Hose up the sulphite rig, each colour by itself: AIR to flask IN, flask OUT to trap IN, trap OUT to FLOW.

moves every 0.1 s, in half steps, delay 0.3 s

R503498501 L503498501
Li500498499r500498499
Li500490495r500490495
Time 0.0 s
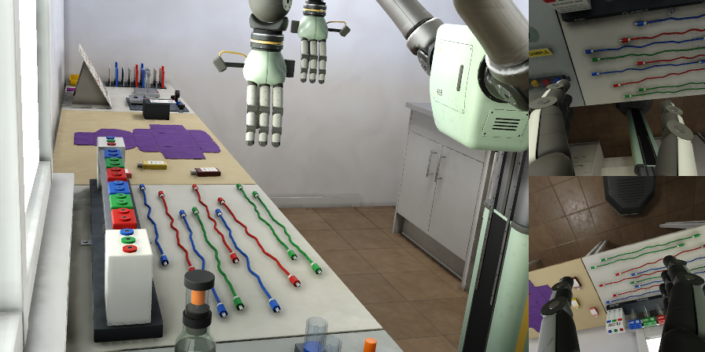C516 R531543649500600500509500400126t500425645i523574647m500574647r477574647e573468712 L502558528500600500492500600126t500576645i523426647m500426647r477426647e577476517

Li500486493r500486493
Li500480489r500480489
Li500485491r500485491
Li500487491r500487491
Li500491492r500491492
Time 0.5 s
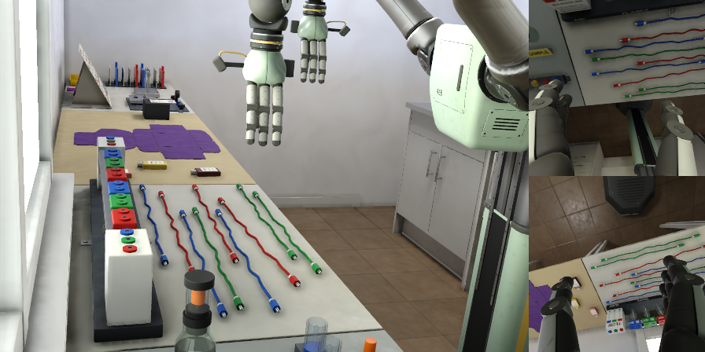C516 R531543649500600500509500400126t500425645i523574647m500574647r477574647e573468712 L502557528500600500492500600126t500576645i523416642m500426647r477416642e577476517

hold
Li500496497r500496497
Ri500503499r500503499
Ri500511495r500511495
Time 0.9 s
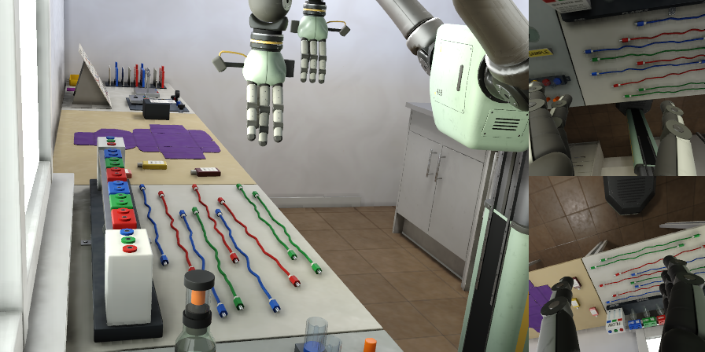C516 R531543649500600500509500400126t500425645i523574647m500574647r477574647e573468712 L502558528500600500492500600126t500576645i523400631m500426647r477400631e577476517

Ri500517491r500517491
Ri500521487r500521487
Ri500517489r500517489
Ri500512492r500512492
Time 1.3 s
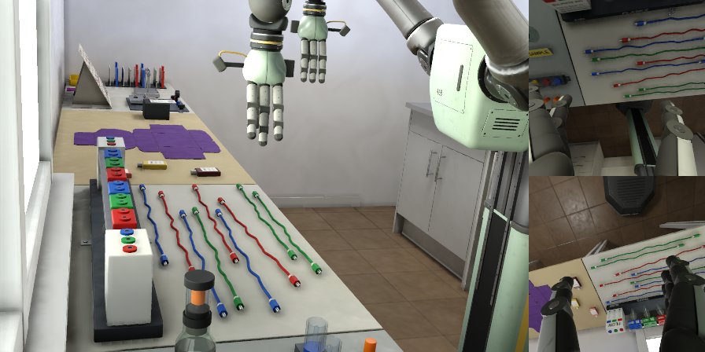C516 R531543649500600500509500400126t500425645i523580644m500574647r477580644e573468712 L502558528500600500492500600126t500576645i523397629m500426647r477397629e577476517

Ri500508494r500508494
hold
hold
R495496512497500503500t500504500m500496500 L505502503501494502500t500496500m500504500
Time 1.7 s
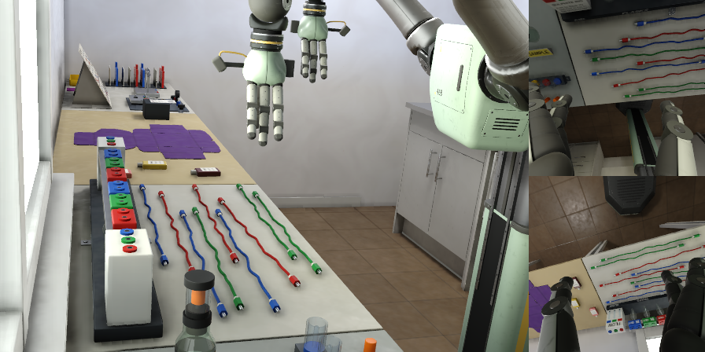C516 R531543649500600500509500400126t500424645i523599632m500574647r477599632e573468712 L502558528500600500492500600126t500576645i523397629m500426647r477397629e577476517

R482490529490502508500t500507500m500493500e525500532 L509506508503484503500t500493500m500508500
R468482550481506512500t500510500m500490500e550500557 L515510514508470506500t500490500m500510500
R456476571475506519500t500511500m500490500e566506573 L519514519511458507500t500489500m500510500
R450474586471506522500t500509500m500490500e567524583 L521518520513450506500t500491500m500510500
R449478588474506523500t500508499m500489499 L519518521512450505500t500492500m500511500
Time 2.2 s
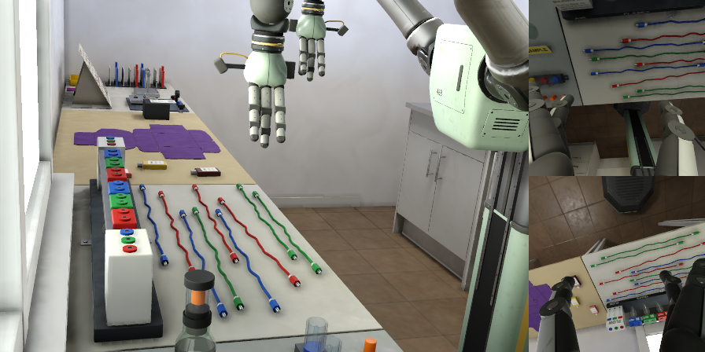C516 R529542652497600497508497400124t500428645i523602629m500570647r477602629e576468715 L502558528499600501486499599124t500572645i523397629m500430647r477397629e578477515

R450484592476506524500t500506499m500489499 L517518520511448503500t500494500m500511500
R455490594478508524500t500506500m500489500 L514518518509446501500t500494499m500511500
R461496595481508525500t500507500m500490499 L516518518510444499500t500494499m500511498
R468502597483506525500t500508500m500489494 L516516518510444497500t500493499m500511493
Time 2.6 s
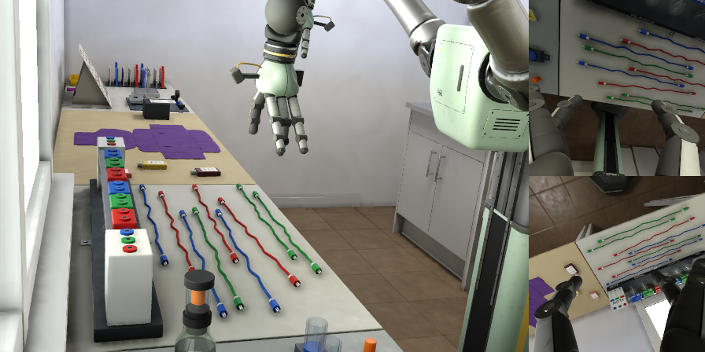C516 R518536669482596478506478403100t500439646i523602629m500557647r477602629e590473733 L506562532493599508453489588100t500561646i523397629m500443647r477397629e583482504

R475514598484506522500t500509500m500489490 L518516515509442495500t500492500m500511489
R483528596486508521500t500509499m500489486 L518518517509442495500t500491499m500511486e502516487
R488544592487508519500t500509496m500490489 L516518518509442495500t500491497m500510490e503514489
R496558585488506514500t500509493m500490493 L516516516509442495500t500491493m500510494
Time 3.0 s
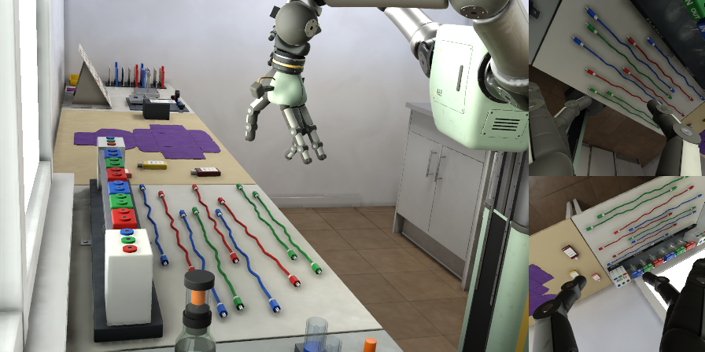C516 R508536690464586465506464407080t500446645i523602629m500543645r477602629e600490749 L508566537489599511421484560079t500554645i523397629m500457645r477397629e585488498

R505570574489506510500t500509491m500490498 L515516514509444495500t500491490m500510498
R511580560487506506500t500509488m500495500 L518516515511444494500t500490487m500506499
R517586541487502504500t500509489m500495500e532594507 L517514513508448493500t500490489m500505500
R525596526486500502500t500509493m500495500e536586501 L514514512508450493500t500491493m500504500
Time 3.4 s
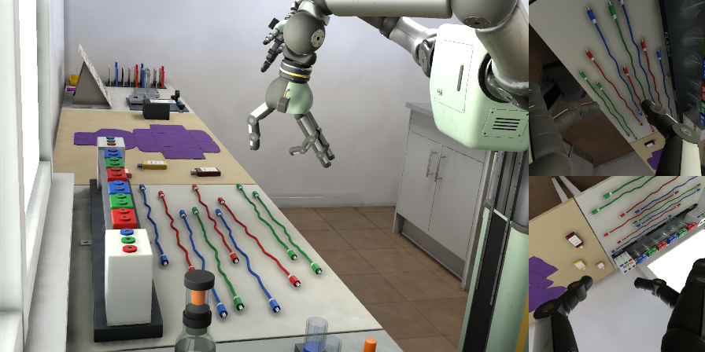C516 R504545711451576458507455411055t500456642i523602629m500530631r477602629e609512758 L512570541487598512403485519056t500544643i523397629m500470631r477397629e586491495

R529600512487500500500t500508497m500496500e535574497 L513514513509454495500t500492497
R528596497487498498500t500507500e529564493 L512512511507458496500t500493500
R531598486486496496500t500506500e527556491 L514514510506458494500t500494501
R529596480484496497500t500502500 L514514512506456494500t500498501m500501500
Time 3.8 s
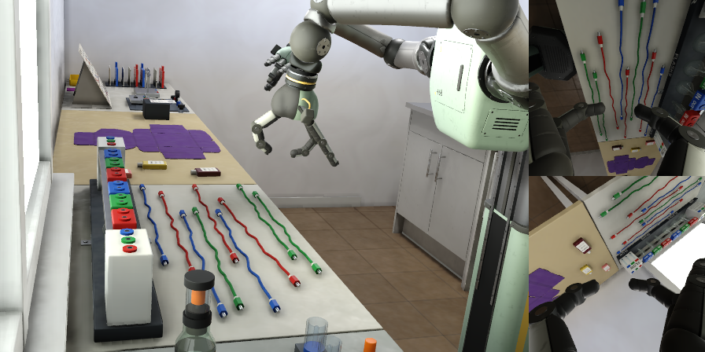C516 R507565721448570451507446416036t500468629i523602629m500523631r477602629e617535760 L514574544486598514403490478036t500532629i523397629m500478631r477397629e586495493

R526594469483494499500t500506498i500499501m500491496r500499501 L515516514508448493500t500494498i500502502m500510496r500502502
R519586454482490504500t500501500i500500499m500499500r500500499 L518518517510438492500t500499500i500501500m500501500r500501500e497512497
R508568434480488511500t500501500 L522522522512426492500t500499500e497514497
R496544415478488518500t500501501m500504502 L525528526513414489500t500499501i500499499m500495502r500499499e493520498
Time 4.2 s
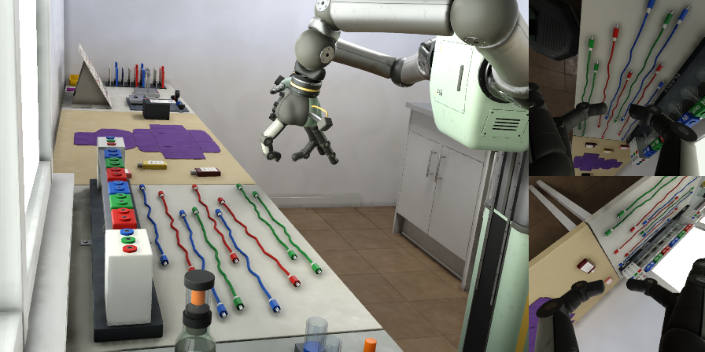C516 R514588719451565442507437423027t500475629i523602629m500520631r477602629e624548758 L517577547486598514415495447028t500525629i523397629m500480630r477397629e586498492

R486520410481488519500i500504496r500504496 L526530527517406488500i500496496m500497501r500496496e493520498
R482508413485488518500i500504496r500504496 L526530527517402488500i500496496r500496496
R483502415486488515500i500504496r500504496 L528530529517402488500i500496496r500496496
R484498413487488513500t500501500i500504496r500504496 L528528529518402490500i500498498r500498498
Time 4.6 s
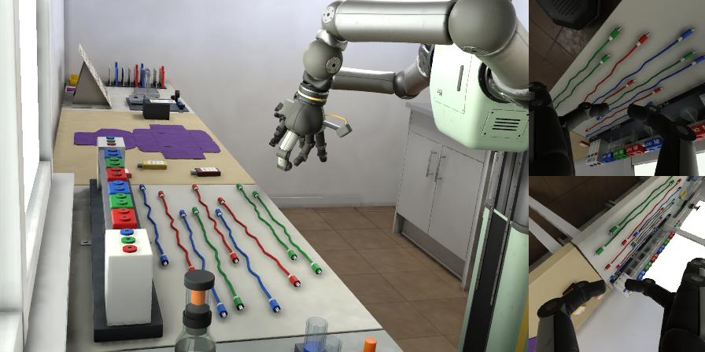C516 R515603706452552429518427434024t500477629i523599632m500519630r477599632e626558755 L521582552484598514455506411024t500523629i523401632m500481630r477401632e585501491

R488496405491484511500i500504496r500504496 L526528527520404489500
R492496397493480511500i500504496r500504496 L525528526520408489500e490518503
R496496396495478510500 L524524524516416491500e487514506
R502496394497478509500 L522520522515426493500e489512506
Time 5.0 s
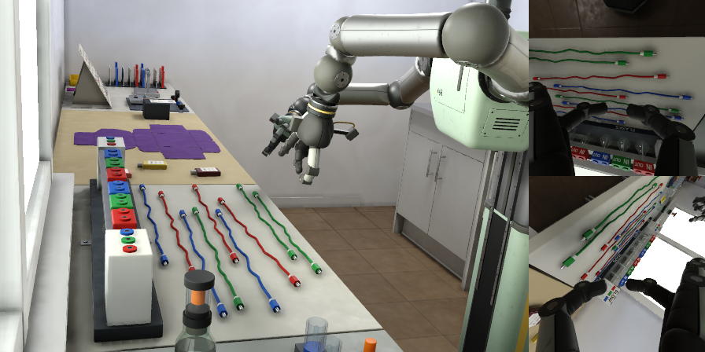C516 R511605687454539420532423444024t500478629i523599632m500519631r477599632e620566751 L526589559481597514527519406024t500522629i523400632m500480631r477400632e583506491

R508496394500476506500 L519518519515436493500
R512494395502474506500i500504496r500504496 L518518517513440494500
R510494408500476506500 L515516514511448494500r500497498
R508496426499482504500 L512512511509460495500i500497498
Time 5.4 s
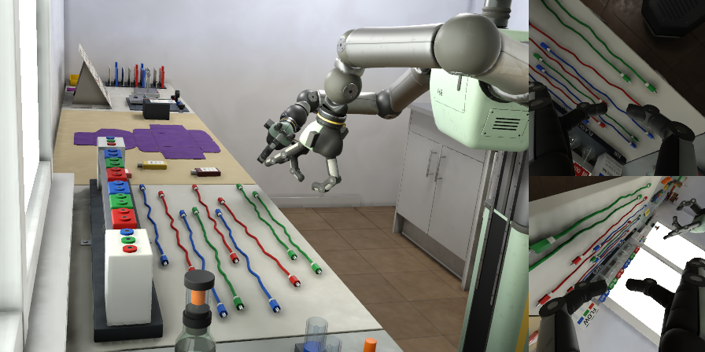C516 R510605664465532412546424454023t500478629i523599633m500520631r477599633e609574745 L530594564479597514579526444024t500522629i523401632m500480631r477401632e581510492

R506498454501490504500i500504496r500504496 L507506508505476496500r500496496
R507498483501496502500 L506500504502490499500i500496496r500498498
R504498499500498500500 L504498501i500498498
Ri500504496r500504496
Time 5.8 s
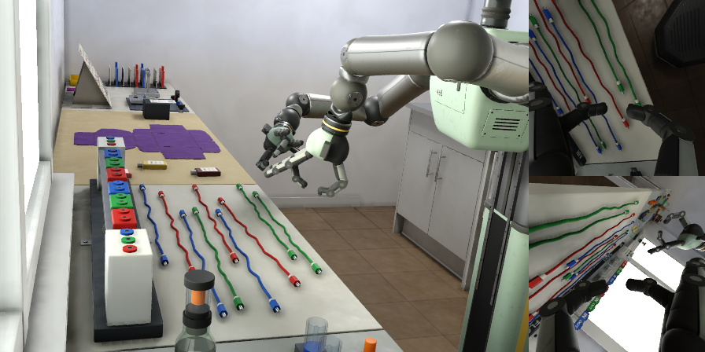C516 R511604646478532408555426462023t500478629i523598633m500520631r477598633e598578737 L533598567478597514594525477024t500522629i523401633m500480631r477400632e579513493

R502498499
hold
hold
R504496499i500504496r500504496 L504498499
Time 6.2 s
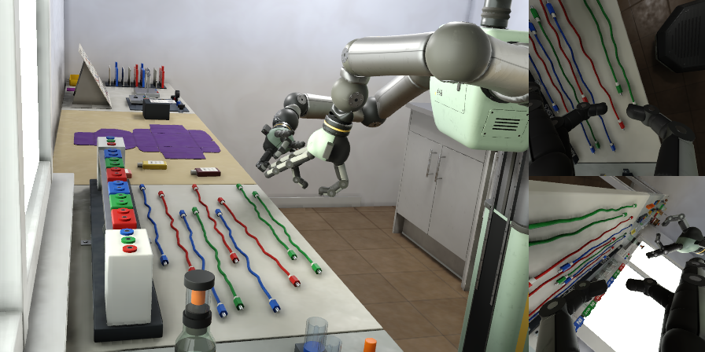C516 R512604642481532407557427463023t500478629i523598633m500520631r477598633e596579736 L534598568477596513596525484024t500522629i523398629m500480631r477398629e579513493

hold
hold
Ri500507494r500507494
B503500505
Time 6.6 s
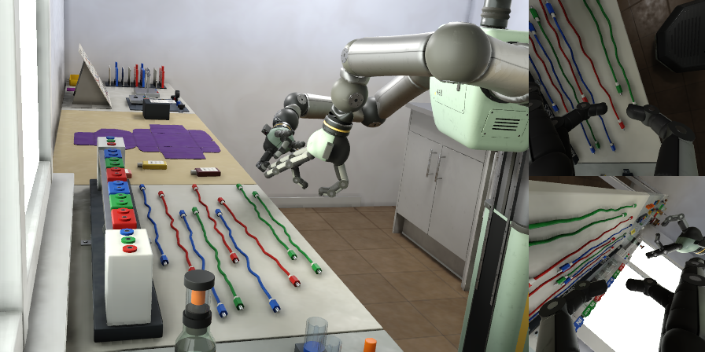C516 R512604641481532407557427463023t500478629i523598633m500520631r477598633e596579736 L534598568477596513596525484024t500522629i523398629m500480631r477398629e579513493

Ri500504496r500504496 B511500517
B521499533
B530499548
Ri500503497r500503497 B537500559
Ri500504496r500504496 B541501566
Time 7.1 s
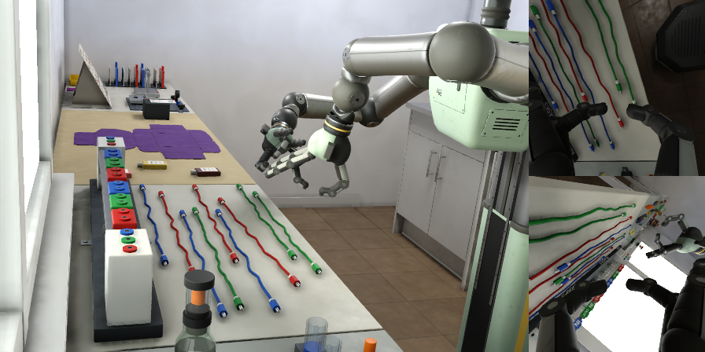C516 R510604639483532407558427465023t500478629i523603629m500520631r477603629e592579735 L534598566477596513596525486024t500522629i523398629m500480631r477398629e579513491

Ri500504496r500504496 B540501565
B539500564
B534500555
B527500544
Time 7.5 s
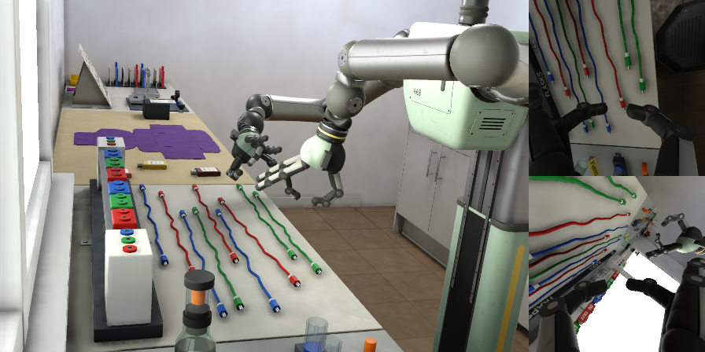C516 R492604613499532405563426475023t500478629i523599632m500520631r477599632e557579721 L527599545476597509597524502024t500522629i523398629m500480631r477398629e586513480

Ri500504496r500504496 B517500529
L508496504500500500500 B507500514
L508496504
Ri500504496r500504496
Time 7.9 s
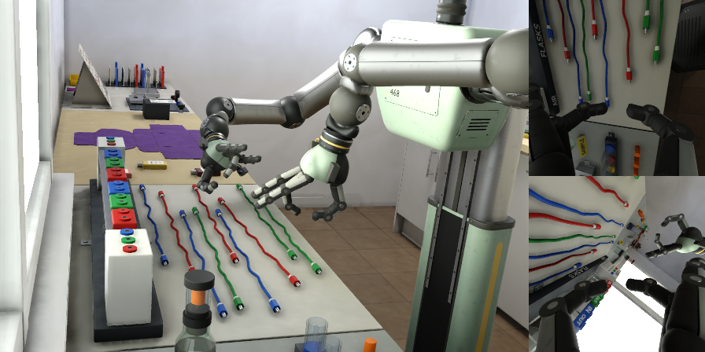C516 R480604584515532407566427486023t500478629i523599633m500520631r477599633e526579703 L527598523474596505595525519024t500522629i523398629m500480631r477398629e596513469

hold
hold
hold
Ri500504496r500504496
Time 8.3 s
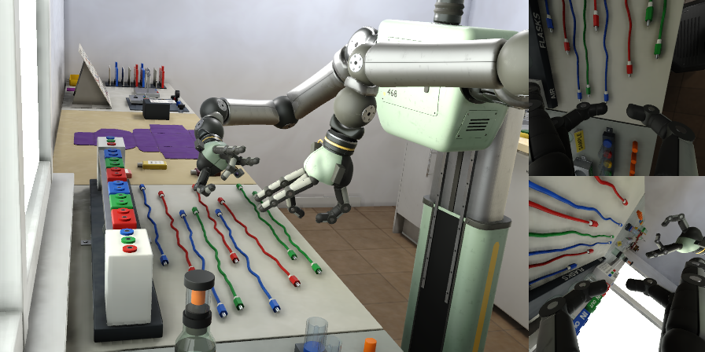C516 R481604581517532407567427487023t500478629i523598633m500520631r477598633e522579700 L528598521474596504594525521024t500522629i523398629m500480631r477398629e598513468

hold
hold
L503498501
Ri500504496r500504496
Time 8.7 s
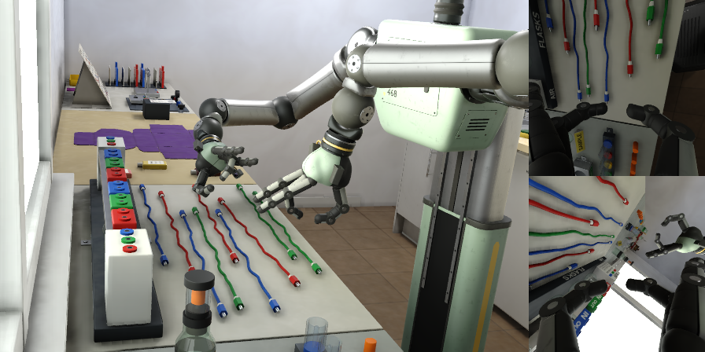C516 R480604580518532407567426487023t500478629i523598633m500520631r477598633e522579700 L528598520474597504595524521024t500522629i523398629m500480631r477398629e598513468

R501500510508492506500 L503504501499498498500
R502500520517484513500 L503508503
R502498533523476520500 L501512504499496496500
R505500541528470522500i500504496r500504496 L502516506499494496500
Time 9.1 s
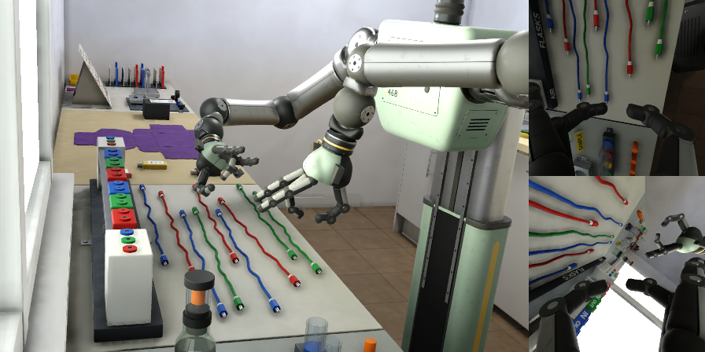C516 R480604580517532407567427487023t500478629i523598633m500520631r477598633e522579700 L528598521474596504595525521024t500522629i523398629m500480631r477398629e598513468

R504498545531466526500 L502516506499494496500
R504498545533466525500e446432484 L502518506498494494500
R505500547533468525500e450426487 L502518506496494495500
R503500549531468526500e455426485 L502518506497494497500
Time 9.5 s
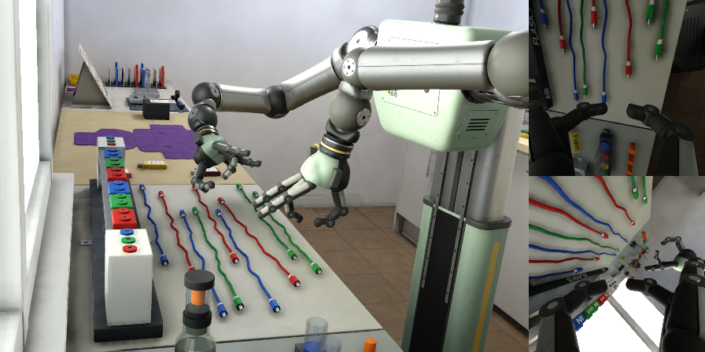C516 R480604587527549417578438489023t500478629i523598634m500520631r477598634e514570699 L528601522477597503594522524024t500522629i523398629m500480631r477398629e595514469

R505500553531468526500i500504497r500504497e463434483 L501520508499494496500
R503500556533468525500e466436479 L501522508499494496500
R503504560533468525500e472432486 L499524509498494494500
R503510568533468525500i500504496r500504496e479422494 L499526509498494494500
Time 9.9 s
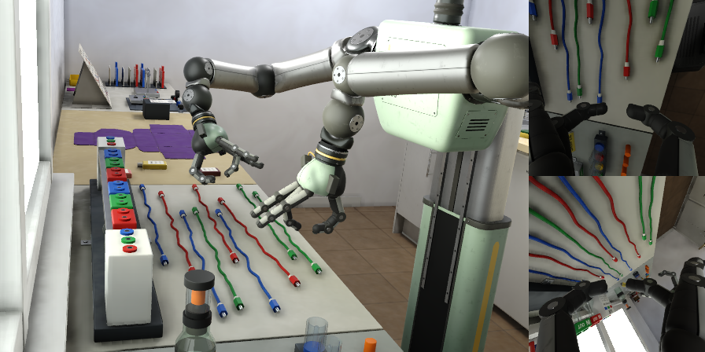C516 R481605598534572440590456497023t500478629i523597634m500520631r477597634e504554697 L528605523480598500594519528024t500522629i523398629m500480631r477398629e590515471

R504522577531470524500e487434500 L497528511499496496500
R504532583528472522500i500504497r500504497e496452506 L498530513499496496500
R506540582525474519500e504460511 L500532513499496496500
R503546581523476518500e504466511 L498530513497496499500
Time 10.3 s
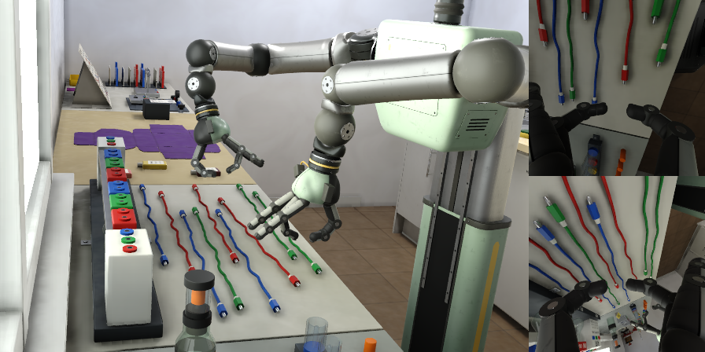C516 R481607612530590468596473511023t500478629i523600632m500520631r477600632e499539696 L527611525485599498593515532024t500522629i523398629m500480631r477398629e584518474

R503546575520480517500i500501499r500501499e504474511 L497528511497496499500
R505540568519482515500e507480508 L499526509499498498500
R505532555514486512500 L501522508499498498500
R504522539511490507500e501486502 L502514506
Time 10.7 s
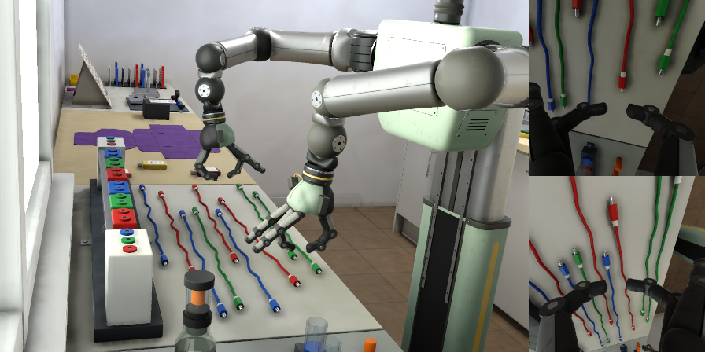C516 R481615631520598491595484527023t500478629i523602629m500520631r477602629e500529700 L526618528487599496593513535024t500522629i523398629m500480631r477398629e578522477

R503512522e497486497 L501506502
hold
hold
R503498497501500502500
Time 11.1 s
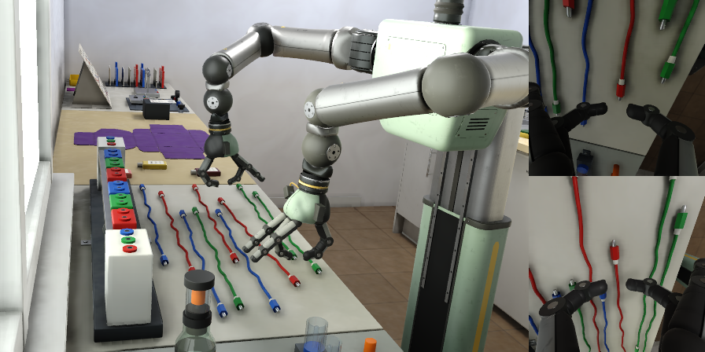C516 R481623644512599503593488535023t500478629i523603629m500520631r477603629e502526702 L526623530489599495592512536024t500522629i523398629m500480631r477398629e575525479

hold
hold
R504516501t500502500m500499500e496502493 L501514508t500498500m500501500
R505534503500502500500t500502499m500497499e492500490 L497532518t500498499m500503499
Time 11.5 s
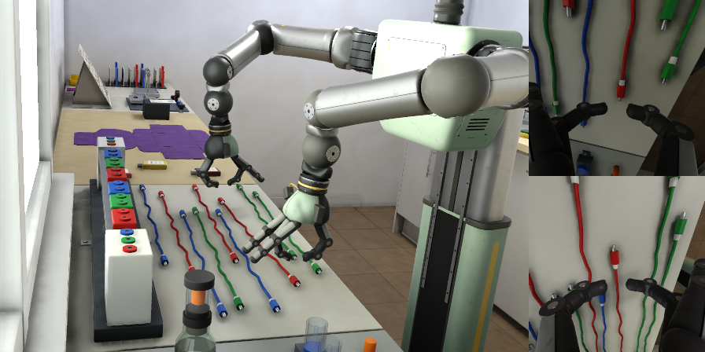C516 R481624645511599504593488535023t500478629i523602629m500520631r477602629e501525702 L525623530489599495592512536024t500522629i523398629m500480631r477398629e575525479

R505544503t500508496i500496503m500487494r500496503e489502487 L497542522t500491496i500504503m500514493r500504503
R505544503500502500500t500502500i500500499m500498500r500500499e492514488 L495542518500502500500t500498500i500499500m500502500r500499500
R507536502t500506498i500498502m500492497r500498502e492514490 L499534511t500494498i500502501m500509497r500501501
R504524501t500498502i500503498m500502503r500503498e495510491 L501524504500500500500t500502502i500498498m500497504r500498498
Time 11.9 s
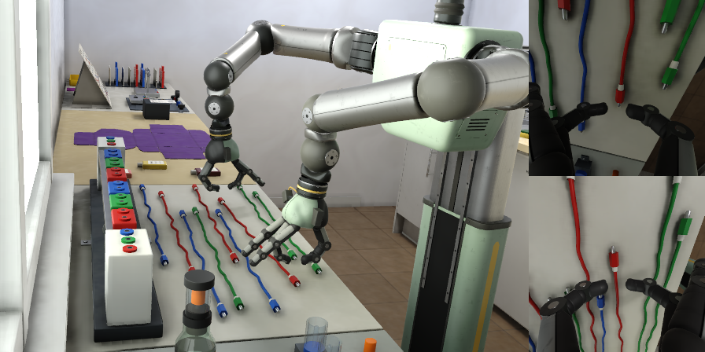C516 R481627645511599504593488535022t500479629i523602629m500519631r477602629e501525701 L525627532489599496592512536022t500521629i523398629m500481630r477398629e573527481

R502518499500500500500t500501501m500498502 L503520501t500499501i500498499m500502502
R504520499t500503501m500498502 L504520499t500497501m500502502
R504512499t500505501m500496501 L504512499t500495501m500504501r500499499
Rt500504501m500495500 Lt500496501m500505500
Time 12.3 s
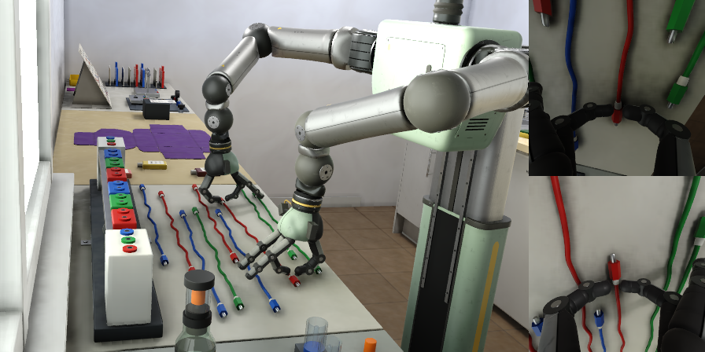C516 R482636645511599504593488534010t500484628i523602630m500511628r477602630e500527700 L524635534489599495593512536010t500516628i523400631m500489628r477399630e570532483

Rt500502499i500499501m500493496r500499501 Lt500500501m500503499
R504502501t500512493i500497503m500478483r500497503 L501502497t500491494i500503502m500518487r500502502
Rt500521484i500494505m500467467r500494505 Lt500482486i500505505m500530472r500504503
R504498499t500524482i500492506m500465463r500492506 L501498497t500475480i500506505m500535463r500506505
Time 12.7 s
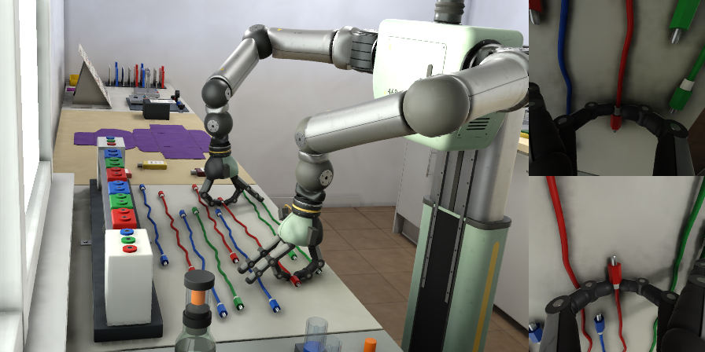C516 R481638645511599504593488534005t500487628i523603629m500510631r477603629e499528699 L524637535489599496593512536006t500513628i523397629m500490631r477398629e570533484

R504488501t500523483i500493505m500465465r500493505 L501488497t500476482i500506505m500534465r500506505
R503478501i500494505r500494505 L504480499t500477483i500506505m500534466r500506505
R503464501i500493504r500493504 L504466501t500477483i500506505m500535466r500507505
R503460501t500523482i500493504m500464463r500493504 L504460499t500477482i500507505m500536465r500507504
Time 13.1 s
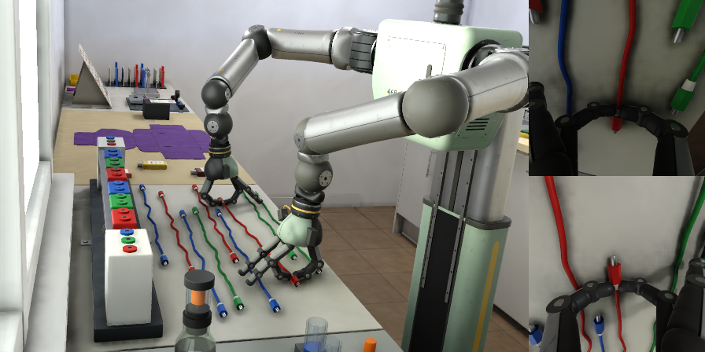C516 R482638645511599504593488534001t500489626i523597634m500508629r477597634e499528699 L524637535489599496593512536001t500512626i523401633m500493628r477401632e570533484

R502472499i500496503r500496503 L501472497i500505503m500536464r500507504
Lt500476481i500503502r500507504
L502498499i500503502m500536463r500506503
Li500504503r500505503
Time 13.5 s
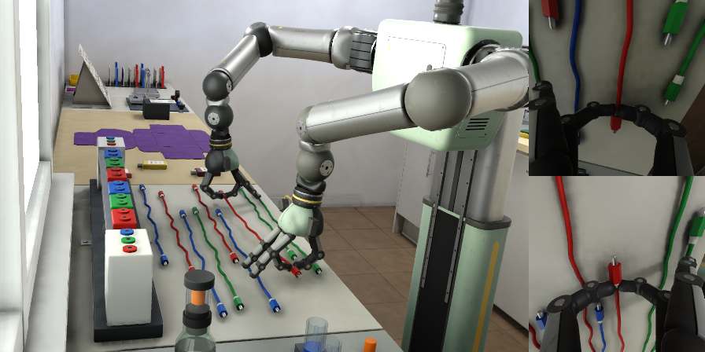C516 R482632645511599504593488534001t500489627i523588641m500508630r477588641e500526701 L524631535489599496593512536001t500511627i523408638m500492630r477409638e571530483

R501492497498502501500 L501494497503498501500t500476480i500503502m500537462r500505503
R496466476484508501500 L493468485511492513500i500501500e538486469
R492438450467514502500 L483440474519484527500i500498498r500505503e575476440
R489426434459516505500 L476430466526480534500
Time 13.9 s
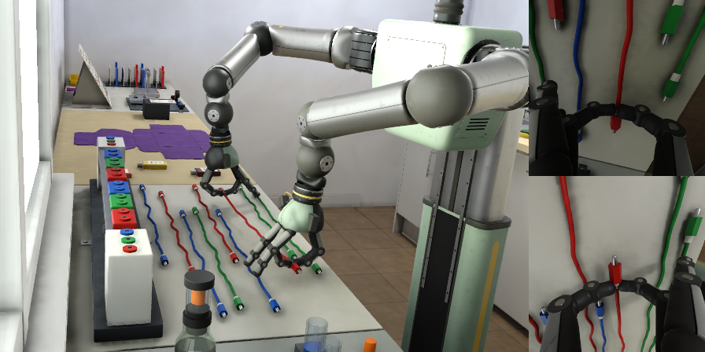C516 R482631645512599504593488534001t500490627i523589640m500508630r477589640e501526701 L524630534489599496593512536001t500510627i523413641m500492630r477416642e571529483

R488432424458518505500 L471436461526480536500
R483444415459518503500 L463446457526482534500
R479458410461516502500 L458458455525482532500
R477466404461516502500 L457468453523482531500
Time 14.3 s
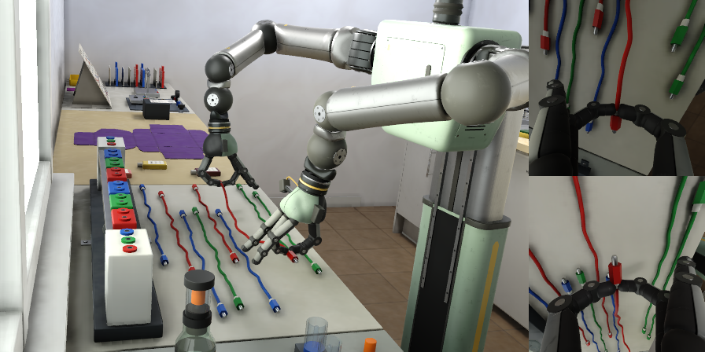C516 R479620636509598483596496527001t500490627i523589640m500508630r477589640e506524708 L520619530473596506585522547001t500510627i523417643m500492630r477421645e585526473

R479470402463516502500e490502489 L457472451523482531500
R481474403465514503500 L457474453523484531500
R482474399463514503500 L459474450521482531500
R480476399463516503500 L459476452520482529500e539520496
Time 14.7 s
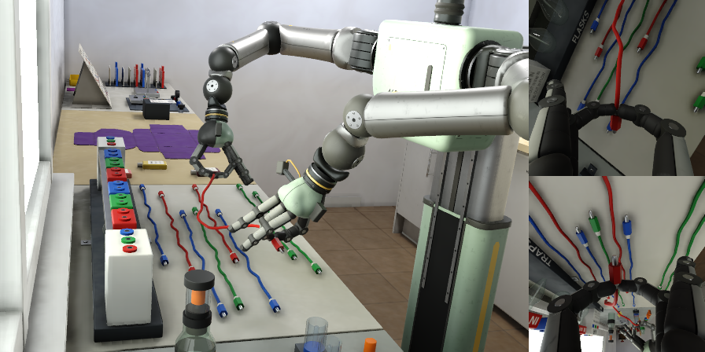C516 R474610615502589454599505514001t500490627i523589640m500508630r477589640e508526711 L510610520449584516571531563001t500510627i523417643m500492630r477422645e605529465

R479476402465516503500 L457474453519484527500e528514497
R478474400465514503500 L455474452519486527500e521520500
R480472399465514503500 L455470452519484527500e511518501
R480472399467514502500 L457470453519484527500
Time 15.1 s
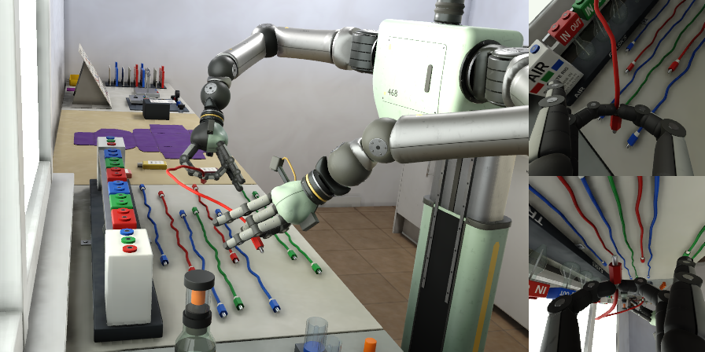C516 R469604593494574433600509501001t500490627i523589640m500508630r477589640e504528706 L500604509430568520555534577001t500510627i523417643m500492630r477422645e617534463

R481470401468514504500 L458468455519486527500
R481468403470514504500 L458466455519486525500
R482468405469514502500e474534433 L459464457518486524500
R481468403470514504500e476536426 L459464457516486524500
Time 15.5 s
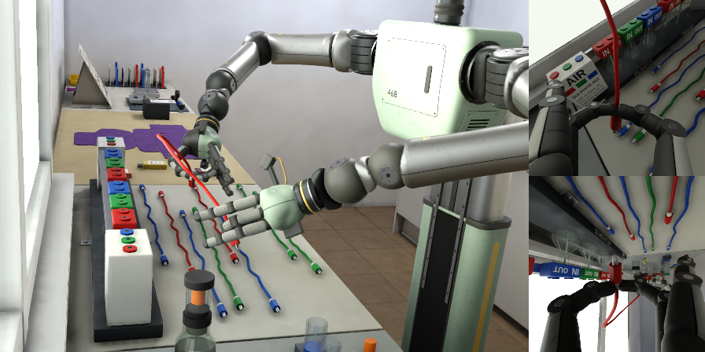C516 R463598570485555418599509488001t500490627i523589640m500508630r477589640e499534697 L490598498415550520538531587001t500510627i523417643m500492630r477422645e621537463

R479468402472512503500e479540421 L456464455516484524500
R479468402472512503500e483544415 L455464458516486524500
R479468402470514504500e488544411 L453464458516486524500
R477468402470514504500e496550403 L452464461518486524500
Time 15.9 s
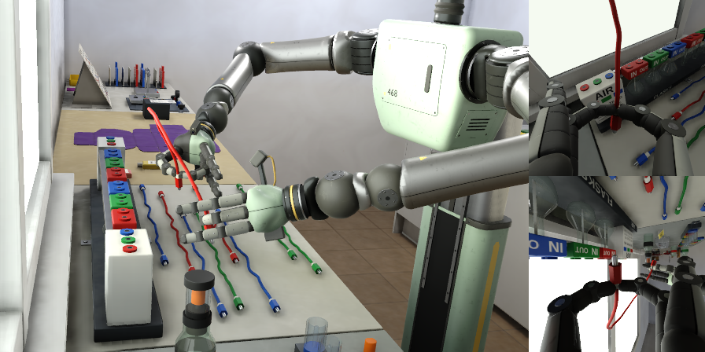C516 R458591549475535410597508476001t500490627i523589640m500508630r477589640e494541684 L480590487406531516524524594001t500510627i523417643m500492630r477422645e619541463

R474474406471514501500e503552398 L449470466518486524500
R469486411473514500500 L442480477516486524500
R468496420475512502500 L439494486513486521500
R470502440480510502500 L446498496510490518500e443554539
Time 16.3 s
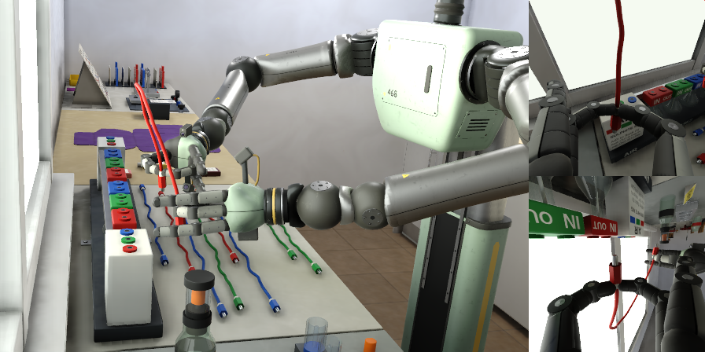C516 R452583526466514407594504466001t500490627i523589640m500508630r477589640e491550665 L469582477401512508510514598001t500510627i523417643m500492630r477422645e612547466

R478506459486506502500 L459500503508492512500e455550538
R490502482492504502500 L482502504
L497498505501498502500
hold
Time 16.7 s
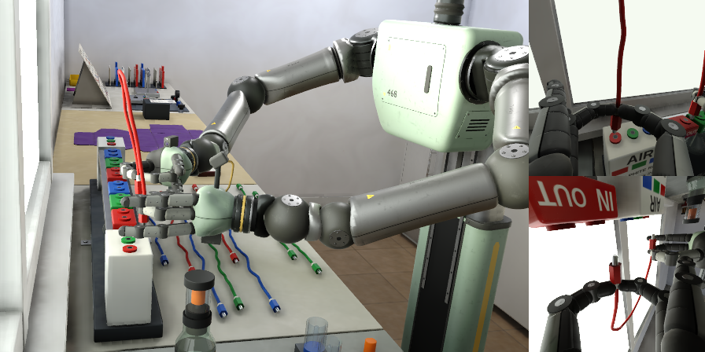C516 R445582509459496409591497459001t500490627i523589640m500508630r477589640e495560644 L456580473400495500499504600001t500510627i523417643m500492630r477422645e600557472

L501496504
hold
hold
hold
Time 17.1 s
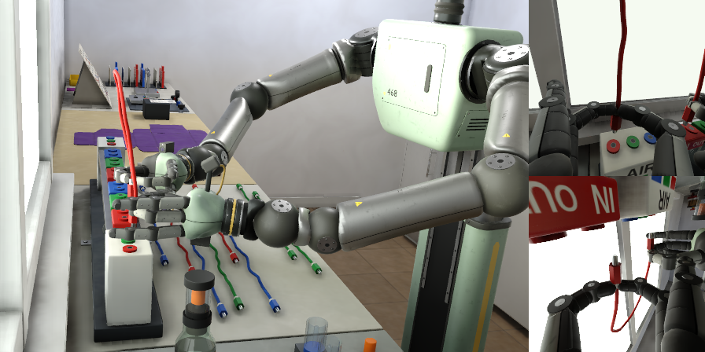C516 R444582506457493410590497457001t500490627i523589640m500508630r477589640e496562640 L454581473400493497497502600001t500510627i523417643m500492630r477422645e598560474

hold
R501496504 L501494504
L501494504
R499498504
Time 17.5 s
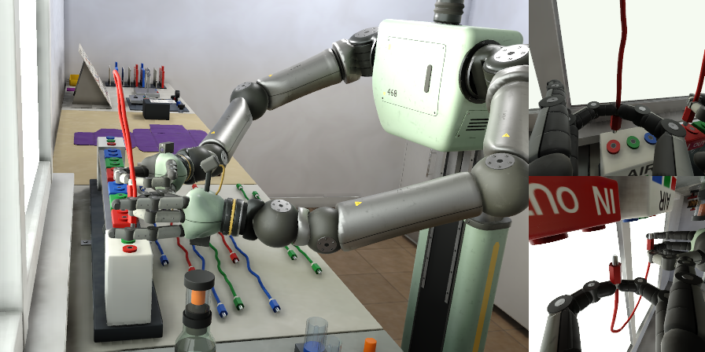C516 R444582506457493410590497457001t500490627i523589640m500508630r477589640e496563640 L453581473400493497497502600001t500510627i523417643m500492630r477422645e598560474

hold
R501498504
hold
hold
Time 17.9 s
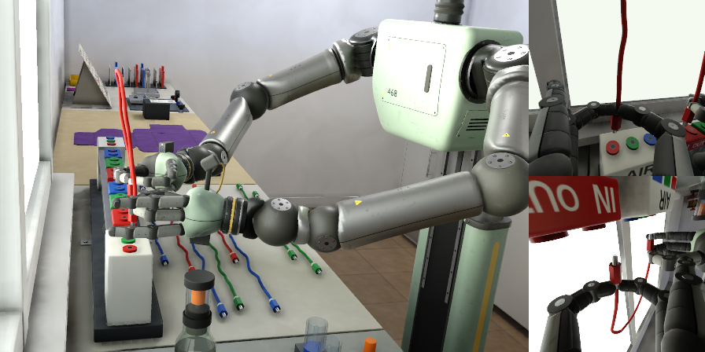C516 R443582506457493410590497457001t500490627i523589640m500508630r477589640e496562640 L453580473400493497497502600001t500510627i523417643m500492630r477422645e598560474

R490514509 L505518503e497520511
R480530515 L507536502e497536518
R483530512 L503534503e494534519
R495518504 L495518504e487522517
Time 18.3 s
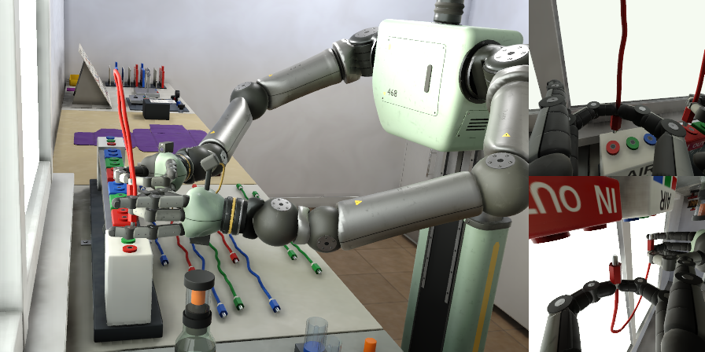C516 R443582507457493410590497457001t500490627i523589640m500508630r477589640e496562640 L453580473400493497497502600001t500510627i523417643m500492630r477422645e598560474

R503514501 L492512502e485518518
R503516503 L492516502e483520518
R501516502 L497516503e487520517
R500520500 L499518503e491520518
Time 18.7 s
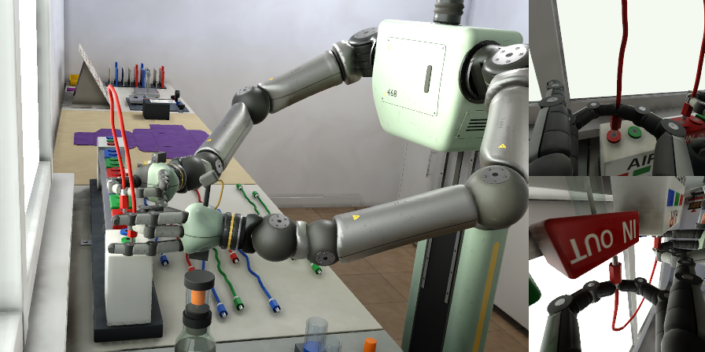C516 R440589508457493410590497457001t500490627i523589640m500508630r477589640e497565639 L453587473400493497497502600001t500510627i523417643m500492630r477422645e598566477

R500530500 L501526502e490522520
R500542500 L498540501
R497554499 L497550497
R497566497 L495564497
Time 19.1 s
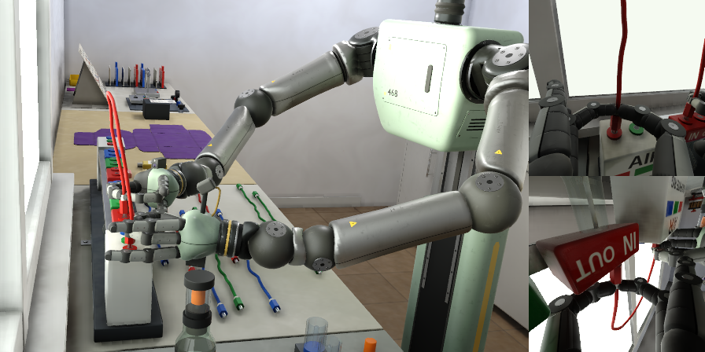C516 R440591508457492410590497457001t500490627i523589640m500508630r477589640e499567637 L452590473400493497497502600001t500510627i523417643m500492630r477422645e597570480

R499566496 L495558497
hold
R496566495t500524480m500463462 L494558500
hold
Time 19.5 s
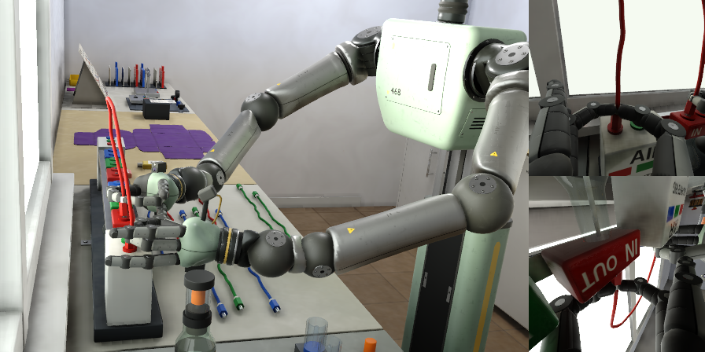C516 R440592508457489410590498457001t500489627i523589640m500508630r477589640e501569633 L453592472401490497497503600001t500510628i523417643m500492630r477422645e594573484

hold
hold
L496558499500500494500
Rt500524480m500462461 Lt500475479i500495497m500538460
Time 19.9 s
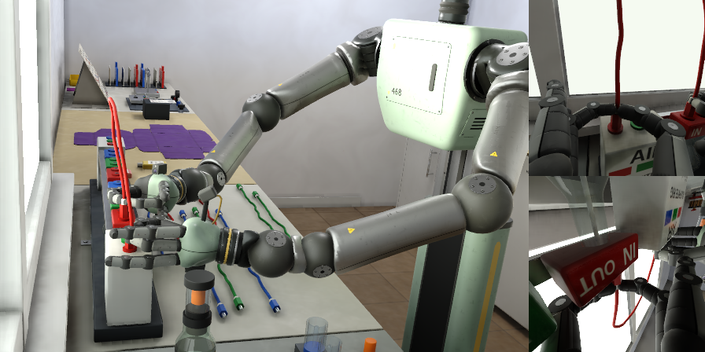C516 R440593508457490410590498457001t500490627i523589640m500508630r477589640e502569632 L453592472401490497497502600001t500510628i523417643m500492631r477422645e593573484

R496542501503500495500t500521483i500501499m500466467r500501499 L496540501501500496500t500478483m500534467r500497498
R501514504499500498500t500508494i500504497m500482486r500504497 L501514502499500498500t500491493i500489493m500518485r500487493
R501502504t500493500i500511492m500504498r500511492 L501502504500500500500t500506500i500486490m500496498r500486492
R501500504t500489501m500512500 L501500504t500511501i500489492m500488500r500482489
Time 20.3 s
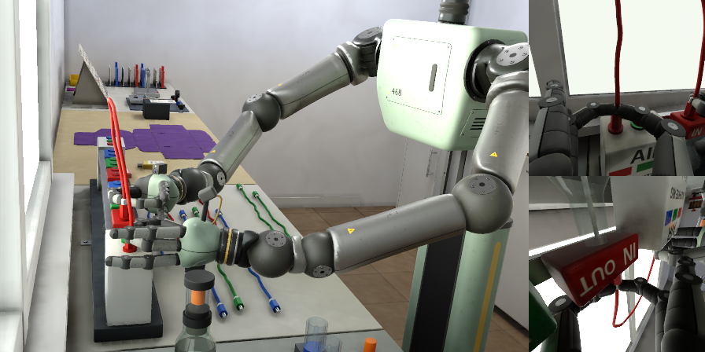C516 R440593508457490410590498457001t500490627i523589640m500508630r477589640e502569632 L453592472401490497496503600001t500510628i523416643m500492631r477422645e593573484

R502498506498500501500t500487502m500513500 Lt500513502m500487500r500485490
Rt500488503m500512501 Lt500512503i500496497m500488501r500489492
R509494514t500495501i500504497m500505500r500504497 L516492505t500506501i500496496m500496500
R516498529t500499500i500504496m500501500r500504496 L533496506t500501500i500496496
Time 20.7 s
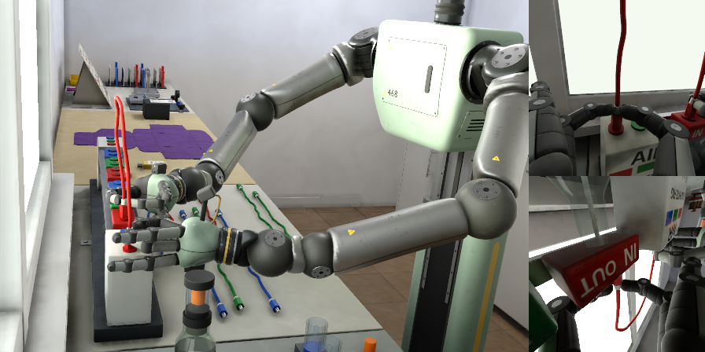C516 R440593508457491410590498457013t500484628i523596635m500515630r477596635e500569636 L452593472400491497496502600012t500516628i523403634m500486630r477405636e596573483

R533498536504498501500t500502500m500498500 L553500508497504499500m500502500e541490476
R554498529511494501500i500503497r500503497 L571500517495506491500t500498500i500498498e561476461
R567496525515492499500e480472549 L585498523493508485500e578464456
R578496525517490501500m500499500e482468548 L595500528493512483500e586458460
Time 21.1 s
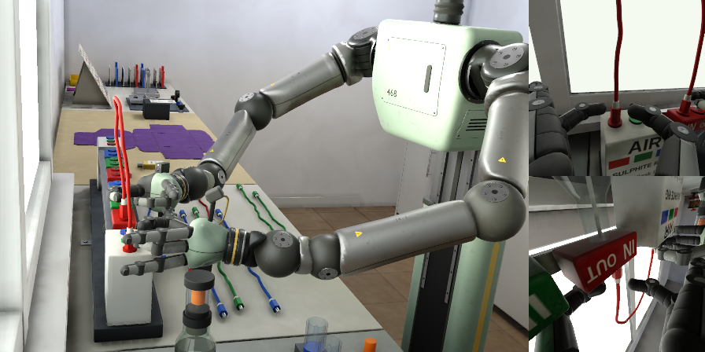C516 R441593511457490410590498457028t500477629i523599632m500522630r477599632e500569639 L455592472401491497496502600027t500524629i523402633m500479630r477398630e600573481

R571496523515492501500i500501499r500501499e486474542 L588498524493510485500i500498498e576458467
R557498519513492500500 L570500521496508487500i500497497
R533500512508494499500 L540500514498506492500
R513500506 L516500505
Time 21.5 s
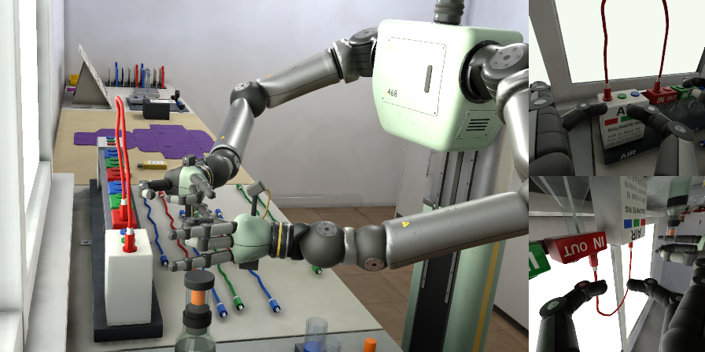C516 R457593517463501407593503463024t500478629i523602630m500520630r477602630e495564652 L475592477400501504504508600024t500522629i523404635m500480630r477398629e617566472

Li500495496
hold
hold
Li500496496 B500496498
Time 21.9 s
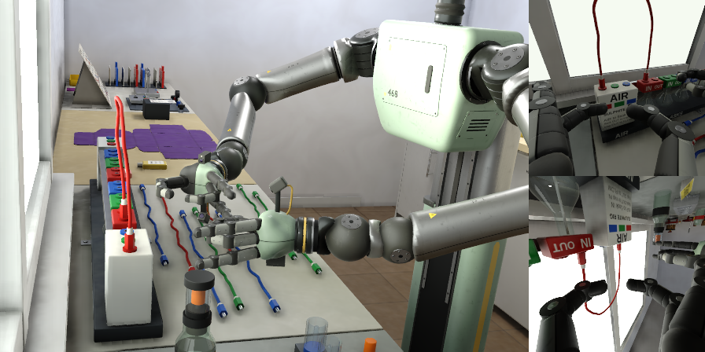C516 R463593519465506406594504466024t500478629i523602629m500520630r477602629e494561656 L483592480400506507507509599024t500522629i523405636m500480630r477398629e626561469

L501498504i500496497 B500485492
B499471485
L496496514497500499500 B498458479
L495494516 B498449474
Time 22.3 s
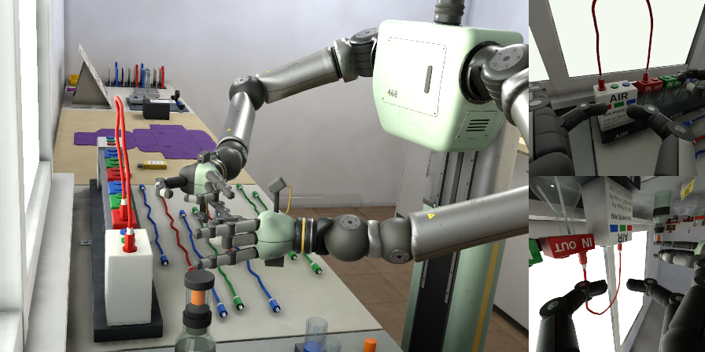C516 R462593520465506407594504465024t500478629i523602629m500520630r477602629e494561657 L482592481400506507508509599024t500522629i523401632m500480630r477398629e626561469

R501498508500500500500 B498442470
B497439469
B497441470
B498448472
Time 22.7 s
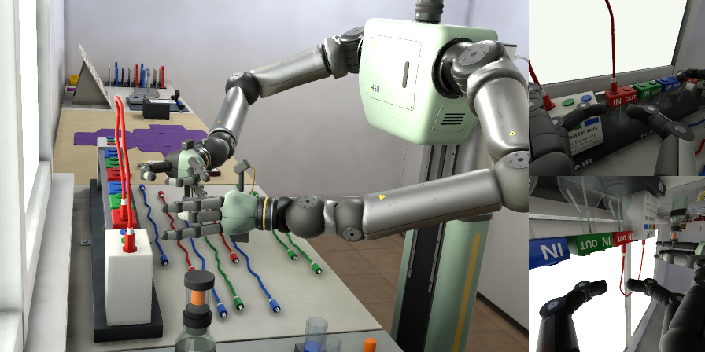C516 R448593549458506409591504458024t500478629i523602629m500520630r477602629e490561680 L465592509401506514515510598024t500522629i523398629m500480630r477398629e610561484

B498457477
B499468483
B499481490
hold
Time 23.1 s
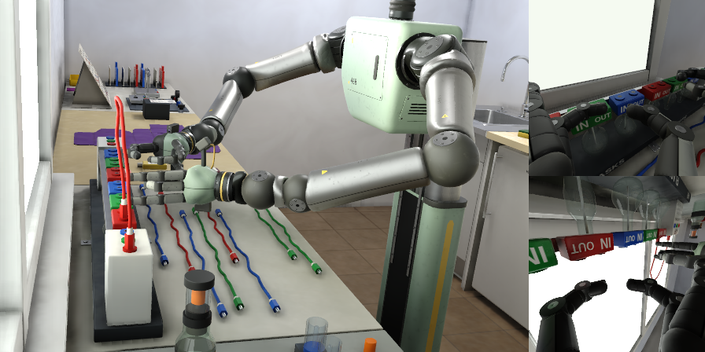C516 R434593588451506413587504451024t500478629i523602629m500520630r477602629e487561714 L447592546403507523523510597024t500522629i523397629m500480630r477398629e589560509

hold
hold
hold
hold
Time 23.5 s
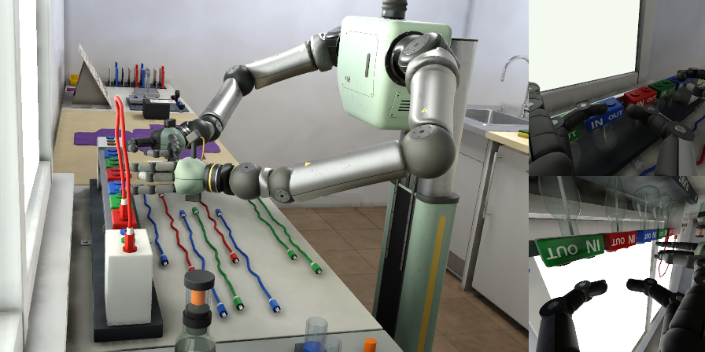C516 R430593598449506414586504449024t500478629i523602629m500520630r477602629e487561727 L442592557403507525526510596024t500522629i523397629m500480630r477398629e581561518

hold
hold
hold
hold
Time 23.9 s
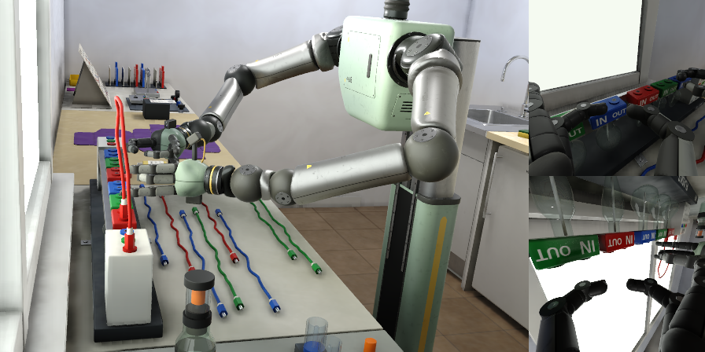C516 R431593597448506415586504449024t500478629i523602629m500520630r477602629e487561727 L443592555403506525526510596024t500522629i523397629m500480630r477398629e582561518

hold
R509502514510494499500t500502500m500497500 L511502501493506492500
R517506526522490497500t500502498i500499501m500496498r500499501 L522504497486512482500
R524508536532486494500t500510495i500497503m500485492r500497503 L532506494481518473500
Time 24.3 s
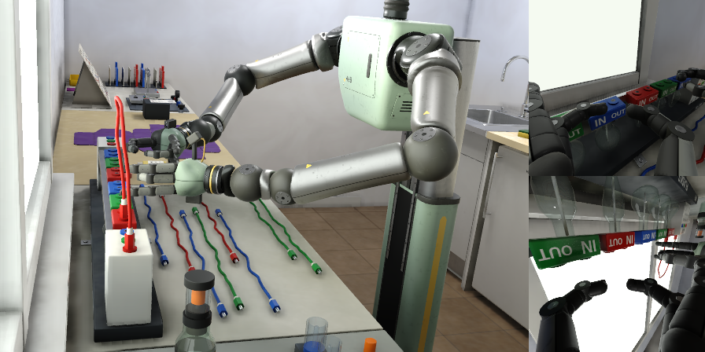C516 R431593597448506415586504449024t500478629i523602629m500520630r477602629e487561727 L443592555403506525526509596024t500522629i523397629m500480630r477398629e581561518

R530512541537482492500t500502500i500501500m500499501r500501500 L537512492479522467500
R529512545540480493500t500505498i500498502m500492497r500498502 L541512489476524466500
R527514546542480493500t500498502i500501499m500506504r500501499 L541514489474526464500
R527514544543480490500 L539514490476524464500
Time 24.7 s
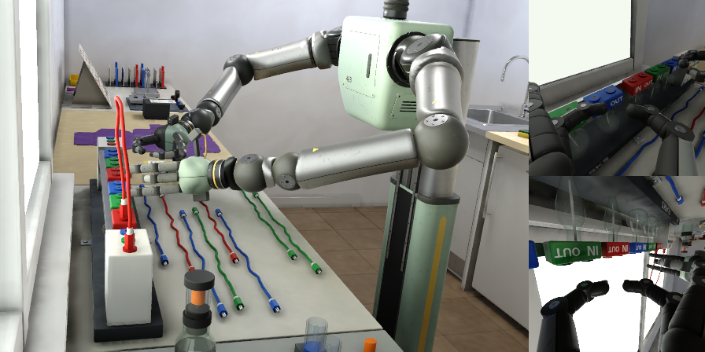C516 R434595603456523413590510457011t500483627i523601630m500512627r477601630e486554733 L448594554409524533537515592024t500522629i523397629m500480630r477398629e584554515

R527514546543480490500i500503497r500503497 L537512490476524464500
R527516546544480492500e487432487 L539514491474524464500
R529514543542480493500i500504497r500504497 L538514494473524462500e449468506
R529514543541480491500 L538514494475524462500e442466510
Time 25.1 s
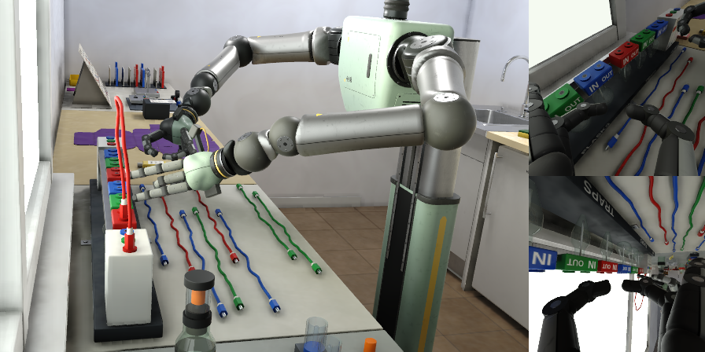C516 R441599612471552419596514474014t500483628i523600632m500515630r477600632e484539739 L456598552426553541557518580024t500522629i523397629m500480630r477398629e585544512

R526516546543480490500 L537512492474524464500
R521520546543480490500i500501499r500501499 L539518491474524464500
R514522544542480493500 L539520491476524464500
R504532545542480493500 L541526491474524464500
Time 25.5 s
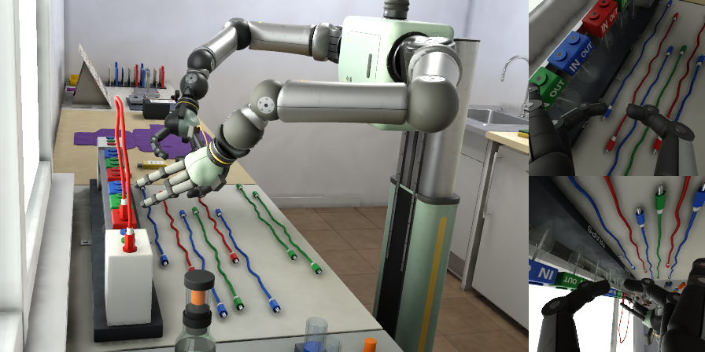C516 R447602622486576436599513493017t500482629i523602629m500517630r477602629e482526736 L465602550451577540575513565024t500522629i523397629m500480630r477398629e576537513

R493540549543480490500 L545532490474524464500e426470530
R481550552543480490500 L550538486473524462500e425464535
R471558554541480491500 L553542483474524464500e433464539
R466560551537482492500 L553544483477522468500e439468539
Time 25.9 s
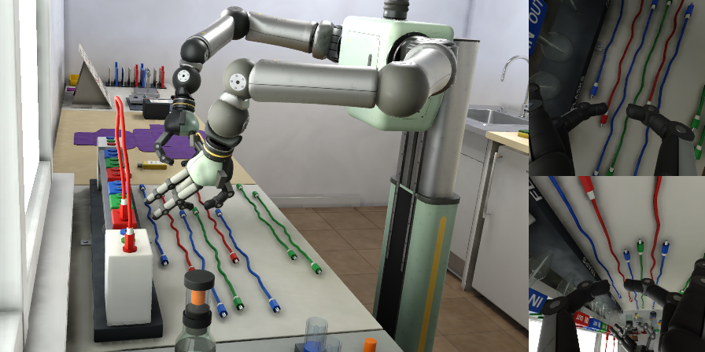C516 R449609632499592462599506511017t500482629i523603629m500517630r477603629e480517726 L475608548481593531587502549024t500522629i523397629m500480630r477398629e563532516

R467556547534484495500 L549538484478520471500e440472541
R474544538528488497500e505526412 L540530487482516476500e447480538
R483528526518492498500e507534437 L527522493488512483500e462490531
R495516516510496499500 L516510497e477494520
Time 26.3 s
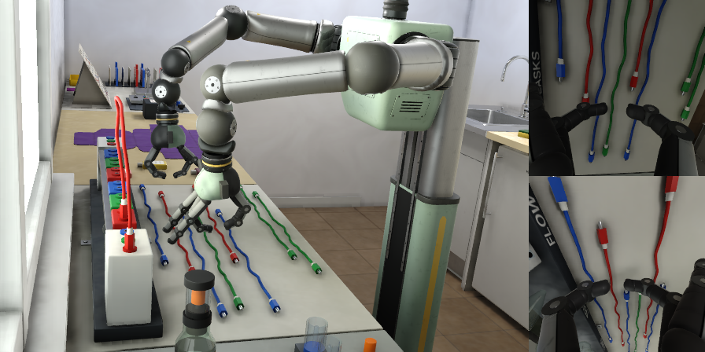C516 R442622644510599491596493526017t500482629i523603629m500517630r477603629e478516707 L486617543510598515593486534024t500522629i523397629m500480630r477398629e551524523

R498500507 Le489496510
hold
hold
hold
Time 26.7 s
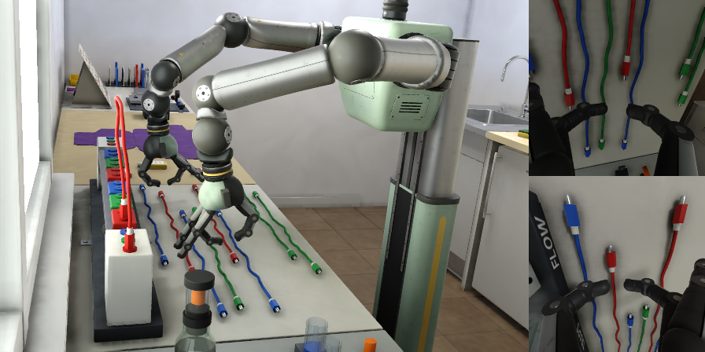C516 R439627649512599504595488530017t500482629i523603629m500517630r477603629e479521694 L491621541521598507593478528024t500522629i523397629m500480630r477398629e544520528

hold
hold
L503498503
hold
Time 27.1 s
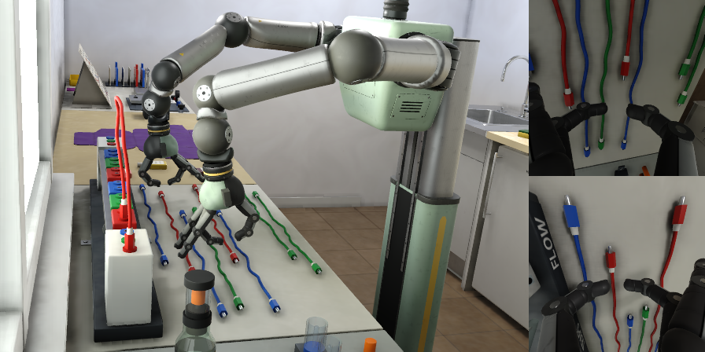C516 R439627649511599504595488530017t500482629i523603629m500517630r477603629e479521694 L491621541521598507593478528024t500522629i523397629m500480630r477398629e544520528

hold
hold
L503514503497498499500e488502508
L506532506e485504511
L506540506e485514511
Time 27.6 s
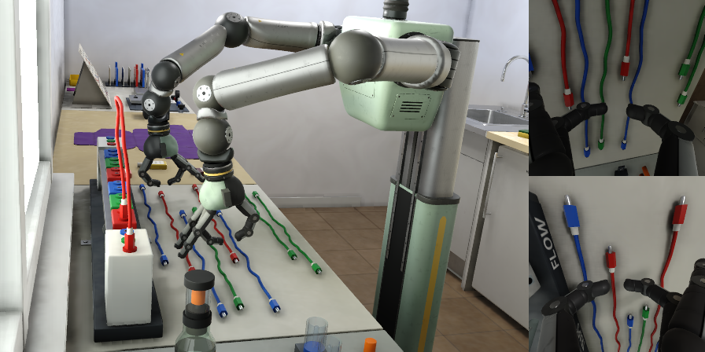C516 R439627649511599504595488530017t500482629i523603629m500517630r477603629e479521694 L491621541521598507593478528024t500522629i523397629m500480630r477398629e544520528

L505538503e487520511
L503526501
R503500503 L503514503
L508506504
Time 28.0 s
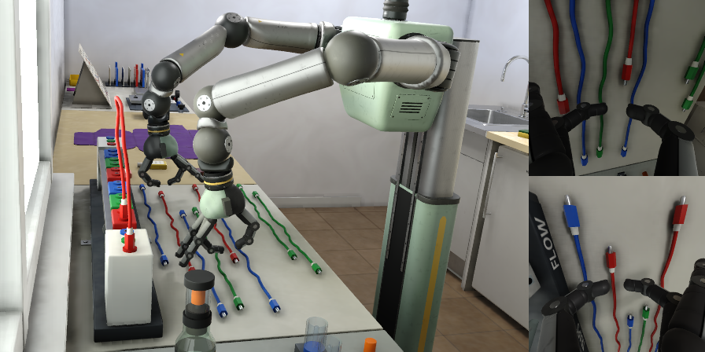C516 R439627649511599504595488530017t500482629i523603629m500517630r477603629e479521694 L492627542521598506593478529024t500522629i523397629m500480630r477398629e542522530

L514500506
L526498508500498500500
L531496511
L528498510
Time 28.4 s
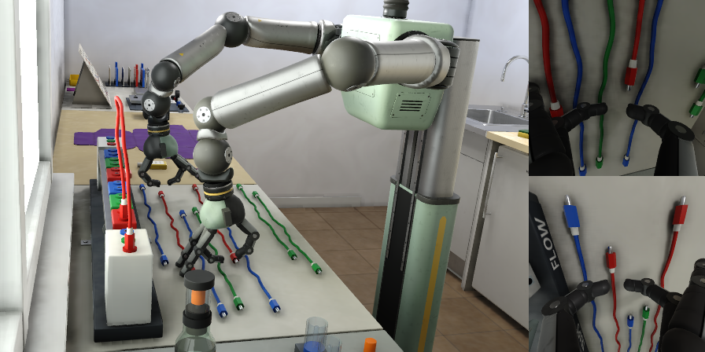C516 R439627649511599504595488530017t500482629i523603629m500517630r477603629e479521694 L493632542521598506593478529024t500522629i523397629m500480630r477398629e542524530

L519496506
L508484504
L496472501t500498500m500502500
L489468497499500504500t500498499m500503499
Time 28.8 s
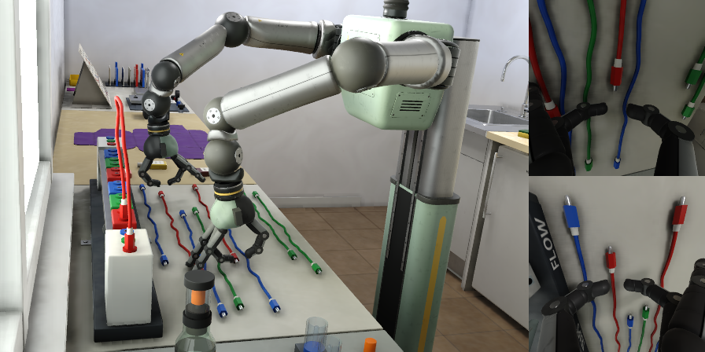C516 R439627649511599504595488530017t500482629i523603629m500517630r477603629e479521694 L498632544521598506593478530024t500522629i523397629m500480630r477397629e546524526

L482472489497500511500t500491495i500504504m500514493r500504503
L466484479494500519500t500498500i500501500m500502500r500501500
L453494471492500526500t500494497i500503502m500509496r500502502
L448500469490500528500t500502502i500498498m500495504r500497498e512498492
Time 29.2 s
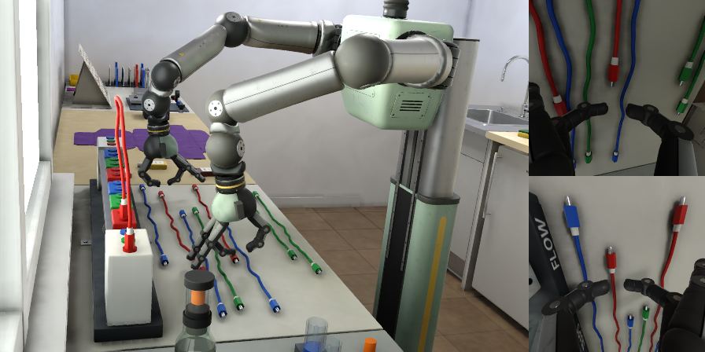C516 R439627649511599504595488530017t500482629i523603629m500517630r477603629e479521694 L497627543520598506593479530021t500521629i523397629m500481630r477397629e547521525

L448504470490500528500e512500492
L457502476493502523500m500494503e510504492
L472500484495500516500e505504496
L487498492497500509500
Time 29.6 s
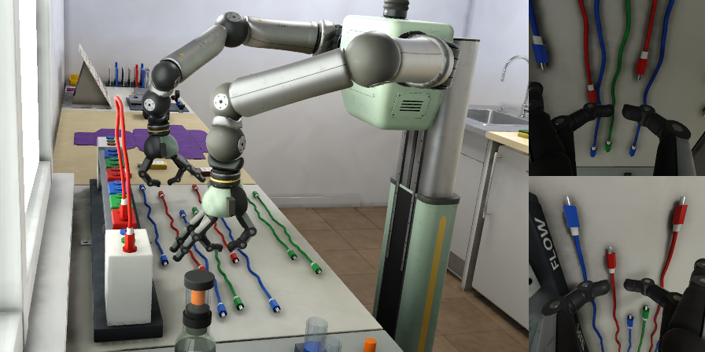C516 R439627649511599504595488530017t500482629i523603629m500517630r477603629e479521694 L487626537503600500595498531009t500516627i523400631m500489627r477398630e551520523

L497498499
L501498502499500503500
L501498504
hold
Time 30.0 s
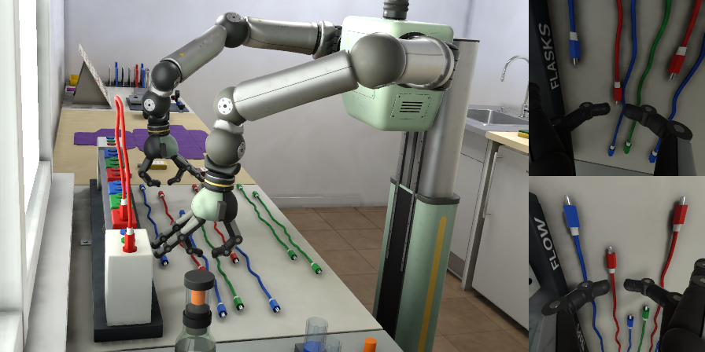C516 R439627649511599504595488530017t500482629i523603629m500517630r477603629e479521694 L480627532490599496595511530017t500518629i523397629m500483630r477397629e553521522

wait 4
L501498504
hold
hold
hold
R499518504500504500500 L494518519498490507500
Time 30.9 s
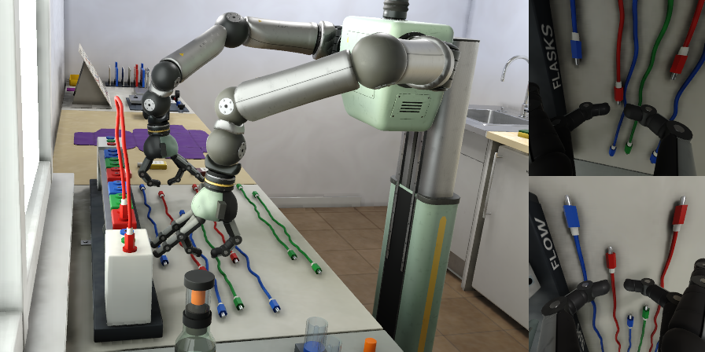C516 R439627649511599504595488530017t500482629i523603629m500517630r477603629e479521694 L480627533489599496595512530017t500518629i523397629m500483630r477397629e553521522

R497534505499508498500 L488538533497480511500
R499538504499508498500 L492542526498486507500
R499530504t500502500m500499500 L495530512499494503500t500497500m500502500
R503526503t500505500m500495500 L499526504499498503500t500494500m500505500
R504520501 L503524501
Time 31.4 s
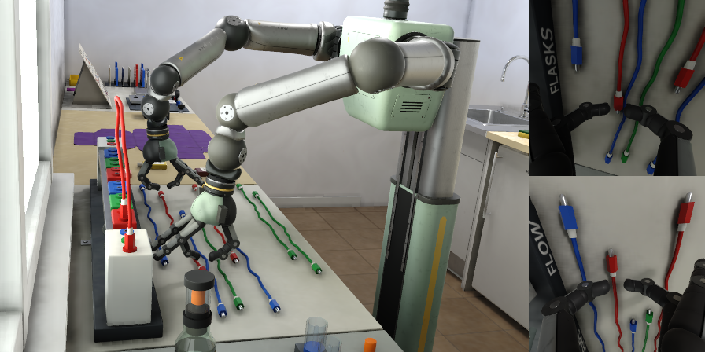C516 R439631649512599503596488527017t500482629i523603629m500517630r477603629e479524693 L478631536485599494591516537017t500518629i523397629m500483630r477397629e552524522

R503512501t500504500m500495500 L502518499t500501501m500505500
Rt500503500m500495500 Lt500503502m500505500
Rt500502501m500495500 Lt500500501i500501501m500505498r500501501
R501504502t500497501m500499500 L499514498t500498501i500503503m500504497r500502502
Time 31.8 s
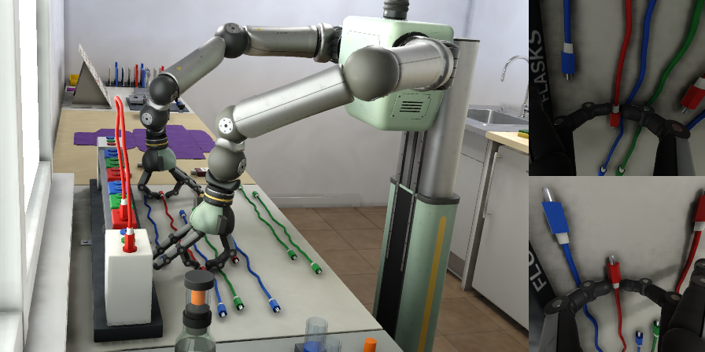C516 R438637650512599503596488525011t500485628i523603629m500513630r477603629e480529691 L478636538484598493590517539010t500515627i523397629m500487631r477397629e551527523

R503502503t500506496i500497503m500484490r500497503 L500512500i500504504m500504497
Rt500516488i500494505m500471475r500494505 Lt500497501i500504504m500504498r500502502
R501500502500500500500t500524481i500494505m500465463r500494505 L497510499t500497501i500502502m500504498r500502502
R501496502i500494505m500466465r500494505 L499508498t500496501m500505498r500502502
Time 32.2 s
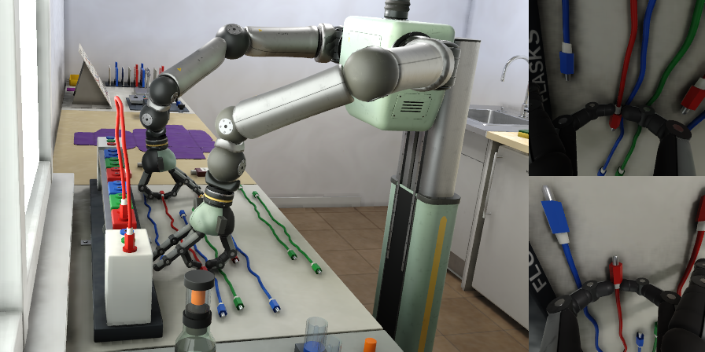C516 R438637650512599503596488525005t500488628i523603629m500511631r477603629e480529691 L478636537485599493590517539007t500515626i523398630m500491630r477398630e550527523

R501490502t500523483i500494505m500466466r500494505 L499498498m500505497
R501480502i500494505m500465466r500494505 L499486498t500495500m500506497
R501466502t500523482i500493505m500465465r500493505 L500472500t500494499i500501501m500507497r500501501e502480499
R503458503t500524481m500464464 L503460501t500494498m500509496
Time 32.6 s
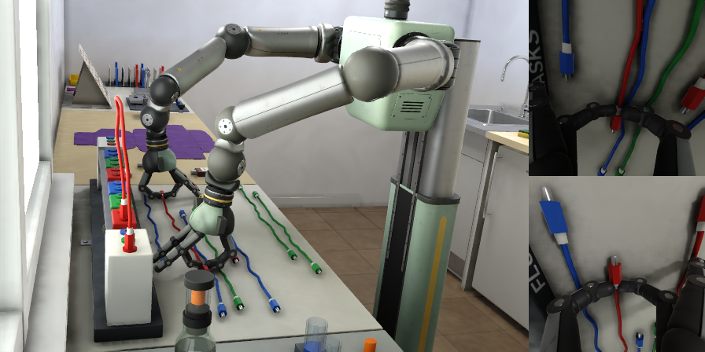C516 R438637650512599503596488525001t500489626i523597634m500508629r477597634e480529691 L478636538485599493590517539005t500515626i523401633m500492629r477400632e550527523

R506470504 L505468503t500493497i500502501m500510495r500502502
Ri500498501m500464463r500498501 Lt500492496i500503502m500511493r500503502
Ri500498501r500498501 Li500503502m500512493r500504503
Rt500524480i500497502m500463462r500497502 Lt500491496i500506504m500513492r500503503
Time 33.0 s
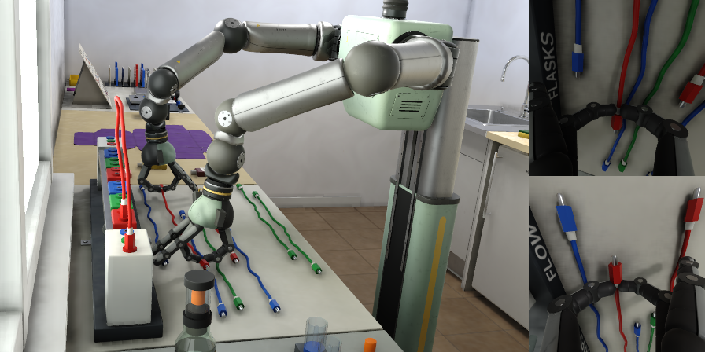C516 R438631649512599503596488525001t500490627i523590640m500508630r477590640e479524693 L477631537484598493590518539003t500513628i523402633m500492630r477401633e551524523

Ri500496502r500496502 Lt500491495i500507505m500514491r500505504
hold
Lt500490494i500506504m500516489r500502501
Ri500498501r500498501
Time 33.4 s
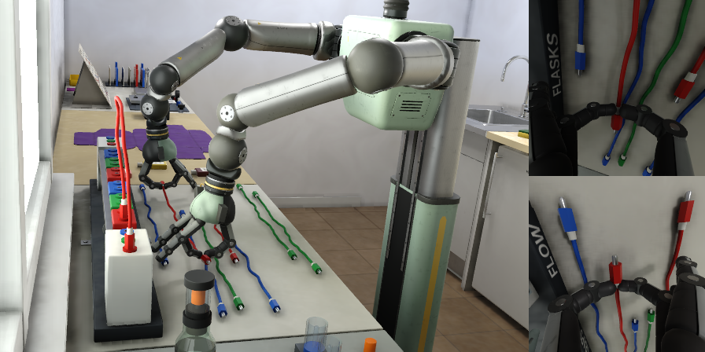C516 R438630650512599503596488525001t500490627i523587641m500508630r477587641e479524693 L477630537484598493590518539003t500512628i523406636m500492630r477405635e552523522

Ri500497501r500497501 Lt500489493i500504502m500518488r500500499
R506482498490504503500 L498480501504492511500
R513452489475512506500 L495452497509482527500t500488493i500503502m500519487r500498498
R522430482463518510500i500497501r500497501 L497432497512474538500t500487492i500504502m500520486
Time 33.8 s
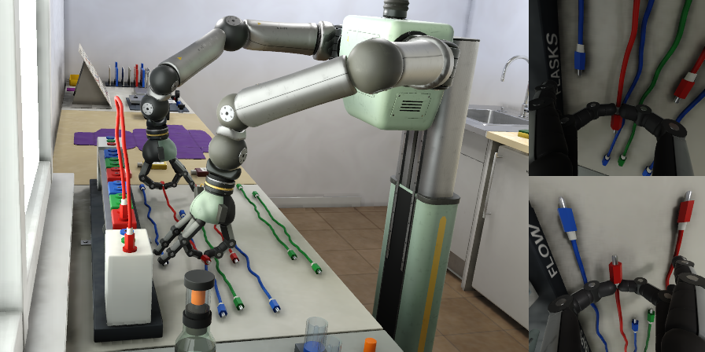C516 R438630650512599503596488525001t500490627i523583643m500508630r477583643e479523694 L477630537484598493590518539002t500512628i523413641m500492630r477410640e552523522

R529428478458520512500 L497428499514470544500r500497498
R528436470456522512500 L499436498515470546500t500486491m500521484
R528448464455522510500 L499450496515470546500i500503501m500522484
R528458457457520510500 L501462496515470546500t500485490i500501500m500523483
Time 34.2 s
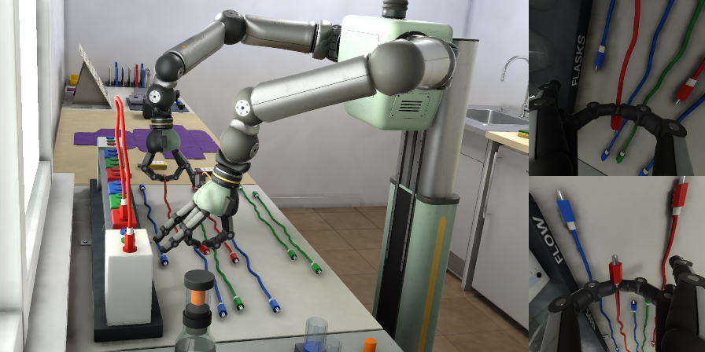C516 R440622647507599487598496519001t500490627i523580644m500508630r477580644e478519710 L476622536468595495581530551002t500512629i523416643m500492631r477414642e564522516

R527464453457520510500 L501468497515470546500i500499500m500524482r500496497
R530468450457520510500 L503468497515470546500t500485490i500497499r500495497
R528470451458520512500e519540544 L503470497514470544500t500484489i500496498m500525481r500494496
R521468447456520512500e514542531 L496470495514470544500i500497498m500526480e527518500
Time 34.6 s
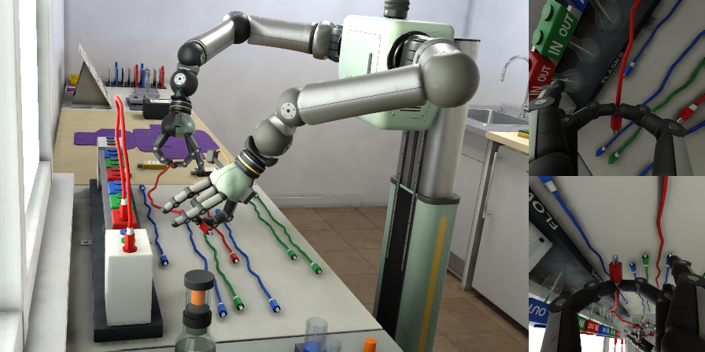C516 R446610638493589455600508502001t500490627i523578645m500508630r477578645e481522734 L475610535439579493553547571002t500511629i523421644m500492631r477414642e585526510

R510468440455520510500 L487468492515470546500i500497498m500526479r500495497e503516501
R495464434457520510500 L475462487513470546500t500483488i500497498m500527478
R484464430457522510500 L465462484513470546500m500528477
R472462427458522512500 L457460483512470544500
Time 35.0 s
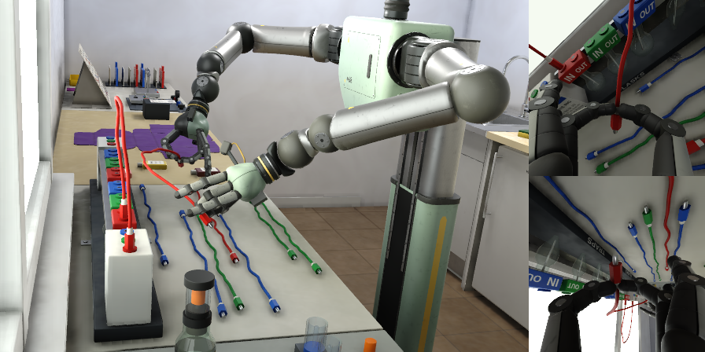C516 R451603626477570432597515482001t500490627i523578645m500508630r477578645e485530744 L475603533419556483518551584001t500511629i523417643m500492631r477409639e596531509

R461462426459518511500 L450460483512472542500t500482487m500529476r500501501
R456460424461518510500e490554438 L446458482512472542500e413538522
R453462425461518510500e491552425 L443458481511472541500t500481486i500501501m500530474e406538528
R451466426463518510500 L443460479510474539500t500480485m500530473r500500499e406536535
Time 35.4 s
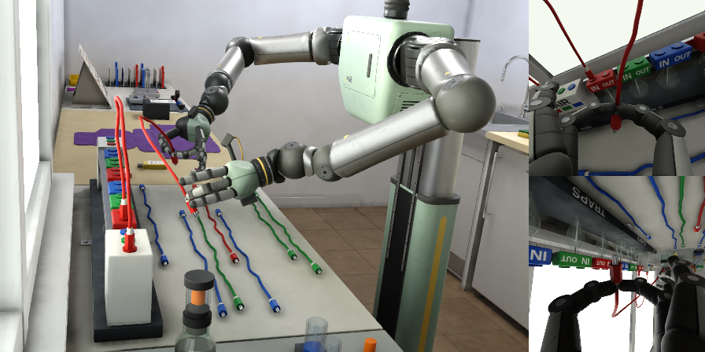C516 R447595610460544419592513462001t500490627i523578645m500508630r477578645e485542741 L467594529410530468482542589001t500511629i523414641m500492631r477407637e589536510

R448468424463518510500 L440464477510474539500
R447478427468516510500 L443476472509476535500i500502501m500531471
R447494433473514509500 L446488469508480531500t500479484m500532471r500498499
R453500446479510507500 L453496471505486523500
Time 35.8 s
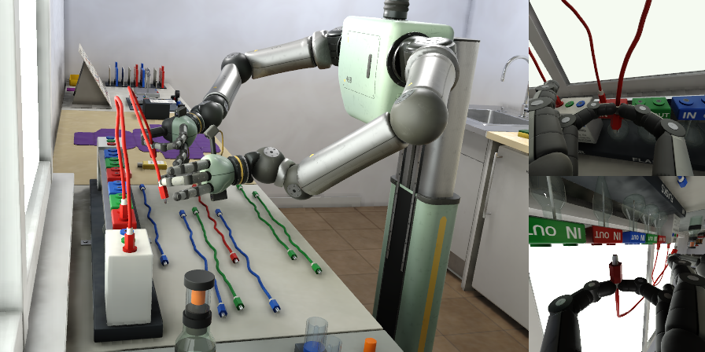C516 R436587593447517417585507447001t500490627i523578645m500508630r477578645e484553726 L455586524413507451454524585001t500511629i523414641m500492631r477408638e570544516

R467502462485508505500 L466500479505490515500t500479483i500501501m500533469e460522532
R482502478490504503500 L482498489503494510500t500478483i500502501r500499499e473510521
R496500493 Lt500479484i500503502m500532471r500501500
L501498502t500482487i500505502m500529476r500504502
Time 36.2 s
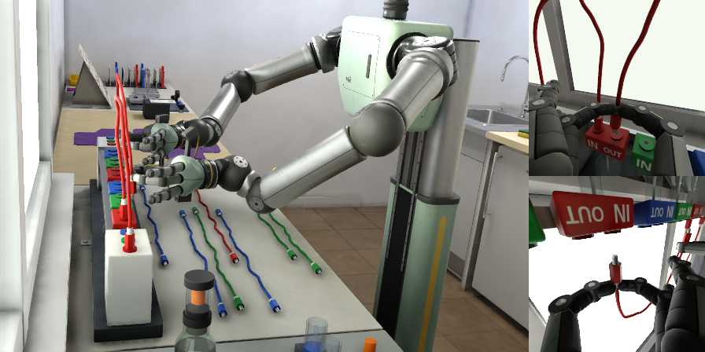C516 R424585579438497422579500438001t500490627i523578645m500508630r477578645e486564706 L443583516421492439438507578001t500511629i523416642m500492631r477410639e556553524

Lt500485490i500505502m500525482r500507504
Lt500486491m500523483r500507504
Li500502501r500507504
hold
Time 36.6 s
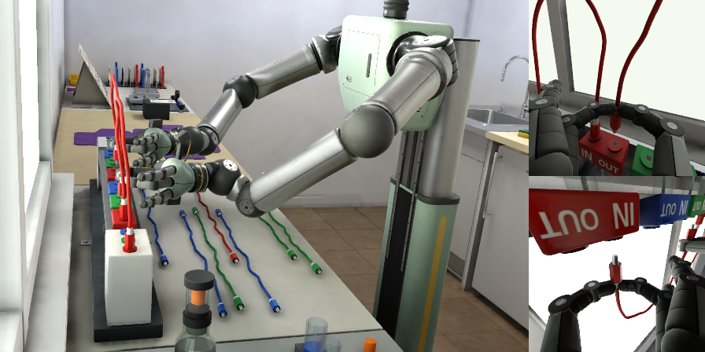C516 R421585576437493423577499437001t500490627i523578645m500508630r477578645e488566700 L440584514424489436436503577001t500510629i523419644m500492632r477411639e553554527

hold
R501496504
R499496503 L504494505
hold
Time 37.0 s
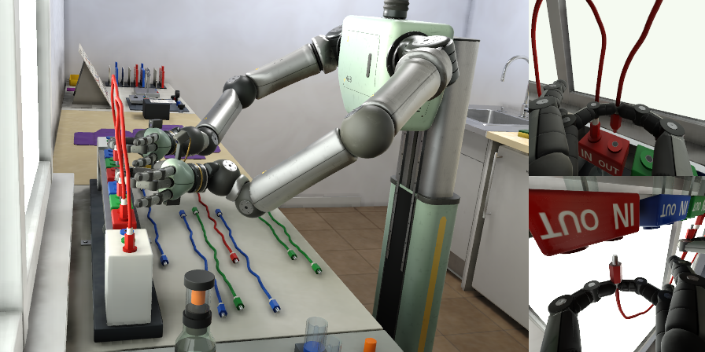C516 R421585576437493423577499437001t500490627i523578645m500508630r477578645e488566700 L440584514424490436436503577001t500511629i523423645m500492632r477417643e553554527

hold
R503500503 L501500504
R503510503 L505510509
R501520504 L510520511
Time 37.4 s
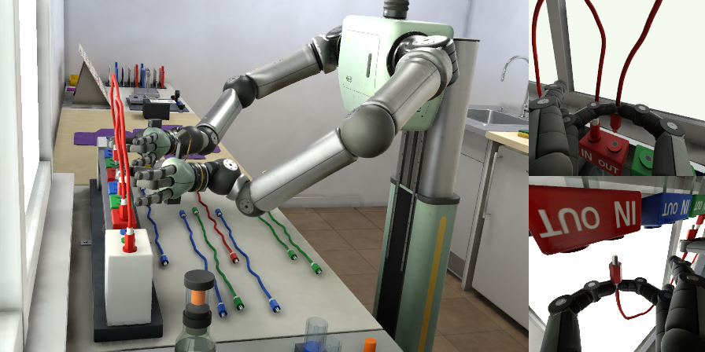C516 R421585576437493423577499437001t500490627i523578645m500508630r477578645e488566700 L440583514423490437436503577001t500511629i523423646m500492632r477419644e553554527

R501520502 L504522507
R503518501 L498520501
R503518501 L500516500
R501518502 L503516503
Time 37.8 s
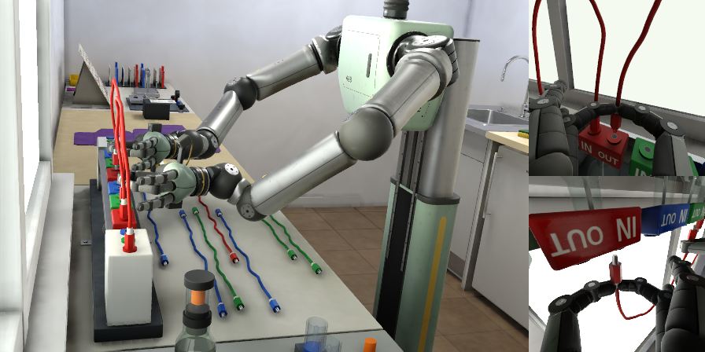C516 R421588576437493423577499437001t500490627i523578645m500508630r477578645e489567700 L441587515423490437436503577001t500511629i523423646m500492632r477419644e553555528

R501528502 L501524504t500485489i500499500m500525481r500501500
R498540501 L499534503t500482486m500528476e490516514
R496550499502502499500 L497542499t500480484m500531472r500501500e490518514
R495562497 L497550499t500478481m500534467r500502501e492522515
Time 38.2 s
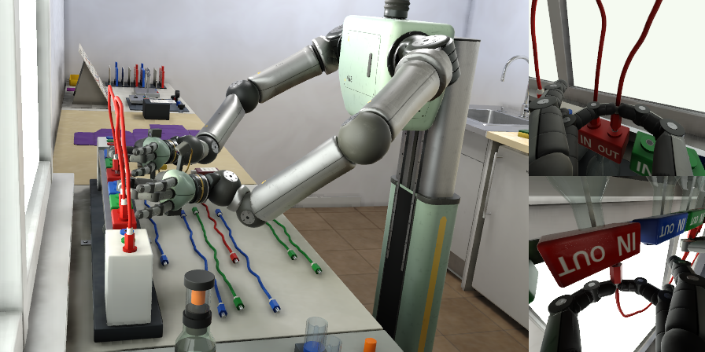C516 R421591576437492423578499437001t500490628i523578645m500508630r477578645e490569698 L441590515424489436436502577001t500511630i523423646m500492632r477419644e552558529

R497560497 L496546501t500476478i500500499m500536462
Lt500474476m500538457
R493552498t500525478m500462459
Lt500474475
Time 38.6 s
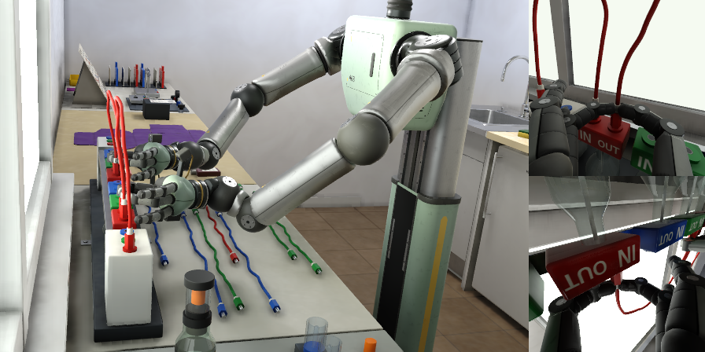C516 R421593576437490423577499436001t500490628i523578645m500509631r477578645e492572694 L441592515424487436436501576001t500510630i523422645m500491632r477421645e551560531

R493548498t500525479m500462461 L498542501m500539457
R498528501502500499500t500518486i500506497m500470473r500506497e499502504 L500524500499500496500t500481483i500494497m500531470r500494497
R503506503500500500500t500502497i500514492m500491491r500514492 L501506502498500501500t500498494i500487493m500510490r500486492
R501500502t500490500i500519489m500509498r500519489 L501502502t500510499i500482489m500491497r500477485
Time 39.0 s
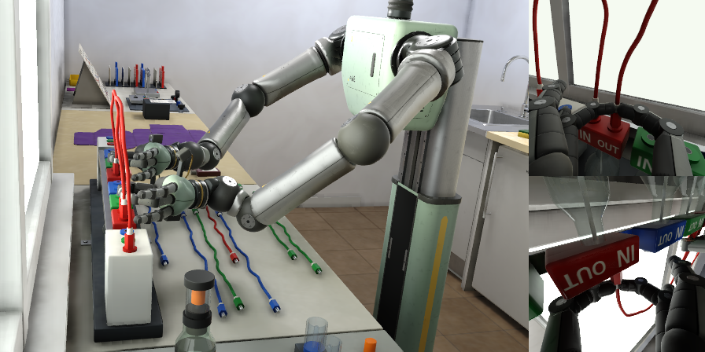C516 R422593576437490423577499436001t500490628i523578645m500509631r477578645e492572694 L441592515424487436436501576001t500510630i523422645m500491633r477422645e551560532

R501500502498500501500t500488501i500515490m500512499r500515490 L501500502t500513500i500485491m500488498
Rt500487502i500511492m500513501r500511492 Lt500514502i500490493m500486500r500488491
R506494506i500507494m500510501r500507494 L508494506t500509501i500493495
R516494518t500497500i500505496m500503500r500505496 L520494517t500503500i500495496m500497501r500498498
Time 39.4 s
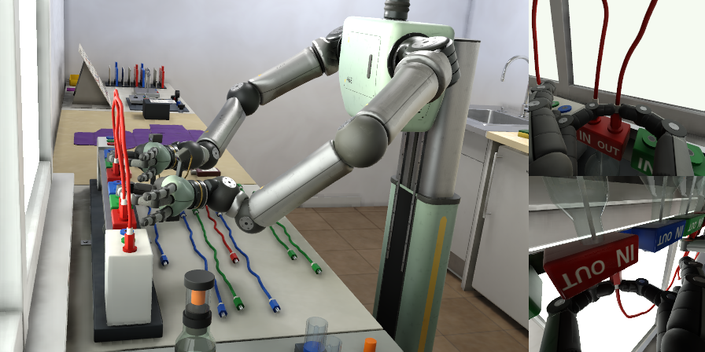C516 R421593576437490423577499436004t500488627i523590639m500510629r477590639e491571696 L441592515424487436435501576003t500512628i523411639m500490630r477410638e551560531

R529498531502500499500m500499500 L531498524500500500500t500499500m500501501e513514500
R543498530510496497500t500501500 L541500522494508489500i500498498
R552496523520490496500 L547498516489516480500i500499499m500502500r500498498
R552496517522488495500 L545496511489518478500
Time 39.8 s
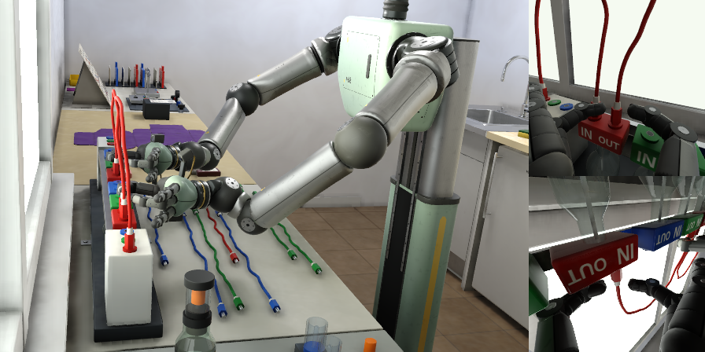C516 R423593578437490423577499436027t500477629i523602630m500522630r477602630e491571698 L443592517424487436436501577028t500523629i523399630m500478630r477398630e552560530

R542496514518492496500t500501500 L535498510491516480500
R524498509511496496500 L519500506
R508500504504498499500 L508500504499504496500
Lr500497497
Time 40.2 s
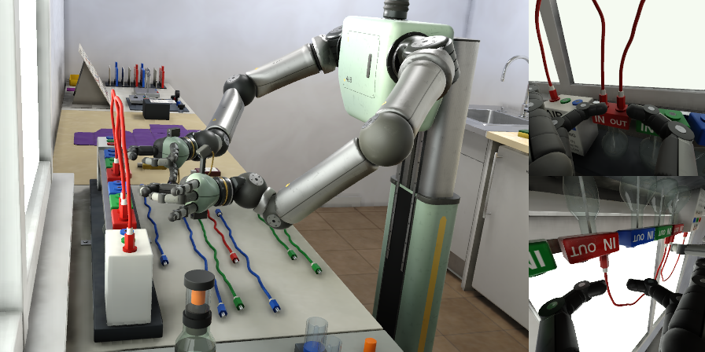C516 R434593582441503419581504441025t500478629i523602629m500520630r477602629e487566710 L452592520416495446445515582024t500522629i523397629m500480631r477400631e562556523

hold
hold
hold
hold
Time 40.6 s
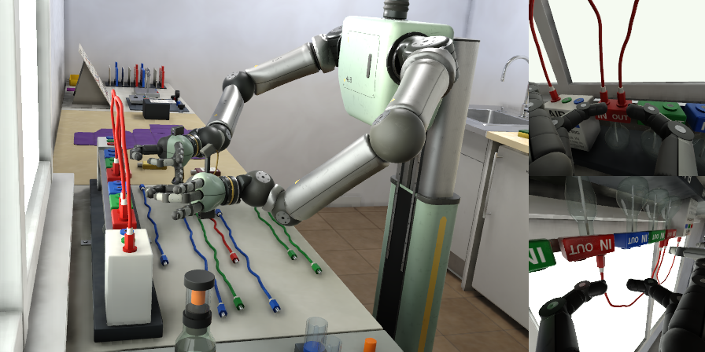C516 R435593582442506419582505442024t500478629i523602629m500520630r477602629e487564712 L453593520414497448449518584024t500522629i523397629m500480631r477400631e566553520

R503498503 L501498502
hold
hold
hold
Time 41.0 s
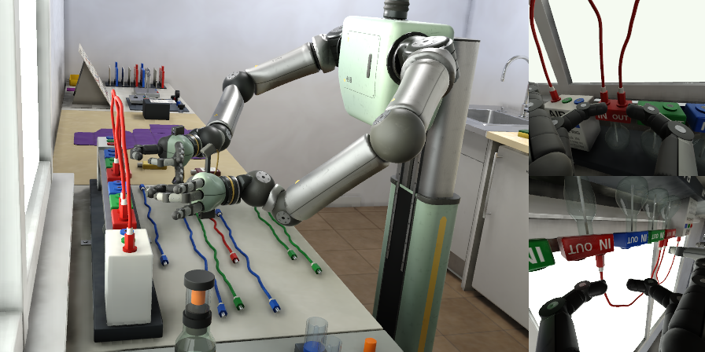C516 R435593582442506419582505442024t500478629i523602629m500520630r477602629e487564712 L453592520414497448449517584024t500522629i523397629m500480631r477400631e566553520

B498496502
B492486507
B484472515
B478461521
B476456523
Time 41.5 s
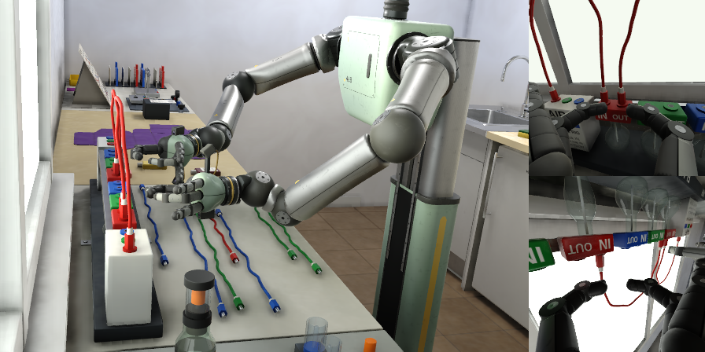C516 R436593582442506418582505443024t500478629i523602629m500520630r477602629e487564713 L453593520415497448448517584024t500522629i523397629m500480631r477400631e566553521

B475456523
B479462520
B486474514
B495490506
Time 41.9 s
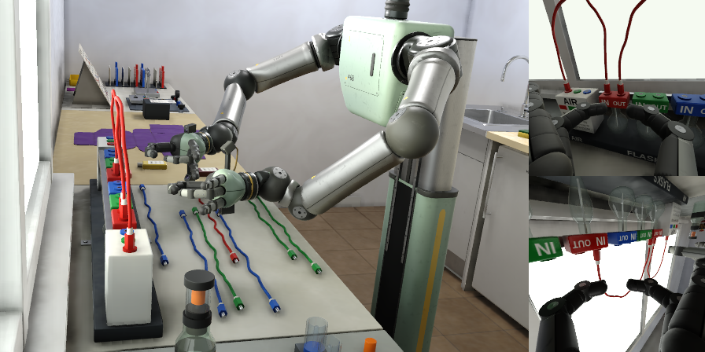C516 R444593591447505415585505447024t500478629i523602629m500520630r477602629e487564724 L466592530418497443444517581024t500522629i523397629m500480631r477400631e578553536

hold
hold
hold
hold
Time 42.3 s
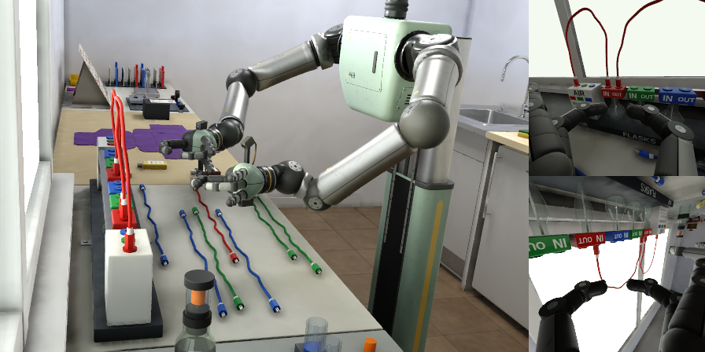C516 R450593599451505413587505451024t500478629i523602629m500520630r477602629e488565732 L474592539420497440440518578024t500522629i523397629m500480631r477400631e586554549

hold
hold
hold
hold
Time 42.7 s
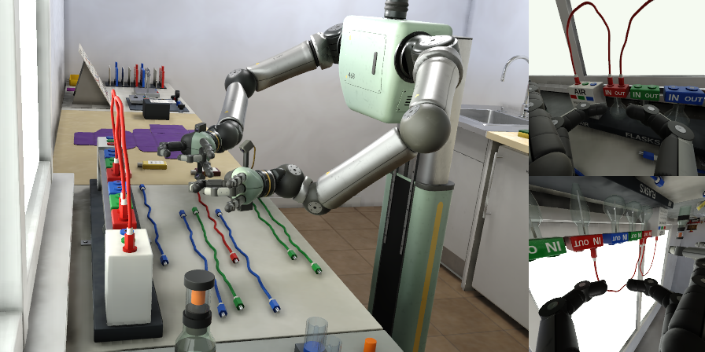C516 R450593596451506413587505451024t500478629i523602629m500520630r477602629e487564731 L474593536420497440440517578024t500522629i523397629m500480631r477400631e586553548

hold
R504500518510494499500t500501500m500499500 L506500506496510489500t500499500m500502500r500498498
R507504534522488497500t500499500m500500501 L511504509492520475500t500498499m500503499
R505508549534484495500t500506497i500498502m500490495r500498502 L518508509488526464500t500491495i500504503m500514493r500500499
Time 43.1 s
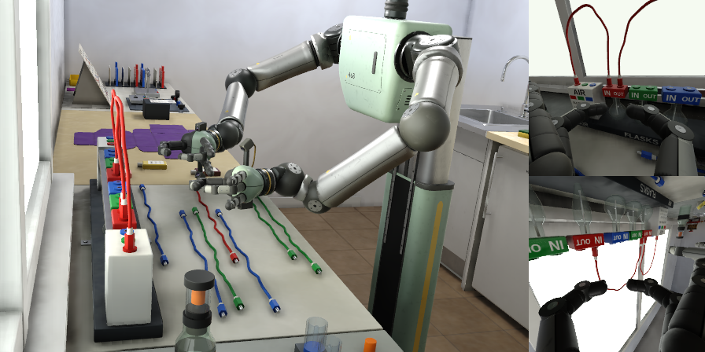C516 R450593597451506413587505451024t500478629i523602629m500520630r477602629e487564732 L474593537420497440440517578024t500522629i523397629m500480631r477400631e586553548

R510512556540482493500t500501500i500501500m500499500r500501500 L521514512486532458500t500498500i500500499m500502500r500497497
R506512559544480492500t500502499i500499500m500496499r500499500 L521514512485536454500t500494497i500502502m500509496r500498498
R508514556546478492500t500510496i500498502m500486494r500498502 L519514513485538452500t500502502i500497498m500495503r500498498
R505514559546478492500t500500501i500501499m500501502r500501499 L518514511486538452500r500497498
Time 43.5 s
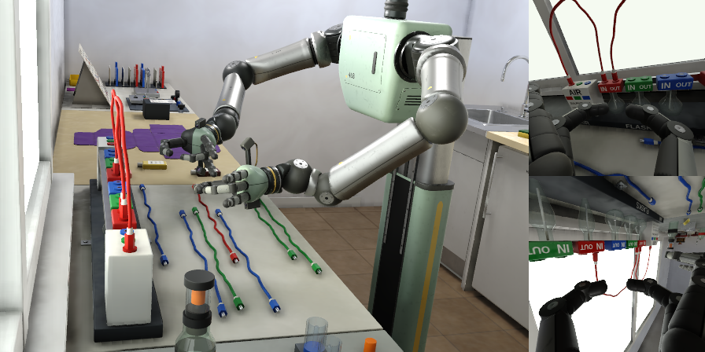C516 R451595602458520412591510459022t500479628i523602629m500519630r477602629e484557739 L475594538414507450454530583018t500519628i523398630m500484629r477401632e595547544

R506516559544480492500t500502500i500502498m500498500r500502498 L518516511486536452500i500499499m500494503
R504516558546480492500t500497502i500503497m500508504r500503497 L516514512485536452500
R504514558546480492500i500503497m500505502r500503497e490430476 L514514512484538451500r500497497e489462497
R506516559546480492500t500498501 L516516510484536451500e470462497
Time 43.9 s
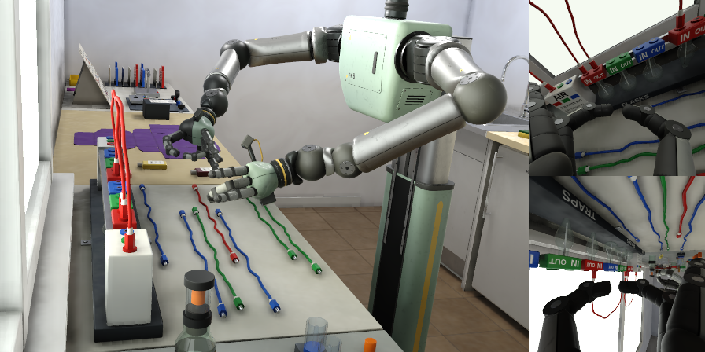C516 R453599615473550418596514477006t500485626i523600632m500509626r477600632e481542747 L479598540410534472492550586013t500517628i523397629m500486629r477403634e609535541

R505516559546480493500 L516516512484536451500r500498498
R508522563544480492500 L517522513485534452500
R508528571546480492500 L518528515485536452500
R509536579544480492500 L520536517484536451500
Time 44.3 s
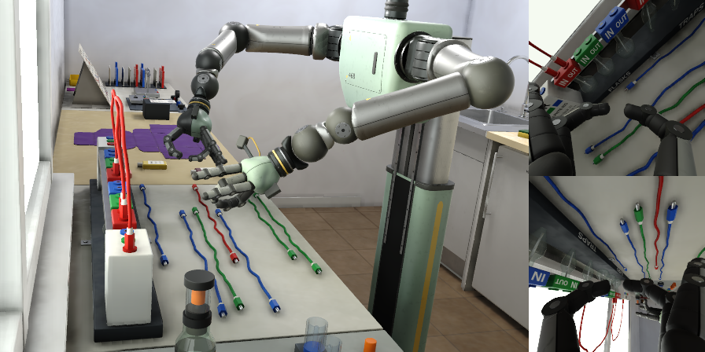C516 R454603628488576436599513496016t500482628i523600632m500516630r477600632e479528745 L482602543422562490534555577018t500519629i523397629m500483630r477399630e609527540

R510544583542480493500 L523542518485532454500
R512552589540482493500 L523548520486532456500e409480523
R511552587536484495500 L521548520487528460500e412486526
R512552582534484493500 L519546519487526466500e414492532
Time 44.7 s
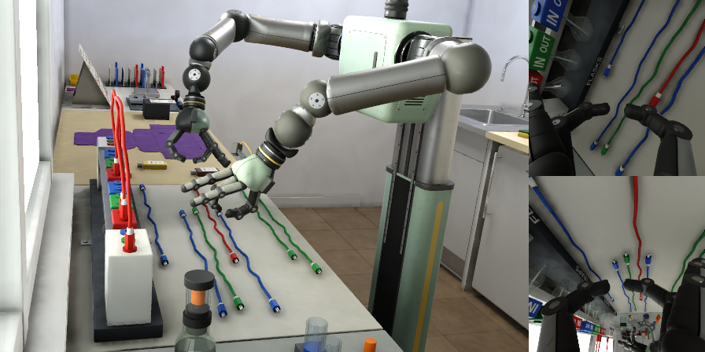C516 R456609643501593463599505514017t500482629i523600632m500517631r477600632e479519737 L486609546447585499570544557018t500519629i523397629m500483630r477398629e596522541

R511546574530486495500 L521546519488524468500e424500531
R508536558524490496500 L515532514492518475500e436504529
R507522540516494497500 L510522511494512483500
R507514523 L508512506
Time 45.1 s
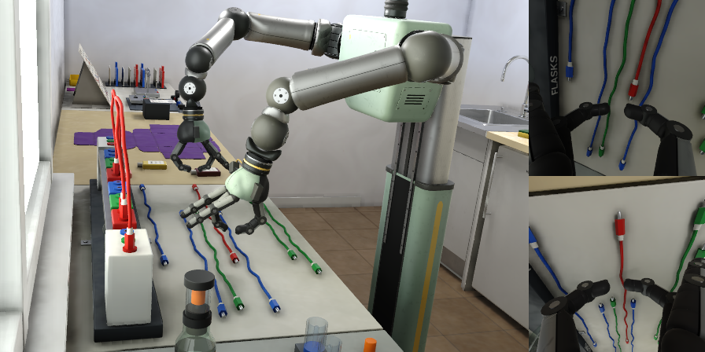C516 R458621662509599490596494527017t500482629i523600632m500517631r477600632e479519732 L491621550475597500590524535018t500519629i523397629m500483630r477398629e578519546

R502502506503498501500 L503500503499502498500
hold
hold
R501498502
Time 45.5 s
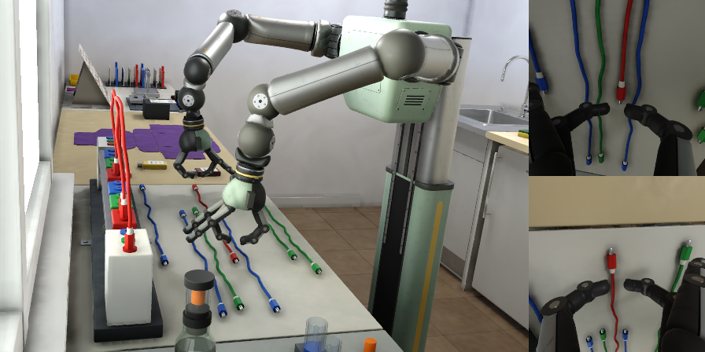C516 R460627672512599503594488531017t500482629i523600632m500517631r477600632e479520729 L494626552488599497596512525018t500519629i523397629m500483630r477398629e569519551

hold
hold
hold
L503498501
R501500502
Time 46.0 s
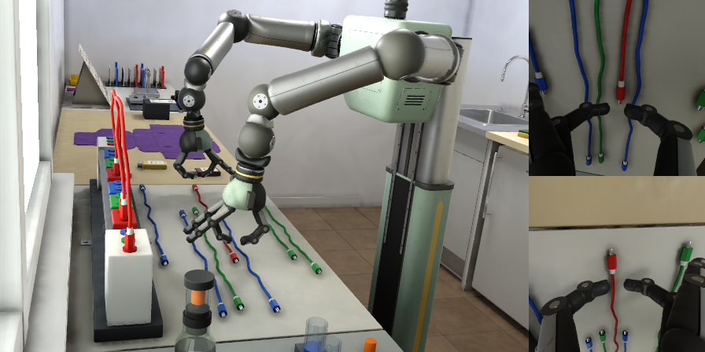C516 R460627672511599504594488531017t500482629i523600632m500517631r477600632e479520728 L494626552488599497596512525018t500519629i523397629m500483630r477398629e569519551

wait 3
R503508501500504500500 L500510513498498501500
R501520502500508500500 L499522521498496501500
R500530500497510499500 L496530527
R500532500497508499500 L495530525500498500500
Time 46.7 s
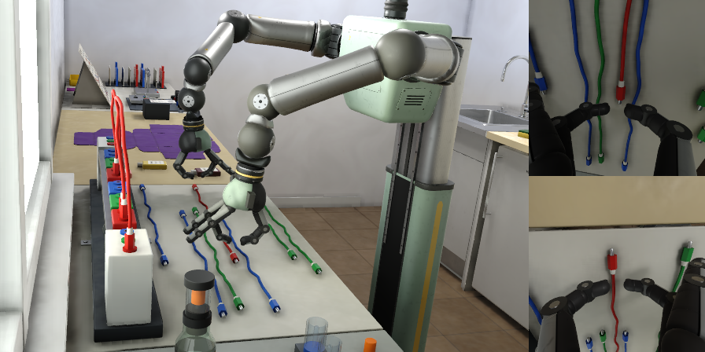C516 R460627672511599504594488531017t500482629i523600632m500517631r477600632e479520728 L494626552488599497596512525018t500519629i523397629m500483630r477398629e569519551

R501526502 L499526515
R503520503t500503500i500503497m500498500r500503497 L500518506500498500500t500498500m500502500
R503518501t500506500m500495500 L503518501t500495500m500505500
R503518501 L503520501t500495500
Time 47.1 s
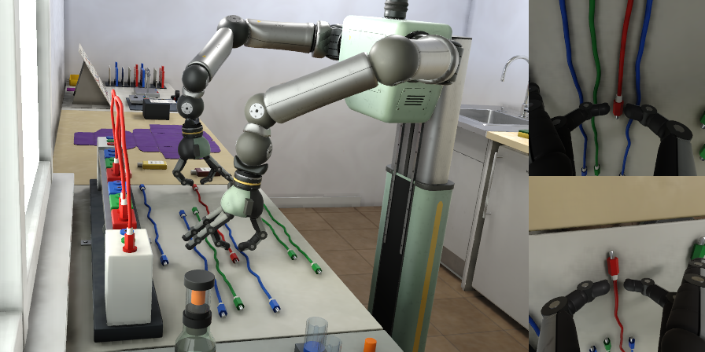C516 R459633671512599503596488525017t500482629i523600632m500517631r477600632e479524727 L493633556488599496596512527018t500519629i523397629m500483630r477398629e566523552

R501512502m500495500 Lt500495500m500505500
R503506501t500503501i500503497m500495500r500503497 Lt500501500m500505500
R503504501t500497501m500499500 Lm500505500
Rt500507496i500501499m500485490r500501499 Lt500496498i500501501m500507496r500501501
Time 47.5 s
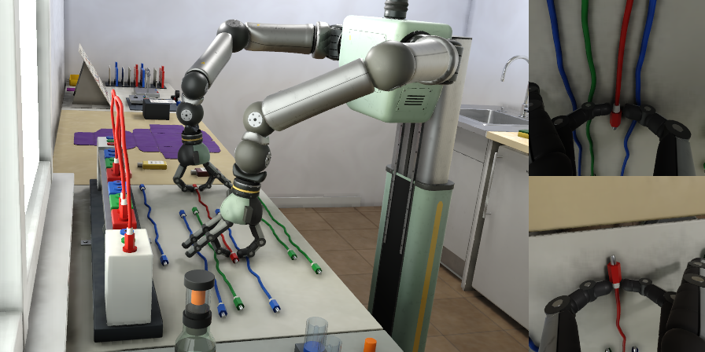C516 R459637671512599502596488525009t500486628i523600632m500513631r477600632e479527726 L493637557489599497595512528012t500517629i523397629m500487630r477398629e565525553

Rt500516488i500499501m500472475r500499501 Lt500484491i500505504m500522483r500505504
R503500501t500524481i500496503m500464463r500496503 L500506500t500475483i500506505m500531469r500506505
Rt500523483i500494504m500466466r500494504 L500504500t500474482i500506505m500532467r500506505
R503496501i500494505m500466467r500494505 L500500500i500506505r500506505
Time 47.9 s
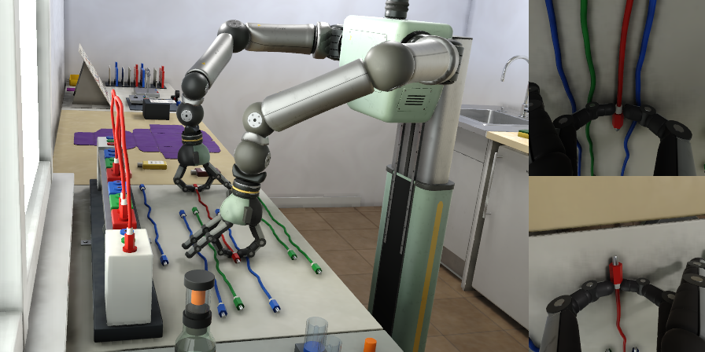C516 R459638671511599502596488525005t500488627i523599632m500510630r477599632e479527726 L493637557489599497595511528008t500517628i523397629m500491630r477398629e564526553

R501490504t500522483i500493504m500465467r500493504 L500492500t500476483i500506505m500533467r500506505
R501480504t500523482i500493504m500465465r500493504 L500482500t500476482i500507505m500535465r500507505
R501466504i500493504m500464465r500493504 L503468501t500476481i500507504r500507504
R501460504i500493504m500464464r500493504 L503458501t500478484i500507504m500534468r500507504e502474499
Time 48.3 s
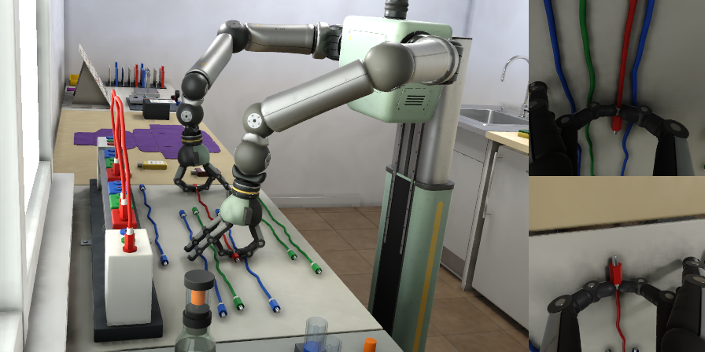C516 R459638671512599503596488525001t500490626i523593637m500509629r477593637e479527726 L493637557489599497595511527002t500512626i523404634m500493629r477404635e564526553

R503472503t500523481i500493504r500493504 L503468501t500480486i500507504m500531473r500507504
R503490503 Lt500483489i500507504m500528478r500507504
Lt500486492i500507504m500524483r500507504
Lt500487492i500507503m500522485r500506503
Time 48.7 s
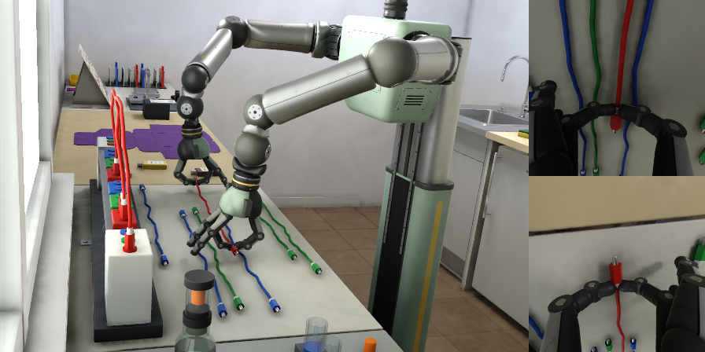C516 R459633671512599502596488525001t500490627i523586641m500509630r477586641e479524728 L493633557489599497595512528001t500511627i523412640m500492630r477412640e566522552

Ri500498501r500498501
hold
R497480503490506503500 L497480505503492510500
R487452500475514508500 L485452513509480527500
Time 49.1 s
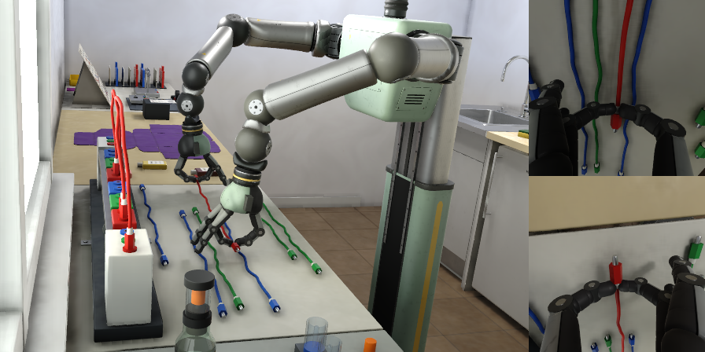C516 R459631671512599503596488525001t500490627i523580644m500509630r477580644e479523728 L493630557489599497595512528001t500511629i523420644m500492631r477420645e566521552

R480430498463518510500 L477430520513470540500t500485490m500524481
R478426497458520512500 L473426526517466545500t500487491m500522483
R475434493456522512500 L466434530517466547500
R470446491454522513500e523508598 L458448533517464547500t500484489m500526479
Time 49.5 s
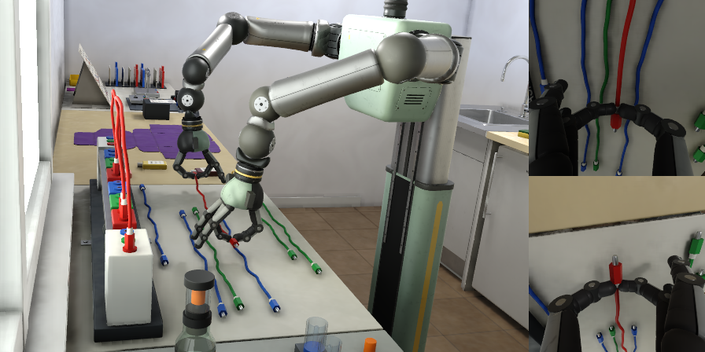C516 R458626671509599494598492521001t500490627i523579645m500509630r477579645e479521736 L491626558480598498592520535002t500511629i523423645m500492631r477422645e572520549

R465458490455522510500 L453458536517464547500t500482486i500499500m500529475e530520490
R465464488455522510500 L452466539517466547500t500479484m500532471
R464466486454522513500 L448466540517464547500t500477482m500534466
R464468486456520512500 L448470542517464547500t500475479m500536461
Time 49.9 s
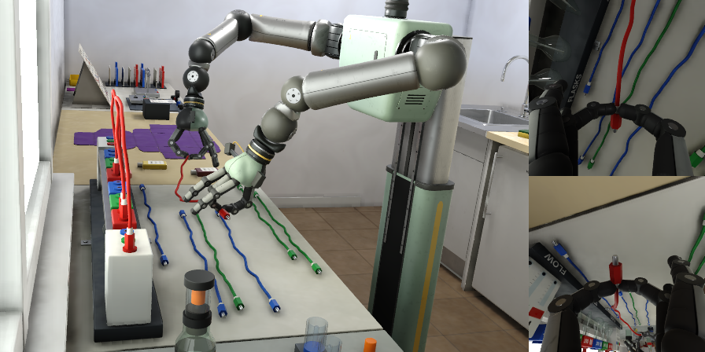C516 R453613669498594466600505507001t500490627i523579645m500509630r477579645e482520761 L484612563451587500572540557002t500511629i523423645m500492631r477422645e588523543

R462466485456520512500 L445468543515466548500t500475478m500538459
R457464484454522513500 L440468541515466548500e449544519
R452460482453522511500 L433464541516464549500e433542526
R447456479455522510500 L429458542516464549500e418558539
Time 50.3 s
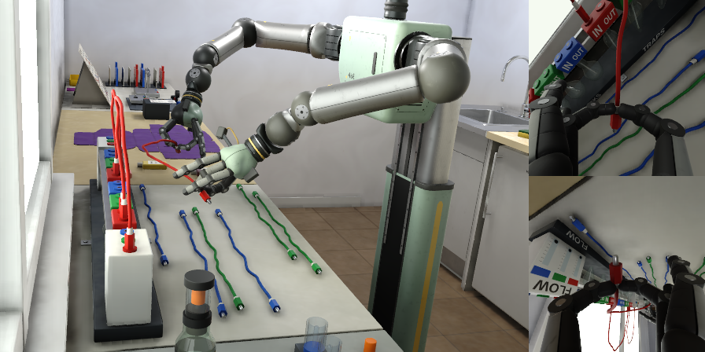C516 R443604665480574436598514485001t500490627i523579645m500509630r477579645e488527776 L470604572423563491531551580001t500510629i523422645m500492631r477422645e589529543

R443452479456522512500 L423456542515466548500t500474477m500538458e407566556
R438448478456522512500 L418452539515464548500e386552577
R434448473456522512500 L415452536515464548500e370536599
R430452466454522513500 L410452533514464550500e373538621
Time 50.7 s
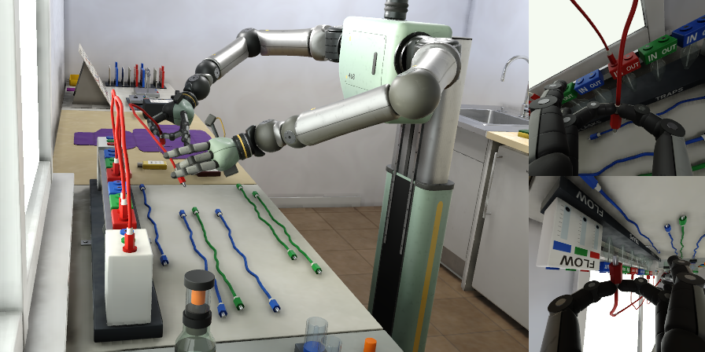C516 R431595661462547420592514464001t500490627i523579645m500509630r477579645e492536782 L455595580410534473490544589001t500510629i523422645m500492632r477422645e576539548

R428464458458522512500 L411460518513468546500e397550624
R431482451465518509500 L423478497510472539500e430558615
R445492446471514509500 L439486482508478531500e456558598
R462500455481510506500 L461496477505486522500e478552574
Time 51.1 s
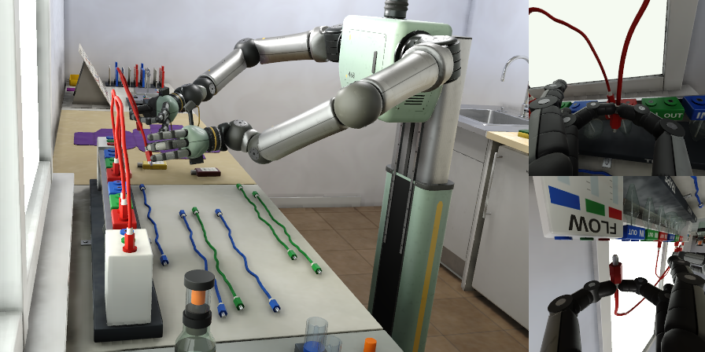C516 R416584655446515417584507446001t500490627i523579645m500509630r477579645e490545776 L436585587413507451454523586001t500510629i523422645m500492632r477422645e550549568

R480500471489506504500 L479498480502492512500e491536549
hold
Lt500475478i500501500m500538460
Lt500478481i500503501m500535466r500502501
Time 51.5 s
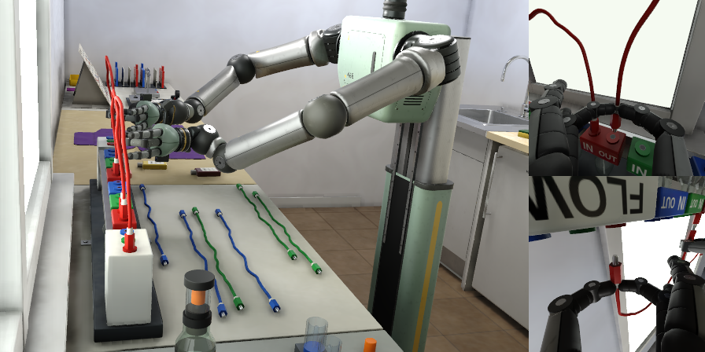C516 R402582645437495422578500437001t500490627i523579645m500509630r477579645e487556759 L422583584422493437437505577001t500510629i523422645m500492632r477422645e540560587

Lt500480485i500505502m500532472r500505502
R501500497 L501498497t500483487i500506502m500528477
Lt500486491i500504501m500524483r500502501
Li500500499
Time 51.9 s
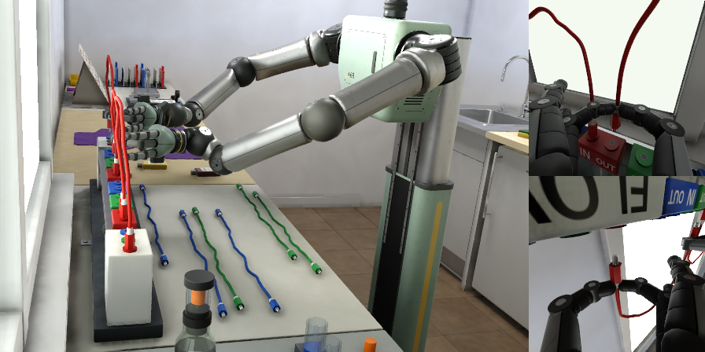C516 R402582644436493423577499436001t500490627i523579645m500509630r477579645e487557757 L421583583423492436436504577001t500510629i523423646m500492632r477422646e540562590

Li500496499r500498499
hold
R504496499 L506498498i500496499m500524482r500498498
hold
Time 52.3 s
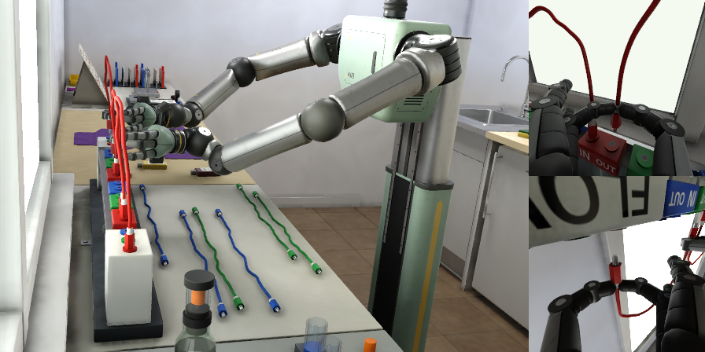C516 R401582644436493423577499436001t500490627i523579645m500509630r477579645e487557756 L421583583423492436436504577001t500511630i523428647m500492632r477426647e540562590

L506498498
R504496499
hold
hold
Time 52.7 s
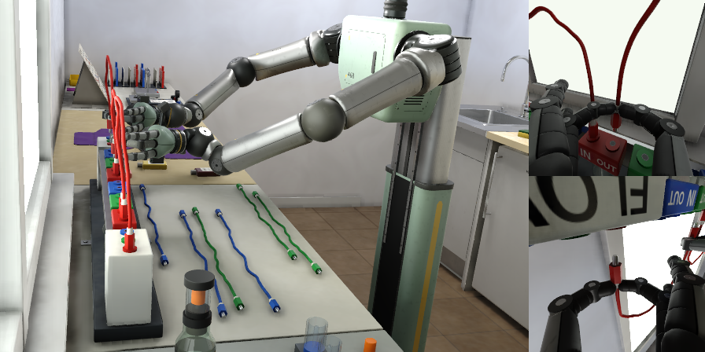C516 R401582644436493423577499436001t500490627i523579645m500509630r477579645e487557756 L421583583423492436436504577001t500511630i523424646m500492632r477424646e540562590

hold
R506520500 L507514502
R508542499 L511530501
R508540499 L506530498
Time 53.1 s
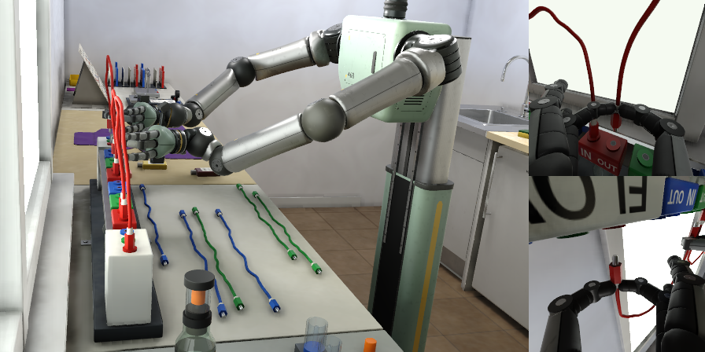C516 R402582644436493423577499436001t500490627i523579645m500509630r477579645e487557757 L422583583423492436436504577001t500511630i523423646m500492632r477424645e540562590

R506522498 L501518496
R504516499 L501516497
R502518499 L502516499e503524522
R501530497 L502524499t500484489m500526480r500499500e504526524
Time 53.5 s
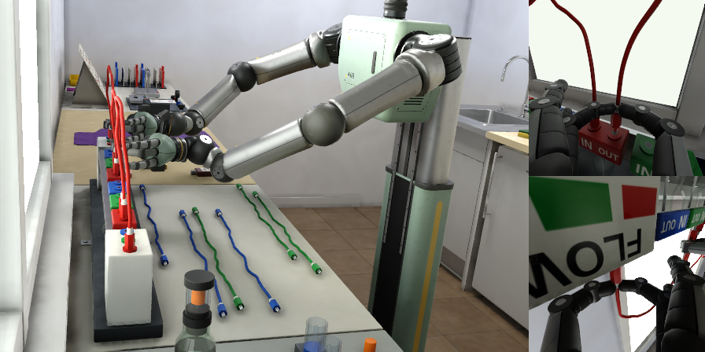C516 R402589644436493423577499436001t500490627i523579645m500509630r477579645e488561755 L422589582423491436436504577001t500511630i523423646m500492632r477424645e540565592

R501542496 L501534497t500482486i500499499m500529475
R499554496 L497542497t500479484m500532471
R499568496 L497552497501500497500t500477481m500535466e505534536
R500568494t500524480m500463462 L495546497t500475478m500537461
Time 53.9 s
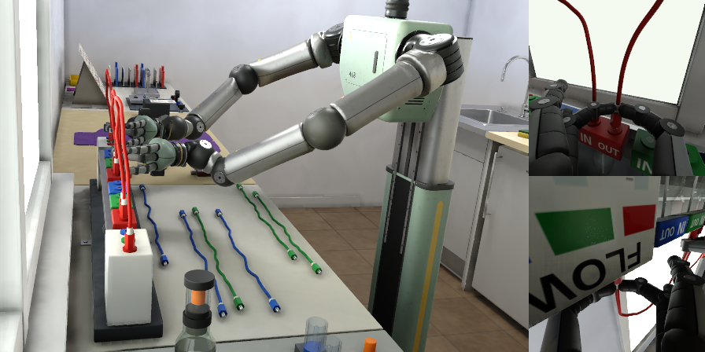C516 R402591644436491423577499436001t500490627i523579645m500509630r477579645e488563753 L422591582423491436436503577001t500511630i523423646m500492632r477423645e541568595

Lt500473475m500539456
hold
hold
R499532498503500497500m500463463 L499524498499500498500t500474475m500539456r500499500
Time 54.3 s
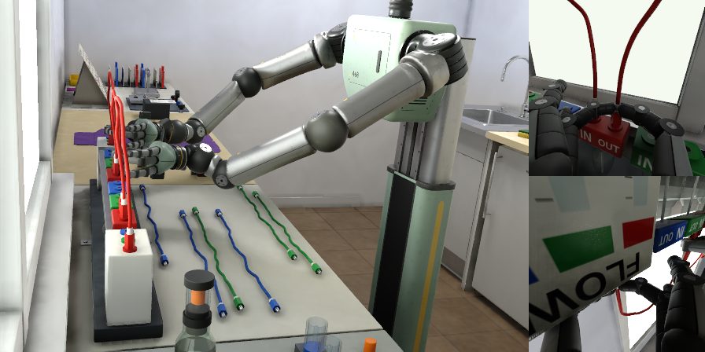C516 R403592644436489424577500436001t500490628i523579645m500509630r477579645e489566749 L423593582424489436436501577001t500510630i523422645m500492633r477422645e541571600

R504506499500500500500t500516488i500507496m500472476r500507496e499494515 L504504499500500500500t500482483i500493497m500530471r500492496
R502500499t500500498i500514492m500493493r500514492 L504500499t500498495i500486492m500508490r500483491
R504500499t500489501i500521486m500510499r500521486 L504498499t500511498i500482489m500490497r500482489
R504498501t500487502i500518487m500512500r500518487 Lt500513499m500488498r500484488
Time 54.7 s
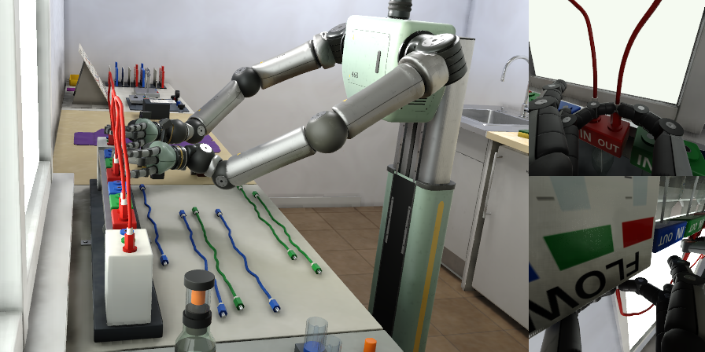C516 R403592644436490424577500436001t500490628i523579645m500509631r477579645e489566750 L423593582424489436436501577001t500510630i523422645m500491633r477422645e541572599

R506498504t500487502m500513501 L508498504t500513501i500489492m500486500r500490492
R515496514t500492501m500507501 L519498513501500502500t500508501i500493495m500493501r500491492
R529498524503500501500t500498500m500502500 L534498521500502500500t500502501i500494496m500498501
R547496527512494498500m500499500 L546500519494510487500r500496496e521490447
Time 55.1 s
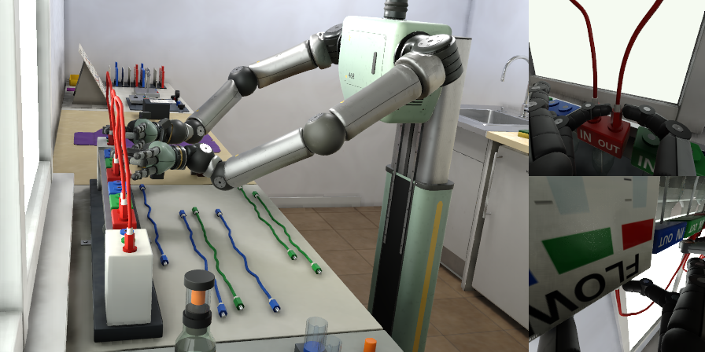C516 R403593644436490424577500436018t500481628i523599632m500517630r477599632e489564752 L422593582424490436436501577017t500518628i523405635m500483630r477404635e542571596

R558496523523488495500t500504500m500500501 L556500509489518474500t500496500i500499499r500498498e537472406
R565498519535482493500t500504500m500496500 L566504497486526464500t500496500m500503500e560462380
R569506520543478490500t500505499i500500501m500494498r500500501 L574510489484532457500t500496499m500506498r500498498e583454368
R569510524544476488500t500499501i500501500m500499500r500501500 L577512484483536455500t500501500m500501500e600450375
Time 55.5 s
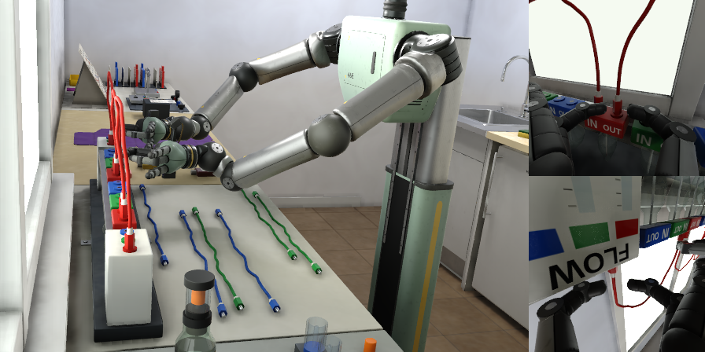C516 R410593649438496422578503438026t500477628i523602629m500521630r477602629e489562760 L429593586420493441440507580026t500523629i523398630m500479631r477399631e545571590

R566512527546476487500t500501500m500499500 L578512481483538453500t500501500m500501500e612444386
R561514526547476489500t500507497i500498502m500487494r500498502 L575512480483538453500t500493496i500499499m500513494r500499499
R561516525547478489500t500499500i500499501m500500501r500499501 L575514480483536453500t500499500i500497497m500501500r500497497
R559518525546478487500t500499500i500500499m500502501r500500499 L575516478484536451500i500496496m500498501r500496496
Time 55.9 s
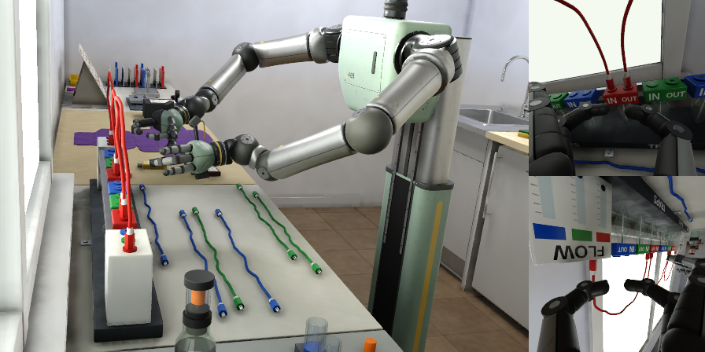C516 R424595653452525416588513453019t500480629i523603629m500518630r477603629e490546774 L444596585409515461467532589019t500520629i523400632m500482630r477400632e561561564

R559516525546476487500t500498501m500506503 L574516476484538451500t500502502i500496496m500494503r500496496
R557516526547478489500t500499501 L572516477484538451500r500497498e548438472
R559516525549478488500i500504496r500504496 L574518476482536451500e528440483
R561518525546478487500i500504496r500504496 L576520475482534451500r500496496
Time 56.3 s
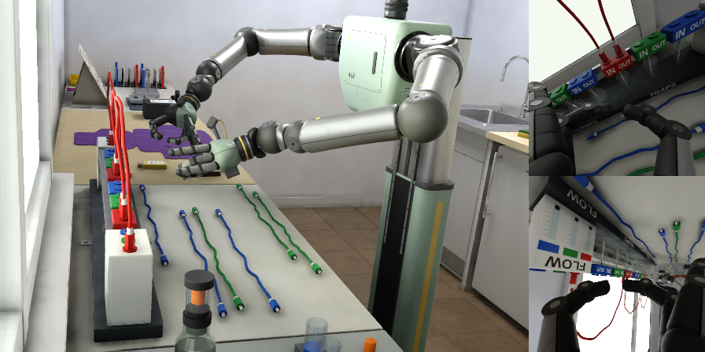C516 R437599659469556424595517474016t500481628i523601631m500516630r477601631e490534779 L460599581412543482506549587015t500518628i523401632m500485630r477401632e584549547

R566522527546478487500i500504496r500504496e476452440 L579522472483536449500r500498498
R571528530546478487500 L585524470484534451500
R573532531544480488500 L592532472483532453500
R579540531541480489500 L594538474484532457500
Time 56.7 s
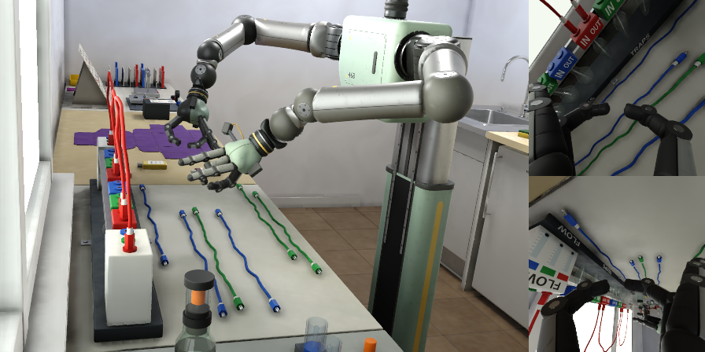C516 R451604665486581444599513495018t500481629i523599632m500517630r477599632e487524774 L476604576429570497546550573018t500519629i523401632m500483630r477398630e593537543

R579542531537482490500i500504496r500504496 L593540474488528462500e506484498
R579546531533484491500 L593542474487524466500
R579546531531486492500 L593544474488524468500
R578546532529486493500i500504496r500504496 L591546477490522468500
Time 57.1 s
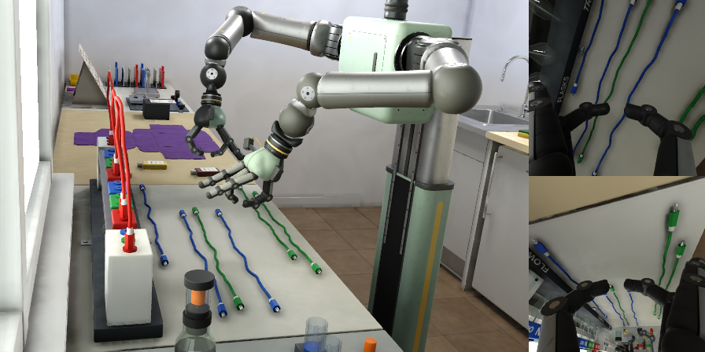C516 R468612672501595470599503513018t500481629i523598633m500517630r477598633e483517762 L497612571455589502577537552018t500519629i523401632m500483630r477398629e596532541

R568542528527488493500 L580540480491520471500
R556534524522490495500 L564532483491516478500
R542524518515494495500 L547524489493512483500
R525514513508496498500i500504496r500504496 L528512495495506491500
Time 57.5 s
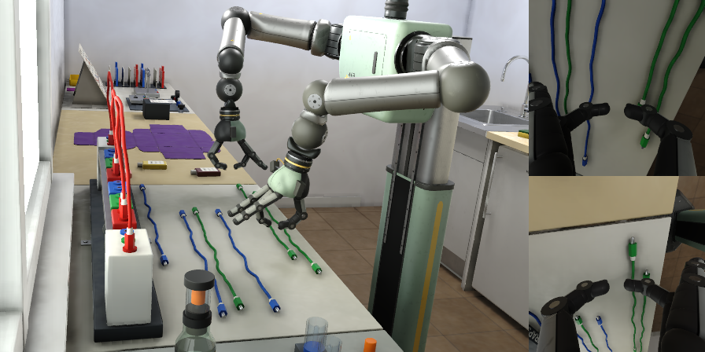C516 R485622678508599493597493524018t500481629i523598633m500517630r477598633e480518751 L517622565478598500591521535018t500519629i523401632m500483630r477398629e599531541

L511502501499502496500
hold
Ri500506494
Rr500504496
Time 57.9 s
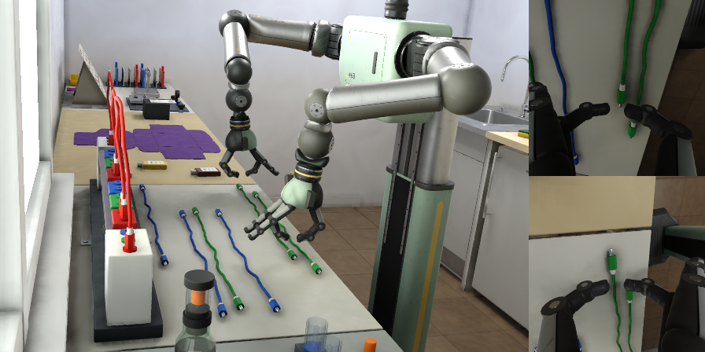C516 R492627682511599503596489527018t500481629i523598633m500517630r477598633e479520743 L526627563488599497595513527018t500519629i523401632m500483630r477398629e600532541

hold
Ri500504496
hold
Rr500504496
R501500504 L499500504
hold
Ri500504496
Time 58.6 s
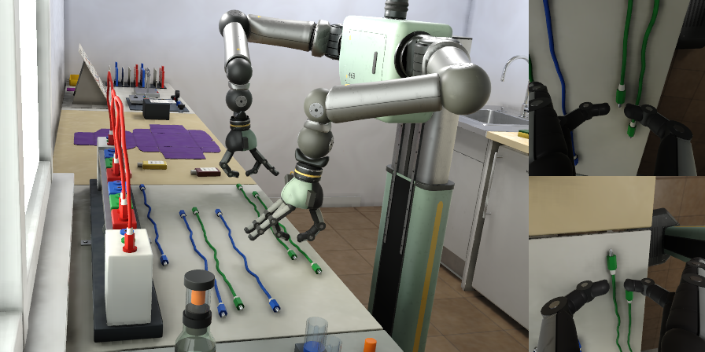C516 R492627682511599503596488527018t500481629i523599633m500517630r477597634e479520743 L526627563488599497595512527018t500519629i523401632m500483630r477398629e600532541

R501500502 L501498502
Rr500504497
R501506502500502500500e501498489 L500504506
R499526498499504498500i500504496 L500522519498500501500
R501540496499506498500r500504496 L500536525
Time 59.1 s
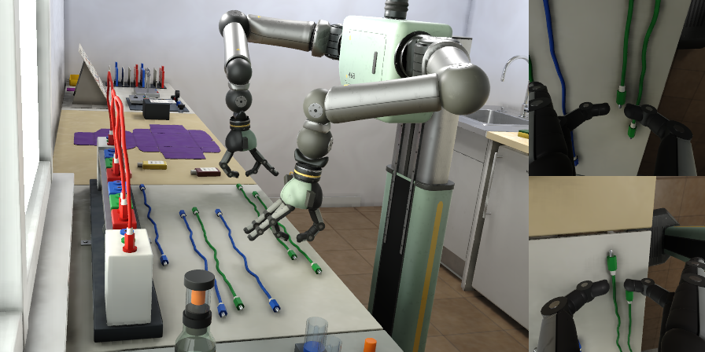C516 R492627682511599503596488527018t500481629i523598633m500517630r477597634e479520743 L525627563488599497595512527018t500519629i523401632m500483630r477398629e599532541

R501540497 L500536519
R500530500500502500500t500503500m500498500 L500528506t500497500i500497497m500502500
R501524502t500505500m500495500 L503524501t500495500m500505500e487506504
R503520503i500505496 L503520501t500495500
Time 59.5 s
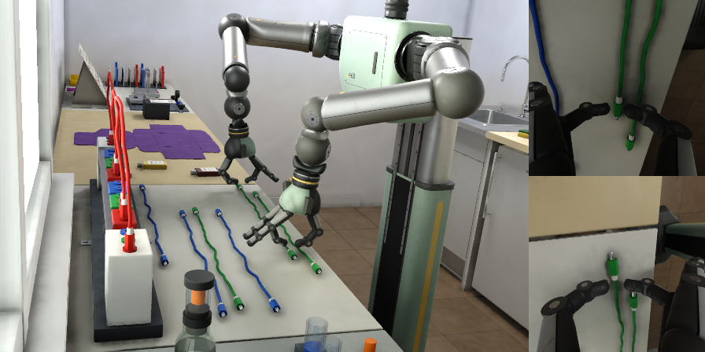C516 R492633681512599503596487524018t500481629i523598633m500517630r477600632e479523742 L525633567488599497595512527018t500519629i523401632m500483630r477398629e597534541

Rt500504500m500495500 L501510502498500501500t500496500m500505500
Rm500495500 Lt500501500m500505500
Rt500502501m500495500 Lm500505500
R503502501t500498501m500498499 Lt500494497i500497497m500511494r500501501
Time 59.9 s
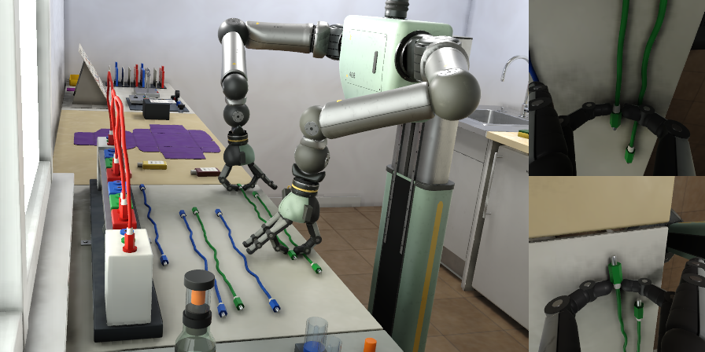C516 R492638681512599503596488524010t500485628i523599632m500513630r477598633e479526740 L525637567488599497596512527011t500516629i523401633m500487630r477398629e595536542

Rt500509495i500499501m500482487r500502498 L500506500t500482490i500499499m500524481r500506505
R503498501t500518487i500496503m500470473r500499501 L500502500t500474482i500502502m500532467
R503490501t500524481i500493506m500465464r500496503 L500492500t500474482i500505503m500532467r500506505
R501478502t500524482i500493505m500466466r500495504 L500478500i500505504r500506505
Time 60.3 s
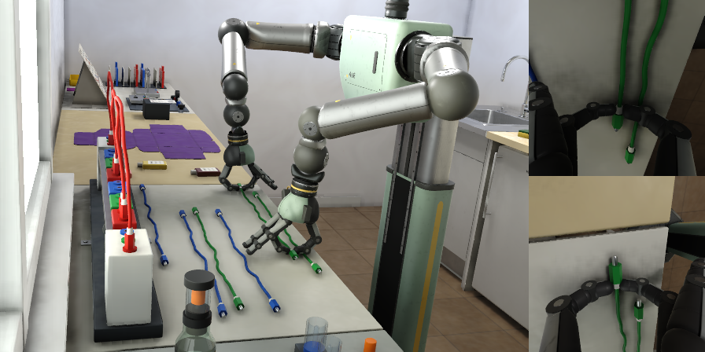C516 R492638681512599503596488524006t500487628i523602630m500510631r477598633e479527740 L525637567489599496596511527004t500516627i523402633m500493629r477398630e595536542

R501464504i500494505r500494504 L500464500t500476482i500505504m500534466r500507505
R502462506i500493505m500465466r500494504 L501460502t500477483i500507504m500534468r500507505
R502476506t500524481i500493504m500464464 L503474503t500479485i500507504m500531472r500507504
Rt500524480i500496503m500464463r500495503 Lt500482488i500507504m500528477r500507504
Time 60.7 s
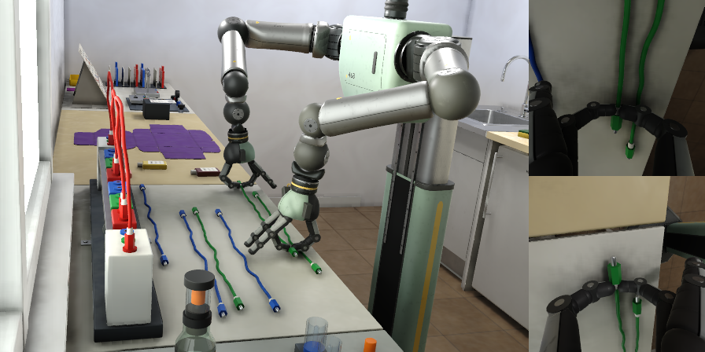C516 R492635681512599503596487524001t500489627i523594636m500508629r477594636e479525741 L525634567488599496596512527001t500511627i523407637m500492630r477405636e595535542

Ri500496503r500495503 Lt500485491i500507504m500525482r500507504
R501500502t500525479i500495503m500463462r500495503 Lt500484490i500507504m500526481r500507504
Ri500499500r500496502 Lt500481486i500504502m500530474r500507504
Lt500478483m500533469r500504502
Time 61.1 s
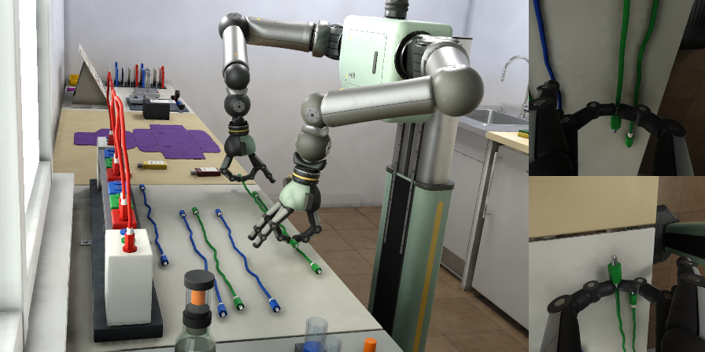C516 R492631681512599503596488524001t500489628i523589640m500508630r477588640e479522742 L525630567488599496595513527001t500511628i523415642m500492631r477414641e597533541

Ri500499500m500462461r500497501 Lt500476480m500535464
Ri500496502m500462460r500497501 Lt500476479m500536462
Lt500475478m500537460r500501500
R497488497494504502500t500526478i500495502r500496502 L496486499504496505500i500501500
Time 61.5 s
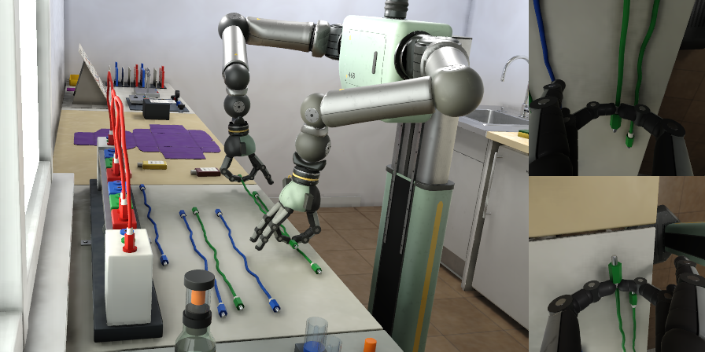C516 R492631681512599503596487524001t500490628i523586641m500508631r477583643e479522742 L525630567488599496595512527001t500510629i523420645m500491631r477421645e596533541

R486460482479512507500 L481458494512486519500r500501500
R476436466464518512500i500496501 L467436490519476532500r500501500
R471426457458522514500 L458428488521472539500t500477481i500502501m500536465
R464434448456524514500e516492568 L451434486524472541500t500480484i500504501m500533471r500503501
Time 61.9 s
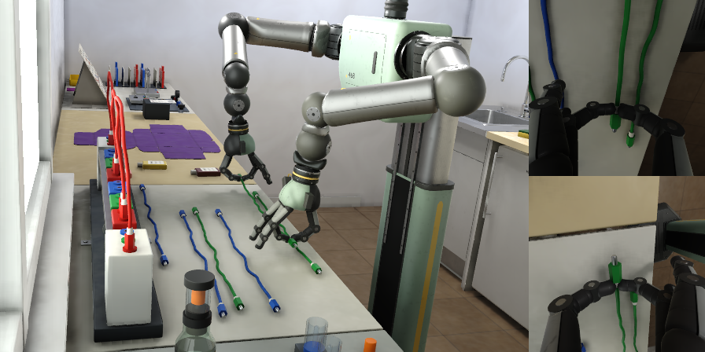C516 R491629680511599500597489522001t500490628i523581644m500508631r477579645e479522743 L524628566485599498594515530001t500510629i523421645m500491631r477422645e598533541

R454446437456522512500e514504548 L441446481524472541500i500503501r500501501
R447456429456522512500e510520539 L432456478524470541500t500477481i500501500m500535466
R446464425458522514500e505530522 L430468479523472539500t500475478i500498499m500537461r500499500
R448470424458522514500e501532510 L428470479521472539500t500474477m500538459
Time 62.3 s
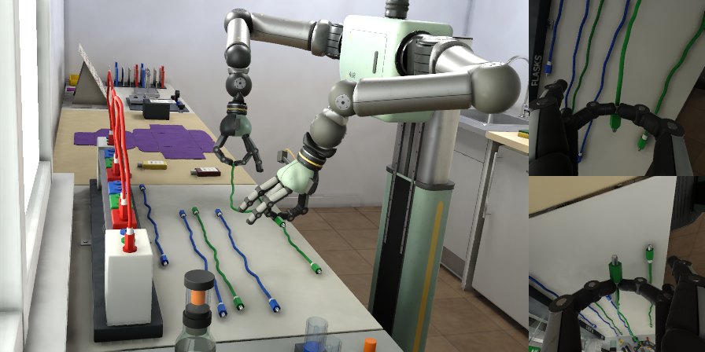C516 R483614669498595468600504506001t500490629i523578644m500508632r477577646e482519759 L513613563457590507578533552001t500510629i523424646m500491632r477424645e613531540

R448470422458522512500e499534503 L428470479521472539500
R450472424459520511500e498542494 L430472479521474537500e497512499
R448470422458520514500e498544482 L428472479521474537500
R450472424460520513500 L429472481520474536500
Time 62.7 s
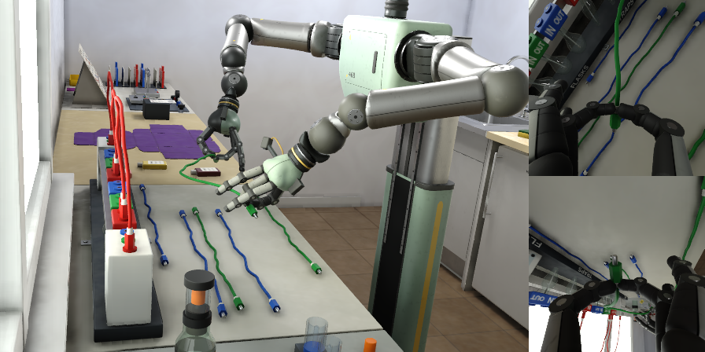C516 R471607651482580443598513487001t500490629i523578644m500508632r477577646e483524764 L497606558431572509554542573001t500510629i523423645m500491632r477423646e619532541

R450470424462520512500 L429472483519476534500
R448466422464520512500 L429468481517476534500t500476479m500537462e454524502
R448466422463518510500 L429468481517476534500t500475477m500539458e447528505
R449466422464518512500 L429466483517476532500e444534508
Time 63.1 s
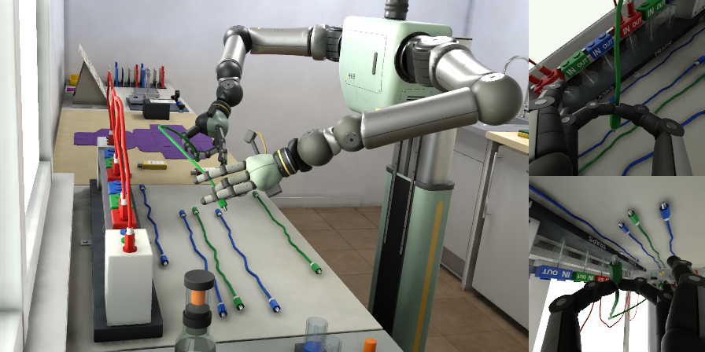C516 R458600634465558427593515468001t500490629i523578644m500508632r477577646e482533761 L480599552413550503526541588001t500510629i523423645m500491632r477423646e616536541

R450466424466518511500 L430466485517478532500e439538511
R452464423466516511500 L429464483517478532500
R449464422466518511500 L427462484517476532500
R453468427468518510500e512542406 L432464484516478529500
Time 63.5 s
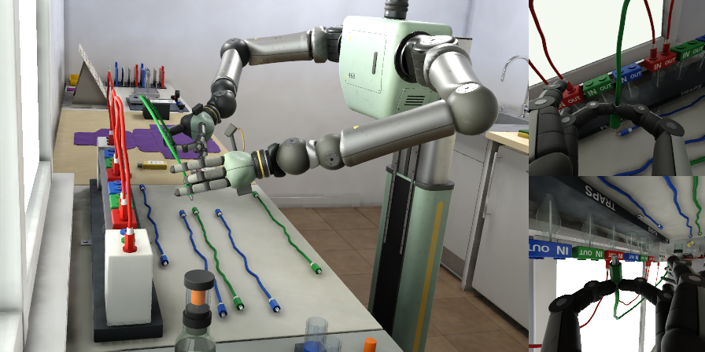C516 R446592617450534421586512451001t500490629i523578644m500508632r477577646e481542750 L464592547404527492501531595001t500510629i523423645m500491632r477423646e605542542

R464472440473514509500e513530418 L448472488514484523500
R478480459481508506500 L465478495509488516500t500476479m500537462
R492488482 L485486501502494508500
Lt500478482i500503501m500535467r500502501
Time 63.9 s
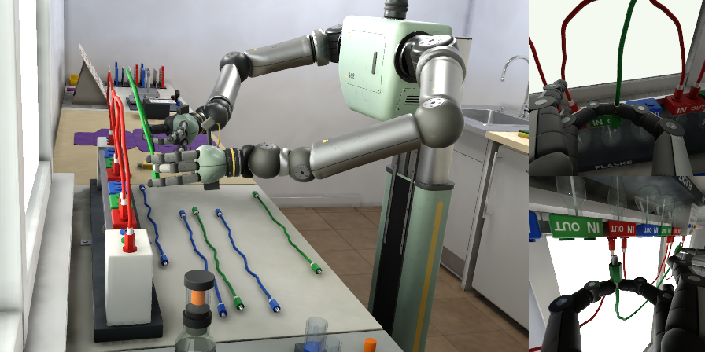C516 R434585601438511422578505438001t500490629i523578644m500508632r477577646e482552732 L449585542403508478480517596001t500510629i523423645m500491632r477423646e592550546

Lt500481485i500506503m500532473r500504502
Lt500484488m500528478
Lt500486491i500502501m500524483r500502500
Li500498499r500499499 B503507502
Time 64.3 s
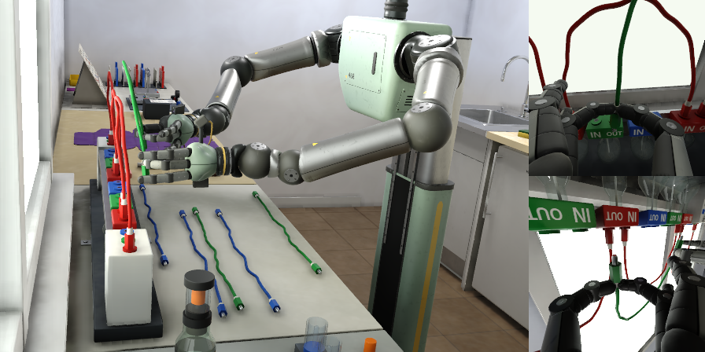C516 R432583597436505423577503436001t500490629i523578644m500508632r477577646e484554725 L446583541403503475475513596001t500510629i523424645m500491632r477424646e587553548

B508519507
R503500497 Lt500486490i500496498r500497499 B513533512
B517544516
Lm500524482r500497499 B520551518
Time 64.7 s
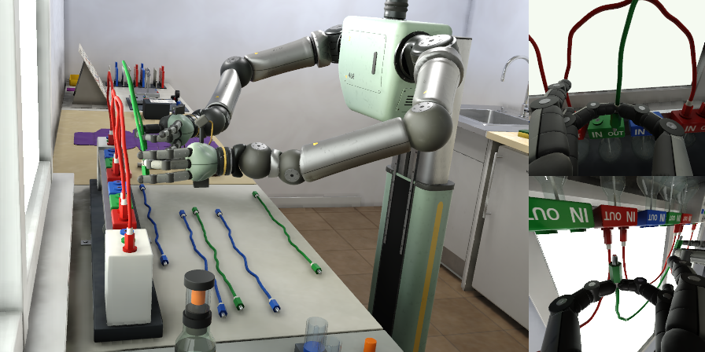C516 R432582595437505423577503437001t500490629i523578644m500508632r477577646e484554724 L446582540403503474475514596001t500510630i523427647m500491632r477426647e587554547

B521553519
B519549518
B516541515
B511528511
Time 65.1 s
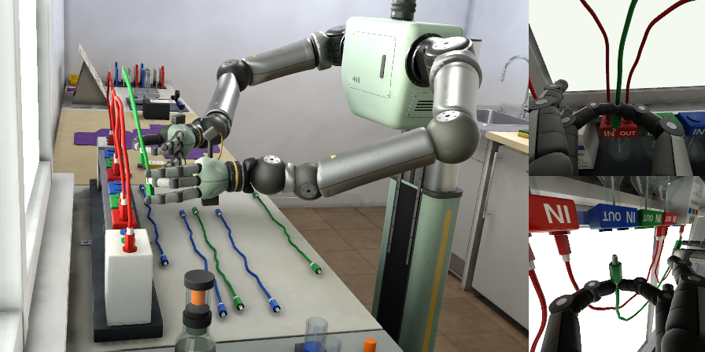C516 R437583563441506420580503441001t500490629i523578644m500508632r477577646e483554699 L454583509405503469470513594001t500510630i523424645m500491632r477423646e594554527

B505514506
hold
hold
hold
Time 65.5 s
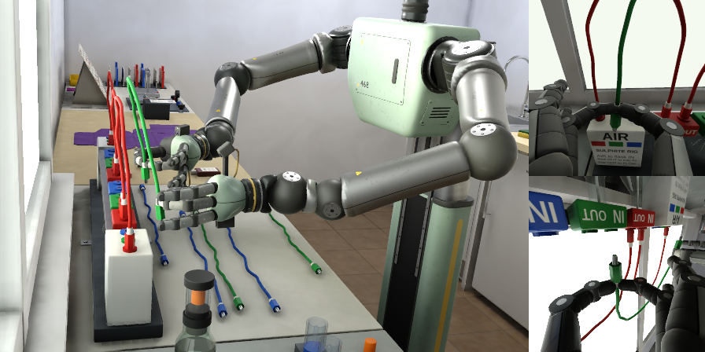C516 R443583539444506418583504444001t500490629i523578644m500508632r477577646e483554674 L462583485406503466466513593001t500510630i523423645m500491632r477423646e602553507

hold
hold
hold
hold
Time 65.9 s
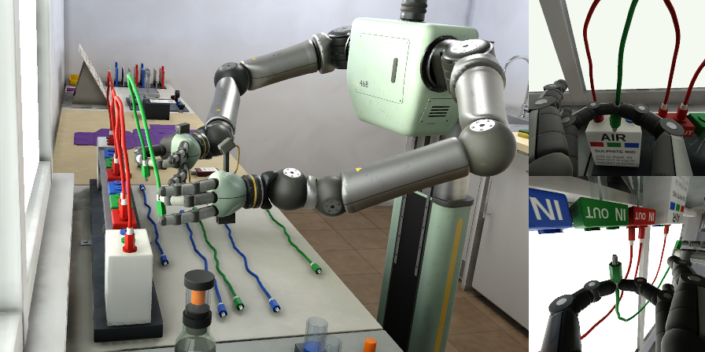C516 R443583541444505417583503444001t500490629i523578644m500508632r477577646e483554673 L462582487406503466466514593001t500510630i523423645m500491632r477423646e602553506

hold
hold
hold
R491500490494502502500 L486500496502496506500
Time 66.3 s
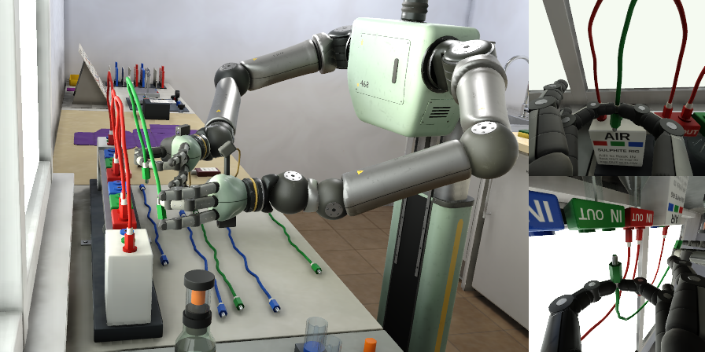C516 R444583539444506417583503444001t500490629i523578644m500508632r477577646e483554672 L463583486406503465466513593001t500510630i523423645m500491632r477423646e602554506

R480504477490506501500 L470502491503494510500
R472506467486508502500 L456504489504492513500
R468506466484508503500 L453502486505490515500e441546538
R475506474486508502500 L463502491506492513500t500484489i500499500m500526480e451544537
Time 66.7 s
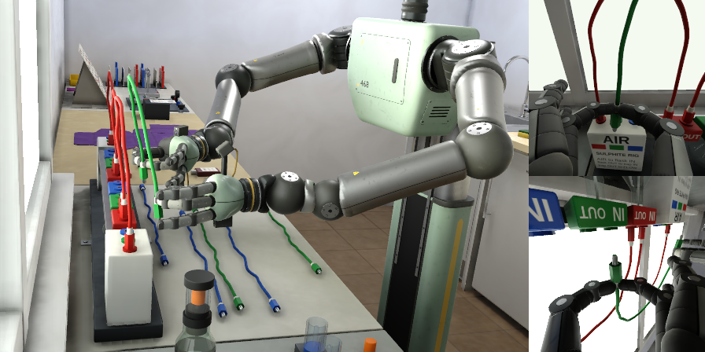C516 R442583538443503418582503443001t500490629i523578644m500508632r477577646e483555671 L460583485407501464464511593001t500510630i523423645m500491632r477423646e601555507

R484502484490506501500 L477500495505494509500e463532529
R496498493 L491496499502496506500
Lt500486490m500524482
hold
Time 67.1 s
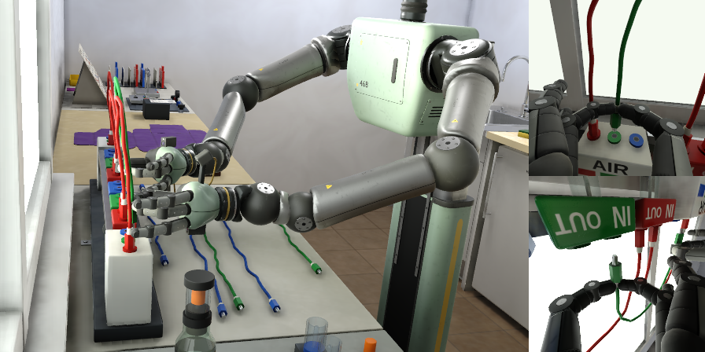C516 R435585531438494422579498438001t500490629i523578644m500508632r477577646e490561659 L451585481409494458458504591001t500510630i523423645m500491632r477423646e590563513

hold
hold
hold
R501496504 L501496504
hold
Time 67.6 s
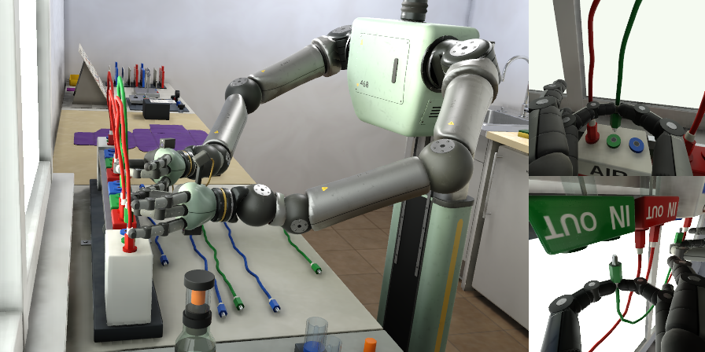C516 R435585530438493422578497438001t500490629i523578644m500508632r477577646e492562657 L451584481410493457457503590001t500510630i523422645m500491632r477423646e588565515

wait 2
R501498504 L501500504
R496502501 L504510505e495514510
R494508500 L506518504e497526516
R497512499 L506514504
R501512502 L501504504
R503514503 L496504501
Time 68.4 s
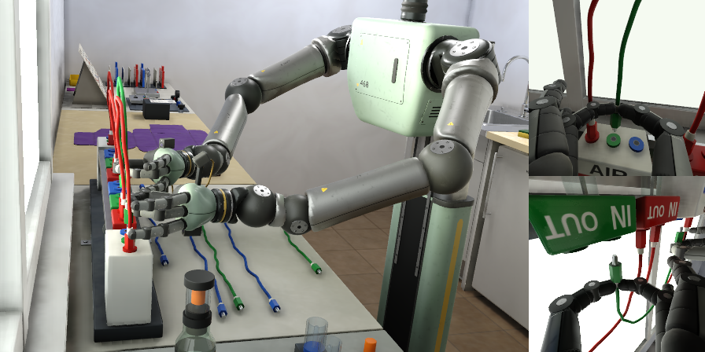C516 R434585530438493422578498438001t500490629i523578644m500508632r477577646e492562656 L451586481410493457457503590001t500510630i523422645m500491632r477423646e588566516

R501514504 L494510500e484516516
R501516504 L497516503e489520518
R501518504 L501518504e490518516
R501528504 L503528501t500484489m500526480
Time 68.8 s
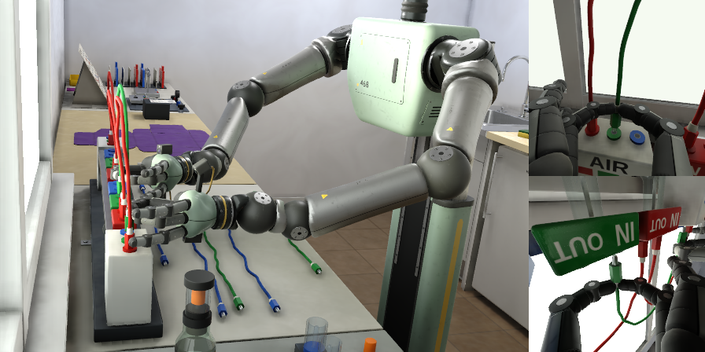C516 R434588530438493422578498438001t500490629i523578644m500508632r477577646e494564655 L451588481410493457457503590001t500510630i523422645m500491632r477423646e588568517

R498538501i500500501m500461458 L500540500499500498500t500482486m500529476
R497550499 L497552499t500479484m500532471
R497560497 L495566497t500477481m500535466
R496556499 L495564497t500475479m500537462
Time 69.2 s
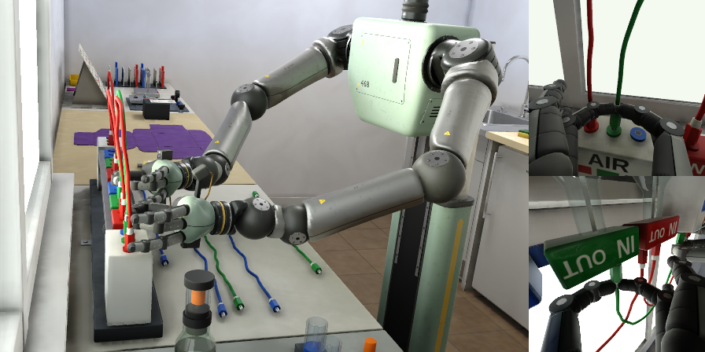C516 R434591530438491422578497438001t500490629i523578644m500509632r477577646e496566653 L451591481410492457457502590001t500510630i523422645m500491632r477423646e587572520

R496556499 Lt500474476m500539457
Rt500526476m500461456 Lt500474475m500539456
hold
R493552498m500461457r500501499 L495554497t500474476m500539457
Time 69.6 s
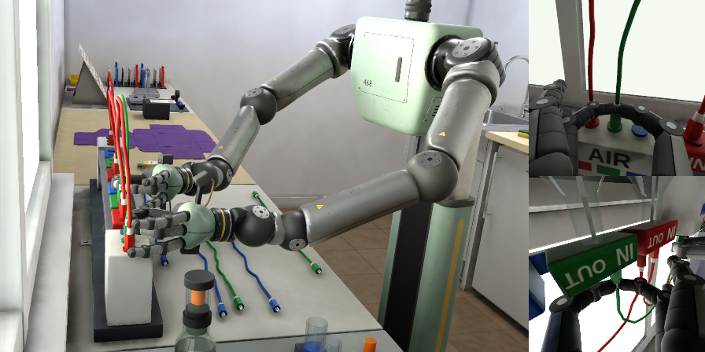C516 R435592530438489422579497438001t500490629i523578645m500508632r477577646e500568649 L451593481411489457456502590001t500510630i523422645m500491632r477423646e583574523

R496530501504502499500t500519483i500506497m500468470r500507496 L498532501501500496500t500481483i500494497m500531470r500493496
R499506504500502500500t500503495i500517490m500490490r500516491 L501508502499500498500t500497494i500486492m500510489r500483490
R499502504t500490500i500517490m500509497r500523485 L501502504498500501500t500510500i500477486m500492498r500483490
R500500506t500488499i500513491m500512498r500517489 L501500504t500513501m500488499r500487491
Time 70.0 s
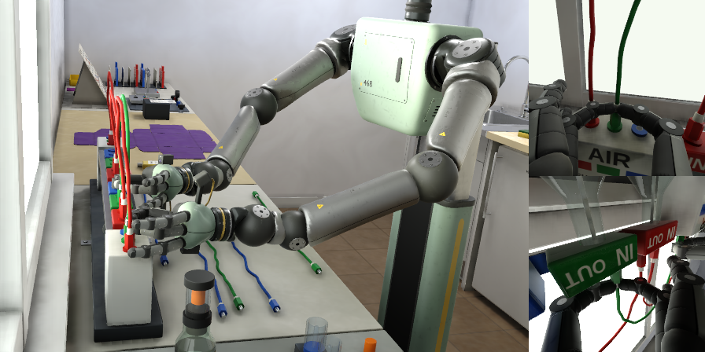C516 R435592530438490422578498438001t500490630i523578645m500509632r477578645e500568649 L451593481411490457456502590001t500510630i523422645m500491633r477423645e583574523

Rt500487501i500511491m500514500r500511492 Lt500514502i500488491m500486500r500489492
R505496509i500508493m500511501r500505496 L506496506t500510500m500489500r500491493
R514494518t500497501m500504501e491494511 L521494512t500503499i500497497m500495500
R529496531501498502500m500499500 L537498517499502498500t500499499m500501500
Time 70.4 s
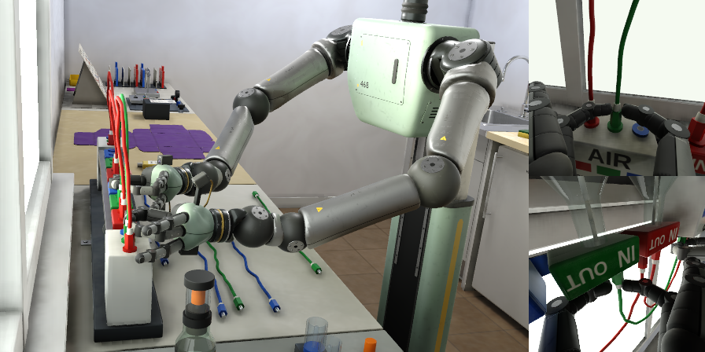C516 R434593530438490423578498437016t500483628i523595635m500516630r477600632e497568652 L451593481411490456456502590016t500518629i523401632m500484630r477405635e586574522

R547496535514492498500t500501500m500497500 L549498520493510485500e555472461
R564496536528486495500t500504500m500499500 L555498522485520473500t500496500m500501500e571448446
R566498554535480493500m500496500 L563502526480526464500m500503501e579436445
R562506575541478491500t500503499m500496498 L564508534479530461500i500498498m500504499e577432452
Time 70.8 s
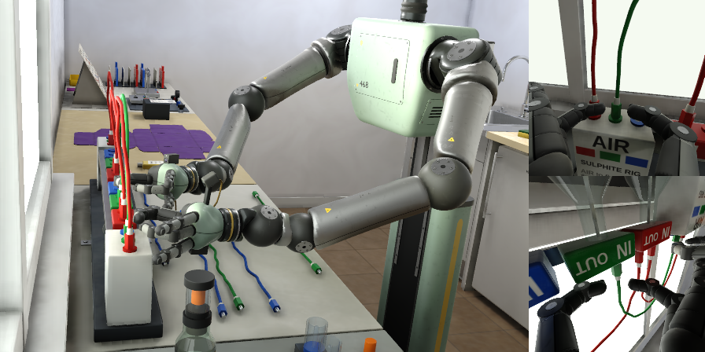C516 R438593534439492421579499439027t500477629i523602630m500522630r477602629e494567656 L456593483410491458458504591027t500523628i523400631m500478630r477398629e591574520

R552508588544478492500t500510494i500498502m500482490r500498502 L562510541478532459500t500490495i500500499m500518491r500503503e565432462
R545510593544476492500t500501500i500501500m500499500r500500499 L558512542478532459500t500499500i500497497m500502500r500500499e554436472
R539514595541478491500t500505498i500499502m500492497r500499501 L556514543479530461500t500496498i500497497m500507498r500501501e544442479
R539516595543478490500t500497503i500501499m500507506r500502498 L554514543479530461500t500503502i500498498m500493504r500498498
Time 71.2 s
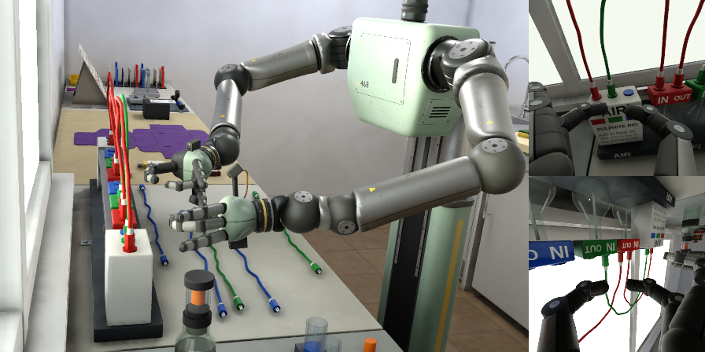C516 R452594546450518415587509451019t500481629i523602629m500518629r477602629e482556677 L469594489404511476480526595020t500520628i523401632m500482630r477398629e608561508

R538516593543478490500 L552514542479530461500i500498498
R537514593541480491500i500502498 L553512540479530463500i500495495m500495503
R534514592541480491500m500503501e499442536 L552512542481528462500
R535514594543480490500m500501500e498436526 L552512544479528461500r500497497
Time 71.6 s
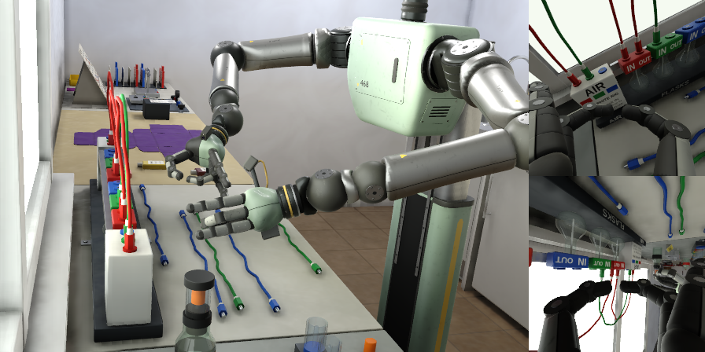C516 R461598566466547419594515470011t500484628i523601631m500513629r477601631e477541696 L481598499408538494511542590012t500517628i523403634m500487629r477397629e620548503

R537516595543480490500 L552512544479530461500
R537518593543480490500 L552514544479528461500
R537518593541480491500 L550514545481526462500
R537520593537482492500 L550518545483524466500e470480497
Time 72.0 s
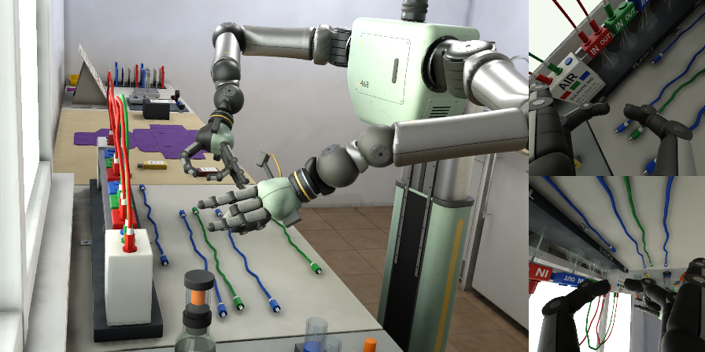C516 R470601586481571432598515488017t500482629i523601631m500517631r477601631e477529706 L492602509422562505542547577017t500518628i523402633m500483631r477400631e623540502

R535522589534486493500 L550520543484522470500
R538524591532486494500 L550522545484522471500
R537528589527488493500 L550526545488518475500
R535528589525488494500 L550526545488516476500
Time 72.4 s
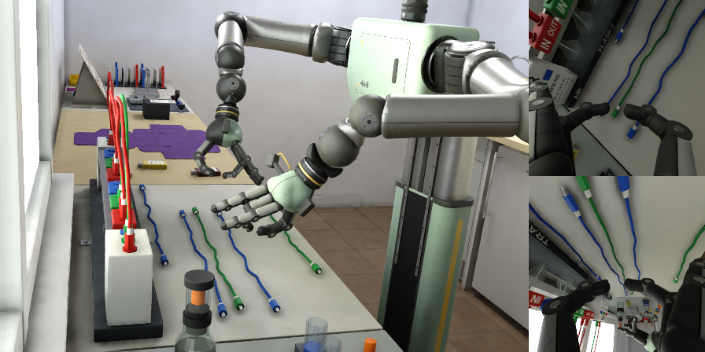C516 R479606606494588453599510506017t500482629i523601631m500517631r477601631e478521710 L504606518442581508568542560018t500519628i523402633m500483631r477400631e620536501

R537528589523488495500e506494519 L550528543489516478500
R538530586522490495500e506498519 L550528543489516480500
R539532588522490495500e506502519 L552530544489514480500
R537530587520490496500 L552528544489512480500
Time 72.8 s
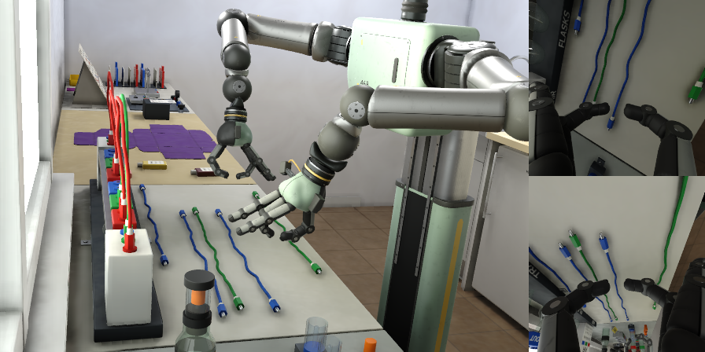C516 R487612625502596471599503517017t500482629i523601631m500517631r477601631e479519715 L515612527459591506582534546018t500519628i523402633m500483631r477400631e615535501

R537530589520490496500 L552530544489514480500
R538530584520492496500 L550530543492514482500e464504505
R537530581520492496500 L549528541492512482500e461496504
R532526574518492496500 L543524536491510484500e458490505
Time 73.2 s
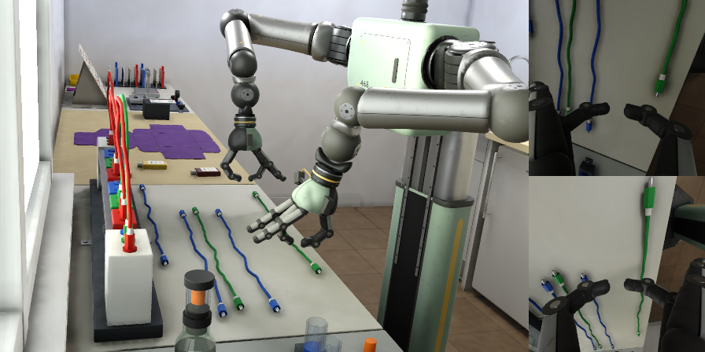C516 R495619645507599486597496524017t500482629i523601631m500517631r477601631e481519721 L526619536474596502591524534018t500519628i523402633m500483631r477400631e610536501

R527520557514494498500 L535520529494510487500e462486506
R519514540510496499500 L525514519495508491500e472482503
R511508520 L514506510
R504502507
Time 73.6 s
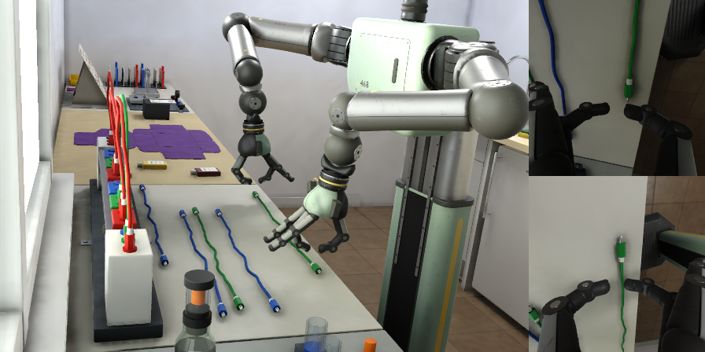C516 R502625660510599499595490529017t500482629i523601631m500517631r477601631e483522725 L535624544485599499595515526018t500519628i523402633m500483631r477400631e603536502

hold
hold
hold
hold
R501498497 L502500499
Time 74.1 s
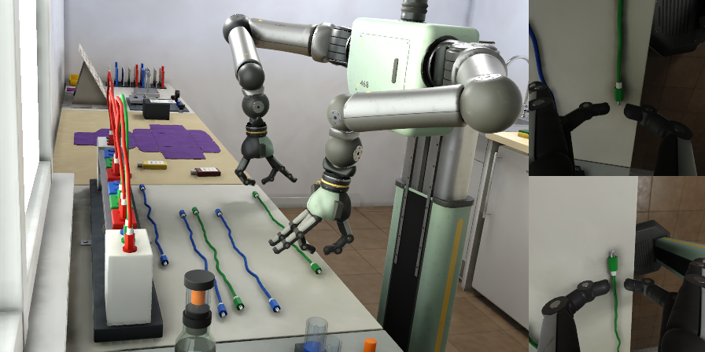C516 R505627666511599503595489530017t500482629i523601631m500517631r477601631e483523727 L539626547488599497597512522018t500519628i523402633m500483631r477400631e599533503

hold
hold
hold
R501520497500506500500 L497520516500490500500
R503540495502512499500 L491538530500480500500
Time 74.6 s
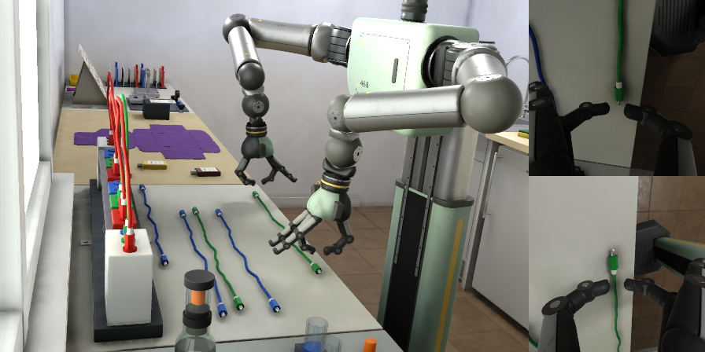C516 R505627665511599503595489530017t500482629i523601631m500517631r477601631e483523726 L539627546488599497597512522018t500519628i523402633m500483631r477400631e599533503

R503542497501510497500 L491540524500484500500
R501532497t500502500i500502498m500498500r500502498 L497532509t500498501m500502500r500498498
R504524499498502501500t500506500m500495500 L503526503t500495501m500505500
R506520500m500495500 L504522501m500505500
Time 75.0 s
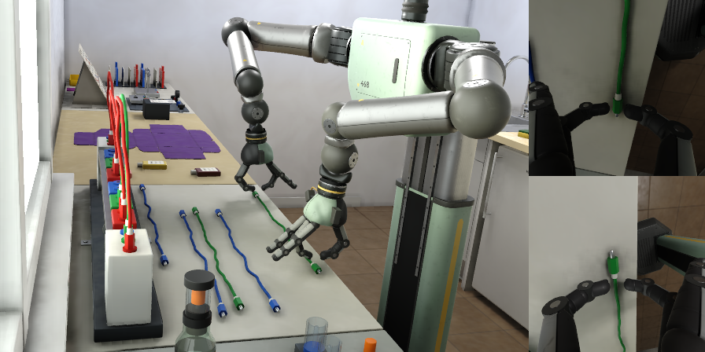C516 R505633665512599504596488525017t500482629i523601631m500517631r477601631e482525724 L537632550489599496594512531018t500519628i523402633m500483631r477399631e595536504

R503512501i500502498m500495500 Lt500495500m500505500
R503504501m500495500 Lm500501500
Rt500502501m500495500 Lt500494496i500497497m500516490r500499499
R503502501t500502498i500502498m500492495r500502498 Lt500485489i500499500m500529476r500501501
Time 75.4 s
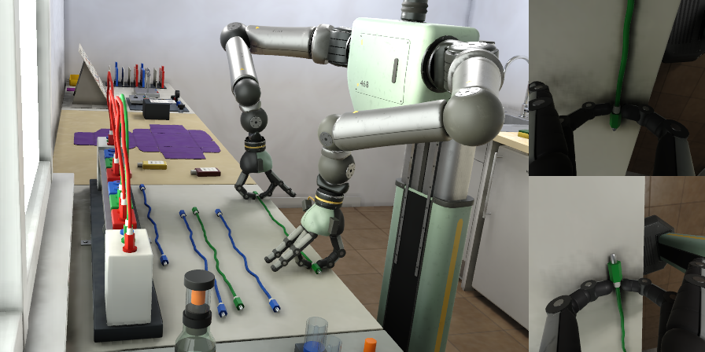C516 R505638664511599503597488523008t500487628i523601631m500513631r477600631e482529723 L537637551489599496594512532010t500514628i523402633m500487631r477400632e593540505

Rt500513491i500499500m500476481r500499501 L500500500t500479482i500503502m500535464r500504504
R503498501t500522483i500497503m500465466r500496503 Lt500478483i500505504m500534466r500506505
R503490503t500523482i500494504m500464463r500494505 L502488499t500478484i500506505m500534467r500507505
R503478503i500495504r500493505 L502478499i500507505m500534468r500507505
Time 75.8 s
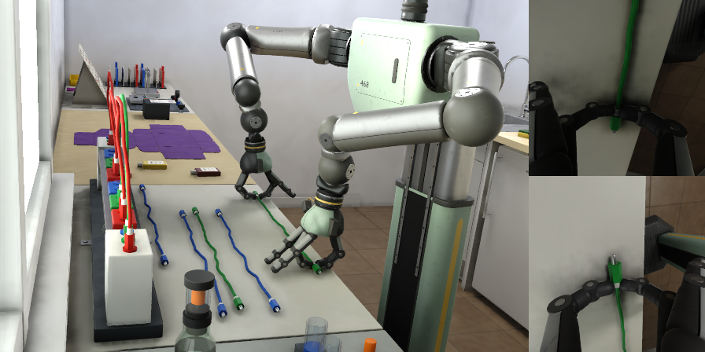C516 R505638664511599503597488523004t500488627i523600632m500510631r477600632e482529723 L537638551489599496594512532002t500511626i523402634m500491628r477402633e593540505

R503466503t500523482i500494504r500494505e499478503 L502466499t500478483i500505503m500535467
R501460502i500493504m500464464r500494504e501472502 L503460501t500477482i500503502m500535465r500505503e500488500
R501474502i500495503r500494504 L502472499i500504502m500536465e497482499
Rt500523481i500494503m500464463 Lt500476481i500505503m500536464r500503502
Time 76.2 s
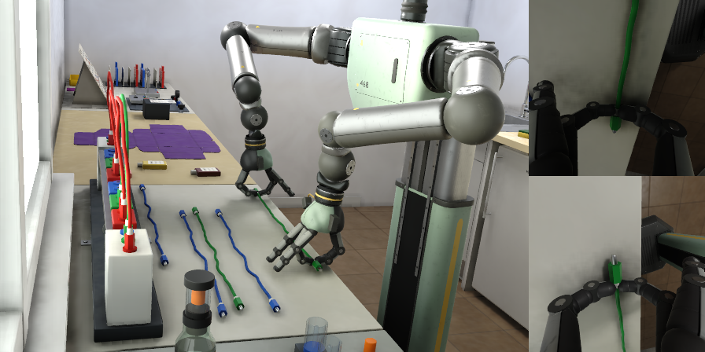C516 R505635665512599503596488523001t500490626i523593637m500508629r477593637e482528724 L537634551489599496594512532001t500510626i523410639m500492629r477409639e593539505

Ri500493504m500463462r500496503 L502498499i500504502r500504502
Li500504502m500536463
Rt500524481i500494503r500499501
Rr500502499 Lt500476480i500503502m500537462r500503501
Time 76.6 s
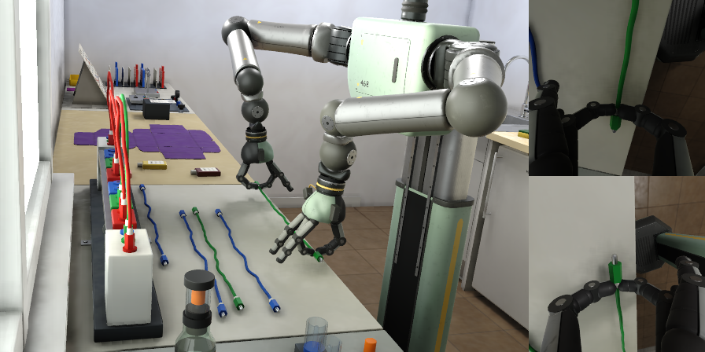C516 R505631665512599503596488523001t500490627i523586641m500508630r477588641e482524725 L537630551489599496594512532001t500510627i523414642m500492630r477413641e593536504

R498494501498502501500 L500494500501498502500i500503502r500503501
R484468490485508505500 L485470499506486517500
R470440480468516510500 L466444498511474534500i500500499r500504501
R462428472459520511500 L455430498514468544500
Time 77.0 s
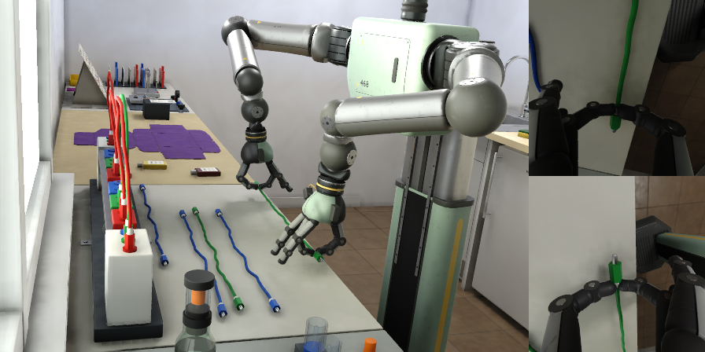C516 R505631664512599503596488523000t500490627i523579645m500508631r477587641e482524725 L537630551489599496594512532001t500510627i523418644m500492630r477418643e594536504

R454432469458520512500 L447432498515464546500i500500499r500502501
R442442458456520512500 L434444496515464546500i500503501
R433454450456522512500t500524480i500498501m500462461 L421458496515466546500
R426462446456522512500 L413464497515464548500e515518499
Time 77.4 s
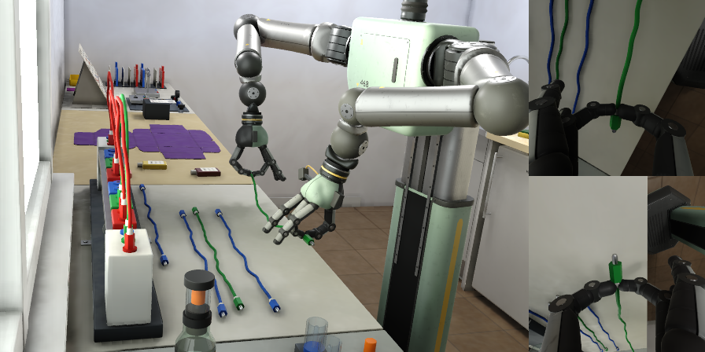C516 R499620660505598482599497515000t500490627i523579645m500509631r477587641e491522741 L530620550468595499583528548001t500510627i523420644m500492630r477422645e604534502

R425468444456520512500 L412468495515464548500e505526503
R425468442456522512500 L410468495515466548500e496536506
R425468442456522512500 L408470496515466548500e480544511
R425468442458520512500 L408468496513466546500e464550514
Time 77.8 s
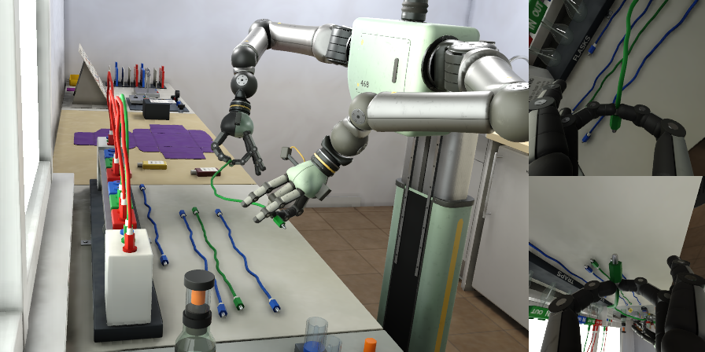C516 R482608648489585449599510495000t500490628i523578645m500509631r477587641e502525754 L510608549435576494549547573001t500510627i523422645m500492630r477422645e611536501

R425468442457520510500 L408468496512466544500e447554519
R424466441457520510500e472510473 L406468497512466544500e427554528
R426464440459518511500 L408466496512468542500e409546536
R426462440461518510500 L408464496512470542500e393538547
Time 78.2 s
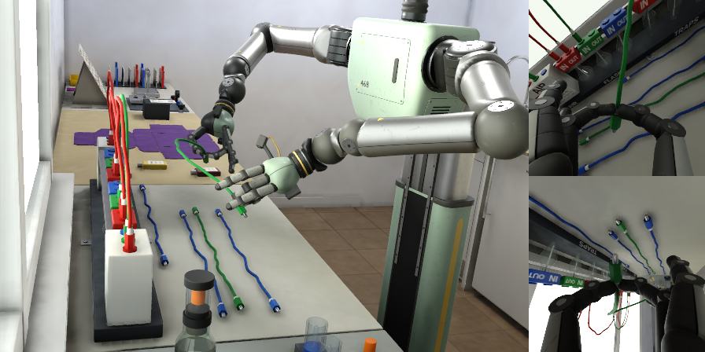C516 R464601635472564428596514476000t500490628i523577645m500509631r477587641e504528756 L489601547417552482511549587001t500510627i523422645m500492630r477422645e607544503

R428464441463518510500 L408462496511470541500e384530558
R428462441463518510500 L411462497510470539500e384526569
R428464439463518510500 L409460498509470541500e385524581
R429468437465518509500 L410462494509472539500e394524589
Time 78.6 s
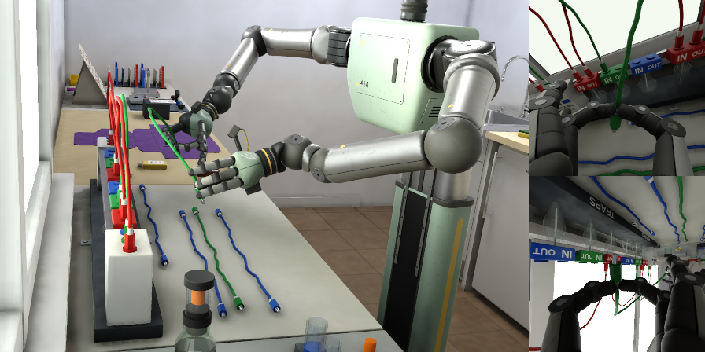C516 R446593623457538418590512458001t500490628i523577645m500509631r477587641e497531749 L469593545411528465476538590001t500510627i523422645m500492630r477422645e589554510

R430472434465518509500 L411466491510472537500e409526595
R434484433467516509500 L420478482509476535500e427530593
R441498435473514507500 L434490473508478531500e444530587
R455504445480510504500 L453500473505484522500
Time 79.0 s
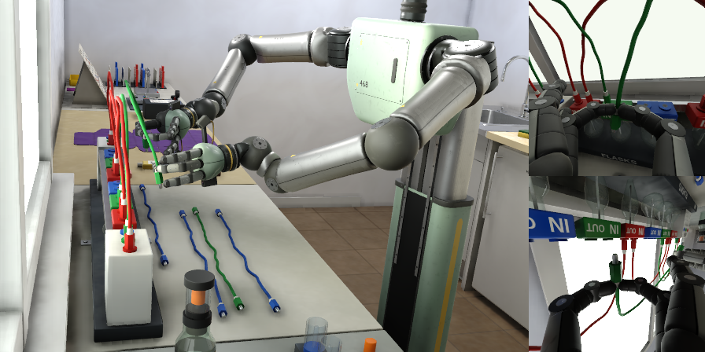C516 R428585610444513418583506444001t500490628i523577645m500509631r477587641e488538735 L449585543416507446448520583001t500510627i523422645m500492630r477423645e565559526

R473504461487506504500 L470502480502490514500
R491502478 L488500489
hold
hold
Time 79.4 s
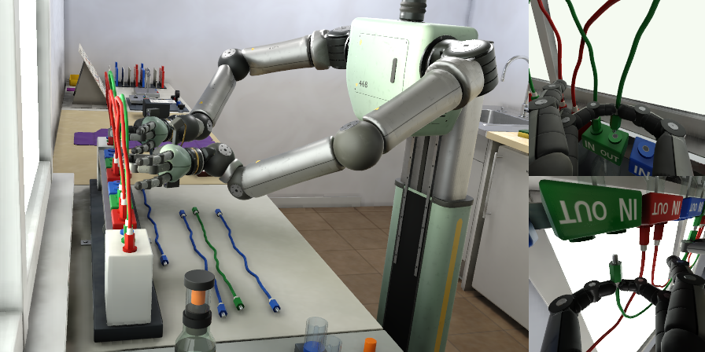C516 R415584599437495423577499437001t500490628i523577645m500509631r477587641e482548717 L436585536425495434434504575001t500510627i523422645m500492630r477423645e553565543

hold
R503500497
hold
hold
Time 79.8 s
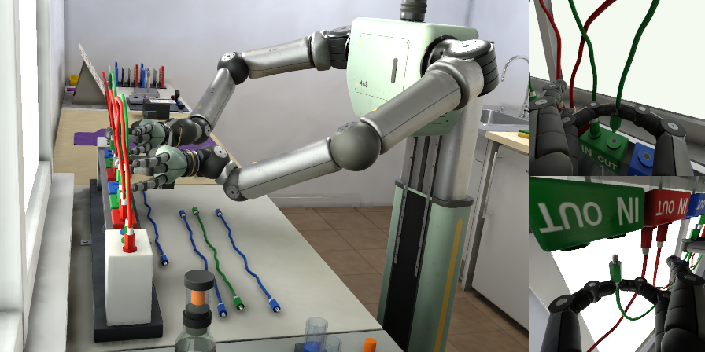C516 R415584597436493423577499436001t500490628i523577645m500509631r477587641e482550713 L435585536426494434433502575001t500510627i523422645m500492630r477423645e552566546

hold
R506496498 L506496500
R506496498 L506494498
hold
hold
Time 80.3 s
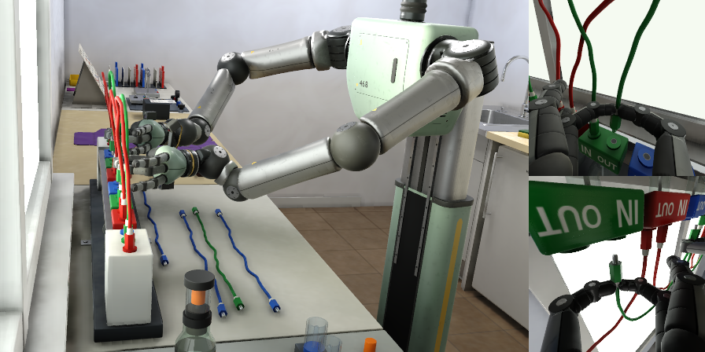C516 R414584597436494423577499436001t500490628i523577645m500509631r477587641e482550713 L434585536425494434433503575001t500510627i523422645m500492630r477423645e552566546

hold
R507510502 L505510503
R509522503 L508522506
R509524501 L503524503
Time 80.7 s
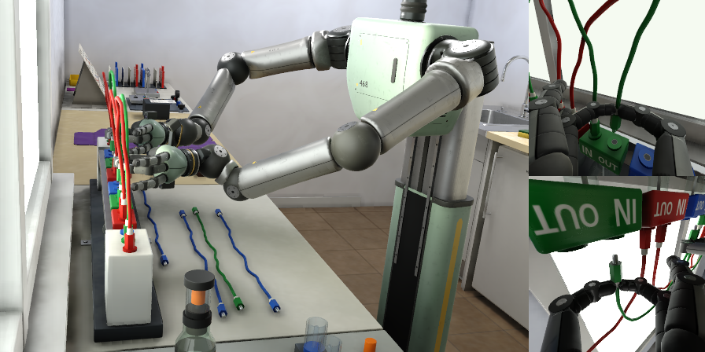C516 R415584597436494423577499436001t500490628i523577645m500509631r477587641e482550713 L435584536425494434433503575001t500510627i523422645m500492630r477423645e552566545

R504518501 L499518496
R502516499 L498516494
R501518497 L501518496
R501528497499500498500 L503524497e498508513
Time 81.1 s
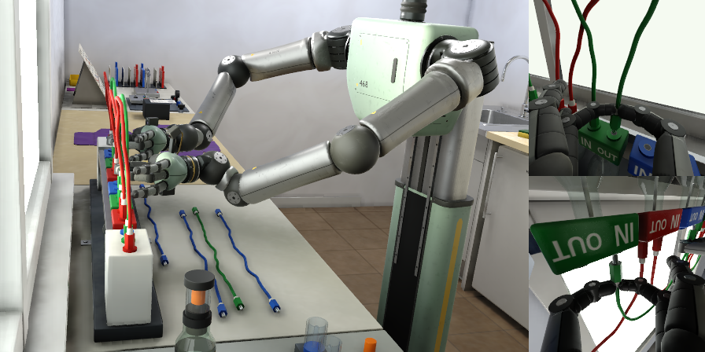C516 R416588597437494423577499436001t500490628i523577645m500509631r477587641e483553713 L435589536425494434433503575001t500510627i523422645m500492630r477423645e552568547

R501540497 L501534497e499512515
R501554496 L498542494e499518521
R501564496 L498552492e501522523
R500562494 L498552492
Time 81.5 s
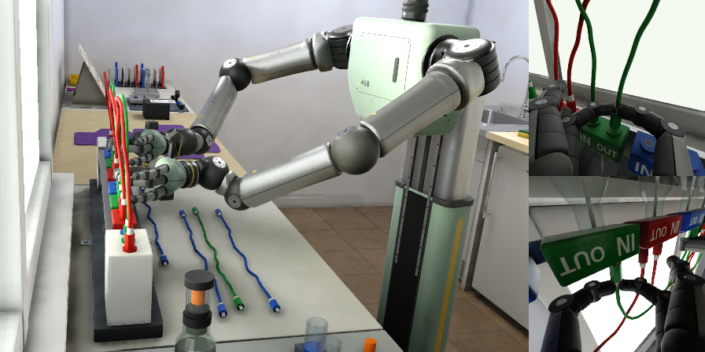C516 R416590597436492423577498436001t500490628i523577645m500508631r477587641e483555711 L435591536426493434433502575001t500510627i523422645m500492630r477423645e552569549

R499554496t500525477m500462458 L496544495501500496500
hold
hold
R501528497503500497500t500523480i500503499m500464463r500503498 L499524498499500498500t500478482i500498499m500535466r500497499
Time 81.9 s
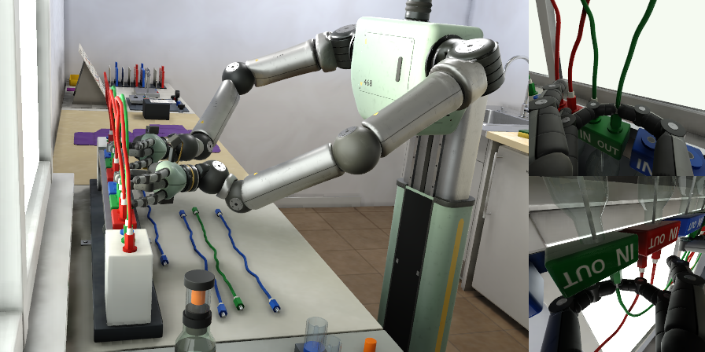C516 R416592597436490423577499436001t500490629i523577645m500509632r477587641e484558708 L435593536426492434433501575001t500510628i523422645m500492631r477423645e552571552

R504506499500500500500t500511491i500512493m500479481r500508494 L504506499500500500500t500490492i500489494m500520483r500488494
R502500499498500501500t500495499i500514492m500502496r500513490e499496504 L504502499t500505499i500483490m500498497r500482489
R504500499t500489501i500519488m500511499r500512490 Lt500511501i500481488m500489500r500480487
R504498501t500487502i500513491m500513500r500510492 L504500501t500513502i500484489m500487500r500487491
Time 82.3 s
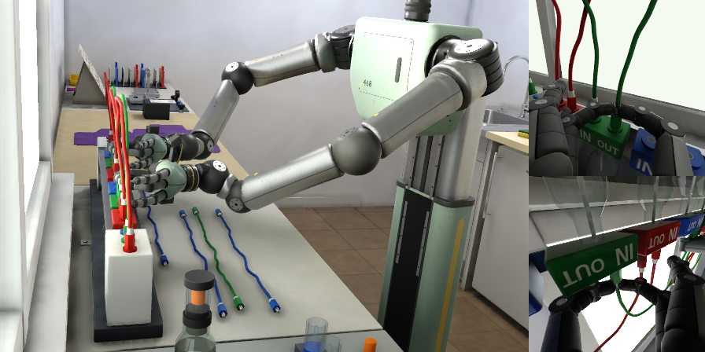C516 R416592597436490424577499436001t500490629i523579645m500509632r477588641e483558708 L435592535425492434434500575001t500510628i523421644m500492631r477421645e552571551

R505496503t500487502i500511491m500512501r500507494 L508500504t500513503m500487501r500491493
R515496514t500494500i500504496m500505500r500507494 L518496511t500507501i500495496m500495500
R530498526502500499500t500499500i500505495m500501500r500504496 L532498521497502499500t500501500e503496491
R547498529513494496500m500498500 L549498520494510487500m500502501e523484448
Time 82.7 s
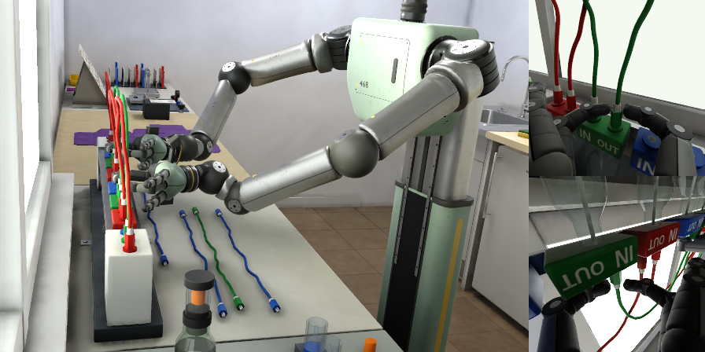C516 R416592597436490424577498436020t500481629i523598633m500518630r477598633e483557709 L435593535425493434434500575020t500520628i523400632m500482630r477400632e553571550

R562494522527486493500t500505500m500499500r500501499 L561500512489522472500t500495500m500501500e549470404
R564500517537482490500t500504500m500496500 L568506495487530460500m500504500e576458379
R559506514542480486500t500506498i500504497m500492497r500498502 L565510481486534456500t500494498i500502501m500508496r500501500e597452376
R549512516544480486500t500499500i500505496m500499500r500499500 L559512475483538455500t500501500i500500499m500501500r500500499e609452389
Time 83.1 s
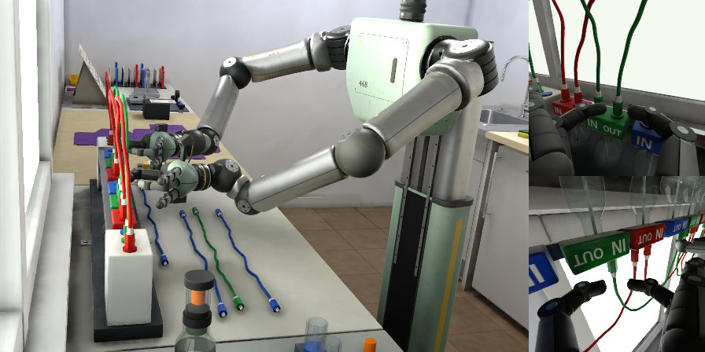C516 R423593602438497421579500438025t500477629i523598633m500521630r477602629e484554716 L442593540421496438438507578026t500523628i523398629m500479631r477398630e555569544

R541516516544480486500t500500499m500498500 L555514474483538453500t500501500i500499499m500501500r500499499e609450408
R537516517544478486500t500508496i500499500m500487493r500497502 L553514470485538452500t500493496i500501502m500513494r500502502e602444425
R537516517546478485500t500499501i500501499m500500501r500502499 L553516468485538452500t500500501i500499500m500500501r500499500
R535516516546480485500t500499501i500502498r500501500 L553516468484540451500t500497499i500501501m500504499r500501501
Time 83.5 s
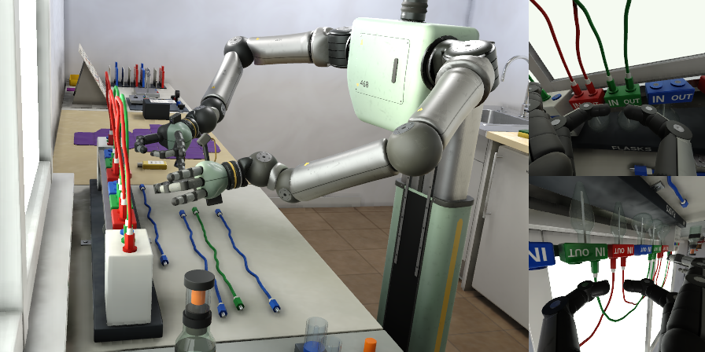C516 R435595605451527417587509451017t500481628i523601631m500516629r477601630e485539729 L454595536410518459466533588018t500519628i523399630m500483629r477399630e574559519

R536518514546480485500t500497502i500503498r500502499 L553518468484538451500t500502502i500499499m500493504r500499499
R536518514546480485500i500504496 L550518465484536451500
R535518516546480485500i500503497 L550516465484538451500r500499499
R535520516546482485500i500502498 L550518465484538451500e492446494
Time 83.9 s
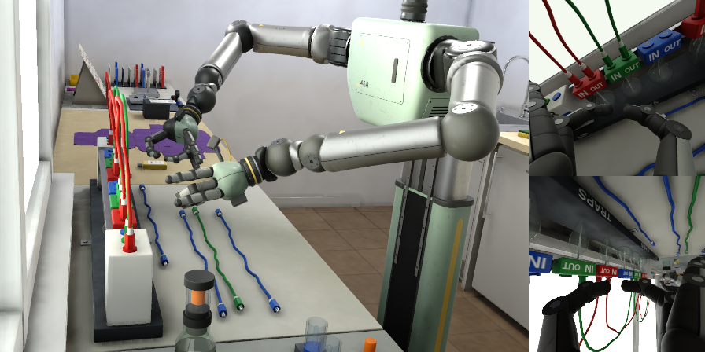C516 R443599609468558425594512469014t500482628i523600632m500514630r477603629e485527730 L465599530413545481506549587012t500517628i523398630m500488628r477398630e593547506

R535524516546482485500 L551520462485536452500e479450500
R537532515546480485500 L552528458483536453500
R538542515546480485500 L552538454482536451500
R538552515544480486500e485482396 L552548447482536451500
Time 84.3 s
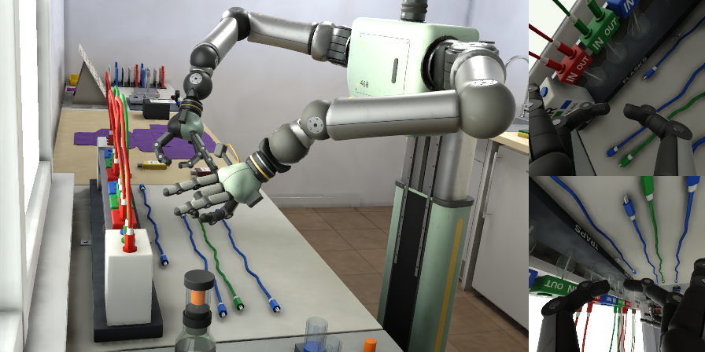C516 R451604612485582445599509486017t500481629i523603629m500516630r477602629e481518721 L476604523431572496548549573017t500518629i523397629m500483631r477398629e597536503

R539560517542482486500 L550556442483534455500
R537560517540484487500 L549558442485532459500
R537558515536484488500 L546554447486530463500
R527544512527488491500 L535540459488522470500
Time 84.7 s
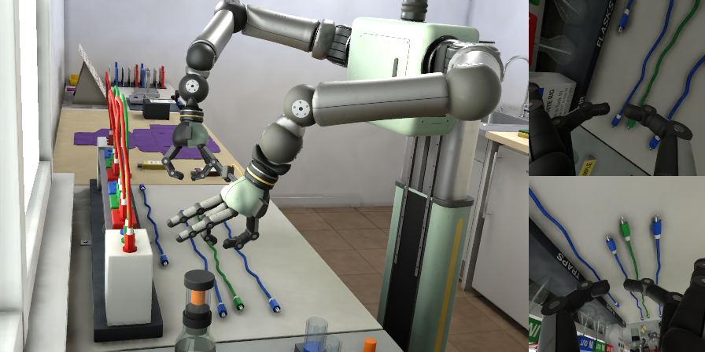C516 R459614616502596473600499503017t500481629i523603629m500516630r477602629e478512702 L488614513460592501580534550017t500518629i523397629m500483631r477398629e590529505

R520530508519492494500 L525528473491516480500
R511516507510496497500 L515514487494508489500
hold
hold
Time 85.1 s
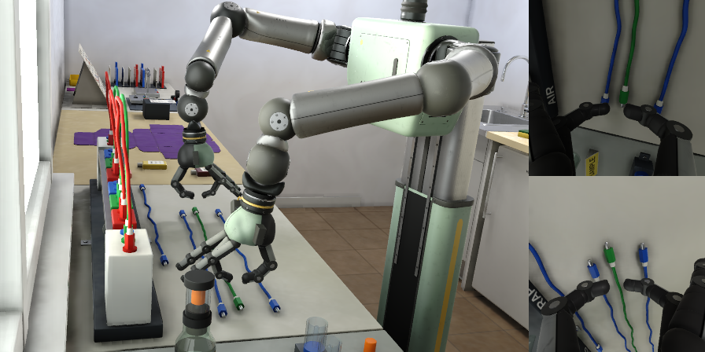C516 R466625619511599498599489512017t500481629i523603629m500516630r477602629e477514683 L497626502485599498594515530017t500518629i523397629m500483631r477398629e579529509

R503498501
hold
hold
hold
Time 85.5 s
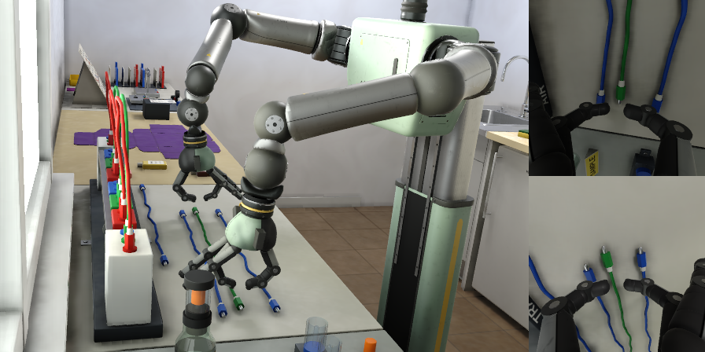C516 R467627619512599501598488512017t500481629i523603629m500516630r477602629e478515679 L499627501488599497595512528017t500518629i523397629m500483631r477398629e577529511

hold
R501500504 L501498504
R500500506 Le489494506
L499500504
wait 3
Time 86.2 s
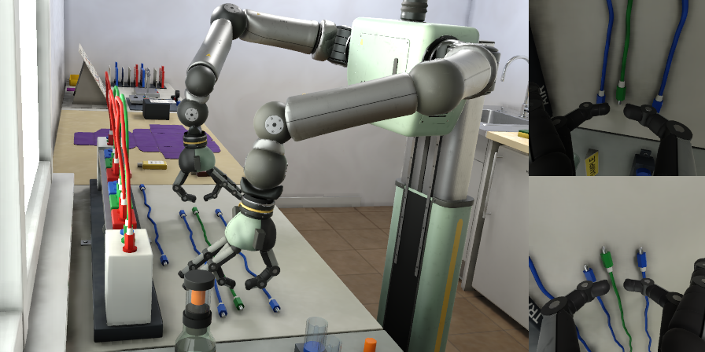C516 R466627620512599501598488512017t500481629i523603629m500516630r477602629e478515679 L498627501488599497595512528017t500518629i523397629m500483631r477398629e576528511

R497510509501502497500 L501508515
R490522520502504493500 L498520526
R488530523502504493500 L496526527
R490532520502504493500e496542501 L495528525497500499500
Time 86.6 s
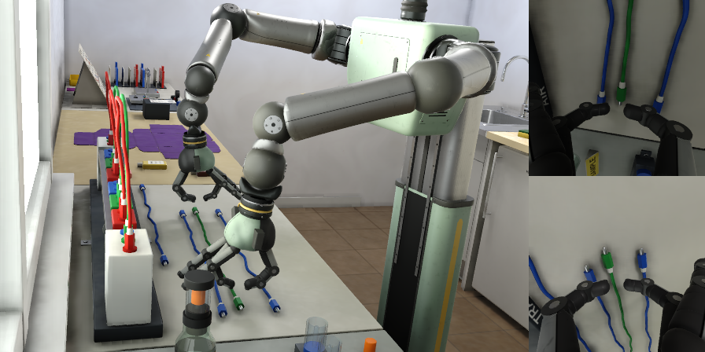C516 R466627620512599501598488512017t500481629i523603629m500516630r477602629e477515679 L498627501488599497595512528017t500518629i523397629m500483631r477398629e576528511

R495526512 L499524515
R502516506 L502514506500500500500
R521506506 L503504501
R540502508 L504502501
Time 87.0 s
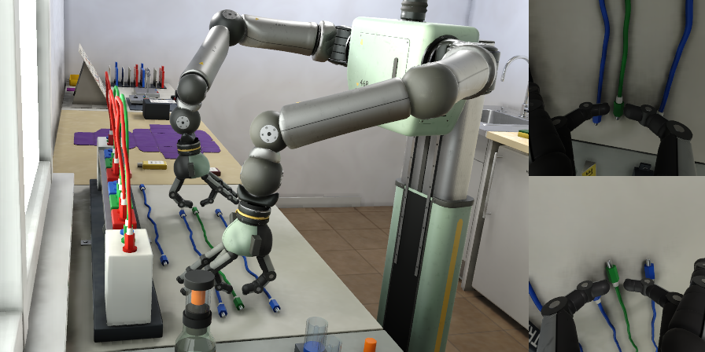C516 R464633624517598502598483509017t500481629i523603629m500516630r477602629e477521680 L497633506488599496595512528017t500518629i523397629m500483631r477398629e574532512

R534502495 L503500501
R519504479t500502500m500498500 L501502502t500497500m500502500
R508510480t500505500m500495500 L501510502t500494500m500505500
R502514493 L503516501
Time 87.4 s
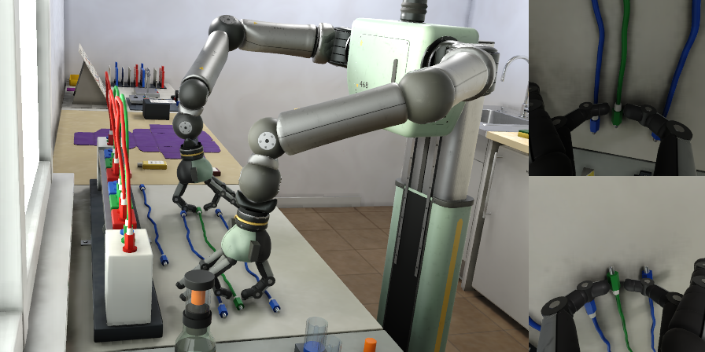C516 R468636625517598502598482509017t500481629i523603629m500516630r477602629e477523682 L497635506488599497595512528017t500518629i523397629m500483631r477398629e574533513

R501510502m500495500 Lm500505500
Rt500503501m500496500 Lt500498501m500505500
R503508503t500503501m500496501 Lt500501501m500501500
Rt500503501m500496501 Lt500493496i500503503m500516490r500502502
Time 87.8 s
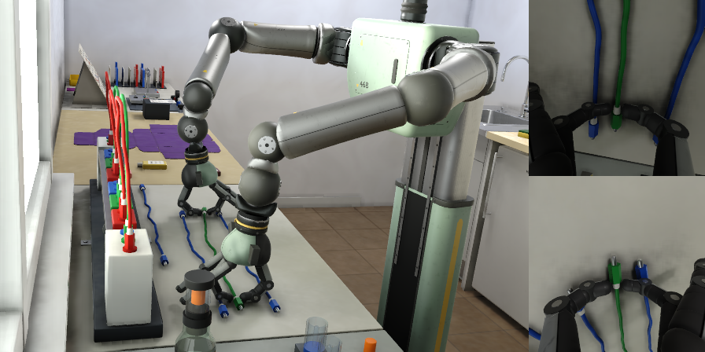C516 R470637621517598502598483509010t500485628i523603629m500513630r477602629e477524679 L497637506488599497595512528010t500514628i523397629m500486631r477398629e573534513

Rt500508495i500497503m500486491r500499501 L501502502t500483488i500506505m500530475r500506505
R503506503t500517487i500494505m500473477r500496503 L501498502t500476481m500536463
R504498505t500525478m500465463r500493506 L501490502i500506505m500535465r500506505
R504486505t500524480i500494505m500465465r500493505 L503478501t500477482i500506505r500506505
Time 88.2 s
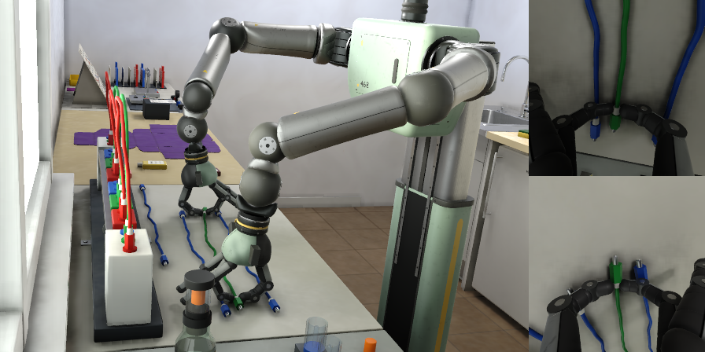C516 R470637621518598502598482509005t500487629i523603629m500510631r477602629e477525679 L497637506488599496595512528005t500512628i523397629m500489630r477398629e573534513

R501470504i500494505m500465466r500494505 L503464503i500506505r500507505
R501458504i500493505r500494505 L503458503t500477481i500507505m500535465r500507505
R503472503t500523480i500493505m500464464r500493504 L503472501t500476481m500536464r500505504
R501490504t500524480r500495504 L503490501r500506504
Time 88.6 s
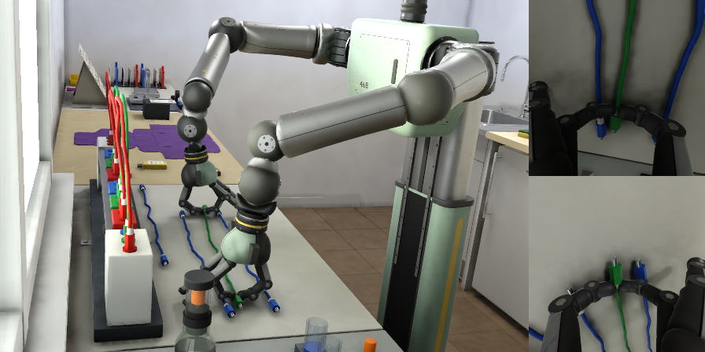C516 R470636621518598502598482509001t500490627i523597634m500509629r477597634e477524679 L497636506489599497595512528001t500510627i523404635m500492629r477404635e574534513

Ri500495503r500495503 Li500502501r500503502
Rr500494503 Lt500476480i500502501m500537463r500501500
Ri500496502m500463462r500496502
Ri500496502r500496502 Li500503502m500537462r500496497
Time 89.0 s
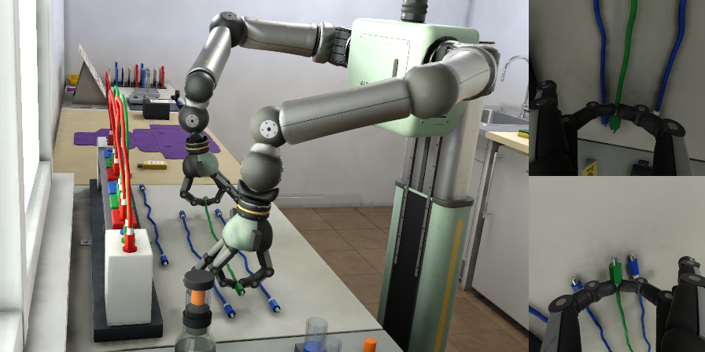C516 R470631622518598502598482509001t500490627i523590639m500509630r477589640e477521681 L497630507488599496595512528001t500510627i523411640m500491630r477411640e575531512

Ri500496502r500496502 L503496501
hold
Rt500524479i500496502
Rr500497501
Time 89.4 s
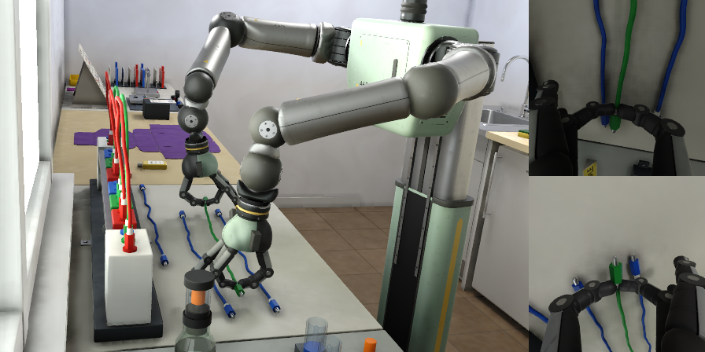C516 R470631622518598502598482509001t500491628i523585642m500509630r477584642e477521681 L497630507488599497595512528001t500509628i523413641m500491630r477417643e575531512

hold
R503498501
hold
hold
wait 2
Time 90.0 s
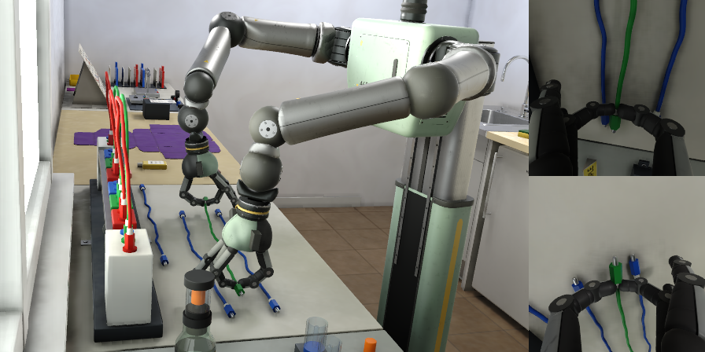C516 R470631622518598502598482509001t500491628i523580644m500509630r477578645e477521681 L497630507488599496595512528001t500509628i523415643m500491630r477417643e575531512

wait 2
R498468488485506505500 L501470502504486518500e539492479
R496438474467510509500 L500440500510470537500e589484456
R498426467459512509500 L502426499510464545500
R497432459459514509500 L500430500511462547500
R492444450459514509500 L494442500513462546500
R489454440458514507500 L489454497513462546500
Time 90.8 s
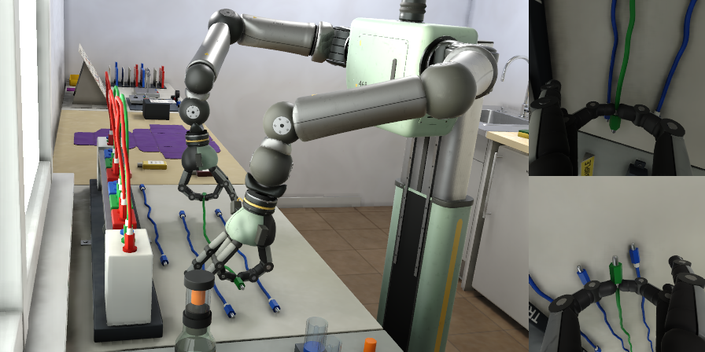C516 R469624618514598490599486507001t500491628i523580644m500509630r477578645e476518689 L496624506476597497589523539001t500510628i523415643m500491630r477417643e585529507

R489462434456514508500e505520534 L488464495512462549500
R488464430457514510500 L490468495512462549500
R489466428457514510500 L491468497512462549500
R490468430457514510500 L489468497511462547500
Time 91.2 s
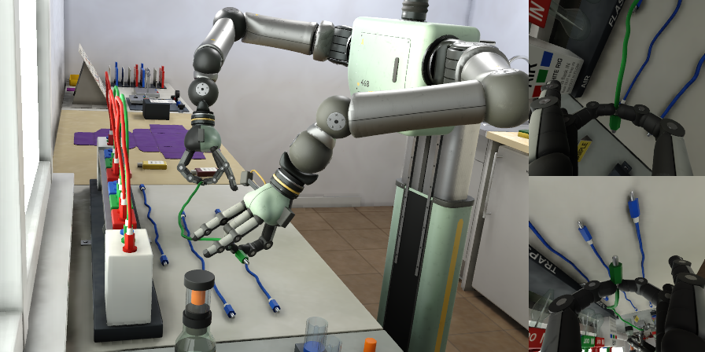C516 R467612606505591459600494499001t500491628i523580644m500509630r477578645e477519704 L494611505445583493561546564001t500510628i523415643m500491630r477417643e606531501

R488466424455514510500 L486470496512462549500e518522503
R487464422457514510500 L484468497510462549500e503524503
R487462420457514510500 L484464495510462549500e489536506
R488456418455512510500 L484460495510462549500
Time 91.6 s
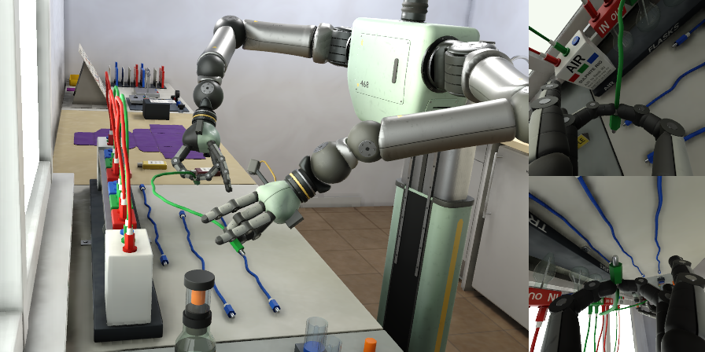C516 R464604590493574433599500489001t500491628i523580644m500509630r477578645e478525709 L491604503423560479521555581001t500510628i523415643m500491630r477417643e619537501

R487452416457514510500 L484456495510462549500
R487448414457514510500e500552443 L482454495510460549500
R486448412457514510500e504554434 L479452494509460548500
R485448414457514510500e508554426 L480454496508462546500
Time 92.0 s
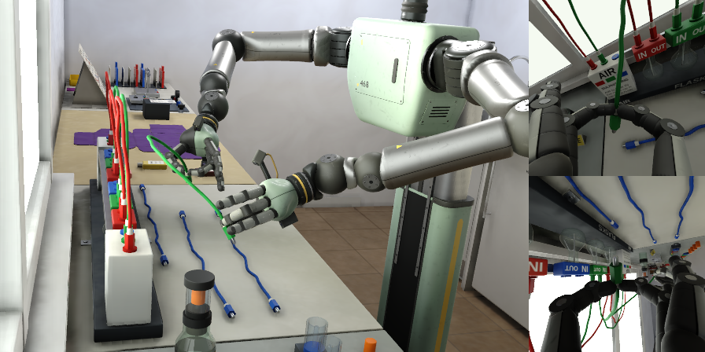C516 R460595572480548415598503479001t500491628i523580644m500509630r477578645e477535705 L488596501415533459478548585001t500510628i523415643m500491630r477417643e618543502

R489456428465512507500 L483460499507468540500
R493468447473508507500 L487468500504476530500
R500480473485504505500 L492478502501486516500
hold
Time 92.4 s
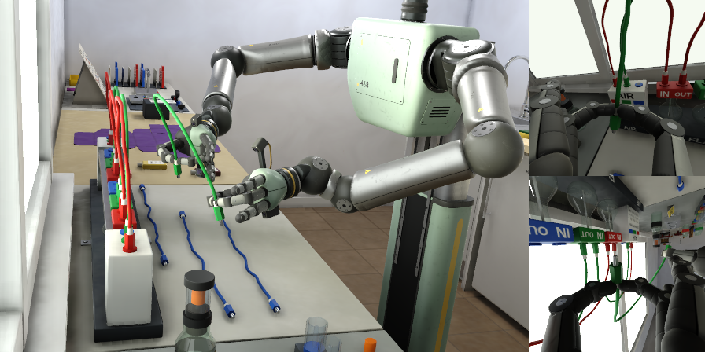C516 R456584552468518407595501468001t500491628i523580645m500509630r477578645e478546692 L484586499423509436440527576001t500509628i523415643m500491630r477417643e602555507

R503496501498500501500
R503500501
hold
hold
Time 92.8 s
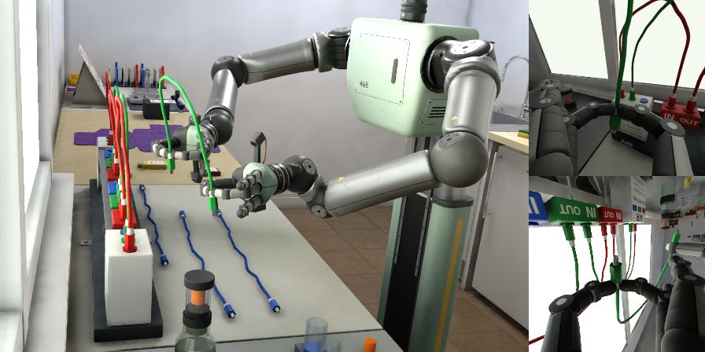C516 R455579545464506407593500464001t500491628i523580645m500509630r477578645e480551685 L482582498431501428429516569001t500510628i523415643m500491630r477417643e593560511

hold
hold
L501496504
L501496504
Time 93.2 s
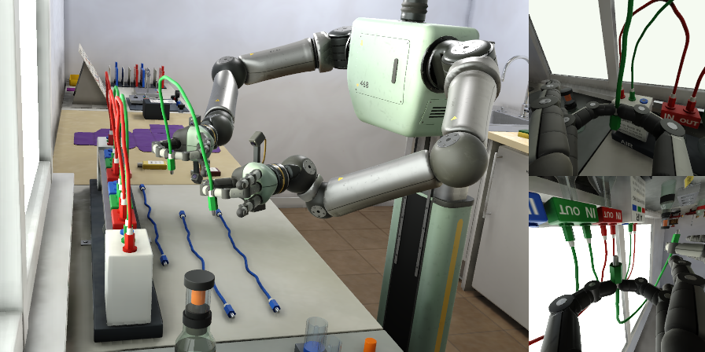C516 R455580545464506407593500464001t500491628i523580645m500509630r477578645e480551685 L482582498431500428429516569001t500510628i523415643m500491630r477417643e593560511

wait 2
B500498499
B500491497
B499480494
B498469491
B498460488
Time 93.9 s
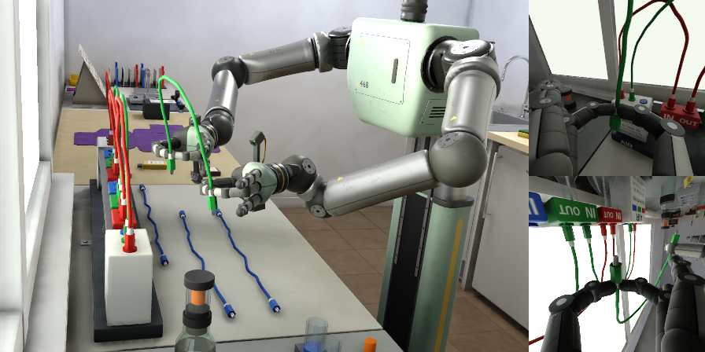C516 R455579545464506407593500464001t500491628i523580645m500509630r477578645e480551685 L482582498430500428429516569001t500510628i523415643m500491630r477417643e592560511

B498452485
B497445483
R503498501 B497440481
B497436480
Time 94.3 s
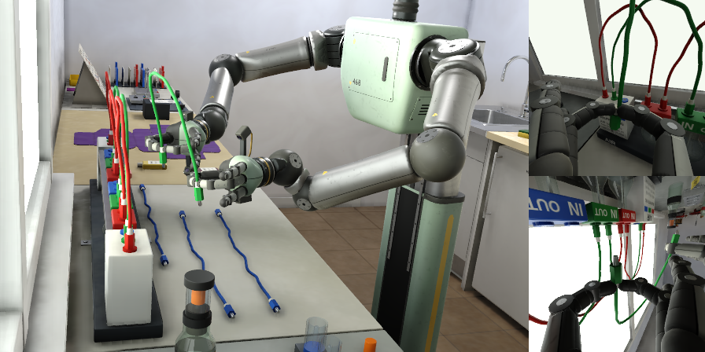C516 R447579560462506408592500462001t500491628i523580645m500509630r477578645e476551700 L473582513428500430431516571001t500510628i523415643m500491630r477417643e583560523

B496433479
B496433479
B496436479
L504498499501500502500 B497436480
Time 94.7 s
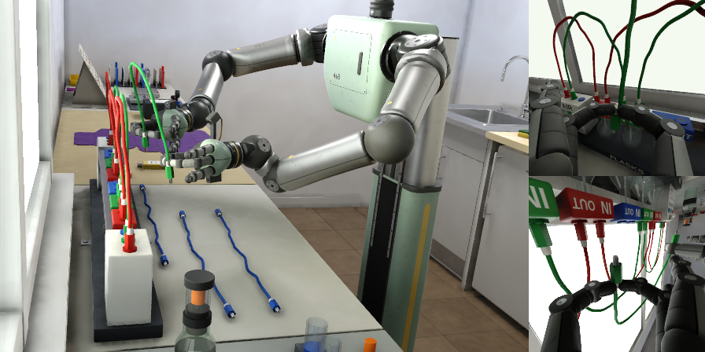C516 R432579593457506410590500457001t500491628i523580645m500509630r477578645e468551730 L455582544425500434435516574001t500510628i523415643m500491630r477417643e566560548

B497441482
L503498501 B497448484
B498456485
B499464488
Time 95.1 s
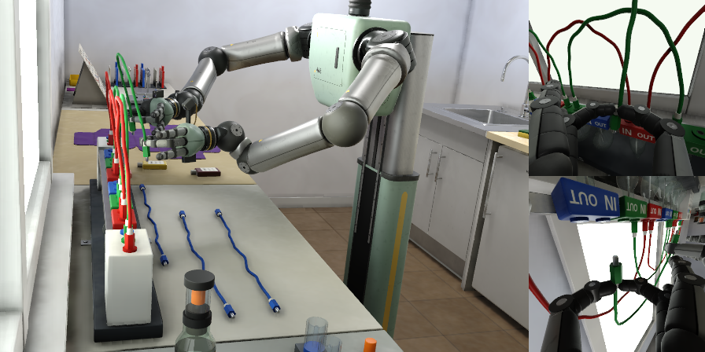C516 R417579632451506413587500451001t500491628i523580645m500509630r477578645e462551766 L437582581421500439440516578001t500510628i523415643m500491630r477417643e548560578

B499473491
B499483495
B499492498
hold
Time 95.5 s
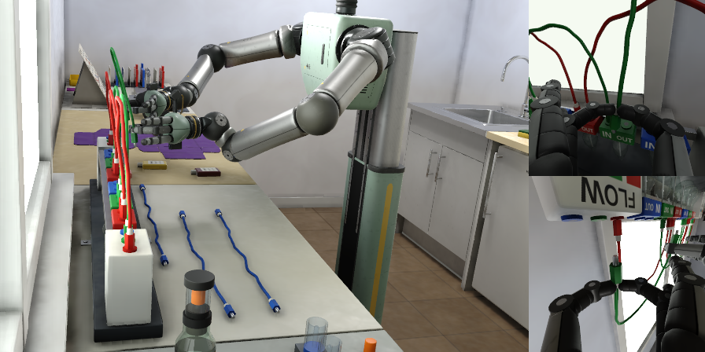C516 R408579659447506415585500447001t500491628i523580645m500509630r477578645e459551791 L425581608418500443443516581001t500510628i523415643m500491630r477417643e536560599

hold
hold
hold
hold
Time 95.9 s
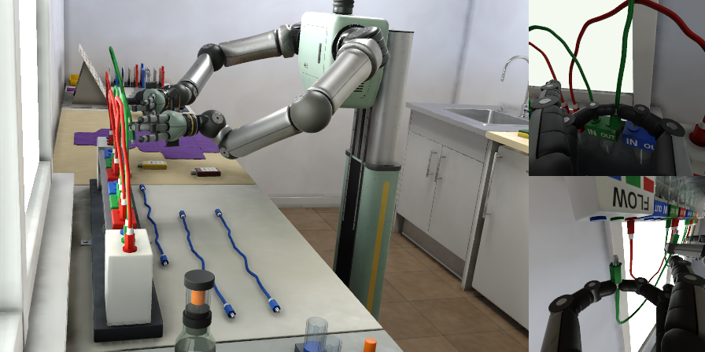C516 R406579665446506416584500446001t500491628i523580645m500509630r477578645e458551796 L423582614418500443444516581001t500510628i523415643m500491630r477417643e534560604

hold
hold
hold
hold
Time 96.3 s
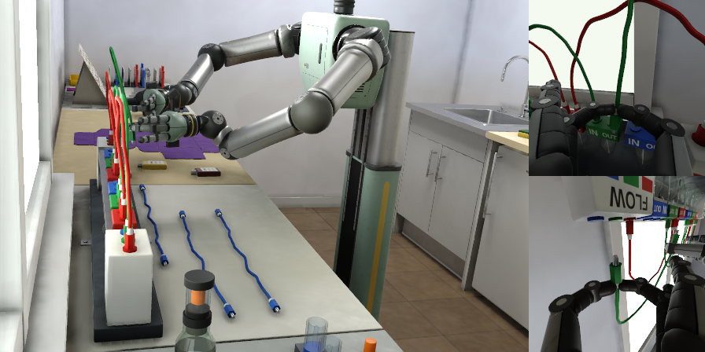C516 R406579665446506416584500446001t500491628i523580645m500509630r477578645e458551796 L423582613417500444444516582001t500510628i523415643m500491630r477417643e534560604

R493500485496502501500 L492500490502496506500
R486504469490504503500 L480504477504490511500
R479508456487504506500 L472508465506488513500
R476510453487506506500 L469508462507488515500
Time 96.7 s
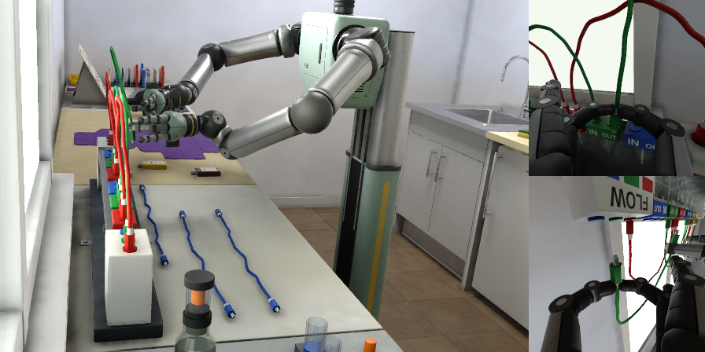C516 R406579665446506416584500446001t500491628i523580645m500509630r477578645e458551796 L423582613417500444444516582001t500510628i523415643m500491630r477417643e534560604

R481506462489504504500 L475504468506488513500
R489502474490504503500 L486502482505492509500
R494498489 L494498494
hold
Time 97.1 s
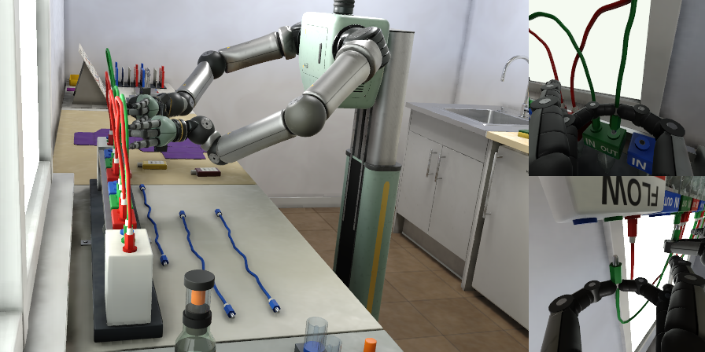C516 R401581656444497417583499444001t500491628i523580645m500509630r477578645e460558785 L417583606423495437437507577001t500510628i523415643m500491630r477417643e530564608

hold
hold
hold
hold
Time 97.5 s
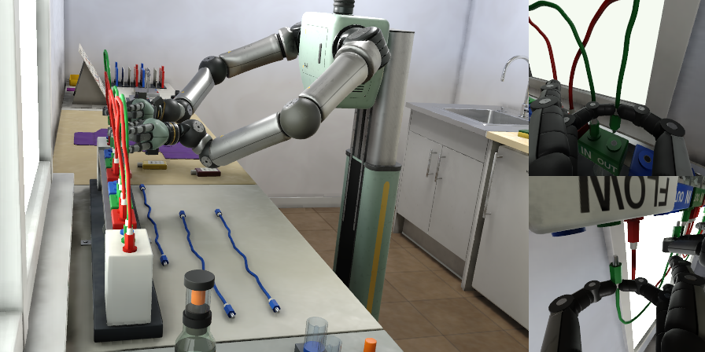C516 R400582652442493419582497442001t500491628i523580645m500509630r477578645e462561779 L415584603425493434434502575001t500510628i523415643m500491630r477417643e528566611

hold
R502496506
hold
hold
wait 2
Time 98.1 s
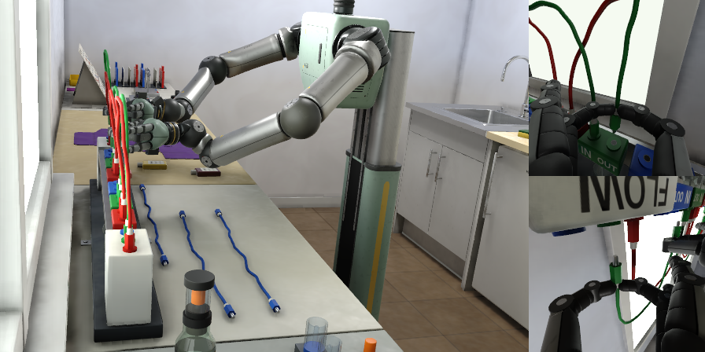C516 R400582652442493419582497442001t500491628i523580645m500509630r477578645e462561779 L415584603425493434434502575001t500510628i523415643m500491630r477417643e528566610

hold
R501524502 L504510507e492502507
R500546500 L508522510e491508511
R500542500 L502522506
R501524502 L497520499
R503518501 L499516498
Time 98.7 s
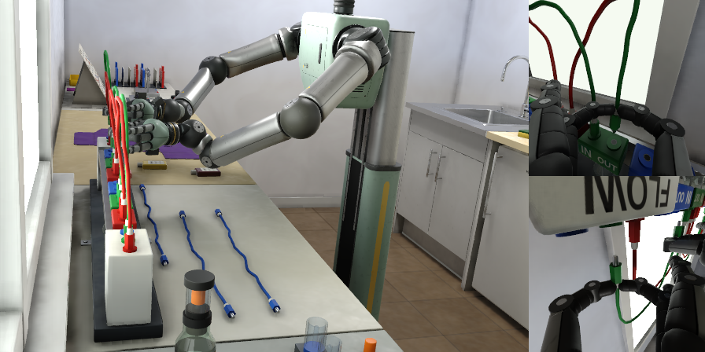C516 R399584652442493419582498442001t500491628i523580645m500509630r477578645e462562778 L415585603425493434434503575001t500510628i523415643m500491630r477417643e528566611

R503518501 L503516503
R501528502 L501526502
R498540501 L497534499
R495550497 L497544499
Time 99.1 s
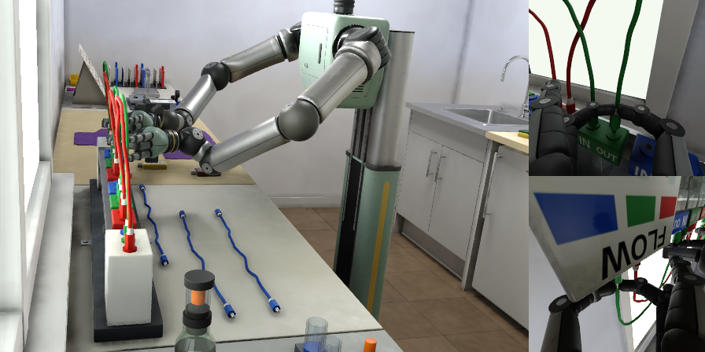C516 R399590652443493419582498443001t500491628i523580645m500509630r477578645e464565776 L415589603425493434434502575001t500510628i523415643m500491630r477417643e528568612

R497562497 L497552499
R497562497 L495546497
L495546497
hold
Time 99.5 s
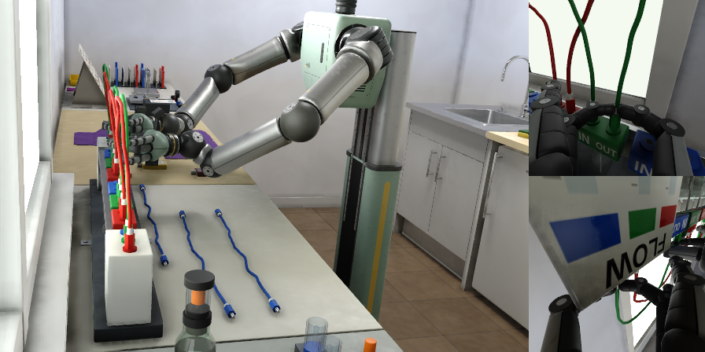C516 R399592652443490419582497443001t500491628i523580645m500509630r477578645e466568773 L416592603426492434433501575001t500509628i523415643m500491631r477417643e527570614

hold
hold
R497530499501500497500t500524479i500499500m500463462e499502504 L498524501499498496500i500499499r500497498e495500504
R503508501500500500500t500516488i500506497m500472476r500507497 L503506501500498500500t500484487i500494496m500529475r500489492e496494499
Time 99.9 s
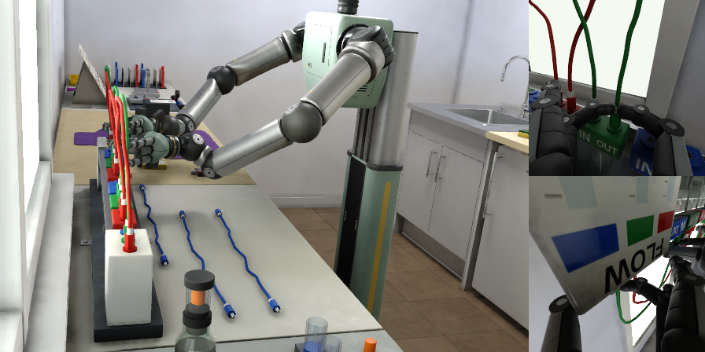C516 R400593652443490419582498443001t500491628i523580645m500509631r477578645e467569772 L416592603426491434433500575001t500509628i523415643m500491631r477417643e527571615

R503502501t500500497i500516490m500493493r500514492 L501500502t500500498i500491494m500507493r500484489
Rt500489502i500518488m500509500r500518489 L503500503498500501500t500511501i500484488m500491499r500484489
R503500503498500501500t500487502i500516488m500512500r500515490 L503500503t500513502i500486489m500488500
R504500507t500486503i500510492m500513501r500513490 L504500505t500514501m500487500r500496496
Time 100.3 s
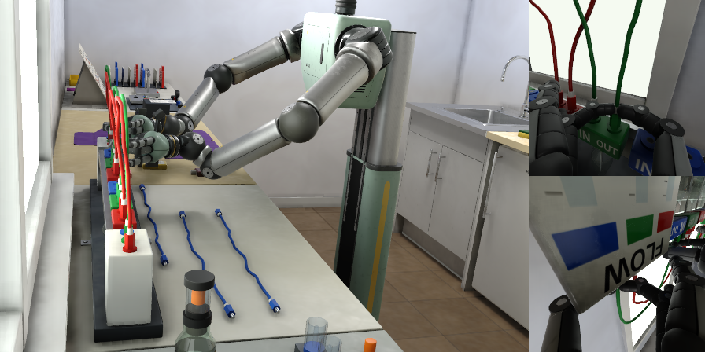C516 R400592652443491418582498443001t500490628i523582643m500509631r477581644e465567773 L416592603426492433433500574001t500509628i523413641m500491631r477414642e527570614

R512498517t500492501m500508501 L515496514t500508501m500492501r500495495
R524498530500498500500t500498499i500503498m500502500 L531498524499502498500t500502500m500498500
R541496531510496499500t500501499i500502499m500499500 L543498524494510489500m500501500e541510476
R554494524520492496500 L548496518489518480500m500502500e567502455
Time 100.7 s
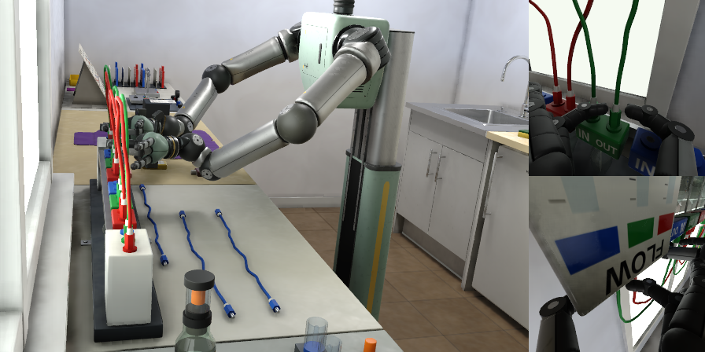C516 R400593652443490419582498443024t500478630i523600631m500520630r477600632e465567775 L416592603426491433433500574024t500522629i523398630m500479630r477402633e527570614

R554496518522490495500 L545496511489520478500e567484449
R542498514517492494500 L536498507490516482500
R523500507511496496500 L521500506494510489500
R508500504
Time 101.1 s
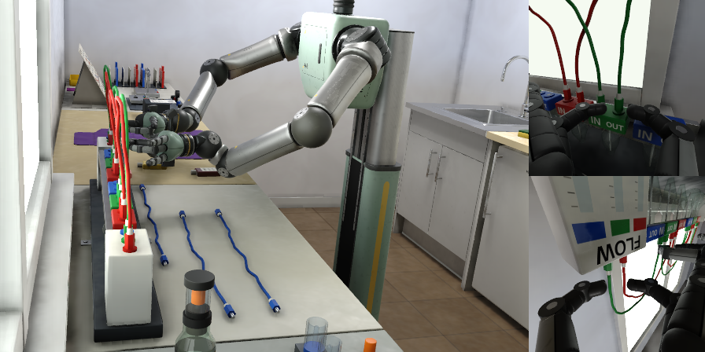C516 R409593658446499416584501446025t500478629i523603629m500521630r477603629e462563785 L424592608420496441441511580025t500522629i523397629m500479630r477398629e536570609

hold
hold
hold
B500505501
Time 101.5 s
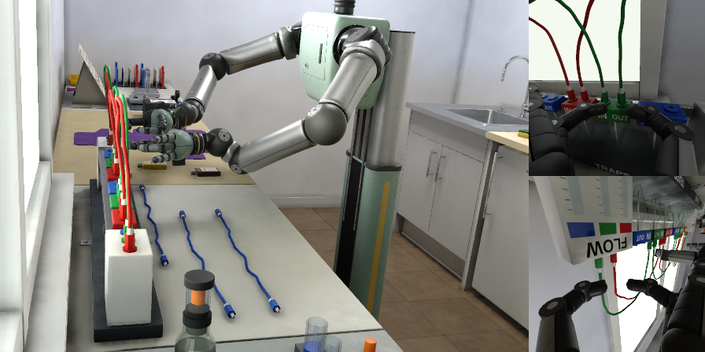C516 R413593659448506415585503448024t500478629i523603629m500520630r477603629e461559790 L428592608416500446447517583024t500522629i523397629m500480630r477398629e543567603

B501514504
B501524507
B501533510
B501541512
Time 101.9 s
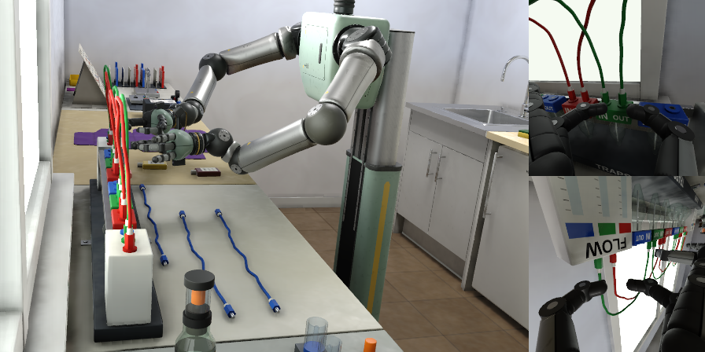C516 R414593658448506415586503448024t500478629i523603629m500520630r477603629e461559789 L428592608416500446446517583024t500522629i523397629m500480630r477398629e543567602

B502549514
B502554516
B502558517
B501562518
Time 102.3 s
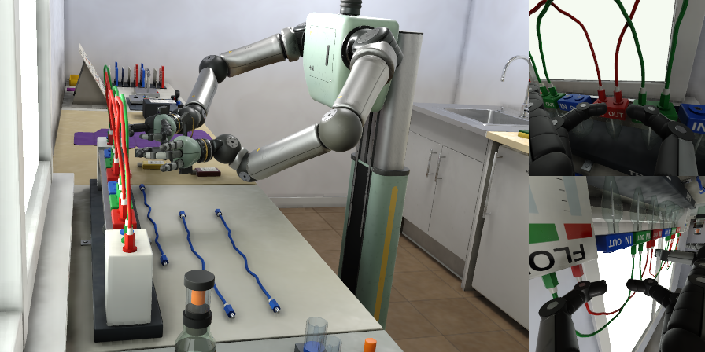C516 R420593637451506413587503451024t500478629i523603629m500520630r477603629e463559772 L436592587418500443444517581024t500522629i523397629m500480630r477398629e550567588

B501565519
B502564519
B502562519
B502560518
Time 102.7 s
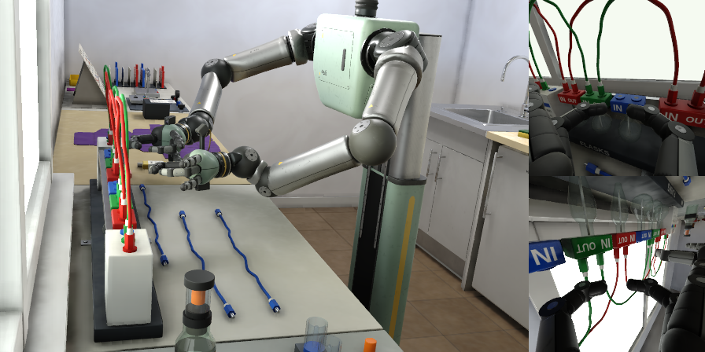C516 R432593604456506410590503456024t500478629i523603629m500520630r477603629e467559742 L451592555421500439439517578024t500522629i523397629m500480630r477398629e564567563

B501556516
B501551515
B501544514
B502536511
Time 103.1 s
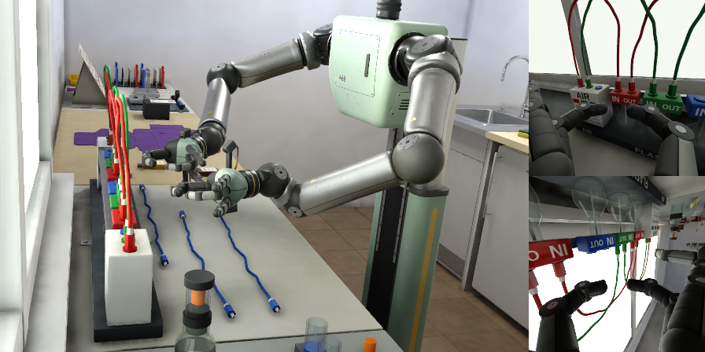C516 R447593569461506408592503461024t500478629i523603629m500520630r477603629e474559709 L469593521425500434435517574024t500522629i523397629m500480630r477398629e581567536

B501527508
B501518505
B500509503
hold
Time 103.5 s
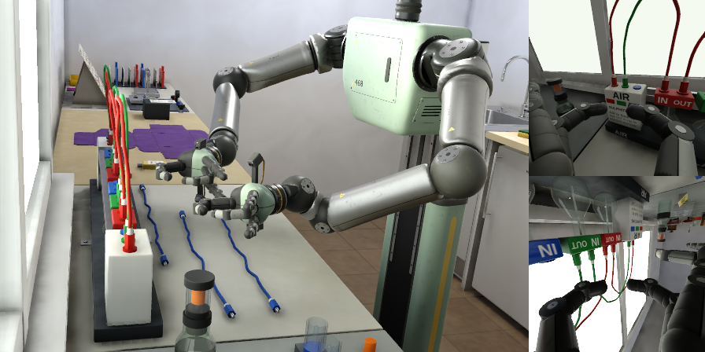C516 R459593546464506407593503464024t500478629i523603629m500520630r477603629e481559686 L482592499427500432432517572024t500522629i523397629m500480630r477398629e594567517

hold
hold
hold
hold
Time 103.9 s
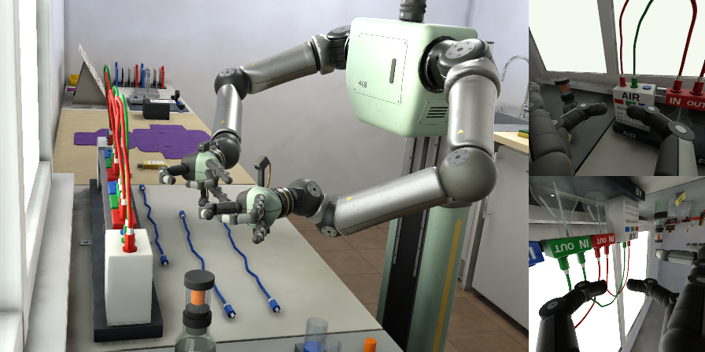C516 R460593543465506407594503465024t500478629i523603629m500520630r477603629e482559680 L484592496428500431432517571024t500522629i523397629m500480630r477398629e598567512

hold
hold
hold
R506500517510496499500t500502500m500498500 L508500504496508489500t500498500m500502500
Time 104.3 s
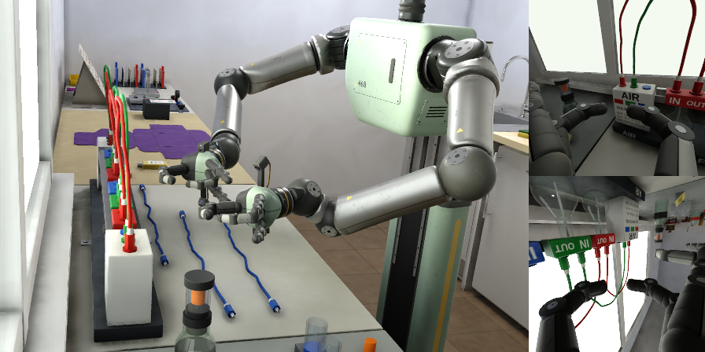C516 R460593543465506406594503465024t500478629i523603629m500520630r477603629e482559680 L484592496428500431432517571024t500522629i523397629m500480630r477398629e598567512

R510506530520492498500t500502499m500496499r500499501 L517506501495518477500t500498499m500503499
R514508542530488496500t500510495i500498502m500484492r500496503 L525508500491528467500t500490495i500504503m500516492r500502502
R519510546537484497500t500502500i500500499m500498500r500500501 L530512503489534459500t500498500i500499500m500502500r500499500
R517508551541482497500t500506498i500499501m500492497r500499501 L530512503490536455500t500495498i500501501m500507497r500501501
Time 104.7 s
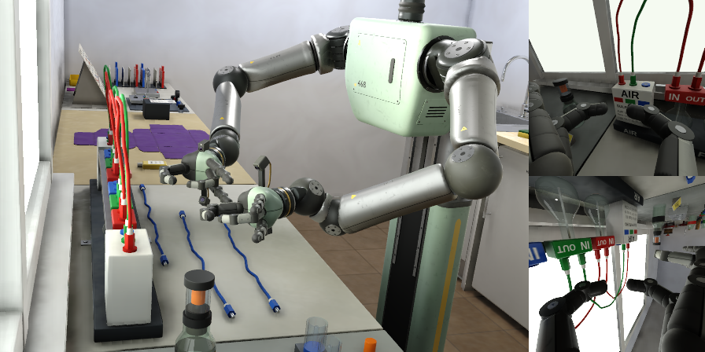C516 R461594544466509406594504466024t500478629i523603629m500520630r477603629e482558682 L485593496426502433434520573024t500522629i523397629m500480630r477398629e600565511

R515514554541484497500t500498502i500501498m500506504r500502498 L528514503490536455500t500502502i500498498m500494504r500499500
R513514555541484495500i500503497r500501499 L528514503490536455500
R515514552541484495500t500497502i500503497m500506503 L527514504492536454500
R513512553541484497500i500504496e494430494 L524514503490536455500
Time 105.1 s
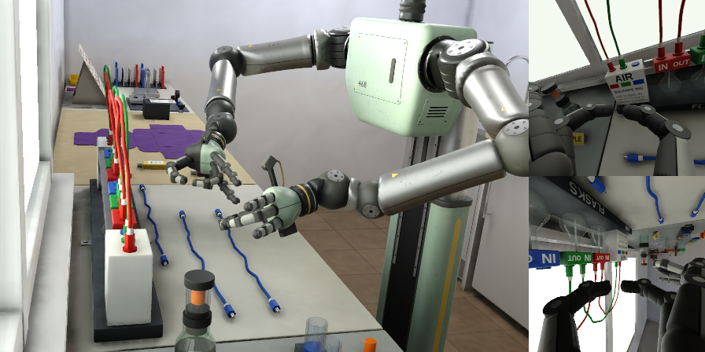C516 R465597555478537410597509480009t500484627i523600631m500511628r477601630e477545690 L490596496415523452465543583010t500517627i523398630m500488627r477398630e617551504

R513512555543484497500e496436487 L524514503490536455500
R512512555542484495500e500444481 L523514505490536455500e499484498
R512514555541484495500e501448472 L521514506489536453500e475472493
R511518560541484497500 L521520508489536453500e461474491
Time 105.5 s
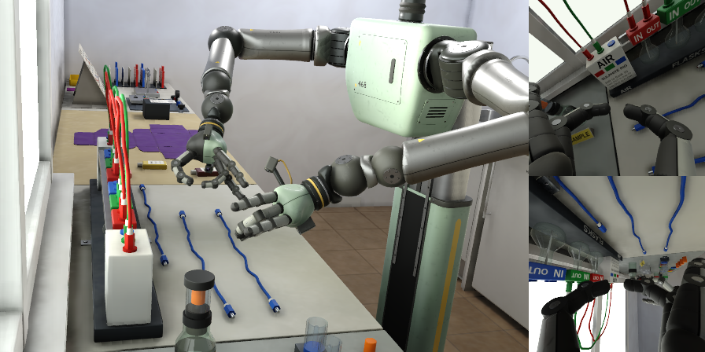C516 R468600566489563423599510494017t500482629i523600632m500517630r477602629e475531693 L496600497417548472504555583017t500518629i523398629m500484630r477397629e628540502

R512520563541486497500 L521516506489536453500e449480493
R513526567541486495500 L526528510490534455500
R516534575541486495500 L526530508488534456500
R518540580539486496500 L528538510490534457500
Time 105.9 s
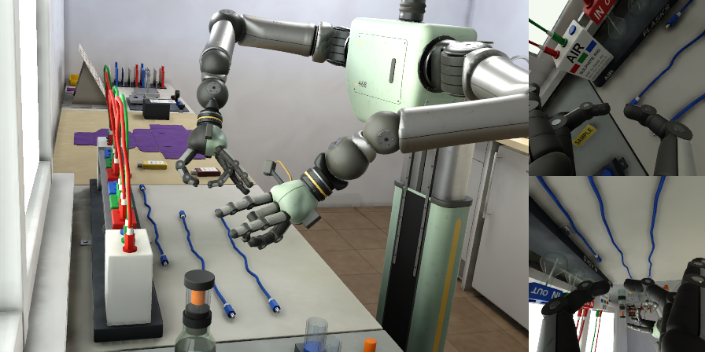C516 R470604579499584445600506508017t500481629i523600631m500517630r477603629e475520690 L501604498432572488544553572017t500518629i523398629m500484630r477397629e625534501

R519544584535486497500 L527542512491532461500
R518546582533488498500 L529544512490528463500
R518546582530488496500 L529544512491526465500
R518544576528490497500 L526542510492524469500
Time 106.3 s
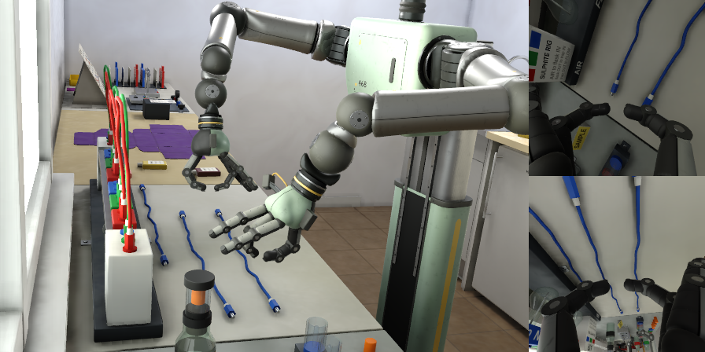C516 R474612595507596471598499519017t500481629i523600631m500517630r477603629e476514685 L507612500456590497575538554017t500518629i523398629m500484630r477397629e613532501

R517542572527490498500 L524540509491522471500
R513530555520492498500 L518528509493516479500e449500510
R509522539514494498500 L513520508495512485500e465496509
R505510522 L508508504
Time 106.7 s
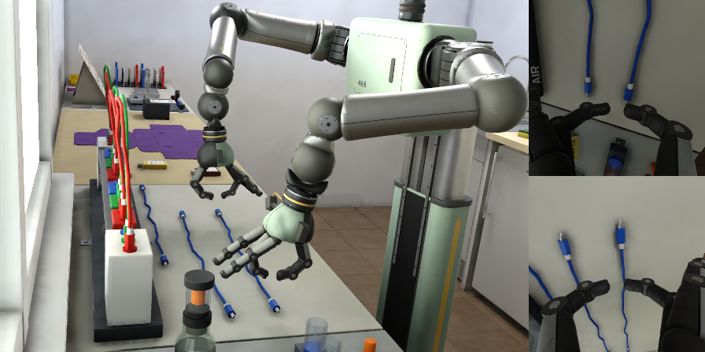C516 R478623613510599494596491526017t500481629i523600631m500517630r477603629e477515682 L513622502479598498591520535017t500518629i523398629m500484630r477397629e601533502

R502502508503500501500 L503500503499502498500
R503498501
L501498502
hold
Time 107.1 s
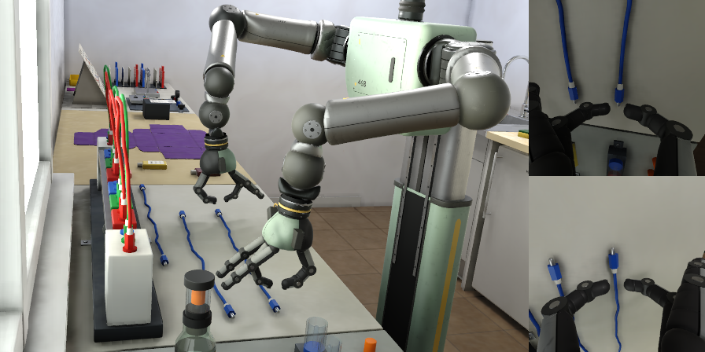C516 R480627620512599503595488528017t500481629i523600631m500517630r477603629e477516680 L515626502488599496595512528017t500518629i523398629m500484630r477397629e594532503

hold
hold
hold
R503520503500506500500 L497520516500498500500
R504540505499510498500 L492540528500494500500
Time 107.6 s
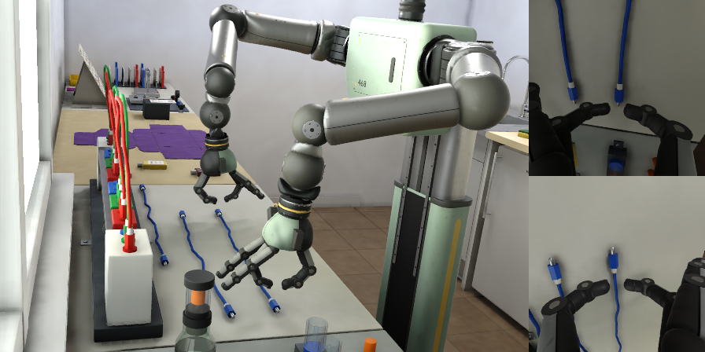C516 R480627620511599504595488528017t500481629i523600631m500517630r477603629e477516680 L515626503488599497595512527017t500518629i523398629m500484630r477397629e594532503

R502542506 L493542523
R499532503498502501500t500503500i500503498m500498500e499514492 L497530511t500497500m500501500
R503526501t500506500m500495500e501512489 L501524504t500494500m500505500
R503520501 L503520501
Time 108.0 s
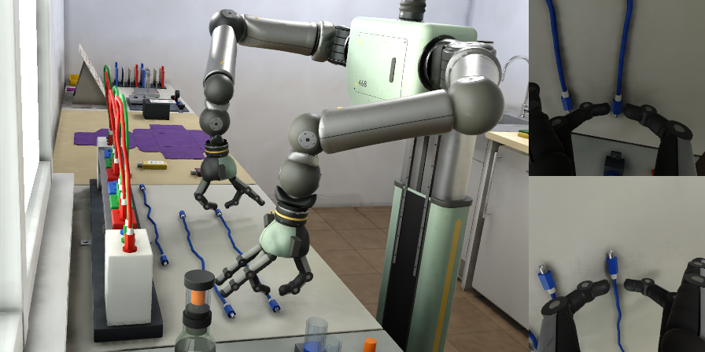C516 R480633620512599503596487524017t500481629i523600631m500517630r477603629e476519680 L514632506489599497595512530017t500518629i523398629m500484630r477397629e592535504

Rt500505500m500495500 L503510501m500505500
Rm500495500 Lt500498501m500505500
Rt500497501m500498500 L499502503t500494496i500501502m500515491r500503502
Rt500507495i500497502m500485490r500497503 Lt500485489i500503503m500528477r500506505
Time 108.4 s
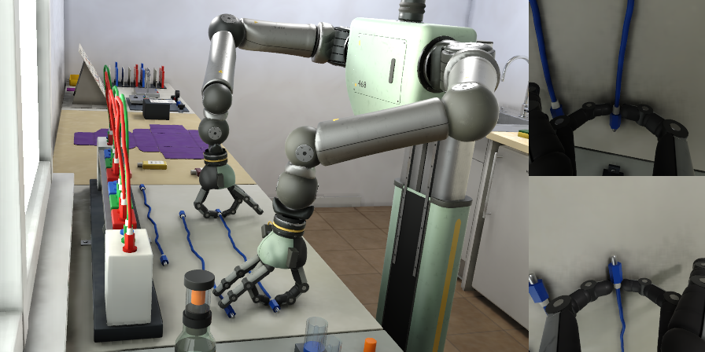C516 R480637620511599502596488524008t500486628i523602630m500513631r477603629e476522678 L514637506489599496595512530008t500513628i523398629m500487630r477397629e591538505

R503502503t500516488i500494505m500472476r500495504 Lt500476481i500506505m500536463r500506505
R503498503t500524481i500494505m500465463r500494505 L501496502i500506505m500534466r500506505
R503490503i500494505m500466466r500494505 L503488501t500478484i500506505m500534467r500506505
R501480504t500523483i500494505m500466467r500494505 L503478501t500477483i500506505r500506505
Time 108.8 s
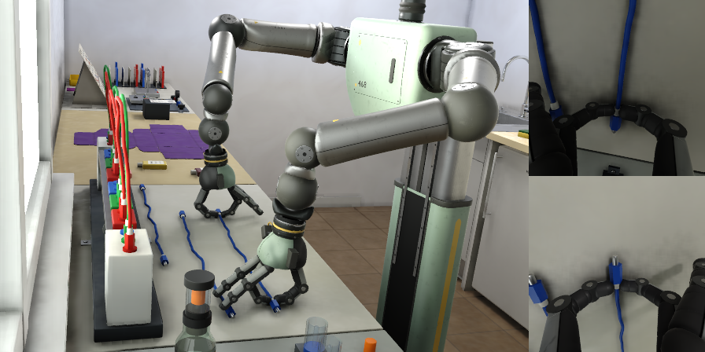C516 R480638620512599502596488524005t500488627i523602630m500510630r477602629e476522678 L514638506489599496595512530003t500511626i523398630m500491629r477400631e590538505

R501466504i500493505r500493505 L501464502t500477482i500507505m500535466r500507505
R501460504t500523482i500493504m500465466r500493505 L503458501i500507504m500536465r500507504
R501472504i500493504m500464464r500493504 L503470501t500477481i500507504r500506504
Rt500523481i500493504r500493504 Li500507504m500536464r500507504
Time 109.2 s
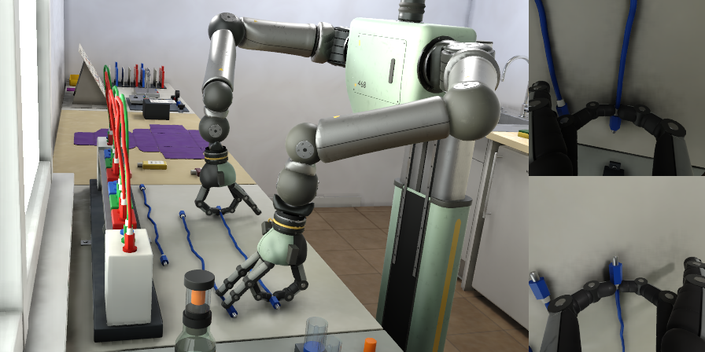C516 R480635620512599503596488524001t500490627i523594636m500509629r477594636e476521679 L514635506488599496595512530001t500510627i523406636m500491629r477406636e591537505

Ri500493504r500493504 Lt500476481i500507504r500507504
R499500503i500493504r500493504 Li500507504r500505503
R498494501498502501500 L499494503501498502500r500504502
R493468492483508506500i500496502r500496502 L492468501507486517500e529486491
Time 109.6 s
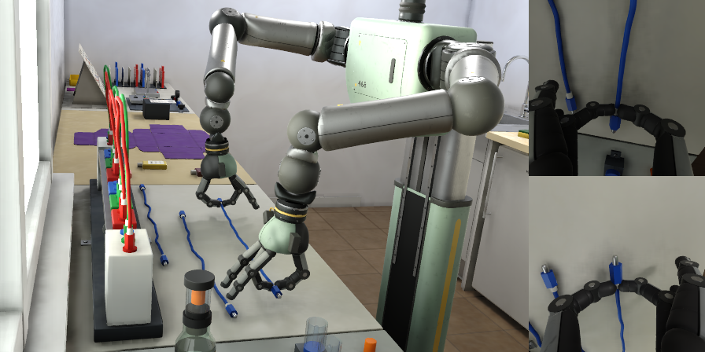C516 R480630620512599502596488524001t500490627i523585641m500509629r477586641e476518680 L514630506488599496595512530001t500510627i523415641m500491630r477414641e592535504

R486438482467516509500 L483440499513474534500t500476480i500502501m500537463e564488483
R481426475458520512500 L477426499516468543500e583492484
R479430469456522512500 L470430499517466545500m500537462r500502501
R474442458456522512500t500524481i500499500r500498501 L461440496519466546500
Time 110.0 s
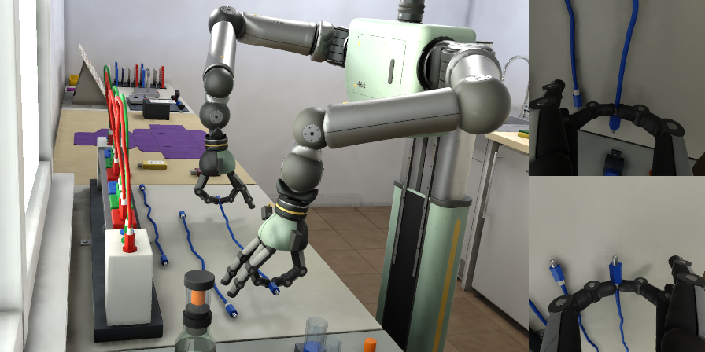C516 R478626618509599494598492520001t500490627i523579645m500509630r477580644e476517684 L512626506480598499591519537001t500509627i523420645m500491630r477419644e595534503

R467452450456522512500 L454454496519466546500
R466462446455520510500 L452464495517466547500
R465466444453522511500e505534541 L448466494518464549500
R465468444454522513500e502536525 L448466496517464547500
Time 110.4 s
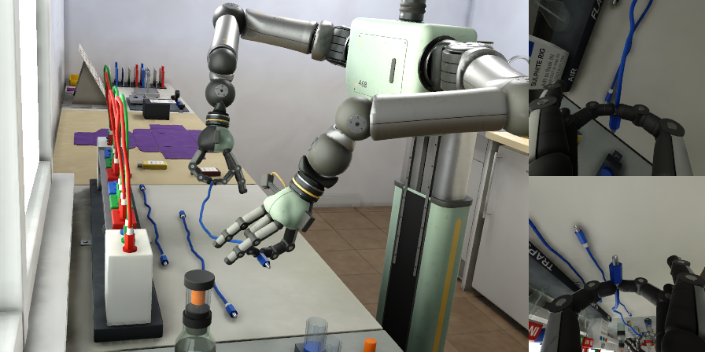C516 R473612609496592462600506504001t500490627i523578645m500509630r477579645e477515704 L504611505449586501568540562001t500509628i523421645m500491630r477421645e612533501

R464468442454522513500e501540516 L446466496517464547500
R462466441456520512500 L444468497517466547500
R458464436454522513500 L438466497518466549500
R455460433454522513500 L435460494517464547500
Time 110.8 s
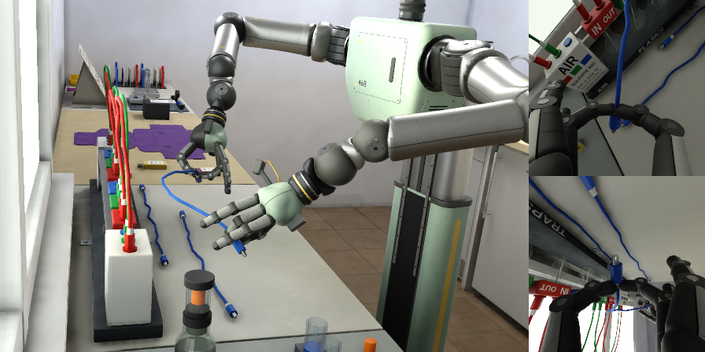C516 R464604596480574436598513484001t500491627i523578645m500509630r477578645e478522712 L492604502423563493532548581001t500509628i523421645m500491630r477421645e621537501

R453460431454522513500 L433458494517464547500
R451456427454522513500e496558449 L430454493517464547500
R449456426454522513500e497556432 L430452491515466546500e419556522
R446456423454522513500e502562415 L425452491515466546500e404558533
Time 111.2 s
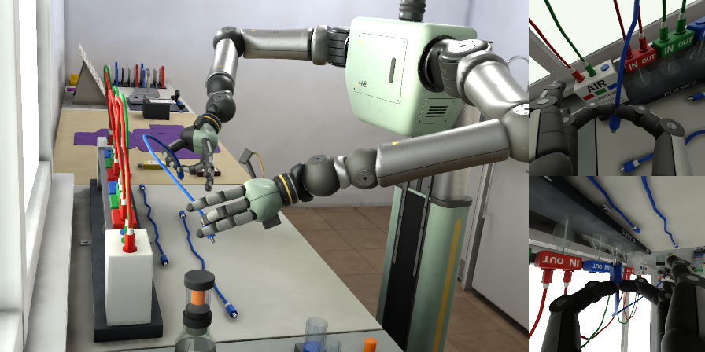C516 R453596581461546420592514464001t500491628i523578645m500509630r477578645e477532712 L477595500409535477492541591001t500509628i523421645m500491630r477421645e617544502

R443464422456522512500e508566403 L424460487517466545500e393562545
R442480426462518512500e517564396 L428476479513470540500e393556553
R447494433470514510500e524558400 L437490474510476530500
R457500447477510507500 L451496478507482523500
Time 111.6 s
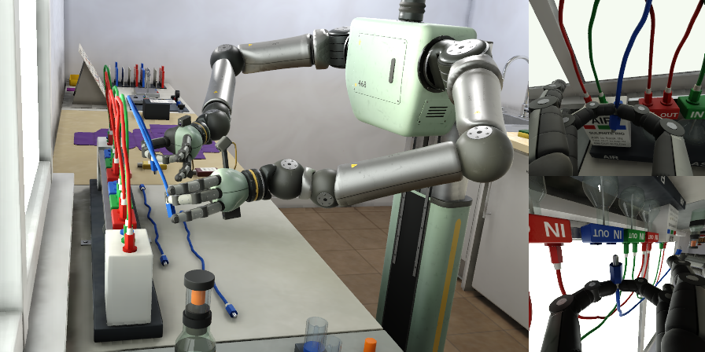C516 R441586565445515418583507445001t500491628i523578645m500509630r477578645e477544699 L461585497411509456458520589001t500509628i523421645m500491630r477421645e601556507

R472502465487506504500 L467500483503488516500
R488500483492504502500 L485498492501494508500
hold
hold
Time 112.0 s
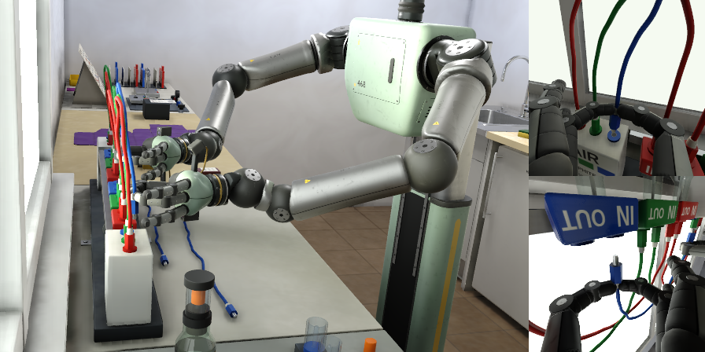C516 R429585552437495423578500437001t500491628i523578645m500509630r477578645e481556679 L449584491419495442442503581001t500509628i523421645m500491630r477421645e582566517

hold
hold
hold
hold
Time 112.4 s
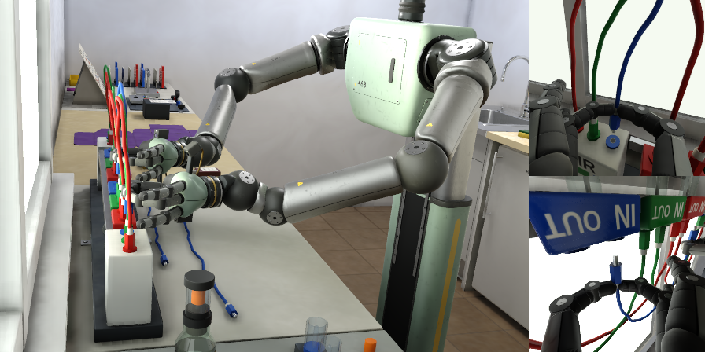C516 R428585551436493424577499436001t500491628i523578645m500509630r477578645e483558675 L448584490420493440440502580001t500509628i523421645m500491630r477421645e579567520

R503498501
R502498499
hold
R503498501
hold
R503498503
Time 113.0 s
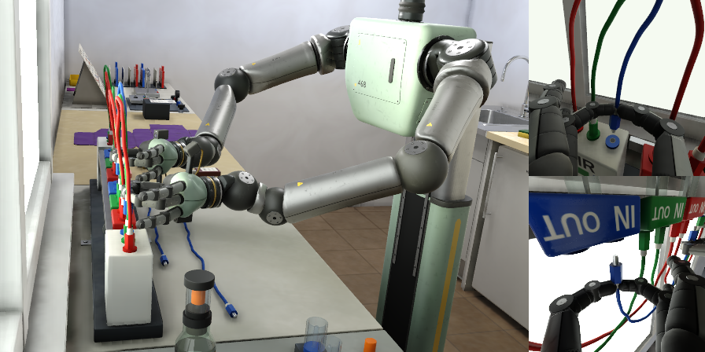C516 R428585551436493423577499436001t500491628i523578645m500509630r477578645e483558675 L448584490420493440440502580001t500509628i523421645m500491630r477421645e579567520

R503504503 L503504503
R501514502 L503516503
R501520502 L501524502
R501518502 L496520501
R501518502 L496516501
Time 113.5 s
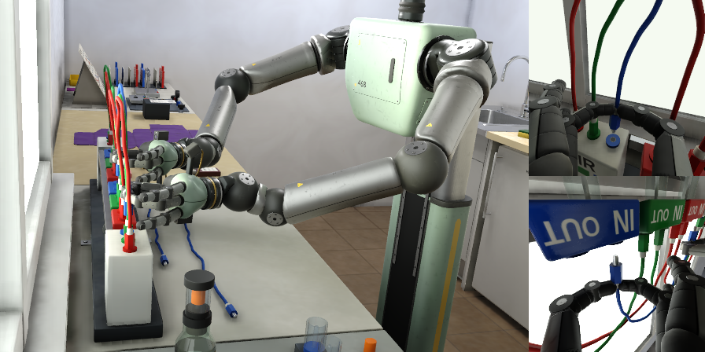C516 R428585551436493423577499436001t500491628i523578645m500509630r477578645e483559674 L448585490420493440440502580001t500509628i523421645m500491630r477421645e579567520

R499516503 L498516501
R501524502 L500522500
R500534500 L500532500
R499546496t500524479m500463462 L497546499e487512517
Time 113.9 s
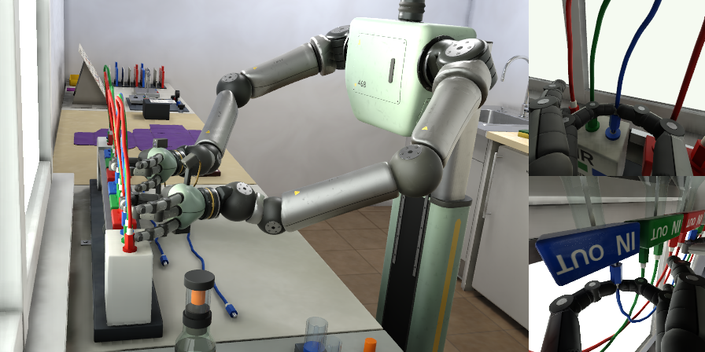C516 R428590550436492423577499436001t500491628i523578645m500509630r477578645e485561673 L447590489420493440440502580001t500509628i523421645m500491630r477421645e577570522

R497558497 L495556497e484520522
R497560497 L494562496e491526524
R497558497 L493554498
hold
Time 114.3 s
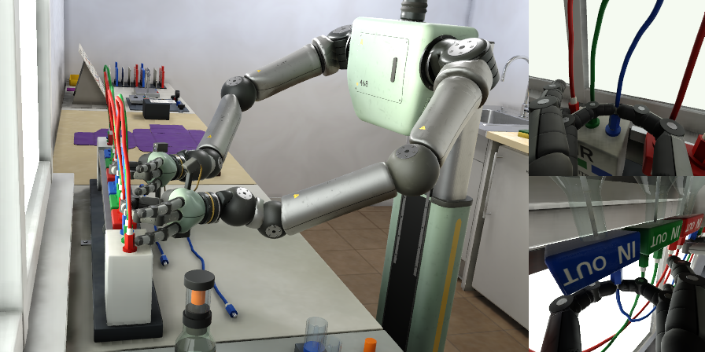C516 R428592551436491424577499436001t500491628i523578645m500509630r477578645e487564670 L448591489420491440440501580001t500509628i523421645m500491631r477421645e575571524

hold
R498530501504500499500t500522482i500502499m500465466r500502499e497500505 L498528501501500496500t500478481i500499499m500536465r500498499
R501508504500500500500t500510492i500511494m500479483r500512493 L501506502500500500500t500490491i500489494m500521483r500489494
R501502504t500494499i500516491m500502497r500518489 L501500502t500506499i500486492m500499496r500486492
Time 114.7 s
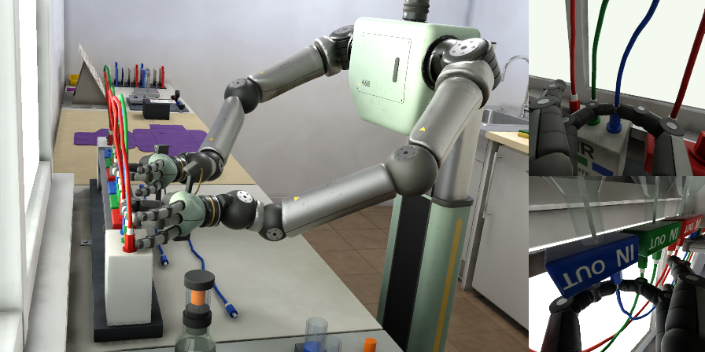C516 R428592551436490424577499436001t500491628i523578645m500509631r477578645e488565669 L448592489420490440440500580001t500509628i523421645m500490631r477421645e574573526

R501500504t500488501i500519488m500511500r500514491 Lt500513502i500483489m500490499r500481487
Rt500487502i500516489m500512500r500513491 L504500505t500514503i500487491m500488500r500485489
R504498507t500487502i500511492m500512501r500510493 L505498509t500513503i500489491m500488502
R514496517t500494501m500504501 L514496517t500511501m500495501r500495496
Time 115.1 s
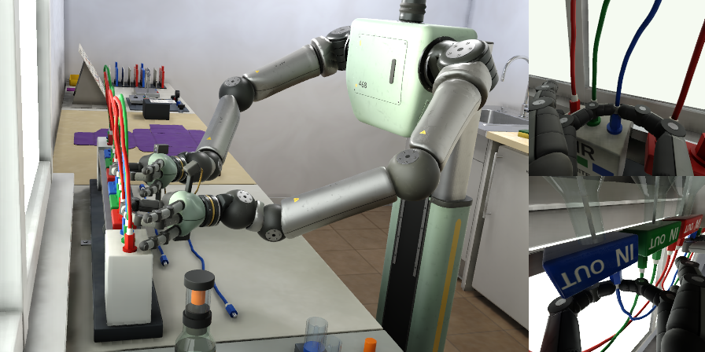C516 R428592550436490424577499436004t500488627i523589639m500510630r477590638e486564671 L448592489420491440440500580004t500512627i523411639m500490629r477410639e576573524

R527498531502498499500t500499500r500504497 L528498527497502499500m500499500r500498498
R549498535514492498500 L547498527493510485500t500506500m500501500
R565494532527486493500t500505500m500498500 L559498519488520470500t500497500m500502500e578454437
R566498535537482490500t500502500 L562502509486528463500e589434431
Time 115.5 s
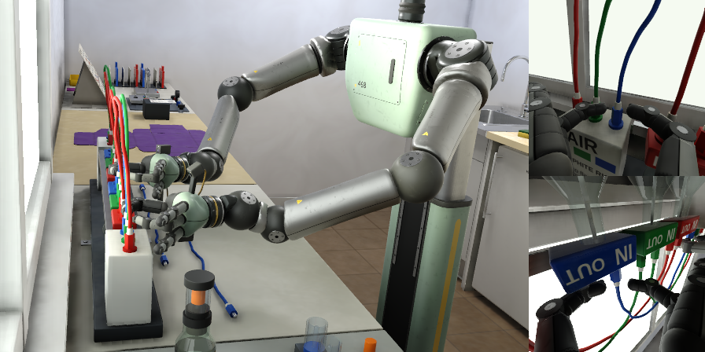C516 R430593552436491424577499436027t500477629i523603629m500522631r477601630e486564672 L450593490420491441441500581027t500524629i523401632m500479631r477398630e578573523

R555506541542480488500t500506498i500499501m500491496r500499501 L559510506484532457500t500489497i500497497m500511495r500499499e586428441
R540514546544478488500t500501500i500500499m500498500r500500499 L550514505483534453500t500498500i500496496m500501500r500498498
R528514548544478488500t500502499m500495498 L543514503483536453500t500497500m500501501
R525516551546478487500t500509496i500498502m500486493r500498502e488426535 L542516501483536453500t500493497i500497497m500511496r500499499
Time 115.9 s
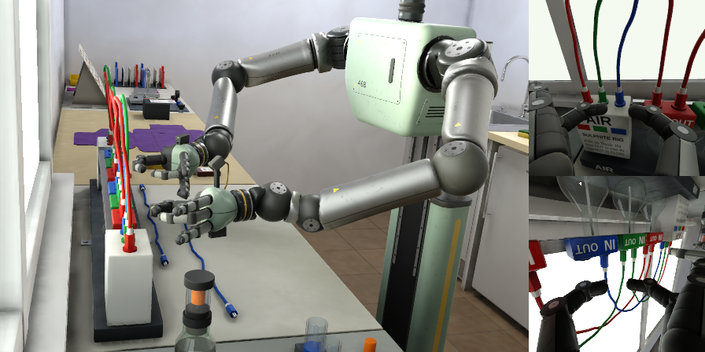C516 R443593560444512418583507445022t500480629i523602629m500520631r477602629e480554687 L461593494411505455457519588025t500524629i523402633m500480630r477400631e594564512

R524516549546478487500t500499500i500502498m500500501r500502498e491424518 L542516501485534452500t500501500i500495496m500499501r500497497
R523516551546478487500t500499501m500504502 L542514499485534452500t500499500m500501500r500497497
R524516549546480485500r500504496 L540514502483534453500i500496496m500494503r500496496
R524516549546480485500i500504496m500505502 L540514502483534453500t500500501i500497497
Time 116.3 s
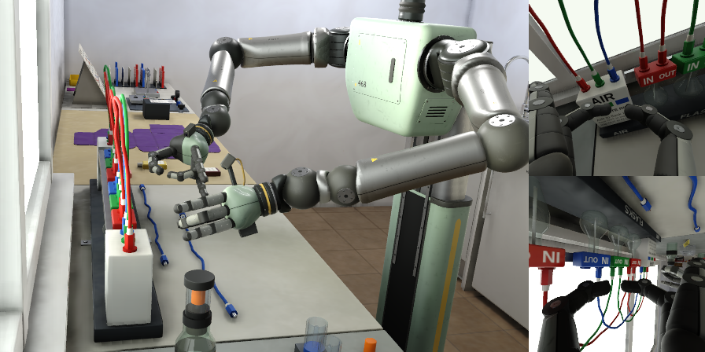C516 R450597570460543419592514462007t500484627i523599633m500509626r477599632e476539699 L471597495408533476491540591011t500518628i523403634m500488628r477401632e609550504

R522518548546480487500t500499501m500502501 L540516502483534453500i500497497m500497501
R520520548546480487500i500503498 L539518502483534453500i500497498
R520522548546480485500 L534520502483532453500
R515530554546480485500i500504497 L532526500483532453500i500497497e430464506
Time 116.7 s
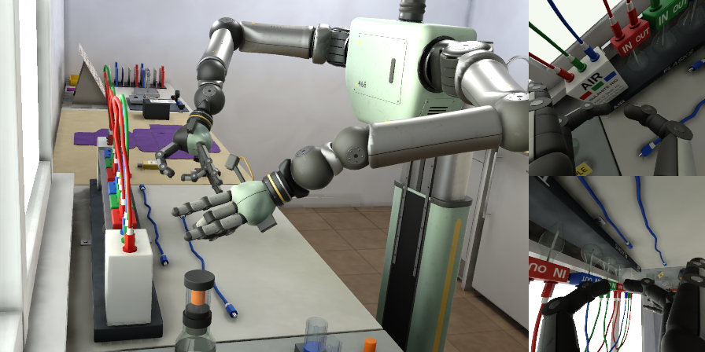C516 R456601580478571434597514482016t500482628i523599632m500516630r477600632e475525700 L480601496421561492529548583016t500518629i523401632m500484630r477401632e612540501

R510540558546480487500i500502498 L531538498483534453500e420470511
R501550563544480488500 L525548494483534453500
R496558564542480488500 L521556493483532453500
R493562563542482486500i500502498 L519558494482530457500
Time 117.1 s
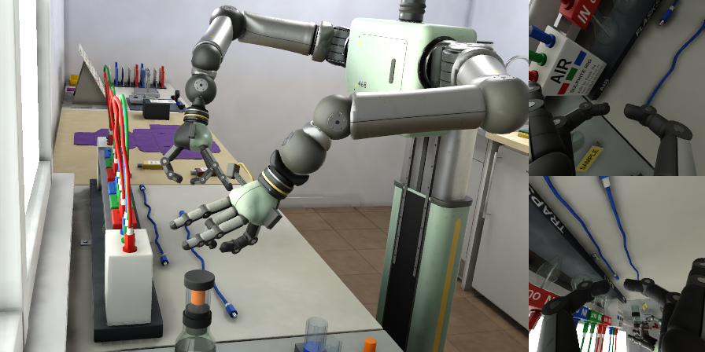C516 R460608591495591459600506501017t500481629i523603629m500517630r477600632e476517692 L488608496445584500564541565018t500518629i523398630m500483631r477401632e603533502

R492558559538484488500i500503497 L515554495483526461500
R494544546529486493500 L513542496488520470500
R497532535520490496500e511510450 L510528499491516480500
R500516519510496499500 L508514499494508489500
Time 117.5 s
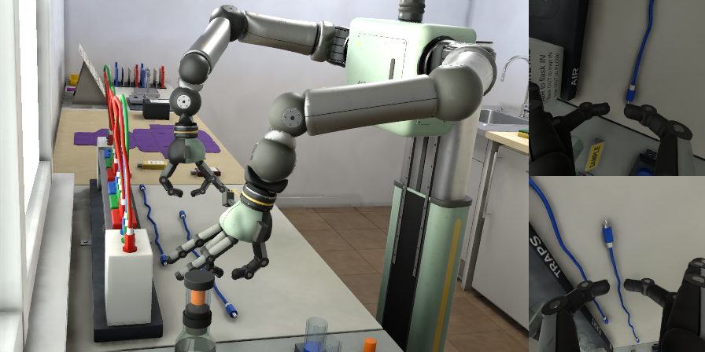C516 R459621605508599489599494515017t500481629i523600631m500517630r477600632e477516678 L493621494476597499588522543018t500518629i523397629m500483631r477401632e583530507

hold
R503498503500500500500
hold
hold
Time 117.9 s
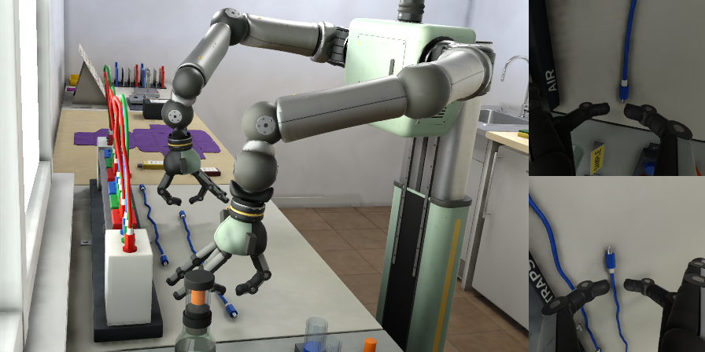C516 R458627611511599503597488520017t500481629i523600631m500517630r477600632e479518669 L495626493489599496594512533018t500518629i523397629m500483631r477401632e572531512

hold
hold
R501500504
hold
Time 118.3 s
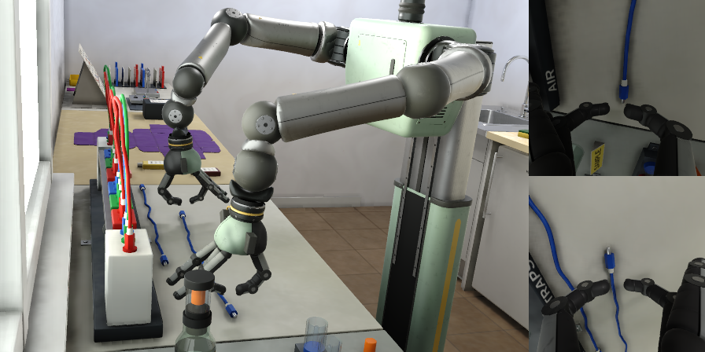C516 R458627612512599503597488520017t500481629i523600631m500517630r477600632e479518669 L495626493489599496594512533018t500518629i523397629m500483631r477401632e571531513

R501500504
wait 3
R501510504500502500500 L501510515500496500500
R499520503 L500522527500494500500
R497528503500504500500 L500530532500494500500
R496530501 L500530525500494500500
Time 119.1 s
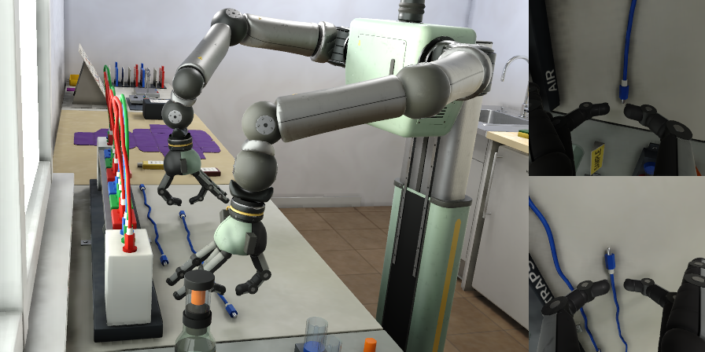C516 R458627612512599502597488520017t500481629i523600631m500517630r477600632e479518669 L494627493489599496593512534018t500518629i523397629m500483631r477401632e571531513

R499528503 L501528516500496500500
R501520502t500502500i500502498m500498500r500503497 L501520508t500498500m500502500r500497497
R503520503t500505500m500495500 L501518504t500495500m500505500
R503518503 L501518504
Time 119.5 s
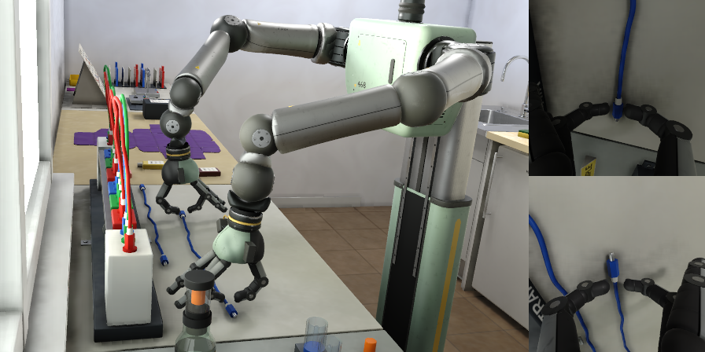C516 R457634612512599503598488518017t500481629i523600631m500517630r477600632e479522668 L494634499489599496592512538018t500518629i523397629m500483631r477401632e571535513

R501510502t500504500i500503497m500495500 L503510501t500496500m500505500e492502509
Rt500503501m500495500 Lt500497501m500505500
R505506503499500498500t500502501m500498500 L501502502m500505500
Rt500502499i500503497m500492496r500503497 Lt500498499i500501501m500508496
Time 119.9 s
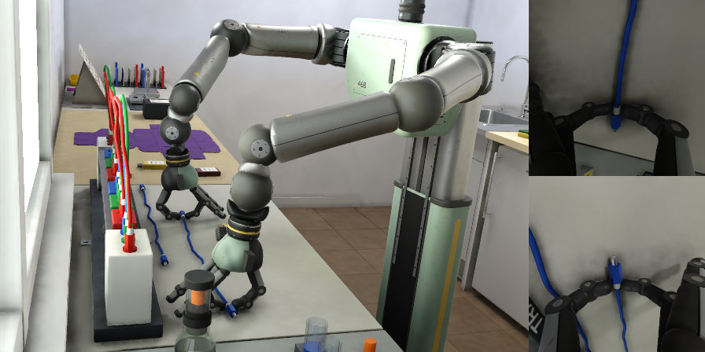C516 R457637612511599502598489518009t500485628i523599632m500513630r477599632e479525667 L494637499489599496592512538009t500514628i523397629m500487631r477401633e570537514

R503504503t500512492i500501499m500477483r500501499 Lt500488492i500505504m500522483r500499499
R503502503t500520484i500498502m500467468r500498502 L501500502t500480484i500506505m500532468r500502502
R503492503t500523482i500495504m500465464r500495504 L503490501t500476481i500506505m500535463r500505504
R503480503t500523483i500494504r500494504 L503478501t500477483i500506505m500535465r500505504
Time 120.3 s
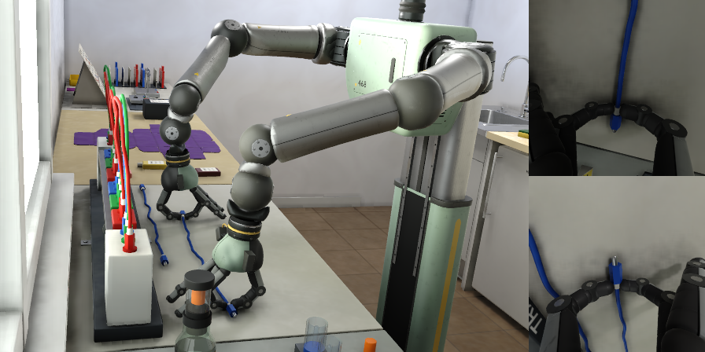C516 R457637612511599502598488518004t500487627i523599633m500510630r477598633e479525667 L494637499489599496592512538005t500513628i523398629m500490631r477402633e569537514

R501466504i500494504m500466466r500494504 L503462501i500506505r500505504
R502458506t500523482i500495504m500465465r500495503 L503456503t500477482i500507505m500535465r500505503
R501470504t500523482i500493504r500493504 L503470503i500507504m500536464
R503490503 Li500507504r500503502
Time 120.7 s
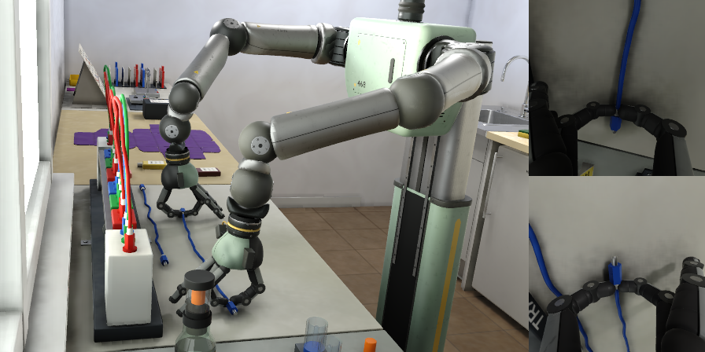C516 R457635612512599502598488518001t500489626i523593637m500508629r477592638e479524667 L494635499489599496592512538001t500510626i523405635m500492629r477406637e570536514

Rm500464464r500493504 Lt500477481i500507504r500505503
Rt500523481i500495502r500494503 Lt500476481i500507504r500506503
Ri500495503 Li500507504r500503502
Rt500524481i500495503m500463463r500496502 Lm500537463r500503502
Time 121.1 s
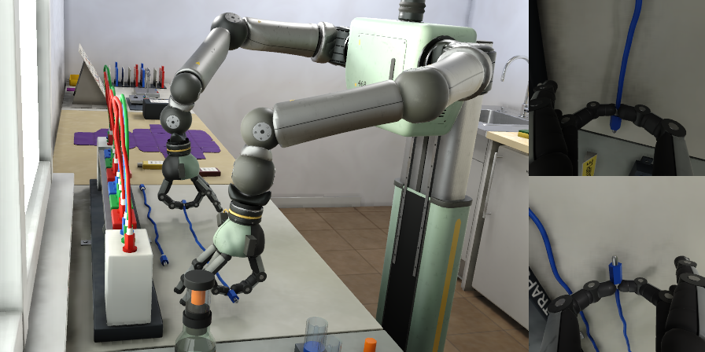C516 R457630612512599502598488518001t500490627i523586641m500508630r477586641e479521669 L494630499489599496592512538001t500510627i523412640m500492630r477411640e571533513

Lt500476480i500503501m500537462r500503502
R501496504 L504498501r500501500
Rt500524480m500463462r500498501
Li500501500r500500499
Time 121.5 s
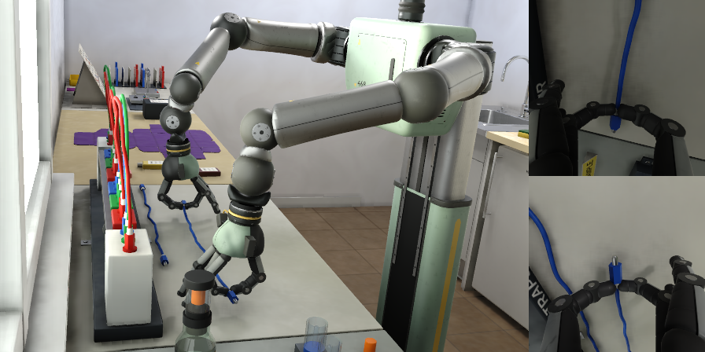C516 R457630612512599502598488518001t500490627i523580644m500508630r477580644e479521669 L494630499489599496592512538001t500510627i523420644m500492630r477416643e571533513

Lr500502501
Lr500504502
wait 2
R501494504498502501500 L501492504501498504500
R494470508485508505500 L493468517506488517500
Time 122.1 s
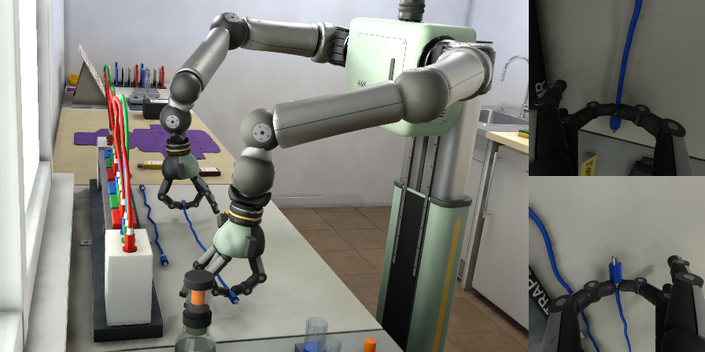C516 R457630612512599502598488518001t500490628i523579645m500508631r477578645e479521669 L494630499489599496592512538001t500510627i523422645m500492630r477418643e571533513

R487442513470514510500 L485442530510476532500
R487428519460518513500 L480428542513470540500
R488430521458520514500 L478428549514468544500e579502470
R488440521458520514500 L474440557517468545500e568508478
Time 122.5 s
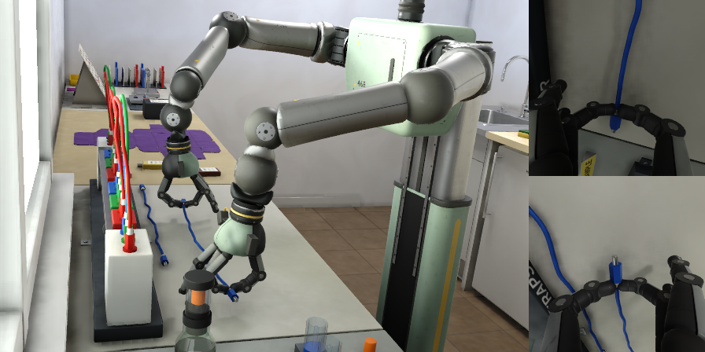C516 R456628612510599497598490516001t500490628i523579645m500508631r477578645e477519674 L493628500484599497589516542001t500510627i523422645m500492630r477421645e575533511

R488452521458518512500 L472454562517470545500
R491462524458518512500e526522620 L471464566516470543500
R493466525458520512500e533526609 L472468570516470543500
R493470525456520512500e540534605 L472470576515468546500
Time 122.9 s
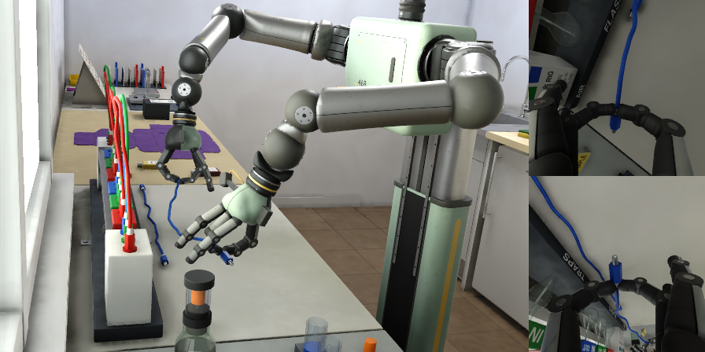C516 R453613616497595467600503502001t500490628i523579645m500508631r477578645e477516704 L487613510454589499568536564001t500510627i523422645m500492630r477421645e593533504

R492470526458518514500 L470470575515468546500e508536504
R483468525456520514500 L462470577517468545500
R473466519456520512500 L453466574514470544500
R464468518459518511500 L446468572514470544500e443556527
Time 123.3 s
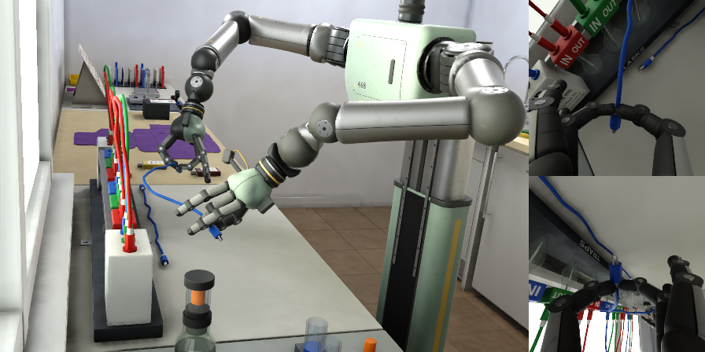C516 R450606620482579441598511485001t500490628i523579645m500508631r477578645e484521730 L480605524428569493537546581001t500510627i523422645m500492630r477421645e602540502

R456462514460518513500 L438464568514470544500e422556538
R449462512462518512500 L434464563513472540500e403552550
R447462511464516512500 L431464560510472539500e384538565
R444460508464516512500 L428462557510472539500e371528582
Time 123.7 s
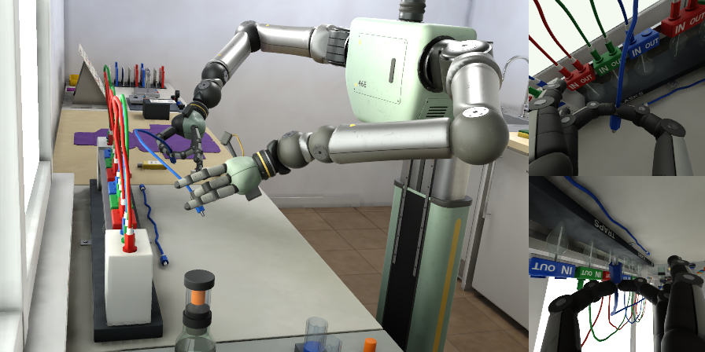C516 R444599625466555424594513467001t500490628i523579645m500508631r477578645e493528745 L469598540412544480501542591001t500510627i523422645m500492630r477421645e595549506

R439462505464516512500 L424460556510474539500e366520600
R436464498464516512500 L419462549510472539500e374518618
R433468488463518510500 L417462542509472541500e388520633
R433482473467516509500 L422474519508476537500e419524621
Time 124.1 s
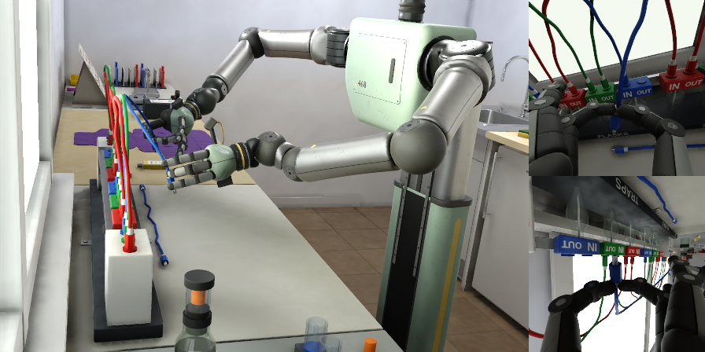C516 R432590627451530418587510452001t500490628i523579645m500508631r477578645e495533748 L454590553409521464471529591001t500510628i523422645m500491630r477421645e572558519

R438494459471514509500 L433486494508478531500e449528603
R456500455480510509500 L451494480507484523500e472526576
R474502466487506504500 L472498480503492516500e486518549
R490498482492504502500 L489498487501496508500e493508525
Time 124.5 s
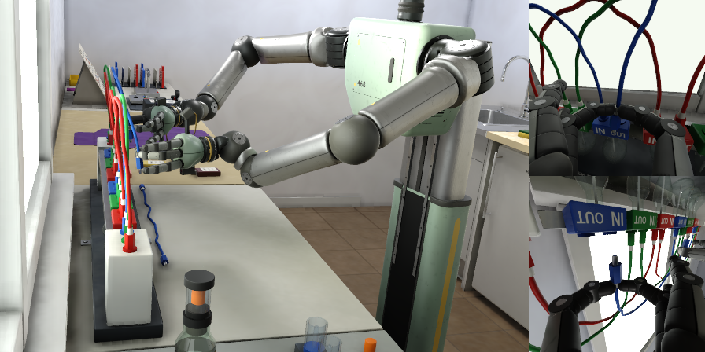C516 R416584625440504420580503440001t500490628i523579645m500508631r477578645e490540739 L436584561415501448448511585001t500510628i523422645m500491631r477421645e549562544

hold
L502494499
hold
hold
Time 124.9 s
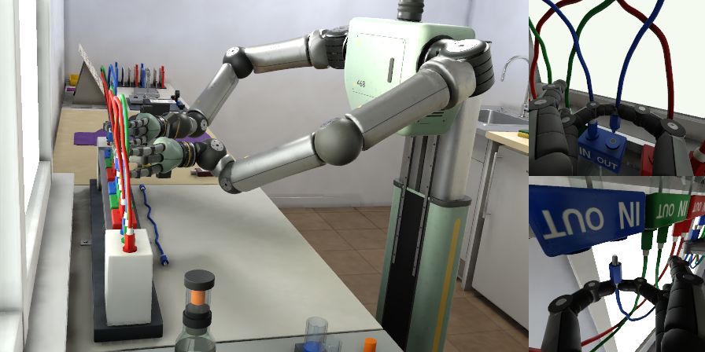C516 R409584619437493423577499437001t500490628i523579645m500508631r477578645e485547728 L429585557420493441440501580001t500510628i523422645m500491631r477421645e545566555

hold
hold
hold
R503498497 L504496499
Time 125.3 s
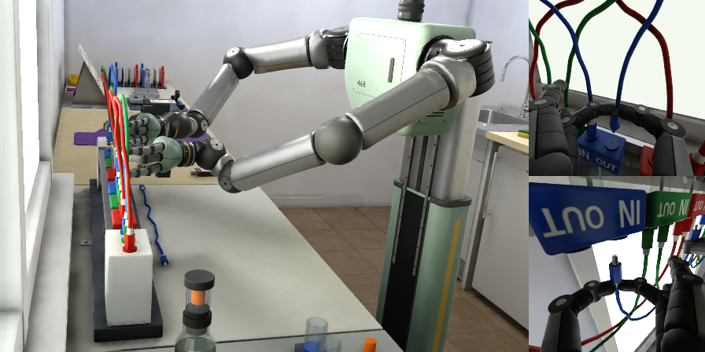C516 R409584619436493423577499436001t500490628i523579645m500508631r477578645e485547728 L428584557420493440440501580001t500510628i523422645m500491631r477421645e545566555

R503498495 L503496497
hold
hold
R504496499
hold
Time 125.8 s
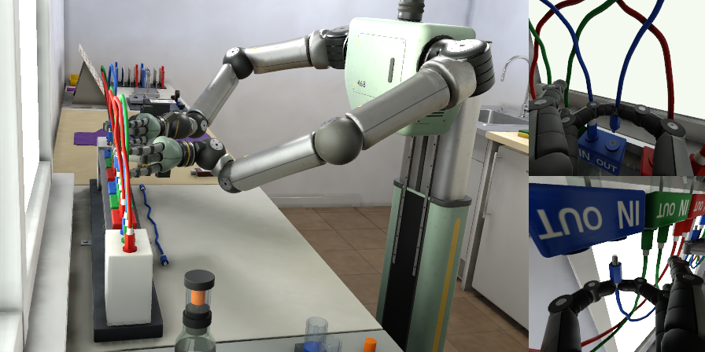C516 R409584618436493423577499436001t500490628i523579645m500508631r477578645e485547727 L428584557420493440440501580001t500510628i523422645m500491631r477421645e545566555

R506500500 L506504500
R509506503 L509518503
R511512503 L510522505
R509514501
R504514501 L504504499
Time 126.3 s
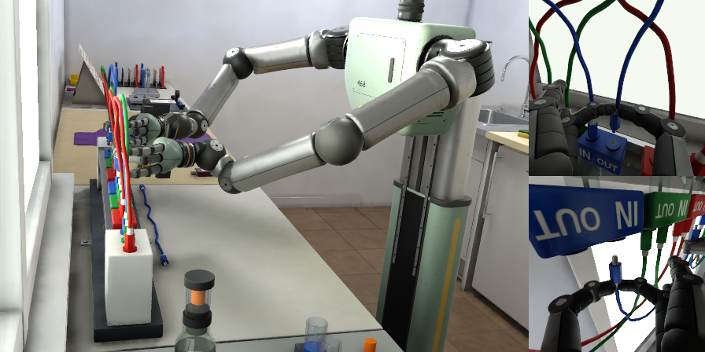C516 R409585618436493423577499436001t500490628i523579645m500508631r477578645e485548727 L428585557420493440440501580001t500510628i523422645m500491631r477421645e545566555

R502514499 L501510496
R501516497 L498516494
R504516499 L499516498
R504522499 L502520499
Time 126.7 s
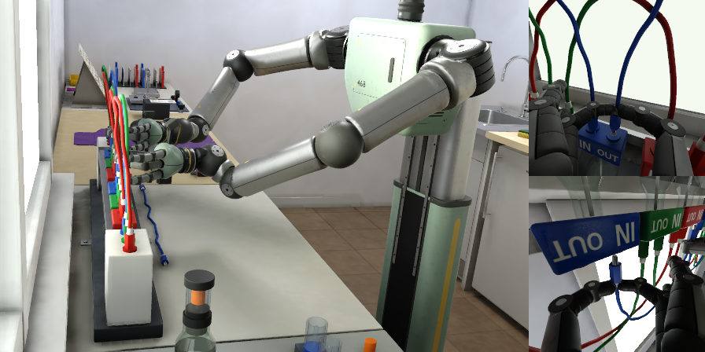C516 R410588619436493423577499436001t500490628i523579645m500508631r477578645e486549727 L429588557420493440440501580001t500510628i523422645m500491631r477421645e546568557

R502532499t500525479i500501499m500462460 L501528497
R501544497 L498536494
R499556498 L498546492
R499562496t500525478i500498500m500462459 L498552492e503516516
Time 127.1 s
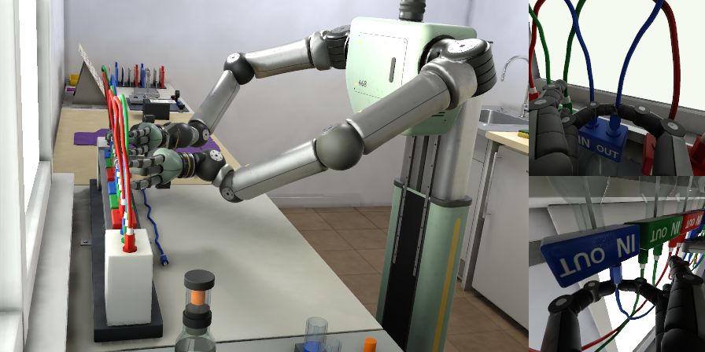C516 R410590619436491423577499436001t500490628i523579645m500508631r477578645e486552725 L429591557420492441440500580001t500510628i523422645m500491631r477421645e546570559

R497554497
Lt500475479m500538460r500502500
hold
hold
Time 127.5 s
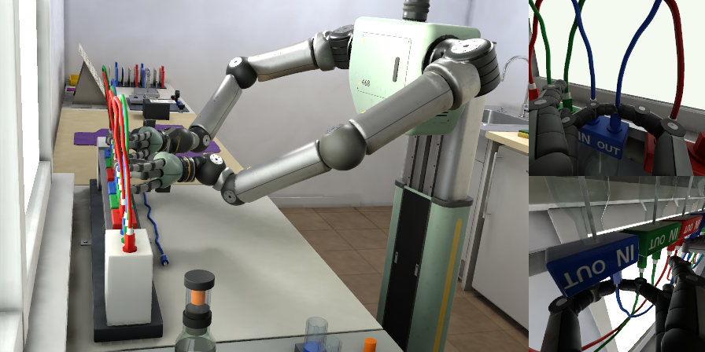C516 R410592619436489424577500436001t500490629i523578645m500509632r477578645e486555722 L429592557420491441441499580001t500510628i523422645m500492631r477421645e546572562

R500528500503500497500t500524480i500502499m500463462r500501499 L501524497499500498500t500477480i500498500m500536463r500498499
R504504501500500500500t500513490i500509496m500477480r500510494 L504506499500500500500t500488490i500490495m500523481r500489495
R503500501t500496498i500519490m500500495r500518489 L504502499t500504498i500483490m500500495r500484492
R502498499t500489501i500521488m500511499r500518489 L504500499t500512502i500486491m500489499r500481488
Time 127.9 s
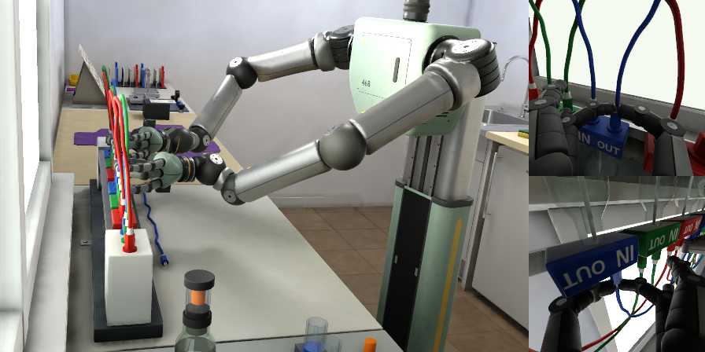C516 R411592619436489424577500436001t500490629i523577645m500509632r477578645e486555722 L429592557420491441441499580001t500510629i523422645m500491632r477423645e546571561

R504498501t500487501i500515490m500513499r500514491 Lt500513502i500487491m500487499r500485490
R508498504t500487502i500507494m500513501r500509493 L507500502t500513503i500491493m500487501r500489491
R515498514t500494500i500504496m500505500r500506495 L518498511t500510501i500493495m500495501
R525498526t500499500i500503497 L531500524t500509501i500495496m500500501
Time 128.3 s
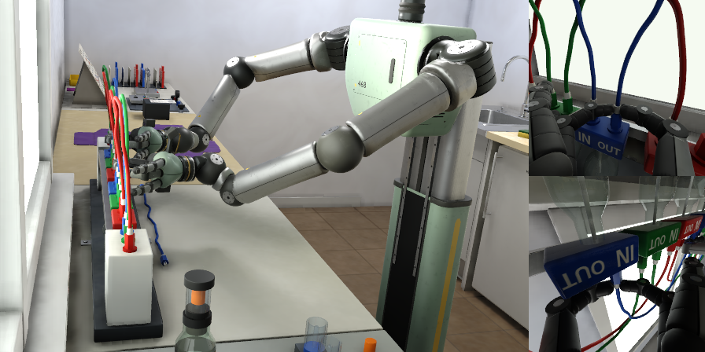C516 R410592618436490424577500436010t500485628i523596635m500513630r477595635e486555724 L429592557420492441441498581010t500515628i523407636m500487629r477406636e546571559

R533498523506496500500m500498500r500504496e506480525 L545500521498504494500t500504500e507492475
R534496514512492498500 L556498516498510486500t500498500e514482445
R536494507518490498500r500503497 L564496509496512482500t500496500e522478432
R540496506520490498500r500504497 L566498508498514480500t500496500e525478433
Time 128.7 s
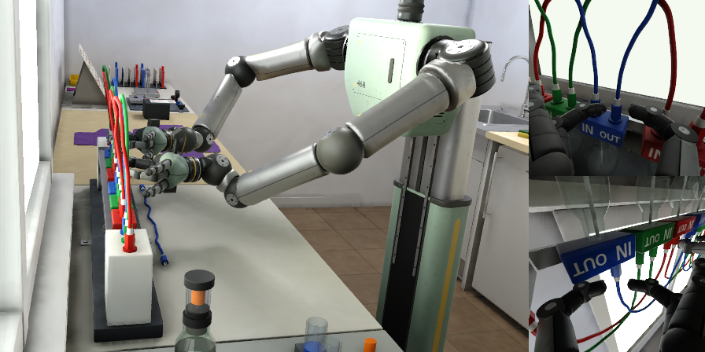C516 R414593622436490423577500436026t500477629i523601630m500521630r477600631e487554728 L433593560419492442441499581029t500526629i523398630m500479631r477398629e547572558

R533494506516492497500 L556498509497512484500e523480446
R523498507511492496500r500502498 L543498509498508488500e516486465
R512500505 L523500505500504494500
L508498499499502498500
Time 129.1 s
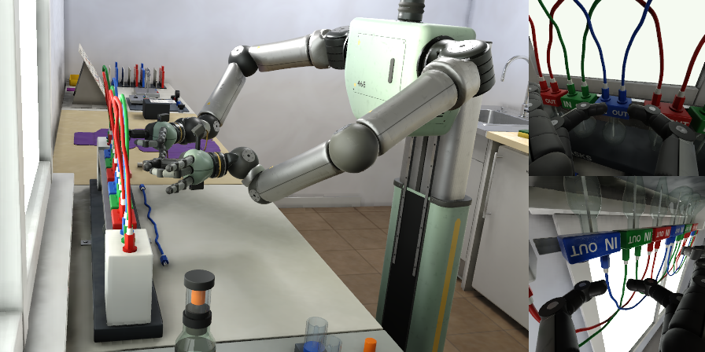C516 R421592624442502419581506442024t500478629i523602629m500520630r477602630e489546735 L446593563413502450450508586025t500523629i523398629m500480631r477397629e551567545

hold
R504498499501500502500 L502498499
R504496499
hold
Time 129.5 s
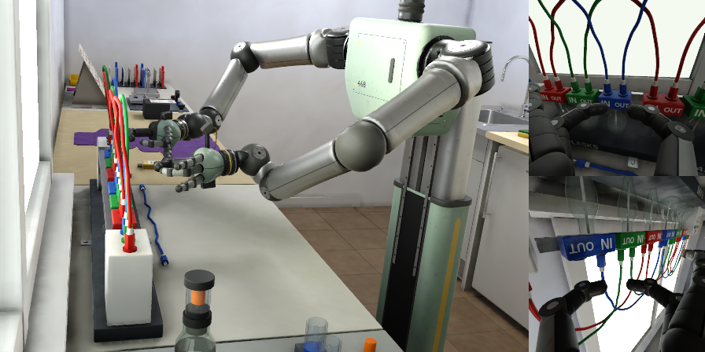C516 R423592625444505417583507444024t500478629i523602629m500520630r477603629e490544738 L449593564412505453454511588024t500522629i523398629m500480631r477397629e554564540

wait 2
L504500499
hold
L504500499
hold
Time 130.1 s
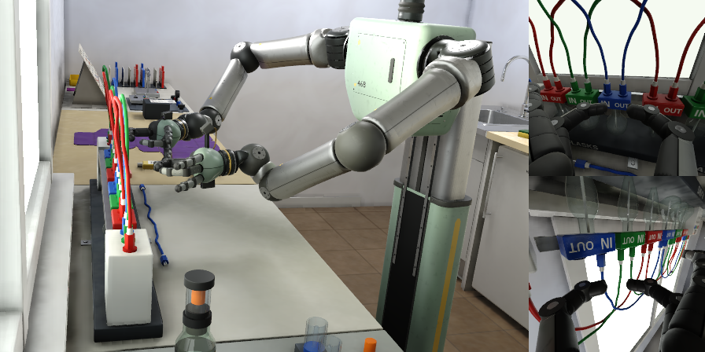C516 R423592625444505417583508444024t500478629i523602629m500520630r477603629e490544738 L449593564412505453454511588024t500522629i523398629m500480631r477397629e553564540

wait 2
B501498495
B502494481
B504488464
R500500506 B505483451
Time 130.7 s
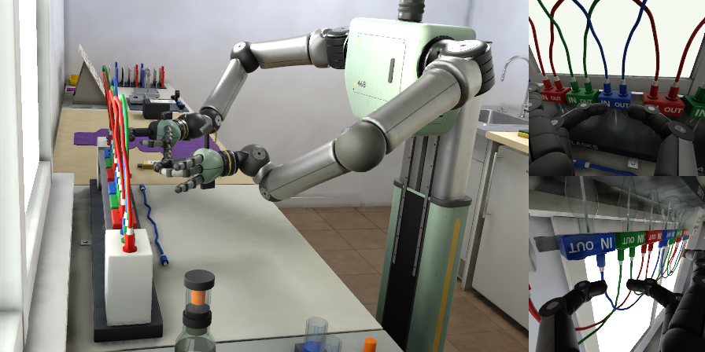C516 R423592625444505417583508444024t500478629i523602629m500520630r477603629e490544738 L449593564412505453454511588024t500522629i523398629m500480631r477397629e554565540

B505483449
L502498506 B504485455
B503490471
hold
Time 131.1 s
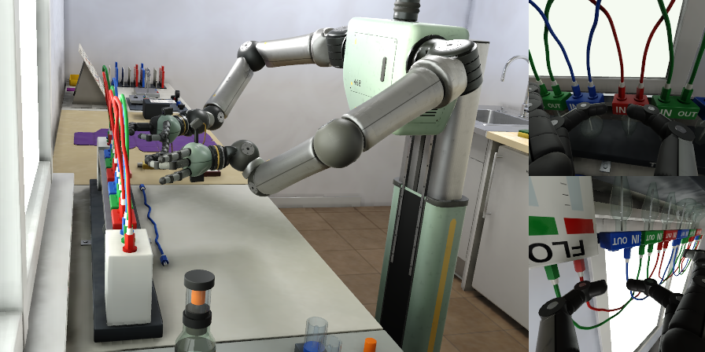C516 R419592645436505423577508436024t500478629i523602629m500520630r477603629e496544752 L439593582408505462462511592024t500522629i523398629m500480631r477397629e540565548

hold
hold
hold
hold
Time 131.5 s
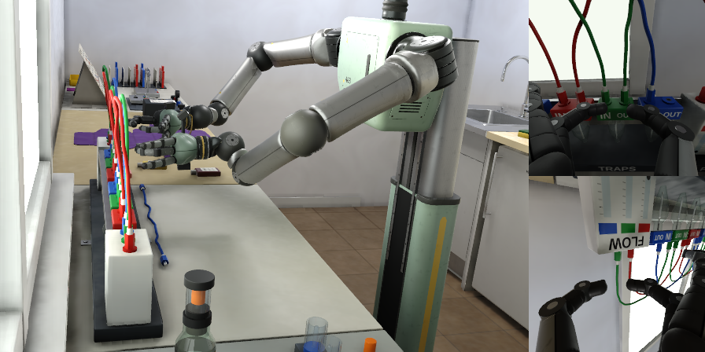C516 R416592668429505430571507430024t500478629i523602629m500520630r477603629e503543766 L429593604405505470471511595024t500522629i523398629m500480631r477397629e528565559

hold
hold
hold
hold
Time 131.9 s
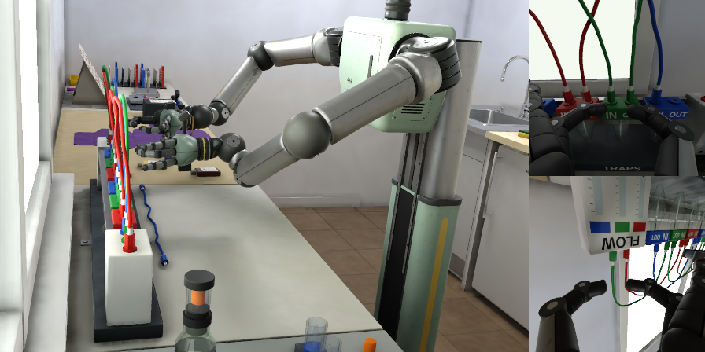C516 R416592666429505429571508430024t500478629i523602629m500520630r477603629e503544765 L430593601405505470471511595024t500522629i523398629m500480631r477397629e528565558

hold
R509502501510494497500t500498500m500503500 L514502491497508490500
R513504502519488494500t500494500m500506500 L524506484493516479500
R519504500526486489500t500491500m500510500 L534506476491522473500
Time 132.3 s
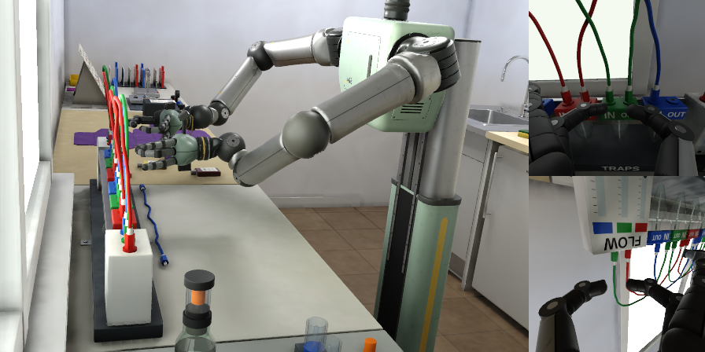C516 R416592666429505429571508430024t500478629i523602629m500520630r477603629e503544765 L430593602405505470471511595024t500522629i523398629m500480631r477397629e528565558

R521508501530484488500t500489502m500511502 L540508474491526467500e586502394
R520508504530482488500t500488507m500512507 L538508475491526467500e599522409
R518508505528484489500t500487511m500512511 L534506476491526471500e592528434
R516508503528484489500t500487513m500512513 L531506479491526471500e581528453
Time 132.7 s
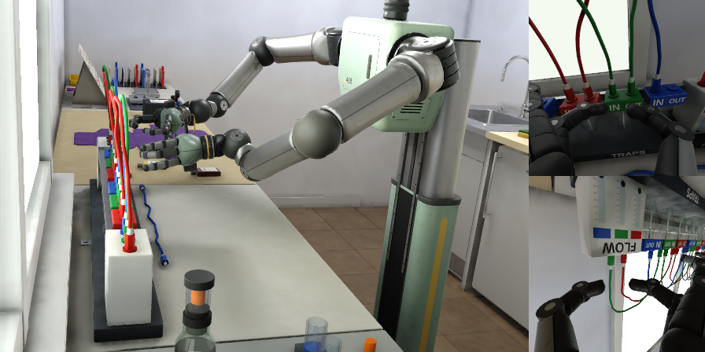C516 R418594667435517426576512436033t500474629i523602629m500525630r477603629e505539768 L434595599404517479482518597024t500522629i523398629m500480631r477397629e535561545

R516510503528484489500t500490510m500509510 L531508479491524471500e565524468
R516510503526486489500 L532510477491524471500e542510480
R518508503528484489500 L534510476490526468500e518490484
R520510502532482488500 L537512471488528464500e499472484
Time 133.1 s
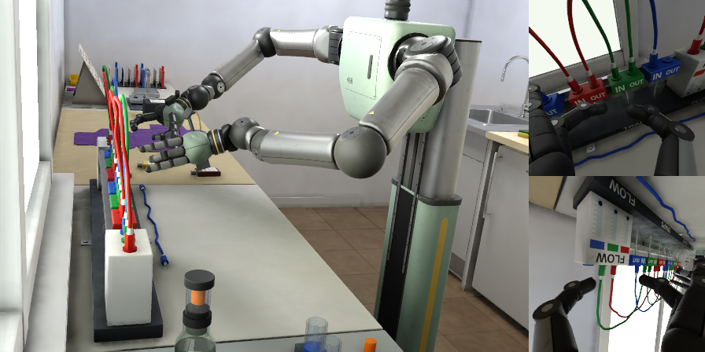C516 R422596668446538425584517449063t500459639i523602629m500541641r477603629e506532771 L441596595407538495506526596024t500522629i523398629m500480631r477397629e554566530

R520510504536480486500 L540514468487532460500e485458486
R522512503537480484500 L540516468486532458500
R522514503537480484500 L540514468486530458500
R522514503539478485500 L540514468485532459500
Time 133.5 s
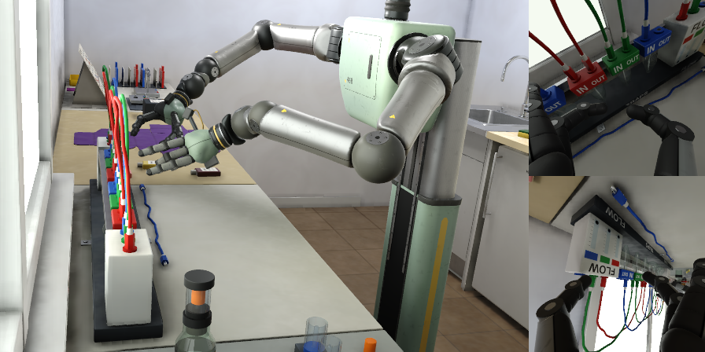C516 R425599669459558429591519463075t500453645i523602629m500546647r477603629e504526769 L448599590419557508530529591024t500522629i523398629m500480631r477397629e560565525

R520514502537480486500t500499500 L539516466485532459500e459448505
R515518499537480486500t500499500 L538518462485532459500e459440505
R510524499537480484500 L536520457487532460500e457438510
R504528494537480484500 L535528451487532460500e456438514
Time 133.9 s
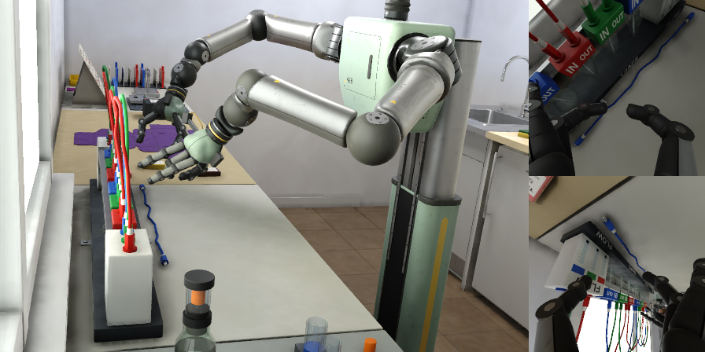C516 R430603669478579443597515483074t500454645i523602629m500546647r477603629e497518760 L457603583443580518558524578024t500522629i523398629m500480631r477397629e555556524

R496534493537480486500 L535532445487532460500e450438522
R488540489536480486500e454510372 L532536437485530461500e449438531
R486544488536480486500e461534366 L529540434486530463500e444444541
R486544490534482487500e471542358 L528540436486528464500e443454552
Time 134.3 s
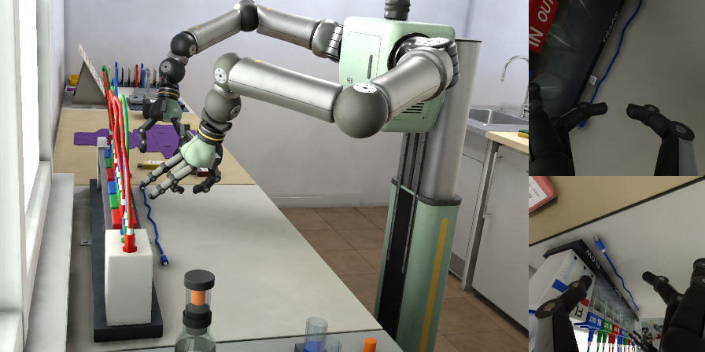C516 R433608669496593464600505501075t500453645i523602629m500546647r477603629e487511742 L466609574474595520580509559024t500522629i523398629m500480631r477397629e547543524

R486538488530484488500e483544358 L526534443488524468500e442464561
R489530493522488491500e494544378 L521524455490520476500e450474554
R494518496515492495500e501536413 L514514470493512485500e462486546
R499506498e504522448 L509506489496506493500
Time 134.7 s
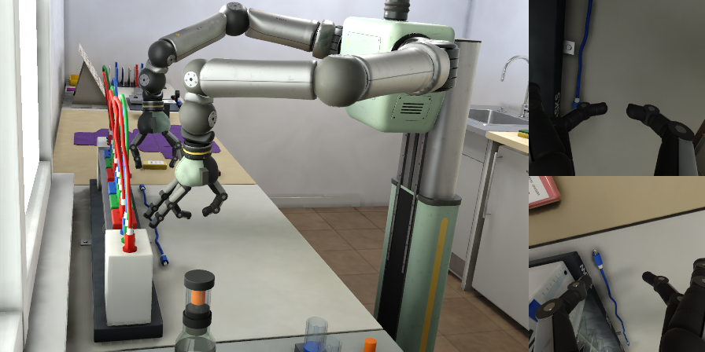C516 R429618668510599490598492516075t500453645i523602629m500546647r477603629e479515715 L473618560506599513591489539024t500522629i523398629m500480631r477397629e537531532

Re501512479 L506500500
hold
hold
hold
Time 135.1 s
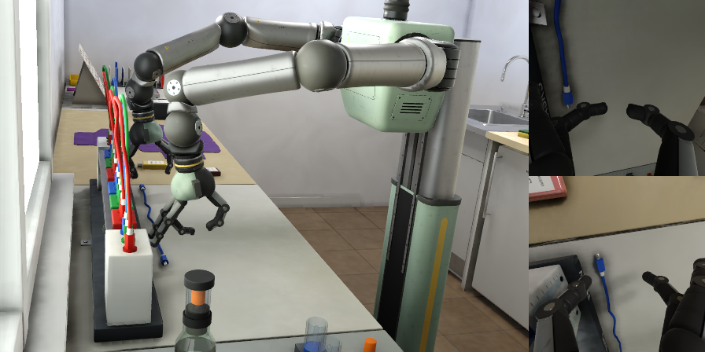C516 R427622666515599503596485521075t500453645i523602629m500546647r477603629e479521697 L476622553520598507593478530024t500522629i523398629m500480631r477397629e530526539

hold
hold
R506498504 L503498503
R504498507 L502498506
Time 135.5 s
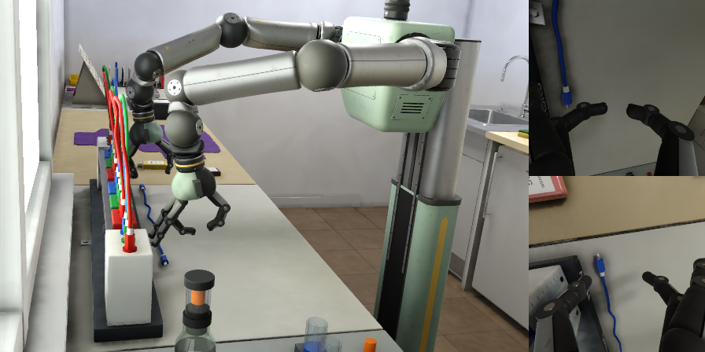C516 R427622666515599503597485521075t500453645i523602629m500546647r477603629e479521697 L476622553520598507593479530024t500522629i523398629m500480631r477397629e530527539

R504500505
hold
hold
R504500501500498500500 L504500501
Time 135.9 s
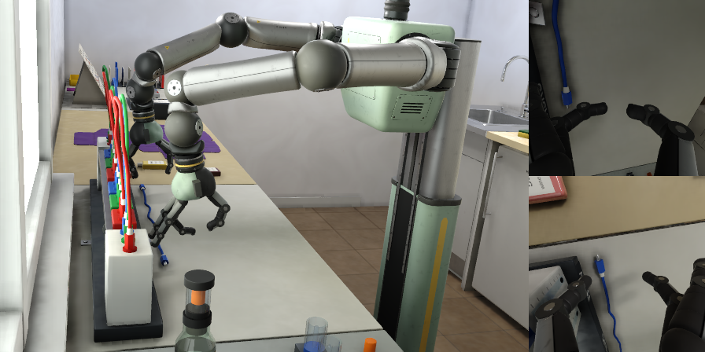C516 R427622667514599503597485521075t500453645i523602629m500546647r477603629e479521698 L476622553520598507593479530024t500522629i523398629m500480631r477397629e530527539

R507512502500496500500 L505514503502502499500e492502513
R509528501500496500500 L503528503e487502519
R509538501498496501500 L501536504500504500500e483510520
R506536500 L503536503e487508519
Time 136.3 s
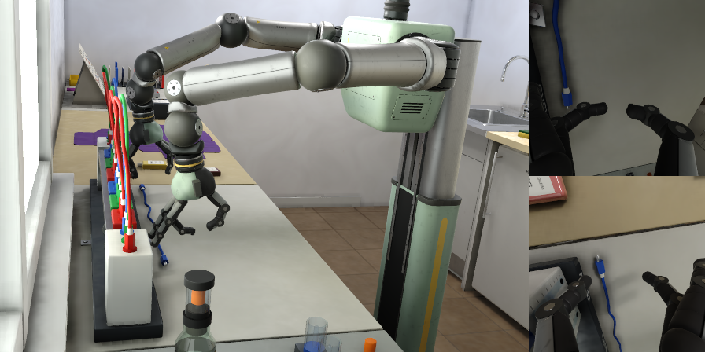C516 R427623667515599503596485522075t500453645i523602629m500546647r477603629e479521698 L476622554520598507593479530024t500522629i523398629m500480631r477397629e530527539

R505526503 L505526503
R505514503 L505512503
R512508505 L511506503
R521508508 L518502505
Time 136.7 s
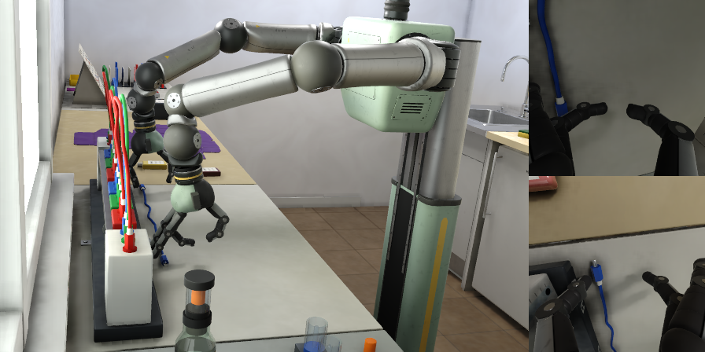C516 R428630667514599503596485524075t500453645i523602629m500546647r477603629e479526697 L476630554521597507593478528024t500522629i523398629m500480631r477397629e528527542

R533506512 L528498510e512490484
R545506515 L542498514e520482477
R540504514t500504501 L554498516
R531502511t500505501 L558498517
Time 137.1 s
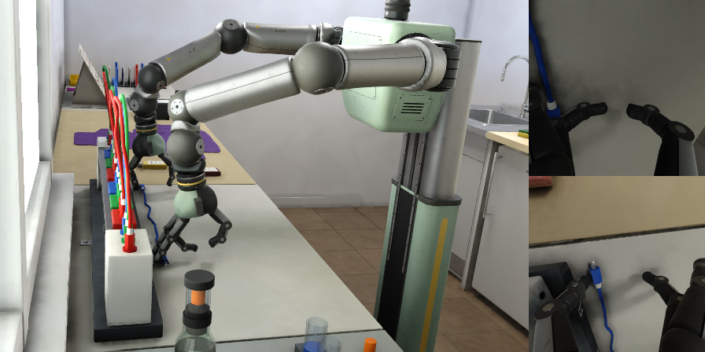C516 R429631667513599503596487524077t500450645i523602629m500546647r477603629e478526700 L478632555521598507593478528024t500522629i523398629m500480631r477397629e529528541

R517492507t500506501 L551498515
R505480503m500499500 L544500513
R498478501501498497500t500505497m500495495 L532498508
R501484502t500507492m500492491 L521496508
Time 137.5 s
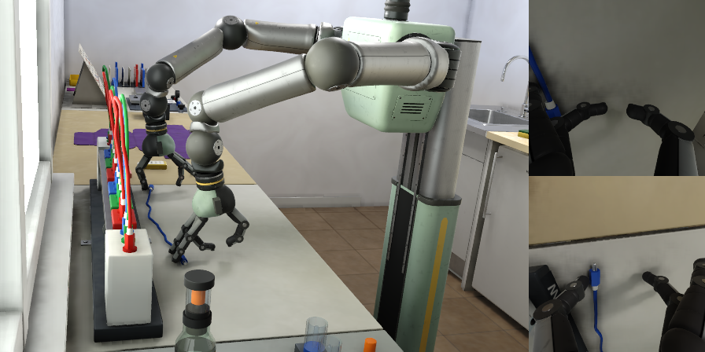C516 R436631669513599503596487524078t500450645i523602629m500546647r477603629e478524708 L488632558520598506594479528024t500522629i523398629m500480631r477397629e535525533

R503486503t500509488m500490487 L509484503
R503486501t500510486m500490488 L500474500m500502500
R497488499t500510489m500490492 L490468495499500504500t500499500m500501500
R494492496m500490496 L479472488497500509500t500495497i500502502m500510495r500502502e503480497
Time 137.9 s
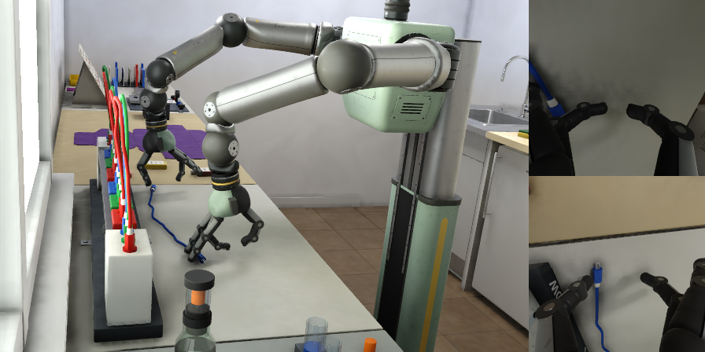C516 R436628669514599504596485525065t500457643i523602629m500540643r477603629e478522708 L495631560520598506594479528024t500522629i523398629m500480631r477397629e540525529

R494494494501502502500t500504497m500490499 L464484478495500518500t500499500i500499500m500502500r500500501e505482496
R494498494t500503500m500490500 L451496472492500526500t500499499m500502499
R494500494499500503500t500503501m500495500 L448502469491500530500t500492497i500503502m500511495r500504503
R494502494t500505502m500495500 L450506470493500530500t500499500i500501500m500498501r500501500
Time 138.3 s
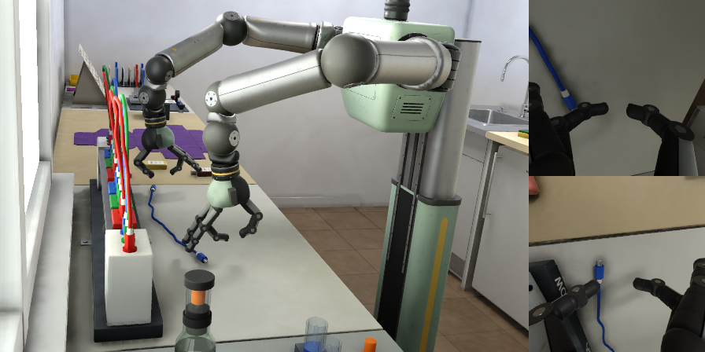C516 R435626668514599504596485525041t500469629i523602629m500528631r477603629e478521707 L492626558517598505594482528021t500521629i523398629m500483630r477398629e541522528

R492500494t500506501 L458504476493500523500t500500501i500498498r500497497
R492500494 L469502483495500516500i500496496r500495496
R492502494499500503500t500504500 L485498492497500509500
R494502494t500504500 L497498499i500496496r500496496
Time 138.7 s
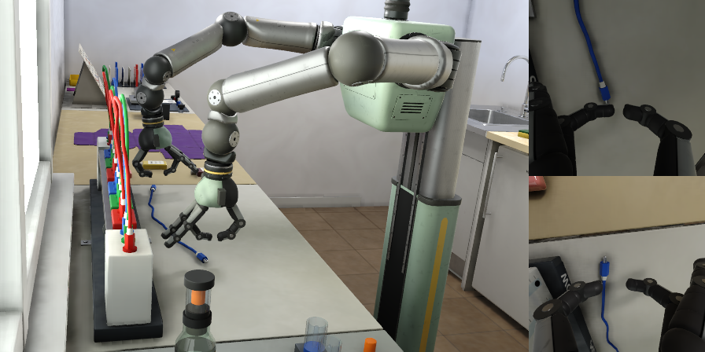C516 R433626667513599503596487525029t500473629i523602629m500519631r477603629e478521704 L481626551497600500596503529008t500516627i523402633m500490627r477402633e544521525

R496500495t500504500 Li500496496r500499498
R497498497t500501499m500497499 L503498501i500496496r500499499
Rt500505497i500496503m500490495r500496504
Rt500502500i500501500m500501500r500499500
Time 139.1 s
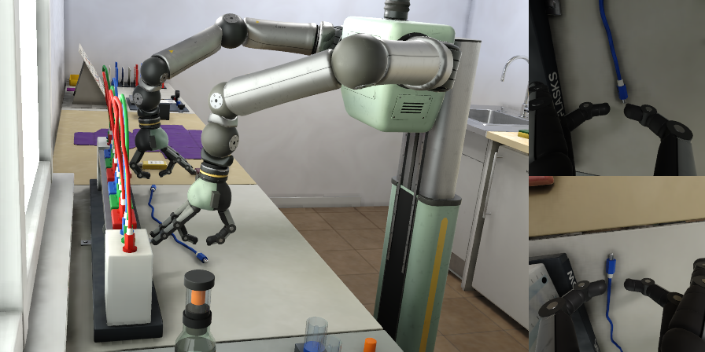C516 R431627665512599503596487525022t500477629i523602629m500517631r477603629e478522702 L476627548489599497595511528017t500519629i523402633m500483630r477398630e545522524

Rm500503501r500500499
Rr500502498 Li500496496
hold
Rr500501500
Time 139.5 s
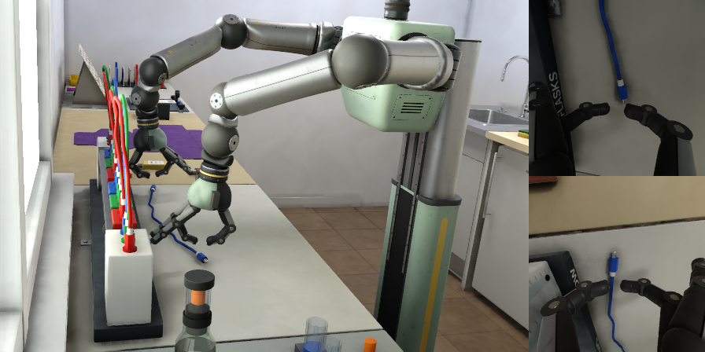C516 R430627664512599503596488525012t500481628i523600631m500512628r477601631e478523700 L476627548489599497595511528018t500519629i523402633m500483630r477397629e545522524

R503500501501502502500 L501500504501496502500
R504510499501510502500 L497508511501484502500i500496496
R505520496500520500500 L496518520500470500500
R503528495500524500500 L493526525500464500500
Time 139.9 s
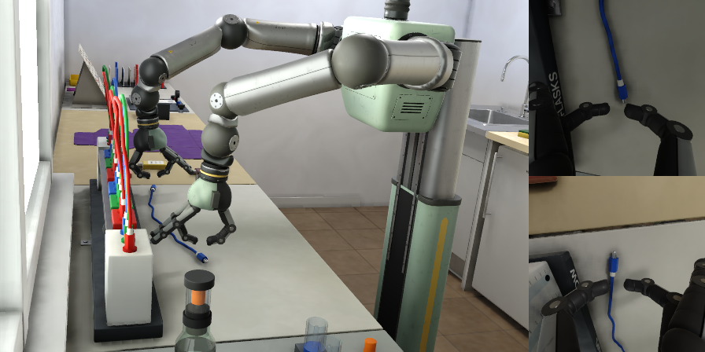C516 R430627664512599503596488525017t500481629i523603629m500517630r477603629e478523700 L476627548489599497595511528018t500519629i523402633m500483630r477397629e545522524

R501530496500524500500 L492530526498464501500e468520523
R504528499500516500500 L497526516498476501500i500496496
R503520501t500502500m500499500 L500518506t500498500i500495495m500501500
R504518501t500505500m500495500 L503520501t500495500m500505500
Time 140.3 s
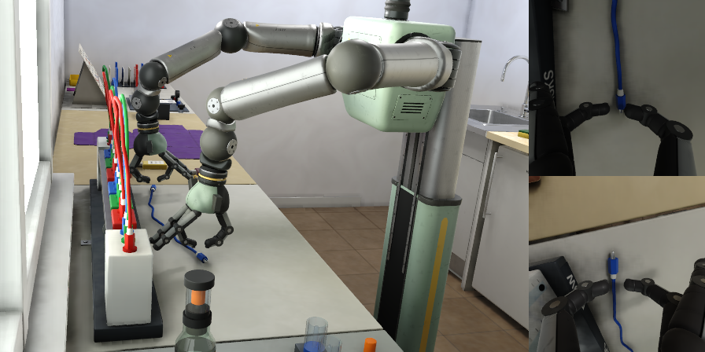C516 R430631663512599502599488512018t500481629i523603629m500517630r477603629e478526700 L475630552489599495588512546018t500519629i523402634m500483630r477397629e543525526

R504518501t500505500 L503522501
R503512501t500505500m500495500 L503514501t500496500m500505500
Rm500495500 Lt500498501m500505500
R505506503t500502501m500495500 Lt500498501m500500501
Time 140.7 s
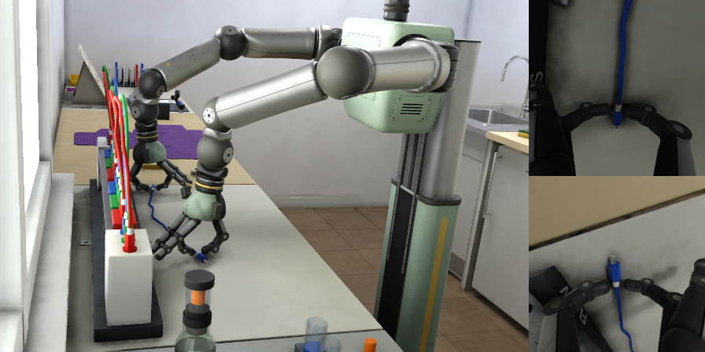C516 R430636663512599501599488505015t500483629i523603629m500516630r477603629e479531699 L474636554490599493583512555016t500518629i523402633m500484630r477397629e540528529

R507504502t500502499i500499501m500493496 L499504498t500499499i500496496m500507496r500501501
Rt500511492i500495504m500478483r500497502 L500502500t500489493i500498498m500522484r500505504
R505502503t500520484i500494505m500468469r500494505 Lt500481486i500501501m500533469r500506505
Rt500523481i500494505m500465464r500494505 Lt500477483i500504503m500535465r500506505
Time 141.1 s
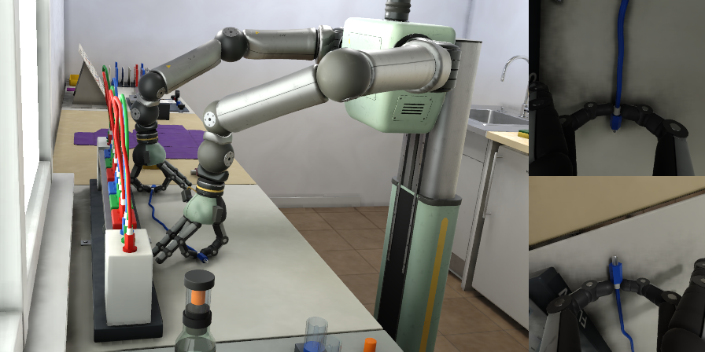C516 R429637663511599501599489505006t500487628i523603629m500511631r477603629e479532698 L474637554490599494583512555007t500513627i523402633m500489631r477397629e539529529

R505496503t500523483i500494505m500466466r500494505 L503496501i500505504m500534466r500506505
R505490503i500494505m500466467r500494505 L503486501i500505504m500534467r500506505
R503480503i500493505m500465466r500493505 L502476499t500477484i500505504m500535466r500507505
R503466503t500523482i500493504m500464465r500493505 L502464499t500477483m500535465r500507505
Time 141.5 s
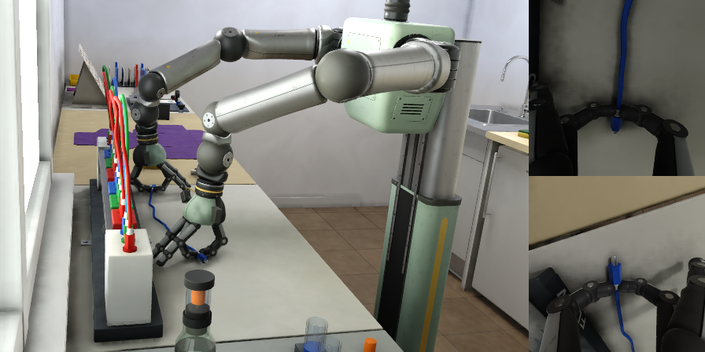C516 R430637663511599501599489505001t500489626i523598633m500508628r477598633e479532698 L474638554490599494583512555001t500512625i523404635m500492628r477402633e539529529

R503460503 L503458501
R503472503i500494503m500464464r500496502 L503472503t500476481m500536463r500504503
R505490503t500524480i500493504m500464463r500498501 L503490501
Lr500501500
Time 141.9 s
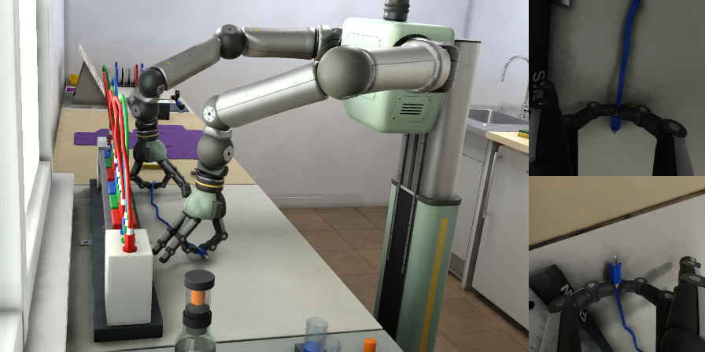C516 R430634663512599501599488506001t500490627i523590639m500508629r477590639e478529700 L474633554490599493583512555001t500511627i523411640m500492630r477410639e540527528

Ri500493503r500496502 Lt500476480m500537462r500499499
hold
hold
R513468494483508507500r500497502 L499468498506490517500
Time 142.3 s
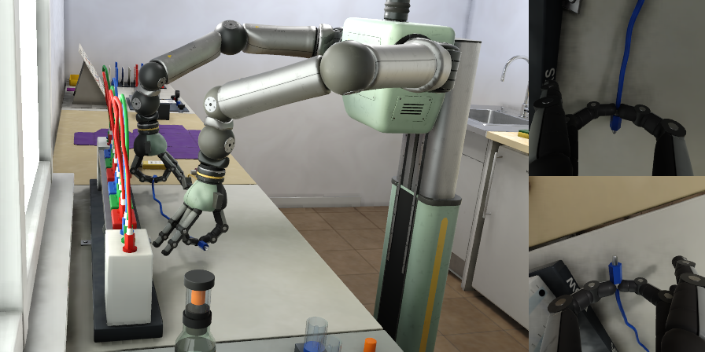C516 R430630663512599501599488505001t500490627i523582643m500508630r477587641e478527701 L474630554490599493583512555001t500510628i523413641m500492630r477413641e541525528

R520436483469516514500 L494438496513480534500e567480449
R525422479462518519500 L497426497515476539500
R529424474458518520500 L497430497514474544500
R529438465456520519500r500501499e532506612 L496444495514474544500
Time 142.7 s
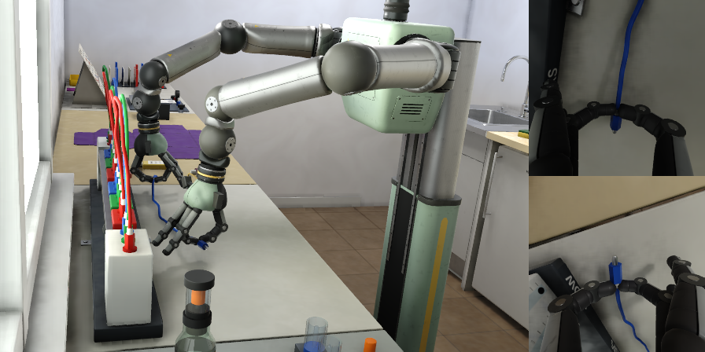C516 R430628662510599496599490504001t500490627i523578645m500508630r477583643e478525707 L473628553485599495580515558000t500510628i523413641m500492631r477416643e544525525

R528452457457520516500e531514591 L498456492516476543500
R531462452457520516500 L500464494516476543500
R532466450456520519500m500463463r500499500 L503468495517474545500
R530468448457518518500 L501470497514476544500
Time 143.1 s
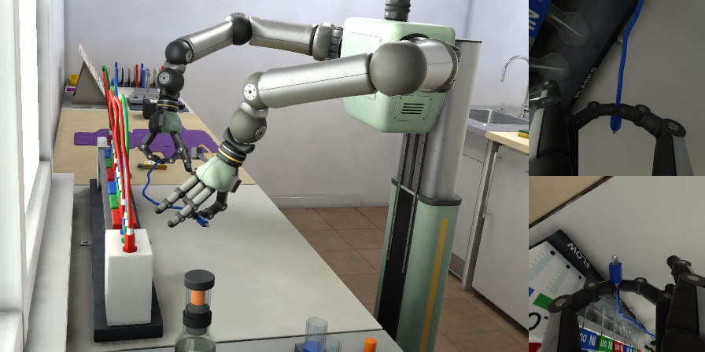C516 R436613655493594466599504490001t500490627i523578645m500508630r477581644e483522736 L472613552455589499560531574000t500510628i523413641m500492631r477416643e563524514

R526466445457518518500r500497501 L498468494514476544500
R516464440457520516500m500463462r500497501 L489466491514476544500
R504462436457520516500 L477464488515474546500
R490458430457520518500e498544486 L465462484517474545500e492528502
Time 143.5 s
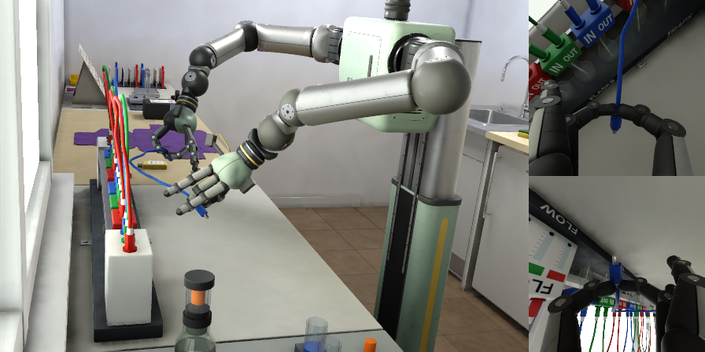C516 R441605643474577442595512473001t500490627i523578645m500508630r477581644e490529751 L471605550429570496533538586000t500510628i523413641m500492631r477416643e580529508

R480454425457518518500e488544468 L456460481514476544500e471528507
R472454425459518517500 L448458481514476542500e452536514
R463454426461518517500 L445458480513478540500e438538518
R459452425463518516500 L443454479511478541500e432540524
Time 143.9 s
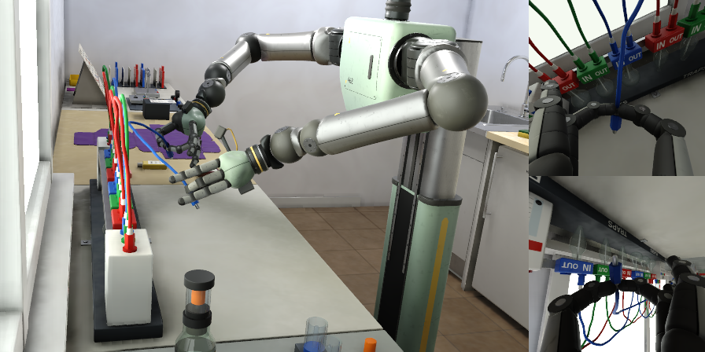C516 R442596629455551427588512454001t500490627i523578645m500508630r477578645e492538752 L466597547411545487503534594000t500510628i523413641m500492631r477416643e586535508

R462452428465516516500 L443456481510478539500e428540530
R470458438469514514500 L453462486510482532500e434534530
R478472457478510511500 L468472492508486525500e450528527
R491482478487506506500 L484482497505492515500e470514516
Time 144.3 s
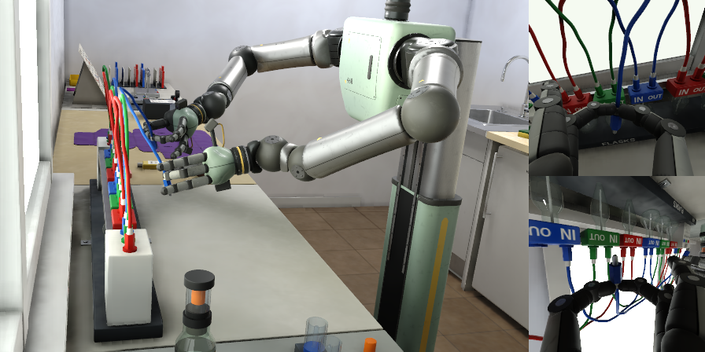C516 R433586612440524423580508440001t500490627i523578645m500508630r477578645e488548741 L453588542405519474479522595000t500510628i523413641m500492631r477416643e575542511

L498492501
R503498501
L503498501498500501500
L501498502
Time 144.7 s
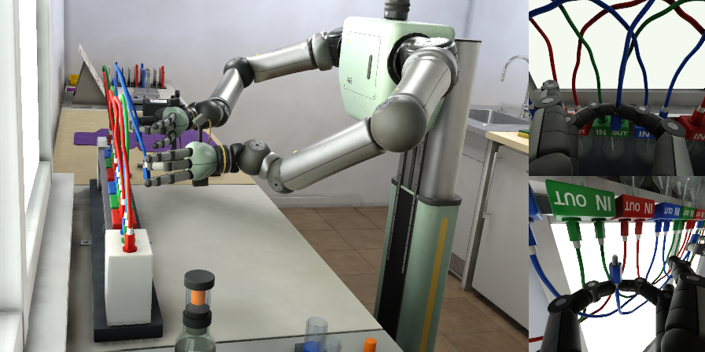C516 R428580602433506426574503433001t500490627i523578645m500508630r477578645e486556729 L445582539406504465466511593000t500510628i523413641m500492631r477416643e565547516

hold
hold
hold
R501496502
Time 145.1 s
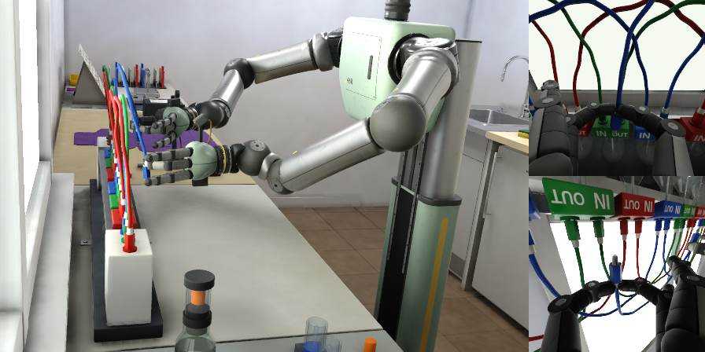C516 R428580602433506426574503433001t500490627i523578645m500508630r477578645e486556729 L446582539406503465465511593000t500510628i523413641m500492631r477416643e564547516

L501496502
hold
hold
hold
B500499500
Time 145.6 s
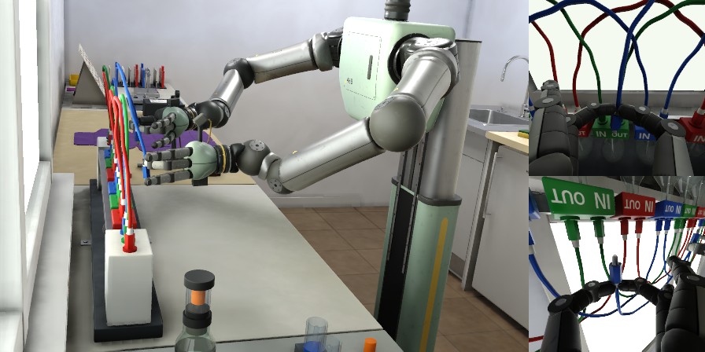C516 R427579602433506426574503433001t500490627i523578645m500508630r477578645e486556728 L445582539406503465465511593000t500510628i523413641m500492631r477416643e564547516

B499495501
B498486504
B497477506
B496468508
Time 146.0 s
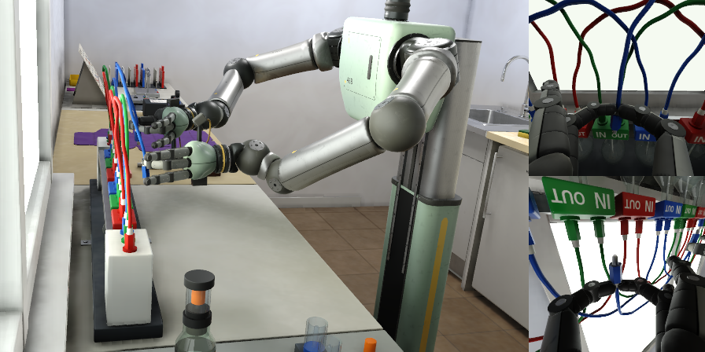C516 R427579602433506426574503433001t500490627i523578645m500508630r477578645e486556729 L445582539406503465465511593000t500510628i523413641m500492631r477416643e564547516

B494460510
B493453513
B493446515
B493441516
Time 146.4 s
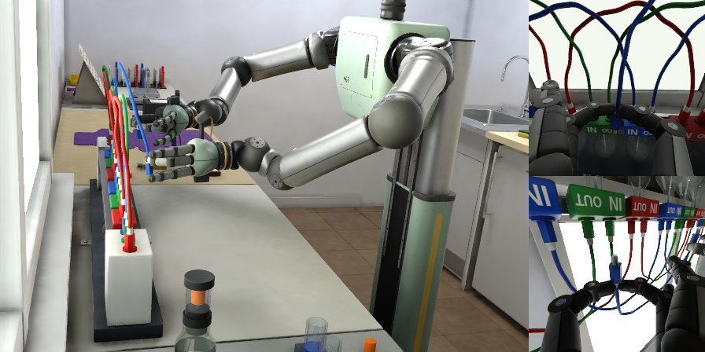C516 R427579609435506425576503435001t500490627i523578645m500508630r477578645e483556736 L446582547407503463464511593000t500510628i523413641m500492631r477416643e565547525

B492437517
B492435517
B491433517
B491432518
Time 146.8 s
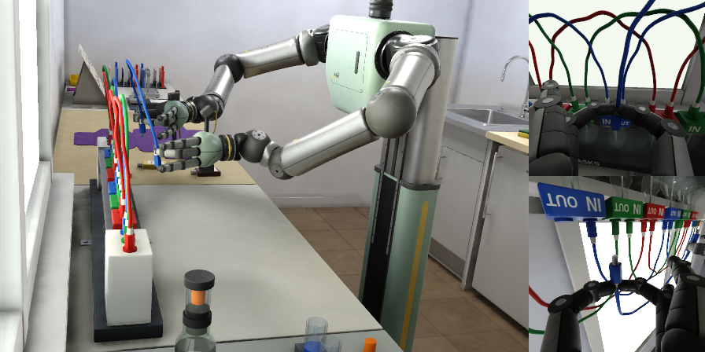C516 R425579626438506422579503438001t500490627i523578645m500508630r477578645e476556754 L447582564409503459459511591000t500510628i523413641m500492631r477416643e567547547

B491432518
B492436517
B492438517
B493443515
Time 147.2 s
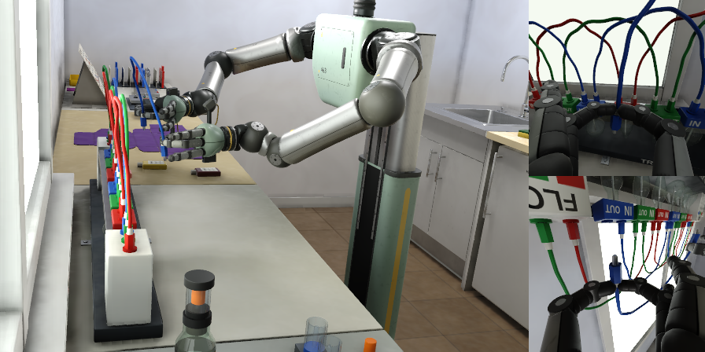C516 R422579646443506418582503443001t500490627i523578645m500508630r477578645e466556776 L448582586411503454454511588000t500510628i523413641m500492631r477416643e568547574

B493448514
B494454512
B495462510
B496471508
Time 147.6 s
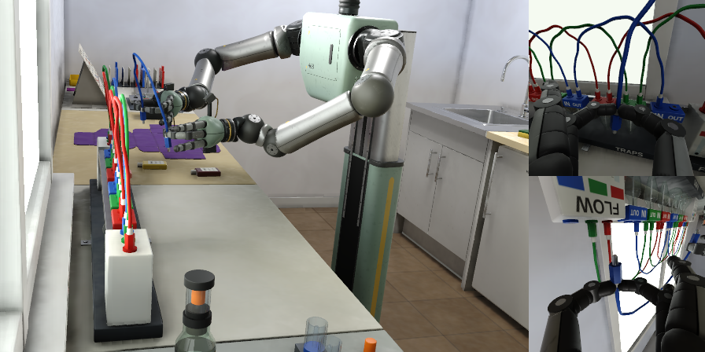C516 R418579664447506416585503447001t500490627i523578645m500508630r477578645e456556797 L446582606414503450450511586000t500510628i523413641m500492631r477416643e568547600

B497479506
B498488503
hold
hold
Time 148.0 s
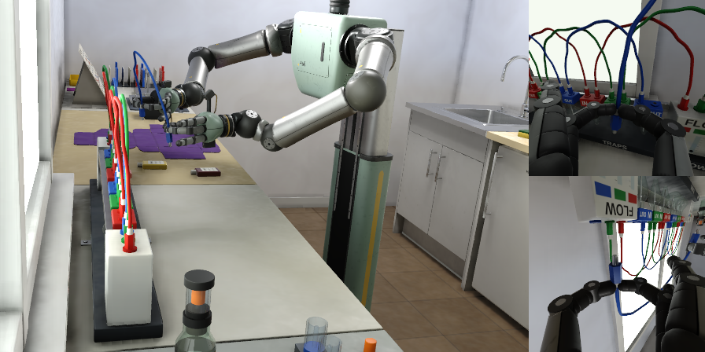C516 R416579675449506414586503449001t500490627i523578645m500508630r477578645e449556809 L446581617415503447448511584000t500510628i523413641m500492631r477416643e567547616

hold
hold
hold
hold
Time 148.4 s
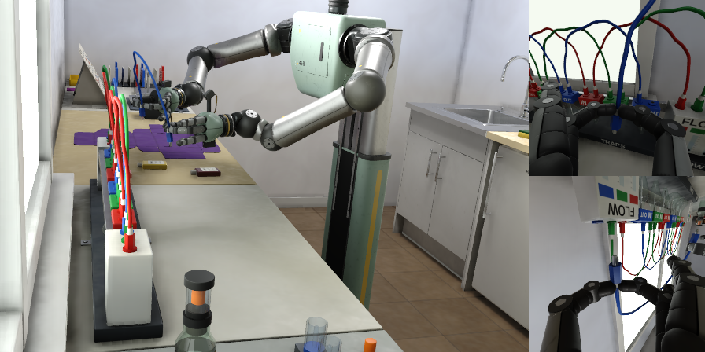C516 R416579675449506414586503450001t500490627i523578645m500508630r477578645e447556812 L446582618415503447447511584000t500510628i523413641m500492631r477416643e567547619

hold
hold
hold
R486500490496502501500 L487498498501498504500
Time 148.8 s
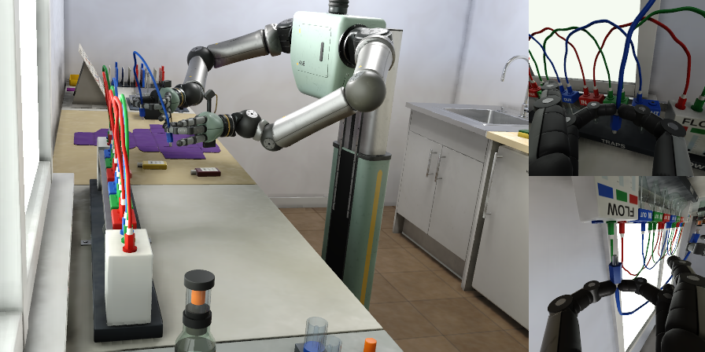C516 R416579675449506414586503449001t500490627i523578645m500508630r477578645e447556812 L446582618415503447447511584000t500510628i523413641m500492631r477416643e567547619

R472502478494504502500 L469498495500496506500
R457506465492504501500 L454500494501496508500
R447506458488504502500 L444498491502494512500
R447506458488506502500 L444498491502494512500e441518525
R455506464490506501500 L453498492501494510500e445512524
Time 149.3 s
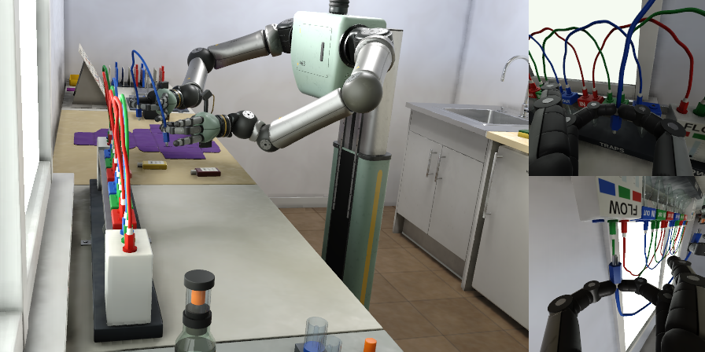C516 R413580673448504415586503448001t500490627i523578645m500508630r477578645e448557808 L443582617416501446446510584000t500510628i523413641m500492631r477416643e564549620

R465502471490504503500 L465496495501496508500
R479502481494502502500 L477498499500496506500
R491498492 L490496501
L499496503
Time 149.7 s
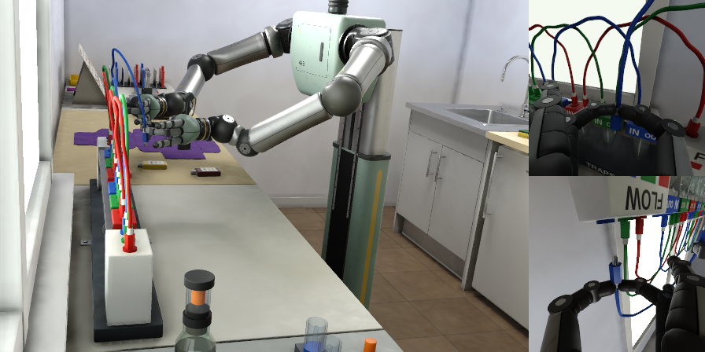C516 R401581664445496416584499445001t500490627i523578645m500508630r477578645e450562796 L430582614419495442442504581000t500510628i523413641m500492631r477416643e552552625

hold
R501498504
hold
hold
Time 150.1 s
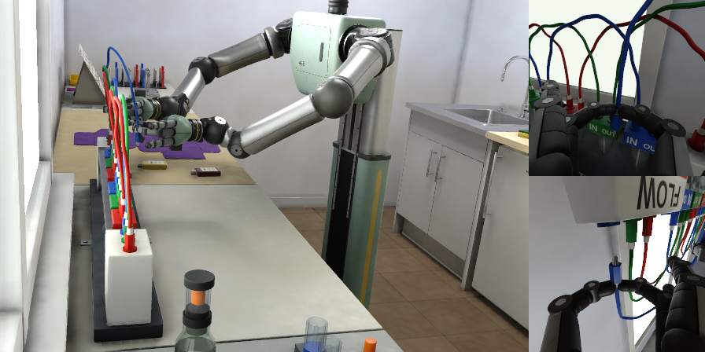C516 R398582661445493417583499445001t500490627i523578645m500508630r477578645e451563792 L427582613420493440440502580000t500510628i523413641m500492631r477416643e549554627

R496524501
R494546500e515520474
R497540499e513516475
R500522500
R503518501
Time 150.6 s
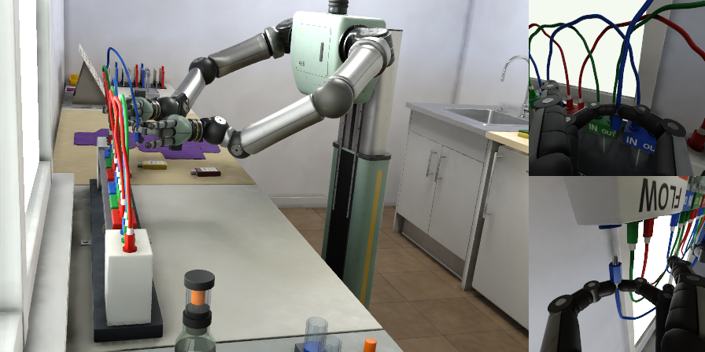C516 R397584661445493417583499445001t500490627i523578645m500508630r477578645e452564791 L427582613420493440440502580000t500510628i523413641m500492631r477416643e549554627

R503522501
R503532501
R501544504
R501558502
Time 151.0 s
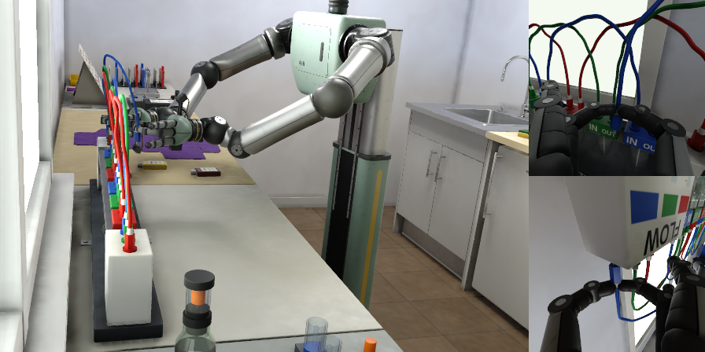C516 R396590660445492417583499445001t500490627i523578645m500508630r477578645e454567788 L427582613420493440440502580000t500510628i523413641m500492631r477416643e549554627

R503570501
R503572503
R503572501507500496500
Rt500525479m500462460
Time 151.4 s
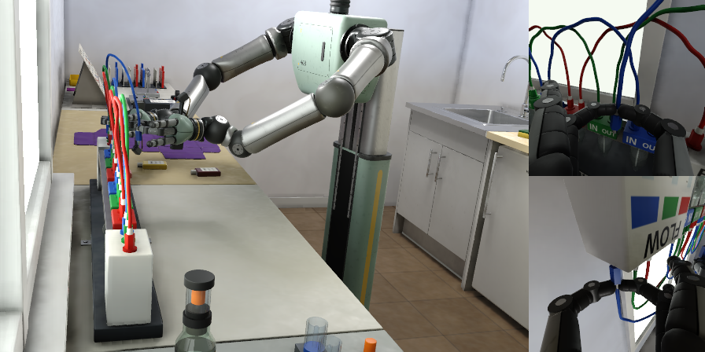C516 R396590660445490417583498445001t500490628i523578645m500509631r477578645e456568786 L428581614420493440440502580000t500510628i523413641m500492631r477416643e549554627

hold
hold
R503550501506500498500
R501516502500500500500
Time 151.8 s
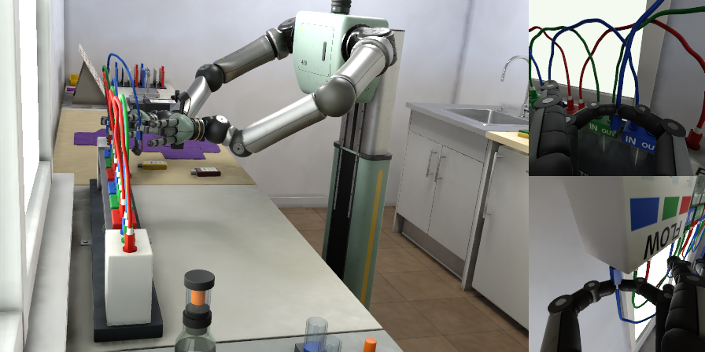C516 R396590661444489418583498444001t500490628i523578645m500509631r477578645e456569785 L428581614420492440440502580000t500510628i523413641m500492631r477416643e548554628

R501486502500500500500e489486512
R503460503506500498500
R508450504504500501500
Rt500523480i500499501m500464463r500499501
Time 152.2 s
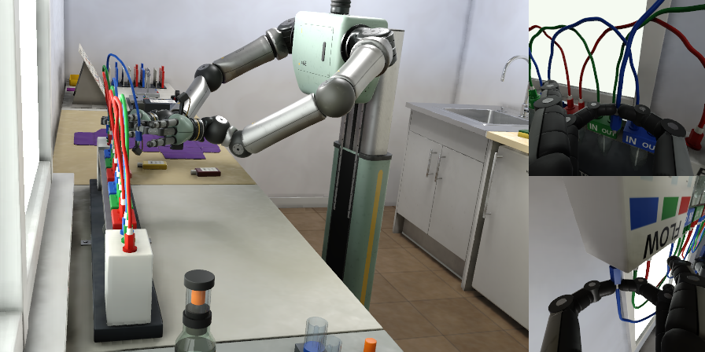C516 R396590661444489418583498444001t500490628i523578645m500509631r477578645e456569786 L428582614420493440440502580000t500510628i523413641m500492631r477416643e548555628

R508488506
R501496504500500500500r500499500
hold
hold
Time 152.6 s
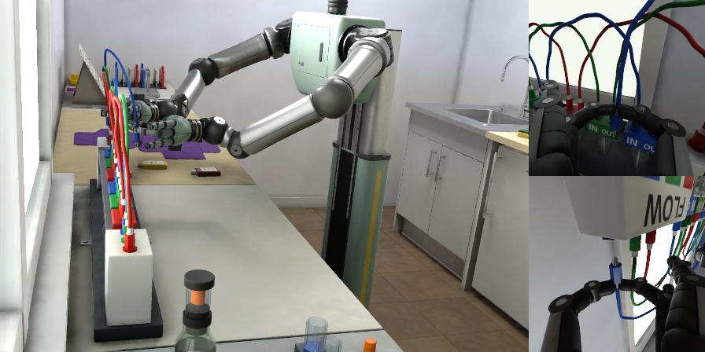C516 R397584660444493417583499444001t500490628i523578645m500509632r477578645e452564790 L427582613420493440440502580000t500510628i523413641m500492631r477416643e549554627

R503498501
hold
hold
hold
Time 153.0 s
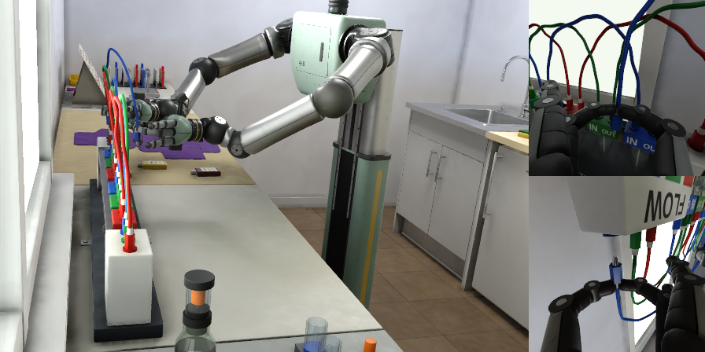C516 R396584661444493417583499444001t500490628i523577646m500509632r477577645e452564790 L427582613420493440440502580000t500510628i523413641m500492631r477416643e549554627

R503516503
R505534503
R505532503
R503518503
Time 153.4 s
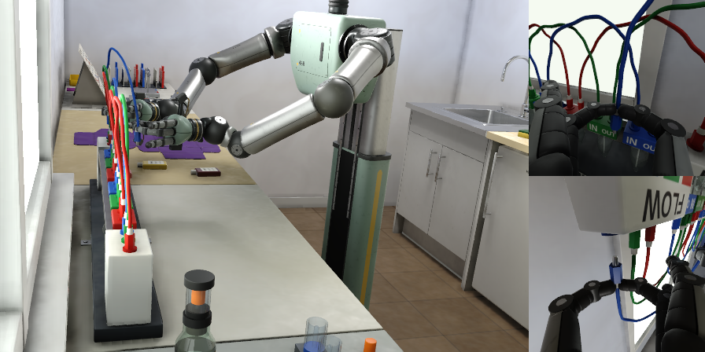C516 R397584660444493417583499444001t500490628i523577646m500509632r477577645e452564790 L427582613420493440440502580000t500510628i523413641m500492631r477416643e549554627

R504508505
R504502505
R504500501
R503502495
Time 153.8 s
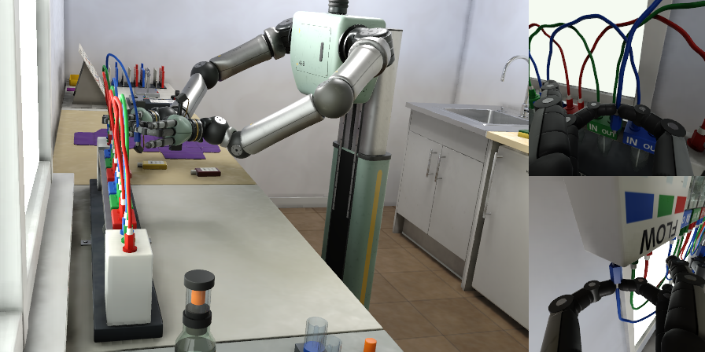C516 R397590661444493417583499444001t500490628i523577646m500509632r477577645e454567789 L427582613420493440440502580000t500510628i523413641m500492631r477416643e549554627

R497502499
R495504504t500525478i500501499m500462459r500501500
R497510505
R503516503
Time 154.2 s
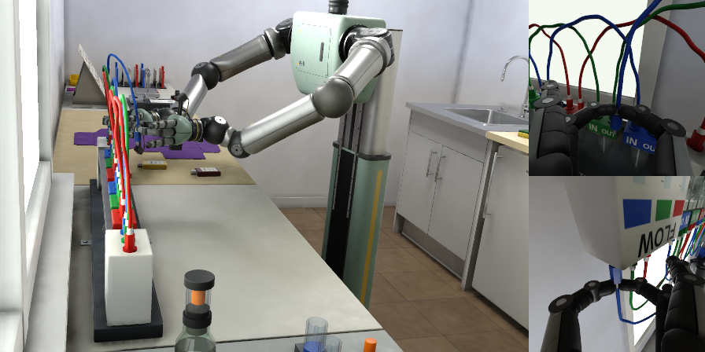C516 R397590660444492418583499444001t500490628i523577646m500509632r477577645e454567788 L427582613420493440440502580000t500510628i523413641m500492631r477416643e549554627

R503526503
R503538503
R503548503
R503558503
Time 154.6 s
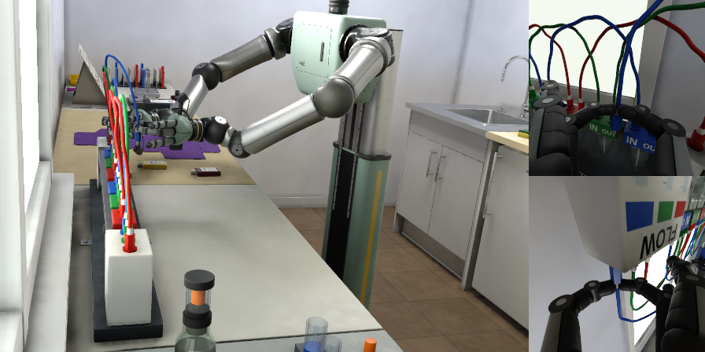C516 R397591660444492417583499444001t500490628i523577645m500509632r477578645e455568788 L427582613420493440440502580000t500510628i523413641m500492631r477416643e549554627

R501552502
R501552502505500496500
hold
hold
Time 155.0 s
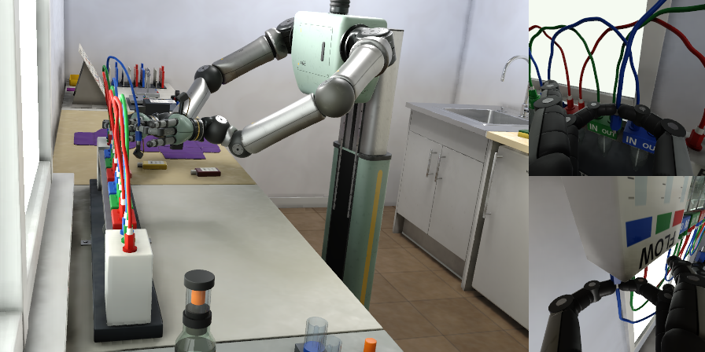C516 R397593661444490418583499444001t500490628i523578645m500509632r477578645e457570786 L428581614420493440440502580000t500510628i523413641m500492631r477416643e549554627

hold
R501528502501500497500t500523480i500502499m500464463r500502499
R501508502500500500500t500511491i500512494m500478482r500511494e498498501
R501502502t500495500i500516491m500501496r500518490
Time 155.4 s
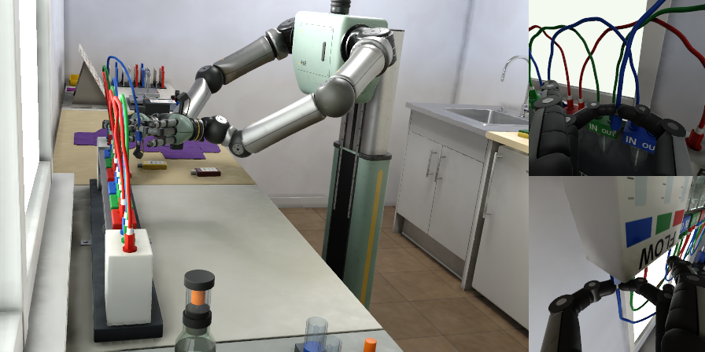C516 R397593661444490418583499444001t500490628i523578645m500509632r477578645e457570785 L428581614420493440440502580000t500510628i523413641m500492631r477415643e548554628

Rt500488502i500519488m500511499r500517489
R501500502t500487503i500516489m500513500r500513491
R504500505t500487502m500513501r500509492
R514496518t500494500m500506501
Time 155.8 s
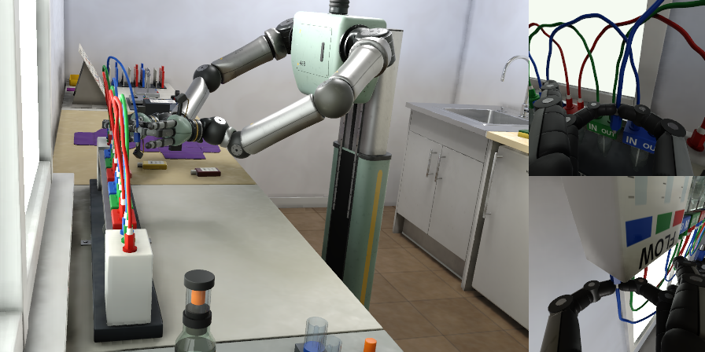C516 R397593660444490418583499444002t500489628i523587640m500509631r477587640e456569786 L427582613420493440440502580000t500510628i523413641m500492631r477415643e549555627

R524500534t500499499m500501500
R532502553m500498500
R537502564498500501500t500502500r500501500 L501498508
R538506578 L491498524
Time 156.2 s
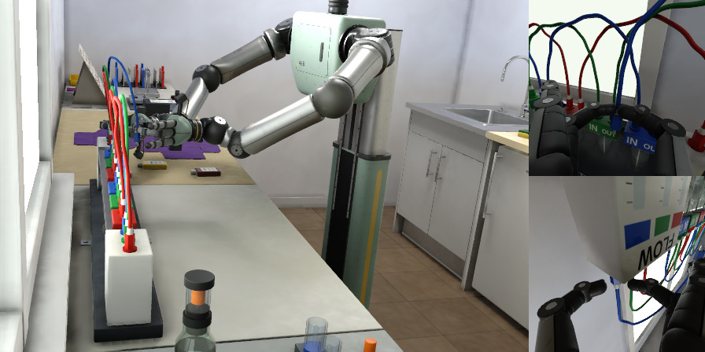C516 R398593661444490418583499444028t500477630i523602630m500522631r477601630e456569788 L427582613420493440440502580000t500510628i523413641m500492631r477415643e549554627

R531506589m500499500e494496573 L479500545
R515504592e494490573 L465502566
R501502586e499490568 L454502574
R491502583e500488565 L445506545
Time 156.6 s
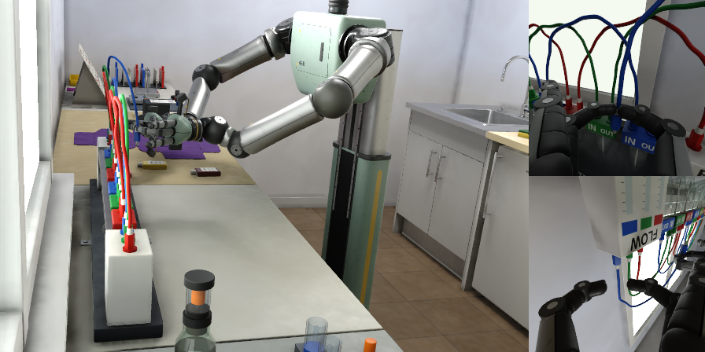C516 R406595674444490418583499444025t500478629i523602629m500521631r477603628e454570802 L426582615420493440440502580000t500510628i523413641m500492631r477415643e548555628

R489500575e502486558 L442506508
R490498554e502490539 L453508486e482528529
R494498533e501494523 L469504481500502500500e493532523
R497498518 L487504485
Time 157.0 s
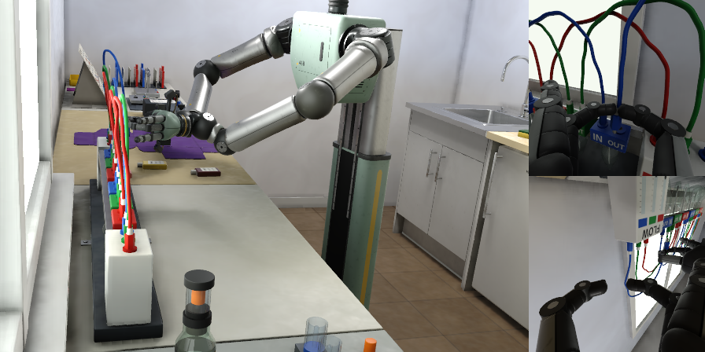C516 R407595694444490418583499444024t500478629i523602629m500520630r477603629e453567818 L416583627420493440440502580000t500510628i523413641m500492631r477415643e537558636

hold
hold
L502498499
hold
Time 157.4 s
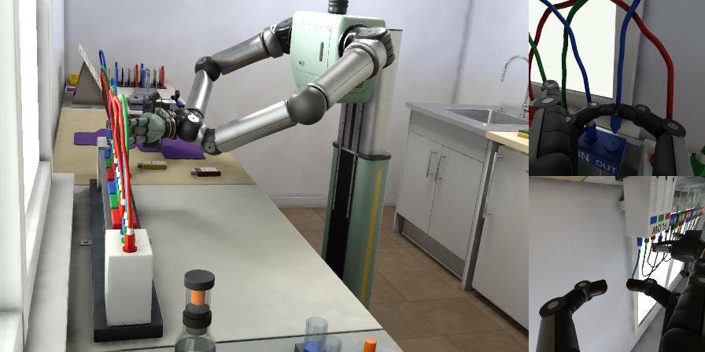C516 R405595702444490418583499444024t500478629i523602629m500520630r477603629e454565826 L408585624420493441440502580000t500510628i523413641m500492631r477415643e534562640

hold
hold
hold
R502498499
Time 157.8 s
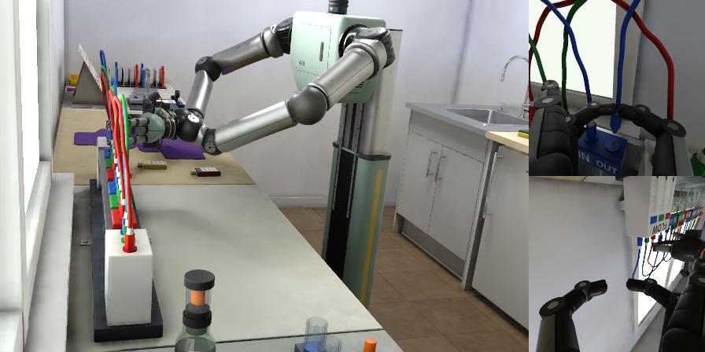C516 R405595702444490418583499444024t500478629i523602629m500520630r477603629e454565826 L408585624420493441441502580000t500510628i523413641m500492631r477415643e534562640

L504498499
R502498499
hold
hold
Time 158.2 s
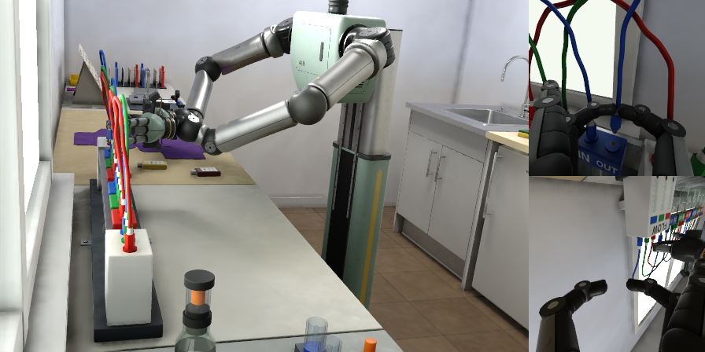C516 R405595702444490418583499444024t500478629i523602629m500520630r477603629e454565825 L408585624420493441441502580000t500510628i523413641m500492631r477415643e534562640

hold
L508508504e502518508
L513518506e506530513
L508520504
L500516500
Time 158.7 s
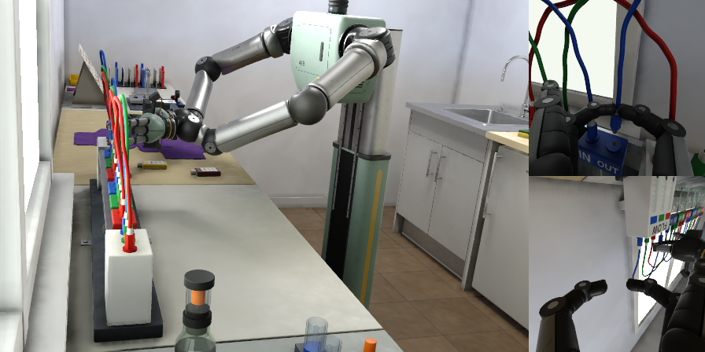C516 R405595702444490418583499444024t500478629i523602629m500520630r477603629e454565825 L408585624420493441441502580000t500510628i523413641m500492631r477415643e535562640

L499518498
L503518501
L505526503
L504532501
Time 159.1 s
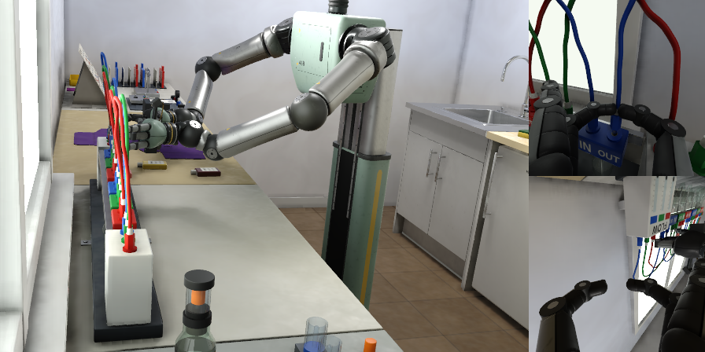C516 R405595702444490418583499444024t500478629i523602629m500520630r477603629e454565825 L409589624420493441440502580000t500510628i523413641m500492631r477415643e535567642

L504542499t500475479m500537461
L506552498
R499502496 L504546499
L502546499t500474478m500538459
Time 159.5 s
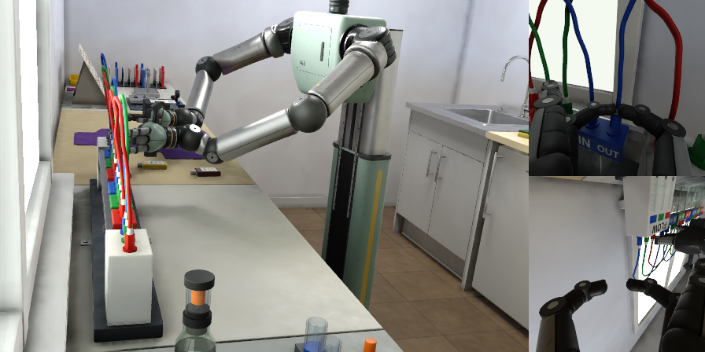C516 R405595703444490418583499444024t500478629i523602629m500520630r477603629e454565825 L410591624420492441440501580001t500511628i523413641m500492631r477415643e535569644

hold
hold
L502524499499500498500t500475478m500538460r500495497e499502503
L502506499500500500500t500482485i500496497m500530472r500492495e499496496
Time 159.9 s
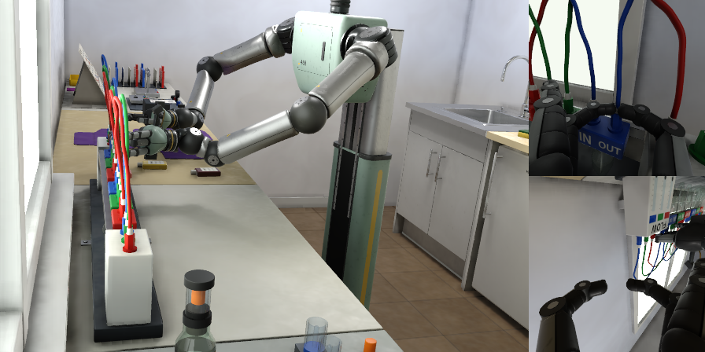C516 R405595703444489418583499444024t500478629i523602629m500520630r477603629e454566825 L410592624420491441440500580001t500510629i523413641m500492631r477415643e535570645

L502502499t500497495i500489492m500509491r500487490
L502502499t500510501m500491499r500491493
Lt500513502m500488499r500493494
L505500503t500513502m500486500r500494495
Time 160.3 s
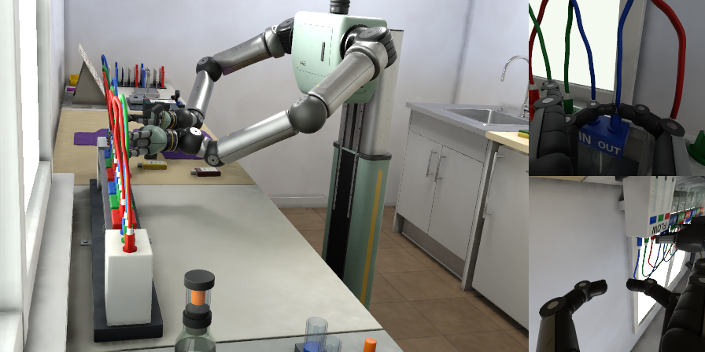C516 R405596702444490418583499444024t500478629i523602629m500520630r477603629e454566825 L410592624420491441441500580001t500510629i523413641m500492631r477412641e535569644

L516500512t500511501i500496496m500492501r500495496
R506498504 L529500524t500509500i500496496m500498501r500494496
R518500524 L543502530t500503500
R533502542t500498500m500502500 L553500533t500499500m500500501e516504491
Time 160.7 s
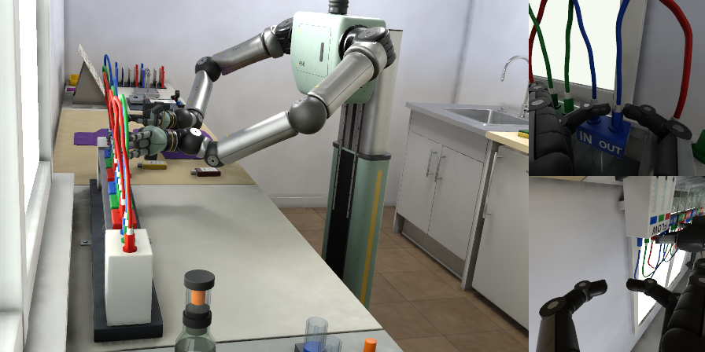C516 R405596702444490418583499444024t500478629i523602629m500520630r477603629e454566825 L410593624420491441441500580015t500517629i523403634m500484630r477407637e535569644

R548496545t500494500m500506500 L562496535t500501500m500496500r500494495e519500488
R557488538t500491500m500509500 L567488531t500505500i500496497m500492500e522500484
R560484529t500489501m500511501 L566486523t500509501m500490500e527506485
R559480521 L561484518t500509501m500491501e534516489
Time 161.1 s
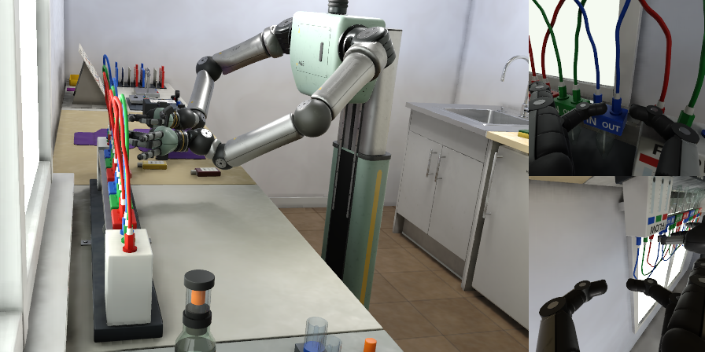C516 R408596707444490418583499444024t500478629i523602629m500520631r477603629e455565830 L418593630420491441441500581028t500525629i523403634m500479631r477402633e539570641

R549482514498502501500m500505501 L548484512t500506501i500496496e534524495
R534488508 L534486508e527522500
R518494505 L518492505i500496497e514514504
hold
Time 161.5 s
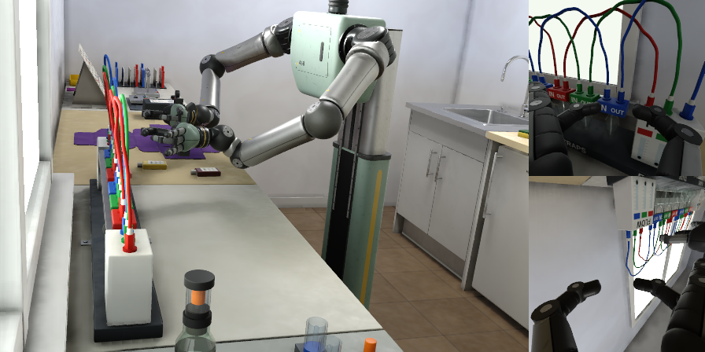C516 R419593713444490418583499444042t500470630i523602629m500530631r477603629e457564837 L430591635420491441441501581041t500530629i523401633m500472631r477398629e546571637

hold
Li500499499
hold
hold
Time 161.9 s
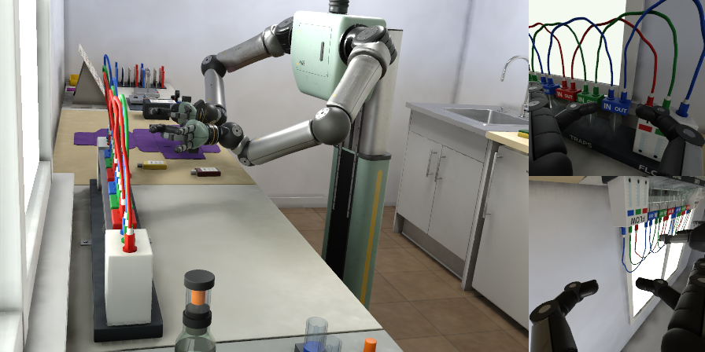C516 R425591714444490418582499443049t500466630i523602629m500533632r477603629e458565838 L436589637420491441441501580049t500535630i523399630m500468632r477397629e551574637

hold
hold
hold
hold
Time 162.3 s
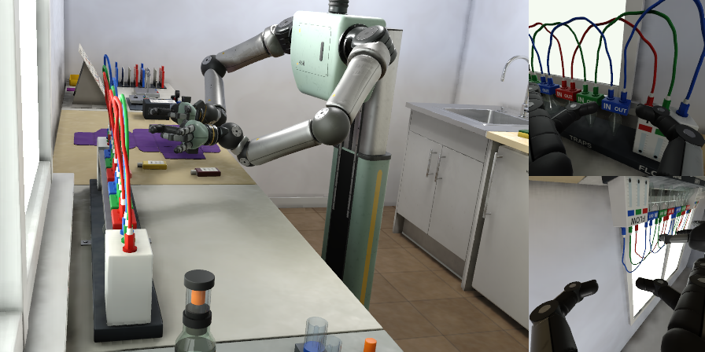C516 R425592714444490418582499443049t500466630i523602629m500533632r477603629e458565838 L436589637420491441441501580049t500535630i523398629m500468632r477397629e550574637

hold
hold
hold
hold
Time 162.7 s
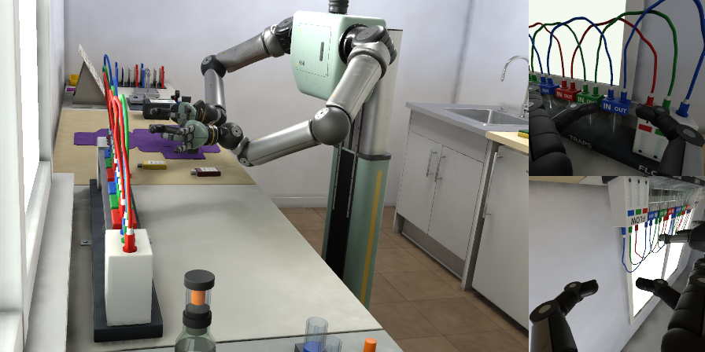C516 R425592714444490418582499443049t500466630i523602629m500533632r477603629e458565838 L436589637420491441441501580049t500534630i523398629m500468632r477397629e550574637

done
